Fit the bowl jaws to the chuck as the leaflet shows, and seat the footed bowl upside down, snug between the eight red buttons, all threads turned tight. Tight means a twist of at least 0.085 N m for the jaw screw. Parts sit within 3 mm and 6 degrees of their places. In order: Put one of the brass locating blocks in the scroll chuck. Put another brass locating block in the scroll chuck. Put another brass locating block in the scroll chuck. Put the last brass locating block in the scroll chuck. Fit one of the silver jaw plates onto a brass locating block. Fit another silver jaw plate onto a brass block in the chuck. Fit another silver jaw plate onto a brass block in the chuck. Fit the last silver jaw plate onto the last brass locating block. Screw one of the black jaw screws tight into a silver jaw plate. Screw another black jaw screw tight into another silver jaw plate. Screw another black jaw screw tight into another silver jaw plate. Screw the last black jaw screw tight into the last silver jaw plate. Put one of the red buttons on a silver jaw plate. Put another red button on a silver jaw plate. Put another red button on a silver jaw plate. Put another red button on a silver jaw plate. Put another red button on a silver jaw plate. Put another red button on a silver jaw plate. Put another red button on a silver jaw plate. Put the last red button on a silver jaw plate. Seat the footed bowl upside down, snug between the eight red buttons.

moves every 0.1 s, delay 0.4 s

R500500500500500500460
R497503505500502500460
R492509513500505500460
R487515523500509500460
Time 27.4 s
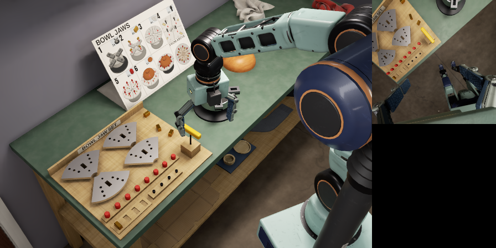C547 R512711441501600500593500537138e575602393

R482520531500512500460
R479523535500513501460
R478524538500514501460
R478524538501515501460
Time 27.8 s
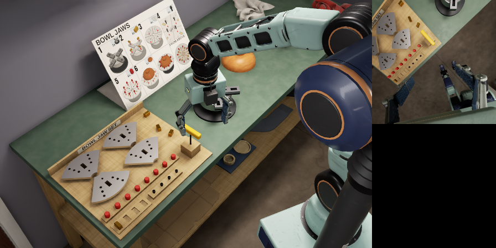C547 R510713445501600500595499532112e573603396

R478524538501515500461
R478524538501514501500
R478524539501514501500
R478525538501515501500
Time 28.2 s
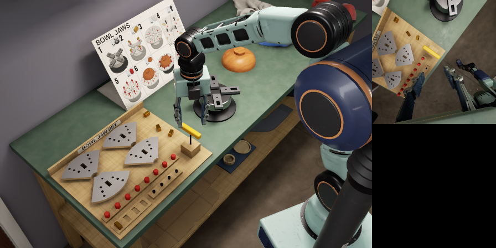C547 R501723460501600499599499512054e564611412

R479527536501515501500
R481533532501515501500
R485538526501514501500
R490541517501510501500
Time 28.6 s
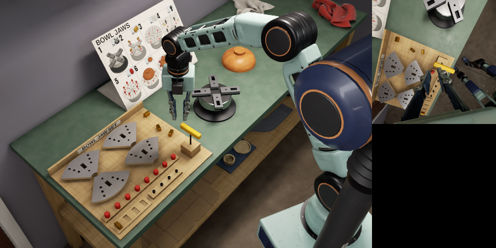C547 R492734477501600499599499490022e552624425

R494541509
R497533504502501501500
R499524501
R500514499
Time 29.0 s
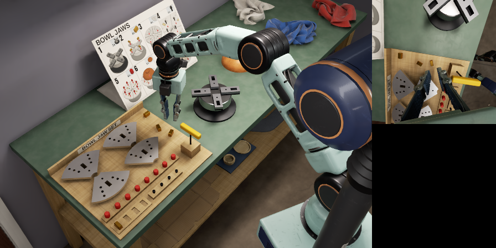C547 R485747489501600499596499471022e542641435

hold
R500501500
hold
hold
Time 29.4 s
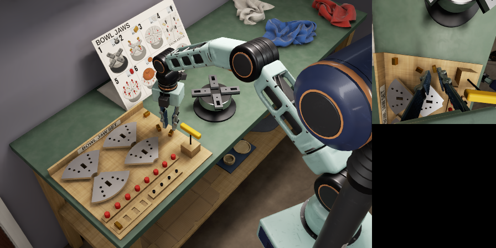C547 R483763492500600500594500467022e539649438

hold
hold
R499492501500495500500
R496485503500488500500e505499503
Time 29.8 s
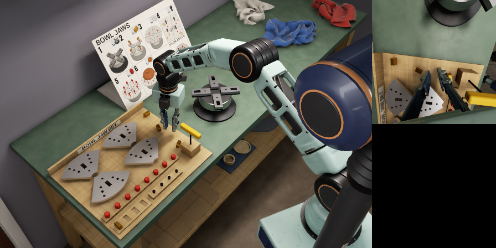C547 R483763492500600500594500467022e538650439

R489488506500477500500
R483496510500468500500
R479503512500465500500
R479507512500466500500
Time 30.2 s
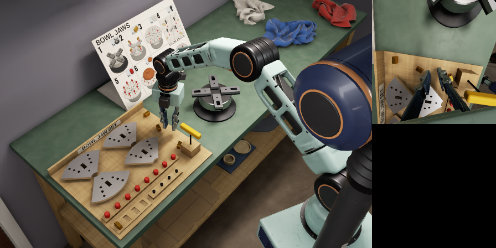C547 R483761492500600500596500472022e539649439

R485510508500472500500
R493511504501481500500
R498506502501490500500
hold
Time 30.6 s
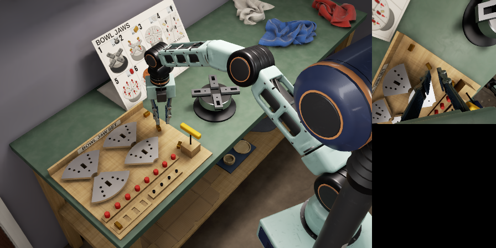C547 R475760496500600500598500520022e538657442

hold
hold
hold
hold
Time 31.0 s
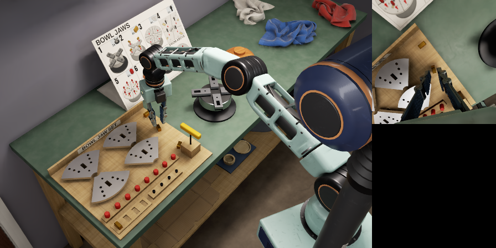C547 R472763498500600500590500543022e535666443

hold
R500507500500501500500
R500514500500502500500
R500515501
R499511501
R500507500
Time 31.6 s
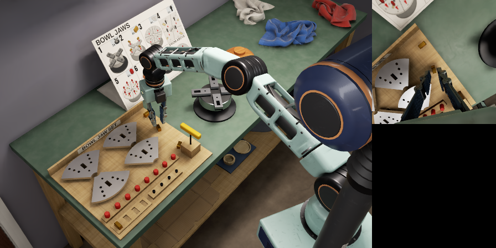C547 R472763498500600500590500543022e535665443

hold
hold
hold
R500500500500501500478
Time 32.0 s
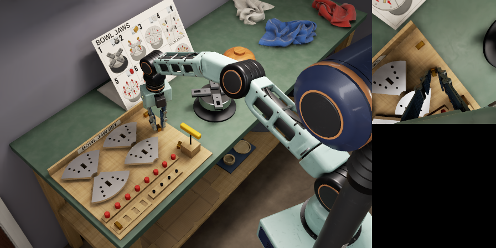C547 R472769498500600500591500541022e534669444

hold
hold
hold
hold
hold
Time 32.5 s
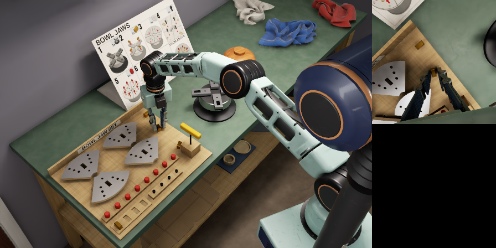C547 R472769498500600500591500541021e534669444

hold
hold
R500489500500497500500
R502478502500492500500
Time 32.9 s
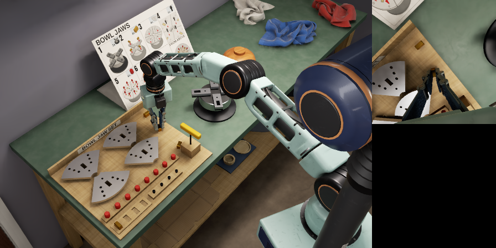C547 R472769498500600500591500541011e534669444

R511470509500483500500
R521470517500474500500
R529473524500470500500
R534477528500471500500
R536479530500472500500
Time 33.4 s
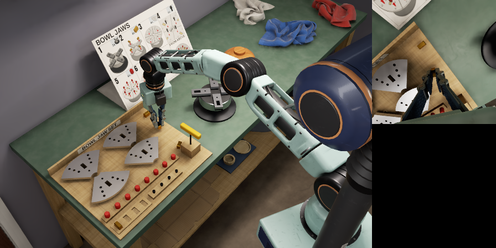C547 R472765498500600500589500546011e535666443

R536480530500471499500
R536483530500470499500
R535486529501471500500
R533492527501473500500
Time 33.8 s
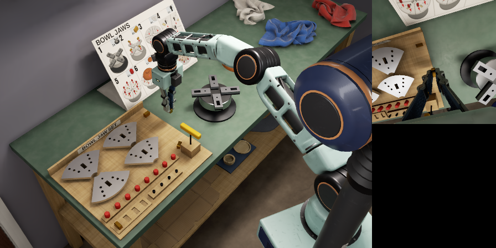C547 R484753508500600500562500578011e544660447

R528498522501476499500
R517507515500481499500
R508511507500487500500
R502508502
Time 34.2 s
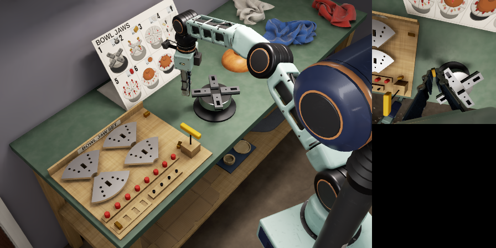C547 R500745521500600500522500597011e553661452

hold
R500499500
hold
hold
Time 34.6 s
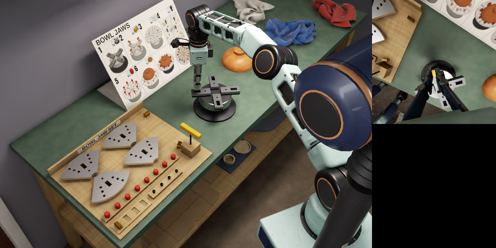C547 R508747528500600499493501600011e556666455

R500500500500499500500
hold
hold
hold
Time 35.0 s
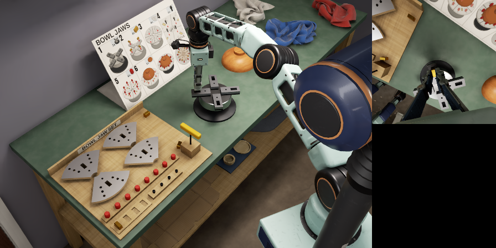C547 R509747528500600500493500600011e557665455

R500501499
R499503499500499499500
R500504499
R500505499
R500504500
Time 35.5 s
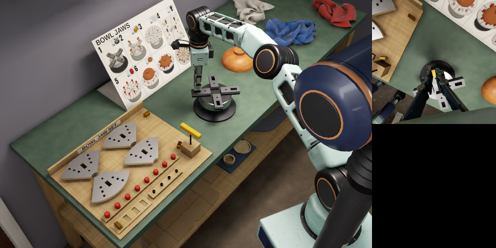C547 R509747528500600500492500600011e557665455

R500505500
R500505500
R500504500
hold
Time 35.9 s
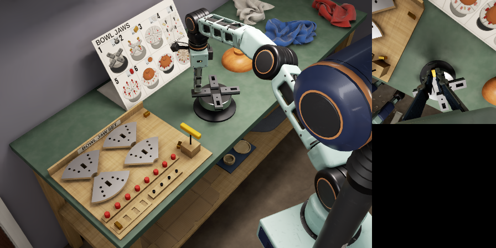C547 R509749528501600500491500600011e556666455

R500501500
hold
hold
R500500500500499500510
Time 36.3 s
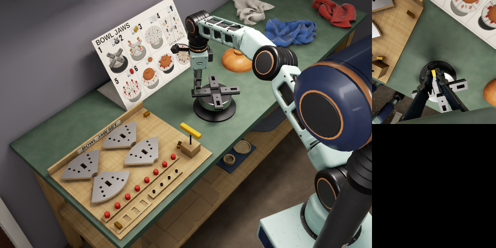C547 R509751528501600500491500600011e556667455

R500500500500499500509
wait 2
R500497500
R500492500
R500488500
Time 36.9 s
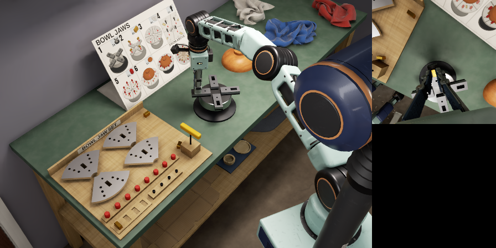C547 R509751528501600500490500599019e556667455

R499489500
R499493500
R500497500
hold
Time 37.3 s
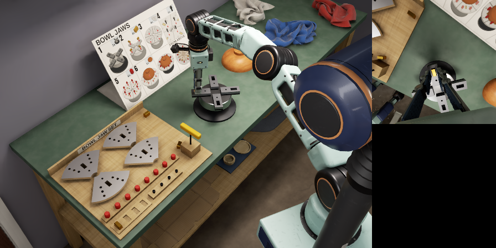C547 R509750528501600500490500599020e556666455

hold
hold
R500490500500500500503
R500477500500500500503
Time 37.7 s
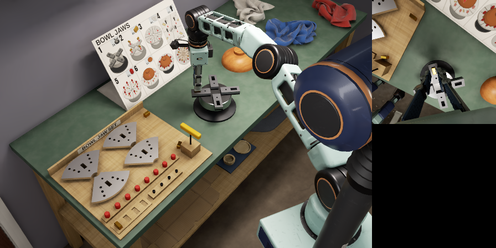C547 R508746528501600500490500599020e556665455

R500468500
R500465499
R500471499
R500479500
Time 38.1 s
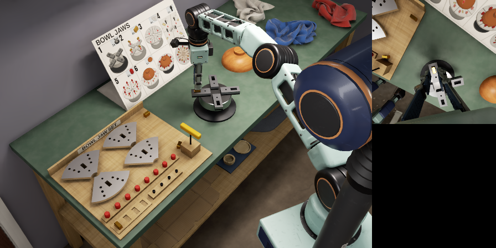C547 R508745528501600500490500599021e556664455

R501490500
hold
R500500500
hold
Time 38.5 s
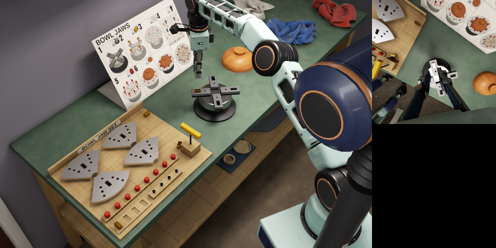C547 R508730527500600500490500599023e555661453

hold
hold
B501498501
B503495504
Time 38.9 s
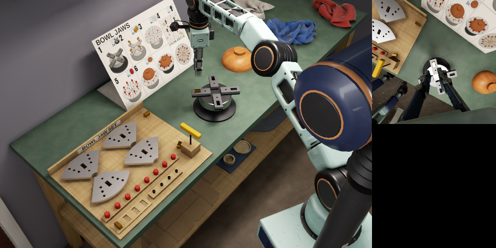C547 R509728528500600500490500599023e554661453

B506491506
B508488508
B510485511
B512482514
B515478516
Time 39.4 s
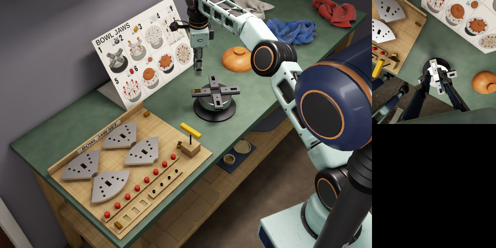C547 R508728528501600500489500599023e554661453

B517475518
B518473519
B520471521
B521469523
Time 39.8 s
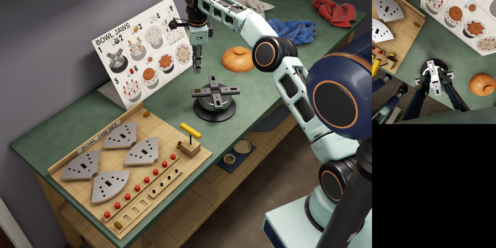C547 R508728531501600500487500599023e556661459

B523467524
B524465525
B524464526
B525463527
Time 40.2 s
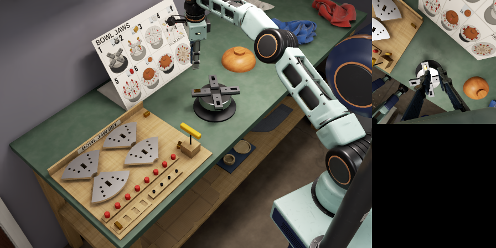C547 R506728538501600500480500598023e558661468

B525463527
B526463527
B526463527
B525463527
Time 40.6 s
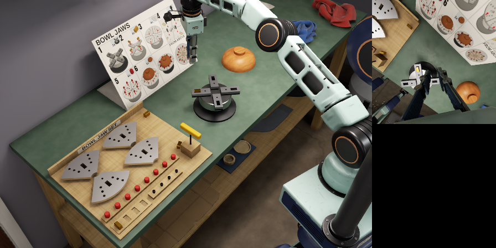C547 R503728547501600500473500596023e561661481

B524463527
B524464526
B524466525
B523468524
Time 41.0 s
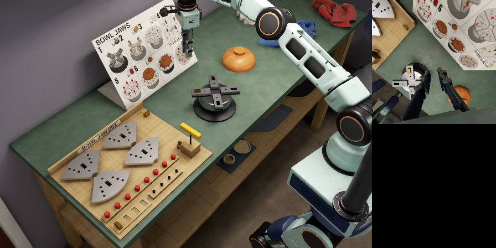C547 R499728555501600500466500594023e562661495

B521469522
B519471521
B517474519
B516477517
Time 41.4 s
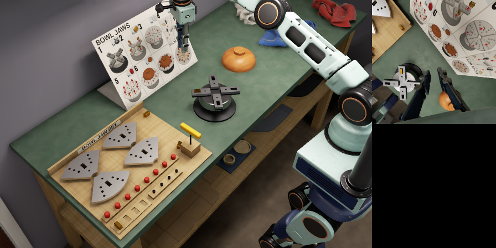C547 R494728564501600500457500590023e562661509

B514479515
B512482513
B509485510
B507489508
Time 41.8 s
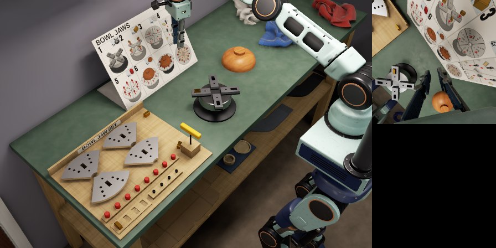C547 R490728570501600500452500587023e561661519

B505493506
B503496503
hold
hold
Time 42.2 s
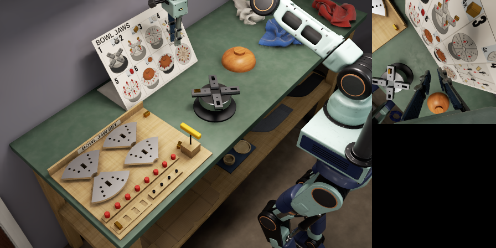C547 R487728574501600500448500585023e561661526

hold
hold
hold
R496505491500499500500
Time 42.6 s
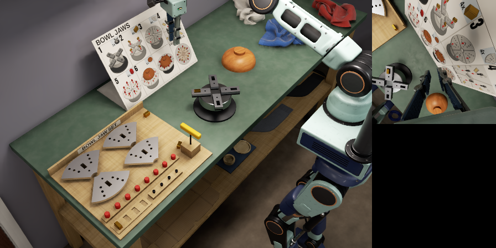C547 R487728575501600500447500585023e560661528

R491511480500497500500
R486516469500496500500
R483520463500495500500
R482522460500495500500
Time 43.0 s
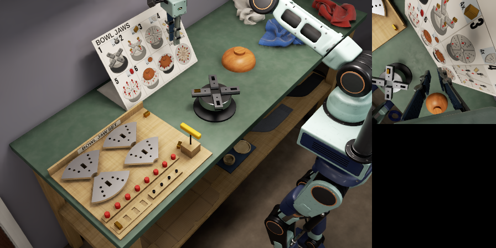C547 R487728575500600500447500585023e561661528

R482522458500495500500
R482522458499494500500
R481522458499494500500
R481523458499494501500
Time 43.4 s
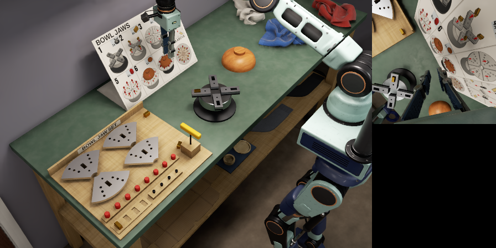C547 R481735563501600500442500582023e559657525

R482522459500495501500
R482522459500495500500
R481523459500494500500
R483521463500495500500
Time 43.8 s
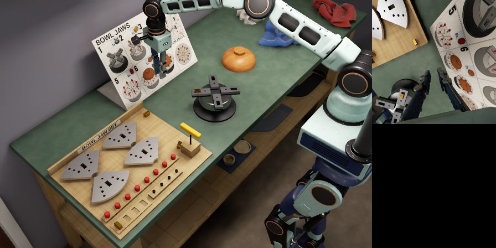C547 R473745545501600500436501576023e554659518

R486519468499496500500
R491517480499497501500
R496515490500498501500
R499508497
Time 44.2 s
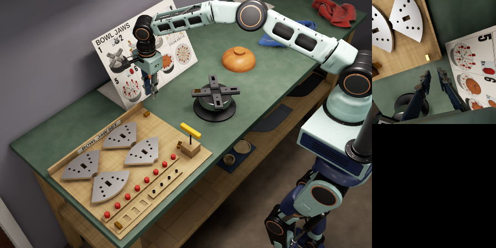C547 R464756524501600500429501570023e548664510

hold
R500500501
hold
hold
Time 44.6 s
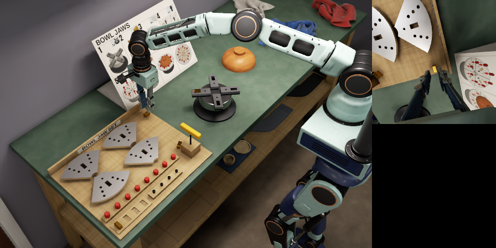C547 R460763517501600500426501567023e544669505

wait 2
R498507500500499500500
R497513500
R498515500
R499511501
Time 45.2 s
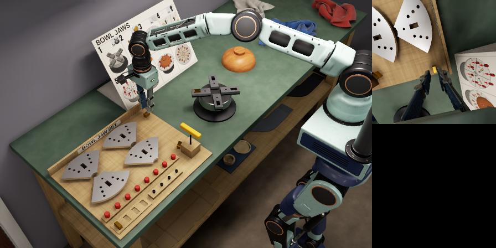C547 R460763517500600500426500567023e544670505

R500507500
hold
R500500500
hold
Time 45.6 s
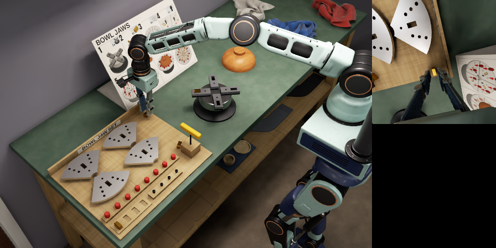C547 R459767517501600500425501567023e543674505

R500500500500500500477
R500500500
hold
hold
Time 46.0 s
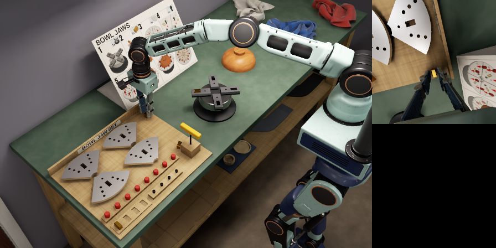C547 R459769517500600500425501567023e542675505

hold
hold
hold
hold
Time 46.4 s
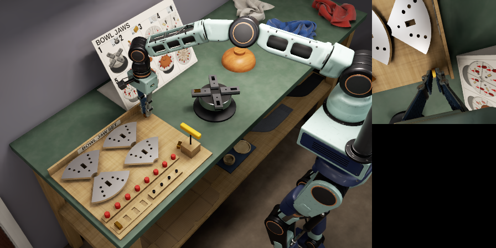C547 R459769517501600500425501566011e542675505

R501491499
R503483498
R510485492
R517495487e512473509
R515504490
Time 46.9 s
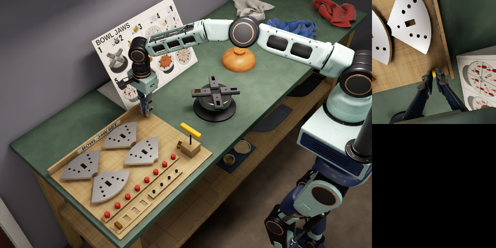C547 R460769517501600500425501566011e542675505

R508508495
R503507498
hold
R500500500
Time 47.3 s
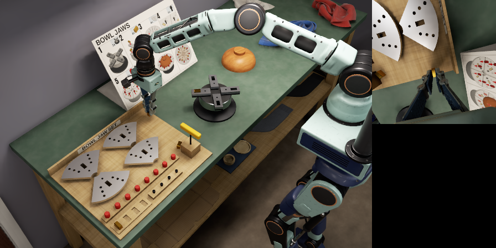C547 R464765513500600500425500567011e546665507

hold
hold
hold
hold
R500501500
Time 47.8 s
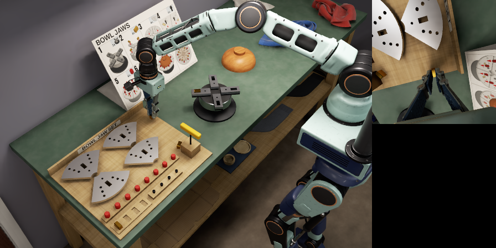C547 R466767512501600500425501567011e547664508

R500503500
R500505500
R500506500
R500506500
R500506500
R500500500
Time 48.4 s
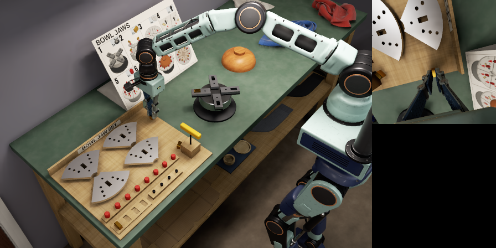C547 R466768512501600500425501567011e546664508

hold
hold
hold
hold
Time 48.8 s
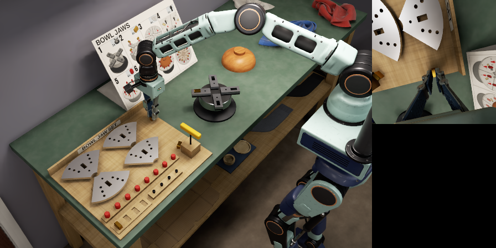C547 R466769512500600500425500567011e546665508

hold
R500500500500500500510
hold
hold
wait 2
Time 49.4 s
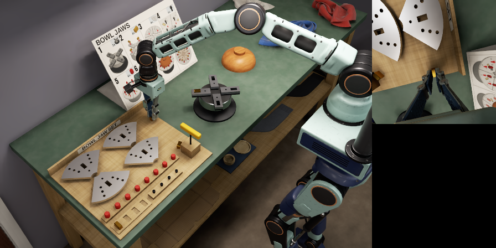C547 R466769512501600500425501567011e546665508

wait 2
R500497500
R500492500
R500489500
R500490500
R500494500
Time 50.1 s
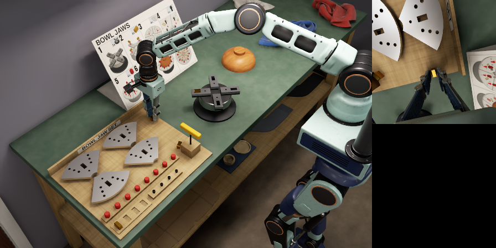C547 R466769512501600500425501567021e546665508

hold
hold
R500497500
R500493500
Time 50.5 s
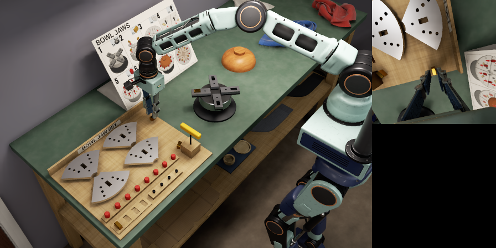C547 R466765512500600500425500567021e547663508

R500494500
hold
hold
hold
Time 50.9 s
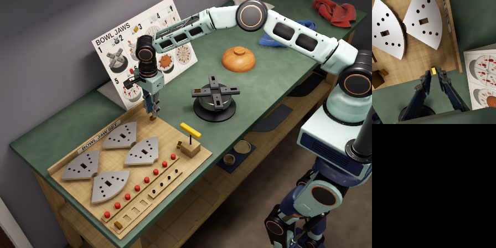C547 R466764512501600500425501567021e547662508

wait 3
R500507500500504500500
R500513501500506500500
R499515501500504500500
R499511500500502500500
R500506499
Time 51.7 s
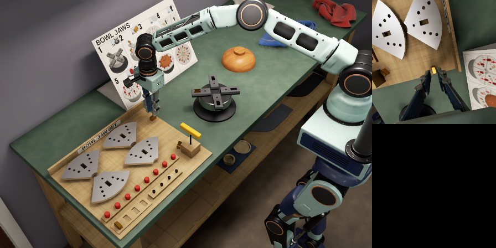C547 R466763512501600500425501567021e547661508

hold
hold
hold
R500500501500500500479
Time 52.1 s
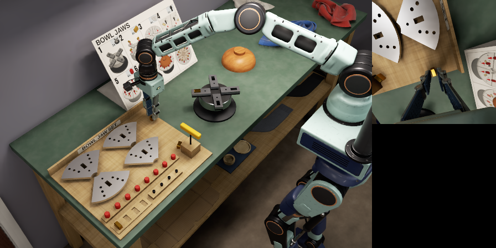C547 R466768512501600500430501571021e546665507

hold
hold
hold
hold
hold
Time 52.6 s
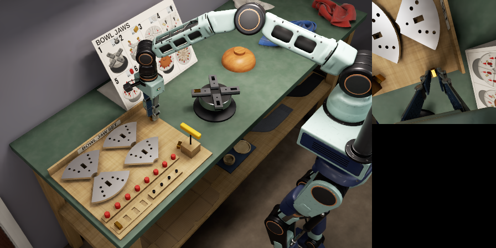C547 R466769512501600500430501571021e546665507

hold
hold
R501489500500498500500
R504477500500495501500
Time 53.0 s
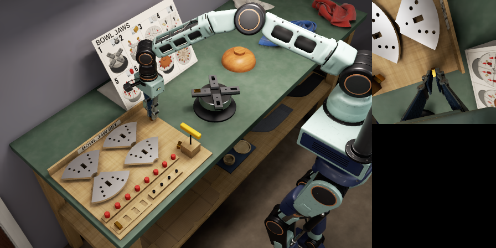C547 R466769512501600500430501571011e546665507

R515471500500490501500
R529473499500485500500
R540478500500482499500
R546483500499482499500
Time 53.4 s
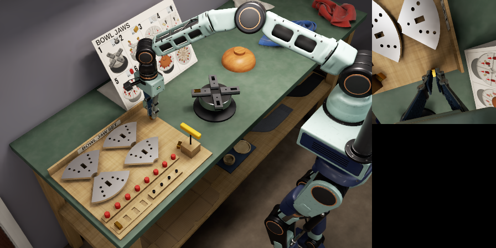C547 R466766512500600500428500570011e546664507

R548485500499482499500
R549485500500482499500
R549485500500482499500
R549485500500482499500
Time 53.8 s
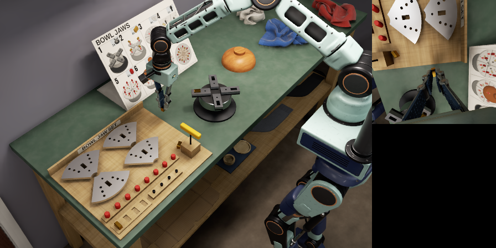C547 R477756512499600500416499554011e556647512

R548486500499483499500
R549487500499483499500e538477504
R545490500500483499500e535481502
R539495501500484499500
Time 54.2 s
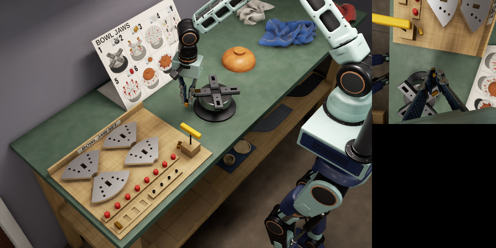C547 R502749512499600500403499526011e572631515

R526504500500488499500
R512510500499492499500
R503508500
hold
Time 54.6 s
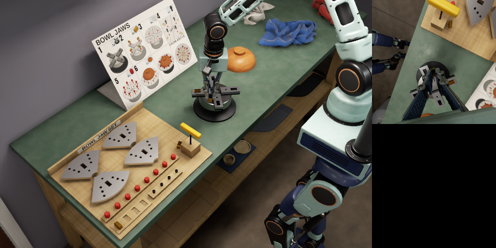C547 R520744512499600500400499504011e589620516

R500500500
hold
hold
hold
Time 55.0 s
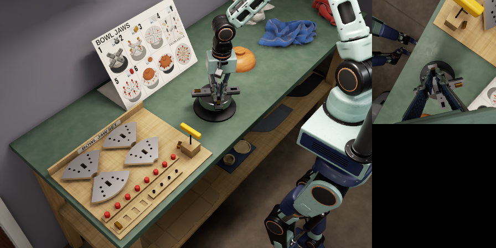C547 R527747512500600499400500490011e593619517

hold
R500501501
R500503502501501499500
R500504502
R500505500
R500505500
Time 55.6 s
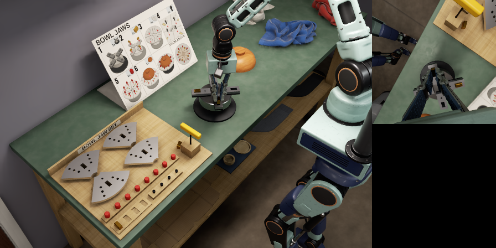C547 R527747512500600499400500490011e593619517

R500505500
R500505500
R500505500
R500504500
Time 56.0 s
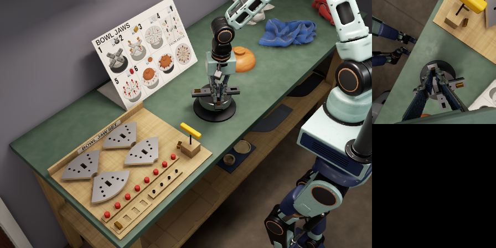C547 R528749512501600500400501491011e591619517

hold
hold
R500501500500500500510
R500501500500500500509
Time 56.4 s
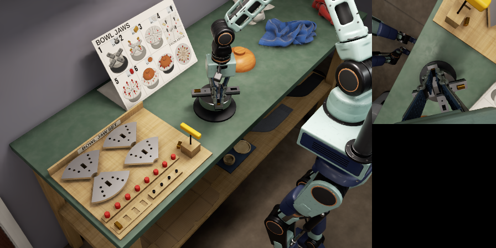C547 R528751512501600500400501491011e590620518

hold
R500500500
R500496500
R500491500
R500489500
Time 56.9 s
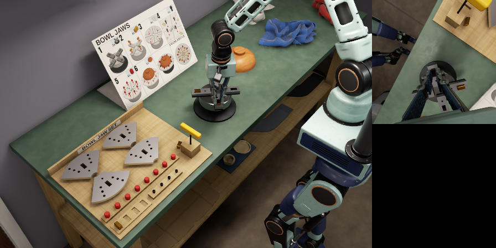C547 R528751512501600500400501491013e590621518

R500489500
R500492500
hold
hold
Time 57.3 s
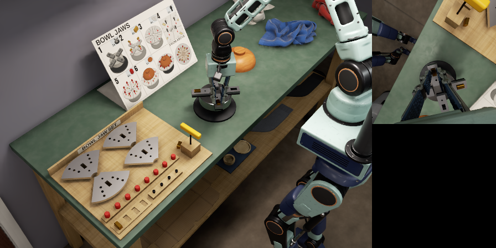C547 R528749512501600500400501491020e591620517

hold
R504496502500509500503
R508492504500518500500
R513492506500526500500
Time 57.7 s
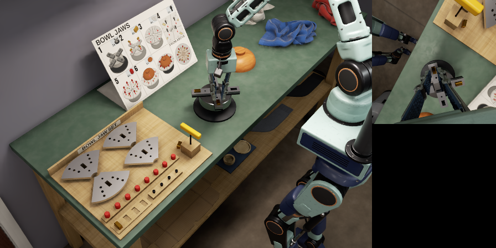C547 R528746512501600500400501491020e593618516

R516496507500531500500
R516497508500534500500
R517497507500534499500
R517498507500534499500
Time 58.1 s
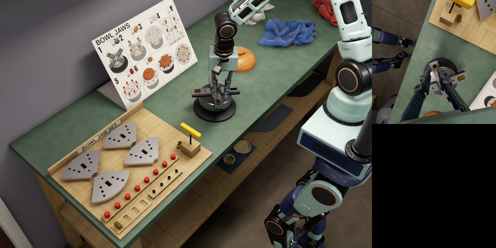C547 R530744514501600500400501510023e594616514

R516498507500533500500
R516497508500534500500
R517497508500534500500
R517498507500533499500
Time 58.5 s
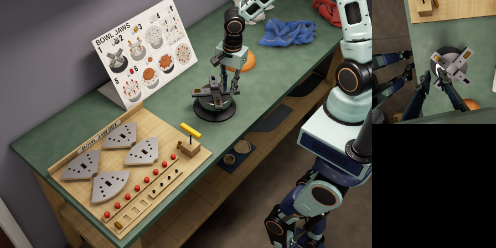C547 R537743517501600500418501558023e598612508

R517498507500534499500
R516497508500534500500
R516497508500534500500
R517497508500533499500
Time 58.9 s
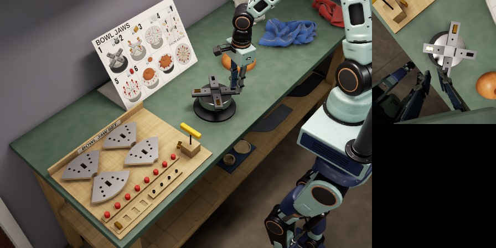C547 R545741520501600500459501591023e602608503

R517498507500533499500
R516498507500534499500
R516497507500533500500
R515497507501527500500
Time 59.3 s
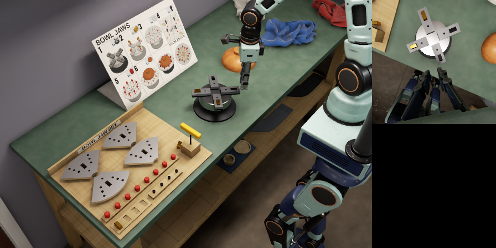C547 R552740523500600499510501600023e605606498

R513498506501519499500
R507499503500510499500
hold
R501500500500500500500
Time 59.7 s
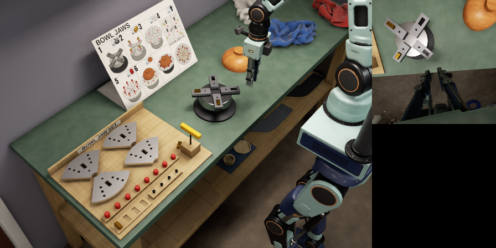C547 R559739526500600499557500582023e607604494

hold
hold
B500501500
B500503500
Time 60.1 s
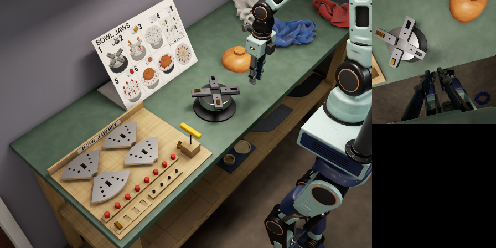C547 R562739527501600500567499574023e609604493

B500505500
B500507500
B500509500
B500511500
B500513500
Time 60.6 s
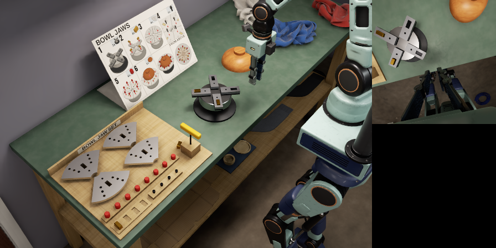C547 R562739527501600500567500574023e608604492

B500515500
B500517500
B500519500
B500521500
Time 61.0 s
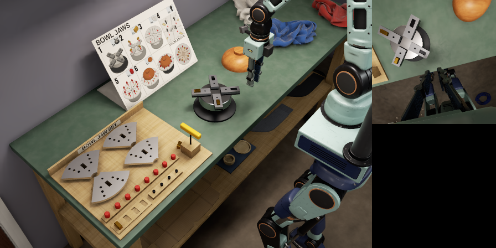C547 R559739524501600500567500574023e606604490

B500522500
B500524500
B500526500
B500527500
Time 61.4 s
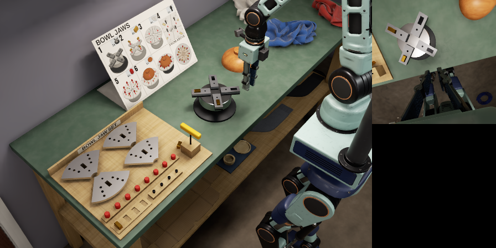C547 R554739519501600500567500574023e601604484

B500529500
B500530500
B500532500
B501532500
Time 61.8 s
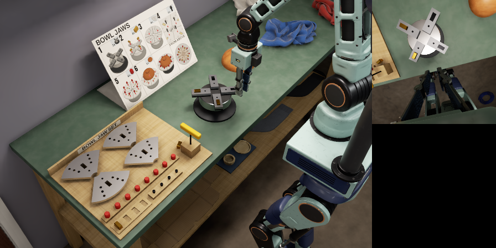C547 R547739511501600500567500574023e594604476

B501534500
B500535501
B500536501
B500536500
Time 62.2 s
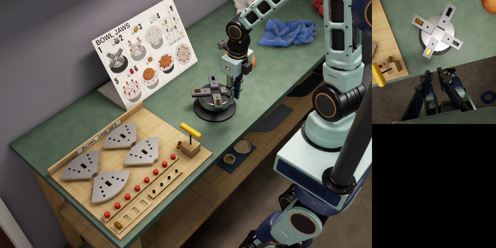C547 R538739501501600500567500574023e585604466

B500537500
B500538500
B500539500
B500540500
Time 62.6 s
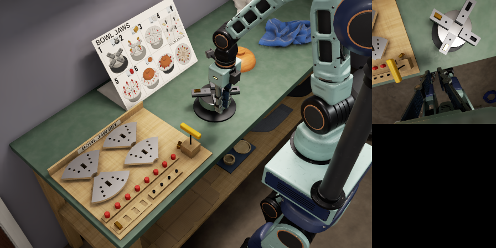C547 R528739489501600500567499575023e574604455

B500540500
B500540500
B500540500
B500540500
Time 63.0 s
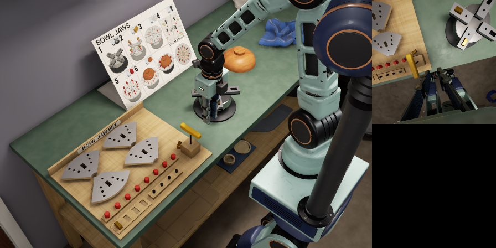C547 R516739477501600500567500575023e563604442

B500540500
B500540500
B501539500
B501538500
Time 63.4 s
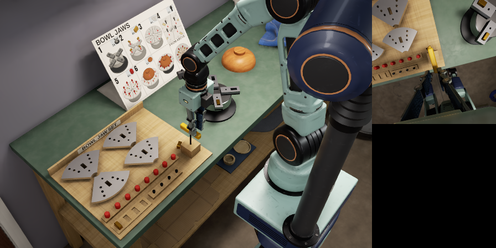C547 R506739465501600500567499575023e551604429

B500538500
B500538500
B500538500
B500537500
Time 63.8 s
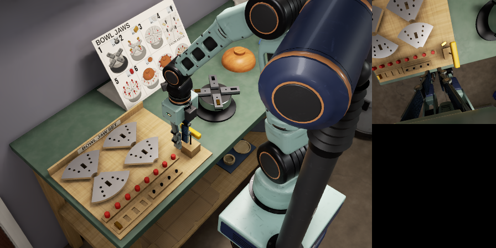C547 R494739452501600500567499575023e539604416

B500535500
B500534501
B500533501
B500532500
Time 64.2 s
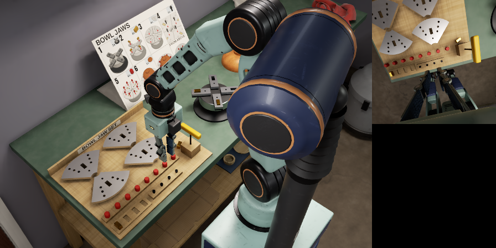C547 R481739438501600500567499575023e528604404

B500531500
B500530500
B500529500
B500527500
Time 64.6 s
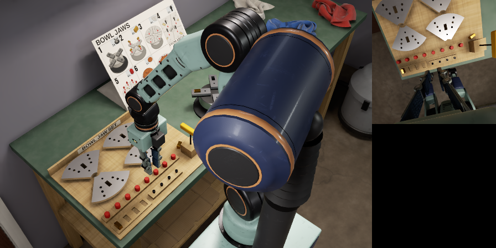C547 R471739427501600500567499575023e518604392

B500525500
B500523500
B500522500
B500520500
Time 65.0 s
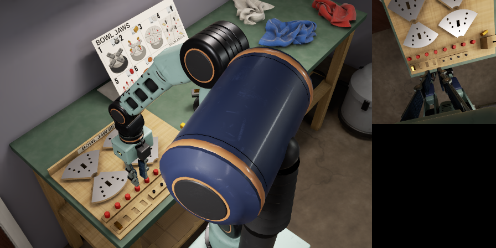C547 R462739417501600500567499575023e509604382

B500518500
B500516500
B500514500
B500512500
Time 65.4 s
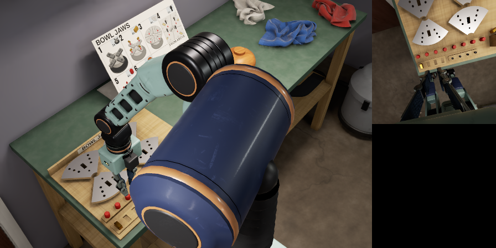C547 R455739409501600500567499575023e502604374

B501511500
B501509500
B500506500
B499504500
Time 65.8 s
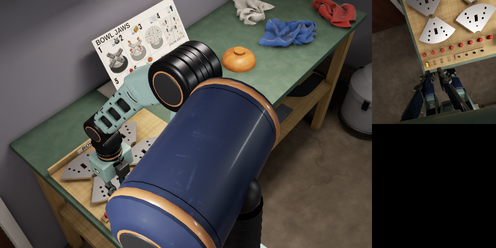C547 R450739403501600500567499575023e497604369

hold
hold
hold
R499509499
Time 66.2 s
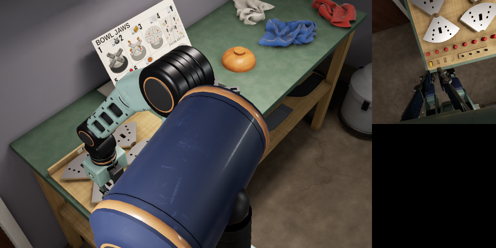C547 R447739401501600500567499575023e494604366

R498520498
R498531497
R497536497
R497536497
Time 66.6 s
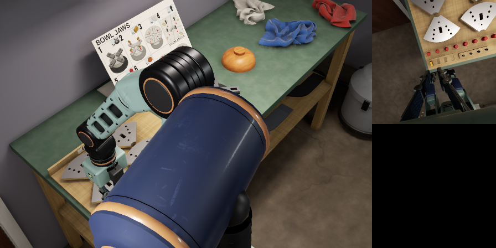C547 R447739400501600500567499575023e494604366

R498533497
R499525497
R499517498
R499508499
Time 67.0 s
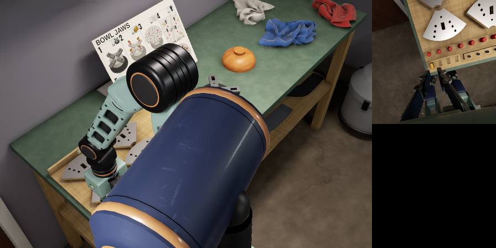C547 R446751399501600500567499575023e487608374

hold
R500500500
hold
hold
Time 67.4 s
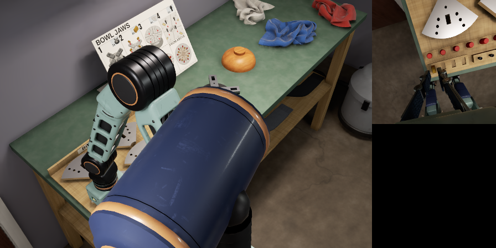C547 R446762398501600500566499575023e478613380

hold
hold
R500506500
R499513500
R499514499
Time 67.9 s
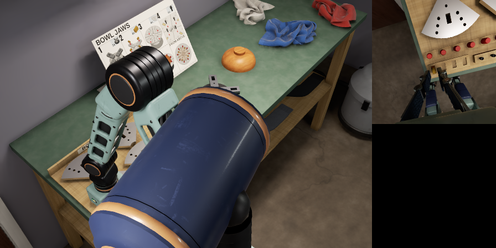C547 R446763398501600500567499575023e478614381

R500511500
R501506500
hold
hold
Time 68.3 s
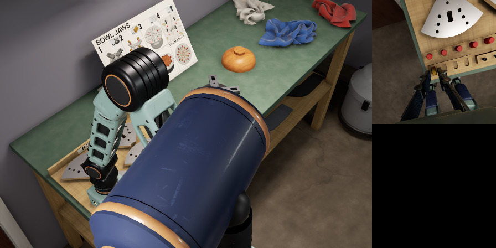C547 R445767398501600500566499575023e475615382

R500500500500500500477
hold
hold
hold
hold
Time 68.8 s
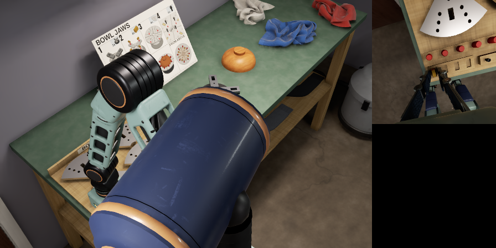C547 R445769398501600500566499575023e473617383

hold
hold
hold
R500490500
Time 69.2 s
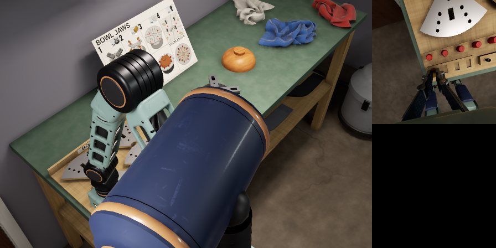C547 R445769398501600500566499575011e473617383

R499480501
R491474507
R481475515
R471485522
R467498525
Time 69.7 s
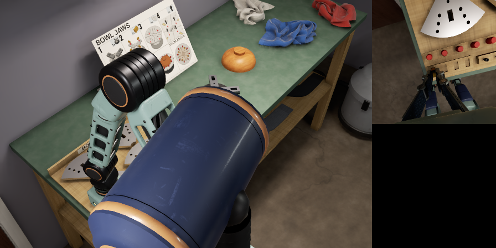C547 R445767398501600500567499575011e474616382

R472511522
R480519516
R490520508
R497516502
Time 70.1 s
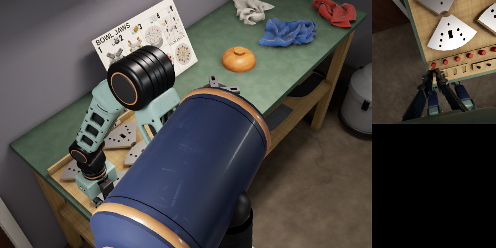C547 R436758405501600500566499575011e478614381

R500509500
hold
hold
hold
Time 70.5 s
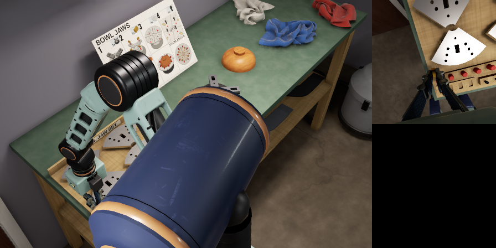C547 R429765411502600499566499575011e470622388

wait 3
R500501500
R500504500
R500505500499501500500
R500506500
R500506500
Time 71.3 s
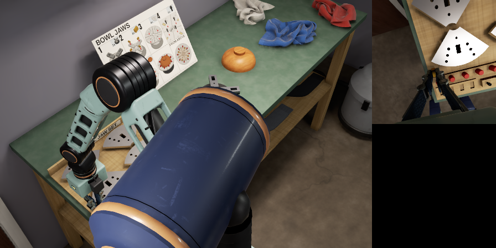C547 R429767411501600500566499575011e469623389

R499505500
R500500500
hold
hold
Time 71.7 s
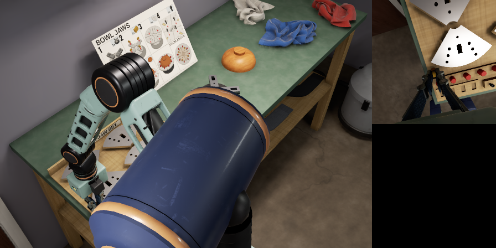C547 R429769411501600499567500574011e468624390

hold
hold
hold
R500500500500500500510
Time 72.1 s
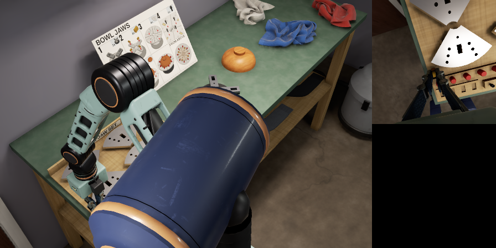C547 R429769411501600499567500574011e468624390

hold
hold
hold
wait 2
R500498500
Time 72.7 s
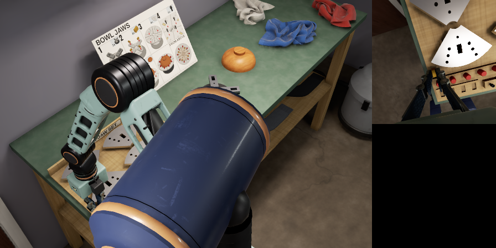C547 R429769411501600499567500574020e468624390

R500494500
R500490500
R500490500
R500493500
hold
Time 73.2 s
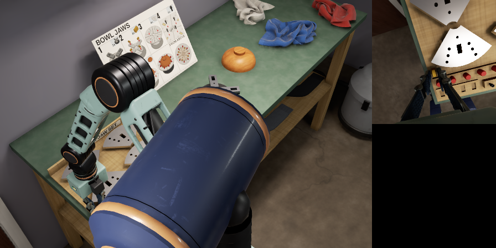C547 R429769411501600499567500574021e468624390

hold
hold
R500496500
R500493499
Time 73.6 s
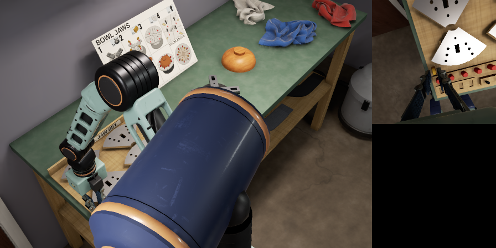C547 R429765411501600499567500574021e470622388

R501495499
hold
hold
hold
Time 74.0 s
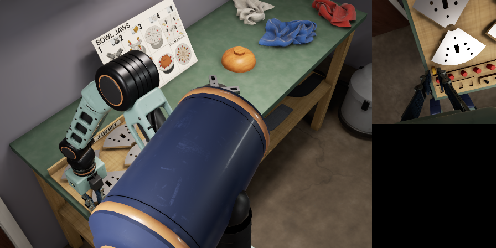C547 R429764411501600499567500574021e471621388

R499500500501499500500
hold
R500500500500500500500
hold
hold
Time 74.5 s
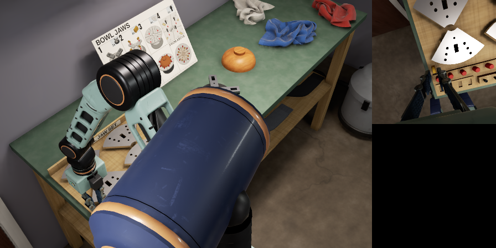C547 R429763411501600499567500574021e471620388

hold
R500507500
R501513500500501500500
R501514500
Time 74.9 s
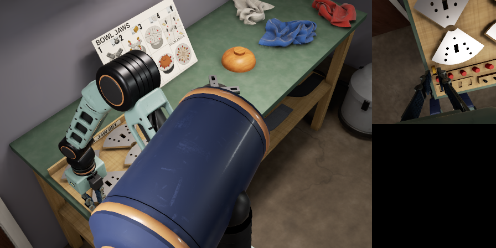C547 R429763411501600500567499575021e471620387

R500512500
R500507500
hold
hold
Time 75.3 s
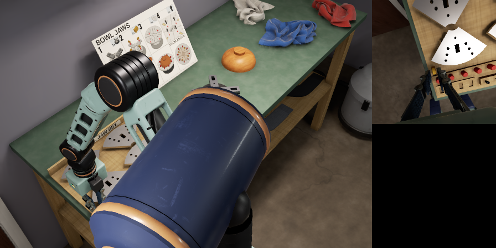C547 R429765411501600500567500574021e470622388

hold
R500500500500500500479
hold
hold
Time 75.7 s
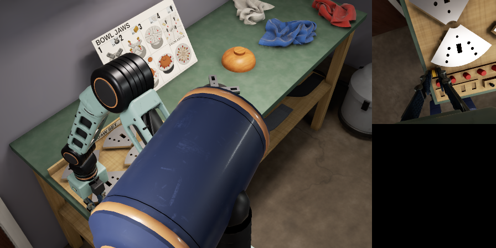C547 R429769411501600499567500574021e468624390

hold
hold
hold
hold
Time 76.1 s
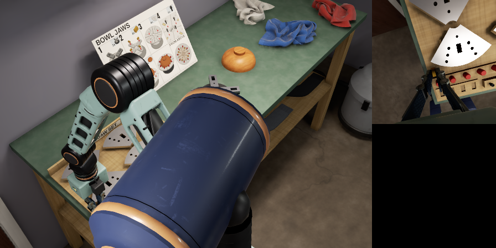C547 R429769411501600500567500574012e468624389

hold
R500488500
R500478500
R500475500
R500480500
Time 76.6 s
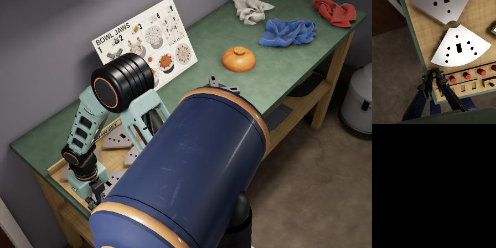C547 R429769411501600500567500574011e468624389

R500489501500500500500
hold
hold
hold
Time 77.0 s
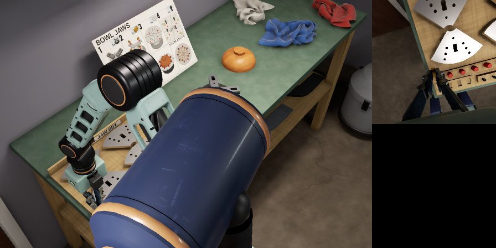C547 R429760411501600500567500574011e472620386

hold
B500495500
B500487500
B499479500
B499474500
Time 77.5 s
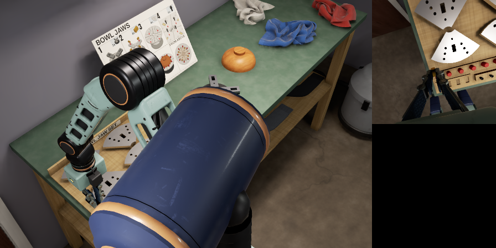C547 R429759411501600500567500574011e474618385

B499472500
B499473501
B499477501
B500483500
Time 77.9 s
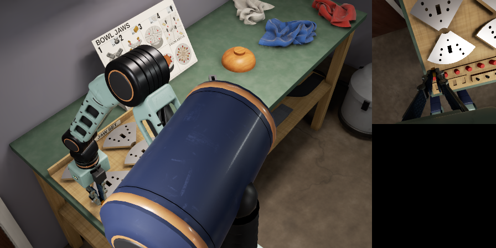C547 R433759415501600500567499574011e477618389

hold
hold
hold
hold
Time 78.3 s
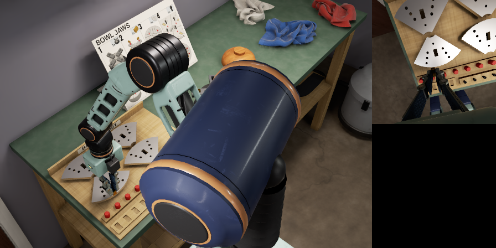C547 R440759422501600500567500574011e485618397

hold
hold
hold
R506495506500505500500
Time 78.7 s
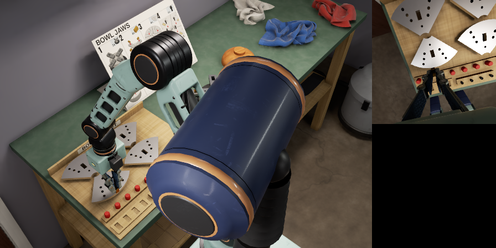C547 R442759424501600500567499574011e486618399

R513489514500510500500
R522486523500515500500
R529485531500519500500
R532484534500521500500
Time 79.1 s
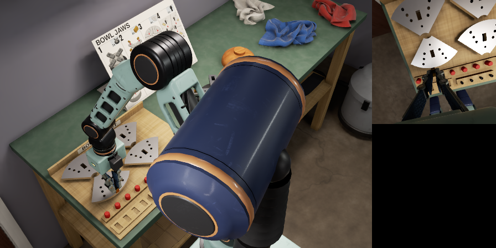C547 R442759424501600500567500574011e486618399

R534484536500522500500
R534484537500523500500
R534484537500522499500
R533484536500522499500
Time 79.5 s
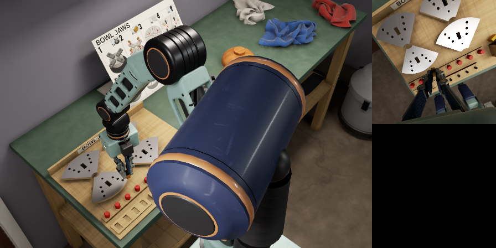C547 R452752436500600500584500554011e493615399

R533484535501522500500
R534484536501521500500
R535484537500521500500
R534486536500521499500
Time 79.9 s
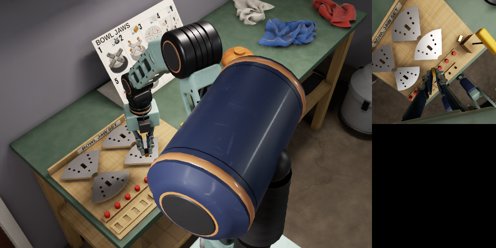C547 R467745451500600499597500523011e500613400

R534488536501521499500
R535491537501524500500
R535496537500526500500
R535501538500525500500
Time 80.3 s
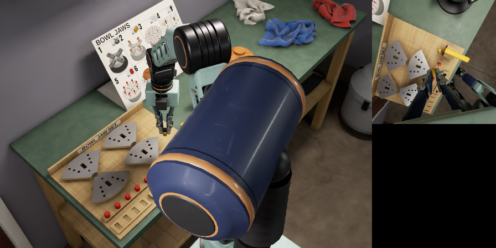C547 R482738467500600499599500490011e505613402

R535504538501523499500
R535506538501521499500
R535507537501520500500e511521526
R535508537501521500500e513523526
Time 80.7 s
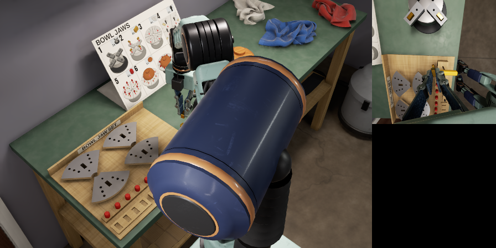C547 R498735483500600499589499454011e508617409

R536508538501522500500
R535508538501522500500
R535507538501522499500
R535507537501522499500
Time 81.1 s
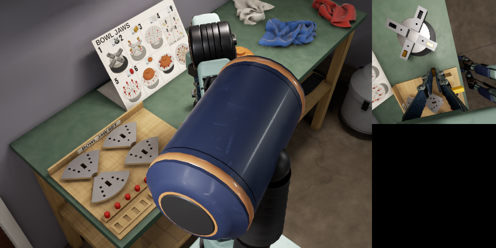C547 R513738500500600499569499428011e511626421

R535507536501521500500
R532508534502519500500
R527508529502517500500
R517509519501513499500
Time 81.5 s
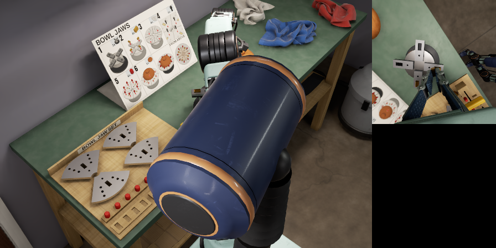C547 R529741516501600498541498409011e517640434

R508511510501509500500
R502507504501504500500
hold
hold
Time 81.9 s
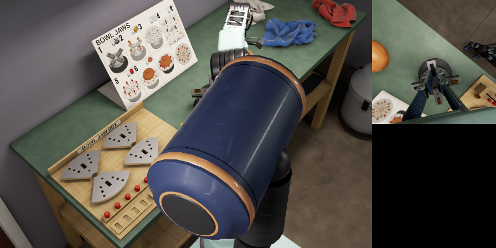C547 R542744530501600499514499401011e526661444

hold
hold
hold
hold
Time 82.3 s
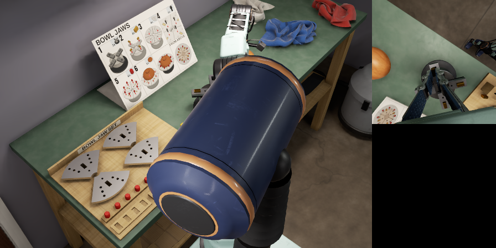C547 R543747531501600500509499400011e528667446

R500501499
R500502498
R499503497
R499504498
R500505499
R500506500
R500505500
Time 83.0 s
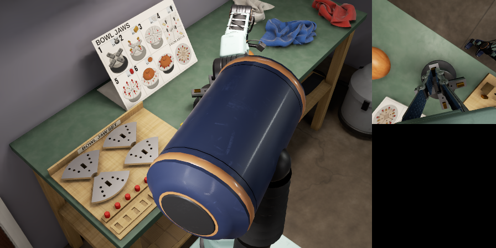C547 R543747531501600500509500400011e527666445

R500507501
R500505501
R500502501500500500500
hold
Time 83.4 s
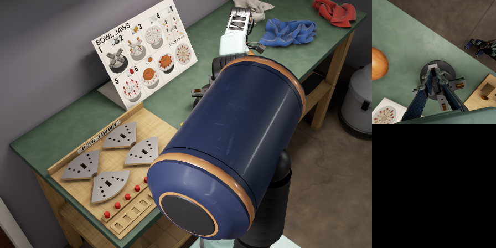C547 R543749530501600500509499400011e527665445

hold
R500500500500500500521
hold
hold
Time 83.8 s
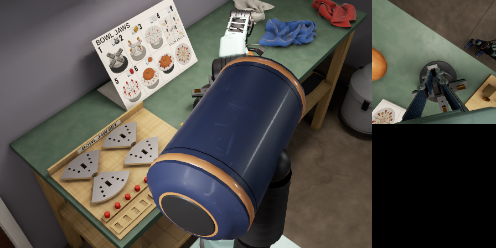C547 R543751530501600499509499400011e527667446

R500500500
R500499500
R498489499500501500500
R494478497500502499500
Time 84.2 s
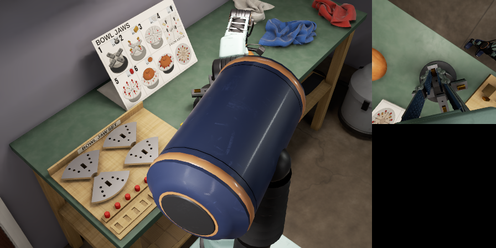C547 R543751530501600499509499400023e527667446

R479478490500504498500
R463486482499506497500
R453493477499507497500
R450497475499507497500
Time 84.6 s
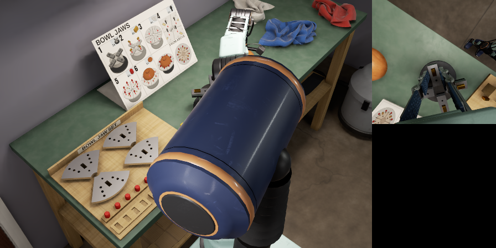C547 R543750530501600499508499400032e527666445

R451499474499506497500
R452500473499506496500
R455503470498507496500
R457508467499507497500
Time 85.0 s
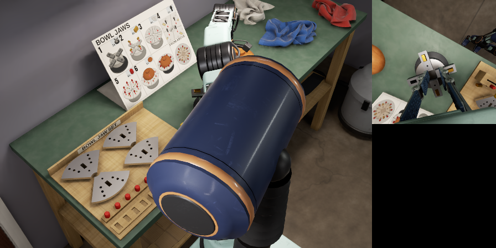C547 R531743525504600498501498400032e515652440

R461513464499506497500
R465516460499506497500
R468518458499507497500
R470519459499507497500
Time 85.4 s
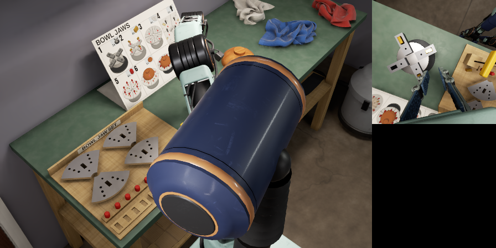C547 R508743511510599497489498401032e499642431

R477523462500506497500
R486526468500506497500
R497524478499505497500
R506519490499503498500
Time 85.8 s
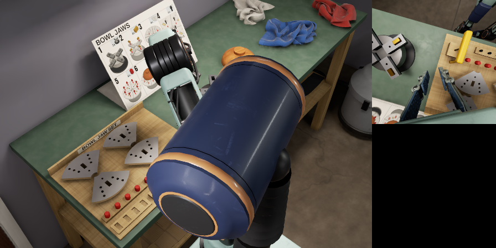C547 R492749494514599495479498402032e487637422

R507511497
R503504499
R500500500500500500500
hold
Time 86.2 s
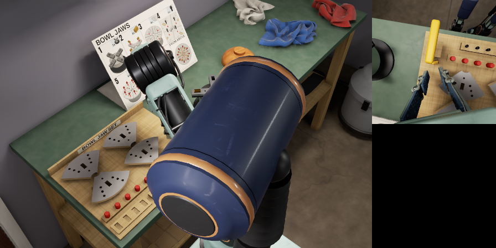C547 R485759481518598494471499404032e478637416

R500500500
hold
hold
R504506496
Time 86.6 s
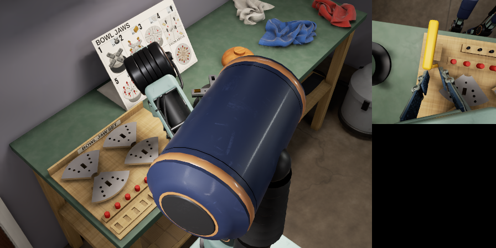C547 R487763480519598493470499405032e478638417

R507512493
R507514494
R505512497
R503507498
hold
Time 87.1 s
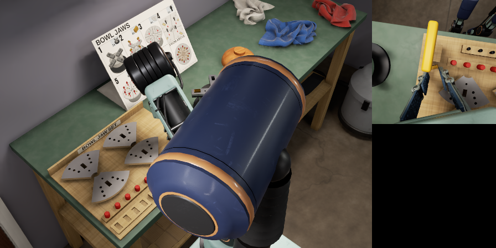C547 R487764479519598493470499405032e478638417

hold
hold
R500500501500500500468
hold
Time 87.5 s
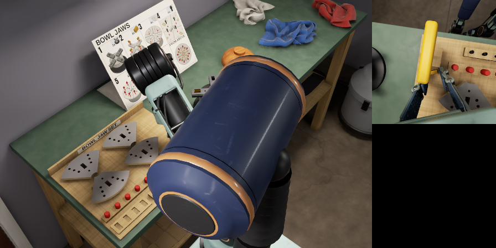C547 R490769477519598493470499405032e478639418

hold
hold
hold
hold
hold
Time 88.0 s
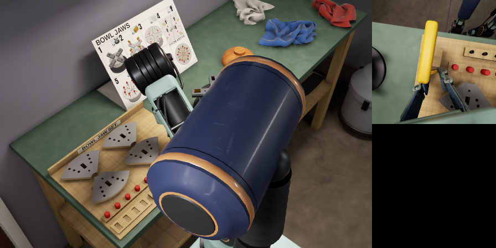C547 R490769477519598493470499405024e478639418

hold
R494491502
R487481504500499500500
R478475505500495500500
R471473505500490500500
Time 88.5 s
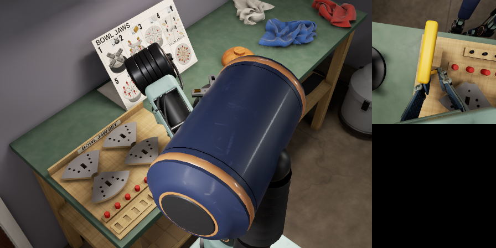C547 R490769477519598493470499405023e478639418

R467470504500486500500
R465469501500484500500
R466471498500484500500e499489487
R470475497500485500500
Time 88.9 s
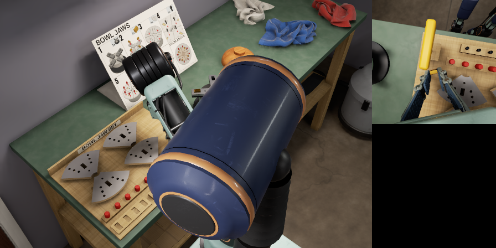C547 R486763478519598494471499404023e477637415

R477480499500488500500
R484486499499492500500
R492494500
R498499500500499501500
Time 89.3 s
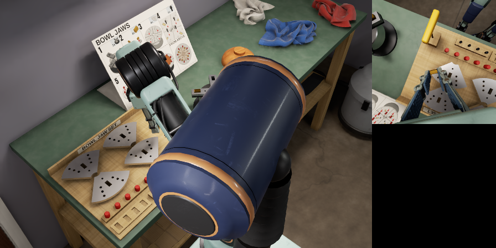C547 R469749479520598499495500400023e475632409

hold
hold
R500500500
B500499500
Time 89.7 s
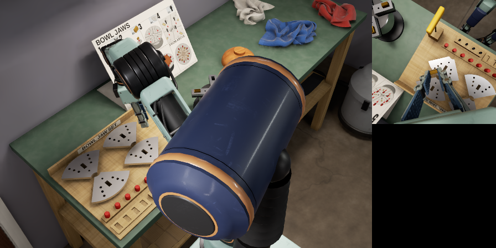C547 R462742479520598500508499400023e475631407

B500495500
R500500500 B500491500
B500488500
B500484500
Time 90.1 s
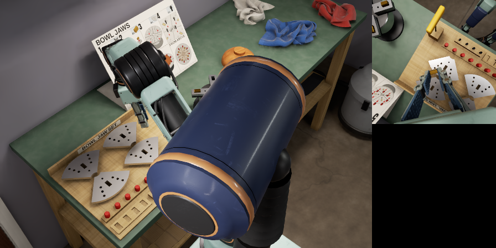C547 R462742479519598501509499400023e475630407

B500481500
B500478500
B500475500
B500473500
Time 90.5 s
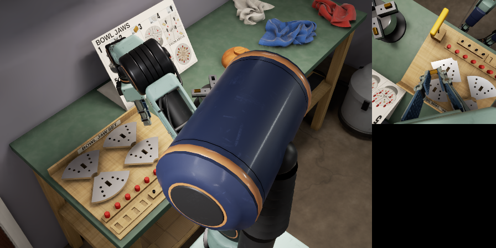C547 R464742482519598501509499400023e478630409

B500470500
B500468500
B500466500
B499465500
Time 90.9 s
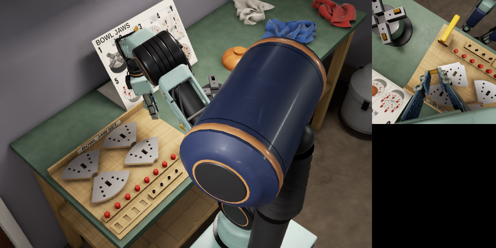C547 R472742490519598501509499400023e484630416

B499464500
B500463500
B500462500
B500462500
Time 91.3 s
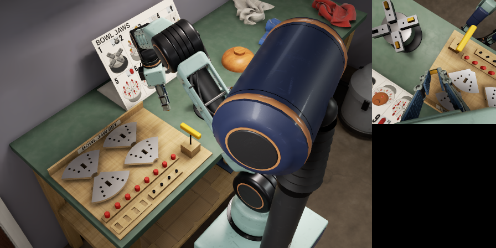C547 R481742501519598501509499400023e493630427

B500462500
B500462500
B500463500
B500464500
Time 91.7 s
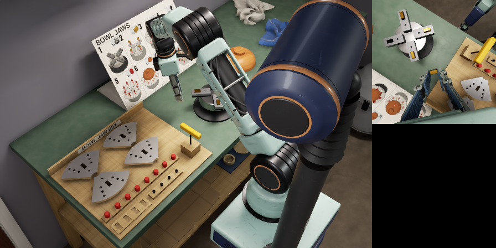C547 R492742513519598501509499400023e504630439

B500466500
B500468500
B500470499
B499471499
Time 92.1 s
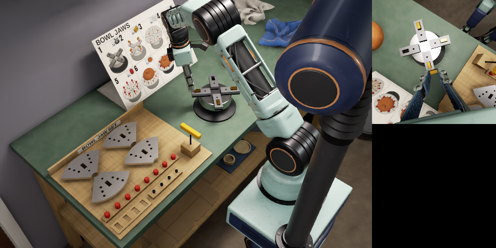C547 R504742525519598501509499400023e516630451

B499474500
B500477501
B500481500
B500484500
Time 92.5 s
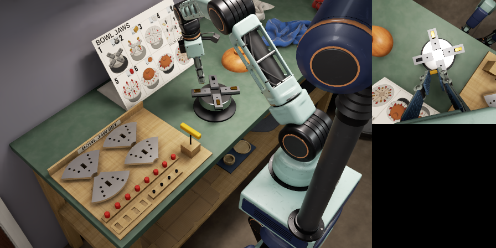C547 R513742536519598501509499400023e525630462

B500487500
B500490500
B500493500
hold
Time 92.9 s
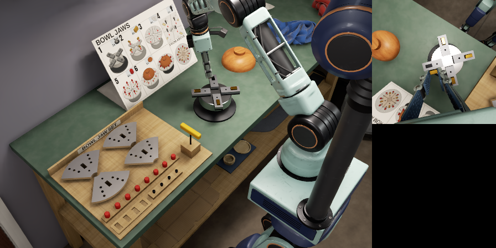C547 R520742543519598501509499400023e532630470

hold
hold
R500504500
R500509500
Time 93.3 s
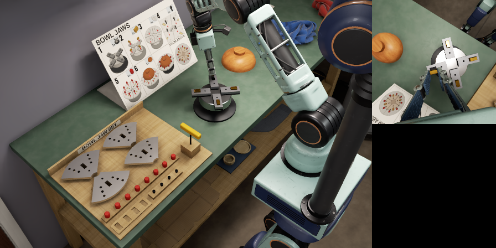C547 R522742546519598501509499400023e535630473

R500510500
R500508500
hold
R500501500
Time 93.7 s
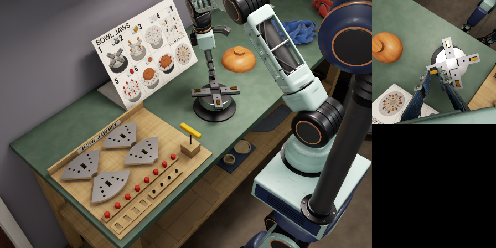C547 R522744546519598501509499400023e535631473

hold
hold
hold
hold
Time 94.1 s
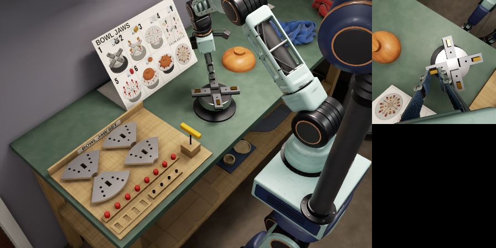C547 R522746546519598501509499400023e534632474

hold
R501500501500500499500
R502502502
R502504502
R501505501
R500505500
R500505500
R500505500
R499505500
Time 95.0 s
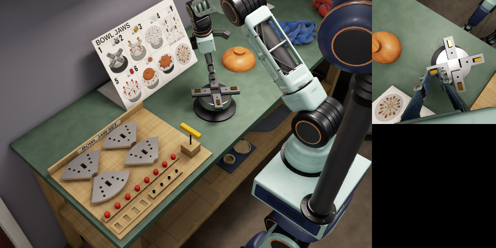C547 R523747546520598501509499400023e534633475

R499503500
hold
hold
R499501500500500500510
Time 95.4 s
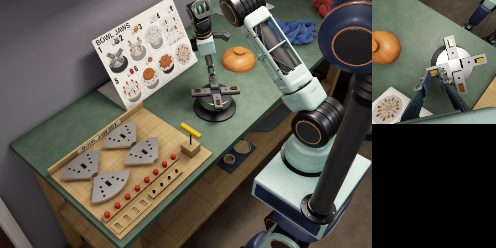C547 R523750546520598501509499400023e534634476

R499501500500500500509
hold
R501500500
R501499500
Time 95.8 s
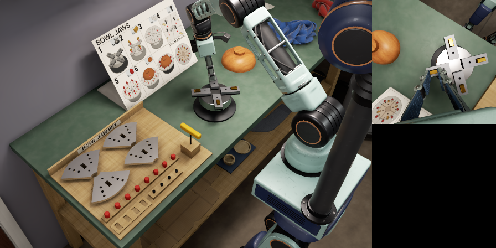C547 R523750546520598501509499400023e533635476

R501494500
R501489500
R500488500
R500491500
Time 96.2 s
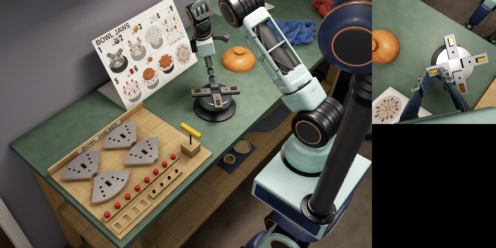C547 R523750546520598501509499400032e533635476

R500495500
hold
hold
hold
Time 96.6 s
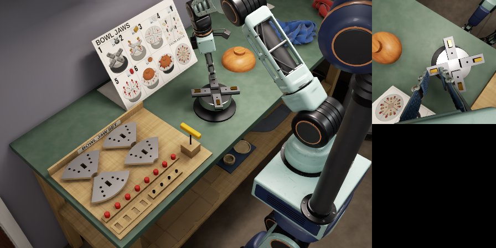C547 R523747546520598501509499400032e534633475

R495496493500497501540
R488492484499493501540
R480492473498489501540
R475496466497485501540
R472497463496483502540
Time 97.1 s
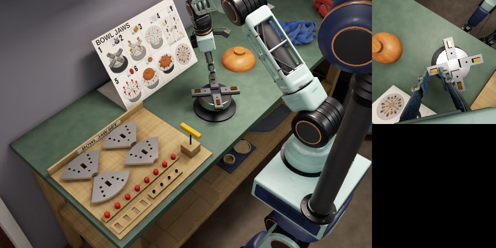C547 R523745546520598501509499400032e534632475

R472497462496482502540
R472497461497482502538
R471497460497482502500
R472497462497483502500
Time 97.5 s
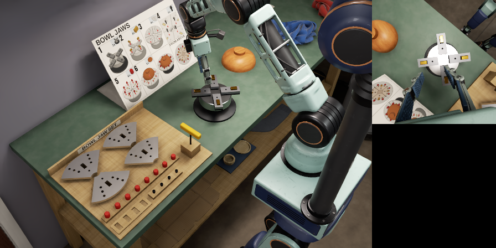C547 R516743538518598501521497402064e534627468

R472498461496483502500
R471497461497482502500
R472497461497482502500
R472497463497483502500
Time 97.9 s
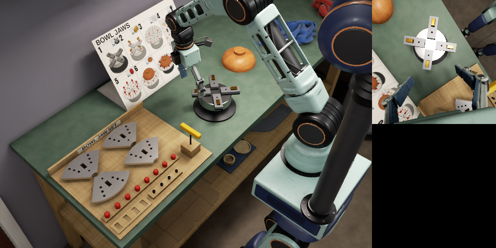C547 R502741519514599502551494414124e534622459

R473498464498484502500
R474499465498484503500
R475500466498484503500
R477501467498485502500
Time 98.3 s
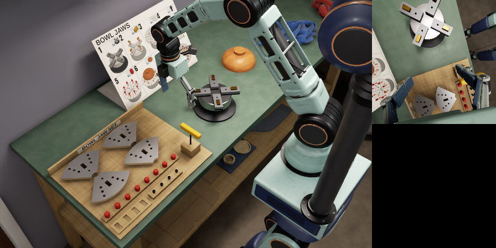C547 R490740502511599501572492431123e534619453

R477503468498486502500
R478511471499485502500
R480521473499484502500
R481530474499483502500e485513504
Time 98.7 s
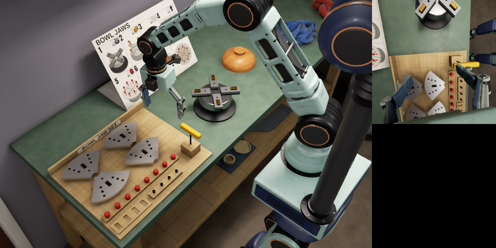C547 R478740486508600501587494452123e533619448

R481533475499483503500e483516505
R482533476499484503500
R484531478499485503500
R490525486499489502500
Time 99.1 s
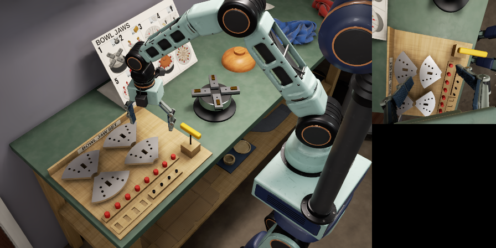C547 R468745473505600500596495474123e528621445

R496518494499493502500
R498509498500496501500
R500503499
hold
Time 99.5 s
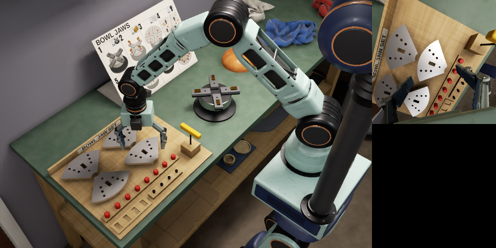C547 R460759463502600500600498499123e520629446

hold
hold
hold
hold
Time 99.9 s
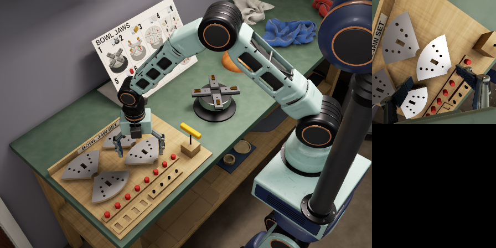C547 R459764461501600500600499506123e518632447

R499508502
R499517504
R499518504
R499514502
R500508501
R500503500
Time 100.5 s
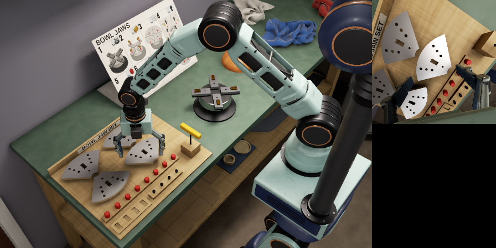C547 R459765461501600500600499506123e517632447

hold
hold
R500500500500500500476
hold
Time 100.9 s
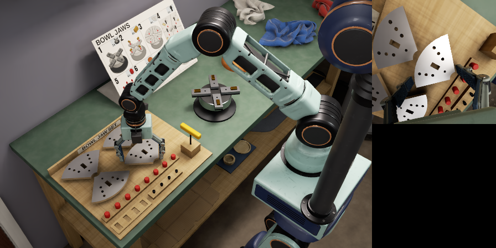C547 R459772462501600500600499506123e514636448

hold
hold
hold
hold
hold
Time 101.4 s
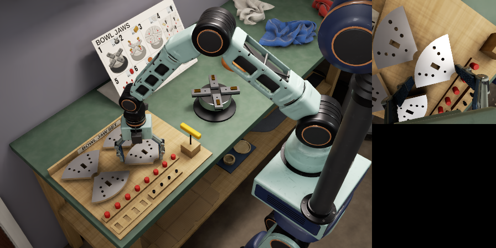C547 R459772462501600500600499506117e514636448

hold
R500489500501501500500
R502476502501503500500
R507464510500505500500
R513459519500508500500
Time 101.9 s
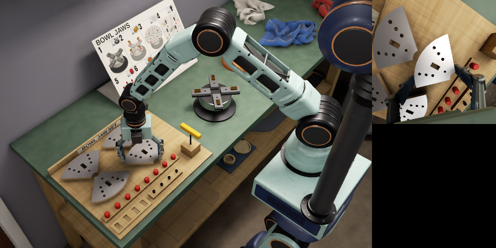C547 R459772462501600500600499506115e514636448

R518459525500509500500
R521462528500509500500
R522463530500509499500
R523466532500509499500
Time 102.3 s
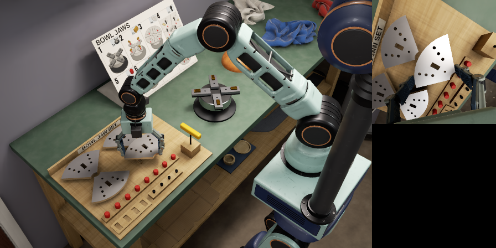C547 R460763464501600500600499501115e519630447

R525477536500510499500
R528490539500510499500
R529500541500509499500
R530503542500509500500
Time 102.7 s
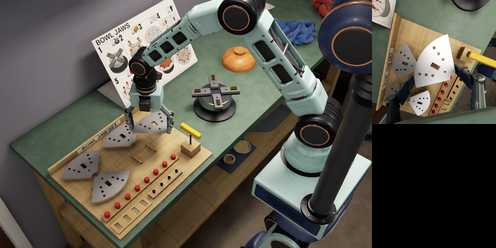C547 R468748474500600500599500489115e531620449

R531504542501510500500
R531504542501510500500
R530504542501509499500
R530504542500509499500
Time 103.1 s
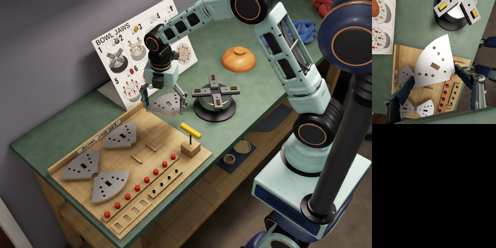C547 R481740492501600499596499473115e538617453

R530504542500510500500
R530504542501509500500
R531504541501509500500
R530504540501509500500e510510523
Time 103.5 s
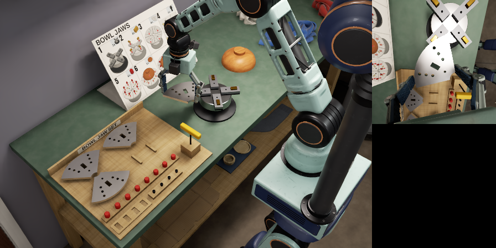C547 R495742511501600499591499459115e541618461

R528505538501509499500
R524505533501508500500
R515508521501506500500
R508511510500504500500
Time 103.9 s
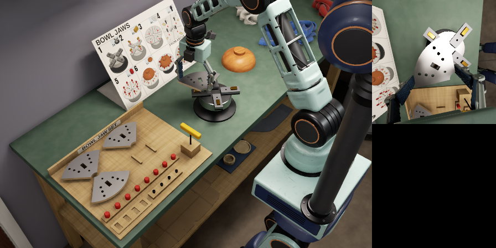C547 R508744529501600499584499446115e545622470

R502508503
hold
hold
hold
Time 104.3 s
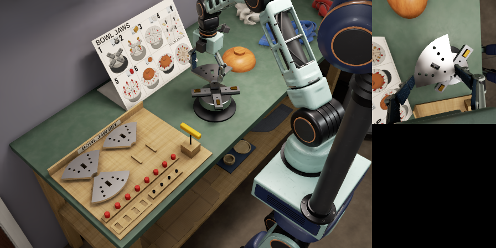C547 R518747543501600499577499437115e548627478

hold
hold
hold
R500500500
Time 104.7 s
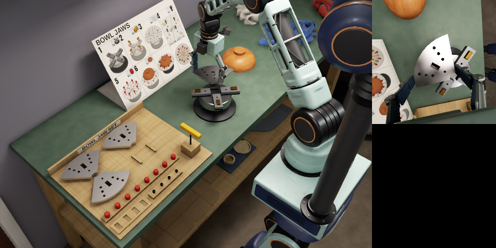C547 R519749544500600499576499435115e547628480

R500503500
R500504500
R500504500
R500504500
R500504500
R500503500
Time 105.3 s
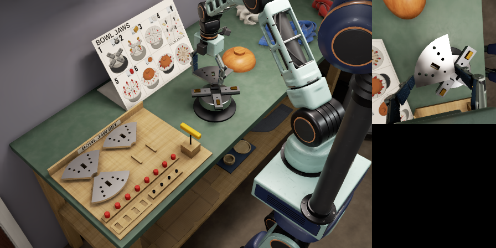C547 R519750544500600499576499435115e547628480

R500503499
R500503499
R500502500
hold
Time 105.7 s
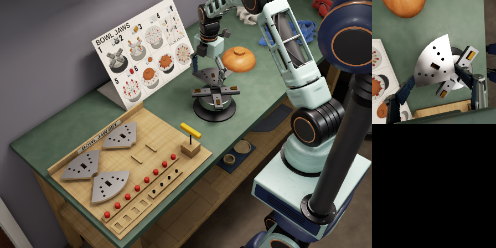C547 R519752544500600498576499435115e547629481

hold
R500500500499500500510
R500500500499500500509
hold
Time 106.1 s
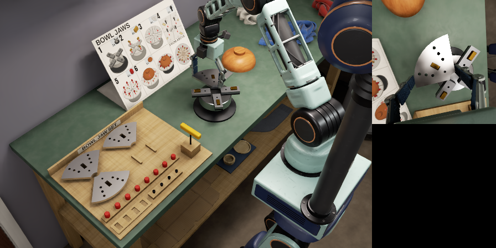C547 R519754544500600498576499435115e546630481

hold
R500495499500499500500
R499485499500496500500
R492480493500490500500
R479484481500482500500
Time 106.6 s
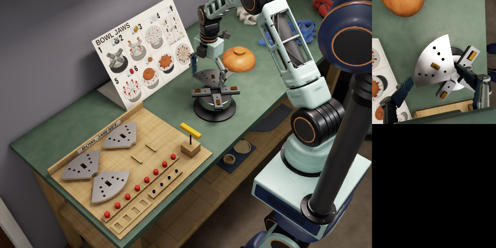C547 R519754544500600498576498435124e546630482

R467491472500477500500
R461498467500475500500
R461502466500475500500
R461504466500476500500
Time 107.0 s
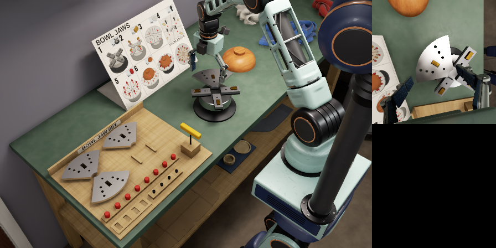C547 R517748542500600498581498442124e547627479

R460504466500476501500
R460505466500476501500
R461506466500476501500
R460506466500476500500
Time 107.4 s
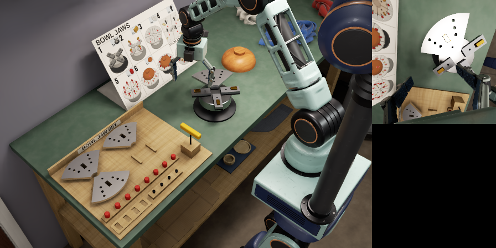C547 R502747529501600498597499475124e543625473

R460506466500476500500
R461507467500476501500
R462507467499476501500
R461507466499476501500
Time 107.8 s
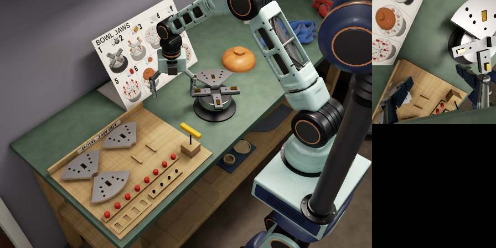C547 R487748516501600499600499507124e537626469

R461507466500476501500
R461507466500476501500
R461507466500476501500
R461507467500476501500
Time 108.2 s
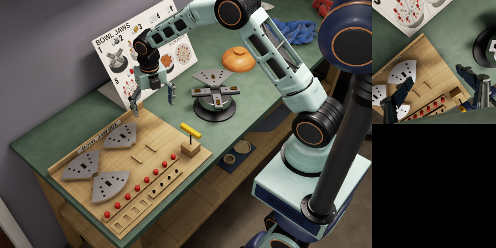C547 R467752500501600499588500547124e529631466

R461507467500476501500e480523493
R461507466500476501500e479525492
R461507466500476501500
R461507466500476501500
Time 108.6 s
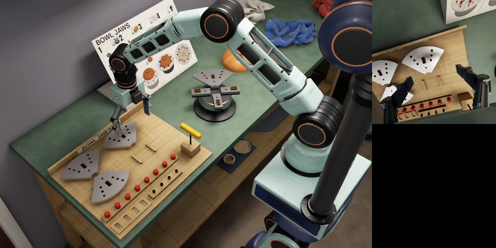C547 R449755485501600499564500577124e519639462

R463507469500477501500
R467506472500481501500
R475508478500484501500
R485511487500488501500
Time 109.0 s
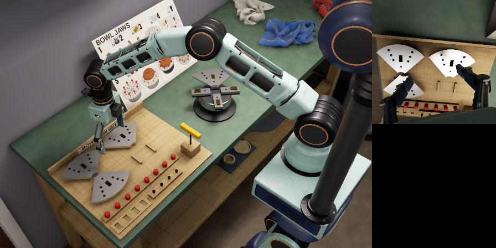C547 R434757472501600499536500593124e509650458

R493510496500493501500
R497505499500497501500
hold
hold
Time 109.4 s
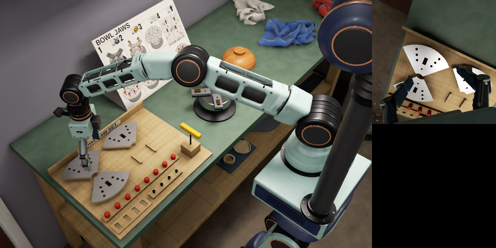C547 R418761458502600499501501600124e500665450

hold
hold
hold
hold
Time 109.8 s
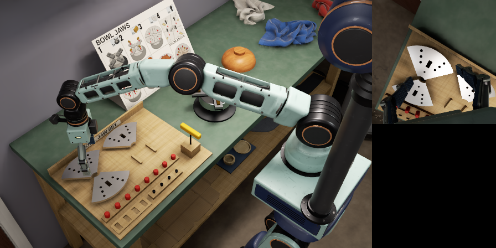C547 R416764456501600499494501600124e499669449

R500510500501500500500
R500519500
R499520499
R499515500
R500509500
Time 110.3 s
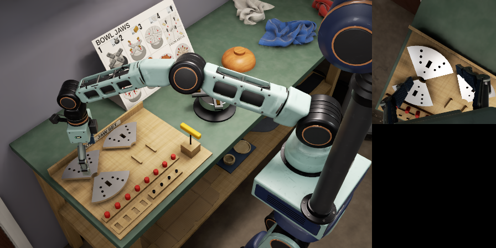C547 R416764457501600499495501600124e499669450

hold
hold
hold
R500500500500500500476
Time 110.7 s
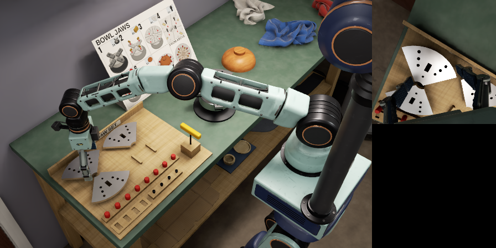C547 R416772457501600500494500600124e498673449

hold
hold
hold
hold
hold
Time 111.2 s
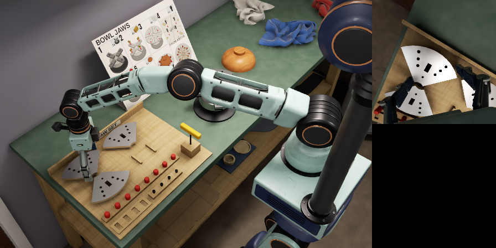C547 R416772457501600500494500600121e498674449

hold
hold
R500488500501499500500
R503477503500497500500
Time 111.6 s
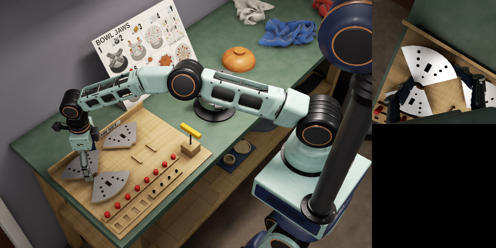C547 R416772456501600500494500600115e498674449

R513470512500494501500
R526473522500491500500
R534479528499491500500
R538487531499491500500
R540491533500491500500
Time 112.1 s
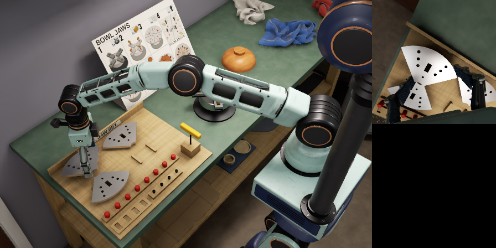C547 R416767457501600501492500600115e499670449

R540492533500491499500e528475525
R540492533500491499500
R539492533499491499500
R539491533500491499500
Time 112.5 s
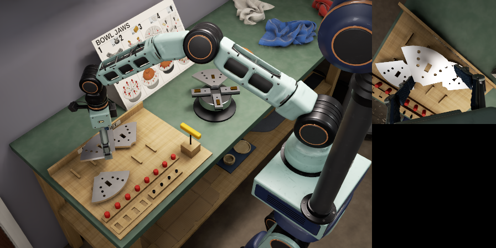C547 R432759470500600500477500597115e509652459

R539492533500491500500
R540492533500491500500
R540492533499492499500
R539492532499492499500
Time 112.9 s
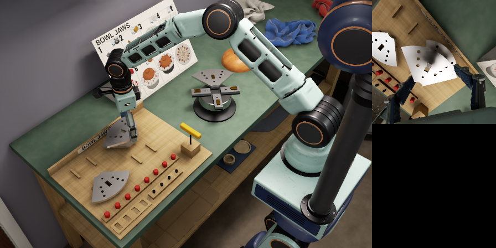C547 R448756483500600500465500594115e522641469

R539492533500491500500
R540492533500491500500
R540492533500491500500
R539492533500492499500
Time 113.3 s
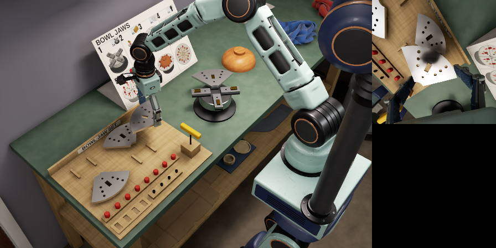C547 R468752499501600499451501587115e535633476

R540492533500492499500
R541494533500491499500
R539495533500491500500
R536497530500492500500e526501511
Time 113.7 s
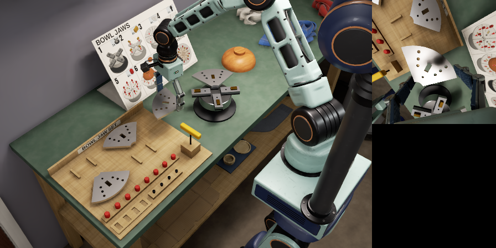C547 R483749511500600499441501580115e548629482

R531500525500493500500
R521506517500495500500
R510510509500496499500
R503507503
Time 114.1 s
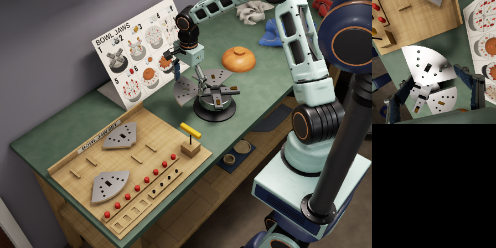C547 R503746527501600499429501570115e560627486

hold
R500499500
R500499500500500501500
hold
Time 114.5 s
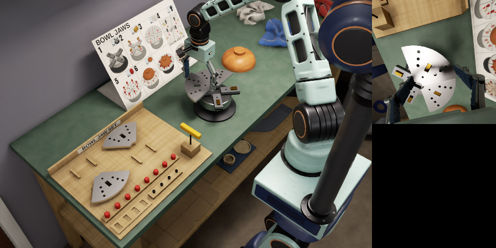C547 R511749534501600499424502565115e566629490

hold
hold
R500500500
R501502500
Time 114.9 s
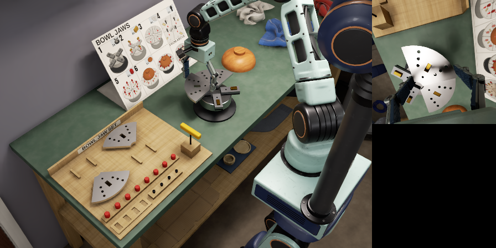C547 R511750534501600499424502565115e566629490

R501504500
R500505500
R500504500
R500503500
R500503500
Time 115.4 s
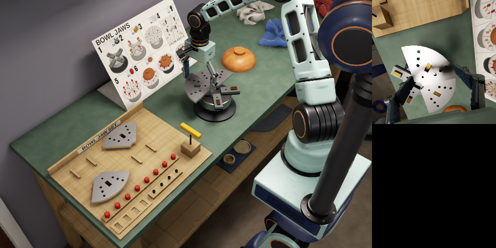C547 R511750534501600499424501565115e566629490

R500504500
R500504500
R501503500
hold
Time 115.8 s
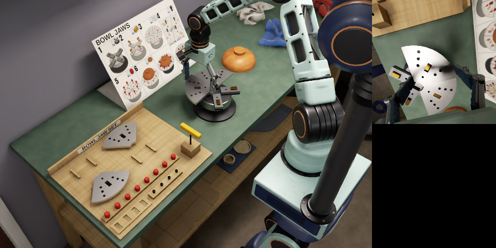C547 R511752534501600499424501565115e566630491

hold
hold
R500500500500500500510
R500500500500500500509
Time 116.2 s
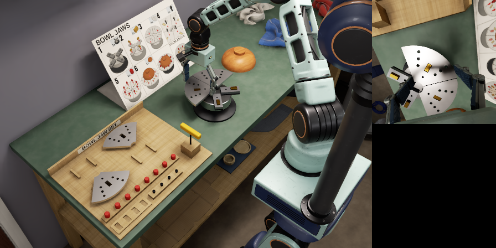C547 R511754534501600499424501565115e566631491

hold
hold
R499497500
R498487499500498500500
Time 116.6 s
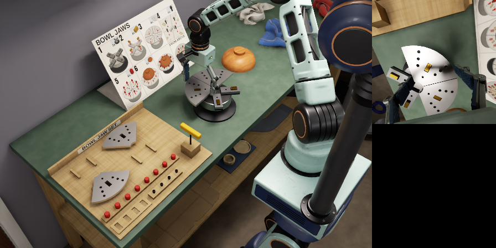C547 R511754534501600499424501565121e566631491

R493479495500495500500
R479482484500492500500
R466490474500489500500
R459497470500488500500
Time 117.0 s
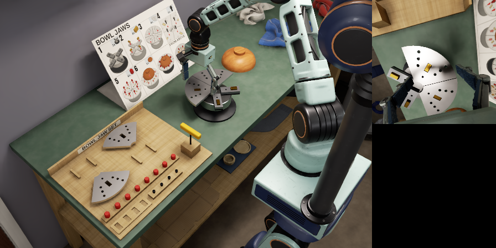C547 R511754534501600499424501565124e566631491

R457501469500488500500
R458505469500489500500
R458506469499489500500
R459508469499489500500
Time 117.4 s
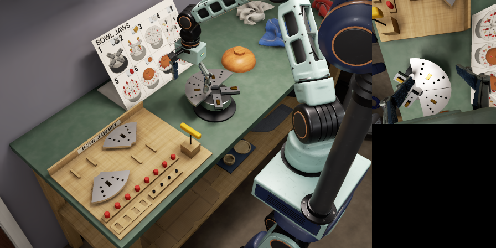C547 R500746526501600499415501553124e563628488

R459509469500488501500
R458511469500488501500
R459512470500489501500e472519497
R459513470500489501500
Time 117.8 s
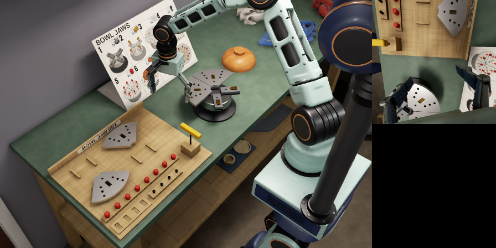C547 R481748513502600499407502538124e551632486

R460512471500489501500
R459512469500488501500
R460512470500489501500
R464511474501490501500
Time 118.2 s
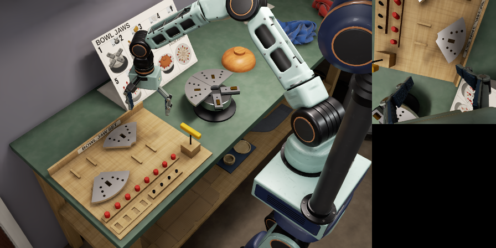C547 R463754499502600499402502521124e538639484

R470511478501491501500
R481513486500494501500
R491513494500496501500
R497507499
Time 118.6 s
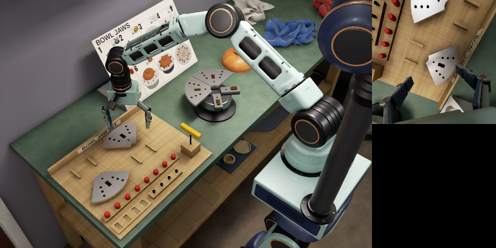C547 R445759486502600499400502503124e524649480

hold
hold
hold
hold
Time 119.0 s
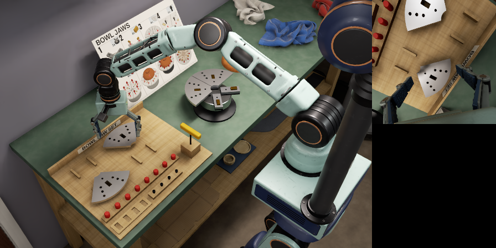C547 R438764481501600500400501495124e516657476

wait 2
R500509499
R501518499500499500500
R500519499
R500515500
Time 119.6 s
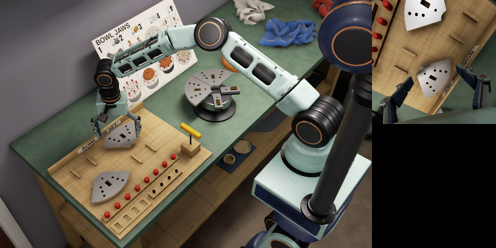C547 R438764481501600500400501495124e516657476

R500509500501500500500
R500503500
hold
hold
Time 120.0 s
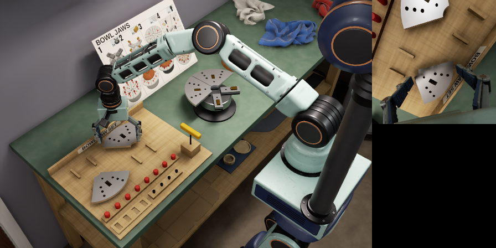C547 R438770481501600499400501494124e515660476

R500500500500500500476
hold
hold
hold
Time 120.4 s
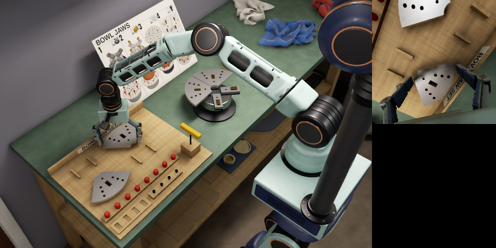C547 R438772481501600500400501494124e515661476

hold
hold
hold
hold
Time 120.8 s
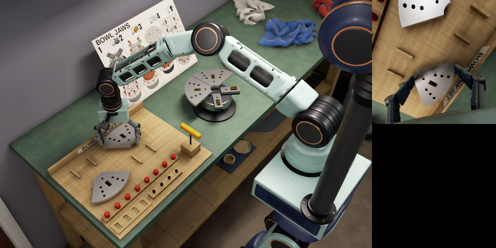C547 R438772481501600500400501494115e515661476

R501488501500504500500
R504476503500509500500
R516468509500517500500
R530468516500525500500
R539472522500528500500e533464510
R544478525499528499500e534468509
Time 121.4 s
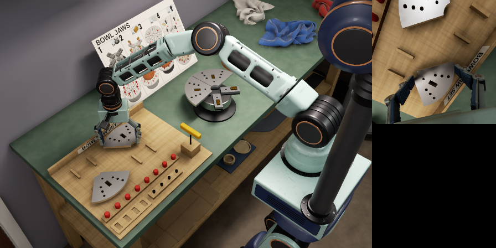C547 R438772481501600500400501495115e515659476

R546481526499528499500e533469505
R546481526500528499500
R547483526500529499500
R547486526500529499500
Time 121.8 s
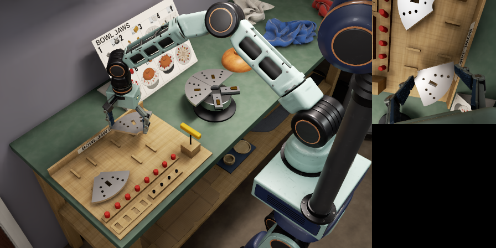C547 R449757487500600501405500530115e526645478

R547490526500529499500
R548493527500529499500
R548496527499528499500
R548498527499528499500
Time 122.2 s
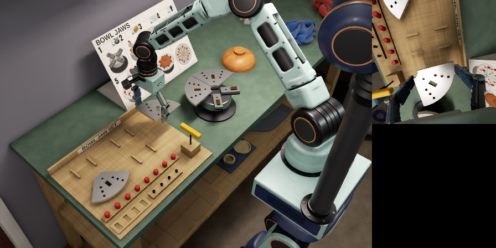C547 R470750498500600500427500568115e541631479

R548499527500529499500
R549499527500529499500
R549499527500528499500
R549499527500528499500
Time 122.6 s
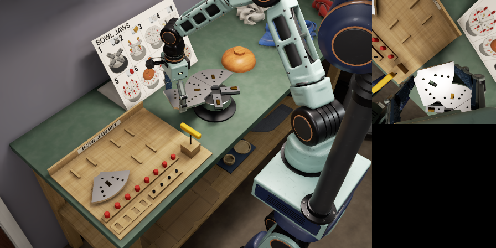C547 R491746510500600500464500593115e553623477

R548499527500529499500
R548499527500528499500
R544499524500525499500
R537501520500522499500
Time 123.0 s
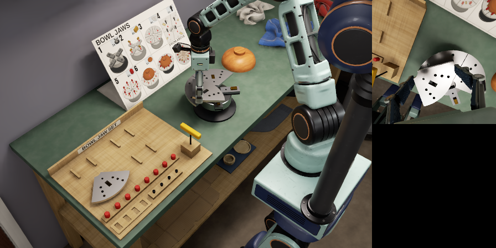C547 R510746520500600499502501600115e562619477

R524506513500517499500
R513510508500512499500
R504507503500506499500
hold
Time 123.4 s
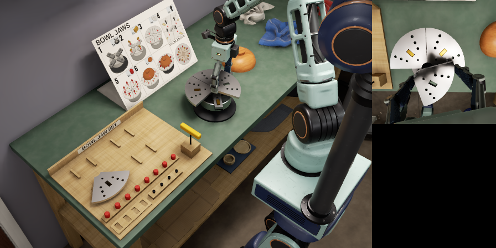C547 R533746533500600499548501588115e569618478

hold
hold
hold
hold
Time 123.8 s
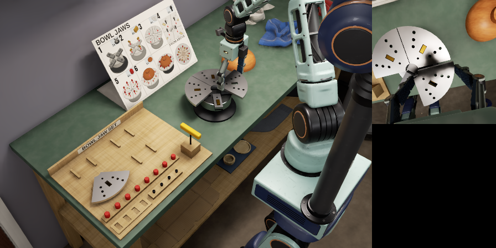C547 R541749537501600499564501577115e569620480

hold
R500501500
R500503499
R500505499501501501500
R501504499
R501503500
R500503500
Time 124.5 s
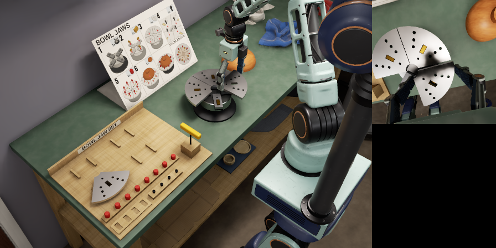C547 R540749536501600499564500577115e569620480

R500504500
R500504500
R500504500
hold
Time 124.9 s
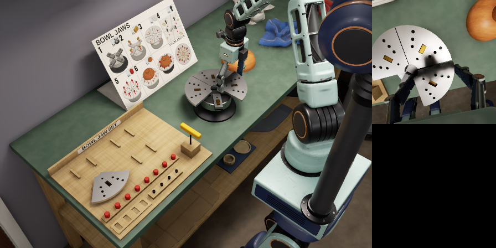C547 R541752536500600500565500576115e569620481

hold
R500501500500500500510
R500501500500500500508
hold
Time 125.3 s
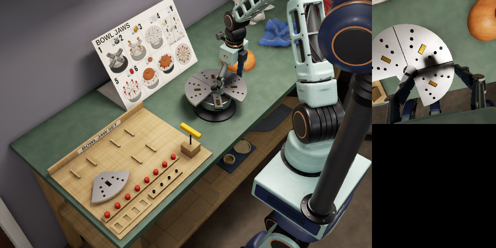C547 R540754536500600500565500576115e569621482

hold
R500499499
R500495500
R500490500
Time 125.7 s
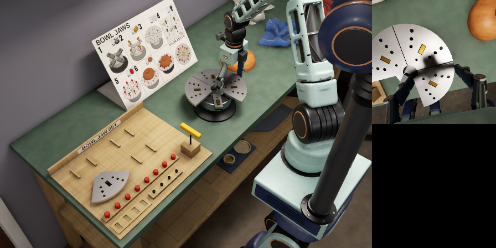C547 R540754536500600500565500576121e569621482

R500488500
R500490500
R500494500
hold
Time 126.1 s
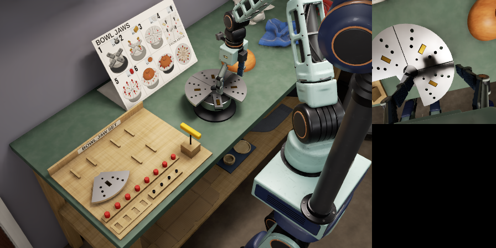C547 R540753536500600500565500576123e569621481

hold
hold
R494495494500497500486
R487491487500494500500
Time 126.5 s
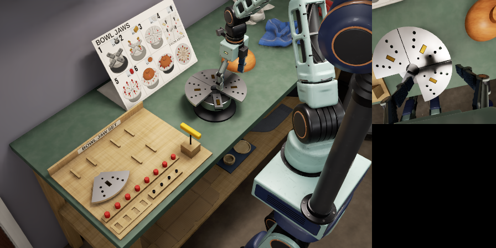C547 R540749536500600500565500576123e569619479

R476490477500491500500
R467493470500488500500
R463494466500485499500e491494487
R462494464499484500500
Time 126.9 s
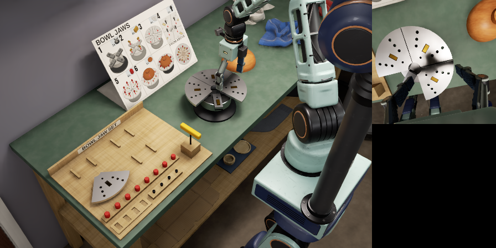C547 R539748534500600500562500578118e569618478

R463493464499485500500
R462493464500485500500
R462494463500486500500
R463495465499487500500
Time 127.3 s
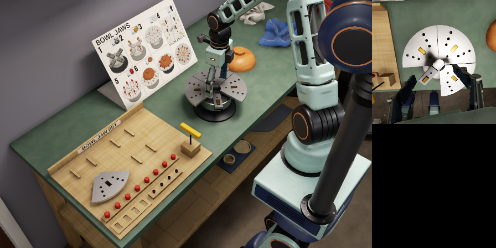C547 R526745523500600500548500588109e566615472

R464496466499486501500
R464498466499485501500
R466499467500485500500
R466500468500486500500
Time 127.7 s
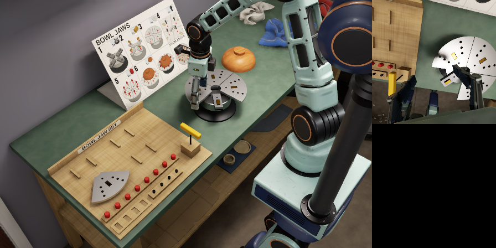C547 R508742505501600500525500597109e560613467

R466503467499486500500
R466507466499486500500
R464511466500485501500
R463513465500485501500
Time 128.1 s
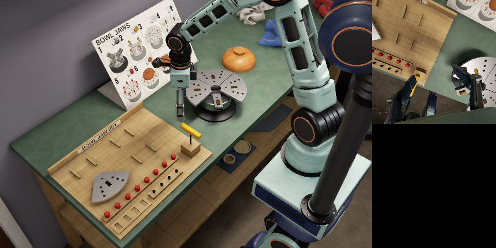C547 R492741491501600500503500600109e554614464

R464513465500485501500
R464513465500485501500
R464513465499485501500
R464513465499485501500
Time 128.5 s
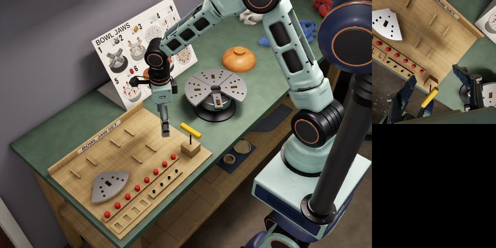C547 R477744476501600500480500598109e544618463

R463513465500485501500
R464513465500485501500e471525493
R464513465500485501500
R465514467500486501500
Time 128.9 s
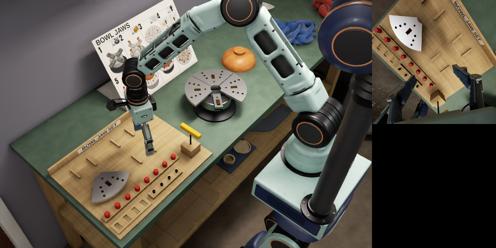C547 R460750461501600499458501591109e531626461

R467513468500487501500
R472512473500488501500
R481512482500491501500
R491513492500494501500
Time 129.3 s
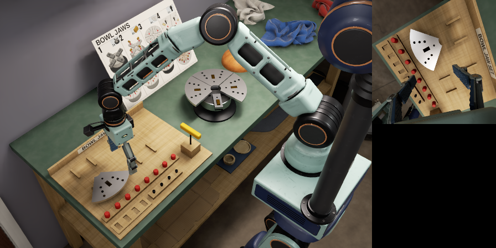C547 R444756446501600499438501579109e518637458

R497508498
hold
R500500500
hold
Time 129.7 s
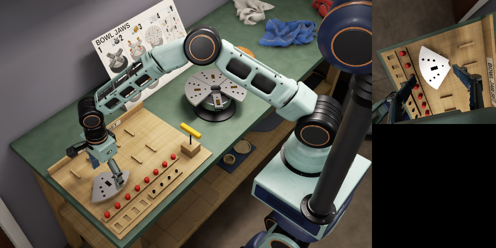C547 R434762436501600499427501568109e508648452

hold
hold
hold
R499509501500499499500
R498519501501499499500
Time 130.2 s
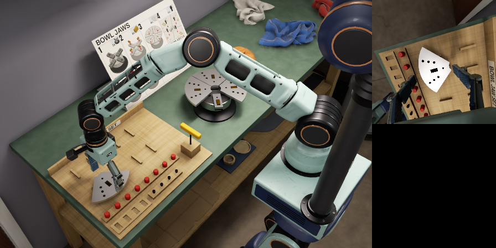C547 R433763436501600499426501567109e507649452

R498521501
R499516500
R500508501
hold
hold
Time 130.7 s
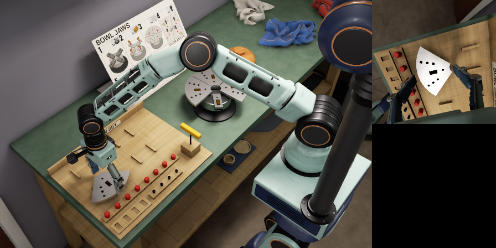C547 R433768436502600500425501566109e506652451

R500500500
R500501500500500500476
hold
hold
hold
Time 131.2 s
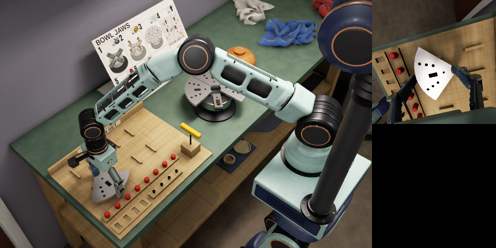C547 R433771436501600500425501566109e504655451

hold
hold
hold
hold
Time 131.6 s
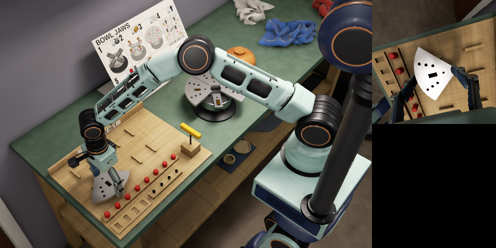C547 R433772436501600500425501566102e504655451

R501488501500501500500
R503475503500502500500
R513467511500505500500
R525467520500508500500
R533471527499509500500
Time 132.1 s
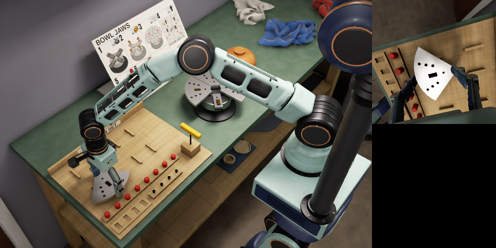C547 R433772436501600500425501566101e504655451

R537475530499508499500
R537478530500508499500
R538478531500509499500e533473513
R538478531500508499500e534475512
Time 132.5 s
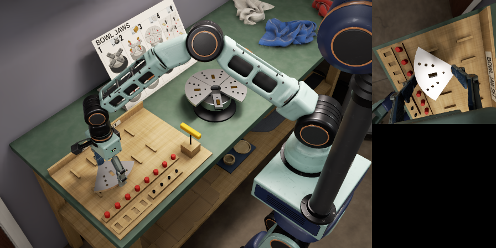C547 R438760441500600501430500572101e512643454

R538479531500508499500
R538481531500508499500
R539483532500508499500
R540488533500509499500
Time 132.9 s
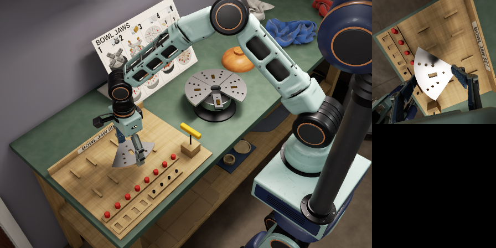C547 R455749454500600500440500580101e526629460

R541493534500510499500
R541497534500509499500
R541498534500508499500
R541499534500508499500
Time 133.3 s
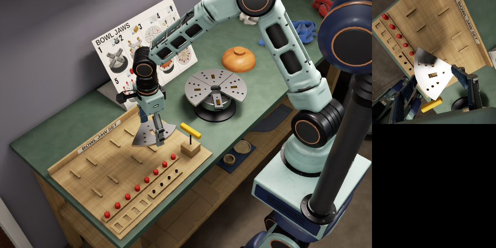C547 R472741468500600500451500587101e542619462

R542499534500509499500
R541501534500509500500
R541504534500509500500
R541507533500509499500
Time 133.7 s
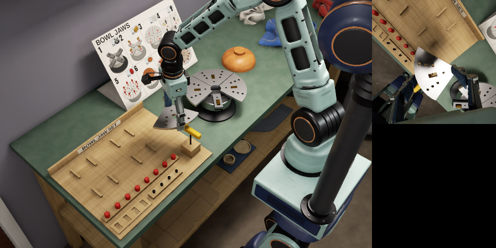C547 R490739482500600500463501593101e554613463

R540510532500508499500
R537511530501507500500
R532511526501507500500
R520512517501506499500
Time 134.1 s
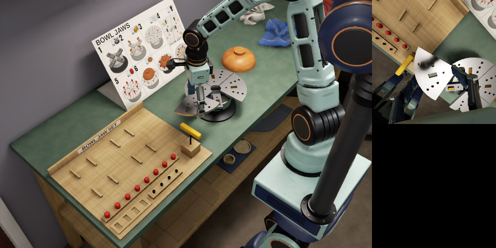C547 R509740497500600499476501597101e564611464

R509513509500504499500
R503509503
hold
hold
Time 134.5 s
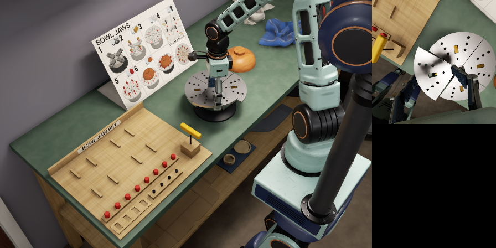C547 R525745510500600499488501599101e569612469

hold
hold
hold
hold
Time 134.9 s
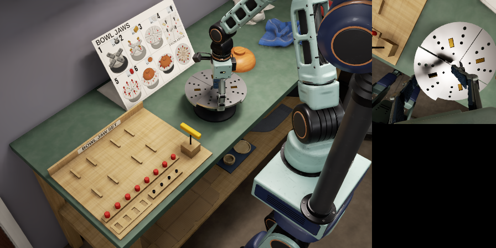C547 R528749512501600499492501600101e569614472

R500500500
R500503500
R500505501
R500505501
R500503500
R500503500
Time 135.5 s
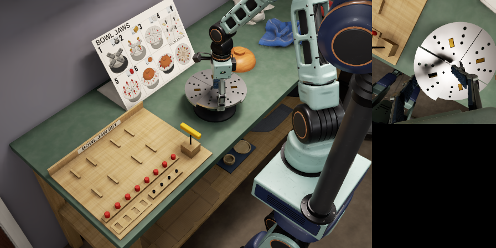C547 R528749512501600499492501600101e569614472

R500503500
R500504500
R500504499
hold
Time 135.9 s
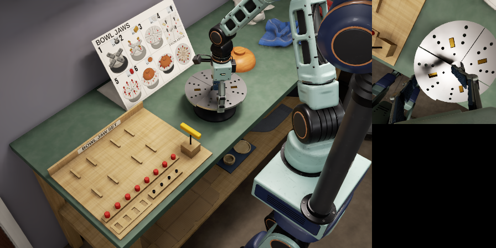C547 R528752512501600499492501600101e568615473

R500500500
R500500500500500501500
hold
hold
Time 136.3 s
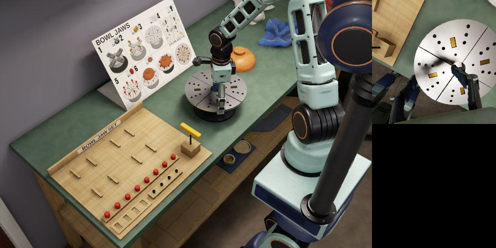C547 R528754512501600499491501600101e567616474

R500500500500500500510
R500500500500500500509
hold
hold
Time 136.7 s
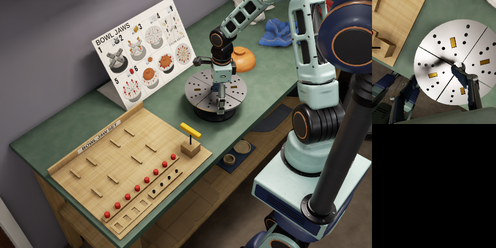C547 R528754512500600499492501600101e568616474

hold
R500496500
R500490500
R500488500
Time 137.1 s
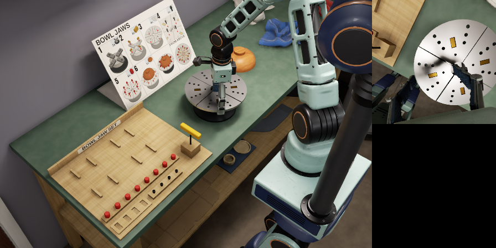C547 R528754512500600499492501600110e568616474

R500490500
R500494500
hold
hold
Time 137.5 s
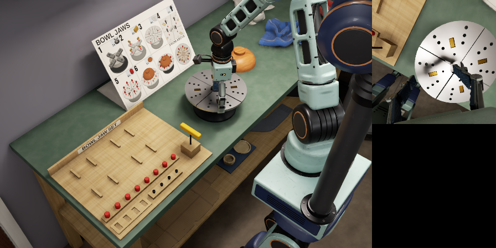C547 R528751512500600499492501600110e568615473

R496494493500499500460
R490489485500498500460
R482487473500498500460e497492485
R475489463500498499460e494492482
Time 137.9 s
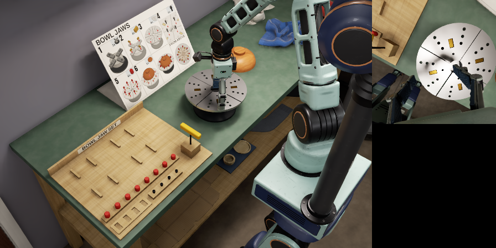C547 R528749512500600499491501600110e569614471

R472490458500497499460
R471491456500497500460
R472492456499497500460
R472495457499497500467
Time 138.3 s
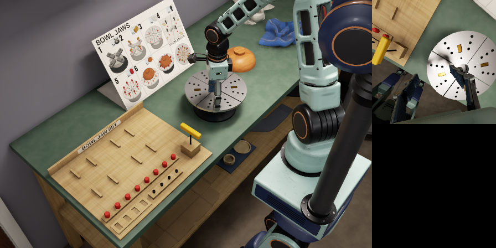C547 R522744504500600499489501599086e569611467

R470497456499496500500
R471499456499496501500
R471500455499497501500
R472501457499497500500
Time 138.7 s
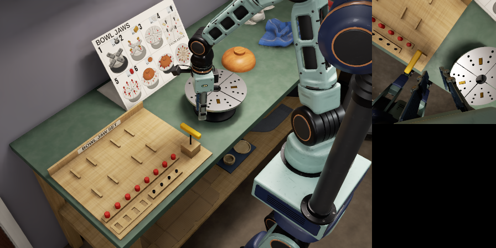C547 R509740485501600500485500599029e564608458

R472508458499497500500
R473516459500497500500
R474521461500497501500
R474524461499497501500
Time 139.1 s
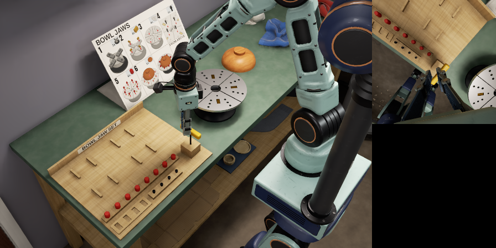C547 R496740465501600500479501598018e558608453

R475525461499497501500
R475525462500497501500
R477522465500497501500
R480521470
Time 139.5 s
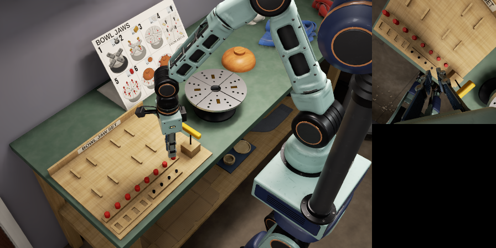C547 R484747448501600500475500597018e545612452

R487519480499498500500
R494516489
R498508497500499501500
R499502500
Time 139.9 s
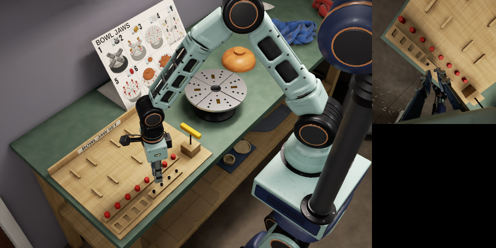C547 R473758432501600500470501596018e530621448

hold
R500500500
hold
hold
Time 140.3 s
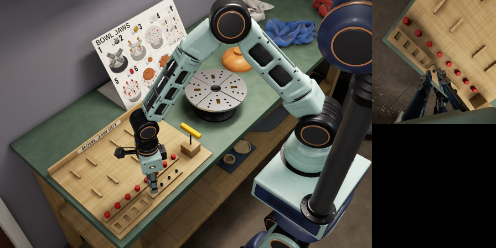C547 R471763428501600500469501595018e523626445

hold
R501504500
R502509500
R502510500
R501508500
R500505500
hold
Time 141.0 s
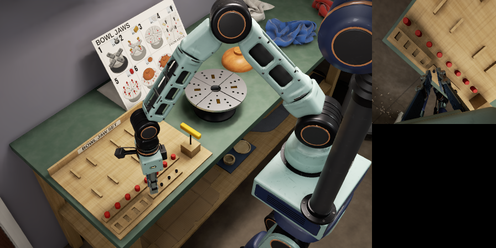C547 R471764428501600499469501595018e523626445

hold
hold
R501500500500500500482
hold
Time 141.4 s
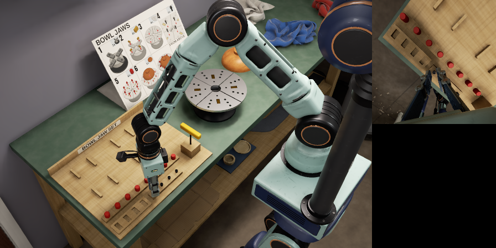C547 R471768427501600499469501595018e521628445

hold
hold
hold
hold
hold
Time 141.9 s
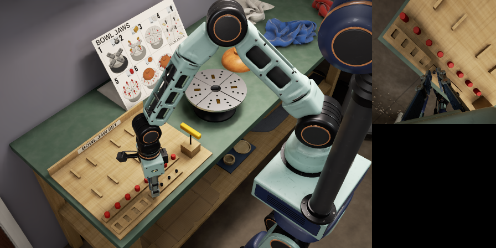C547 R471768427501600499469501595018e521628445

hold
hold
hold
R500487501e507494505
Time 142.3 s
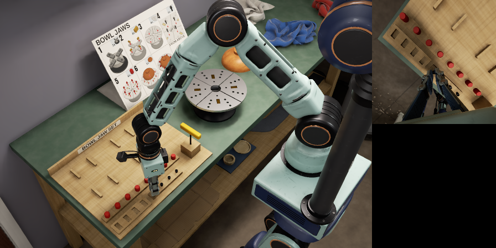C547 R471768428501600499469501595009e521628445

R501473503500498500500
R506465514500493500500
R512465527500489500500
R517469538500488500500
R521474544500489499500
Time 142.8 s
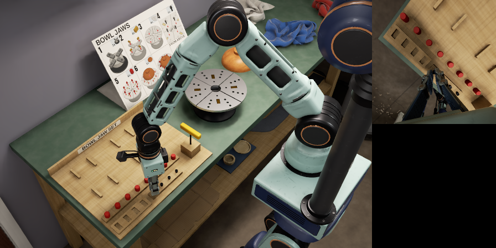C547 R471767427501600499469501595008e522627446

R522478545500489499500
R521478546500488499500
R522478546500489499500
R521479546500489500500
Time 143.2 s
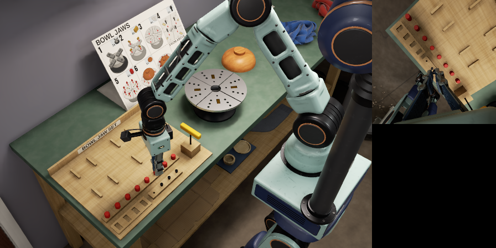C547 R476751438500600500455500590009e536618452

R521480546500488500500
R522482547501488500500
R523489548501488499500
R523498549501488499500
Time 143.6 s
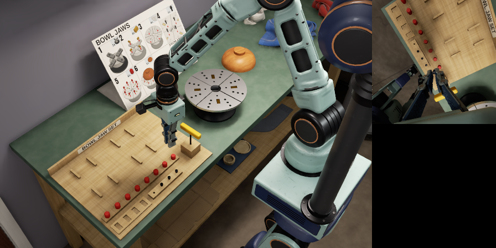C547 R485742456500600499442501582009e551612457

R523504550500488499500
R523505551501488500500
R524506550501489500500
R524506549501489500500e516511523
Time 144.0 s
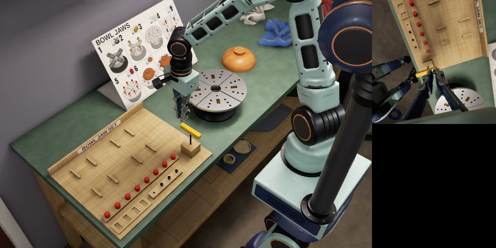C547 R495733476500600499429501570009e562609461

R523506549501488500500
R523506550501488500500
R523506549501489500500
R523506549501489500500
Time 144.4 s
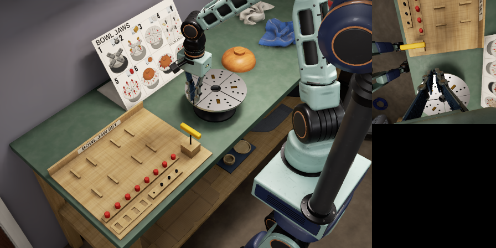C547 R505735498501600499417501556009e569613469

R522505546501489500500
R519506539501491500500
R513510526501493500500
R506513514501495500500
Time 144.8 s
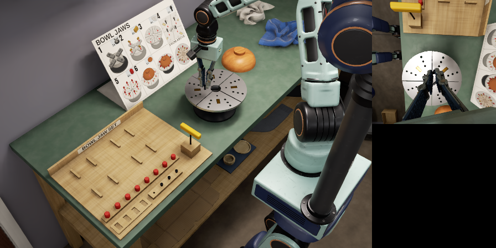C547 R516737519501600499409501540009e575619480

R502509505
hold
R500500499500500500500
hold
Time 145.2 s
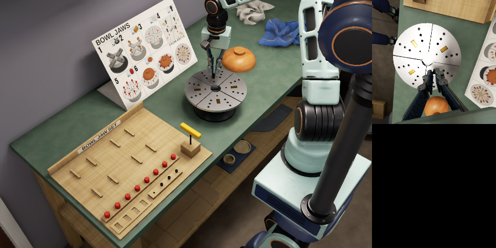C547 R525741539500600499403501525009e580626489

hold
hold
hold
R500501499
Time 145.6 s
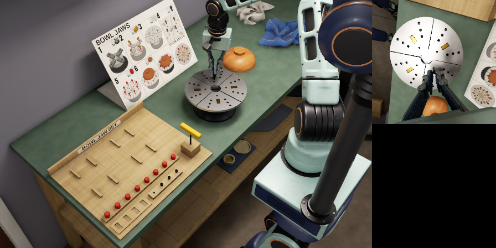C547 R526743540501600500403501523009e580627490

R499502498
R499504497
R500505498
R500506499
R500506500
R500506500
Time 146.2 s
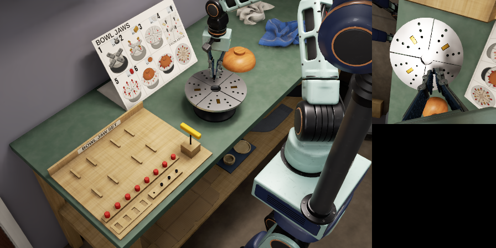C547 R525744540500600499403501523009e580627490

R500505500
R501505500
R501504500
hold
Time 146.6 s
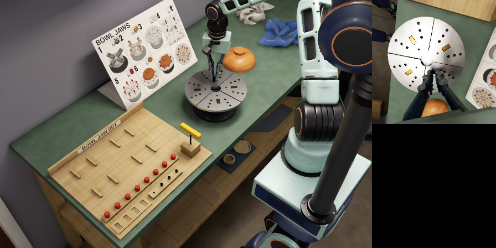C547 R525747539501600499403501523009e580628491

R500501500
hold
R500501500500501500500
R500501500500510500500
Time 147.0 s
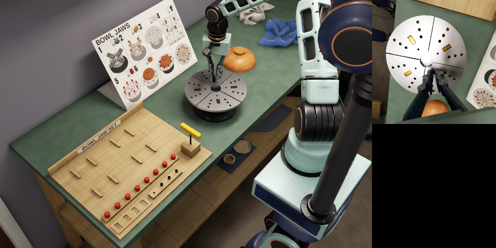C547 R525748539501600499403501523008e579629491

R500501500500523499500
R500501500500538499500
R500501500500550500500
R500501500500555500500
R500502500500556499500
R500502500500555499500e486497494
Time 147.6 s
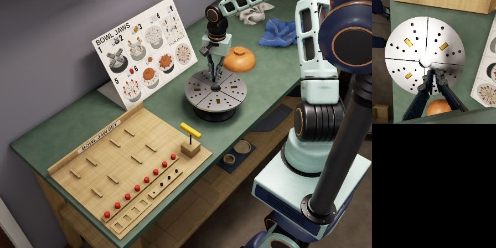C547 R525748539501600499408501539008e578628491

R500502501500555500500
R500502501500555500500
R500502501500556499500
R500502501500556499500
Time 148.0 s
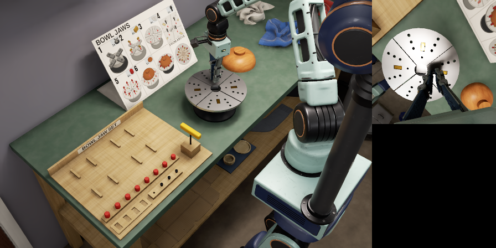C547 R526748539501600499464501593008e571625487

R500502501500555499500
R500502501500555499500
R500502501501556499500
R500502501501556499500
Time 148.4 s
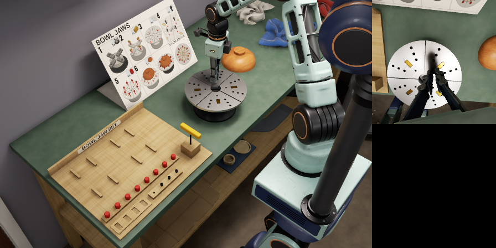C547 R526748539501600499547501588008e565624484

R501502502501556500500
R501502502500556500500
R501502502500556499500
R501502501501556499500
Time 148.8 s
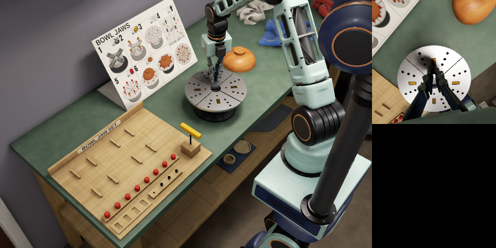C547 R525748539501600499597500523008e558623480

R501503501501556499500
R502503501500556499500e485504494
R502503501500555499500
R502503501500556499500
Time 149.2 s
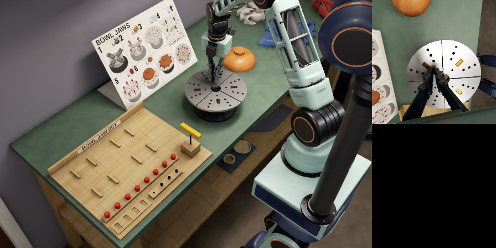C547 R525748539500600498581499442008e551623477

R502503501500556498500
R502503500500550498500
R502503500500542499500
R502503500500526499500
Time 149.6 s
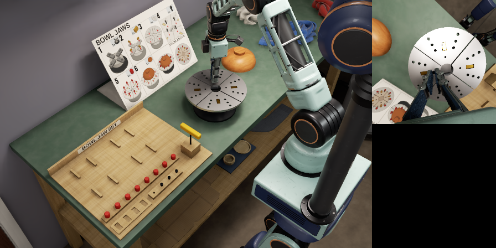C547 R525748539500600499510499400008e544624473

R502503500500510499500
R502503500500502499500
hold
R500500500500500500500
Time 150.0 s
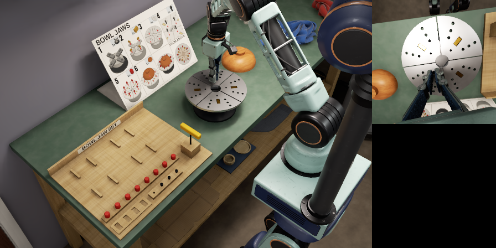C547 R525748539500600499439499421008e538626470

hold
hold
hold
R500500500500497500510
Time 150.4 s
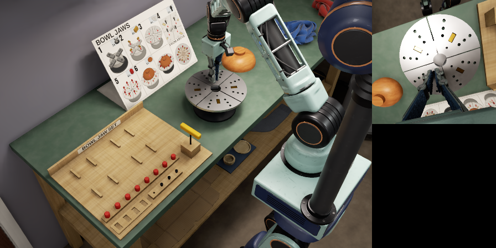C547 R525748539500600499431500428008e537627470

R501501500500486499508
R502503500500473499500
R501502500500460500500
R500501500499450501500
R500500500499445501500
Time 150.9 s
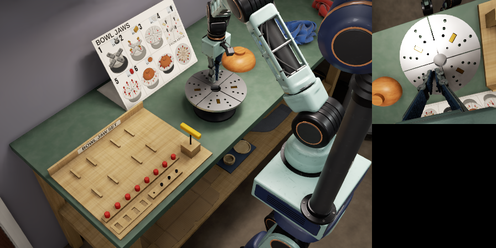C547 R525748539500600499433500426009e537627469

R500499500500444500500
R500499500500444500500
R500500500500444501500
R500500500499444501500
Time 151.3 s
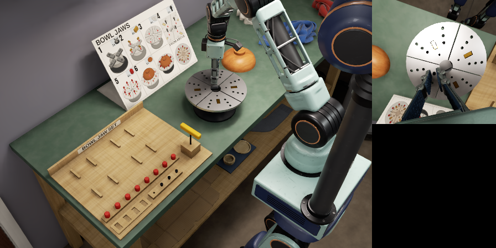C547 R526749539501600499494499400017e541626472

R500500500499445500500
R499500500500445500500
R500500500500445501500
R500500500500444501500
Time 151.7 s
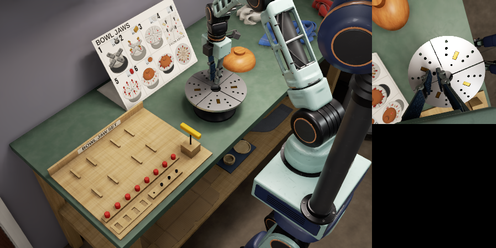C547 R526749539501600499572499431017e548624475

R500500500500444500500
R500500500499445500500
R500501500499445500500e518503511
R500501500500444500500
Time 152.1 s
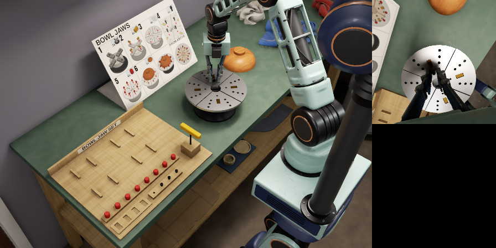C547 R526749539501600499600499508017e555623478

R500500499500444500500
R500499499500444500500
R500500500499444501500
R500501500499445501500
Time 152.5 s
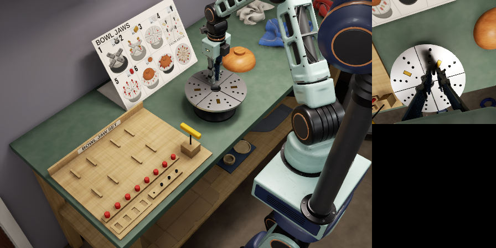C547 R525749539501600499568500574017e562624482

R500501501500445500500
R500500500500445500500
R500500500500445500500
R500500500500452501500
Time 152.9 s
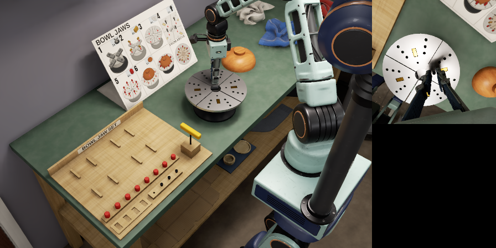C547 R525749539501600499477501597017e569625486

R500500499500461501500
R500500500500477500500
hold
hold
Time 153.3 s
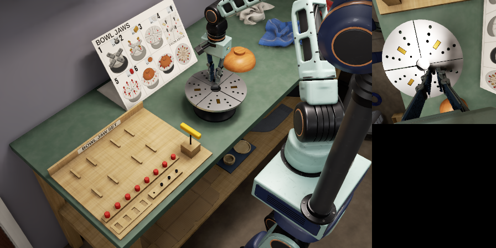C547 R525749539501600499413501549017e575628490

R500500499500500500500
R500500500500501500483
R500500500500505500500
R500500500500513500500
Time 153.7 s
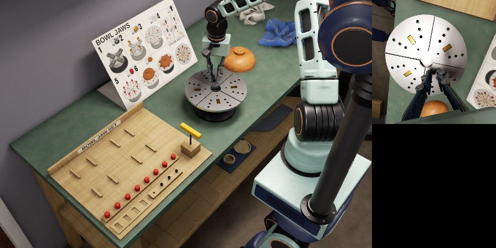C547 R525749539501600499403501522017e578629491

R500500500500531500500
R500500500500548500500
R500500500500556500500e487494493
R499500500500557500500
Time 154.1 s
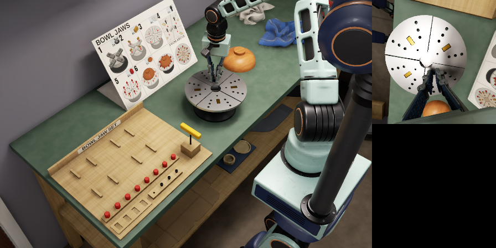C547 R525749539501600499403501525009e578629491

R499500500500557499500
R499500500500558499500
R499500500500557499500
R499500500500557500500
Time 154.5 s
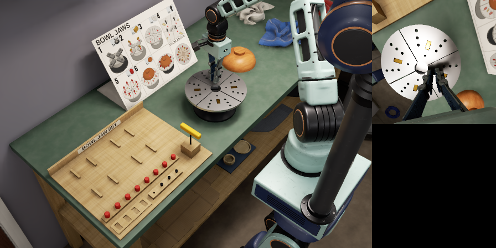C547 R525749539501600499447501585008e573626488

R499500500500558500500
R499500500501558499500
R499500500501557499500
R499500500500557500500
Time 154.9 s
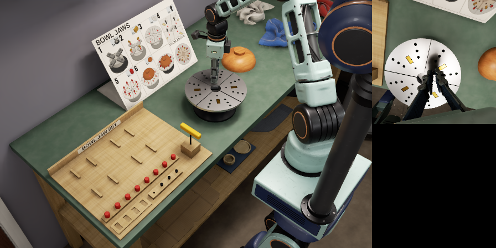C547 R525749539501600499531501595008e566624485

R499500500500557500500
R499500500500557499500
R499500500501557499500e487501493
R499500500501557500500
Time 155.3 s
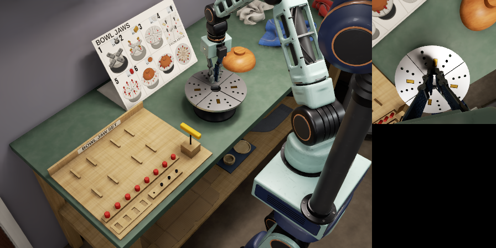C547 R525749539501600499593499536008e558623481

R500500500501557500500
R500500500500557500500
R500499500500557499500
R500499500500557499500
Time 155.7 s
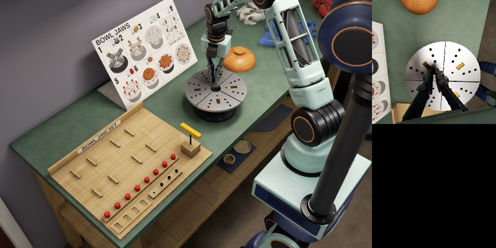C547 R525749539501600499592498461008e552624477

R500499500501558499500
R500499500501556499500
R500499500501550499500
R500499500500541500500
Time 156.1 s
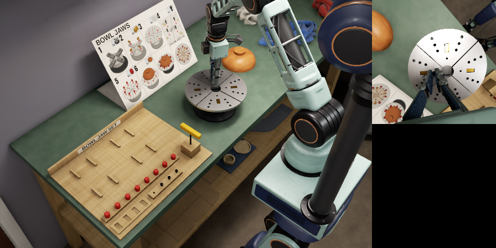C547 R525749539501600499529499404008e545624474

R500499499500523500500
hold
R500499499500501500500
hold
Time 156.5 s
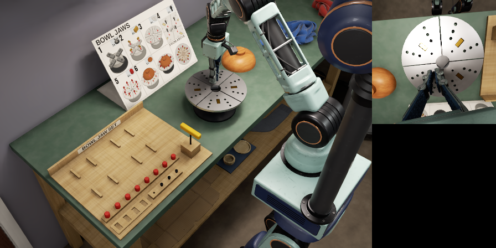C547 R525749539501600499442500418008e538627470

R500499500500498500510
R500499499500487500508
R500500500500473500500
R500501500500459500500
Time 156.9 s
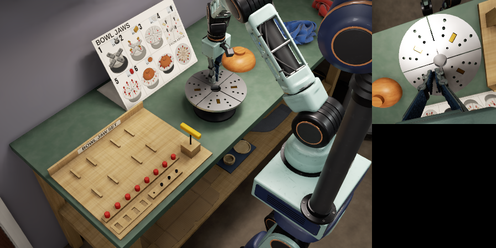C547 R525749539500600499432500427008e536627470

R500500500500450500500
R500500500500445500500
R500500500500444500500
R500500500499444500500
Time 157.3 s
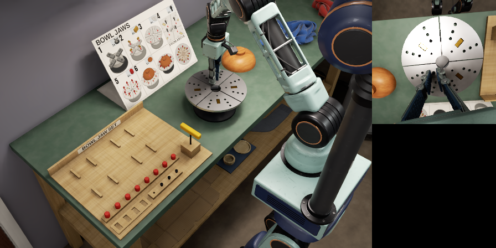C547 R525749539501600499448500414017e538627470

R500500500499444500500
R500500500499445501500
R500500500499445501500
R501499500500444501500
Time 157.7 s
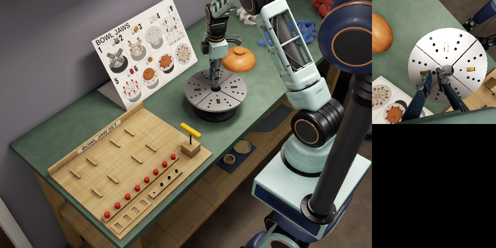C547 R525749539501600500526499404017e544625473

R500499500500444500500e519498509
R500500500500444500500
R500501501499445500500
R500501500499445500500
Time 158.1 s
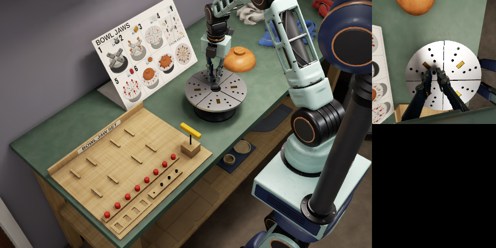C547 R525749539501600499590499456017e551624477

R500500500500444501500
R501500499500444501500
R501500500500445500500
R500500500500445500500
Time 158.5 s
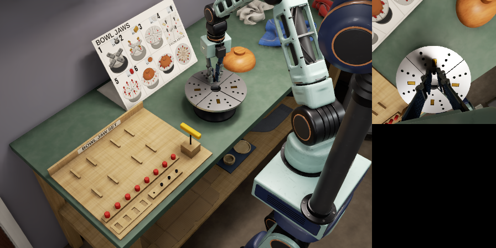C547 R525749539501600499587499549017e558623481

R499500500499444500500
R500500500499444500500
R500500500500445501500
R500500500500445501500
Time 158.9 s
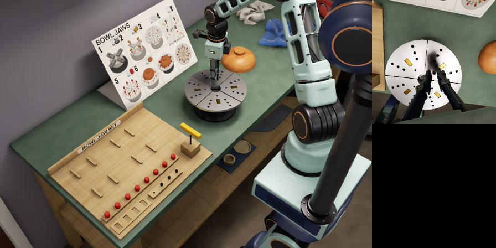C547 R525749539501600500520500598017e565624484

R501500500500446500500
R500500500500451500500
R500500500500460500500
R500500500500478500500
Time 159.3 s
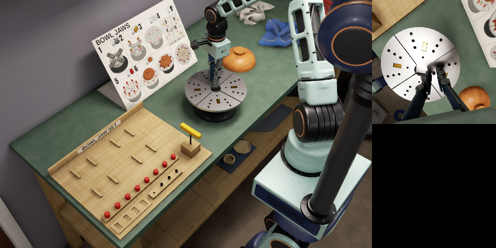C547 R525749539501600499448501585017e572626488

R500500500500493500500
R500500500
hold
R500500500500501500483
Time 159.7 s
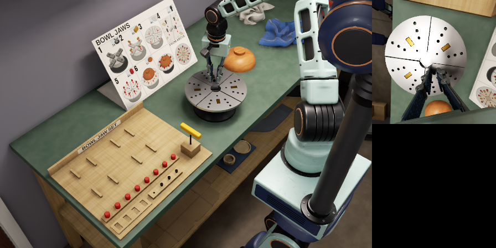C547 R525749539501600499404501528017e578629491

R500500500500505500500
R500500500500513500500
R500500500500531500500
R500500500500548500500
R500500500500556500500e487495492
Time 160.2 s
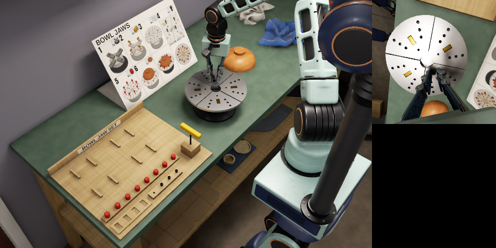C547 R525749539501600499403501523017e578629491

R500500500500557500500
R500500500500557499500
R500500500500557499500
R500500500500558499500
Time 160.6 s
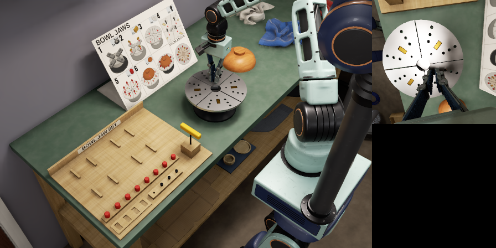C547 R525749539501600499416501554009e574627489

R500500500500558499500
R500500500500557499500
R500500500500557500500
R500500499501557500500
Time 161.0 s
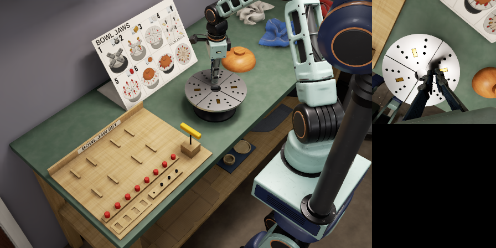C547 R525749539501600499498501600008e568625485

R500500499500557499500
R500500500500557499500
R500500499500557499500
R499500499500557499500e486500493
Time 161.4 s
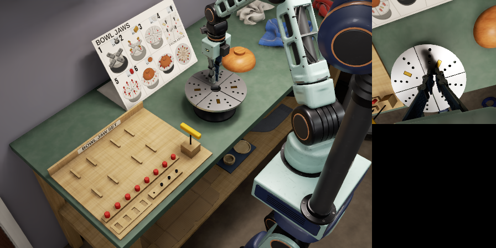C547 R525749539500600499577500564008e560624482

R499500499500557499500
R499500499501557500500
R499500499501558500500
R499500500500557499500
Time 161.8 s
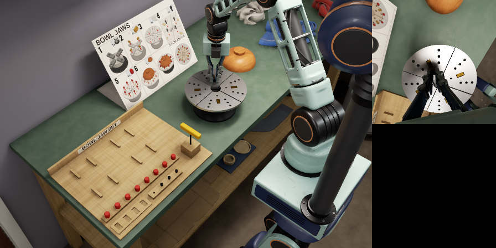C547 R525749539501600499598499482008e553624478

R499500500500557499500
R499500500501557500500
R499500500501556500500
R499500500500550499500
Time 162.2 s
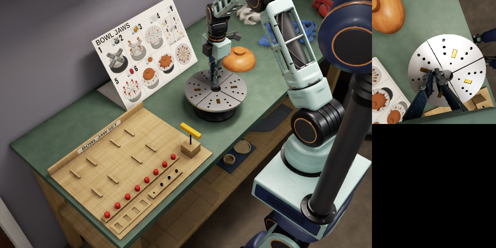C547 R525749539501600499558499419008e547624475

R499500500500541499500
R499500500500523500500
R499500500501507500500
hold
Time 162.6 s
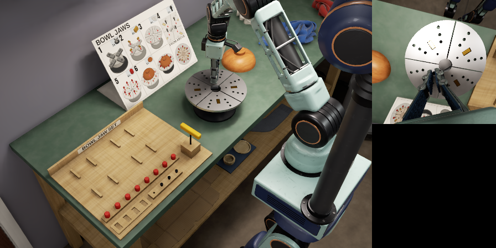C547 R525749539501600499475499403008e539626471

R499500500500500500500
hold
hold
R499500500500486500510
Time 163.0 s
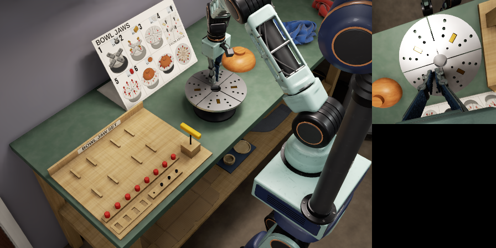C547 R525749539501600499432500427008e535628469

R499500500500471501508
R499500500499458501500
R501500500499448500500
R501500500500445500500
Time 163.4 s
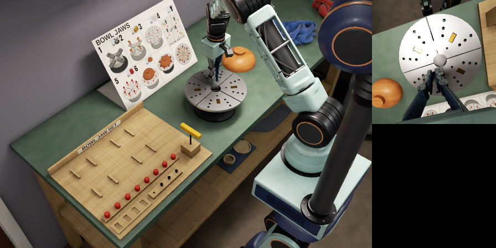C547 R525749539501600499431500428008e535628469

R500500500500444501500e520494509
R500500500499444501500
R501500500499445500500
R500500500500445500500
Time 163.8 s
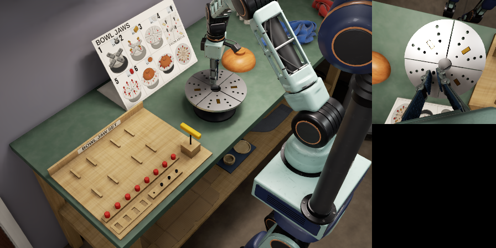C547 R525749539501600499484499401017e540626472

R500500500500445501500
R500500500500445501500
R500500500500444500500
R500500500500445500500
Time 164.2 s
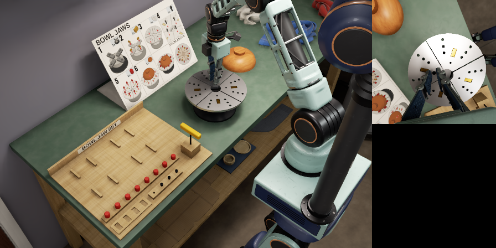C547 R525749539501600499564498423017e548624475

R500500500499445500500
R501500500499444500500
R500500500500445500500
R500500500500444501500
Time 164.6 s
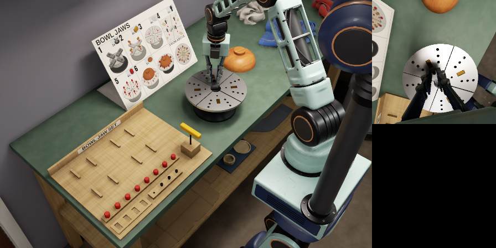C547 R525749539501600499599499487017e554623479

R500500500500444501500e519503510
R501500500500444500500
R500500500500445500500
R499500500499445500500
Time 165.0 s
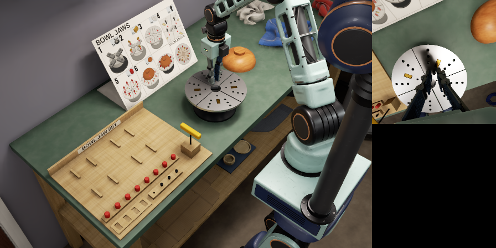C547 R525749539501600499575500566017e561624482

R500500500499445500500
R501500500500445501500
R501500500500446501500
R500500500500451500500
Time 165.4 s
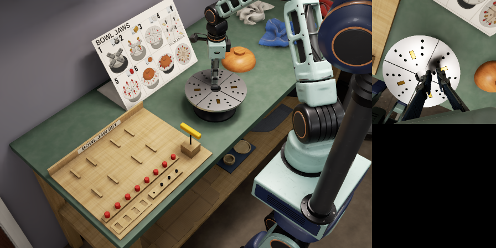C547 R525749539501600499488501599017e568625486

R499500500500460500500
R500501500500477500500
hold
R500500500
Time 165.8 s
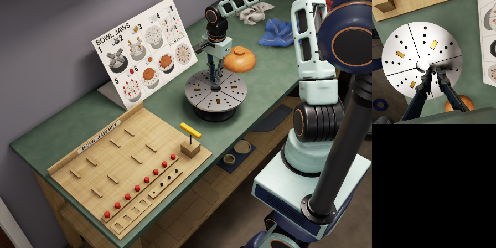C547 R525749539501600499418501557017e575628490

hold
R500500500500501500483
R500500500500505500500
R500500500500512500500
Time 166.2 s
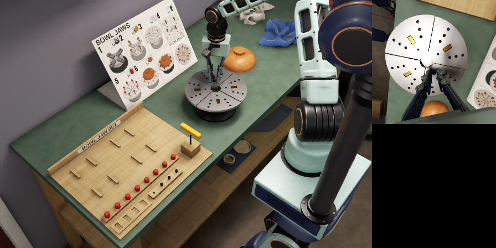C547 R525749539501600499403501522017e578629492

R500500500500531500500
R500500500500549500500e489495494
R500500500500555500500
R500500500500557499500
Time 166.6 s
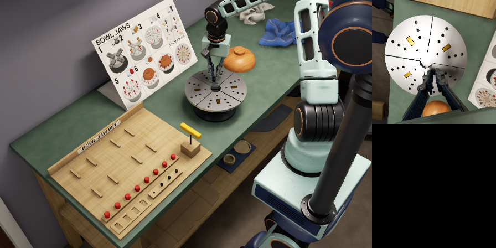C547 R525749539501600499403501526009e578629491

R500500500500558499500
R500500500500557499500
R500499500500558499500
R500499500500557499500
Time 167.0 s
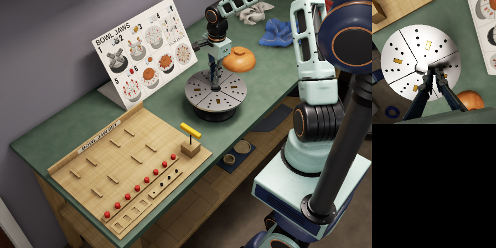C547 R525749539500600499447501585008e573627489

R500499500500556499500
R500499500501557499500
R500499500501557499500
R500499500500558500500
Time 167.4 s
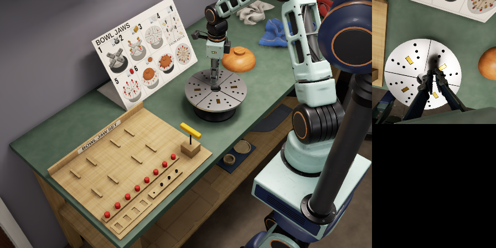C547 R525749539501600499521501598008e566625485

R500499500500557500500
R499499500500557499500
R499499500501558499500e486500492
R499499499501557499500
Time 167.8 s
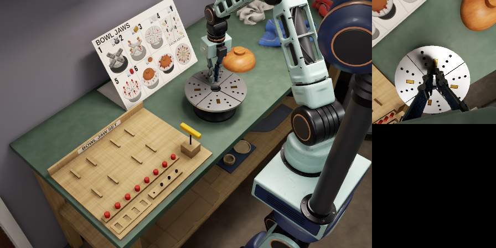C547 R525749539501600499593500536008e558624481

R500499500501557500500
R499499500500557500500
R499499500500556499500
R499499500501557499500
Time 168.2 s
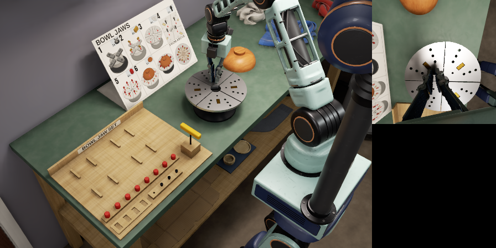C547 R525749539501600499587499451008e552624478

R499499500501558499500
R499499500501557500500
R499499500500550500500
R499499500500541500500
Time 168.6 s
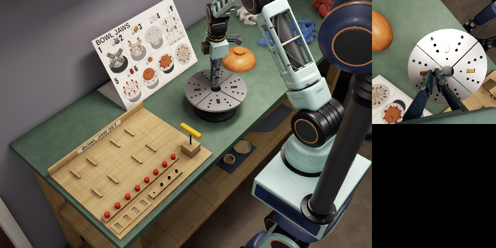C547 R525749539501600499519499402008e545625474

R499499500500524499500
hold
hold
hold
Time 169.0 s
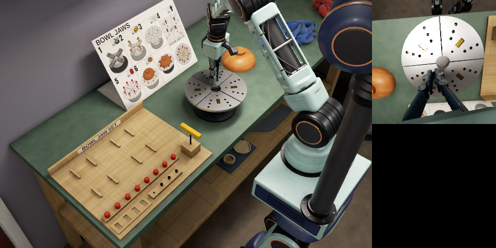C547 R525749539501600499449499414008e538627470

R499499500500486500510
R499499500500471501508
R499499500500458501500
R501500499500448500500
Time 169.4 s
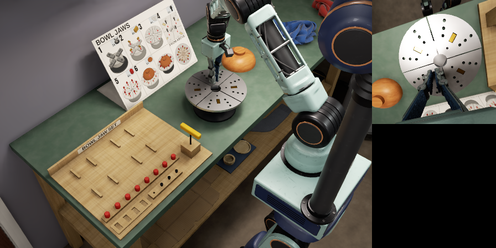C547 R525749539501600499431500427008e535628470

R501501499500444500500
R501500500499444500500
R501500500499444500500
R500500500500445501500
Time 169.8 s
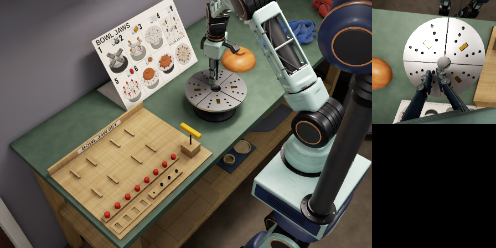C547 R525749539501600499473500404017e539626471

R500500500500445501500
R500500500499444500500e518498510
R500500501499444500500
R500500500500444500500
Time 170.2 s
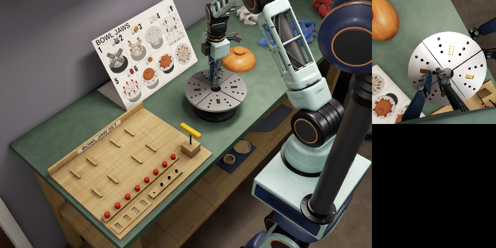C547 R525749539501600499546499411016e546624474

R500500499500445501500
R500500500500445501500
R501500501500445500500
R500500500499444500500
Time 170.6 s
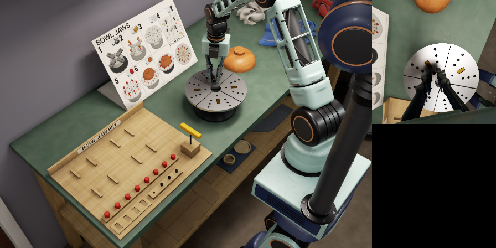C547 R525749539501600499599499488017e553623478

R500500500499444500500
R500500500500445500500
R500500499500445500500
R500500499500445500500
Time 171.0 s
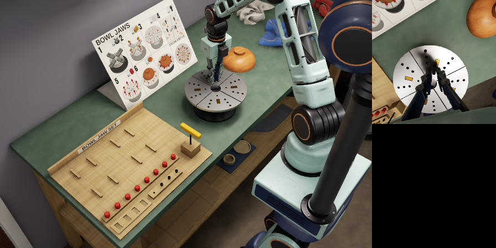C547 R525749539501600499575500567017e560623481

R500500500500445501500
R500500500499444501500e520507511
R501500500500444500500
R501500501500445500500
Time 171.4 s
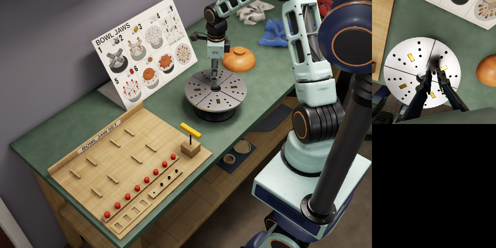C547 R525749539501600499499501600017e566624485

R500501500500452500500
R500500500500461501500
R500500499500477500500
R500500500
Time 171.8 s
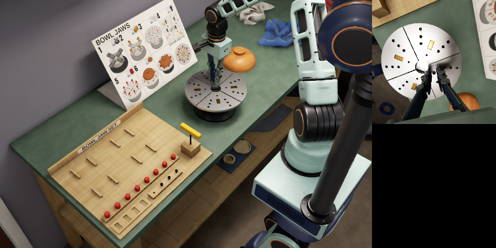C547 R525749539501600499424501565017e574627489

hold
hold
R500500500500505500483
R500500500500513500500
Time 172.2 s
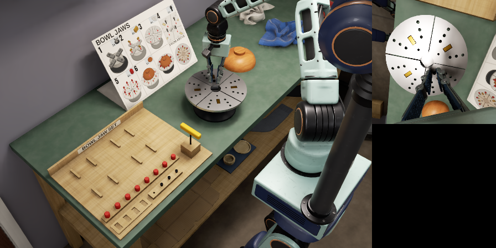C547 R526749539501600499403501523017e578629491

R500500500500531500500
R500500500500549500500
R500500500500556500500
R500500500500557500500
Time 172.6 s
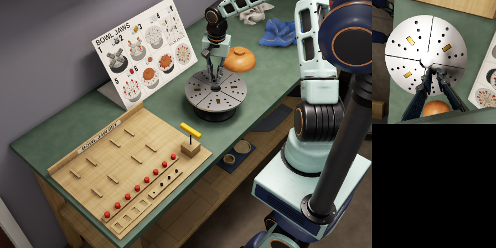C547 R525749539501600499403501525016e578629491

R500500500500557499500
R500500500500557499500
R500500500500557499500e487497493
R500500500500557500500
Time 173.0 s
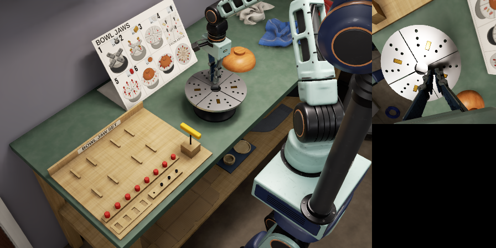C547 R525749539501600499447501585008e573626488

R500500500500557500500
R500500500500557499500
R500500500500557499500
R500500499500557499500
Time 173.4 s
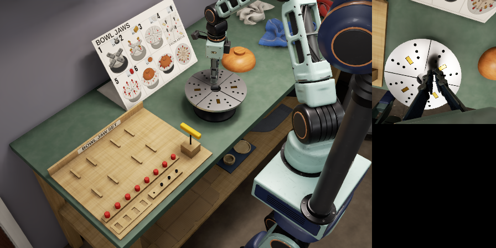C547 R525749539501600499521501598008e566625485

R500500499500557499500
R500500499500557499500
R500500499501558499500
R499500499501557499500
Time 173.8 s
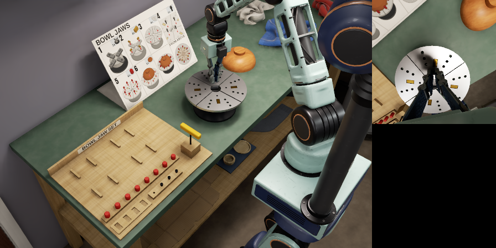C547 R525749539501600499593500536007e559624481

R499500499500556500500
R499500500500557500500
R499500500500557500500
R499500500501558499500
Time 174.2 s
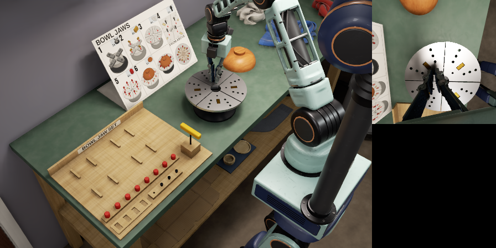C547 R525749539501600499587499451007e552624477

R499500500501557499500
R499500500501556499500e486504493
R499500500500550500500
R499500500500541500500
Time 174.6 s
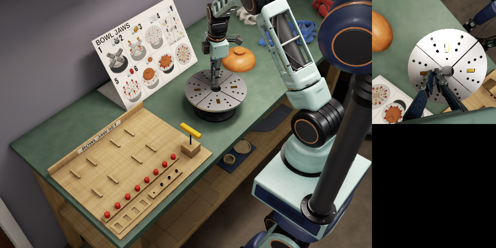C547 R525749539500600499518499402007e544625474

R500500500500498500500
hold
hold
hold
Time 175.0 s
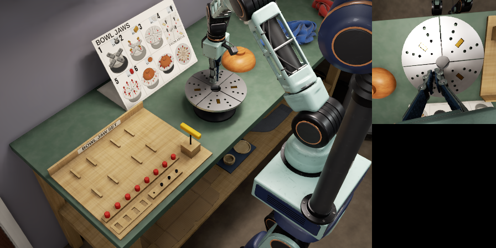C547 R525749539501600499442499418008e538627471

hold
R500500500500509500500
R500500500500519500500
R500501500500521500500
R500501500500519499500
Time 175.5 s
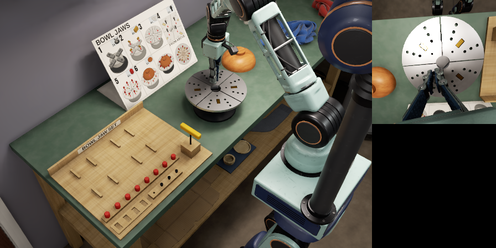C547 R525749539501600499449500414007e538626471

R500501500500515499500
R500501500500511500500
R500501500500506500500
hold
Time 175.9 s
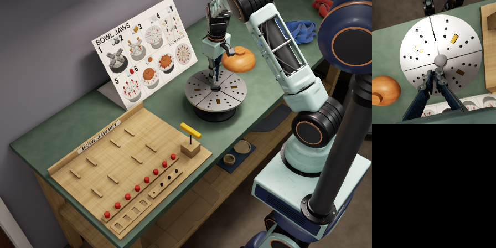C547 R525749539500600499433499426008e536627470

R500501500500501500500
hold
R500501500500501500510
hold
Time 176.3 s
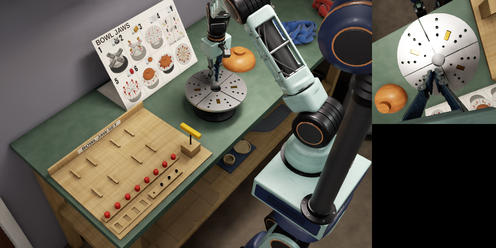C547 R525749539501600499422500438008e535628469

R500501500500500500500
hold
R500499500500499500500
R500490499500496500500
R499481497500490500500
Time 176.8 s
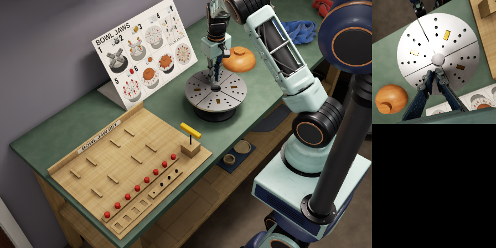C547 R525749539501600499421500439015e535628469

R495479488500479500500
R490484478500470500500
R486490470500466500500
R483495464499466500500
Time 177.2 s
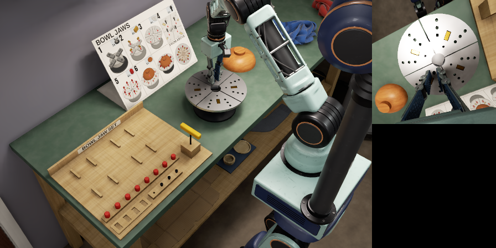C547 R525748539501600499422500438018e535627468

R483497462499466500500
R483497463500465500500
R483497463500465500500
R483498462499465500500
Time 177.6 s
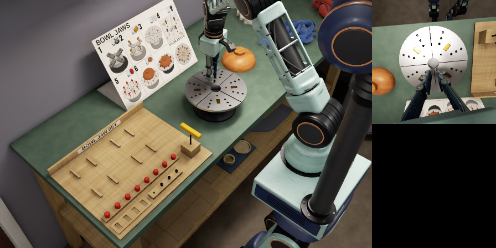C547 R521740530501600499454500411018e540620461

R484498463499466500500
R483498463499465500500
R483498463499465500500
R483498463499466500500
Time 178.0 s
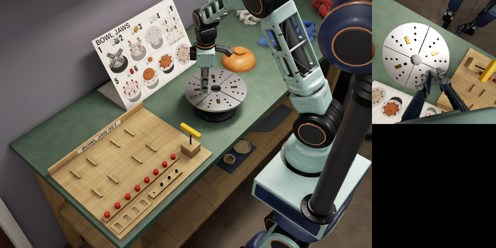C547 R515739516501600500500500400018e544614453

R484498463499466500500
R483498462499466501500
R484499464499468501500
R485499467499469500500
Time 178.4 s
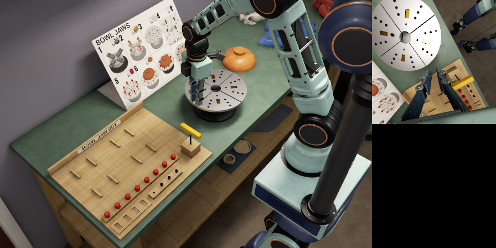C547 R506738497501600500557499418018e547610447

R485500467499468500500
R485501465499467500500
R485506466499467500500
R485513468499467501500
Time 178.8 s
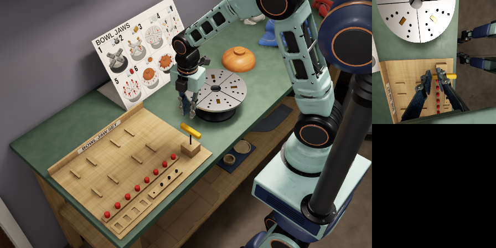C547 R499737481501600500590499457018e550608442

R486519469499466501500
R486521468500465501500
R486521468500465500500
R486521469499466500500
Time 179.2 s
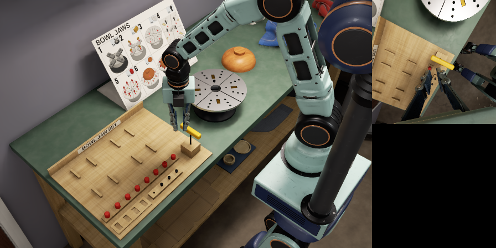C547 R492738466501600499600499506018e549608440

R486522469499466501500
R487521469500466501500
R487521470500468501500
R488520473499471501500
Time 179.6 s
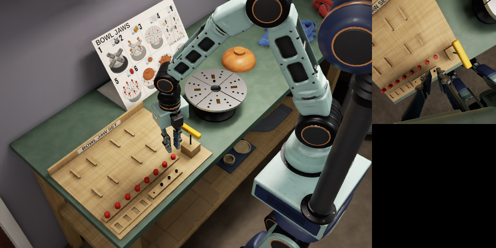C547 R487746454501600500586499550018e541611440

R492517483499478501500
R497514492499485500500
R499509497500493500500
R499503500500498501500
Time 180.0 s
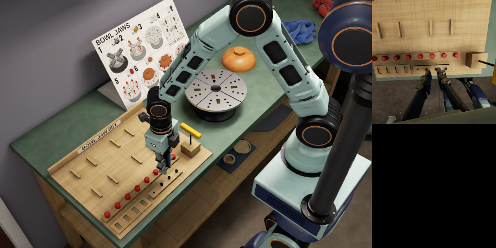C547 R480757439501600500544500590018e532617439

hold
hold
hold
hold
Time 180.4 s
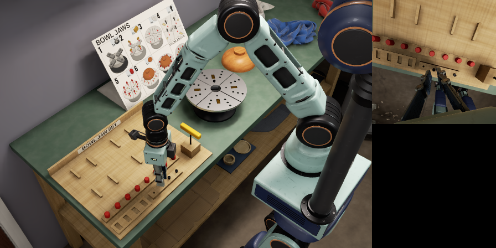C547 R477763434502600499521500598018e527621440

hold
R500505500
R500510501
R500511501
R500509500
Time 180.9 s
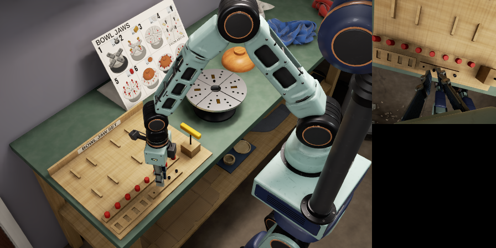C547 R477763434501600499520501598018e527621440

hold
hold
R500500500
hold
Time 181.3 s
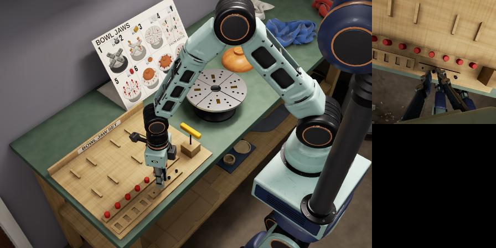C547 R477766434501600499520501598018e525623440

R500500500500500500482
hold
hold
hold
hold
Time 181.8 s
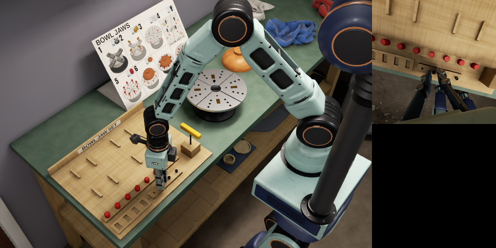C547 R477768434501600499520501598018e524624440

hold
hold
hold
R500488500
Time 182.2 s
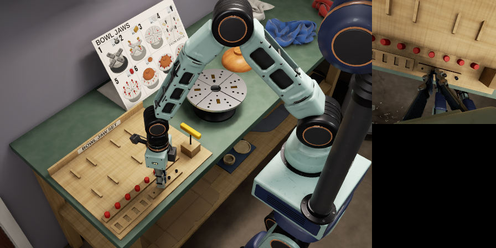C547 R477768434501600499520501598008e524624440

R500476502500499500500
R505467512500493499500
R510464523500486499500
R513466533500485500500
R516472539500487500500
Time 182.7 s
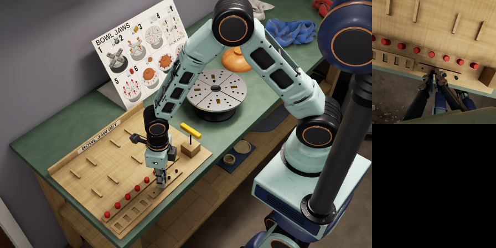C547 R477766434501600499520501598007e525623440

R517474543500487500500
R518475543500486499500
R518476543500485499500
R517477543500486500500
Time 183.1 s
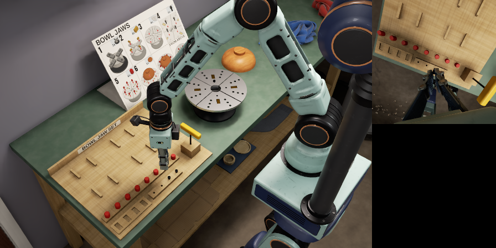C547 R481751443501600499504501600007e538614444

R517481543501486500500
R518486543501486499500
R518494545501486499500e513502516
R519501547500486500500e510504520
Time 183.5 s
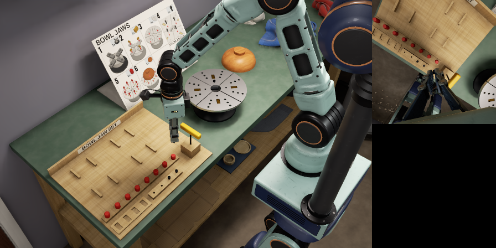C547 R489740462501600499483501598007e551609450

R520505548500487500500e508506521
R519506548501486500500
R519507547501486500500
R520507547501486500500
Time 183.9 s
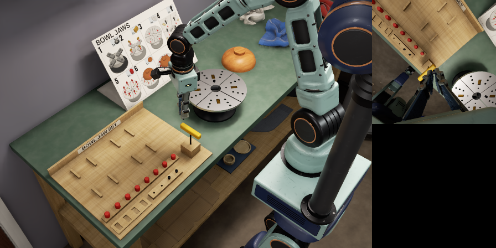C547 R497733481501600499462501593007e559608454

R520507548501486500500
R520506547501486500500
R518506543501488500500
R515507537501489500500
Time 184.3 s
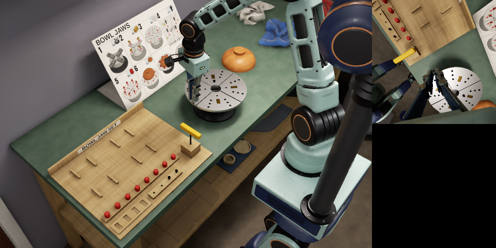C547 R505735499501600499445502584007e562612465

R510511524501492500500
R505513512500494500500
R501508504
hold
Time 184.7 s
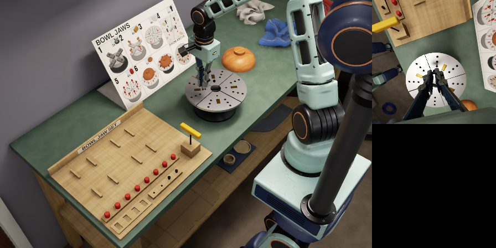C547 R515739522501600499428502569007e566617475

R500500499501500500500
hold
hold
hold
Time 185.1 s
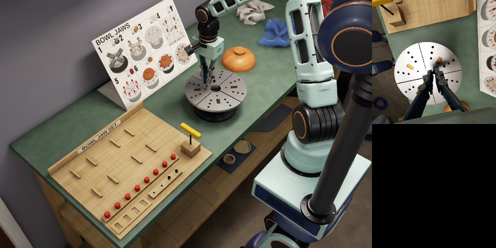C547 R517743529501600498421502562007e567621481

hold
R499501499
R498503499
R498504498
R499505499
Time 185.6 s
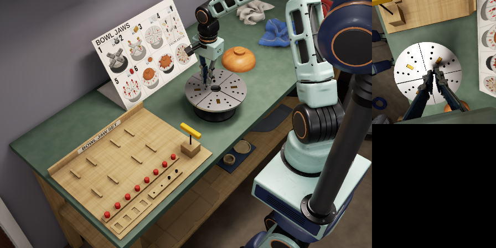C547 R517743529501600499421501562007e567621481

R500505500
R500506500
R500506500
R500505500
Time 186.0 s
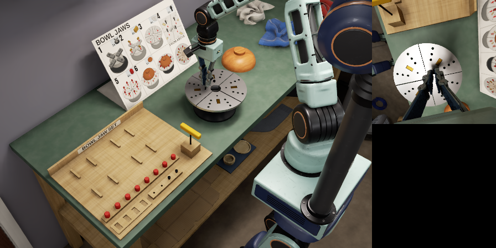C547 R517744528501600499421501562007e567621481

R500505500
hold
hold
R500502500
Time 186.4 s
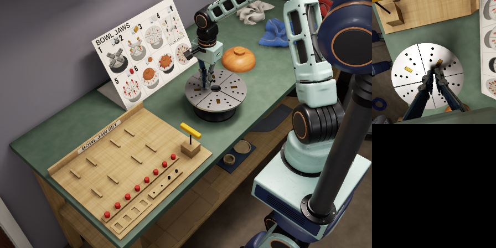C547 R517747528501600499421501562007e566622482

R500499500
R500498500
hold
R499500500
R499501500
R500502500
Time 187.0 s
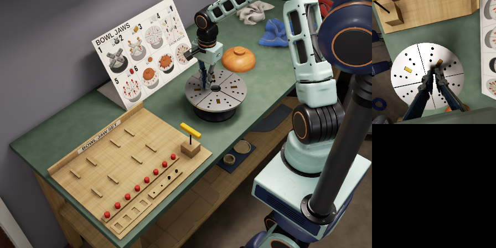C547 R517747529501600499421501562007e566622482

R500503500
hold
hold
hold
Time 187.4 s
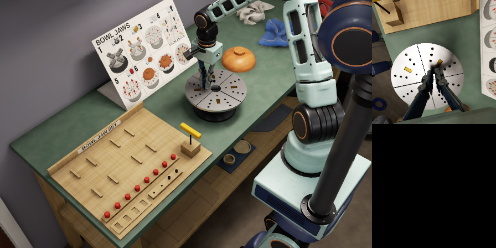C547 R516747529501600499421501562007e566622482

R500500500500513500500
R500500500500527500500
R500500500500540500500
R500500500500549500500
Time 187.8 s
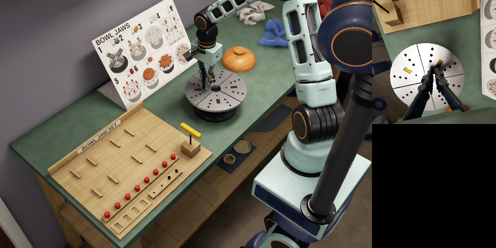C547 R516748528501600499421501562007e566623483

R500500501500554499500
R500500501500554499500
R500500501501554499500
R500500501501554499500
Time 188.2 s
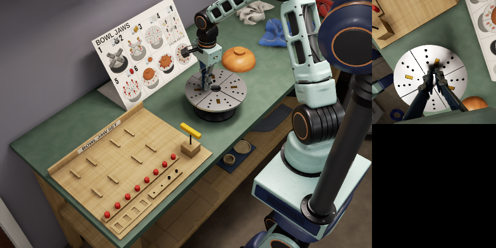C547 R517748528501600499449501586007e563622481

R500500502501554500500
R500500502501555500500
R500500502501555499500
R500500502501554499500
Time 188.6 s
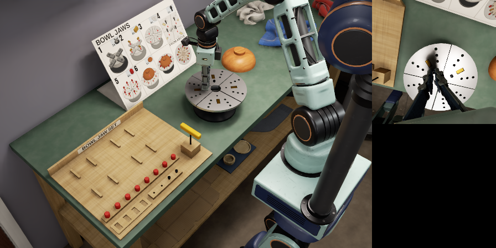C547 R517748528501600499529501596007e557621476

R500500502501554500500
R501500502501555500500
R501500502501555499500
R501500502501555499500
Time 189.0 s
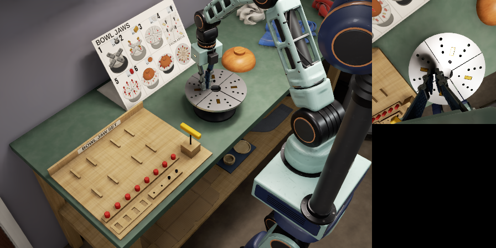C547 R516748528501600499590500543007e550621472

R501500502501554499500
R502500502501554499500
R502500502501555499500
R502500502501555499500
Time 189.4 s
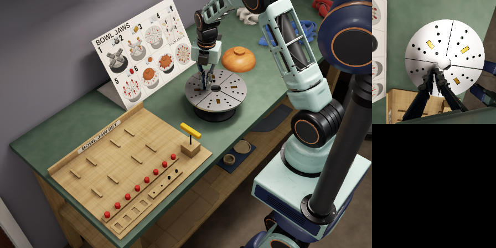C547 R516748528501600499592499462007e544621468

R502500502501555499500
R502500501501553499500
R502500501501547499500
R502500501500539499500e490504495
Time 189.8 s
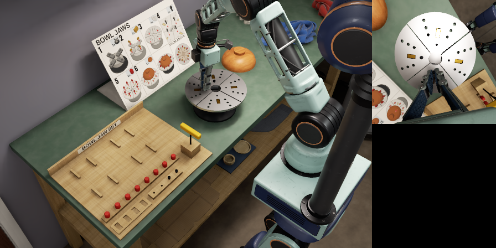C547 R516748528500600499534499406007e538623464

R502500501500523499500
hold
hold
R502500501500487499510
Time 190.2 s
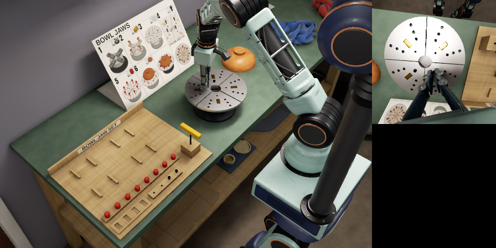C547 R516748528500600499465499407007e531625460

R502500500500472499509
R501500500500458500500
R500500499500449500500
R500500500500445500500
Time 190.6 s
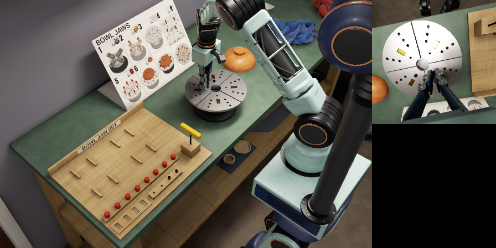C547 R516748528500600499440500420007e530626460

R500501500499444500500
R500500500499444500500
R500500500500444500500
R500500499500444500500
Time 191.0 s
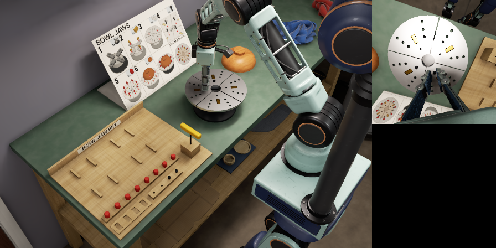C547 R516748529501600500494500400017e535624462

R500500499499444500500
R500500500499444500500
R500500501499444501500
R500500500499445501500
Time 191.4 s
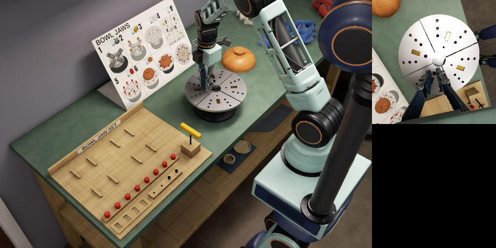C547 R516748529501600500571499430017e541622467

R500500500500445500500
R499501500500444500500
R500501500500444500500
R500500500500445500500
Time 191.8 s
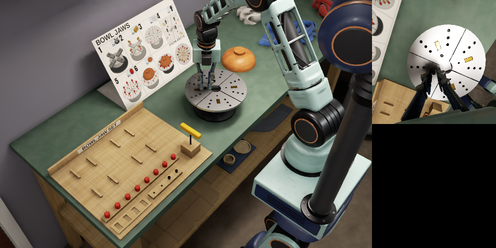C547 R516748528501600499600499498017e548621471

R500500499499445500500
R500500499499444500500
R500501500500444501500
R500500500500445501500
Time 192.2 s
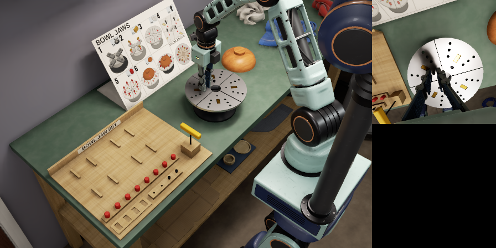C547 R516749528501600500559500581017e554621475

R500500500500444500500
R500500500500444500500
R500501500500446500500
R500501500500452500500
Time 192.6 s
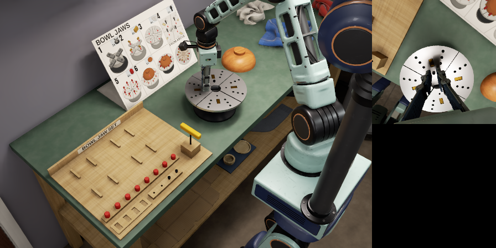C547 R516749528501600499478501598017e560621479

R500500500500461500500
R500500500500477500500
hold
R500500500
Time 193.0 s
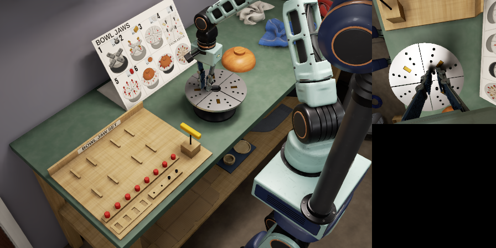C547 R516749528501600500412501548017e566623484

hold
R500500500500501500483
R500500500500505500500
R500500500500513500500
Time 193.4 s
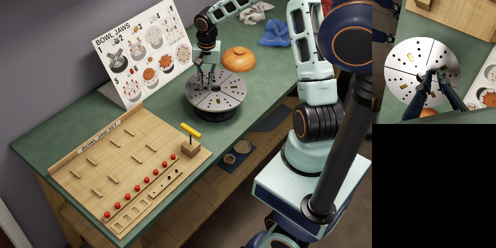C547 R516749528501600500401501512017e569624486

R500500500500531500500
R500500500500548500500
R500500500500556500500
R500500500500558500500
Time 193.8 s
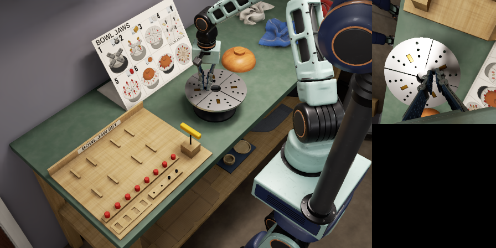C547 R516749528501600500402501518009e569624485

R500500500500557500500
R500500500500557499500
R500500500500557499500
R500500500500557500500
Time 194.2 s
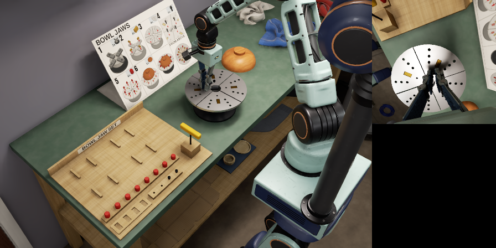C547 R516749528501600499439501579008e564622482

R500500500500557500500
R500500500500557499500
R500500500500557499500
R500500500501557500500
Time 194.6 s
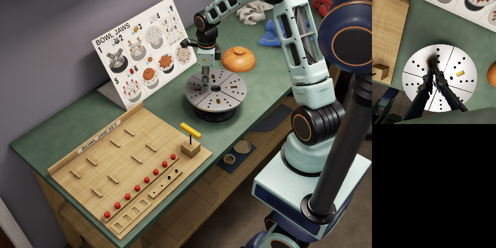C547 R516749528501600499521501598008e557621477

R500501501501557500500e488501492
R500501501500557499500
R500501501500557499500
R500501500501557499500
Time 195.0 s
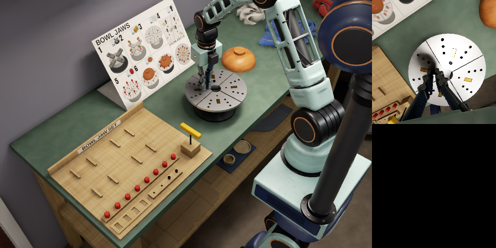C547 R516749528501600499589500546008e551621473

R501501500501557500500
R501501501501558500500
R501501501500558499500
R501501501500557499500
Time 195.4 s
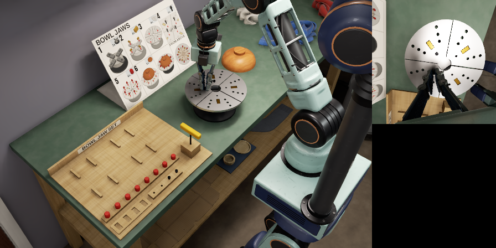C547 R516749528501600499596499471008e545621469

R501501500501557499500
R501501500501556499500
R501501500500550499500
R501501500500540499500
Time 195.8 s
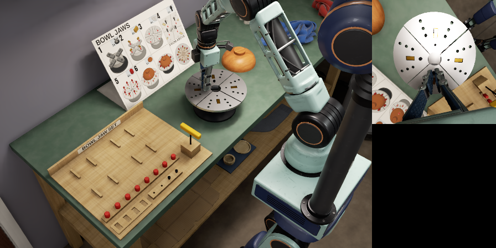C547 R516749528500600499538499408008e538623465

R501501500500524499500
hold
hold
hold
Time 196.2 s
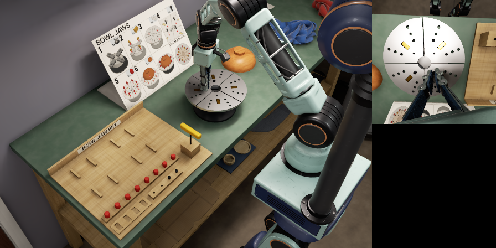C547 R516749528500600499451499413008e531625461

R501501500500487500510
R501501500500472500509
R501501500500458500500
R500502499500448500500
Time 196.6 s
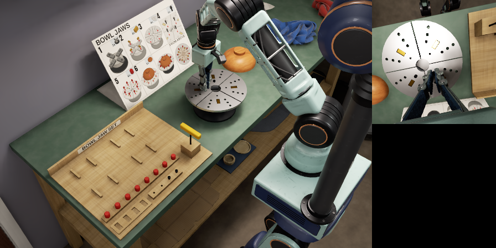C547 R516749528501600499440500420008e529626460

R499500500500444500500
R500499500499444500500
R499499500500445500500
R500500500500445500500
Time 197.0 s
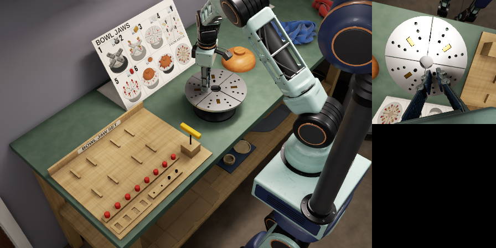C547 R516749528501600499483500401017e533625462

R500500499499444500500
R500500501499444500500
R500500501500444501500
R499500500500444501500
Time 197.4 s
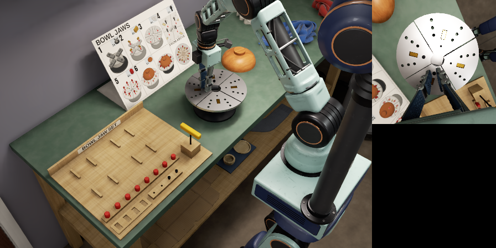C547 R516749528501600500563499423017e539622466

R500500500500444500500
R500500500499445500500
R500500499499444500500
R500500500500444500500
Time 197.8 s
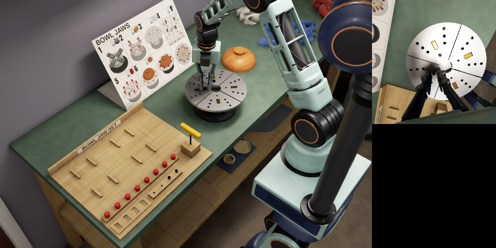C547 R516749528501600500600499498017e546621470

R500500500500444500500
R500500500500445500500
R500500500500445500500
R500500500499444500500
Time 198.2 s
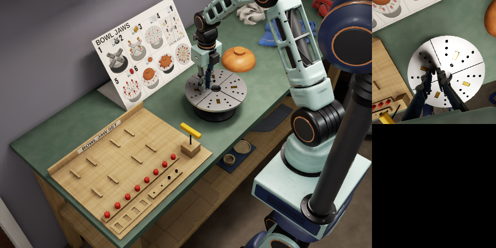C547 R516749528501600499567500574017e552621474

R500500500499445500500
R500500500500444501500
R501500499500444501500
R501500500500446500500
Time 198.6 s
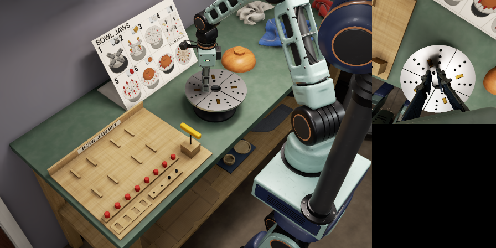C547 R516749528501600500489500599017e558621478

R500501500500452500500
R499500500500460500500
R500500500500477500500
hold
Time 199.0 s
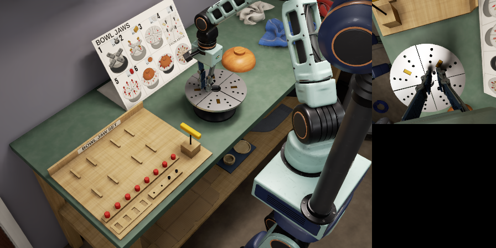C547 R516749528501600500424501565017e565623482

hold
hold
R500500500500505500483
R500500500500513500500
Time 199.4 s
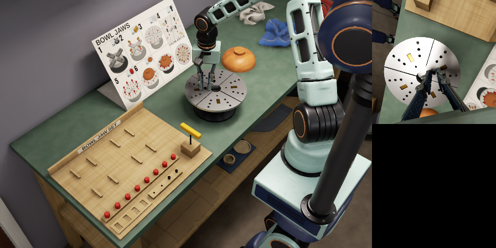C547 R516749528501600500401501512017e569624486

R500500500500531500500
R501500500500548500500
R500500500500556500500
R500500500500558500500
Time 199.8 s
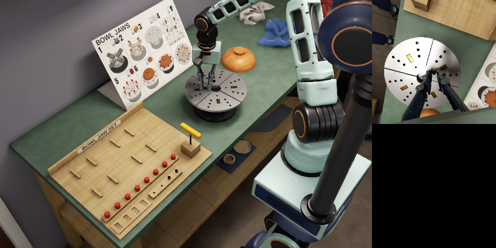C547 R516749528501600500402501518013e569624485

R500500500500557499500e487497491
R500500500500557499500
R500500500500557500500
R500500500500557500500
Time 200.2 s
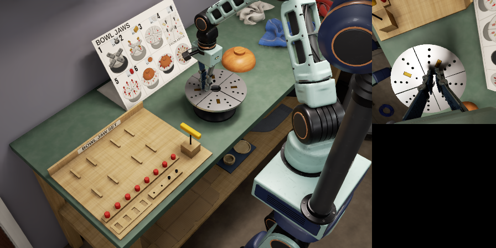C547 R516749528501600499430501571008e564623482

R500500500500558499500
R500500500500558499500
R500500500500557500500
R500500500501557500500
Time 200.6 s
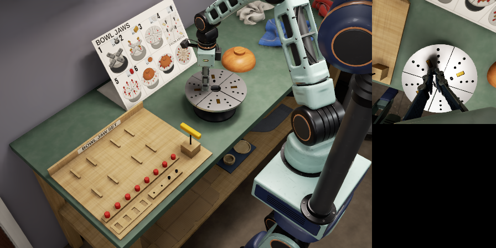C547 R516749528501600499521501598008e558621478

R500500500501557499500
R500500501500557499500
R500500501500557500500
R501500500501557500500
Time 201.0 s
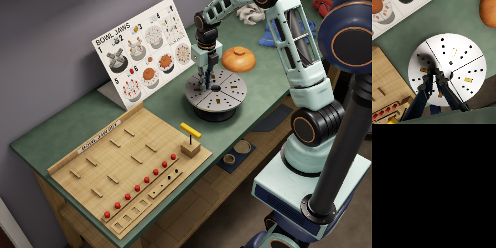C547 R516749528501600499583500555008e551621474

R501500500501557499500
R501500500500557499500
R501500500500557499500
R501500500501558499500
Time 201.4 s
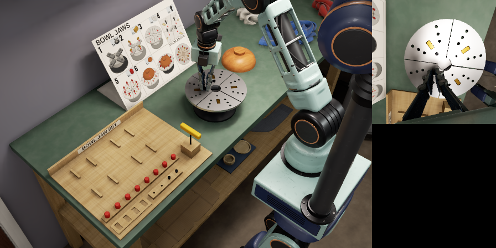C547 R516749528501600499596499471008e545622469

R501500500501557499500
R501500500500556499500
R501500500500550499500
R501500500501540499500
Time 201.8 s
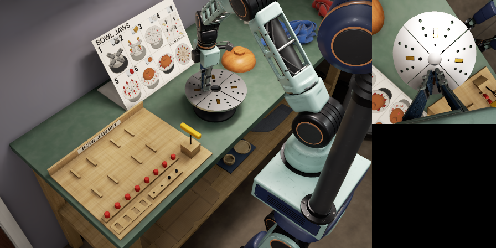C547 R516749528500600499528499404008e538623465

R501500500501524499500
hold
hold
hold
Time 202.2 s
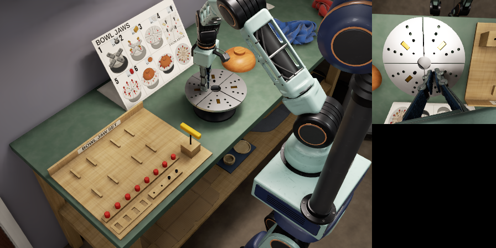C547 R516749528500600499451499413008e531626461

R501500500500486500510
R501500500500471500508
R501500500500459500500
R499500499499449500500
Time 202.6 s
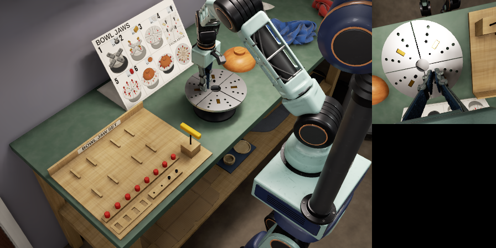C547 R516749528501600500439500421008e529627459

R499500500499445500500
R500500500500444500500
R500500500500445500500
R499500500500444500500
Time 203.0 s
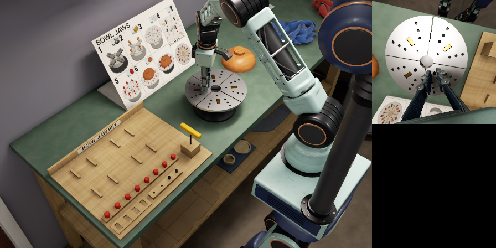C547 R516749528501600500474500403016e532625461

R500500500499444500500
R500500499499444500500
R500500500499444501500
R500500500499445501500
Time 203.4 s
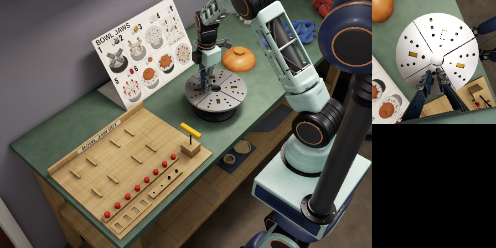C547 R516749528501600500564499423017e539623466

R500500501500445500500
R500500500500445500500
R500500500500444500500
R500500500500444500500
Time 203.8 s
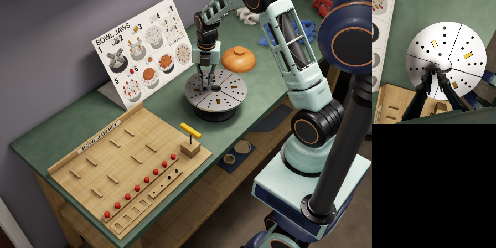C547 R516749528501600499600499498017e546621470

R500500500499444500500
R500500499499444500500
R500500500500444501500
R500500500500444501500
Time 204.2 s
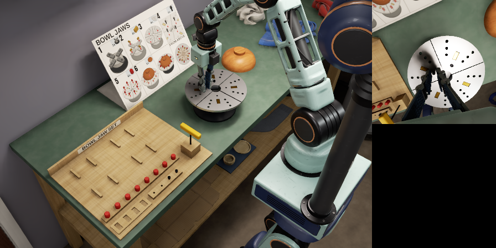C547 R516749528501600500567499574017e552621474

R500500500500445500500
R500501500500445500500
R500500500500444500500
R501500500500446500500e518506513
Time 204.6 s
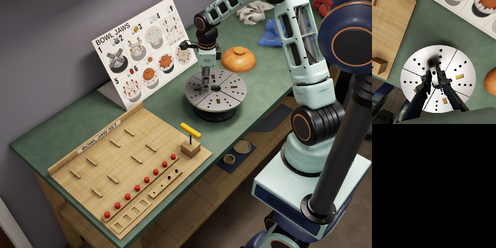C547 R516749528501600500488500599017e558621478

R500500500500452500500
R500500500500460500500
R500500500500477500500
hold
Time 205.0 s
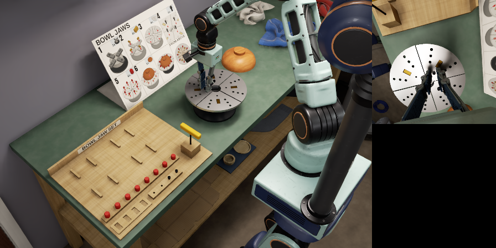C547 R516749528501600500418501557016e565623482

hold
R500500500500505500483
R500500500500513500500
R500500499500531500500
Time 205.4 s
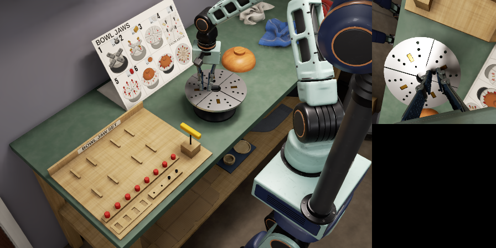C547 R516749528501600500401501512017e570625486

R500500499500549500500
R500500499500556500500
R500500499500557500500
R500500500499557500500
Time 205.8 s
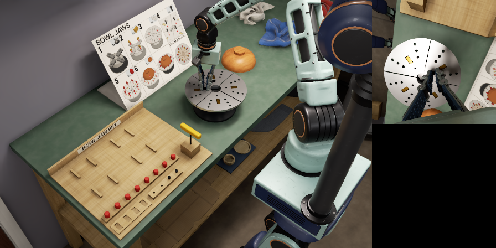C547 R516749528501600500404501527009e569625486

R500500500499557499500
R500500500500558499500
R500500500501558499500
R500500500500557500500
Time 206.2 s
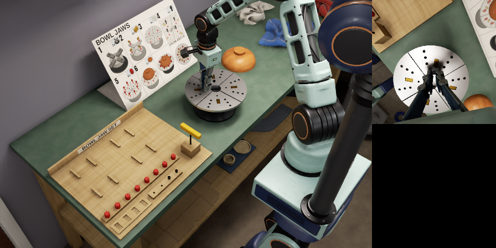C547 R516749528500600500457500590008e563622481

R500500500500557500500
R500500500500557499500
R500500500500557499500
R500500500501557499500
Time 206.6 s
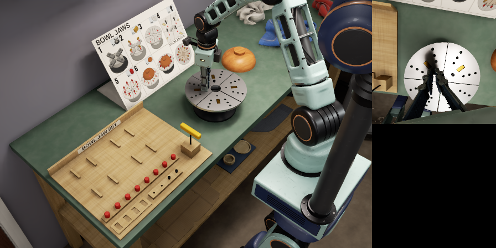C547 R516749528501600499542500591008e556621477

R500500500501557499500
R500500500500557500500
R500499500500557500500
R500499500501557499500
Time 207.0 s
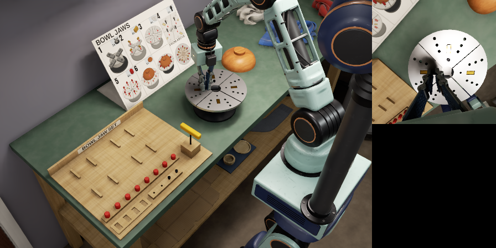C547 R516749528501600499597500525008e550621473

R501499500501557499500
R501499500501557500500
R501499500500557500500
R501499500500557499500
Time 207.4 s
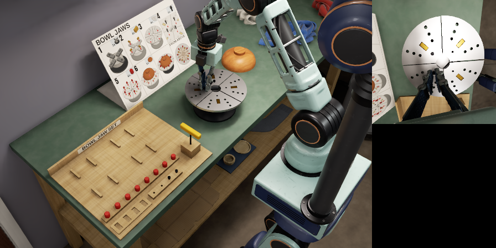C547 R516749528500600499581499441008e543622468

R501499500500556499500
R501499500501550499500
R501499500500540499500
R501499500500524499500
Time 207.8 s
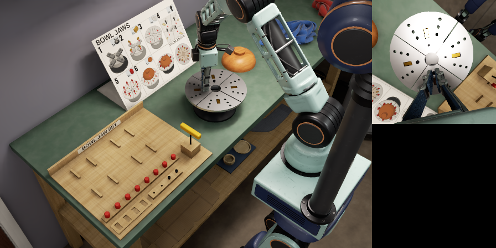C547 R516749528500600499507499400008e536623464

hold
hold
hold
R501499500500487500510
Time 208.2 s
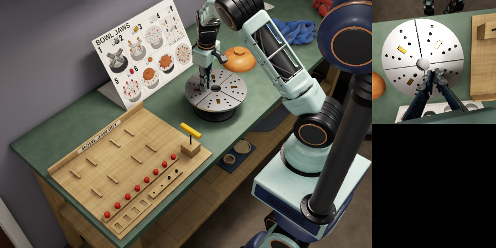C547 R516749528500600499442500418008e530626460

R501499500500472500508
R501499500500458500500
R499500499500448500500
R499500500500445500500
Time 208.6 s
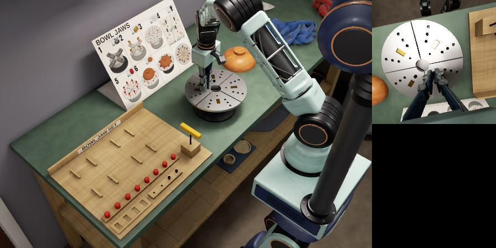C547 R516749528501600499442500419008e529627460

R500500500499445500500
R500500500499444500500
R500500500500445500500
R500500500500445500500
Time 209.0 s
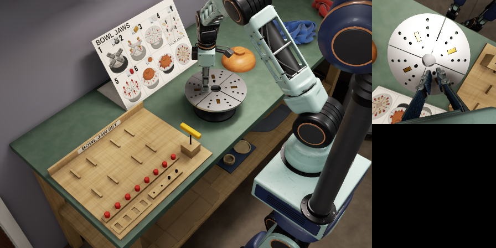C547 R516749528501600500505500400017e534624462

R500500500499444500500
R500500500499445500500
R500500500500445501500
R500500500500445501500
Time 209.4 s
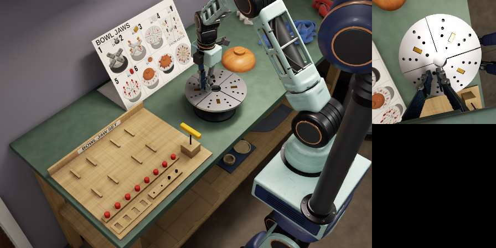C547 R516749528501600500579499438017e541622467

R500500500499445500500
R500500500499445500500
R500500500500444500500
R500500500500444500500
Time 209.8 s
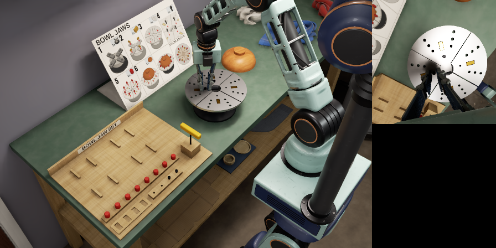C547 R516749528501600500598499519017e547621471

R500500500500444500500
R500501500500444500500
R500500500499445500500
R500500499499445500500
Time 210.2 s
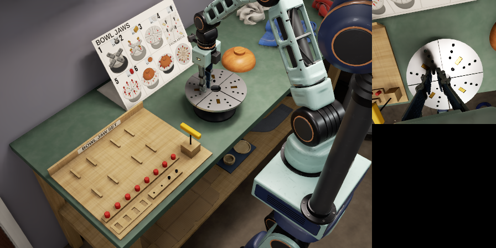C547 R516749528501600500550500587017e553621475

R500500500500444501500
R500500500500444501500e519505512
R500500500500446500500
R501500500500452500500
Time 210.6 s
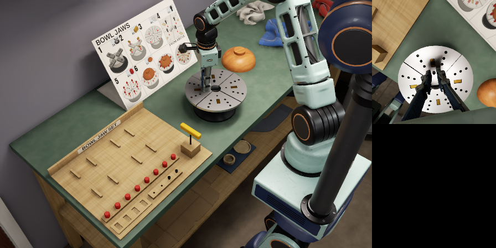C547 R516749528501600499468501595017e559622479

R500500500500460500500
R500500500500477500500
hold
hold
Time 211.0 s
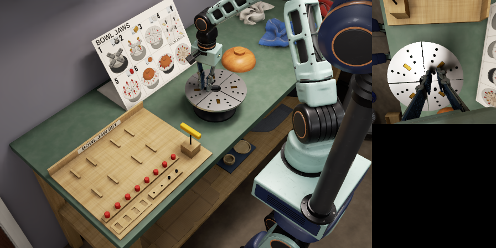C547 R516749528501600500408501540017e567624484

hold
R500501500500505500483
R500500500500513500500
R500500500500531500500
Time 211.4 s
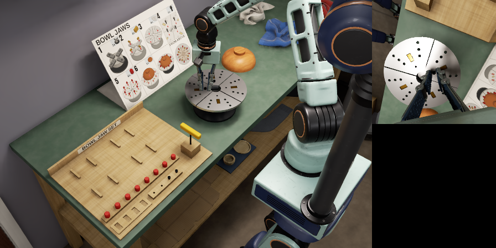C547 R516749528501600500401501512017e570625486

R500500500500548500500
R500500500500556500500
R500500500500557500500
R500500500500558499500
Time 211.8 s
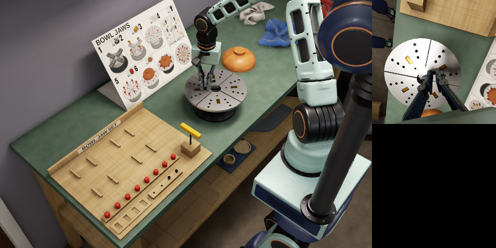C547 R516749528501600500404501527009e569625485

R500500500500558499500
R500500500500557500500
R500500500500557500500
R500500500500558499500
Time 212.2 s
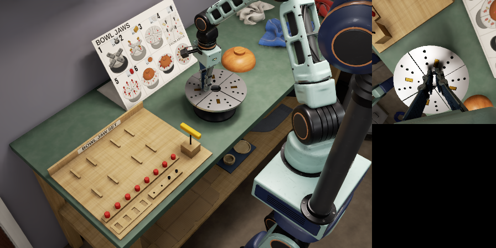C547 R516749528500600499447501585008e563622481

R500500500500558499500
R500500500500557499500
R500500500500557500500
R500500500501557500500
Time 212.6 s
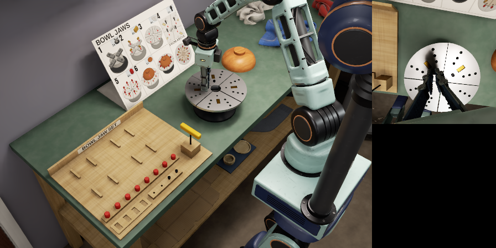C547 R516749528500600499542501591008e556621477

R500500500501557499500
R500500500500557499500
R500500500500557500500
R500500500501557500500
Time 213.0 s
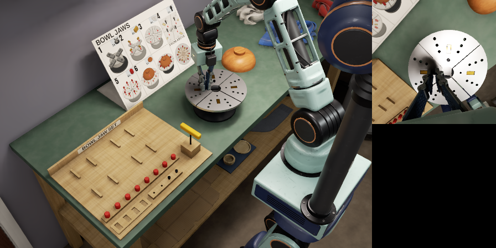C547 R516749528500600499597500525008e550621473

R500500500501557499500
R500500500500558499500
R500500500500558500500
R501500500501557500500
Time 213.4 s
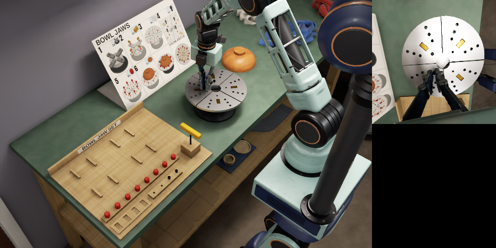C547 R516749528500600499581499442008e543622468

R501500500501555499500
R500499500500550499500
R501499500500541499500
R501499500500523499500
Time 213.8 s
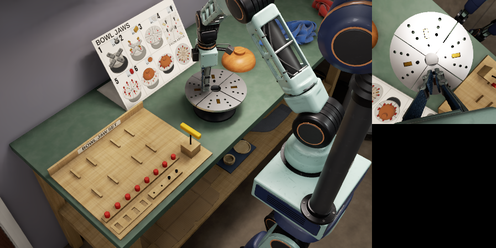C547 R516749528500600499506499400008e536624464

hold
R501499500500501500500
hold
R501499500501498500510
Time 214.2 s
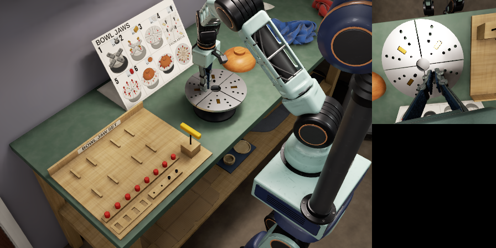C547 R516749528500600499445500416009e530626460

R501499500500487500508
R500500500500474500500
R500501500500460500500
R500500500500450500500
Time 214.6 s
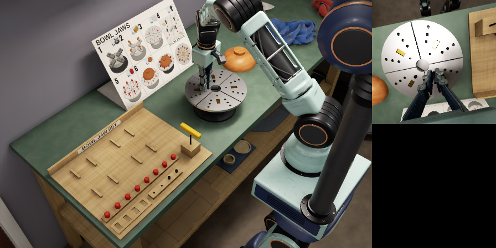C547 R516749528501600499440500420009e529627460

R500500500499446500500
R500500500499445500500
R500500500500444500500
R499500500500445501500
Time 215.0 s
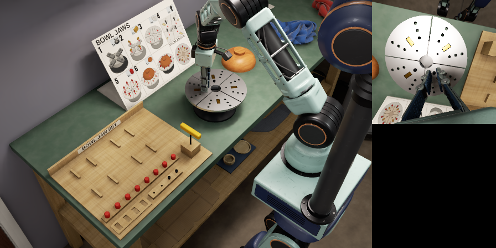C547 R516749528501600500483500402017e532625461

R500500500500445500500
R500500500500446500500
R500500499499446500500
R500500500499446500500
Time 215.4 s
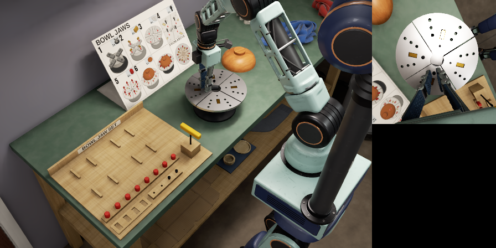C547 R516749528501600500562499422017e539623465

R500500501499452500500
R500500500500462500500
R500500500500478501500
R500500500500493501500
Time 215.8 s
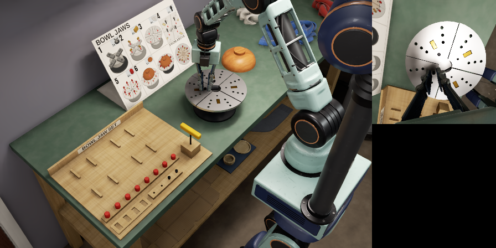C547 R516749528501600499600499493017e545621469

R500500500500499500500
hold
R500500500500501500483
R501500500500505500500
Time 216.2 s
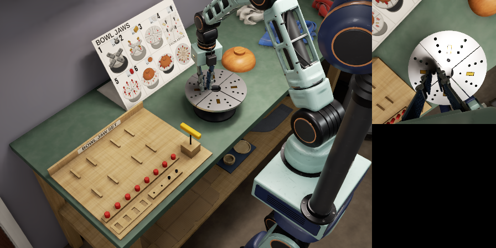C547 R516749528501600500592500539017e549621472

R500501500500511500500
R501501500500527499500e496501498
R500501500500542500500
R500501500500548500500
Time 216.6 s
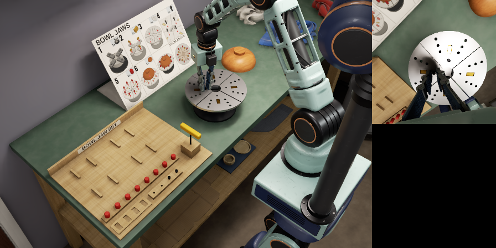C547 R516749528501600500592500538010e549621472

R500500500500492500500
hold
hold
hold
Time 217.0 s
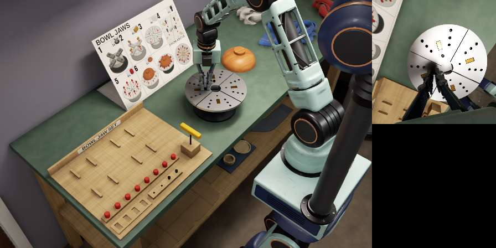C547 R516749528500600500600499492008e548621471

hold
R500500500500509500500
R500500500500518500500
R500500500500521500500
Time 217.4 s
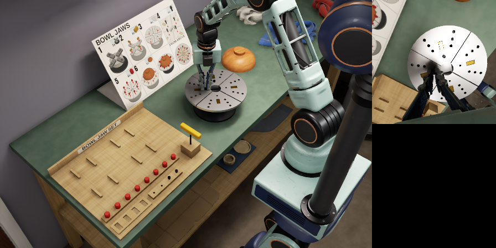C547 R516749528501600500600499508007e548621471

R500500500500519500500
R500500500500515500500
R500500500500511499500
R500501500500506500500
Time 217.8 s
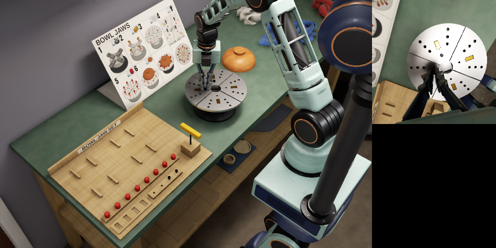C547 R516749528501600500600499491008e547621471

R500501500500502500500
hold
hold
R500501500500501500510
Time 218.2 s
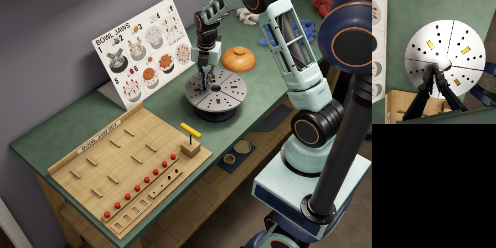C547 R516749528501600499596499472008e545621469

hold
hold
hold
hold
hold
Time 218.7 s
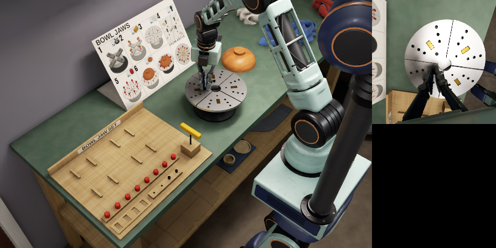C547 R516749528501600499596499471008e545621469

hold
hold
R499494500500498500500
R499483499500495500500
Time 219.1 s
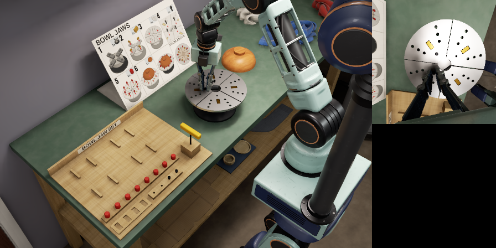C547 R516749528501600499595499470017e545621469

R496478488500490500500
R490480472500483500500
R485486459500478500500
R483492453500477500500
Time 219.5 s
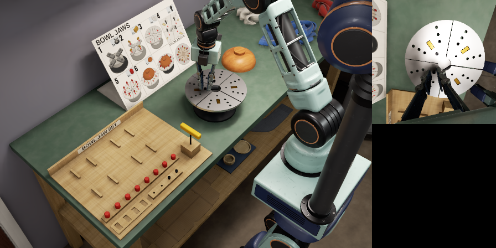C547 R516748528501600499596499471018e545621469

R483496452500477500500
R482496451499477499500
R481496450499477499500
R482497451499477500500
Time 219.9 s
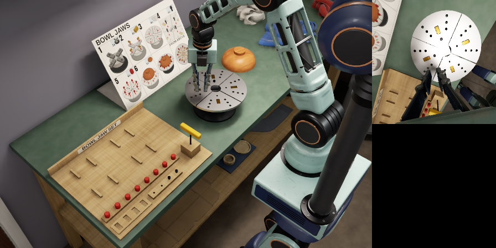C547 R511740515500600500600500499018e549615461

R482498451499477500500
R482499451499477500500
R482501451499477500500
R483503452499477500500
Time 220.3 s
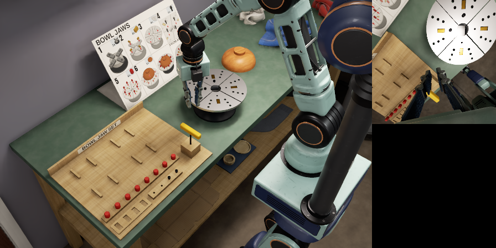C547 R503738493501600500594499534018e551610451

R484512454499477500500
R485524458499477500500
R486532461499477501500
R486534463499477501500
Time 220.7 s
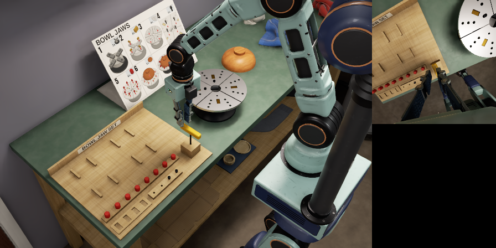C547 R495738472501600500576499565018e552608444

R487532464499478501500
R488528468499481500500
R492524476499485500500
R495519487500490501500
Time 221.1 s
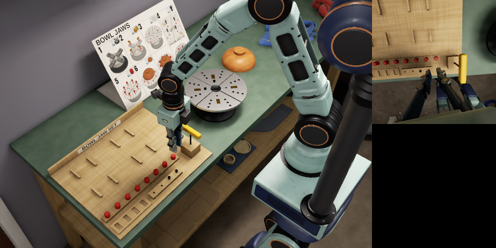C547 R489747456501600500552499585018e544611442

R498513495500494501500
hold
hold
hold
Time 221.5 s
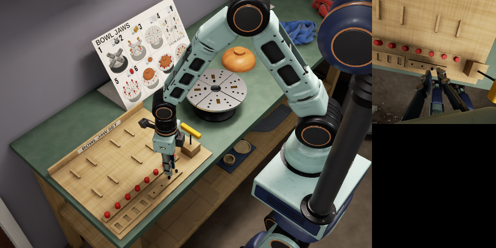C547 R484760442502600499525500597018e532617441

hold
hold
hold
hold
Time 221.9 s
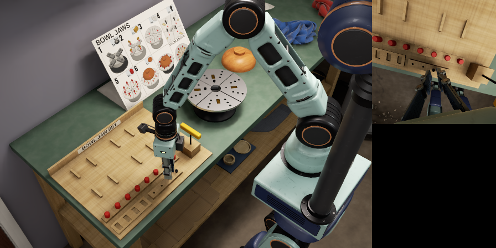C547 R484763441501600500520500598018e530619441

R501505500
R501511500
R501512501
R500509501
R500505500
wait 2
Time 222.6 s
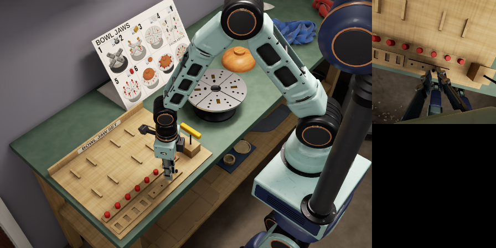C547 R484765441501600499520500598018e528620441

hold
R500500501500500500482
hold
R500500500
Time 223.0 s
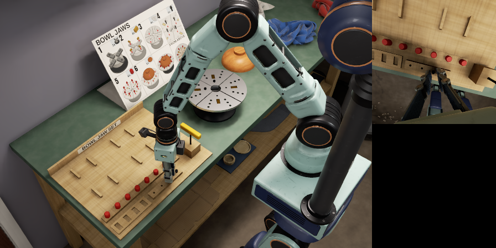C547 R484768441501600499520500598018e527622442

hold
hold
hold
hold
hold
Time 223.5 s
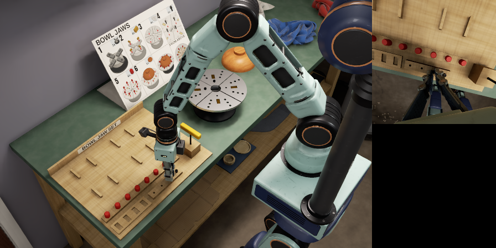C547 R484768441501600499520500598008e527622442

R500488500
R501474502500498500500
R506464510500492501500
R512461520500487500500
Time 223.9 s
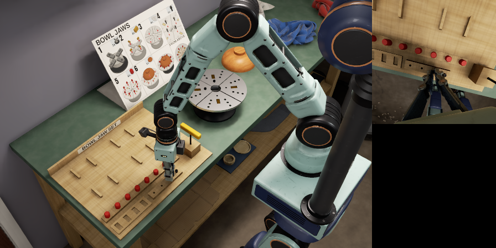C547 R484768441501600499520500598008e527622442

R517462529500486499500
R520466534500487499500
R521468538500487500500
R522470538500487500500
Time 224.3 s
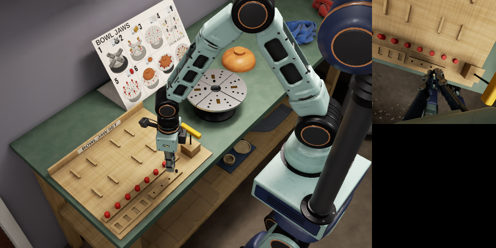C547 R485758443500600500515500599008e535616442

R522474538500486499500
R522479539500486499500
R523489543501486499500
R526499545501486500500
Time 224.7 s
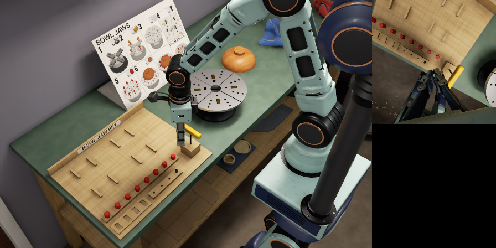C547 R495741459500600500492500600007e552608445

R527504546500486500500
R527505546501486500500
R526505546501486499500
R527505546501485499500
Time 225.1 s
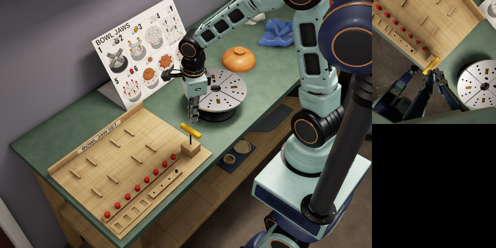C547 R505733477500600499471501596007e562605446

R527505546501486500500
R527506546501486500500
R527506546501486500500
R526505545501486500500
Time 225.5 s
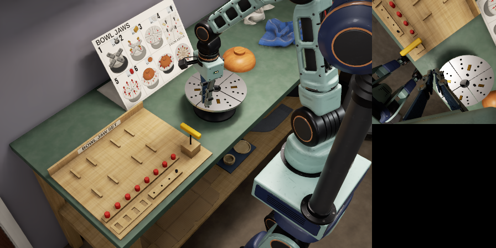C547 R516735494500600499453501588007e565606454

R524505542501487500500
R521506537501489500500
R514510524501492499500
R507512512501494499500
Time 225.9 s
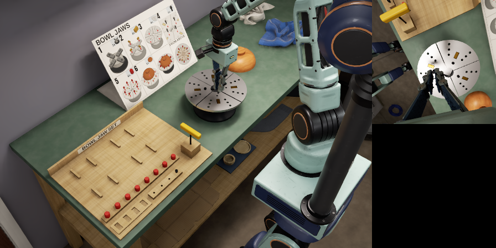C547 R529738517500600499433501574007e569610464

R502508504
hold
hold
R499500499
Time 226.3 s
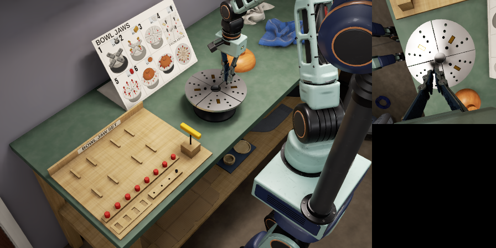C547 R537742530501600499422501563007e572615474

hold
hold
hold
R499501500
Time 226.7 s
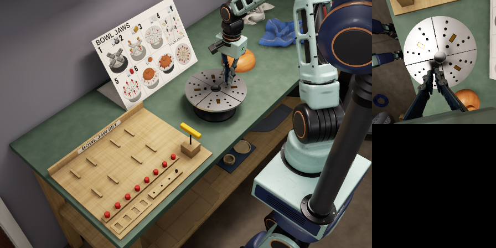C547 R537743531501600500422501562007e572616475

R498503499
R498504498
R498505498
R499505499
R500506500
R500506500500499501500
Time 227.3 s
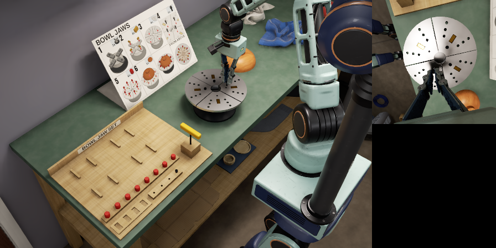C547 R537743531501600499422501562007e572616475

R500505500
R500505500500500500500
R500505500
hold
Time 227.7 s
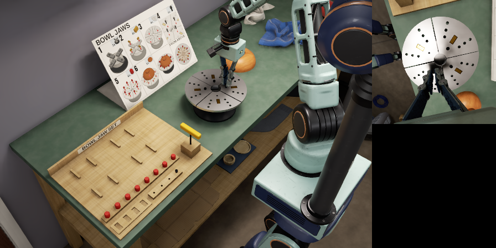C547 R536746530501600499422501562007e571617476

hold
R499501500500513500500
R499501500500528500500
R499501500500542500500
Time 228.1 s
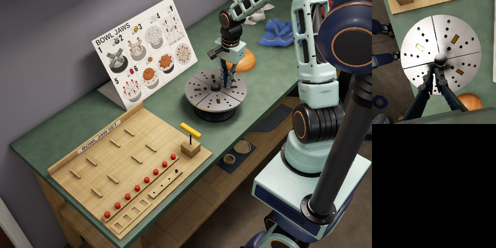C547 R536748530501600499421501562008e571618478

R499501500500552500500
R499501501500556500500
R498501501500556500500
R498501502500556500500
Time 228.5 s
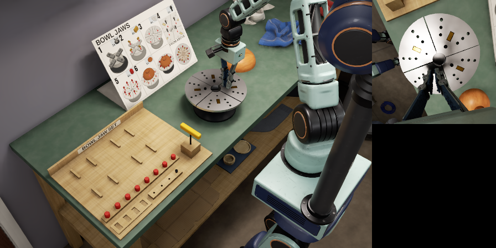C547 R537748530501600499435501576007e569617477

R498501502501557500500
R498501503501557499500
R499501503501557500500
R499501504501557500500
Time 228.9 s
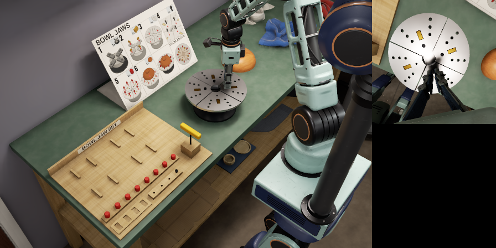C547 R537748530500600499511501599007e563617474

R499501504501557500500
R500501504501558500500
R500501505501557500500
R501501505501557499500
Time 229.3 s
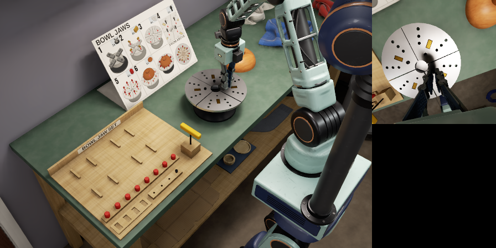C547 R536748529501600499582500557007e557617471

R501501505501558499500
R502501504502558499500
R502501504502557499500
R503501504501557499500
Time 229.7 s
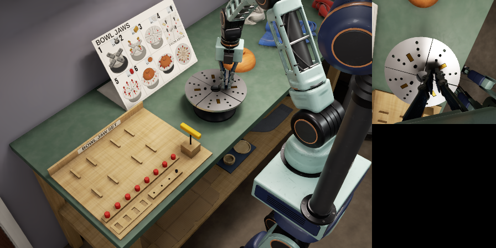C547 R536748529500600498597500475007e550618468

R503501503501557499500
R503501503501557498500
R503501502500556498500
R503501502500550499500
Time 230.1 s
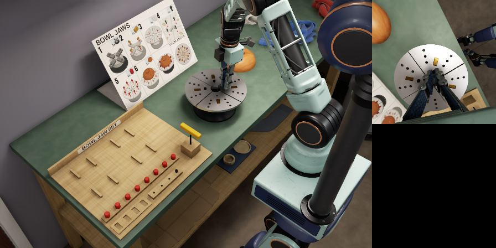C547 R535748529500600499543499410007e543620465

R503501501501542499500
R503501501501524499500
hold
R503501500500502499500
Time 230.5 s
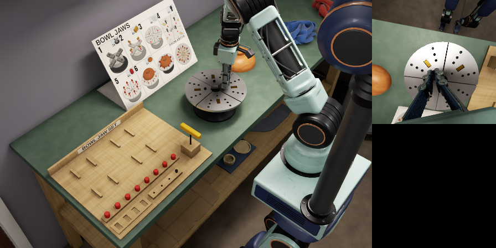C547 R535748530500600499471499404007e535624462

hold
hold
R500500500500500500500
hold
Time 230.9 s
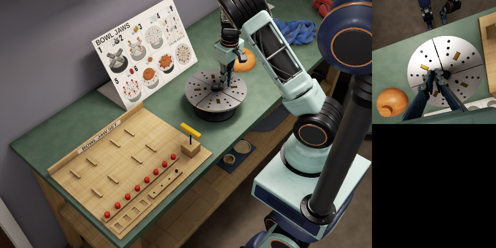C547 R535748530500600499429499429007e531625460

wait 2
R502500500500487499510
R502501500500472499509
R503501500500459500500
R501502499499449500500
R500500500500445500500
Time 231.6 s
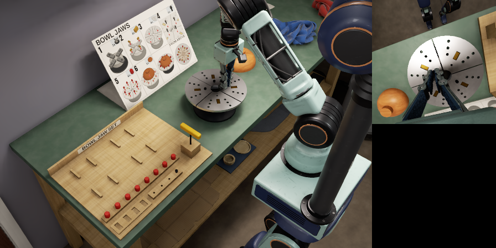C547 R535748530500600499429500430007e531625460

R499499500500444500500
R500500500499444500500
R500500501499444501500
R500500500500445501500
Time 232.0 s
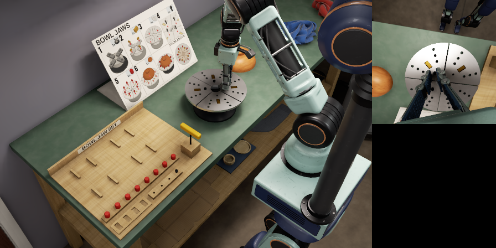C547 R536749530501600499479500402017e536623463

R500500500500445500500
R500500500500444500500
R499500500499445500500
R500500499499444500500
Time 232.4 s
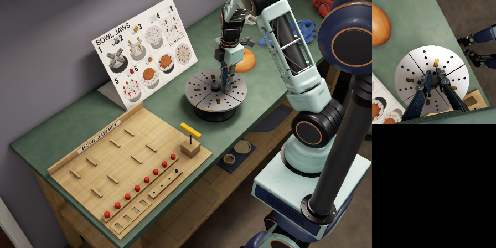C547 R536749530501600499561499421017e544620466

R500500500500444500500
R500500500500444501500
R500500500500445500500
R500501500500445500500
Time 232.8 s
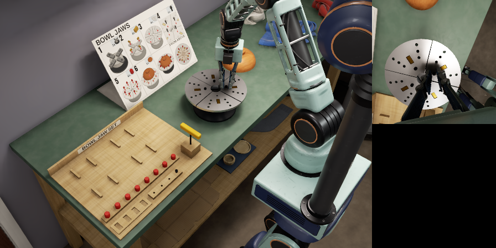C547 R536749530501600500598499483017e551618469

R499501499499445500500
R500500500500444500500
R500500500500444500500
R500500499500445500500
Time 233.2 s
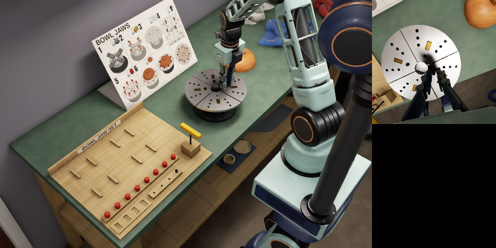C547 R536749530501600500577500563017e558617472

R500500500500445500500
R500500500500444500500
R500501500499446500500
R500501499499452500500
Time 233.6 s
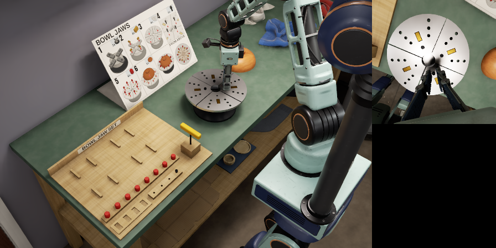C547 R536749530501600500492500600017e565617475

R500500500500461501500
R500500500500478501500
R500500500500493500500
hold
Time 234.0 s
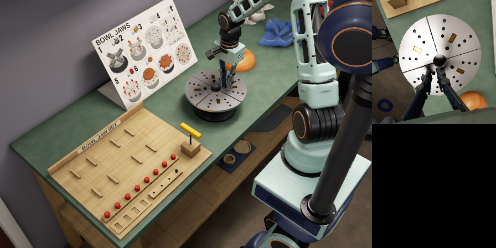C547 R536749530501600499420501561017e571618478

R500500500500500500500
hold
R500500500500501500483
R499500500500505500500
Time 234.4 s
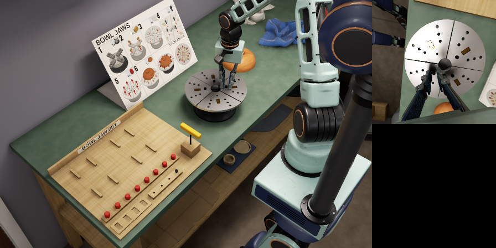C547 R536749530501600499404501527017e575619480

R500500500500513500500
R499500500500531500500
R499500500500548500500
R499500500500556500500
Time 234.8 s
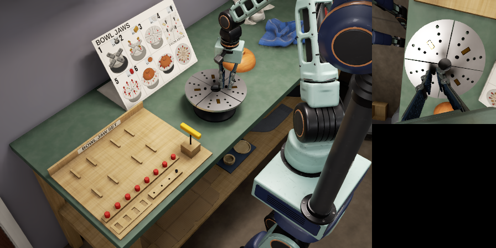C547 R536749530501600499404501527015e575619480

R499500500500558500500
R499500500500557500500
R499500500500557500500
R499500500500557500500
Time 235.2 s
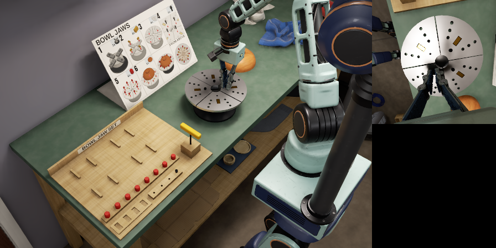C547 R536749530501600499425501566008e571618478

R499500500500557500500
R499500500500558500500
R499500500500557499500
R499500500500557499500
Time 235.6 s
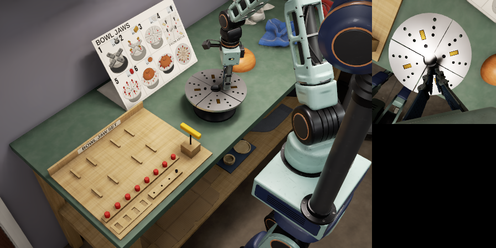C547 R536749530500600499504501600008e564617475

R500500500500557500500
R500500500501557500500
R500500500501557500500
R500499500500558500500
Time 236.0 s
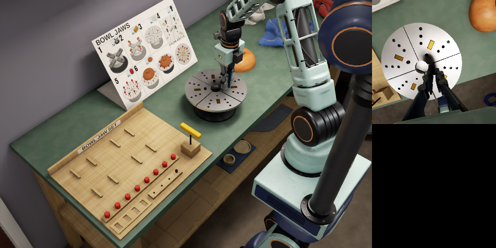C547 R536749530501600499579500561008e557617472

R500499501500557500500
R500499501500557499500
R500499501500558499500
R500499500501558500500
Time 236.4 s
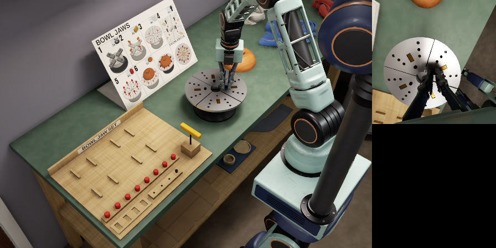C547 R536749530500600500598499478008e551618469

R500499500501557500500e479507489
R500499501501557499500
R500499501500556499500
R500499501500550499500
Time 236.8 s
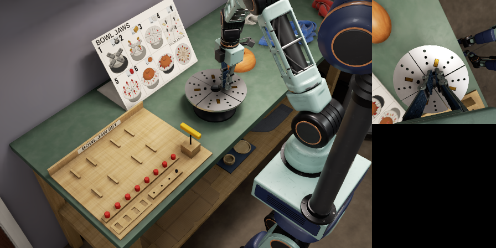C547 R536749530501600499545498411008e543620466

R500499501501540499500
R500499501501524500500
hold
hold
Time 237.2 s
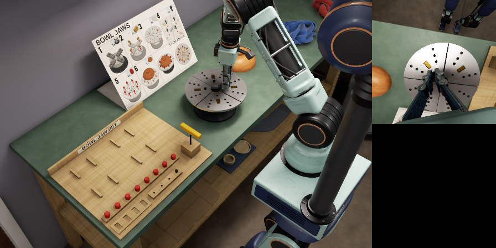C547 R536749530500600499460499408008e534624462

R500499501500486500510
R500499501500471500508
R500499500500458500500
R501501499500449500500
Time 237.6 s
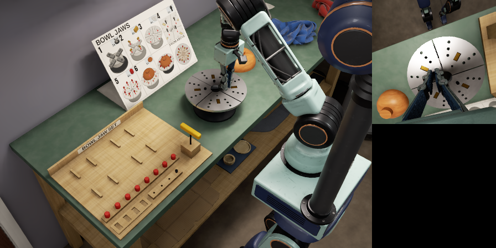C547 R536749530500600499428500430008e530626460

R501500500500445500500
R500500500500444500500
R500500499499444500500
R500500500499444500500
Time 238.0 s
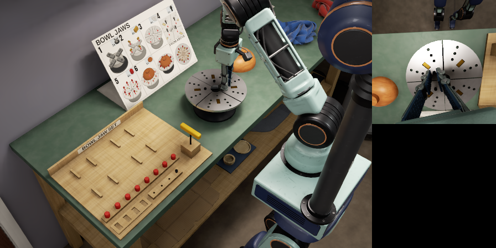C547 R536749530501600499459500409016e534624462

R500500500500444500500
R500500500500445501500
R500500500500444501500
R500500500499444500500
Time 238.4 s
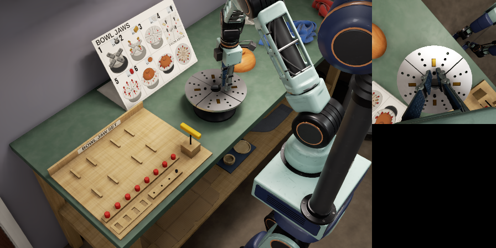C547 R536749530501600499542499409016e542621465

R500500499500445500500
R500500500500445500500
R500500500500444500500
R499500500500444500500
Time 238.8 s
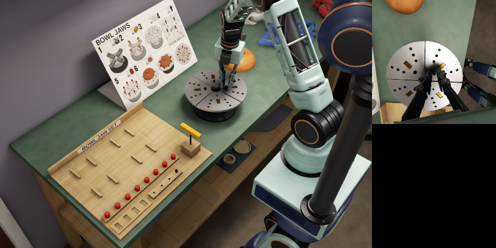C547 R536749530500600500596500472016e550618468

R500500500500445500500
R500500500499444500500
R500500500499445500500
R500500500500445500500
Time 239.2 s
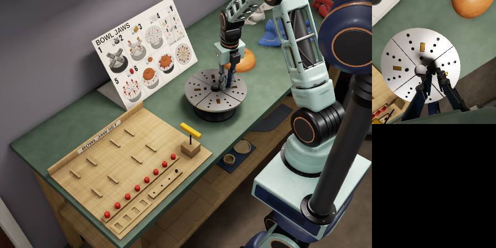C547 R536749530501600500589500545017e556617471

R500500499500444500500
R500500500500445500500
R500500500500445501500
R500500500500445501500
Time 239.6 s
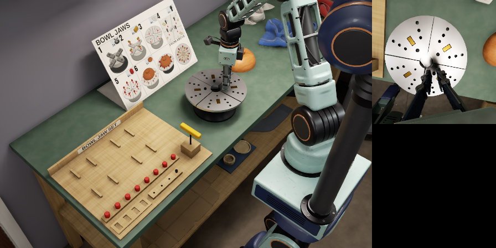C547 R536749530501600499514501599016e563617475

R500500500500452500500
R500500500500461500500
R500500500500477500500
hold
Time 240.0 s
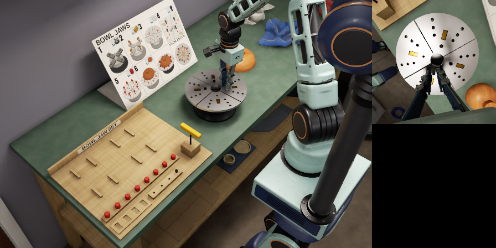C547 R536749530501600499435501576016e570618477

R500500499500499500500
hold
R500500500
R500500500500501500483
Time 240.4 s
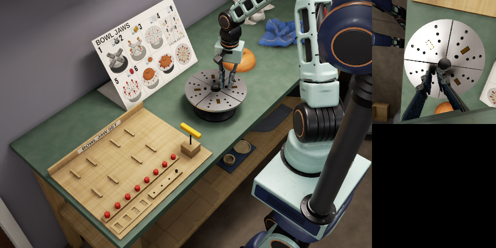C547 R536749530501600499404501527017e574619480

R500500500500505500500
R500500500500513500500
R500500500500531500500
R500500500500548500500
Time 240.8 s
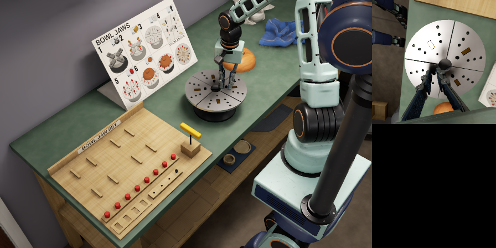C547 R536749530501600500404501526017e575619480

R500500500500556500500
R500500500500558500500
R500500500500558500500
R500500500500557500500
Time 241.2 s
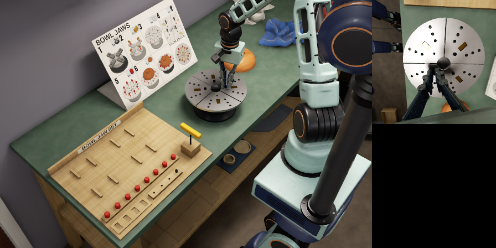C547 R536749530501600499413501549009e573618479

R500500500500557500500
R500500500500557499500
R500500500500557499500
R500500500500557500500
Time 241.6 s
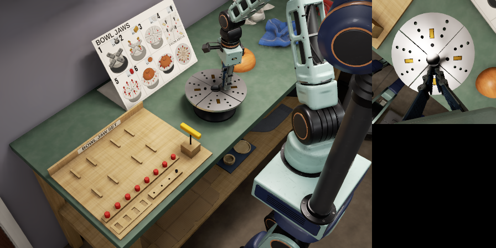C547 R536749530500600500482500598008e566617475

R500500500500557500500
R500500500500558500500
R500500500500557500500
R500500500500557500500
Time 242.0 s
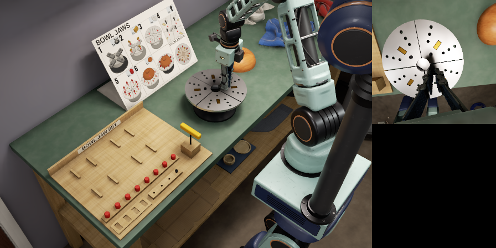C547 R536749530501600500564500577008e559617472

R500500500500557500500
R500500500500557499500
R500500500500557499500
R500500500501557500500
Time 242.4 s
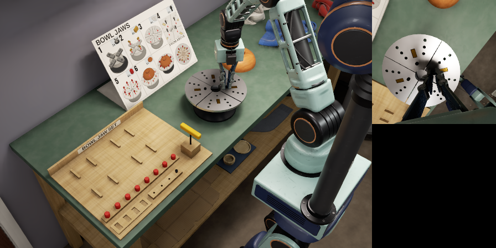C547 R536749530500600499600500499008e552618470

R500500500501556500500
R500500500500557499500
R500500500500558499500e477510491
R500500500501556499500
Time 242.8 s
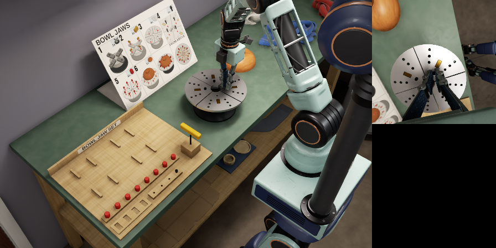C547 R536749530501600499571499430008e545620467

R500500501501550499500
R500500501500541500500
R500500501500523500500
hold
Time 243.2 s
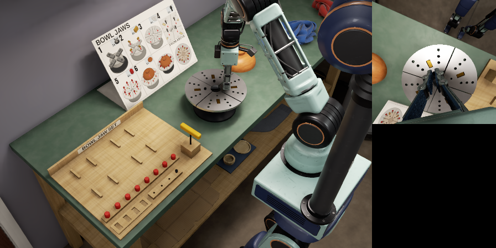C547 R536749530500600499481499402008e537623463

hold
R500500501501487500510
R500500501500472500508
R500500500500458500500
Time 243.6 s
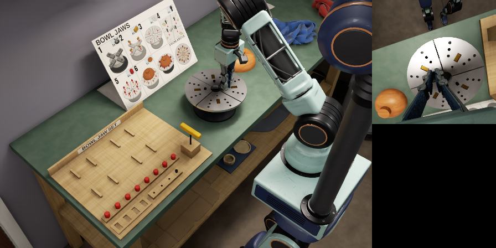C547 R536749530500600499429499429008e531626461

R500500500500448500500
R500500499500445500500
R500500500500445500500
R500500500500444500500
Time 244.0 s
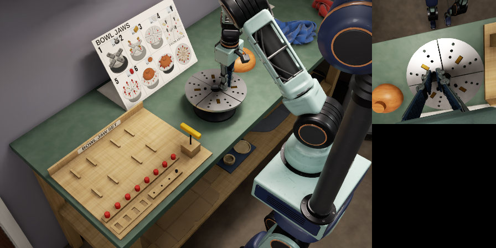C547 R536749530500600499444500417017e533625461

R500500500500444500500
R500500499499444500500
R500500500499444500500
R500500501500445500500
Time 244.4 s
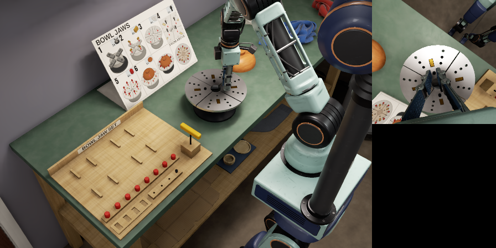C547 R536749530501600500522499402017e540621464

R500500500500445500500
R500500499499445500500
R500500500499445500500
R500500500500444501500
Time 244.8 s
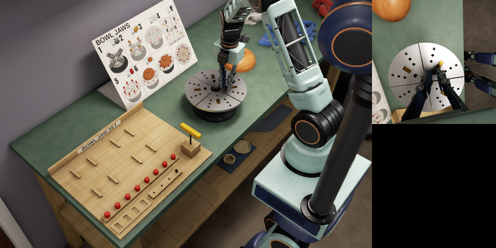C547 R536749530501600499588499453017e548619468

R500500500500444501500
R500500500500445500500
R500500500500445500500
R500500500500445500500
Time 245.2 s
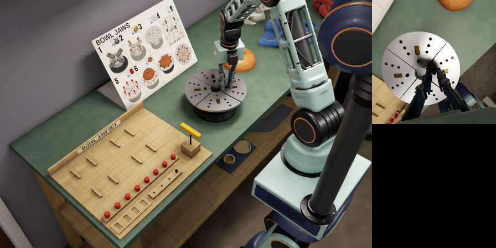C547 R536749530501600499594499535017e555618471

R500500500500444500500
R500500500500444500500
R500500500500444500500
R500501499500444500500
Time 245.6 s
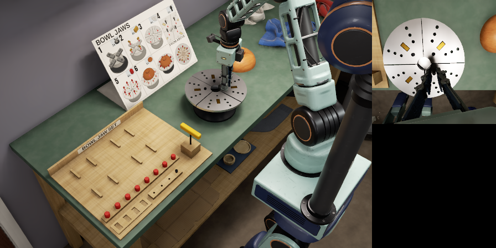C547 R536749530501600500535500594017e562617474

R500501500500446500500
R500500500500452500500
R500500500500460500500
R500500499500477500500
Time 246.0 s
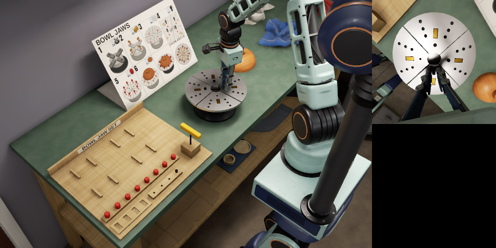C547 R536749530501600500462501592017e568618477

R500500500500492500500
hold
hold
R500500500500506500483
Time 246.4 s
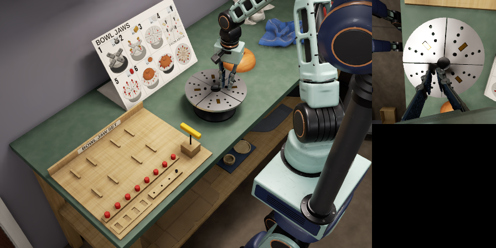C547 R536749530501600500406501533017e574619479

R500500500500514500500
R500500500500531500500
R499500500500548500500
R500500500500556500500
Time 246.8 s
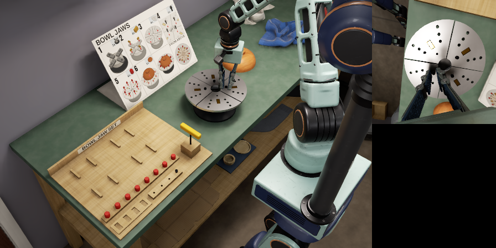C547 R536749530501600500404501526017e575619480

R500500500500557500500
R500500500500558500500
R500500500500558500500
R500500500500557500500
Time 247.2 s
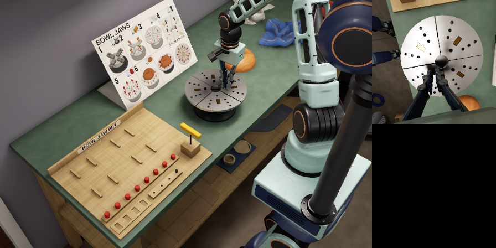C547 R536749530501600500425501566009e571618478

R500500500500557500500
R500500500500557500500
R500500500500557500500
R500500500500558500500
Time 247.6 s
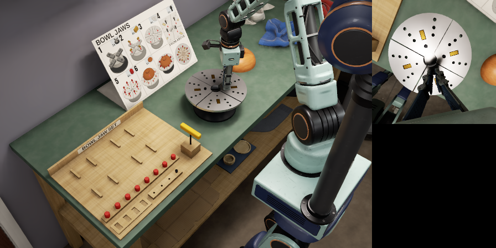C547 R536749530500600500493501600008e564617475

R500500500500558500500
R500500500500557500500
R500500500500557500500
R500500500500557500500
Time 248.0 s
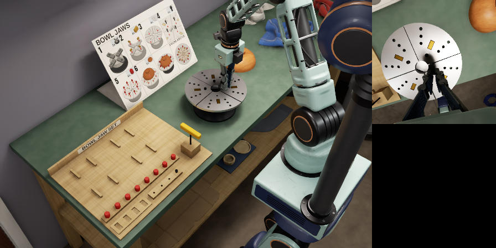C547 R536749530500600500579500561008e558617472

R500500500500557499500
R500500500500557499500
R500500500500557500500e479506491
R500500500500558500500
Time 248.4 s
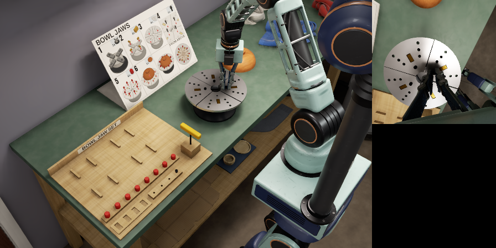C547 R536749530500600500597500477008e551618469

R500500500500558499500
R500500500500558499500
R500500500500556499500
R500499500500550499500
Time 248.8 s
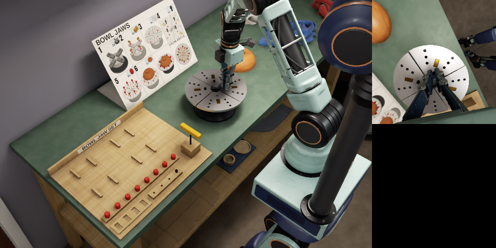C547 R536749530500600499545499411008e543620465

R500499500500541499500
R500499501500524500500
R500499501500509500500
hold
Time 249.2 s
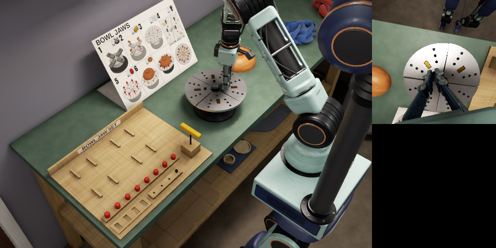C547 R536749530500600499471499404008e534624462

hold
R500500500500486500510
R500500500500472500508
R500500500500459500500
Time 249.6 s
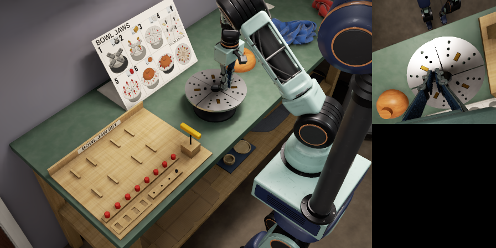C547 R536749530500600499428500430008e530626460

R500501499500448500500
R501500499499444500500
R501500500499445500500
R500500500500445500500
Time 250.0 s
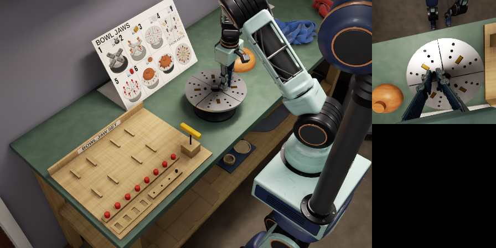C547 R536749530500600500444500417018e532625461

R499500500500444500500
R500500500500444500500
R500501500499444500500
R500500499499444500500
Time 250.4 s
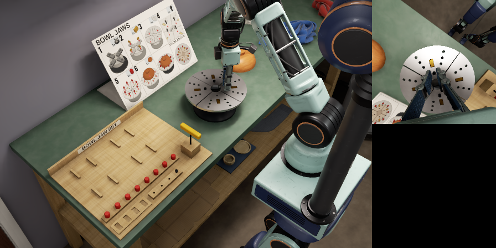C547 R536749530501600499522499402017e540621464

R500500499500445501500
R500500500500445501500
R500500500500444500500
R499500500500444500500
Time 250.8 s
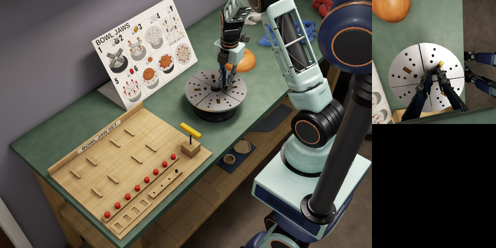C547 R536749530501600499588499453017e547619468

R500500500500445500500
R501500500500445500500
R500500500499444500500
R500500500499445500500
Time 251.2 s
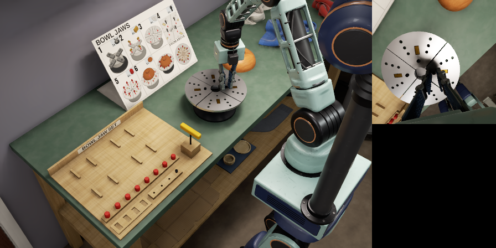C547 R536749530501600500593499535017e555617470

R500501500500444500500
R500500500500445500500
R500500500500445500500
R500501500500444501500
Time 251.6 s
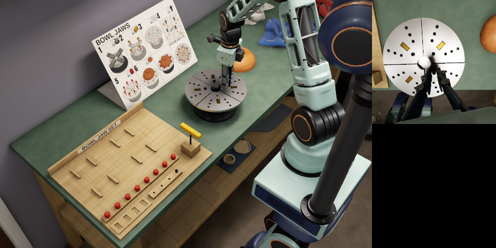C547 R536749530501600499535500594017e561617474

R500501500500446501500
R500500500500452500500
R500500500500461500500
R500500500500477500500
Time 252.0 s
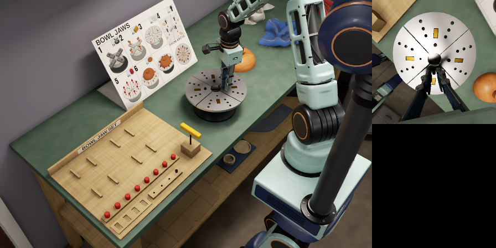C547 R536749530501600499462501592017e568618477

hold
R500500499500499500500
hold
R500500500500501500483
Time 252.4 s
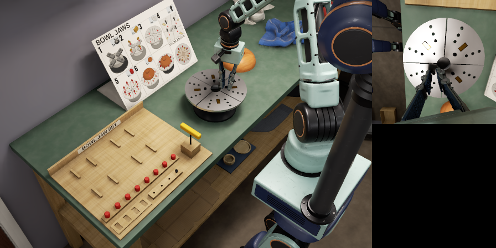C547 R536749530501600500406501534017e574619479

R500500500500505500500
R500500500500513500500
R500500500500531500500
R500500500500548500500
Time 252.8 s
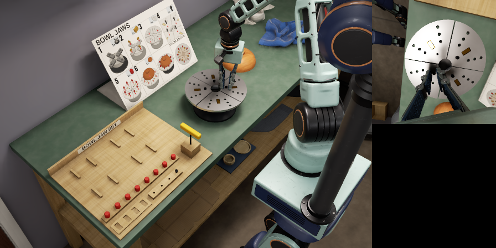C547 R536749529501600500404501527017e575619480

R500500500500556500500
R500500500500557500500
R500500500500558500500
R500500500500558500500
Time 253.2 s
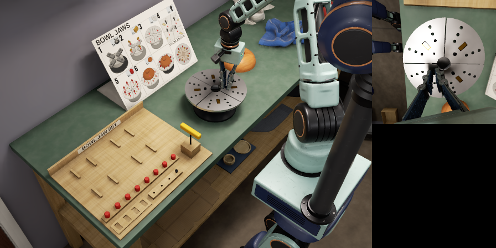C547 R536749530501600500413501549009e573618479

R500500500500557499500
R500500500499557499500
R500500500500557500500
R500500500500557500500
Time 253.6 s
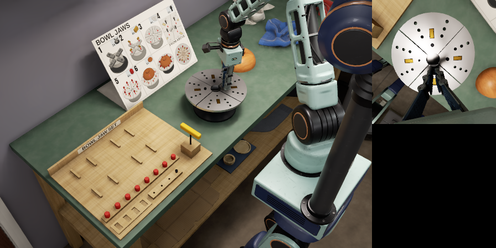C547 R536749530500600500482500598008e566617476

R500500500500557500500
R500500500500557500500
R500500500500558499500
R500500500500557499500
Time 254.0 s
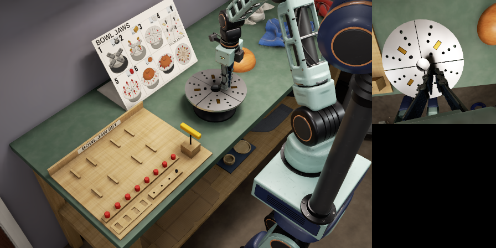C547 R536749530501600499564500577008e559617473

R500500500500558500500
R500500500501557500500
R500500500501556499500
R500500500500557499500
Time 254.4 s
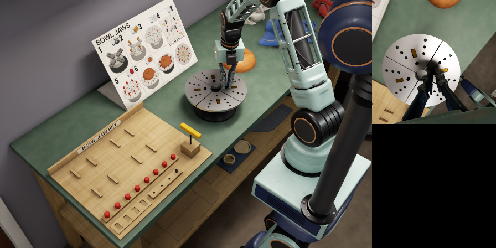C547 R536749530500600499600500500008e552618470

R500500500500557500500
R500500500501557500500e479508490
R500500500501557499500
R500500500500557499500
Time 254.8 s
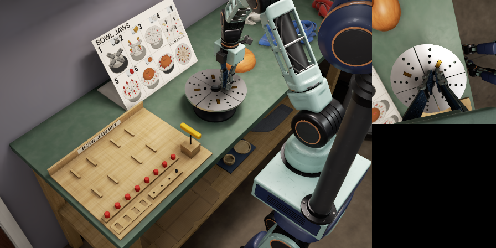C547 R536749530501600499563499423008e545620466

R500500500500550499500
R500500500501541500500
R500500500501524500500
hold
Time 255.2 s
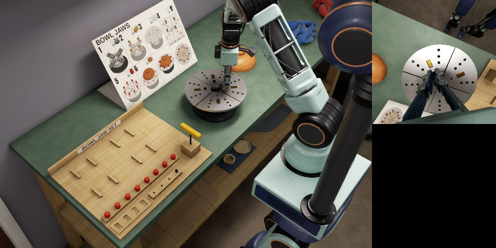C547 R536749530500600499492499400008e536623463

hold
R500500500500487500510
R500500500500473500508
R500500500499460500500
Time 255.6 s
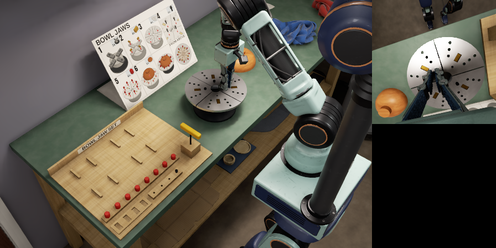C547 R536749530500600500430500428009e531626460

R500501500499450500500
R500501500500446500500
R499501500500445500500
R499501500500445500500
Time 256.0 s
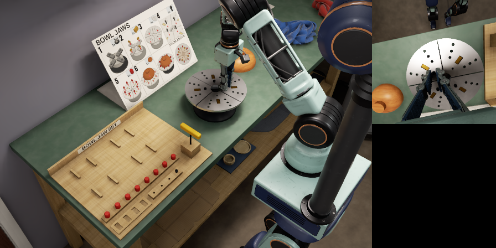C547 R536749530500600500439500421014e532625461

R500501500500446500500
R500501499499445500500
R501501500499445500500
R500501500499445500500
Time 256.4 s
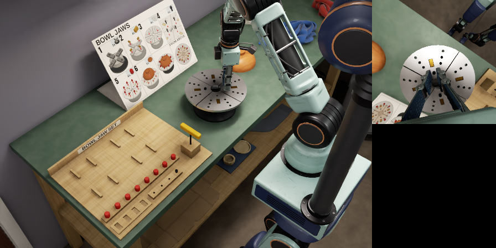C547 R536749530501600500520499402017e540621464

R500501499500447500500
R500501499500452500500
R500501499500461500500
R500501500500478500500
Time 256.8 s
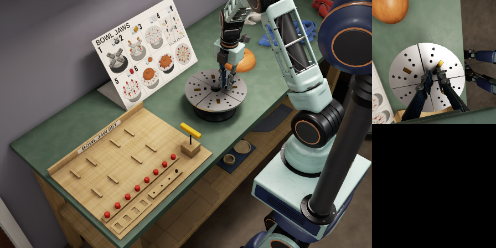C547 R536749530501600499586499449017e547619467

R501501500499493500500
hold
hold
R500500500500505500483
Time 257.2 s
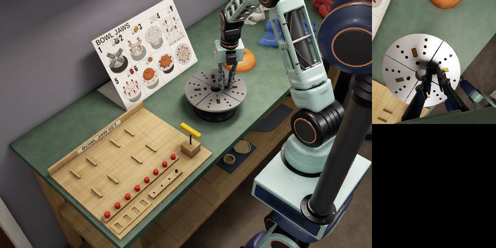C547 R536749530501600500598499519017e553618470

R500500500500512500500
R500501500501527500500
R500501500501542500500
R500501500500549500500
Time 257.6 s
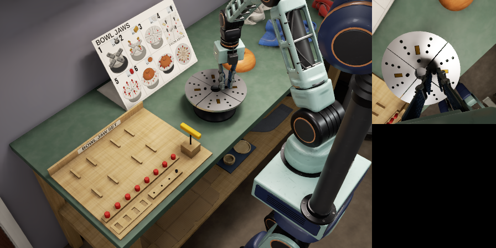C547 R536749530501600499597500525017e554618470

R500501500500548500500
R500500500500482500500
hold
hold
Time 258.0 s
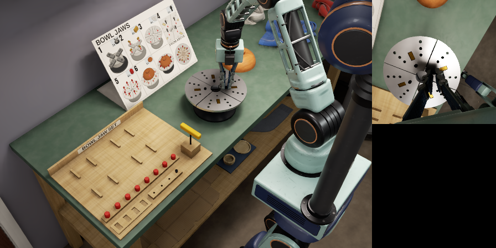C547 R536749530500600500599500487009e551618469

hold
R500500500500501500500
R500500500500505500500
R500500500500514500500
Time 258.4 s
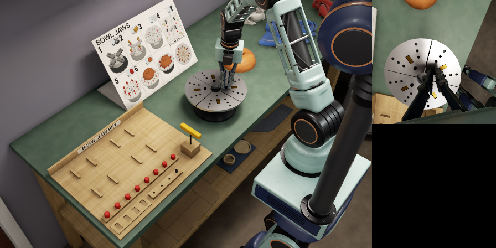C547 R536749530501600500598499482008e551618468

R500500500500519500500
R500500500500520500500
R500500500500517500500
R500500500500513500500
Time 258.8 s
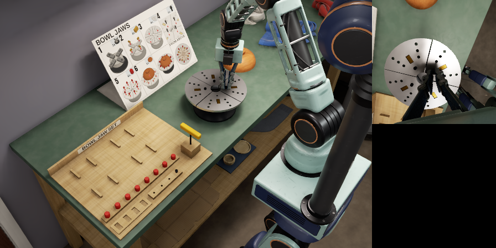C547 R536749530500600500598500482008e551618468

R500500500500508500500
hold
R500501500500501500500
hold
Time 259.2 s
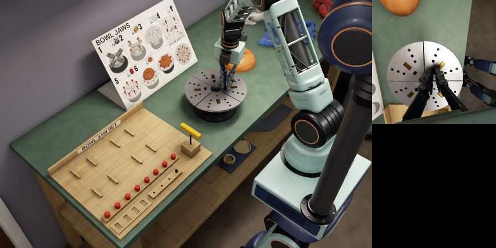C547 R536749530500600500590500456008e548618467

hold
R500501500500513500500
R500501500500527500500
R500501500500541500500
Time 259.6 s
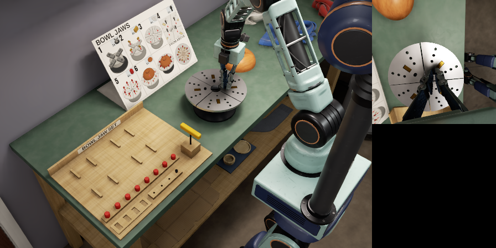C547 R536749530500600500585500447008e548619467

R500501500500549500500
R500500500500500500500
hold
hold
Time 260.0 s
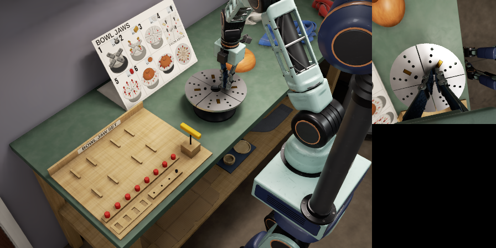C547 R536749530500600500573500431007e546619466

hold
hold
R500500500500501500500
R500500500500510500500
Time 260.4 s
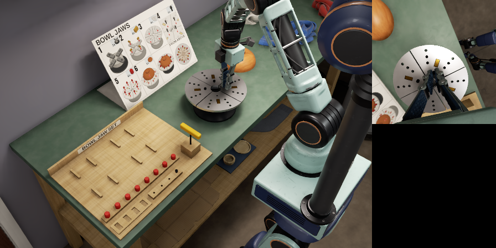C547 R536749530500600500559500419008e545619466

R500500500500518500500
R500500500500520500500
R500500500500519500500
R500500500500516500500
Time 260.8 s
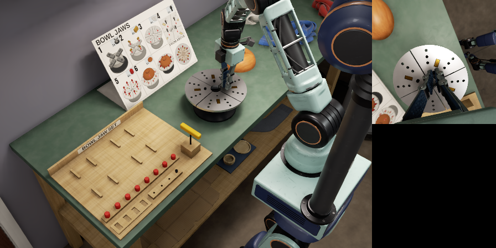C547 R536749530500600500558500418007e545619466

R500500500500511500500
R500500500500506500500
hold
hold
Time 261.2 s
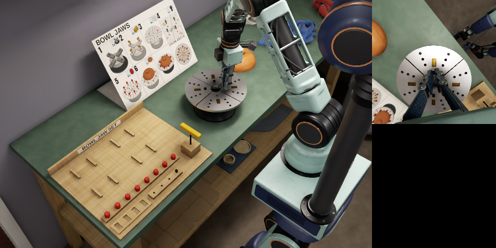C547 R536749530500600500535500406008e542620465

R500500500500500500510
hold
hold
hold
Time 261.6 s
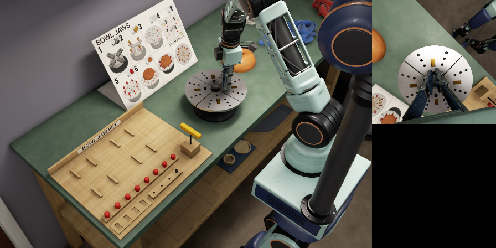C547 R536749530500600500526500403008e542621464

R500498500
R500489499500496500500
R498480496500491500500
R491479484500481500500
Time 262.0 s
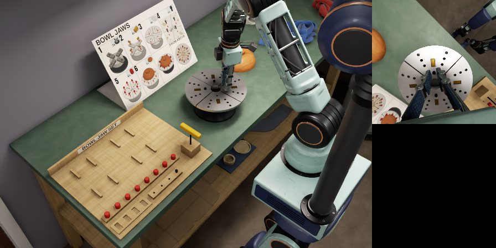C547 R536749530500600500526500403018e542620464

R484484471500471500500
R479490462500466499500
R476495457500466499500
R475498455500465500500
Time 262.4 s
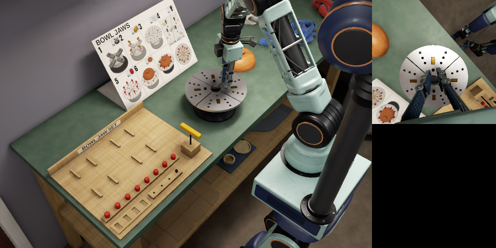C547 R535743528500600500536500407018e543618462

R475498455499465500500
R475497456499466500500
R475497456499466500500
R476497456499466500500
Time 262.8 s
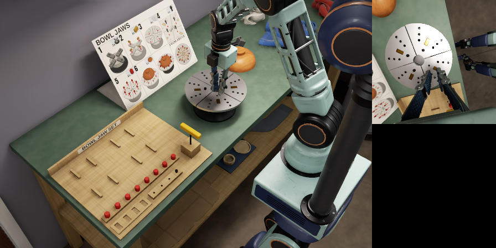C547 R527739514500600500572500431018e549611451

R476498456499467500500
R477499458499468500500
R478499460499468500500
R477499459500467500500
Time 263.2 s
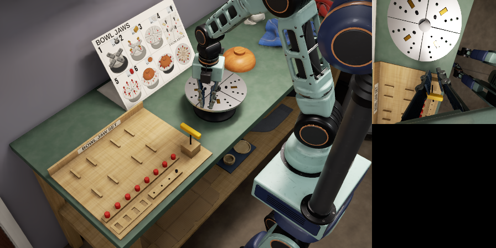C547 R516738494500600500597500477018e553607443

R477502459500467500500
R480512463499468500500
R483523469499468500500
R485533473499468500500
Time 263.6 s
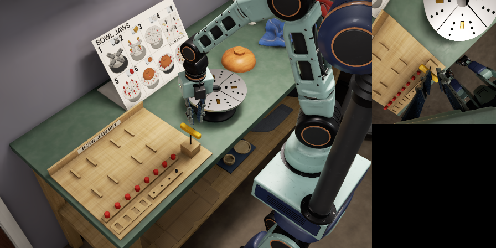C547 R504737473501600500594499534018e554606438

R486538473499467501500
R487537476499470501500
R489531481499475501500
R493525488499481501500
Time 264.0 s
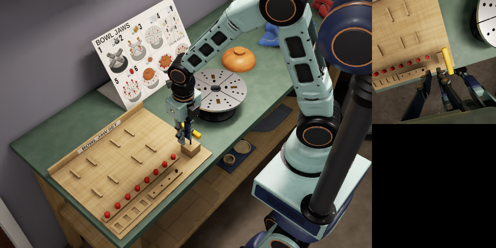C547 R496744458501600500566499575018e549607436

R497518495500487501500
R499509498
R500502499500499500500
hold
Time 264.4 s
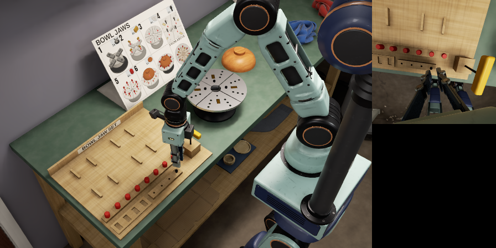C547 R490760449501600500528500596018e536614438

hold
hold
hold
hold
R500505501
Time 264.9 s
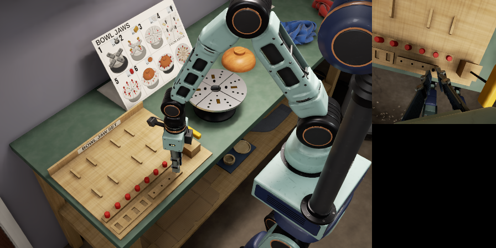C547 R490763448501600500521500598018e532617439

R501510502
R501512502
R501510500
hold
R500504500
hold
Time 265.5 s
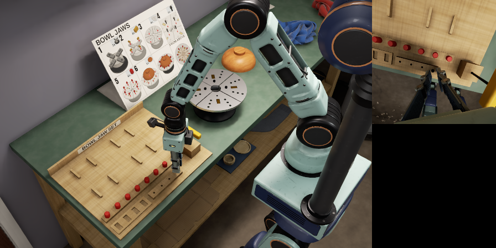C547 R490765448501600500521500598018e531618440

hold
hold
hold
hold
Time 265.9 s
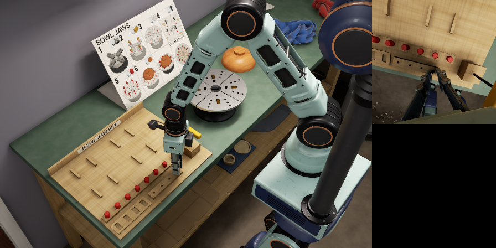C547 R490767448500600500521500598018e529619440

hold
R500500500500500500482
hold
hold
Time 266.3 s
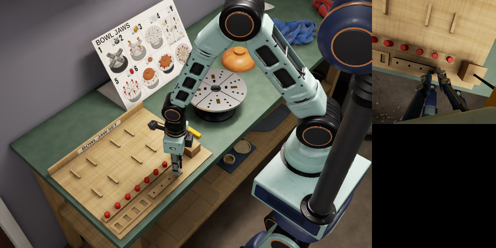C547 R490768448501600500521500598018e529620440

hold
hold
hold
hold
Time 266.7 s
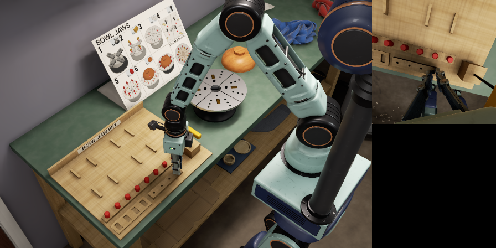C547 R490768448501600500521500598009e529620440

hold
R500488502
R501476503500498500500
R504465507500492500500
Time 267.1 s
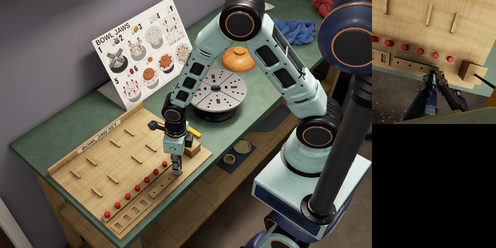C547 R490768448501600499521500598008e529620440

R507460513500486500500
R511459522500484500500
R514461528500484499500
R515463531500484499500
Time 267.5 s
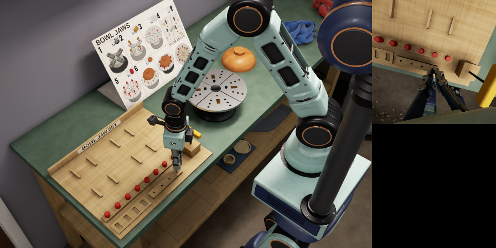C547 R491761449500600500518500598008e533617440

R516467531500485499500
R517476532500486500500
R517486534500486500500
R518494537501485499500
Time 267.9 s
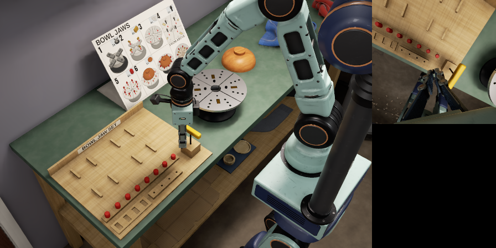C547 R496743459500600500494500600008e549608441

R520501539501485499500
R522505542501485500500
R523506544501485500500
R523506545501484500500
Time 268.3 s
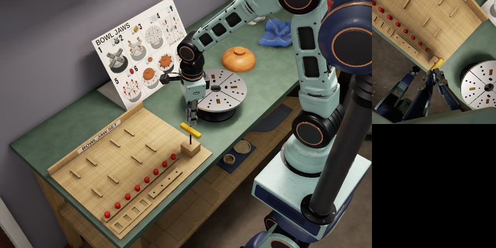C547 R502734471500600499475501597008e560605442

R523507545501483499500
R523507545501483500500
R523507544500484500500
R521507541500485500500e500509521
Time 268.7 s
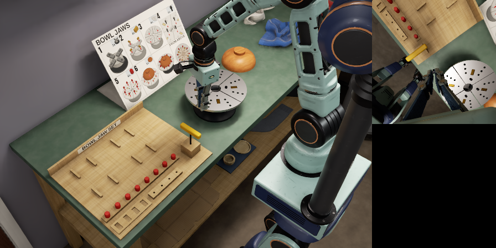C547 R513736492500600499450501587007e561606449

R518508535501487500500e500509518
R511510522501490499500e500507515
R505512510501494499500
R501508503501497500500
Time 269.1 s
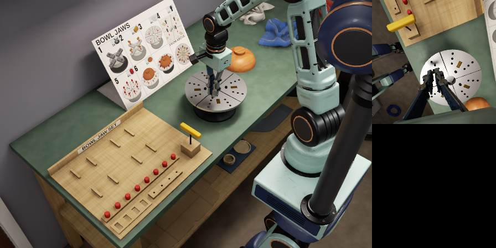C547 R523739511500600498430501572007e563609459

hold
R501500500
hold
hold
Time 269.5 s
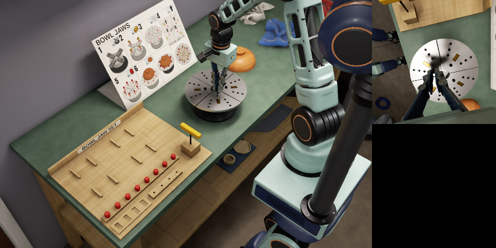C547 R528743519501600499422502562007e562613467

hold
hold
R500499499506500495500
R499499499511500492500
R498498498508500494500
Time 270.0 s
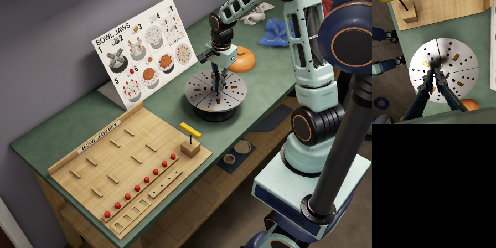C547 R528744520501600499421501562007e562613467

hold
hold
hold
hold
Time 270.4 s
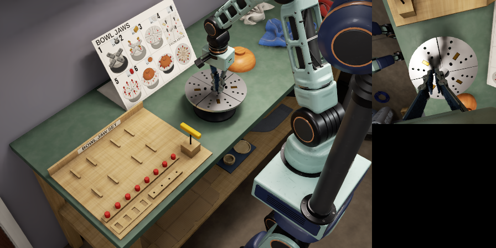C547 R528743519508599509421501562007e559612463

hold
hold
R499501500
R498503498
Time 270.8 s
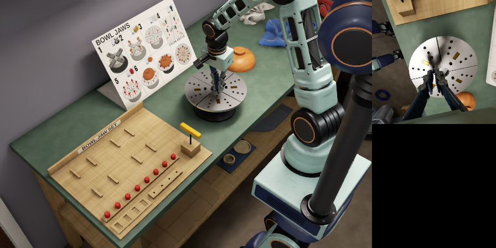C547 R528743519509599510422501562007e558612462

R497504497
R498504498500499501500
R499505500
R500506500
R500506500
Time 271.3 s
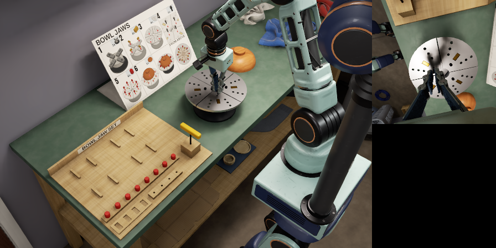C547 R527744519509599509422501562007e558612462

R500505500
R500505500
R500504500
hold
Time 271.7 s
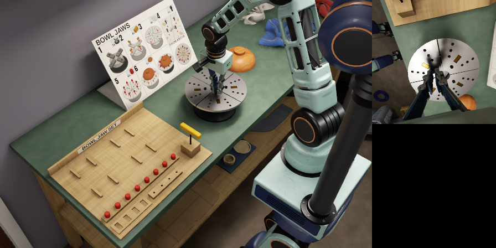C547 R527746519508599509421500561007e557613463

R500501500
hold
hold
R500501500498494500510
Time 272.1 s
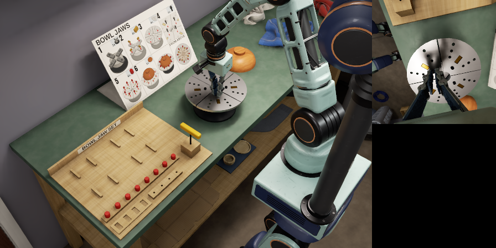C547 R527748519508599510421500561007e556613464

R500502500496486500509
R500502500495478501500
R500501501494473503500
R501500501494475503500
R500501501495480503500
R499501500497488502500
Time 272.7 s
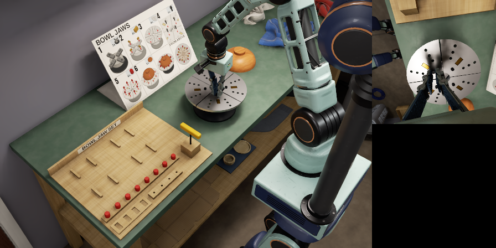C547 R527748519507599507415502553014e558614466

R500500500
hold
hold
R500500500500505500483
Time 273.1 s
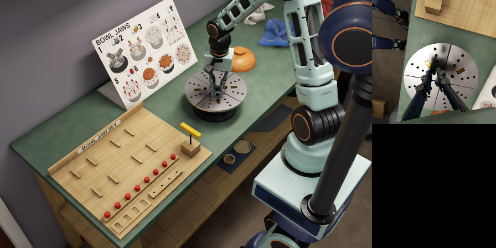C547 R527749519501600500402501519017e564615471

R500500500500513500500
R500500500501531500500
R500500500501548500500
R500500500500556500500
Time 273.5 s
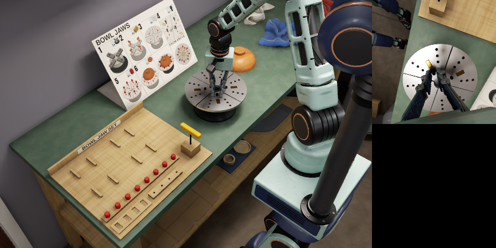C547 R527749519501600499401501515017e565615472

R500500500500558500500
R500500500500557500500
R501500500500558500500
R501500500500557500500
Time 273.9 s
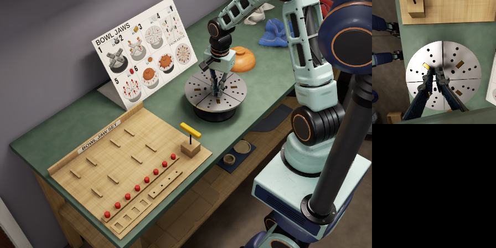C547 R527749519501600500418500557009e562615470

R501499500500557500500
R501499499500557500500
R501499499500557500500
R501499499500558500500e482503490
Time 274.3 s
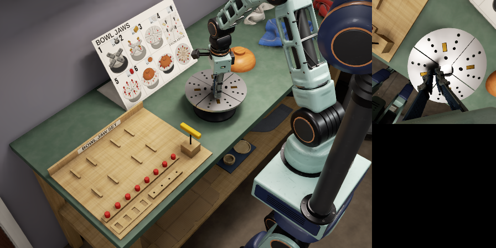C547 R527749519501600500492500600008e556615466

R501499499500557500500
R501499499500557500500
R500499499500557500500
R500499499500557500500
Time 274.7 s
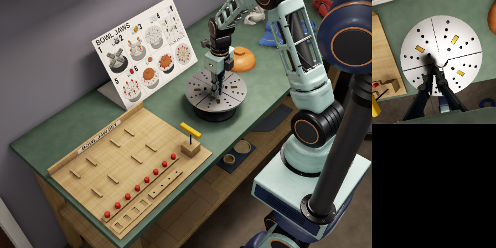C547 R527749519500600500563500577008e550615463

R500499499500557500500
R500499499500557500500
R500499499500558500500
R500499499500558500500
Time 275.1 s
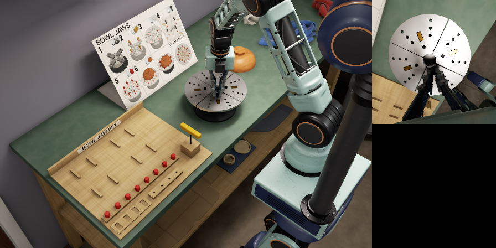C547 R527749519500600500599500489008e543617459

R500499499500558500500
R500499499500557500500
R500499500501556499500e478513487
R500499500501550499500
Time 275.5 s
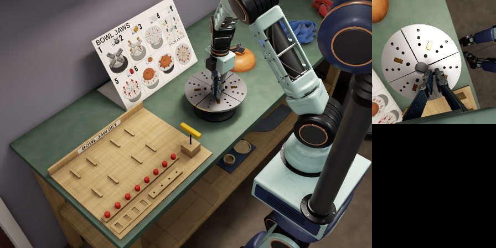C547 R527749519500600500555500417008e536619455

R500499500501541500500
R500499500500523500500
R500499500500508500500
hold
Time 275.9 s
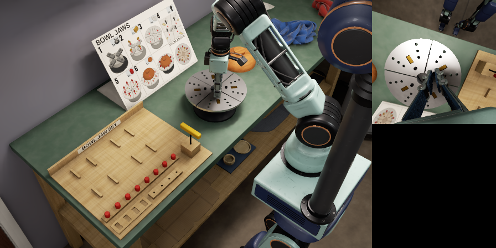C547 R527749519500600499472500404008e527624450

hold
hold
hold
R500498501
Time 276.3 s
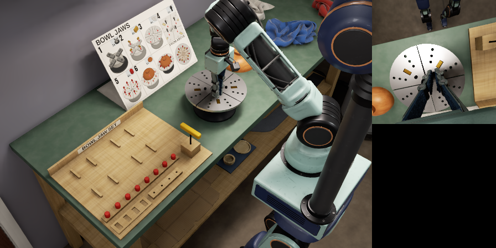C547 R527749519501600500437500422008e523627448

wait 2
R500498500500487500510
R500498500500472500508
R500498500500458500500
R500500500500449500500
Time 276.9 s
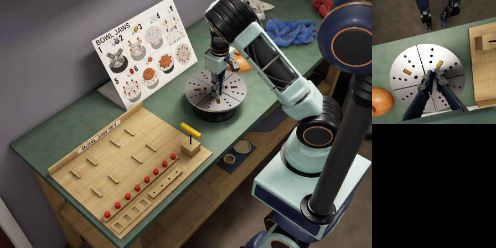C547 R527749519501600499437500422008e523627448

R500500500500445500500
R501500500499445500500
R500500500499444500500
R500500500500444500500
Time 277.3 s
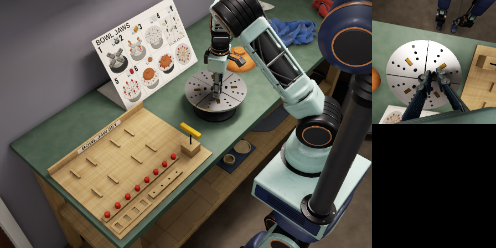C547 R527748519501600500481500402017e527624450

R500500499500444500500e514494507
R500500499500444500500
R499500500499445500500
R500499500499445500500
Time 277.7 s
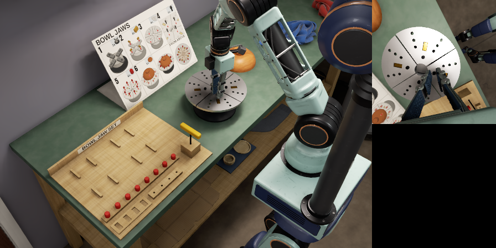C547 R527748519501600500561499421017e535620455

R500500500500444500500
R500500500500444500500
R500500500499444500500
R500500500499444500500
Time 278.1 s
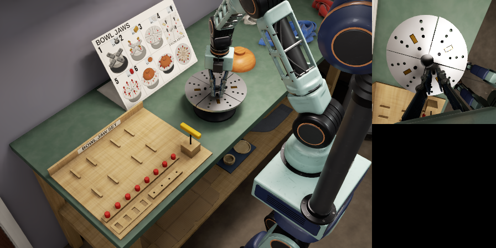C547 R527748519501600500600499494017e542617458

R500500500500444500500
R500500500500444500500
R500500500500445500500
R500500500500444500500
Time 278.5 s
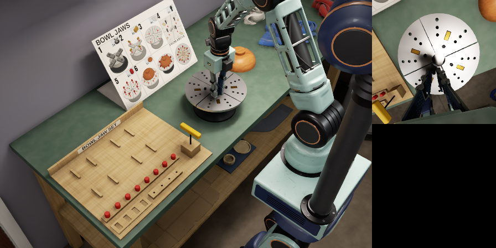C547 R527748519501600499570500571017e549615462

R500500500500445500500
R500500500500444500500e511500506
R500500500499444500500
R500500499499446500500
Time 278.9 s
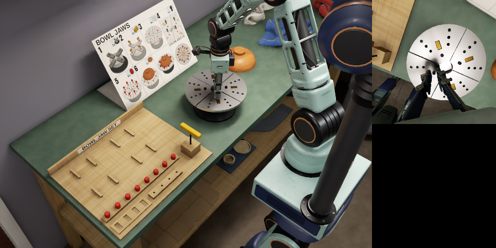C547 R527748519501600500492500600017e555615466

R501500500500452500500
R501500500500460500500
R500500500500477500500
hold
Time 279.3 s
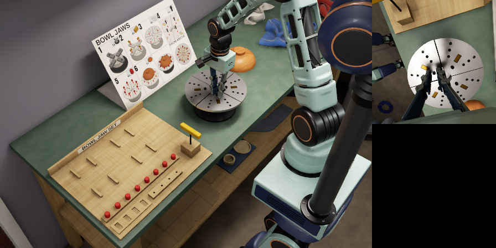C547 R527748519501600500426501567017e560615469

R499500500500499500500
hold
R500500500500501500483
R500500500500505500500
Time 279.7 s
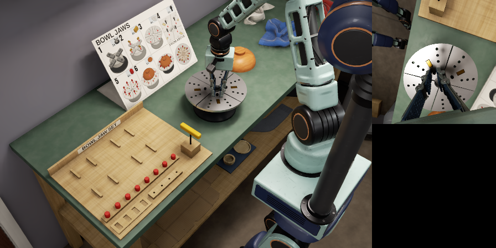C547 R527748519501600500401501515017e565615472

R500500500500513500500
R501500500500531500500
R501500500500548500500
R500500500500556500500
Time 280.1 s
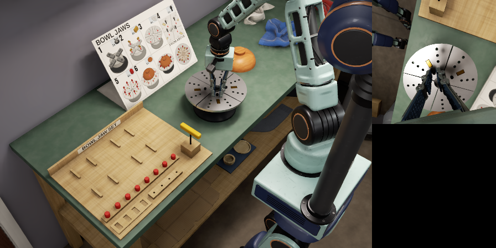C547 R527749519501600500401501516015e565615472

R500500500500557500500
R500500500501558500500
R500500500501558500500
R500500500500558500500
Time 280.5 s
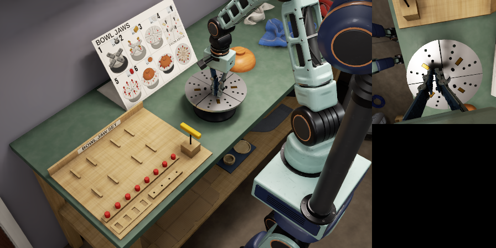C547 R527748519501600499424501565008e562615470

R500500500500557500500
R500501500500556500500e483502490
R500501500500557500500
R500501500500558500500
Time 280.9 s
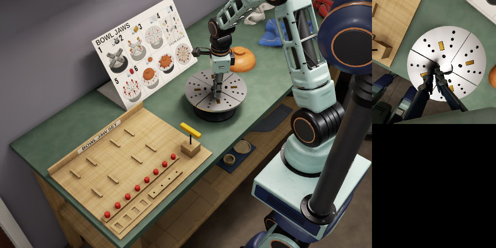C547 R527748519500600500492500600007e556615466

R500501500500557500500
R500501500500557500500
R500501499500558500500
R500501499500558500500
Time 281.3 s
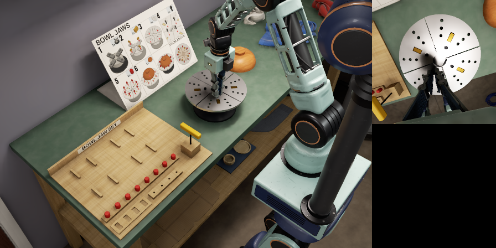C547 R527748519501600500579500562007e549615462

R500501499500558500500
R500501499500557500500
R500501500500557499500
R500501500500557499500e478510488
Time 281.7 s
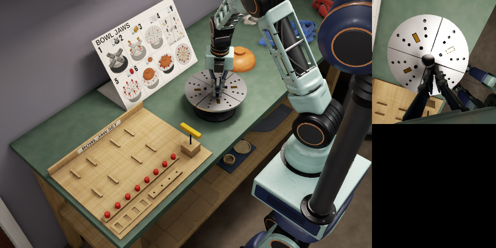C547 R527748519500600500599500490007e543617459

R500501500501557500500
R500502500501557500500
R500502500500556499500
R499502500500550499500
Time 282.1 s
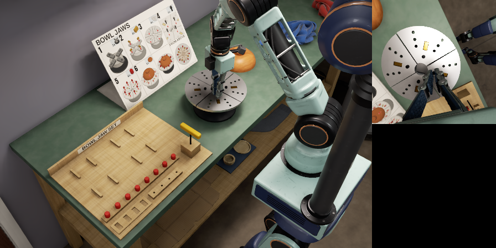C547 R527748519501600499545499411007e536620455

R500502500501541500500
R500502500501524500500
hold
hold
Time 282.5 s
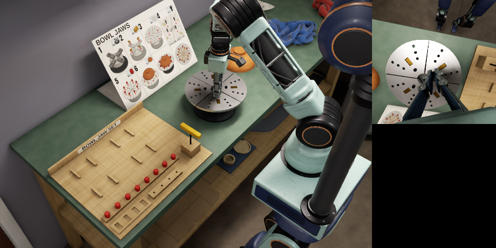C547 R527748519500600500472500404007e527624450

hold
R500500500500500500500
hold
hold
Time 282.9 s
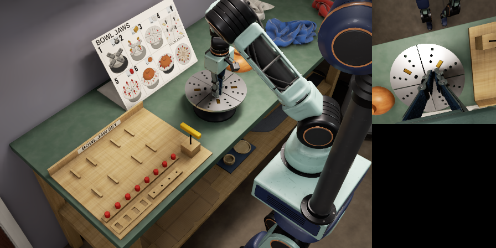C547 R527748519501600500437501423007e523627448

hold
R500501500499486500510
R500502500499471500509
R500502500500458500500
R500502500500449500500
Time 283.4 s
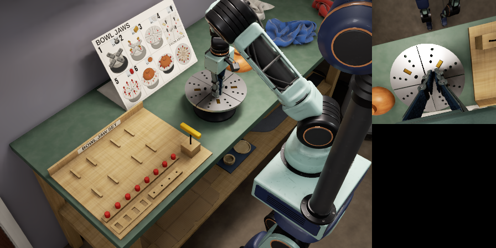C547 R527748519501600500436501423007e523627448

R500500500500445500500
R500500500500444500500
R500500500500444500500
R500499500499444500500
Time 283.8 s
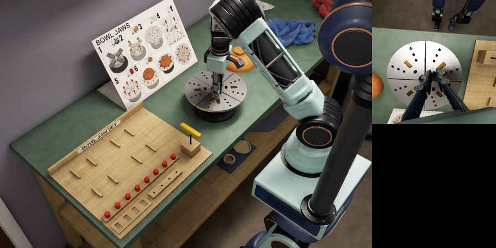C547 R527749519501600500471500404017e527624450

R500499500499445500500
R500500500500444500500
R500500500500444500500
R500500500500444500500
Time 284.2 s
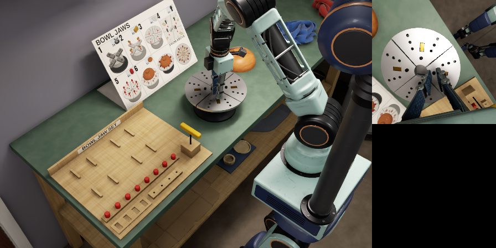C547 R527749519501600500553500415017e535620455

R500500500500445500500
R500500500499445500500e511498507
R500500500499445500500
R500500500500445500500
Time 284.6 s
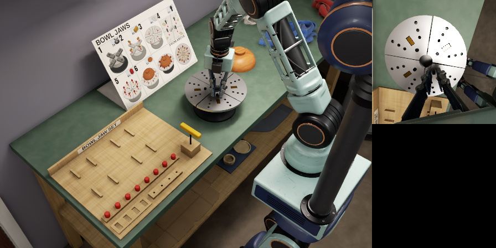C547 R527749519501600500599499484017e543617459

R501500500500444500500
R500500500500444500500
R500500500500445500500
R500500500500444500500
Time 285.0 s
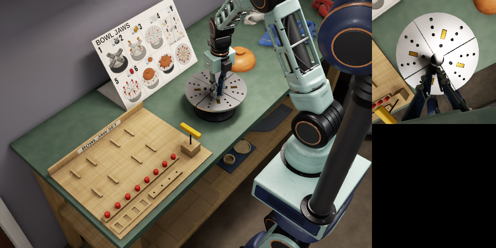C547 R527749519501600500583500555017e549616462

R500500500500445500500
R500500500500445500500
R500500499500444500500
R500500499500445500500
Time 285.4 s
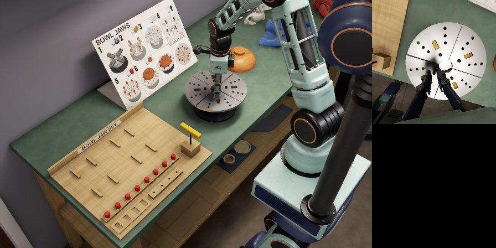C547 R527749519501600500502500600017e555615466

R500500500500452500500
R500500501500461500500
R500500501500478500500
R500500500500493500500
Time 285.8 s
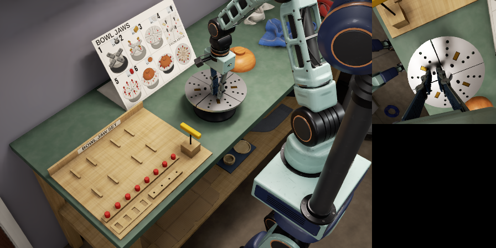C547 R527749519501600500434500575017e561615470

hold
hold
hold
hold
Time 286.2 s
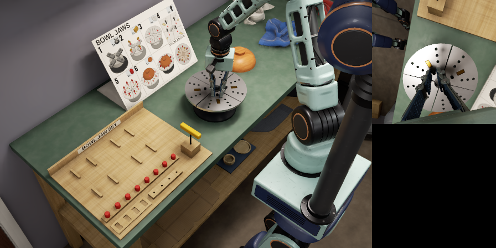C547 R527749519501600500401501516017e565616472

R500501500
hold
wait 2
R500500500500505500483
R500500500500513500500
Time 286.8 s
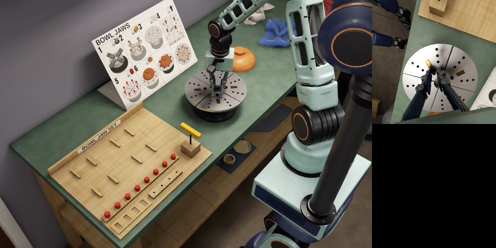C547 R527749519500600500401500515017e565616472

R500500500500531500500
R500500500500548500500
R500500500500556500500
R500500500500558500500e483499490
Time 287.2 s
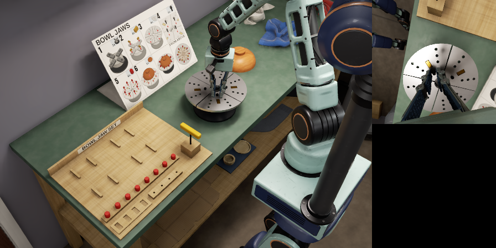C547 R527749519501600500402501518016e565616472

R500500500500557500500
R501500500500557500500
R501500500500557500500
R501500500500558500500
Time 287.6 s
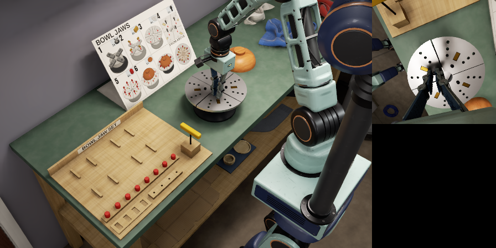C547 R527749519500600500441500581008e561615470

R501500499500557500500
R500500499500557500500
R500500499500557500500
R500500499500557500500
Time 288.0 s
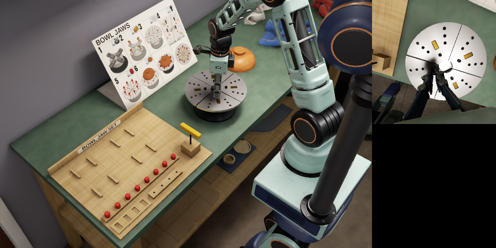C547 R527749519500600500514500599008e554615466

R500500499500557500500
R500500499500557500500
R500500499500558500500e481506489
R500499499500558500500
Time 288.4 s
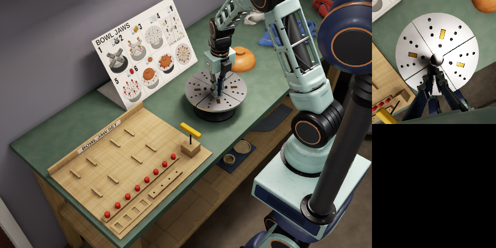C547 R527749519500600500590500543008e548616462

R500499499500558500500
R500499499500557500500
R500499499500557500500
R499499499500557500500
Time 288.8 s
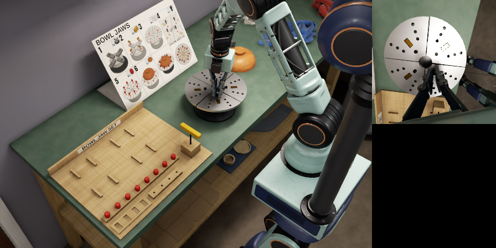C547 R527749519501600500590499457008e541618458

R499499499500557500500
R499499500501556500500
R499499500501550499500
R499499500500541499500e483511491
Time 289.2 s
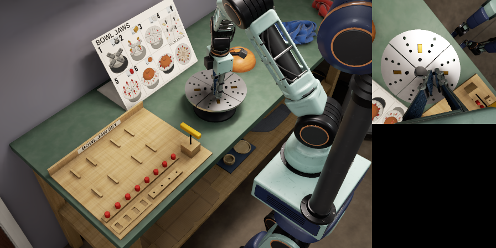C547 R527749519500600500525499403008e533621454

R499499500500523500500
hold
hold
R500499500500486500510
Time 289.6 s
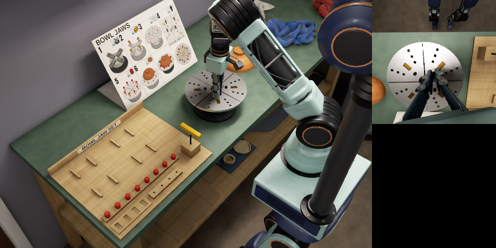C547 R527749519501600500454500411008e526625450

R500499500500472500508
R500499500500458500500
R500500500500448500500
R500500500500445500500
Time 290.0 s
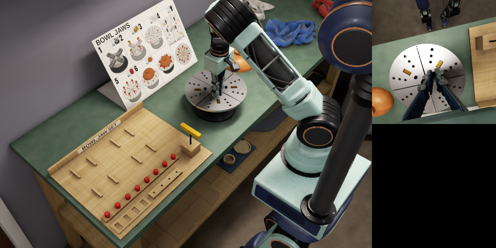C547 R527749519501600499437500422008e523627448

R501500500499445500500
R501500500499445500500
R500500500500444500500
R500500500500444500500e514494508
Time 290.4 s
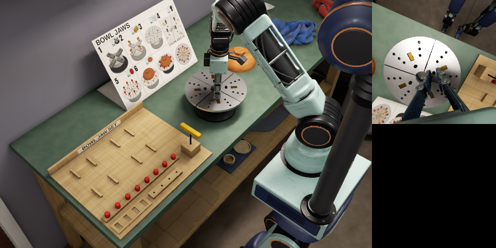C547 R527749519501600500492500400017e529623451

R500500500499445500500
R499500500499445500500
R500500500500444500500
R501500500500444500500
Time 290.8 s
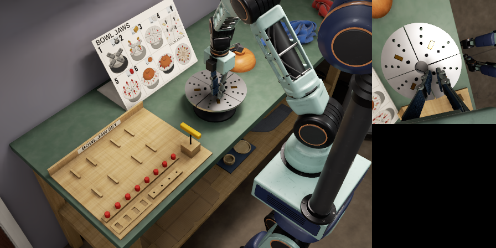C547 R527749519501600500570499428017e537619456

R500500499499444500500
R500500500499445500500
R500500500500445500500
R500500500500444500500
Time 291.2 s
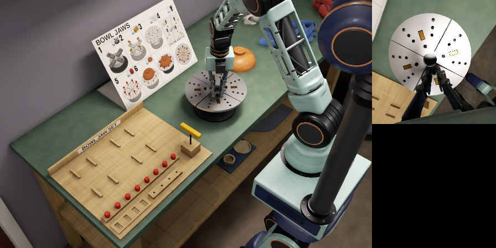C547 R527749519501600500599499516017e544617460

R500500500500445500500
R500500500500445500500
R500500500499444500500
R500500500499444500500e511501507
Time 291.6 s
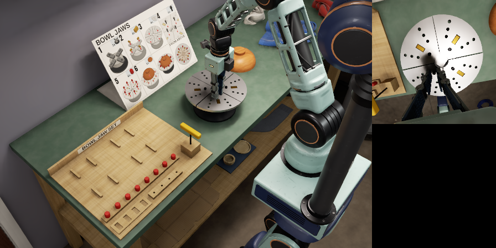C547 R527749519501600500553500585017e551615464

R500500500500445500500
R500500499500445500500
R501500500500445500500
R501500501500451500500
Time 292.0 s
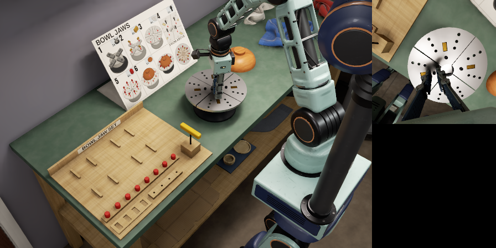C547 R527749519501600500471501596017e557615467

R500500500500461500500
R499500500500478500500
R500500500500493500500
hold
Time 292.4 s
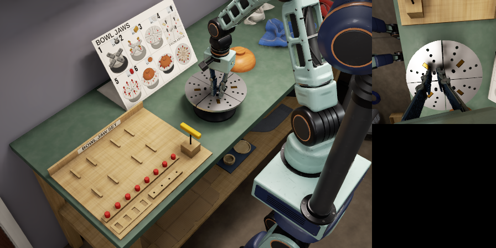C547 R527749519501600500409501542016e562615470

hold
R499500500500505500483
R500500500500513500500
R500500500500531500500
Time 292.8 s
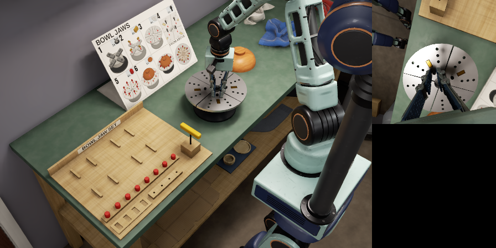C547 R527749519501600500401501515017e565616472

R501500500500549500500
R501500500500557500500
R501500500500557500500
R501500500500557500500
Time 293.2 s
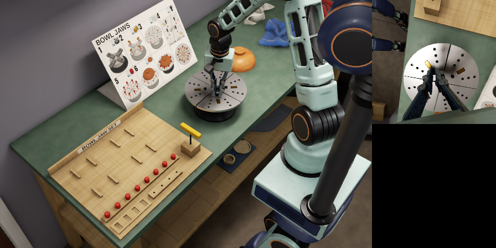C547 R527749519501600500403501524009e564616472

R501500499500557499500
R501500499500557499500
R501500499500558500500
R501500499500557500500
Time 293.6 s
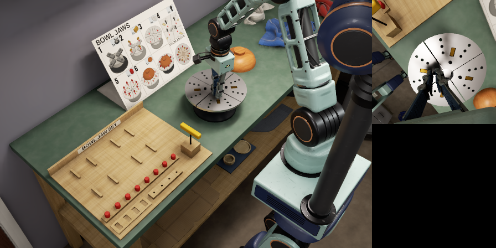C547 R527749519500600500460501592008e559615469

R501500499500557499500e482502490
R500500499500557499500
R500500499500557500500
R500500499500557500500
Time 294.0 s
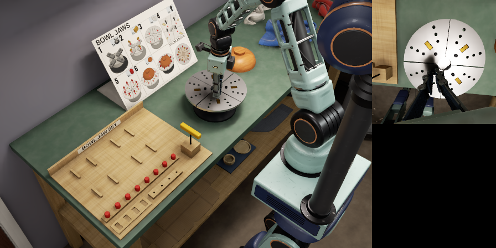C547 R527749519500600500545500589008e553615465

R500500499500557500500
R500500499500557500500
R500500499500558500500
R500500499500557500500e480507488
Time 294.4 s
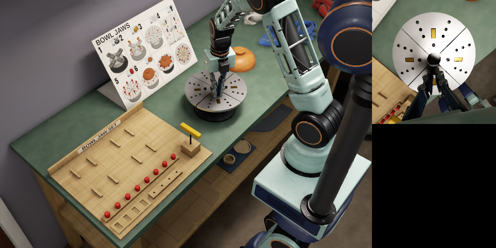C547 R527749519500600500598500522008e546616461

R499500499500557500500
R499500499500558500500
R499500499500557500500
R499500499500557499500
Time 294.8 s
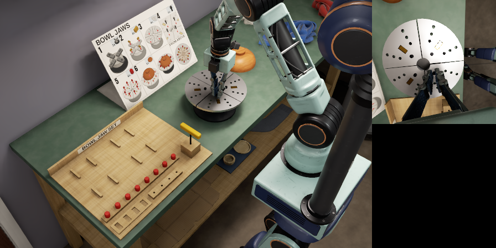C547 R527749519500600500579499439008e540618457

R499499499500556499500
R499499499501550500500
R499499500501541500500
R499499500500523500500
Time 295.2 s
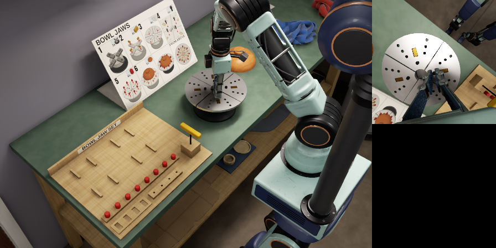C547 R527749519500600499504499400008e531622453

R499499500500508500500
hold
hold
R499499500500486500510
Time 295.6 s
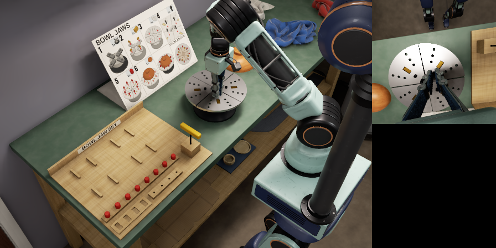C547 R527749519501600500439500421008e524626449

R499499500500471500508
R500500500500458500500
R501501500500448500500
R501500500500444500500
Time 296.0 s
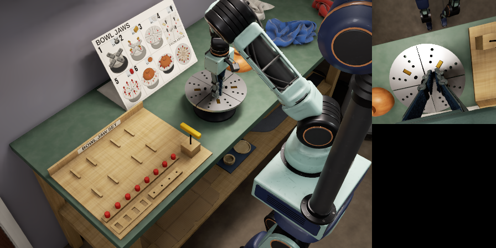C547 R527749519501600500439500421009e523627448

R501500500499444500500
R500500500499444500500
R500500500500445500500e514494508
R500500499500444500500
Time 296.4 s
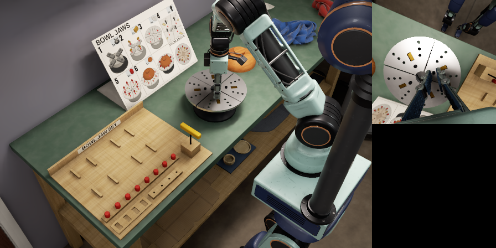C547 R526749519501600500502500400017e529623451

R500500500500444500500
R500500501500445500500
R500500500500445500500
R500500499500444500500
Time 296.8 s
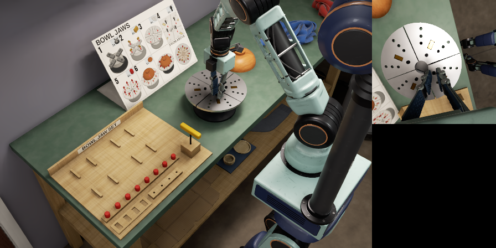C547 R527749519501600500577499436017e537619456

R500500499499444500500
R500500500499444500500
R500500501500445500500
R500500500500445500500
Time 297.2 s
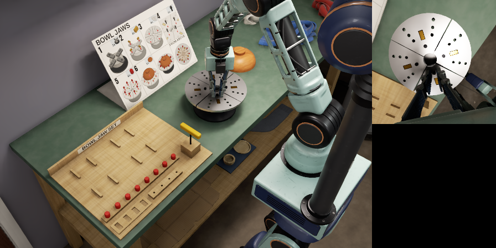C547 R527749519501600500599499515017e544617460

R500500500500445500500
R500500500500445500500
R500500500500444500500
R500500500500444500500
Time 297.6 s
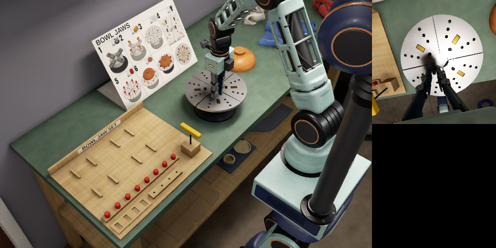C547 R527749519501600500553500585017e551615464

R501500500500444500500e510500506
R501500500500445500500
R500500499500446500500
R500500500500451500500
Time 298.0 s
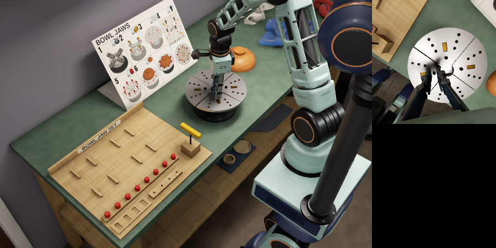C547 R527749519501600500470500596017e557615467

R500500500500461500500
R500500500500478500500
R500500500500493500500
R500500500500499500500
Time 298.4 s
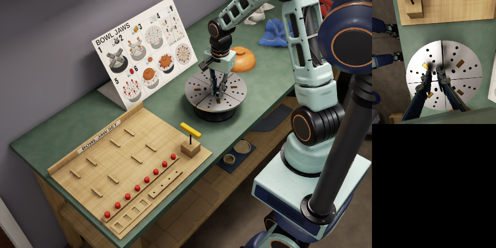C547 R527749519501600500414501551017e562615470

hold
R500500500500501500483
R500500500500505500500
R500500500500513500500
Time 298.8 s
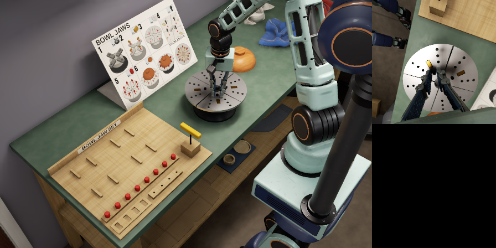C547 R527749519501600500401501515017e565615472

R500500500500531500500
R500500500500548500500
R500500500500556500500
R501500500500558500500
R501500500500558500500
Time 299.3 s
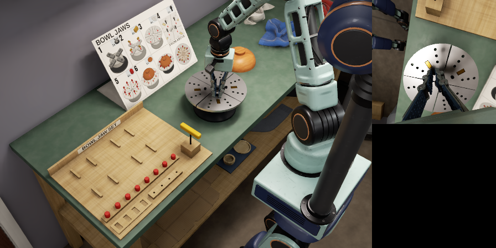C547 R527749519501600500403501525009e564615472

R501500500500557500500
R501500500500557499500
R501500499500557499500
R501500499500557500500
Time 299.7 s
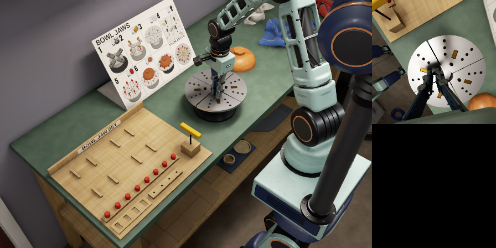C547 R527749519500600500451500587008e559615468

R501500499500557500500
R501500499500557500500
R501500499500558500500
R500500498500557500500e482504489
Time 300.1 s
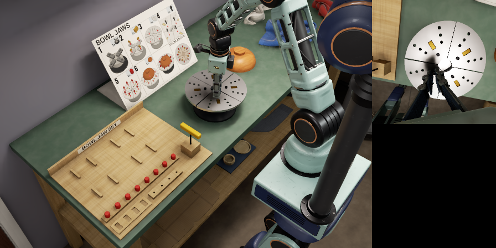C547 R527749519501600500524500597008e553615465

R500500498500557500500
R500500498500557500500
R500500498500557500500
R499500498500557500500
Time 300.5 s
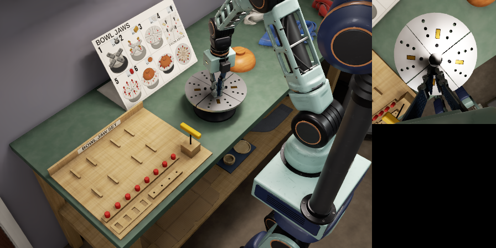C547 R527749519500600500590499543008e547616461

R499500499500557500500
R499499499500557500500
R499499499500557500500
R499499499500558500500
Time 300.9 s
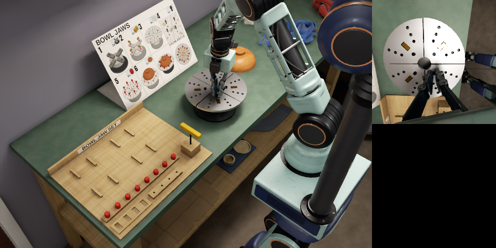C547 R527749519501600500591500458008e539618457

R498499499500556500500e478513488
R498499500501550500500
R498499500501541500500
R498499500500523500500
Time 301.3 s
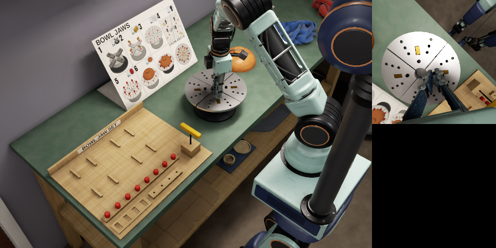C547 R527749519501600500515500401008e532622453

R499499500500508500500
hold
hold
R499499500500486500510
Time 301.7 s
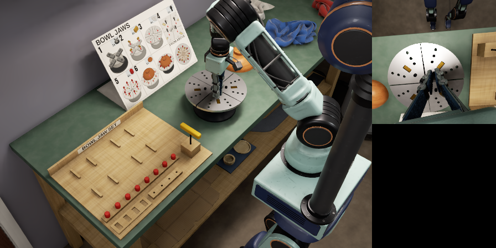C547 R527749519501600500443500418008e524627449

R499499500500472500508
R499500500500459500500
R501501500500450500500
R501500500499446500500
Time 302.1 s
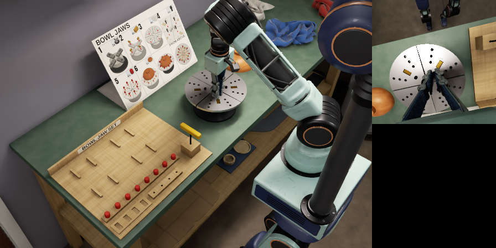C547 R527749519501600500437500423008e523627448

R501500500499445500500
R500500500500445500500
R500500499500446500500
R500500500499446500500
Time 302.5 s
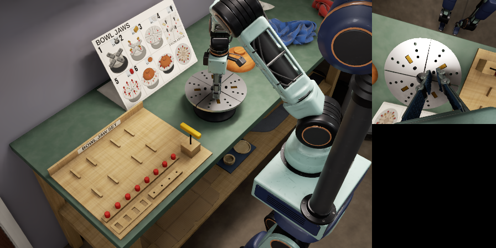C547 R526749519501600500489500401017e529623451

R500500501499445500500
R500500500500445500500
R500500499500447500500
R500500500500452500500
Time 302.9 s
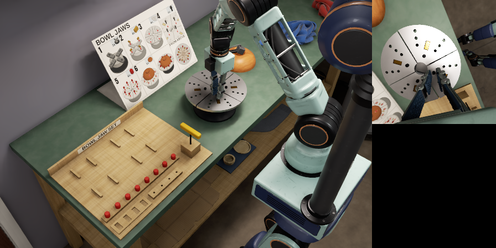C547 R527749519501600500559499419017e537619455

R500500500499462500500e508499505
R500500500499478500500
R500500500500493500500
hold
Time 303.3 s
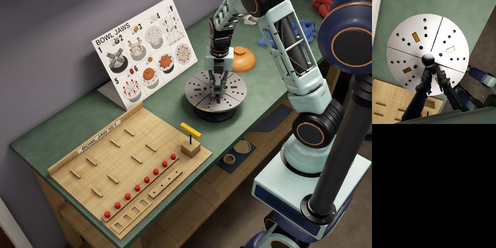C547 R527749519501600500600499490017e544617460

hold
R500500500500505500483
R500500500500511500500
R500500500500527500500
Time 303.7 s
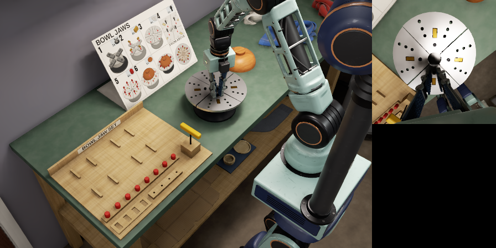C547 R527749519501600500593499536017e546616461

R500500500500542500500
R500501500500548500500
R500501500501548500500
R500500500500481500500
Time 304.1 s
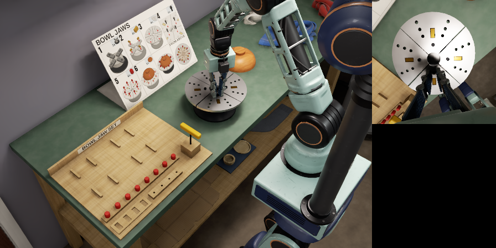C547 R527749519501600500596499529011e546616461

hold
hold
hold
hold
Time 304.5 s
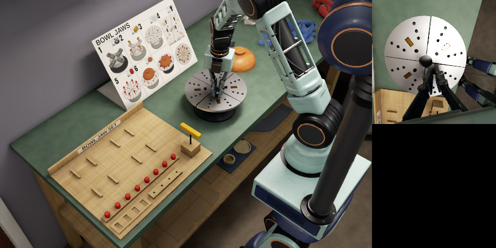C547 R527749519501600500593499462009e541618458

R500500500500510500500
R500500500500519500500
R500500500500521500500
R500500500500519500500
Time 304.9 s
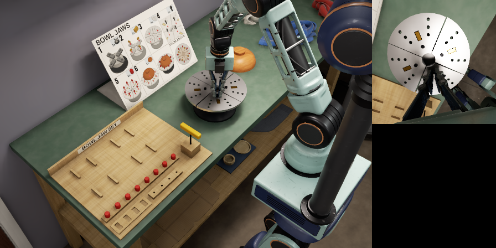C547 R527749519501600499600499496008e544617459

R500500500500515500500
R500500500500511500500
R500500500500506499500
hold
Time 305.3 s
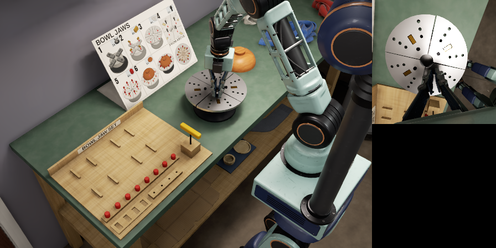C547 R527749519500600499598499479008e542617459

hold
R500500500500509500500
R500500500500517500500
R500500500500519500500
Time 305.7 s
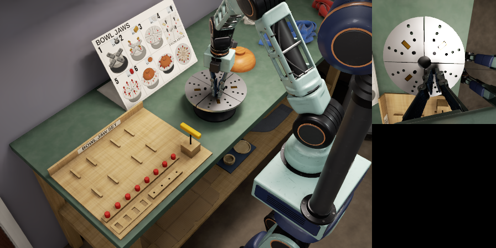C547 R527749519501600499591499459008e541618458

R501500500501518500500
R501500500501514500500
R501500500500509500500
hold
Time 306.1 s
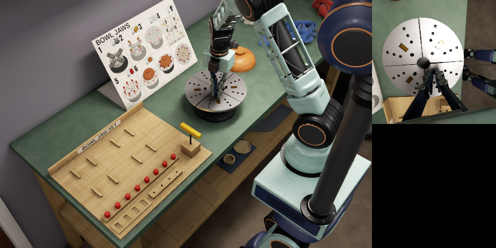C547 R527749519501600499586499448008e539618457

R500500500500501500500
hold
hold
R500500500500507500500
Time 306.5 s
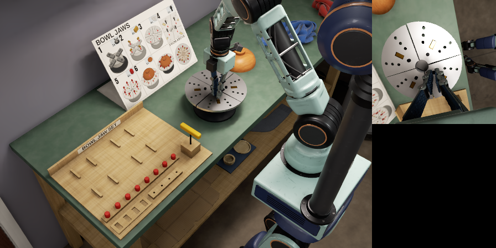C547 R527749519501600500573500432008e538619456

R501500500500514500500
R501500500500516500500
R500500499500515500500
R500500499500515499500
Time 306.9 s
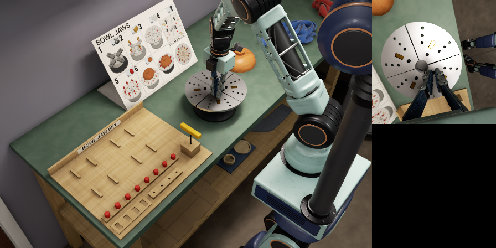C547 R527749519501600500572499430008e538619456

R500500499500516499500
R500500499500516500500
R501501499500515500500
R500500500500496500500
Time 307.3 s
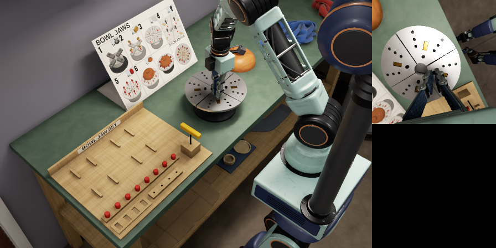C547 R527749519500600500552500415008e536619455

hold
hold
hold
hold
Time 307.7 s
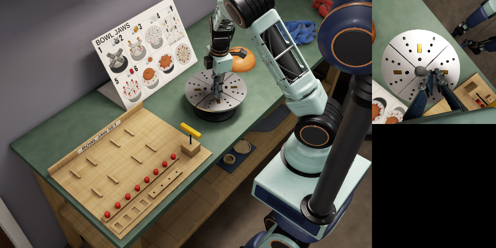C547 R527749519501600500534500406008e534620454

R500500500500500500517
hold
hold
hold
R500496499
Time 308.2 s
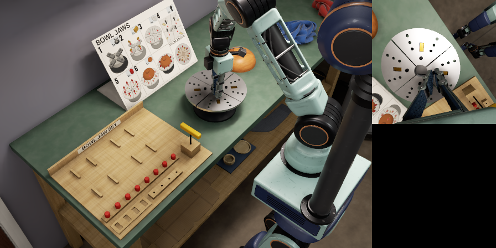C547 R527749519501600500542500409007e535620454

R499485498500498500500
R494477492500496500500
R482479479500493500500
R472485465500491500500
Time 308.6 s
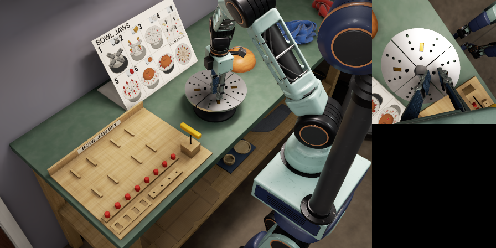C547 R527749519501600500542500409025e535620454

R467491459500491499500
R466495457499490499500
R466497458499490500500
R466497457499490501500
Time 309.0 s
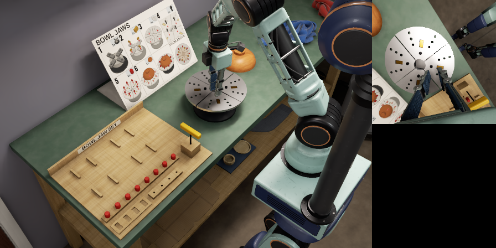C547 R523741514501600500547500412025e538616448

R466497456499491500500
R466498456499491500500
R465501457499490500500
R466504457499490501500
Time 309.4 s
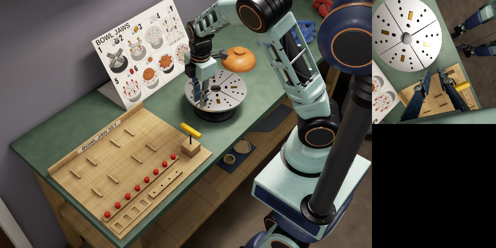C547 R508738496501600500560499420025e540612436

R466509457500490501500
R467512458500491500500
R468513459499491500500e483512483
R467514458499490501500
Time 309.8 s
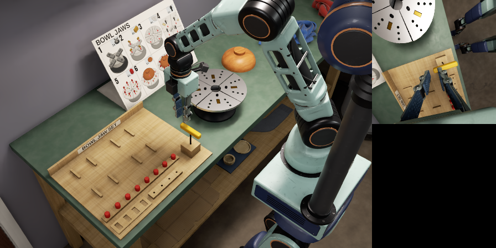C547 R493737477502600500571499430025e539612428

R467514458499490501500
R467513458499490501500
R467513458499491501500
R467513458500491501500
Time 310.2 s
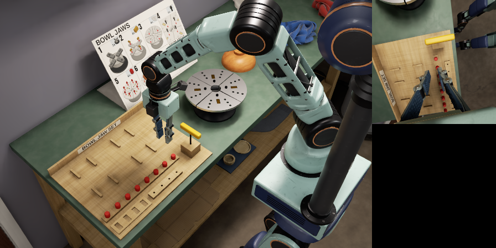C547 R478742459502600500580498441025e532616421

R467514458500490501500
R468514458499490501500
R468513459499491501500
R468513459499491501500
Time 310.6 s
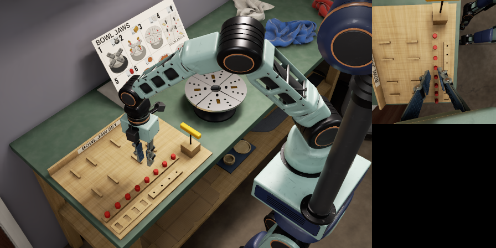C547 R463748440502600499588498453025e525623413

R470513462500491501500
R475512469500493501500
R484513479499495501500
R492513491499496501500
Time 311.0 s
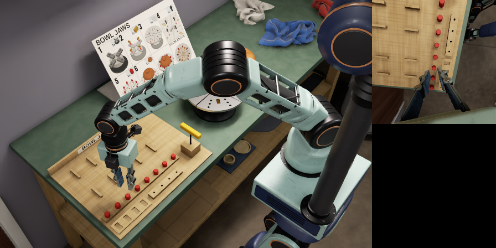C547 R449754422502600500594498467025e517632406

R497507498
hold
hold
hold
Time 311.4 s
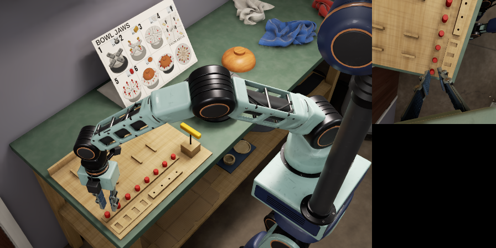C547 R438760408502600500597498478025e510643401

hold
hold
hold
R497507500
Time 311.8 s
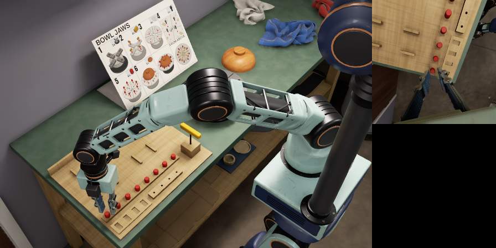C547 R437762407501600499598499480025e510644401

R495514499
R496517499
R499514500
R500507500
hold
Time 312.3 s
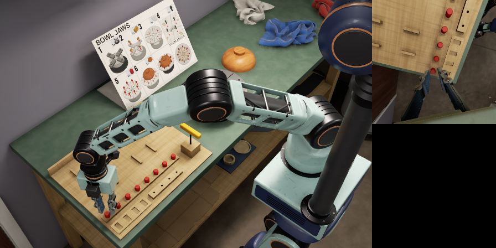C547 R436764408501600499598499479025e509645401

R500500500
hold
R500500500500500500475
hold
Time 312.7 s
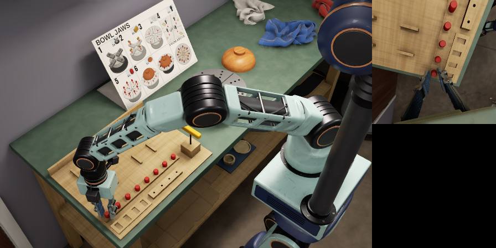C547 R436768407501600499598499479025e507648401

hold
hold
hold
hold
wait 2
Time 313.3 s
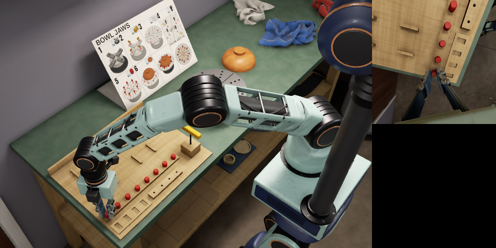C547 R436768407501600499598499479016e507648401

R500488501
R501475503500499500500
R509470516500497500500
R517473530500495499500
R522481540500494499500
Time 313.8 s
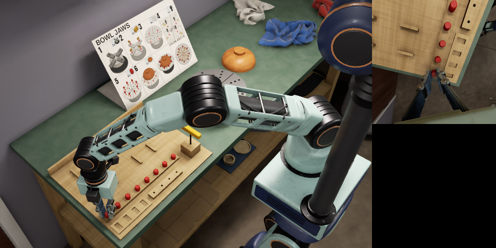C547 R436768407501600499598499479015e507648401

R525489545500495499500e512479518
R526493547501495500500
R526493546501495500500
R526493546500495499500
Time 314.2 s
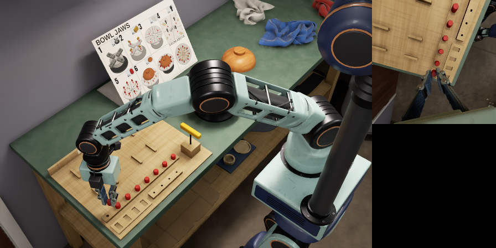C547 R440757414500600499599500484015e512639405

R525493547500495499500
R526493547501494499500
R526493546501494499500
R526493546500495500500
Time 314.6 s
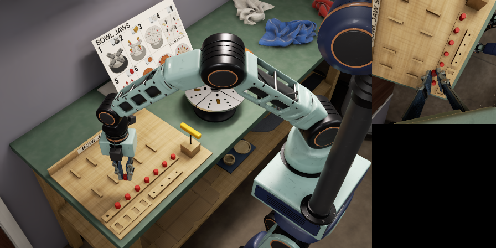C547 R450753432500600499600500491015e518629414

R526493547500495500500
R526493547501495499500
R525493546501495499500
R526493546500495500500
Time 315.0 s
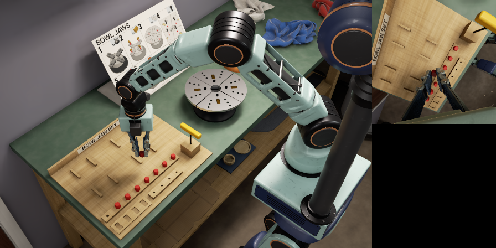C547 R463750454501600499600499501015e523624425

R527493547500495500500
R526493546500495499500
R525493546501495499500
R525493546501495500500
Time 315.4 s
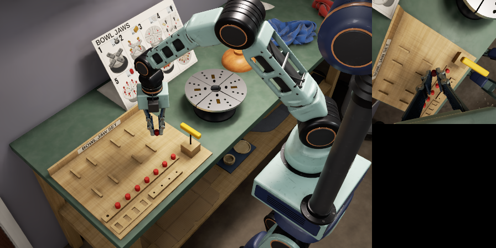C547 R474747475501600500600499508015e528620435

R527493547500495500500
R526494547500495500500
R526496546501495500500
R526498546501495500500
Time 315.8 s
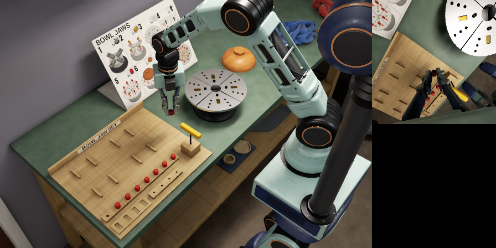C547 R486744495501600499599499516015e532619446

R526499547501495500500
R526499547501495500500e503511525
R526500546500495500500
R524500542500495500500
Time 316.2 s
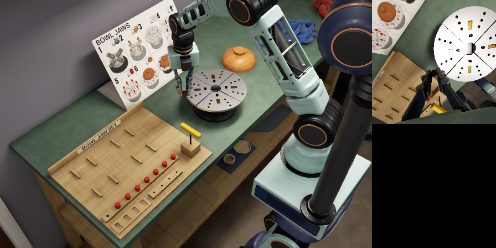C547 R496741513501600499597499523015e536620456

R521502537501496500500
R514507525501497500500
R507511512501497500500
R502508504
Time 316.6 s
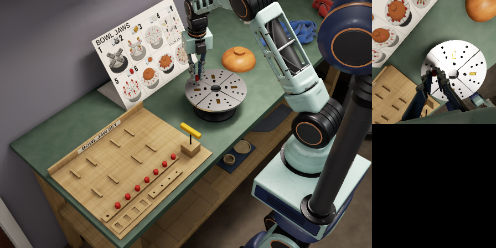C547 R510741536501600499595500532015e539625468

hold
R500500500
hold
hold
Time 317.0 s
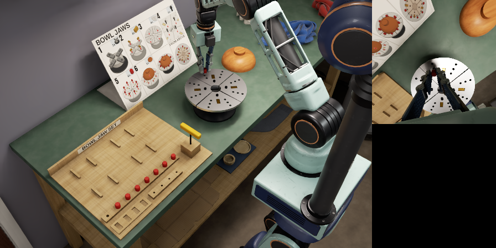C547 R516743548501600499593500537015e541630476

hold
hold
R500501500
R499502501
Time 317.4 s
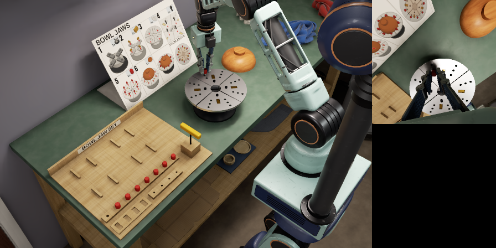C547 R516744548501600500593499537015e541630476

R499504502
R500504501
R500504500
R500504500
R500505500
R500505500
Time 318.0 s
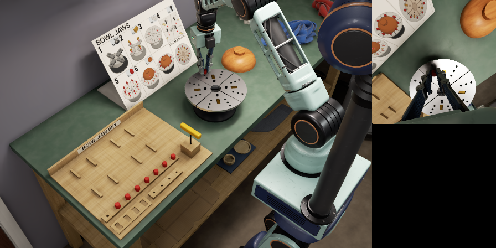C547 R516745548501600500593499537015e540630477

R500504500
hold
hold
hold
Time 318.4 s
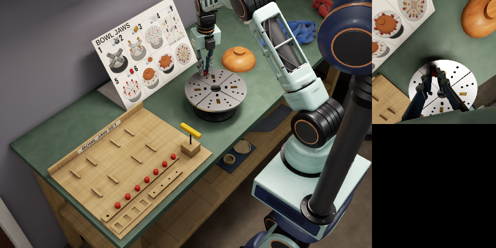C547 R516747548501600500593499537015e540631478

R500500500500500500510
hold
hold
hold
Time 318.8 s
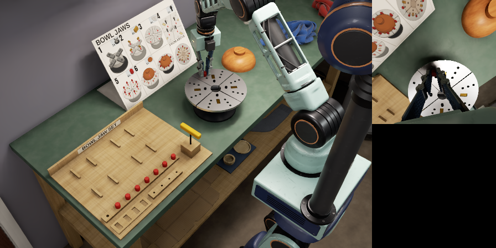C547 R516748548501600500593499537015e540632478

R500493499
R499482498500499500500
R494478488500497500500
R484484472499494500500
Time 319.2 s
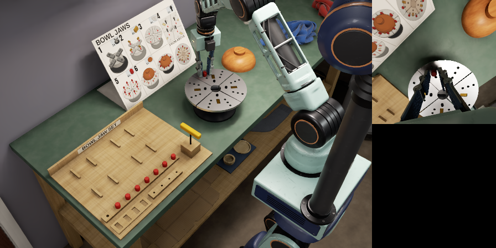C547 R516748548501600500593499537026e540632478

R477493459499492500500
R475500455500493500500
R475505453500494499500
R475507453500493499500
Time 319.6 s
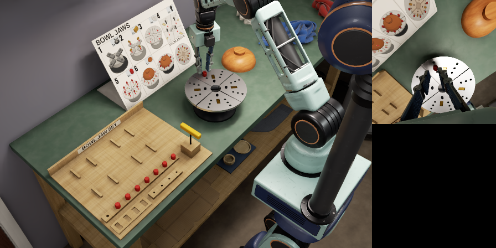C547 R514741544500600500592500540025e541628475

R475507454499493500500
R475506454499493500500
R475507453499493500500
R474508453500493500500
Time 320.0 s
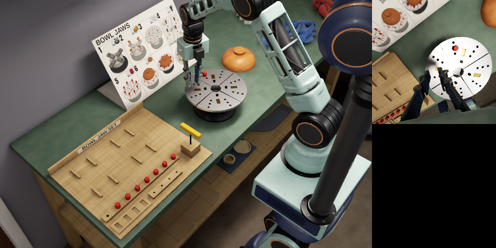C547 R503742524501600500587499550026e539622464

R475507454500493500500
R475506453499493500500
R475507453499494501500
R474508453499493501500e488502479
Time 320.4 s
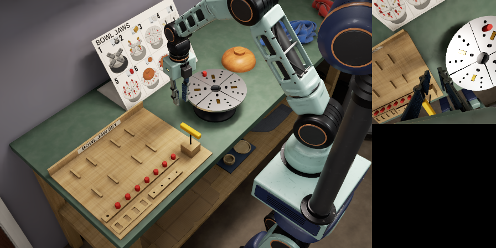C547 R492745504501600500581499559026e536619454

R475508453500493500500e487504479
R475507454500493500500e489505481
R475507454499493500500
R475508453499493500500
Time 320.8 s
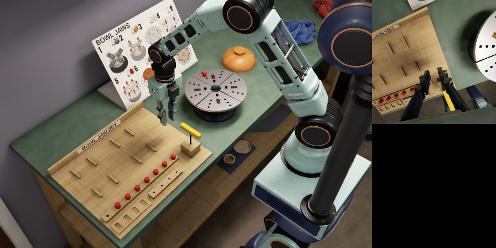C547 R482747486501600500575500566026e533619446

R474508453500493501500
R475507453500493501500
R475507453499494500500
R475508454499494500500
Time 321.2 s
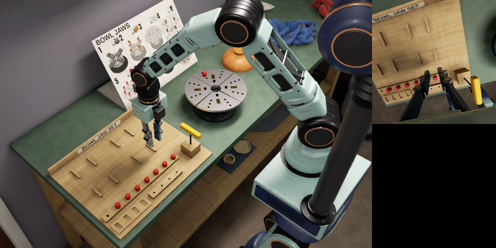C547 R471751466501600500567500574026e527621437

R475508454500493501500
R475507453500493501500
R476507455500493500500
R478507460499494500500
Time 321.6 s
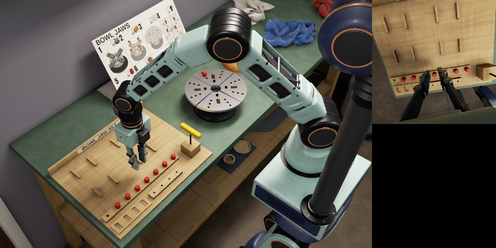C547 R459754445501600500559500581025e521625428

R483508469499495501500
R490511481500496501500
R495510491
R498505498
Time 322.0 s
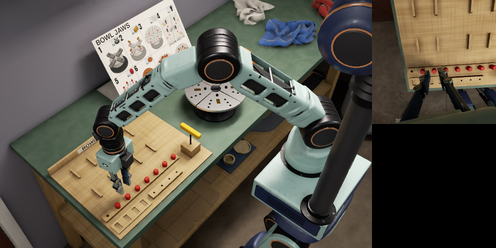C547 R447758423502600500549499587025e515632420

R500501500499500501500
hold
hold
hold
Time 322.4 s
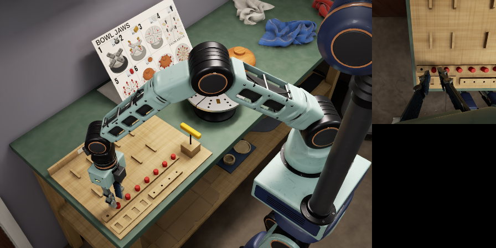C547 R443762415501600500545499589026e511637415

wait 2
R500507500
R500513500
R500515500
R500513500
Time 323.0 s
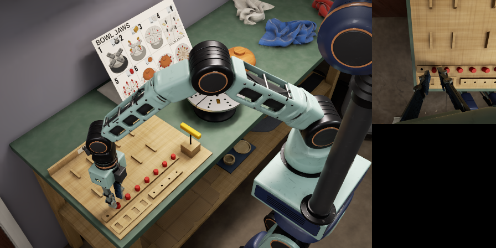C547 R443762415501600499545500589026e511637416

R500508500
hold
hold
R500500500500500500474
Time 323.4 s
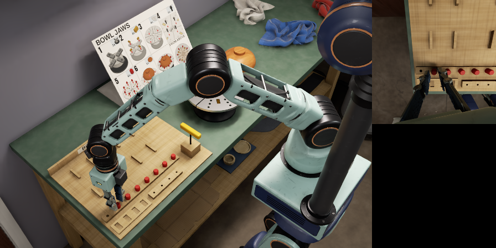C547 R443766415501600499545500589026e509640416

hold
hold
hold
hold
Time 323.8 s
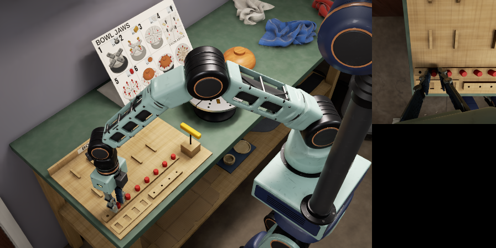C547 R443768415501600499545500589026e508641416

hold
hold
hold
R501488500
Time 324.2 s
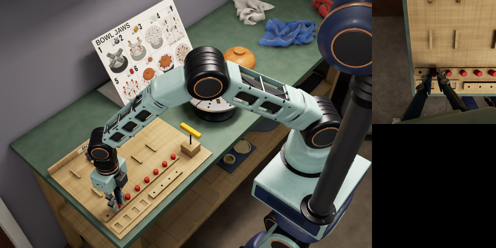C547 R443768415501600499545500589015e508641416

R502476503500501500500
R508471516500503500500
R515475530500504499500
R520482540500505499500
R523489545500505499500
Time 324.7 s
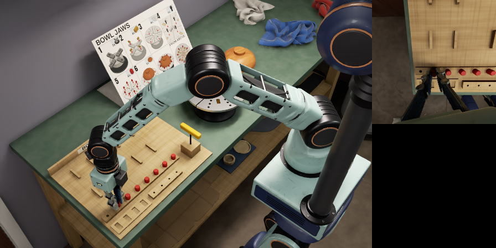C547 R443767415500600499545500589015e509640416

R523492546500505499500
R523492546500504500500
R523492546501504500500
R524492547501505499500
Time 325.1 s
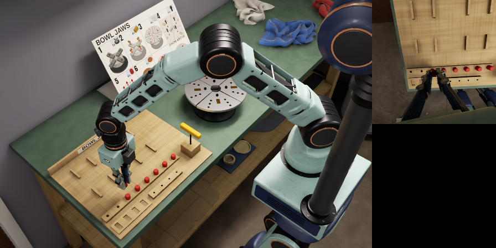C547 R449756427500600499551500586015e516630421

R524492548500505499500
R524493547500505499500e511493516
R524492547500505500500
R524492546501505500500
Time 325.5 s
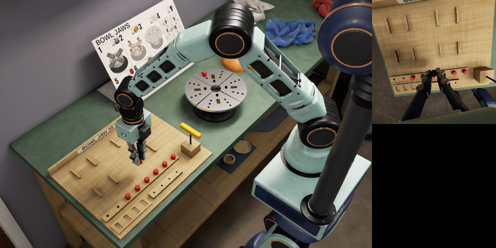C547 R461752450500600499557500582015e523624431

R524492547501505499500
R524493547500504499500
R523492547500504500500
R523492546501505500500
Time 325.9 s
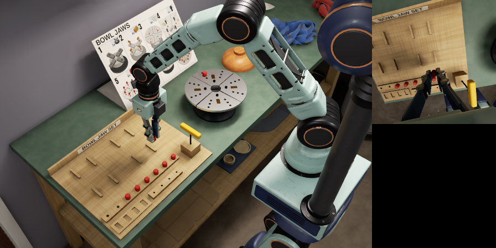C547 R471748470500600499563501577015e528620439

R524492546501505499500
R523492547501505499500
R524493548500505500500
R524494547500504500500
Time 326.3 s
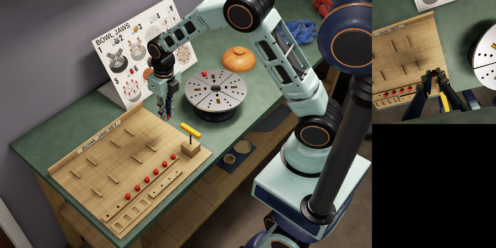C547 R481745488500600499568501573015e533619447

R524496547501504500500
R523497546501505500500
R522499542500505500500
R520502537500504500500
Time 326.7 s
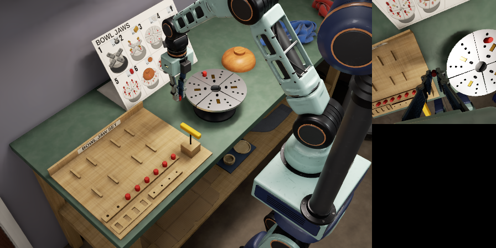C547 R491742509501600499573500568015e537620456

R513507526501503500500
R506511513501502500500
R502508504
hold
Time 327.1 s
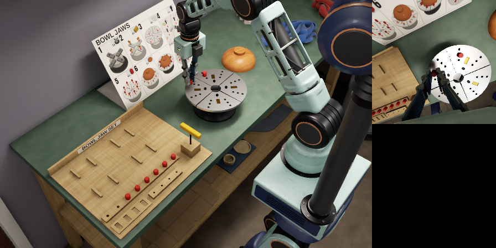C547 R503741531501600499578500562015e539623466

hold
hold
hold
hold
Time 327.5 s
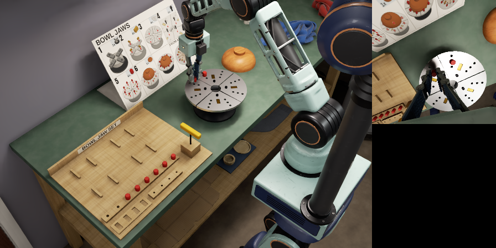C547 R506744536501600499580500560015e539627471

hold
R500501500
R500503500
R500505500
R500505500
R500505500
R500505500
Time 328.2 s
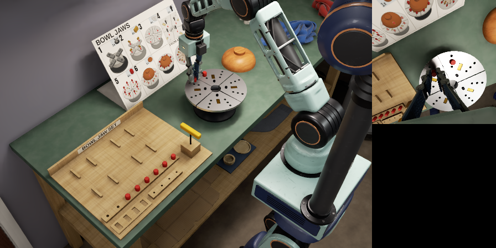C547 R506744536501600499580500560015e539627471

R500505500
R500504500
R500503500
hold
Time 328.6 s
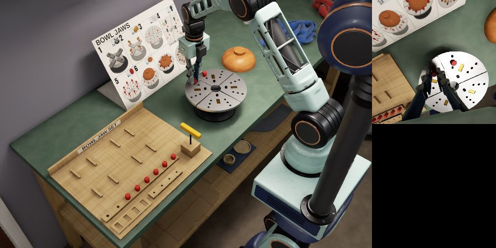C547 R506746536501600499580500560015e539627472

hold
hold
R500500500500500500510
hold
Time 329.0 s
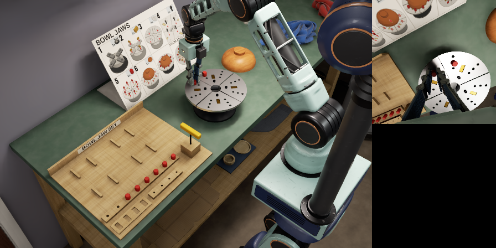C547 R506748536501600499580500560015e538628472

hold
hold
R500494499
R500482498500499500500
R495478489500497500500
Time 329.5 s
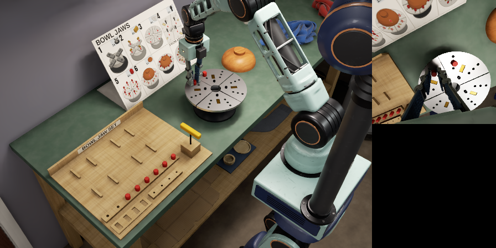C547 R506748536501600499580500560025e538628472

R486484473500493500500
R480494459500491500500e496487476
R478502454500492500500
R477507454500493500500
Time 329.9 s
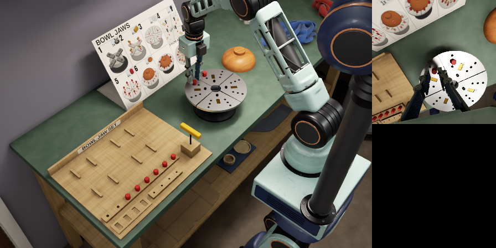C547 R506745536501600499579500561025e539626471

R477509454499492500500
R477508453499492500500
R477508453500492500500
R477509453500492500500
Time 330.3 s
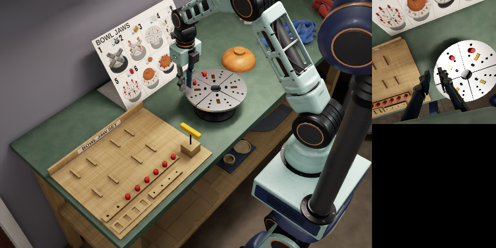C547 R497741517500600500571500570025e539621461

R477509453499492500500
R478509453499492500500
R478508454500492500500
R477508453500492500500
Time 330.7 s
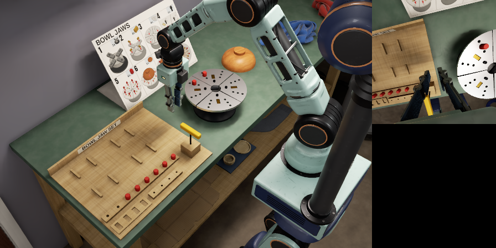C547 R486745497500600500562500578025e536619452

R477509453499492500500
R477509453499491500500
R478509453500491501500
R478508453500492501500
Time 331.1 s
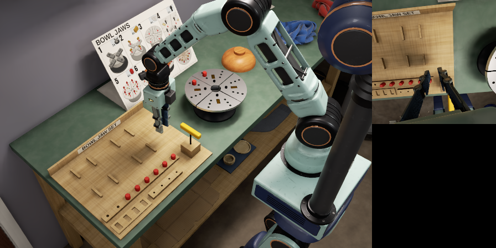C547 R478749479501600500553500585025e531619445

R478508453499492500500
R477509453499492500500
R477509453500492500500
R479508455500492501500
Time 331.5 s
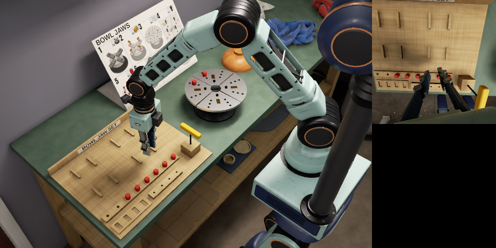C547 R466753456501600500540500592025e526622437

R481508458499493501500e488512480
R485510468499495501500
R490512482500496500500
R496510493
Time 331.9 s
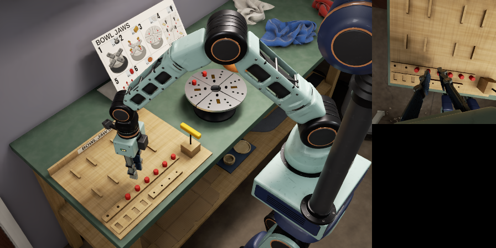C547 R456757435501600500528500596025e520626429

R499505498499499501500
hold
hold
hold
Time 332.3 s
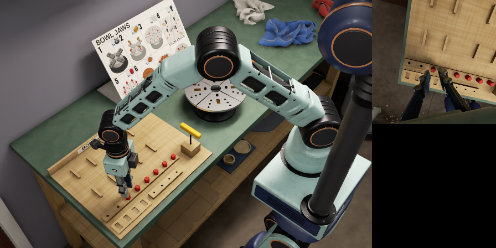C547 R450761424501600500522500598025e515632422

hold
hold
hold
R500507499
R500514499
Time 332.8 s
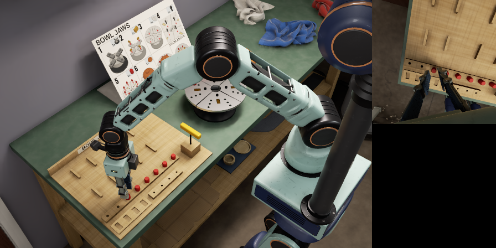C547 R450762424500600499521501598025e514632422

R501516499
R501513500
R500507500
hold
hold
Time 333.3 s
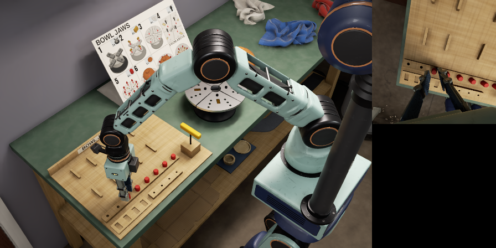C547 R450766423500600499521501598025e513634422

hold
R500500500500500500475
hold
hold
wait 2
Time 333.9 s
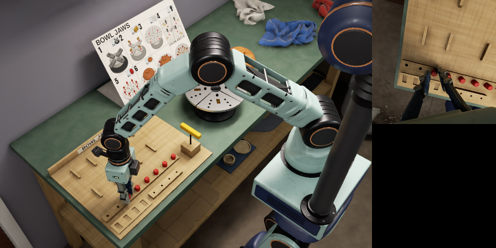C547 R450768423500600499521501598025e511636422

hold
hold
hold
R501488501500501500500
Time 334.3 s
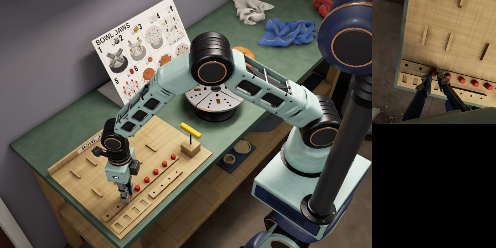C547 R450768423500600499521501598016e511636422

R503475505500503500500
R511469517500506500500
R519471530500508499500
R524476539500509499500
R527480543500510499500
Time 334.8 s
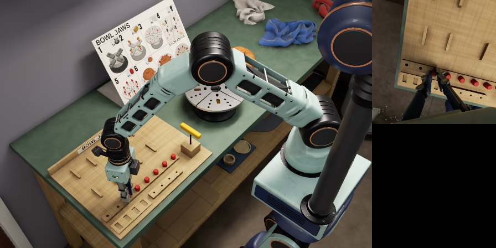C547 R450768423500600499521501598015e512635422

R528482543500510499500
R527483543501509499500
R527483544501509499500
R527482544500509499500
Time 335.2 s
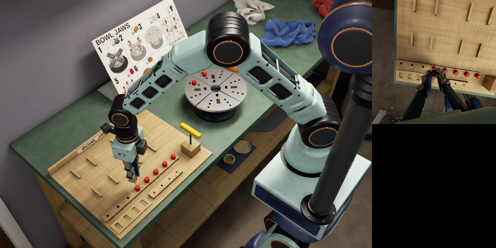C547 R458754435500600499532501595015e521625427

R528482544500509499500
R528483543501510499500
R528486543501510500500
R528489545500509500500
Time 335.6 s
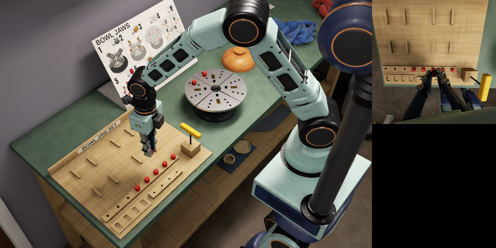C547 R470746454500600499546501589015e531617434

R528494546500509499500
R529499547500510499500
R529502546501509500500
R530502546501509500500
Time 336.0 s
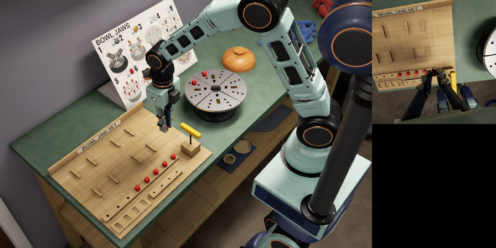C547 R481740470500600499557500582015e540612439

R530501546501510499500e501505515
R529501546501510499500e500506517
R529501545500509500500e501507520
R530501546500509500500
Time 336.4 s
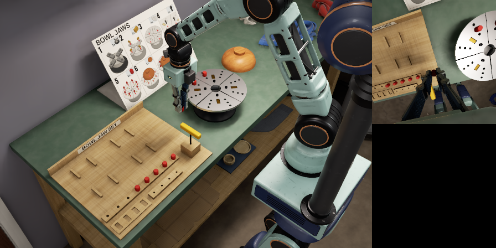C547 R494738490500600499568501573015e544612446

R530501547501509500500
R529502546501509500500
R529502546501509500500
R529502545501509500500
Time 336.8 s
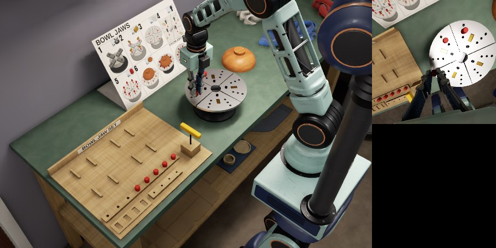C547 R509738513500600499579500561015e545614455

R527503541500509500500
R524506536500508500500
R515510524501506500500
R508513512501504499500
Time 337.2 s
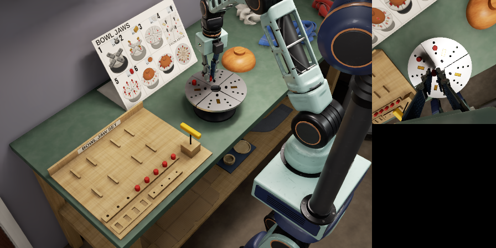C547 R522739533500600499587500550015e546619466

R503509504501502499500
hold
hold
hold
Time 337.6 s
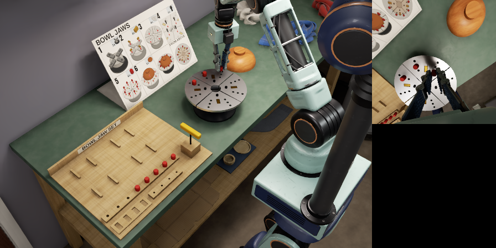C547 R532742548500600498592501539015e547625476

hold
hold
hold
R499501500
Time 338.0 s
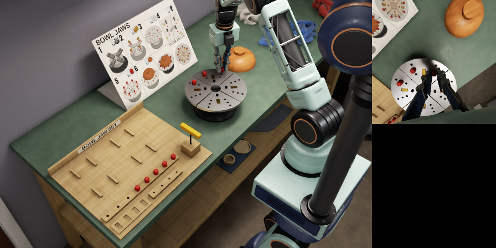C547 R533744549501600499593499537015e546627477

R499503500
R499505500
R500505500
R500505499
R500504499
R500504500
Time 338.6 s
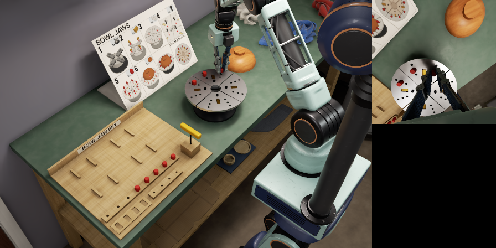C547 R532745549501600499593499538015e546627477

R500505500
hold
R500501500
hold
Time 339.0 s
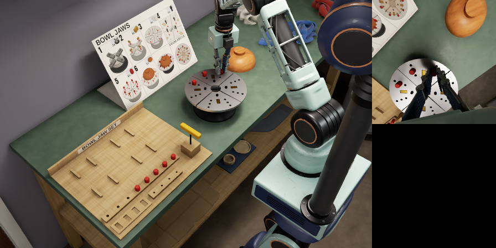C547 R532746549501600499593499538015e546628478

hold
R500500500500500500510
R500500500500500500509
hold
hold
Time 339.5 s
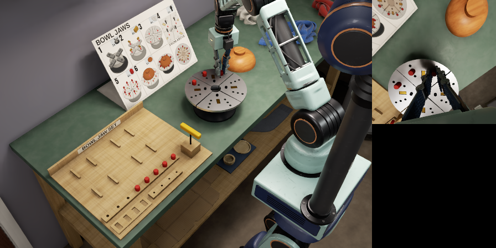C547 R532748549501600499593499538015e546628479

R499494499
R498482497500499500500
R492477487500496500500
R483482471500494500500
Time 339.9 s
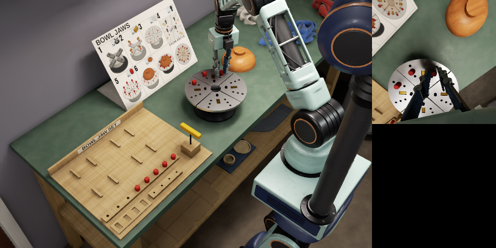C547 R532748549501600499593499538025e546628479

R475490460500493500500
R471495455500492500500
R471498454500492500500
R471498453499493500500
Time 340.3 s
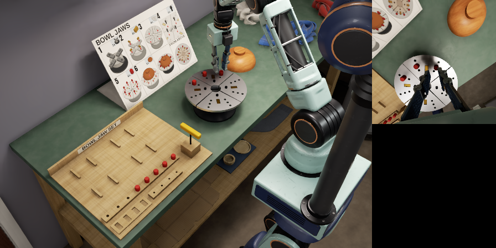C547 R530741545501600499591500541025e547625475

R471498454499493500500
R471499454499493500500
R471499454499492500500
R471498454499492500500e495494477
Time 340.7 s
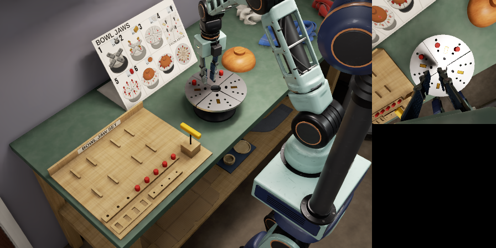C547 R519739528500600500586500550025e546617462

R471498453500493500500
R471499454500493500500
R471499454499493500500
R472500454499493500500
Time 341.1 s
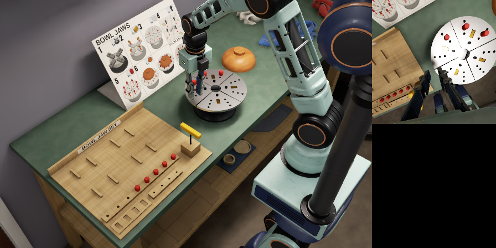C547 R504738505500600500579500561025e545613452

R471503453499492500500
R472508455499492500500
R473514457499493500500
R473519456499493501500
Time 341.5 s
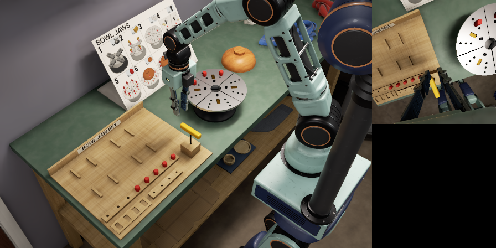C547 R491737485501600500572499569025e543611443

R473520457500492501500
R474520458500492501500
R474521458499493501500
R474521458499493500500
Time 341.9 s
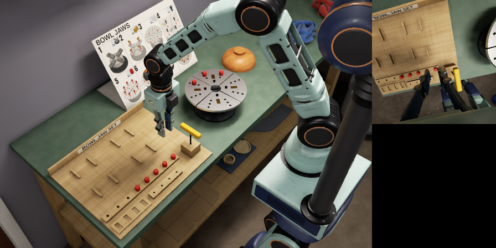C547 R479742465501600499564500577025e538613436

R475521459500493500500
R477519462500494501500
R482517471499495501500
R489516483499496501500
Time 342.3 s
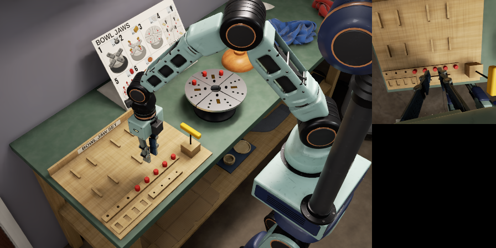C547 R467751447501600499554500584025e528619431

R495513493500497501500
R499506498
hold
hold
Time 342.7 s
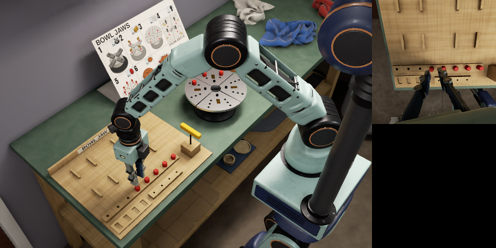C547 R458760432501600499547500588025e519627425

hold
hold
hold
hold
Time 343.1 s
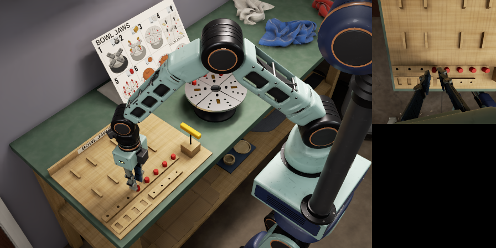C547 R457762431501600500545500589025e517629424

R500507500
R500514500
R500515500
R500512500
R500507500
hold
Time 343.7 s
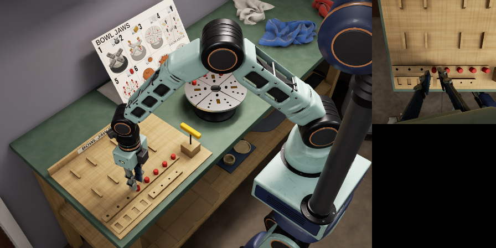C547 R457763431500600500545500589025e517629424

hold
hold
R500500500500500500475
hold
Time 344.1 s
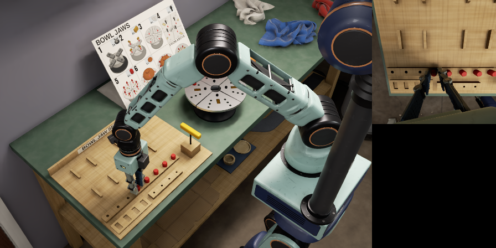C547 R457768431501600500545500589024e514632424

hold
hold
hold
hold
hold
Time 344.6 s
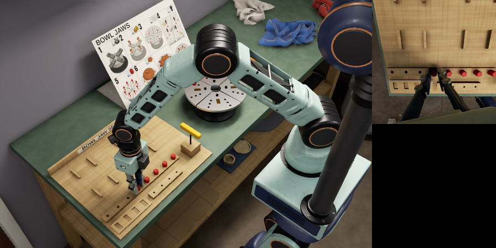C547 R457768431501600500545500589016e514632424

hold
R500488501
R502476504500499500500
R510470517500497500500
R517472531500496500500
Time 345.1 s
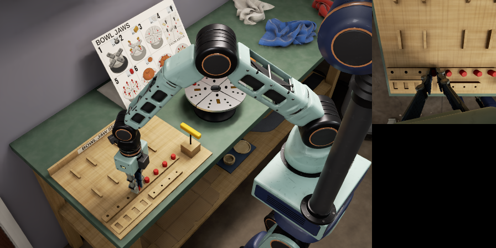C547 R457768431501600500545500589015e514632424

R522476540499496500500
R524480544500495499500
R524483545500495499500e519487516
R524483545500496499500e518488515
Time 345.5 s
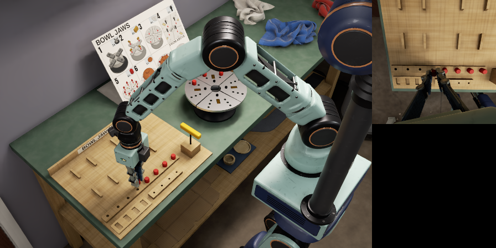C547 R459760434500600500543500590015e519627426

R524483544501496499500e519489516
R525483544501496499500e519490516
R524483544500496500500
R524483545500495500500
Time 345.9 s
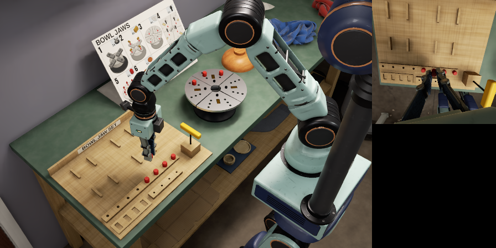C547 R469751453500600499536501593015e529619435

R525485545501495499500
R525488545501496499500
R525495546501496499500
R525501548500495500500
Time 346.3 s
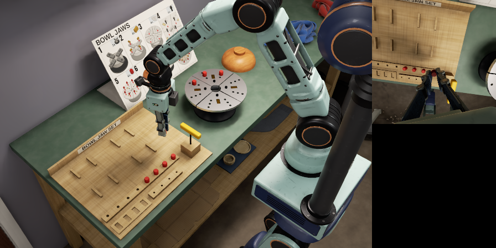C547 R480743472500600499531501595015e538614442

R525504547500495500500
R526505546501496500500
R524505543501496500500
R521505537501497500500
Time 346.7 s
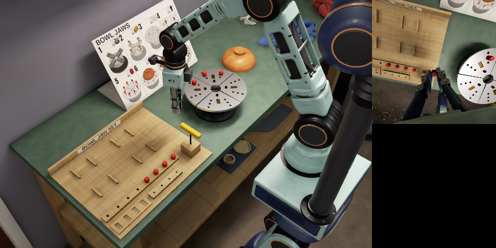C547 R492738492501600499524501597015e544613449

R513509525501498500500
R507512513501498500500
R502508505
R500503501
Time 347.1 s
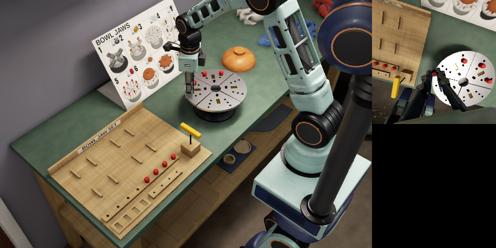C547 R503740512500600499517501599015e546616459

hold
hold
hold
hold
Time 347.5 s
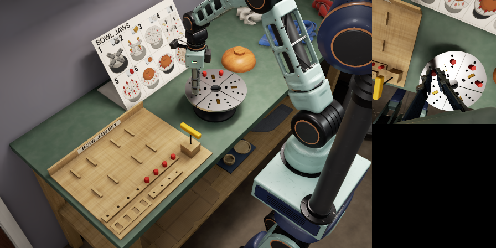C547 R507744519500600499514500599015e546618464

hold
R500501500
R501503500
R501505500
R500505500
R500505500
R500504500
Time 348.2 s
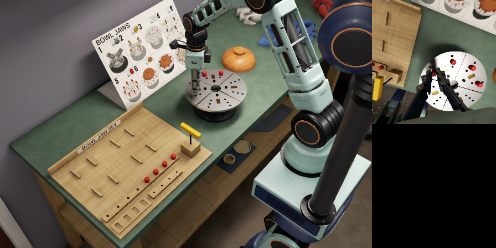C547 R507744519500600500514500599015e546618464

R500504500
R500505500
R500504500
hold
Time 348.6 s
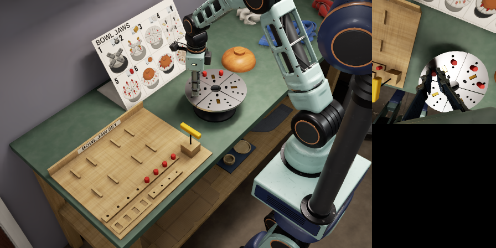C547 R507746519500600500514500599015e545619465

hold
R500500500500500500510
hold
hold
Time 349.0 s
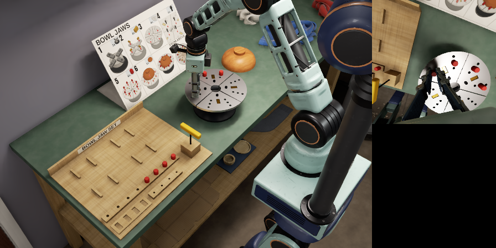C547 R507748519500600500514500599015e545620466

hold
R500498500
R499488498500501500500
R497478494500503500500
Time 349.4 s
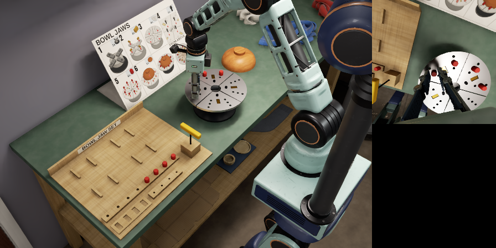C547 R507748519500600500514500599025e545620466

R489478479500506500500
R481484463499508499500
R476490455500509499500
R475494453500509500500
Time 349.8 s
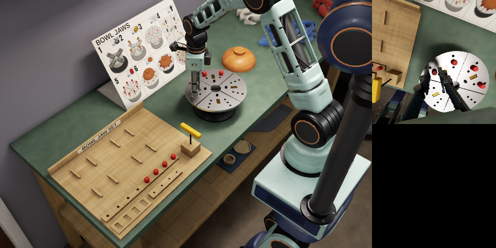C547 R507745519500600500515500599025e545619465

R476497452499509500500
R476499452499509500500
R475504453500509500500
R476510453500509500500e486502480
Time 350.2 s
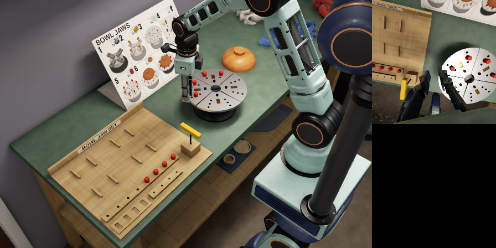C547 R499738505501600500526500597025e546614455

R476516454499509500500e482506482
R477519456499509500500
R477521456499509501500
R477521456499508501500
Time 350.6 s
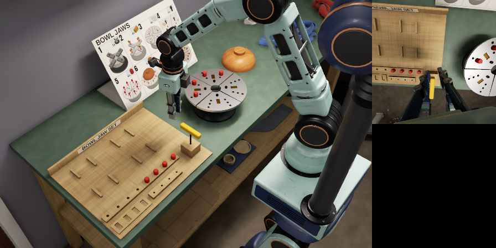C547 R488738485501600500539499592025e543612445

R477522456500508500500
R477522456500509500500
R479520458499508501500
R482518465499507501500
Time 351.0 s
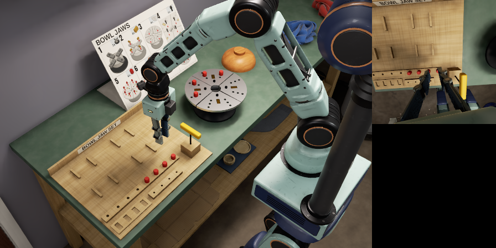C547 R477747462501600500553500585025e534616438

R488517477500506501500
R494515488500504501500
R498509496
R500503500
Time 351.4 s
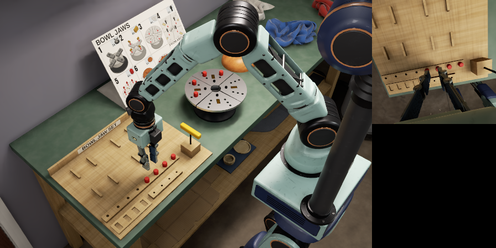C547 R467757444501600499563500578025e525622429

hold
hold
hold
R500500500
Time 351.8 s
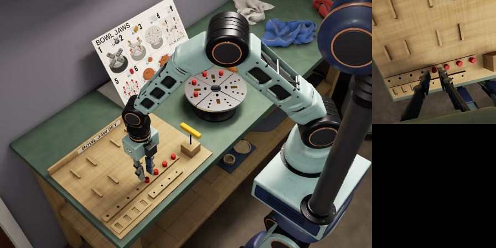C547 R464762439501600500567500574025e520626426

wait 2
R500507500
R500514500
R500515500
R500512500
R501508499
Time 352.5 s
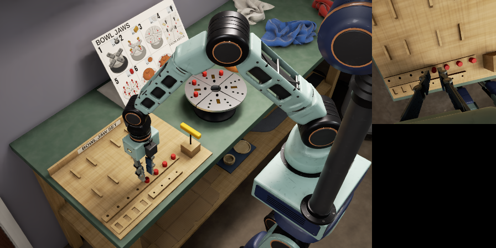C547 R464762439500600500567500574025e520626426

hold
R500500500
hold
hold
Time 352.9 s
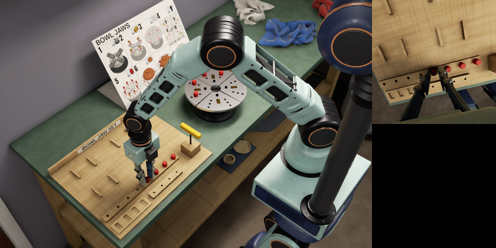C547 R465768439501600500567500575025e517629427

hold
R500500500500500500475
hold
hold
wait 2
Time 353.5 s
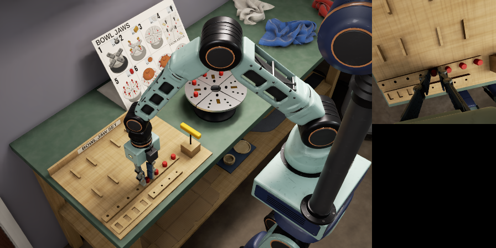C547 R465768439500600500567500575025e517629427

hold
hold
hold
R501488500500501500500
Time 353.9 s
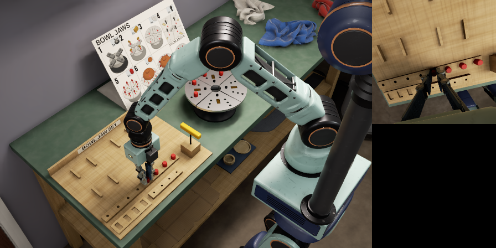C547 R465768439500600500567500575015e517629427

R502476503500503500500
R510468512500506500500
R518467523500509499500
R524468531500510499500
R527472534500510499500
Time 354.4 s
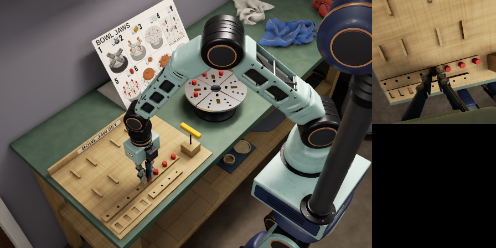C547 R465767439500600500567500574015e518628426

R528474536500510499500
R528475536500510499500
R528475536500510499500
R528476536500510499500
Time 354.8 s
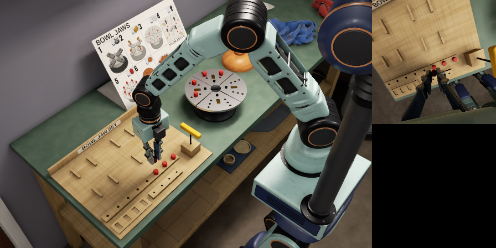C547 R473751450500600500577500564015e529619429

R529479538501511499500
R529484538501511499500
R531492539500510499500
R532500540500510500500
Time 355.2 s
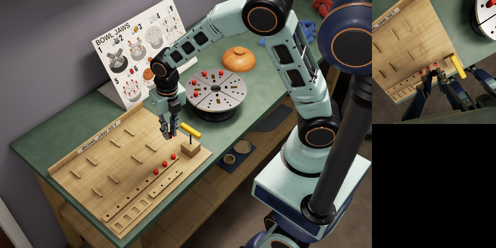C547 R484741463500600499585500553015e541611433

R532503542501510500500
R532504541501510499500
R533504541500510499500e497504513
R532504541500510500500
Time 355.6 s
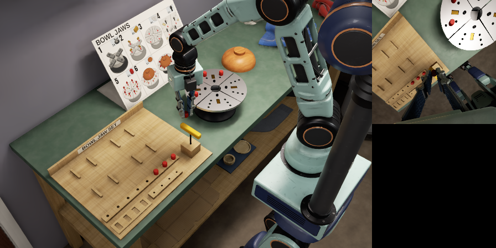C547 R498734480500600499592500539015e549608437

R532504541501510500500
R533505541501511499500
R532504541501510499500
R532504541501510500500
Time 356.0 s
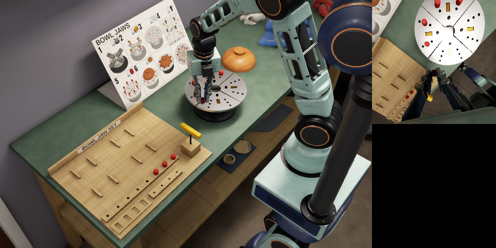C547 R514736500500600499598500522015e550609444

R533504541501510500500
R532504540501509500500
R529505537501509500500
R525507532500509499500
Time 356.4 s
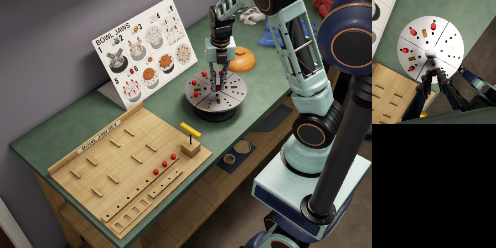C547 R528738518501600499600499506015e549612453

R516511520500507500500
R508513510501504500500
R502508503
hold
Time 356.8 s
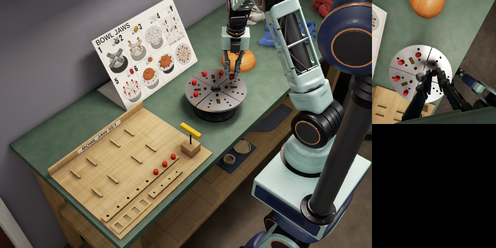C547 R542740535500600499600499491015e549617464

hold
R500500500
hold
hold
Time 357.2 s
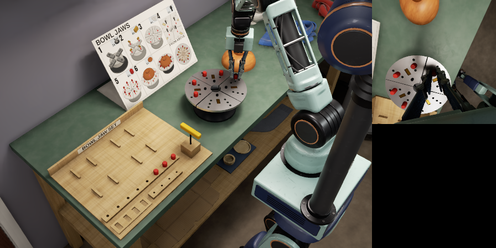C547 R545744539501600499599499486015e548620470

hold
R500501499
R500503499500501500500
R500505499
R500505499
R500505500
R500505500
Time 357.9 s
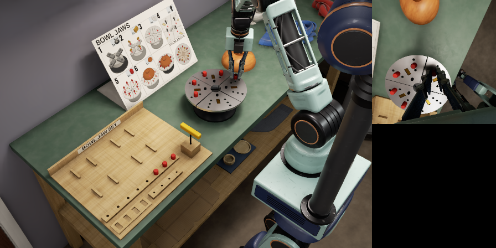C547 R545744539501600499599499486015e548620470

R500505500
R501504500
R500503500
hold
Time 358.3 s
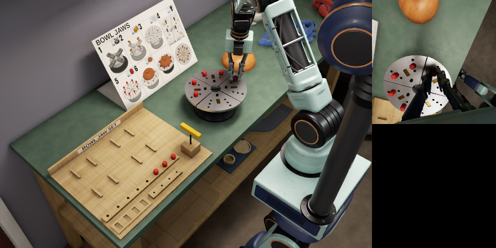C547 R545746539501600499599499486015e548621471

R500500500
hold
hold
R500500500500500500510
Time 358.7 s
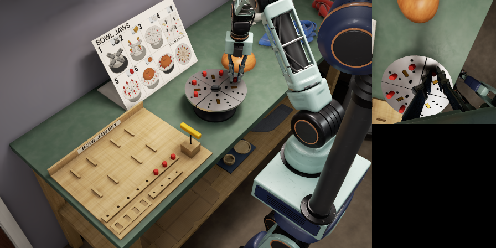C547 R545748539501600499599499486015e547622472

hold
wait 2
R500494499500499500500
R499483498500498500500
R492478490500495500500
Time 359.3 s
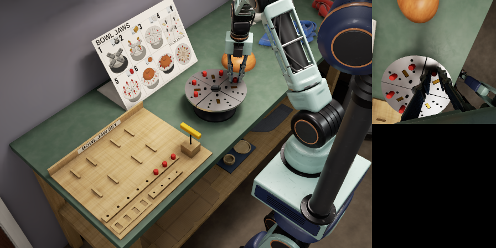C547 R545748539501600499599499486026e547622472

R481481476500491500500
R472488465500489500500
R468494460500488500500
R467498459499489500500
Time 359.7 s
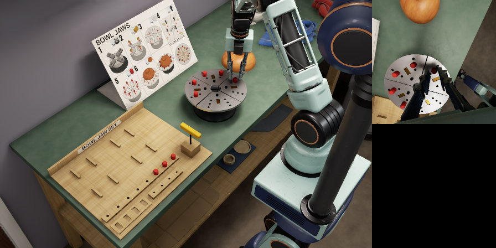C547 R545743538501600500599499488025e548620470

R467499459499489500500
R468499459499489500500
R468498459500489500500
R468498459500489500500
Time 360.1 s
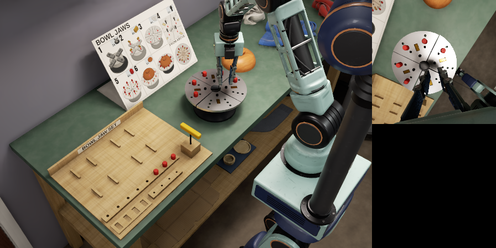C547 R532739523500600500600500505026e549614458

R468498459499489500500
R467498459499489501500
R468499459499489501500
R468499459499489500500e493500484
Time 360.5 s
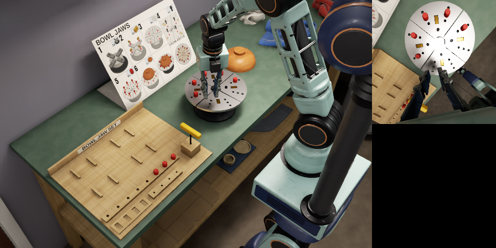C547 R520738507501600500598499519026e549610448

R467499459499489500500
R467501459499489500500
R469503460499489501500
R470510462500489501500
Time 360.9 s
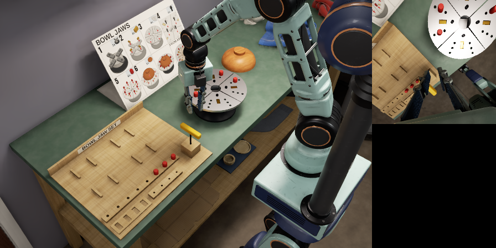C547 R504737487500600500593500538026e549609441

R473522465500489500500
R474531467499488500500
R474533468499488501500
R477530470500490501500
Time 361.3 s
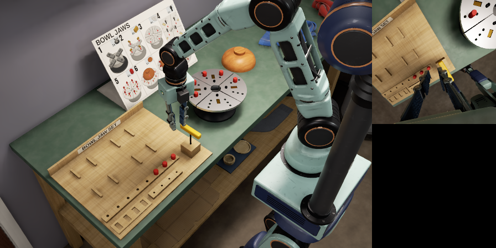C547 R491738471501600499586500551026e545609435

R479528472500491501500
R484524480499493501500
R490520489499495501500
R496513496500497501500
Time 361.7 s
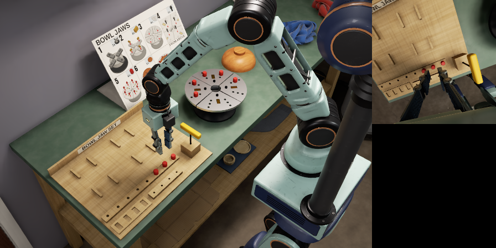C547 R478751455501600500574499567026e533616432

R499505499
hold
hold
hold
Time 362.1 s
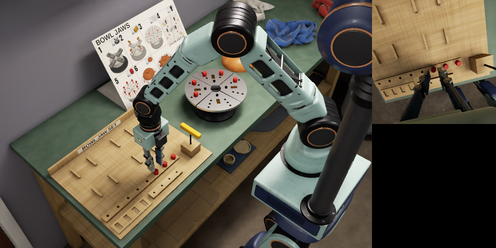C547 R472761447501600499567500574026e524623430

R500500500
hold
hold
R500507500
R500514499
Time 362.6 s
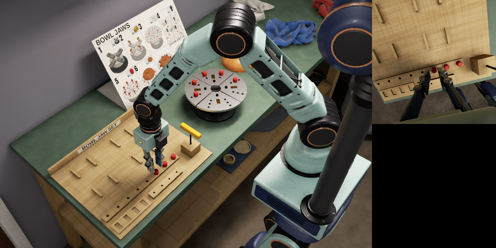C547 R472762447500600500567500574026e523623430

R500516499
R500512499
R501507500
hold
hold
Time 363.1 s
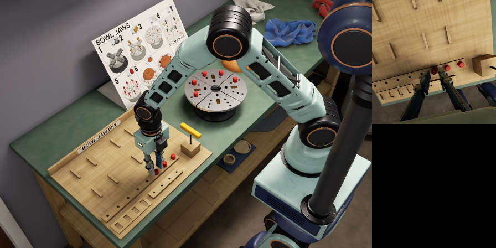C547 R472766447501600500567500574026e521625430

hold
R500500500500499500474
hold
hold
hold
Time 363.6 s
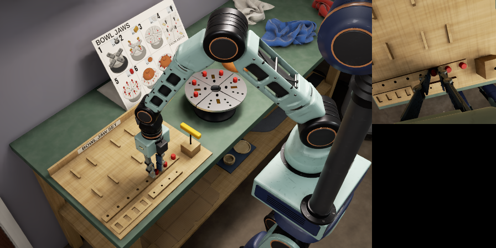C547 R472768447500600500567500574026e520627431

hold
hold
hold
hold
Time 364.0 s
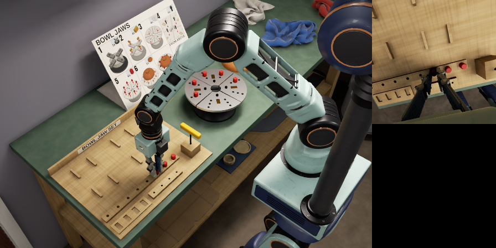C547 R472768447500600500566500575016e520627431

R500488500500498500500
R502475502500495500500
R508466511500490500500
R515464521500485500500
R521465528500483500500
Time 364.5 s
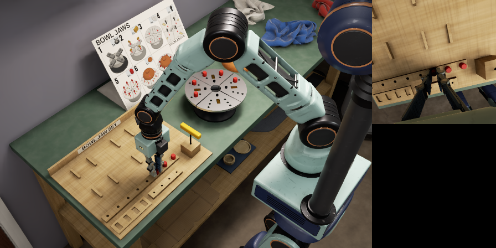C547 R472768447500600500566500575015e520627431

R525467533500483499500
R526468534500483499500
R525469534500483499500
R525471533501483499500
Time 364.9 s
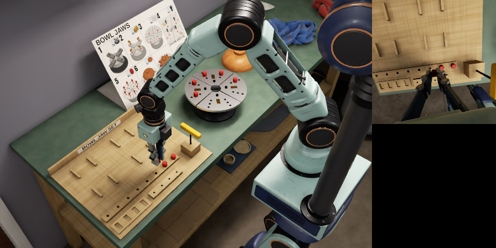C547 R475755452500600500555500584015e530618433

R524476532501483499500
R525487533500484499500
R527497536500485499500
R528504538500484500500
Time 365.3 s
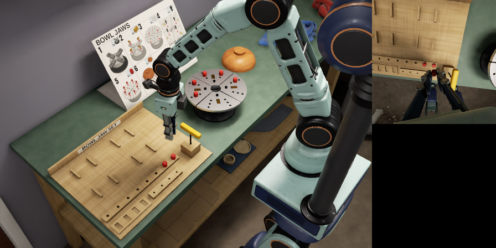C547 R485742464499600499534501594015e544610439

R529507539501484500500
R531509541501483500500e502503515
R531510541501482500500
R529510538501484500500
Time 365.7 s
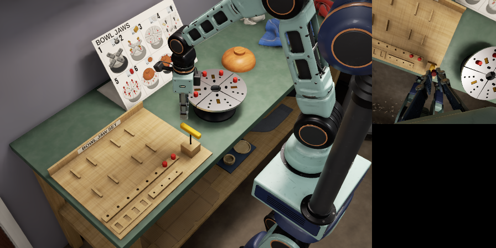C547 R498734481500600499506501600015e553607443

R525510533501486499500
R516512521501489499500
R508514510501492500500
R503509503
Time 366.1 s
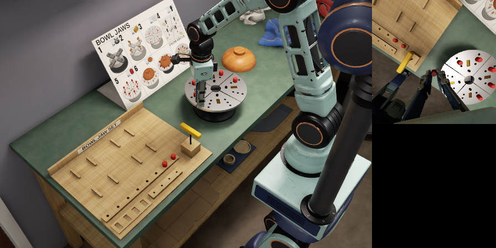C547 R510737496500600499484501599015e555609450

R500503501500499500500
hold
hold
hold
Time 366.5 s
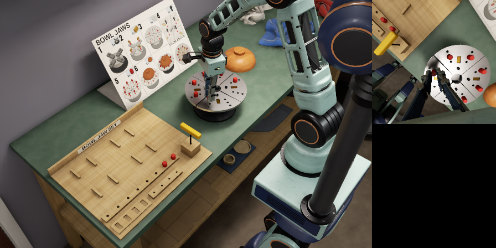C547 R519742508500600499465501594015e555611458

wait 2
R500501500
R501503500
R501505500
R501505499
R500505499
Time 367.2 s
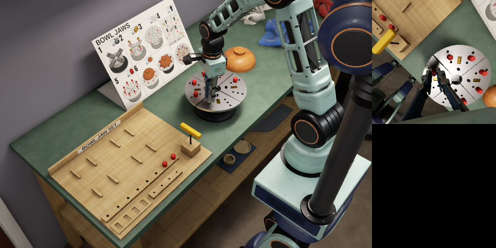C547 R519744508500600499463501593015e555611458

R500505500
R500504500
R500504500
R500503500
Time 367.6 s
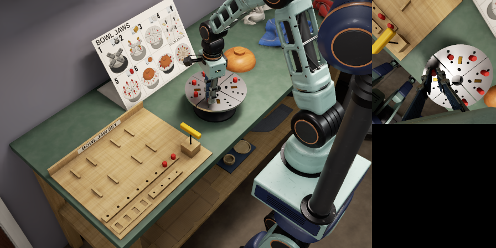C547 R520745508500600499463501593015e554612459

hold
hold
hold
R500500500500500500510
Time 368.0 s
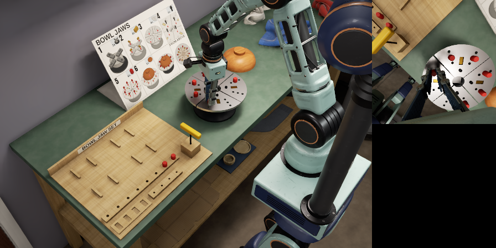C547 R520747508500600499463501593015e553613460

hold
hold
hold
R500494500500502500500
R499484499500504500500
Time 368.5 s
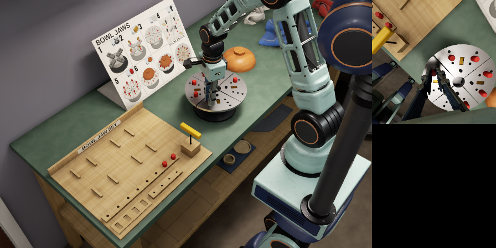C547 R520748508500600499463501593015e553613460

R493478490500510500500
R483480476500518499500
R474486465500523499500
R470492460500524500500
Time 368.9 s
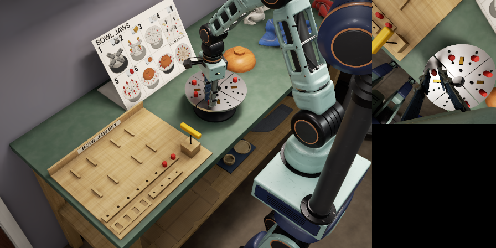C547 R520747508500600499464501593026e553613460

R469496459500524500500
R468497458499525500500
R468499458499525500500
R469500458499525500500
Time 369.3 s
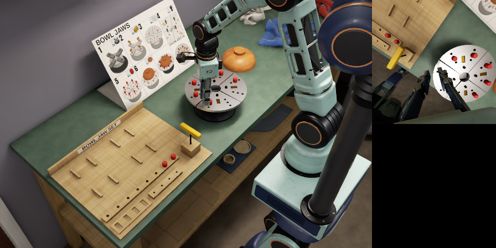C547 R513739499501600500488500599026e554609451

R470505460499525500500
R472513464500524501500
R475524467500524501500
R479535471499525501500
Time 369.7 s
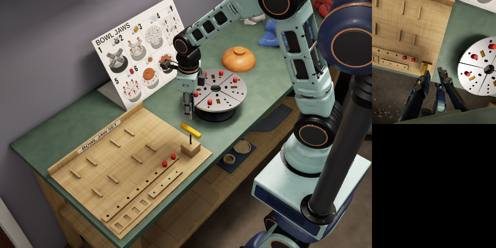C547 R499737481501600500525500597026e550608442

R482539476499523500500
R485535480500520500500
R489529484500516501500
R494522491500511501500
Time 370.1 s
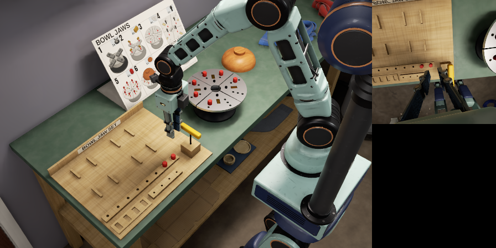C547 R486743465501600500558499581026e541611436

R498513497500507501500
R499505499
R500501500
hold
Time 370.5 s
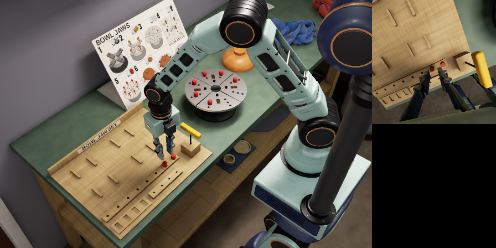C547 R480757456502600500579499562026e528619433

hold
hold
hold
hold
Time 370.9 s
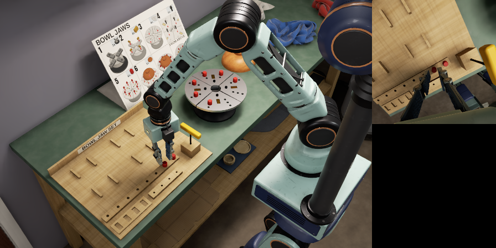C547 R479762455501600500584499554026e526621432

R500507500
R500514500
R500516500
R500513500
R501507500
hold
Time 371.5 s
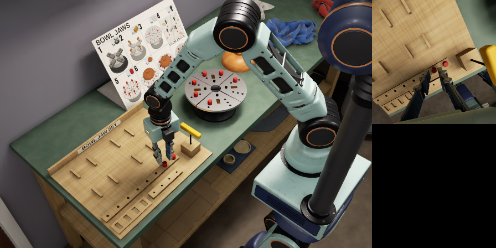C547 R479763455501600500584500554026e525622433

R500500500
hold
R500500500499500500474
hold
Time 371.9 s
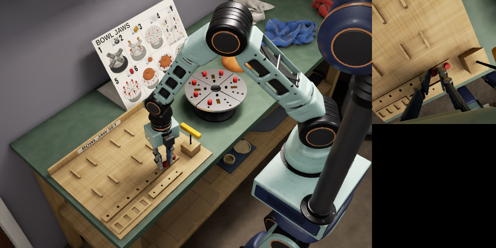C547 R479768455501600500584499554025e522625434

R500500500500500500500
hold
hold
hold
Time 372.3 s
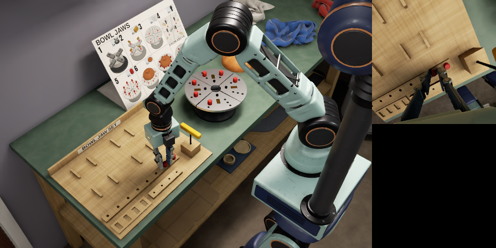C547 R479768455501600499584500554023e522625434

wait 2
R500489500500502500500
R501476502500504500500
R507464507500509500500
R513459513500513500500
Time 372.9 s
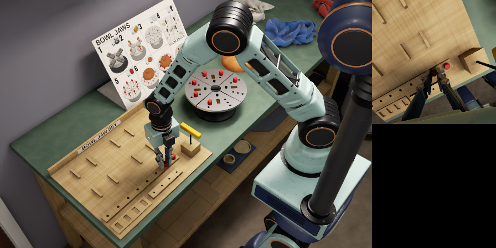C547 R479768455501600499584500554015e522625434

R518458518500515500500
R521459522500515499500
R523461524500515499500
R524466525500515499500
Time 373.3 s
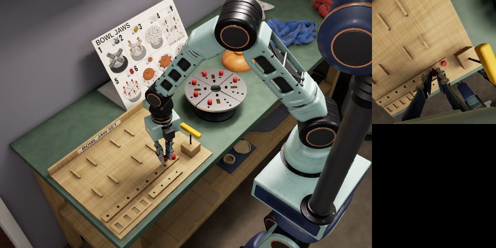C547 R480759456500600499588500548015e528619433

R527477528500515499500
R529488530500514499500e513495502
R530497532500514499500e507497504
R532501533501515499500
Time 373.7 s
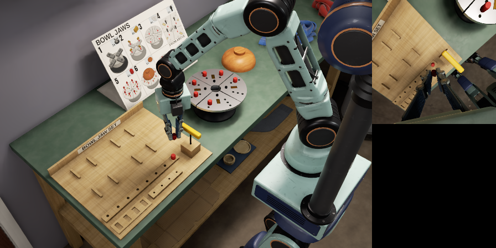C547 R488743464499600499595501530015e543610432

R534504536501515499500
R536505537500516499500
R537506537500516499500
R536506537501516499500
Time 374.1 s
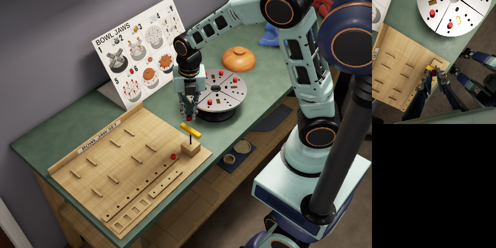C547 R502734478500600499600500505015e551607433

R536505537501516500500
R536505537501516500500
R537506537501516499500
R536506536501516499500
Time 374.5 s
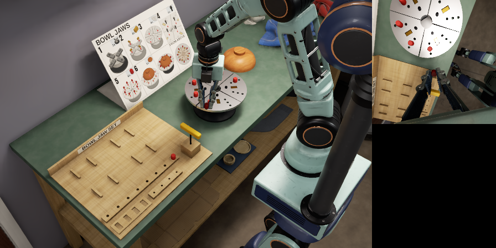C547 R518736493500600499598499481015e552607439

R533506533500514500500
R528506528500512500500
R518509519501509499500
R508512509501507499500
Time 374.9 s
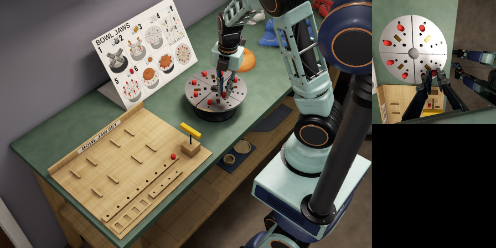C547 R534739510500600499590499457015e550609448

R502508503
R501503500
hold
hold
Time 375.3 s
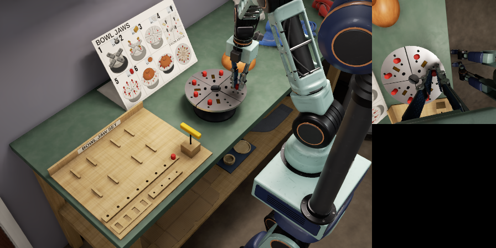C547 R546742522500600498581499441015e549613457

hold
hold
hold
R499501500
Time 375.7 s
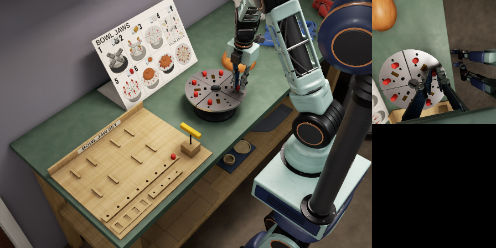C547 R547744522501600499579499438015e548614458

R499502500
R499503500
R499504500
R500505500
R500505500
R500504500
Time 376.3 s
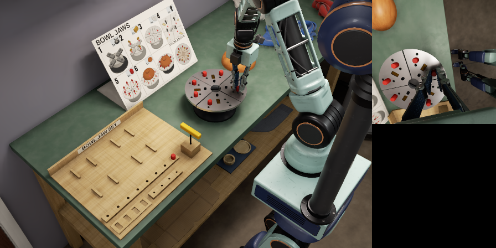C547 R546745522501600499579499438015e548614459

R500505500
R500504500
hold
hold
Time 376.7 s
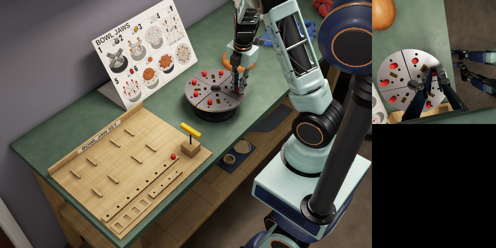C547 R546747522501600499579499438015e547615460

R499500500500500500510
hold
hold
hold
R500498500
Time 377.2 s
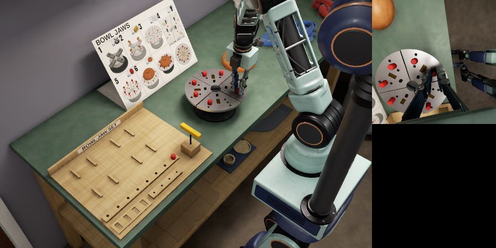C547 R546748522501600499579499438015e546616461

R499487498
R495477494
R483479482500501500500
R470486470500501500500
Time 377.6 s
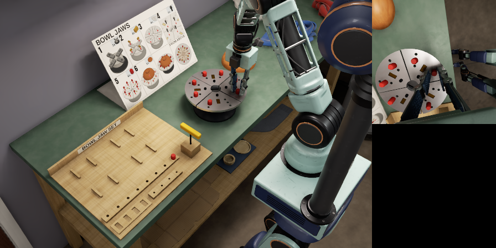C547 R546748522501600499579499438025e546616461

R462493462500501500500
R461496460
R461498461499501500500
R461498461
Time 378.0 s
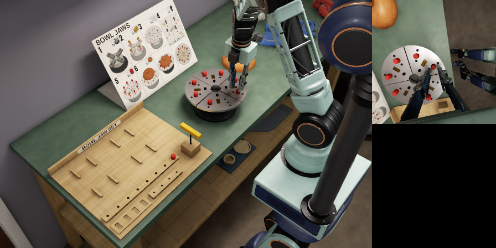C547 R544741520501600499579499438025e549612454

R460499460500501501500e495499477
R461498461500501501500
R461498461499501500500
R461499461499501500500
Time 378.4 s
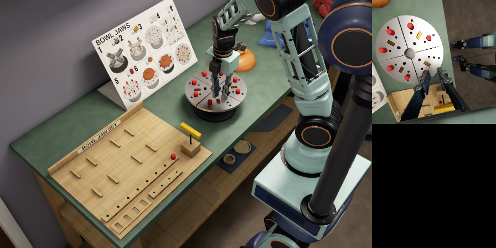C547 R528738504501600500578499437025e549609442

R461500460
R463504462499501501500
R470521470
R479539479500501501500
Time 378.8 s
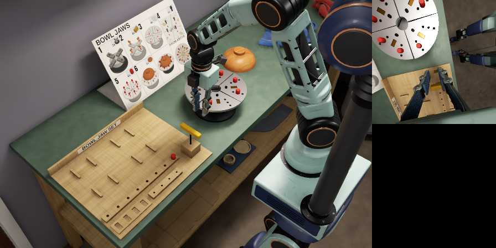C547 R508737485501600500576499436025e546608432

R484546484
R487542487499501501500
R492533492
R497523497
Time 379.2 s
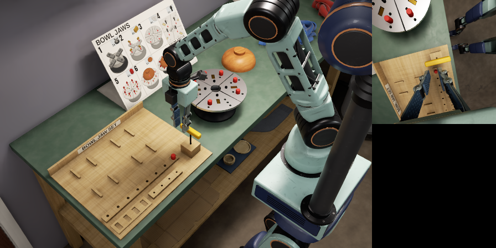C547 R492741469501600499576499434025e539612426

R499511499
R500503500
R500500501
hold
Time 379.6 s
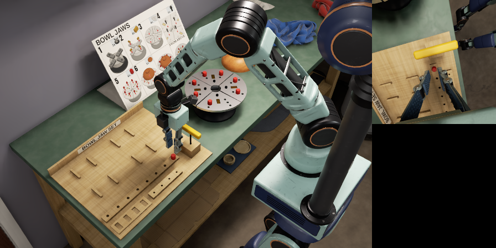C547 R487759463501600499575499433025e526621426

hold
hold
hold
R500507500
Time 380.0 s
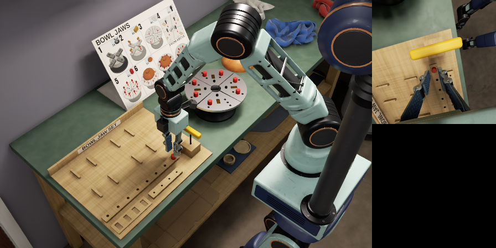C547 R486762463500600499575499433025e525622427

R500514499
R500515499
R500513500
R500507500
R500502500
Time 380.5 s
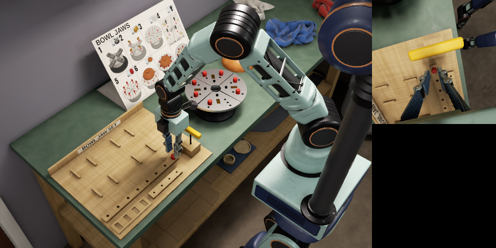C547 R486764463500600499575499433025e524622428

hold
hold
R500500500500500500475
hold
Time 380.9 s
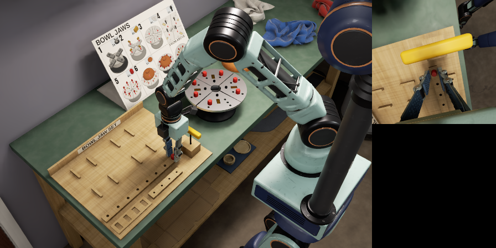C547 R486768463500600499575499433025e521625429

hold
hold
hold
hold
hold
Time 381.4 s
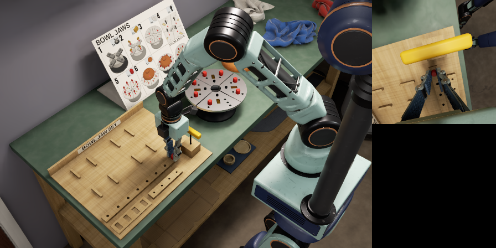C547 R486768463500600499575499433016e521625429

hold
R500489500500502500500
R501476501500504500500
R505463504500509499500
R509457509500513499500
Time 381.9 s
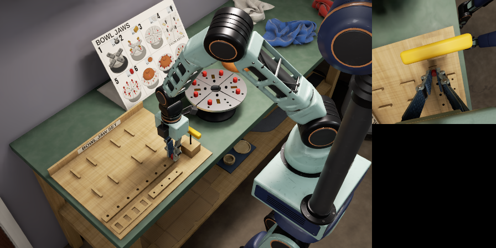C547 R486768463500600499575499433015e521625429

R513454513500515499500
R515453515500515499500
R517458516500515499500
R519466518500514499500
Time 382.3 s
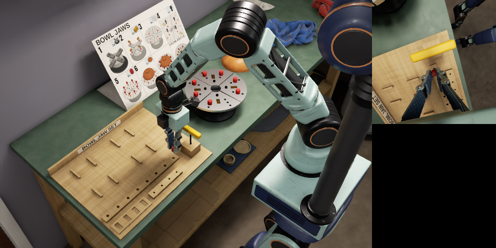C547 R488756464500600499568499426015e527620426

R524481525500514499500
R530495531500515499500
R534504534500515499500
R536507535501515500500
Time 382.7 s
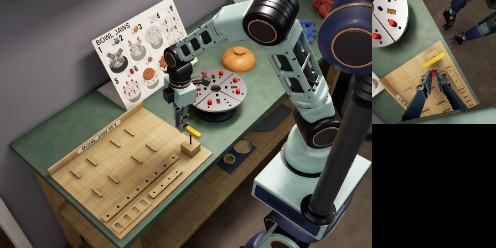C547 R495737470500600499549499413015e541611424

R538507536501516500500
R538507536501516499500
R537507536501516499500e490506516
R536507536500515499500e489508518
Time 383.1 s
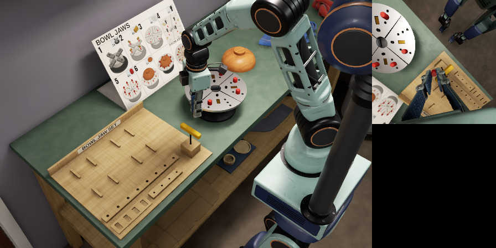C547 R506735482500600498531498405015e546608428

R533507533500514499500
R529508528501512499500
R519511517501509500500
R510513508501507500500
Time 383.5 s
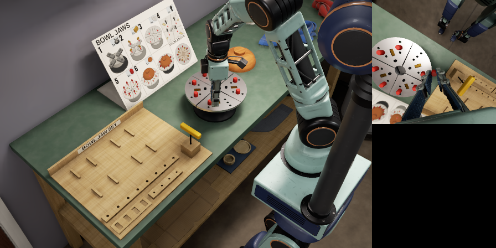C547 R525738499500600499504499400015e544610435

R503508503
hold
hold
R500500500
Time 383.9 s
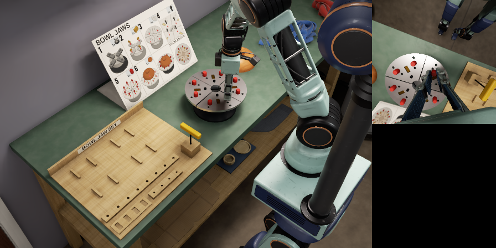C547 R535742509500600499488499401015e540614444

hold
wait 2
R500501500
R500503500
R500505500
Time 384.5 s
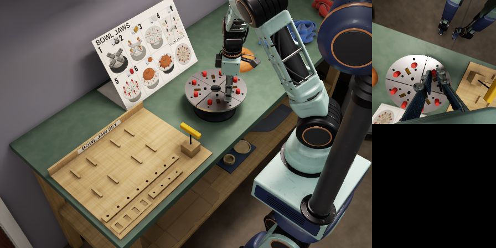C547 R536744510501600500486500401015e539615445

R500505500
R500505500
R500505500
R500504500
R500504500
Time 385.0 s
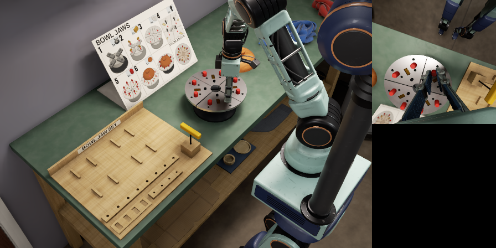C547 R536745510501600499486499401015e538615446

R500503500
hold
hold
R500501500500500500510
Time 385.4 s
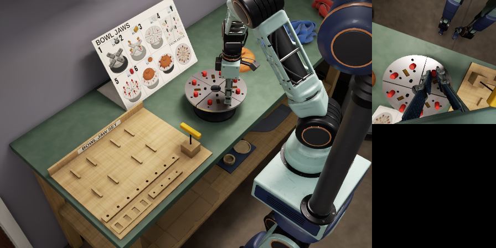C547 R536747510501600499486500401015e537616447

hold
hold
hold
R500496500
R500490500
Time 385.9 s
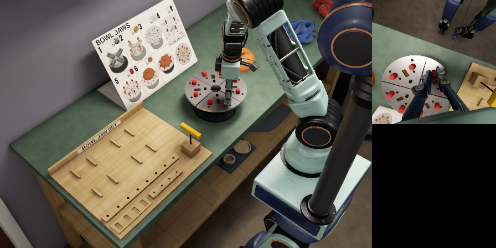C547 R536748510501600500486500401017e537616447

R500487500
R500488500
R500492501
hold
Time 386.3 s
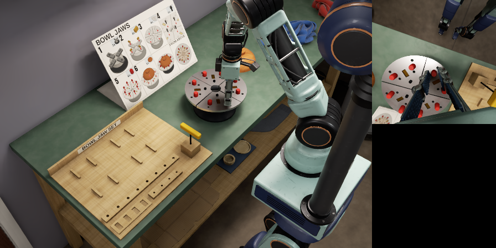C547 R536747510501600499486500401025e537616447

hold
hold
R502495508500497500540
R504491517500494500500
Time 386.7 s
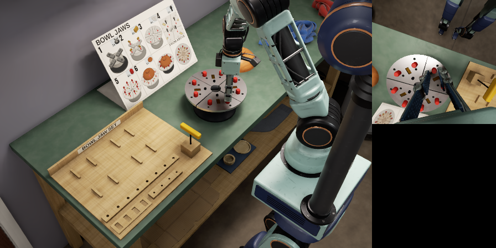C547 R536743510500600500486500401026e540614445

R506493530500490500500
R509498540501487499500
R511500546501486499500
R511500547501485499500
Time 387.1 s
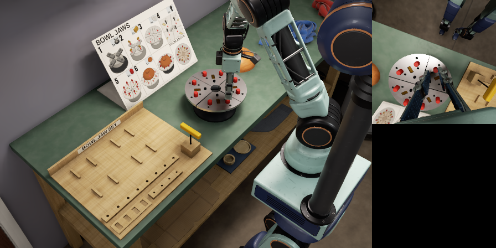C547 R536741512501600500489500401029e540614445

R511500547501485499500
R510501546501485499500
R510502547502484500500
R511503548502483500500
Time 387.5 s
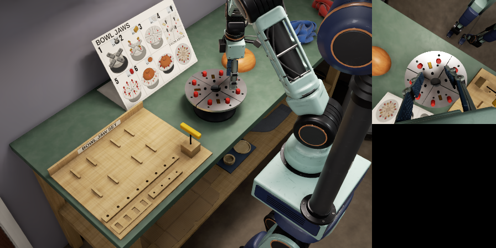C547 R540740527502600500506500400065e539618456

R512505549502484499500
R511508551502485499500
R511509552501485499500
R512510552501484499500
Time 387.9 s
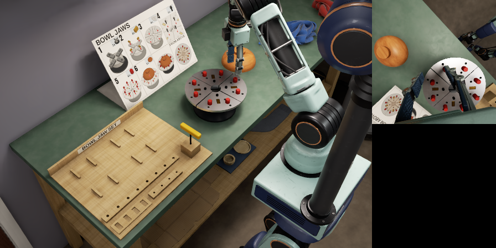C547 R545740551503600502533501406066e540626471

R512511552502483499500
R511510551502484499500
R511509547502486499500
R509510541502487499500
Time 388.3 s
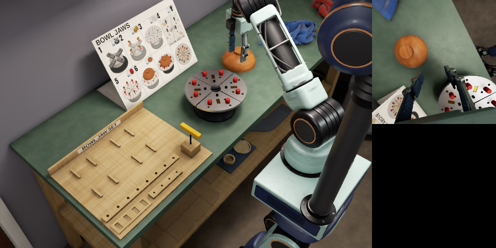C547 R550744573504600503555500416066e544639488

R506512528502490499500
R503513515501493500500
R500507506
R500502502501499500500
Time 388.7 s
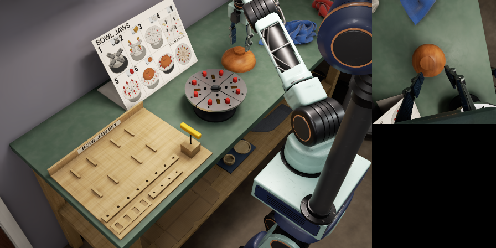C547 R556748594506600505573499431066e553658503

hold
hold
hold
hold
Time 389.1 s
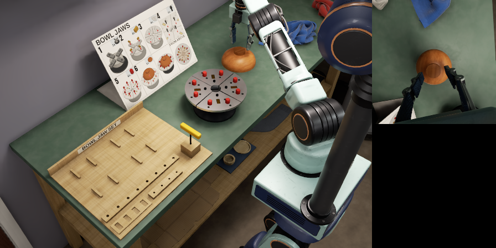C547 R557752600506600506578499438066e559670509

hold
R499509500
R499517500
R500519500
R500516500
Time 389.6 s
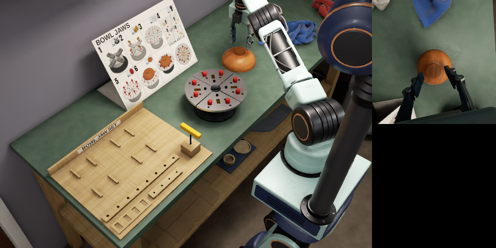C547 R557752600506600506579499438066e558669509

R500509500
hold
R500500500
hold
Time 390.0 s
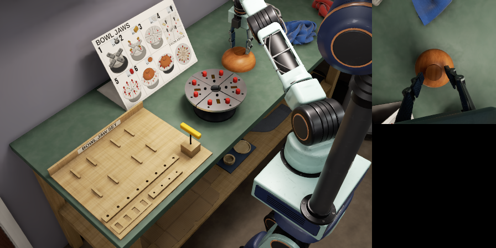C547 R557758600506600506579499438066e558672510

R500500500500500500469
hold
hold
hold
hold
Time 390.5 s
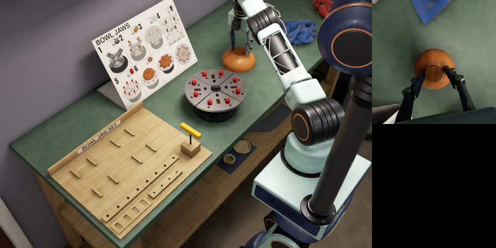C547 R557760600506600506579499438065e558673510

hold
hold
hold
R500489500500498500500
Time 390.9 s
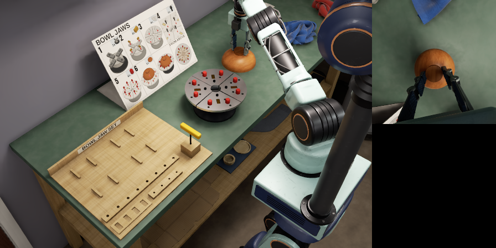C547 R557760600506600506579499438049e558673510

R499477497500495500500
R494466488500490500500
R490463477500486500500
R487463469500485500500e482447471
R485466463499485499500
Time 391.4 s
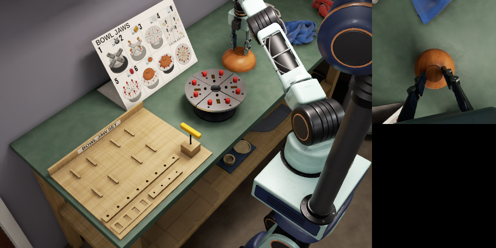C547 R557759600506600506579499439048e558672510

R484468462499485499500
R484469462499484500500
R485472463499484500500
R485477464499484499500
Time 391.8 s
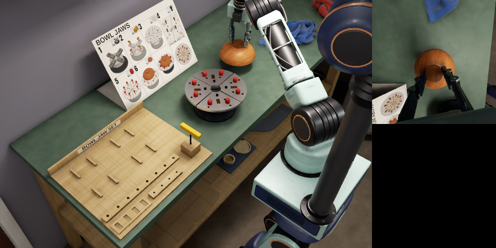C547 R554745593504600508588500453048e552652501

R483486461499484499500
R480493456499484500500
R480497453499484500500
R480498452499484500500
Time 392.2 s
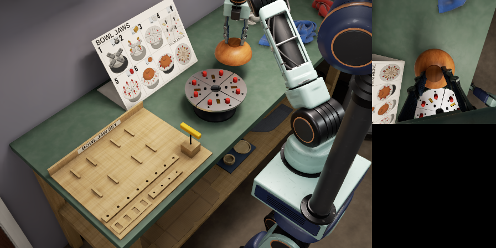C547 R546730575502600509598500478048e549632485

R480498453499484500500
R480499454499484500500
R481500457499485500500
R485501463499487500500
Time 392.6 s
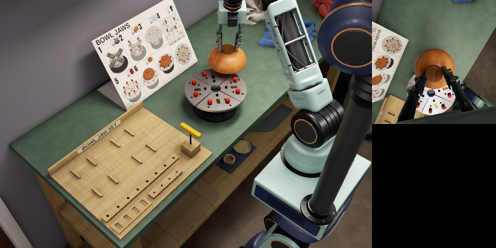C547 R537726556500600509600500503048e550620471

R490506476499490500500
R495510489499493500500
R498508497
hold
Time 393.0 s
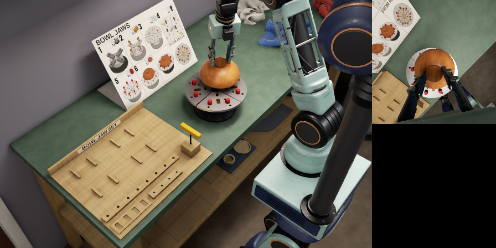C547 R529726536498600509596500527048e554612458

hold
hold
R500500500
hold
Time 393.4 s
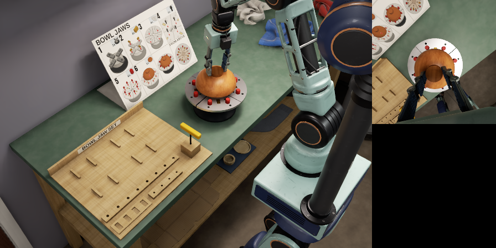C547 R526729529497600507593500537048e554611456

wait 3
R501501499501500500500
R501504499
R500505499
R500505500
R500505500
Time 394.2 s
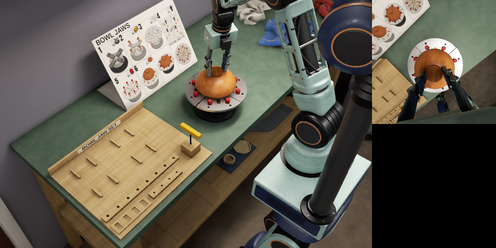C547 R526730529497600507593500537048e554611456

R500505500
R500505500
R500505500
R501505500
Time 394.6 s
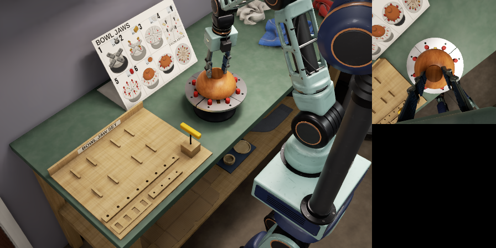C547 R526732529497600508593500537048e554611456

R501504500
R500502500
hold
hold
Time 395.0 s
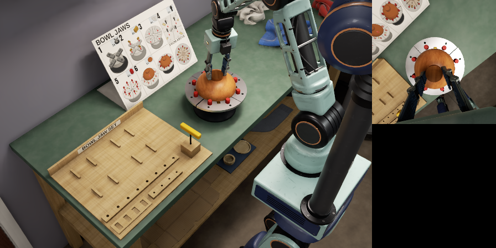C547 R526734529497600508593500537048e553612457

R500500500500500500526
hold
hold
hold
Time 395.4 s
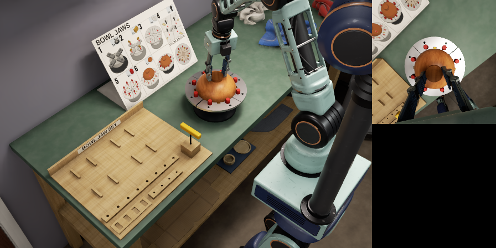C547 R526735529497600508593500537048e552612458

hold
hold
R500495500
R500484499
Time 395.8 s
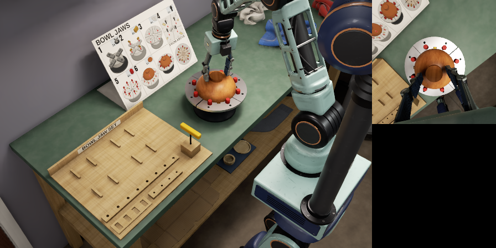C547 R526735529497600508593500537075e552612458

R503473496
R511464490498500499500
R519461484496500498500
R525464479496500498500
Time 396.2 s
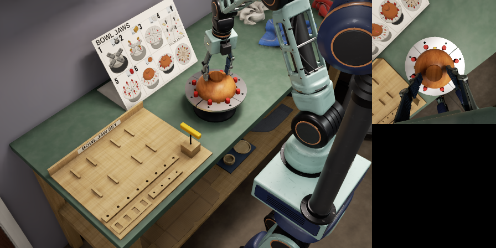C547 R526735529497600508593500537075e553612457

R528469475496500498500
R528473475496500498500
R524479480496500499500
R518484485497500499500
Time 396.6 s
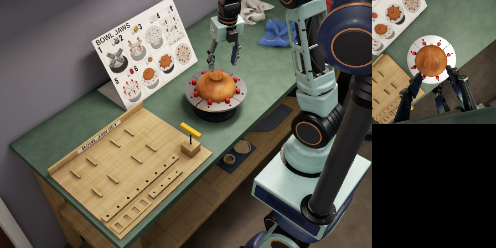C547 R530720525498600506593500537075e560607450

R512490490
R505496496
R501500499499500499500
hold
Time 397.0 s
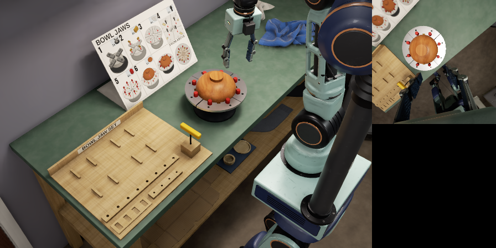C547 R542708514499600501593500537075e572602439

hold
hold
hold
hold
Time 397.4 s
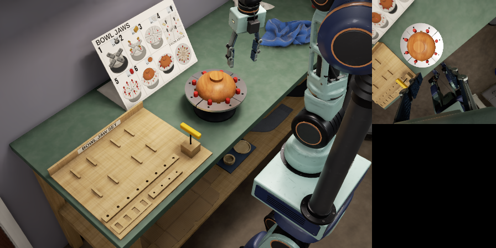C547 R545705512500600499593500537075e575601437

hold
hold
hold
hold
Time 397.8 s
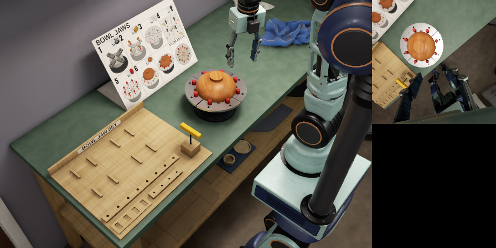C547 R545705512500600499593500537075e575601437

hold
hold
hold
hold
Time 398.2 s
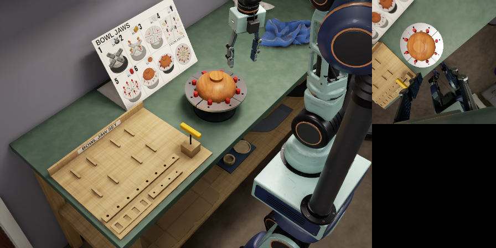C547 R545705512500600499593500537075e575601437

done
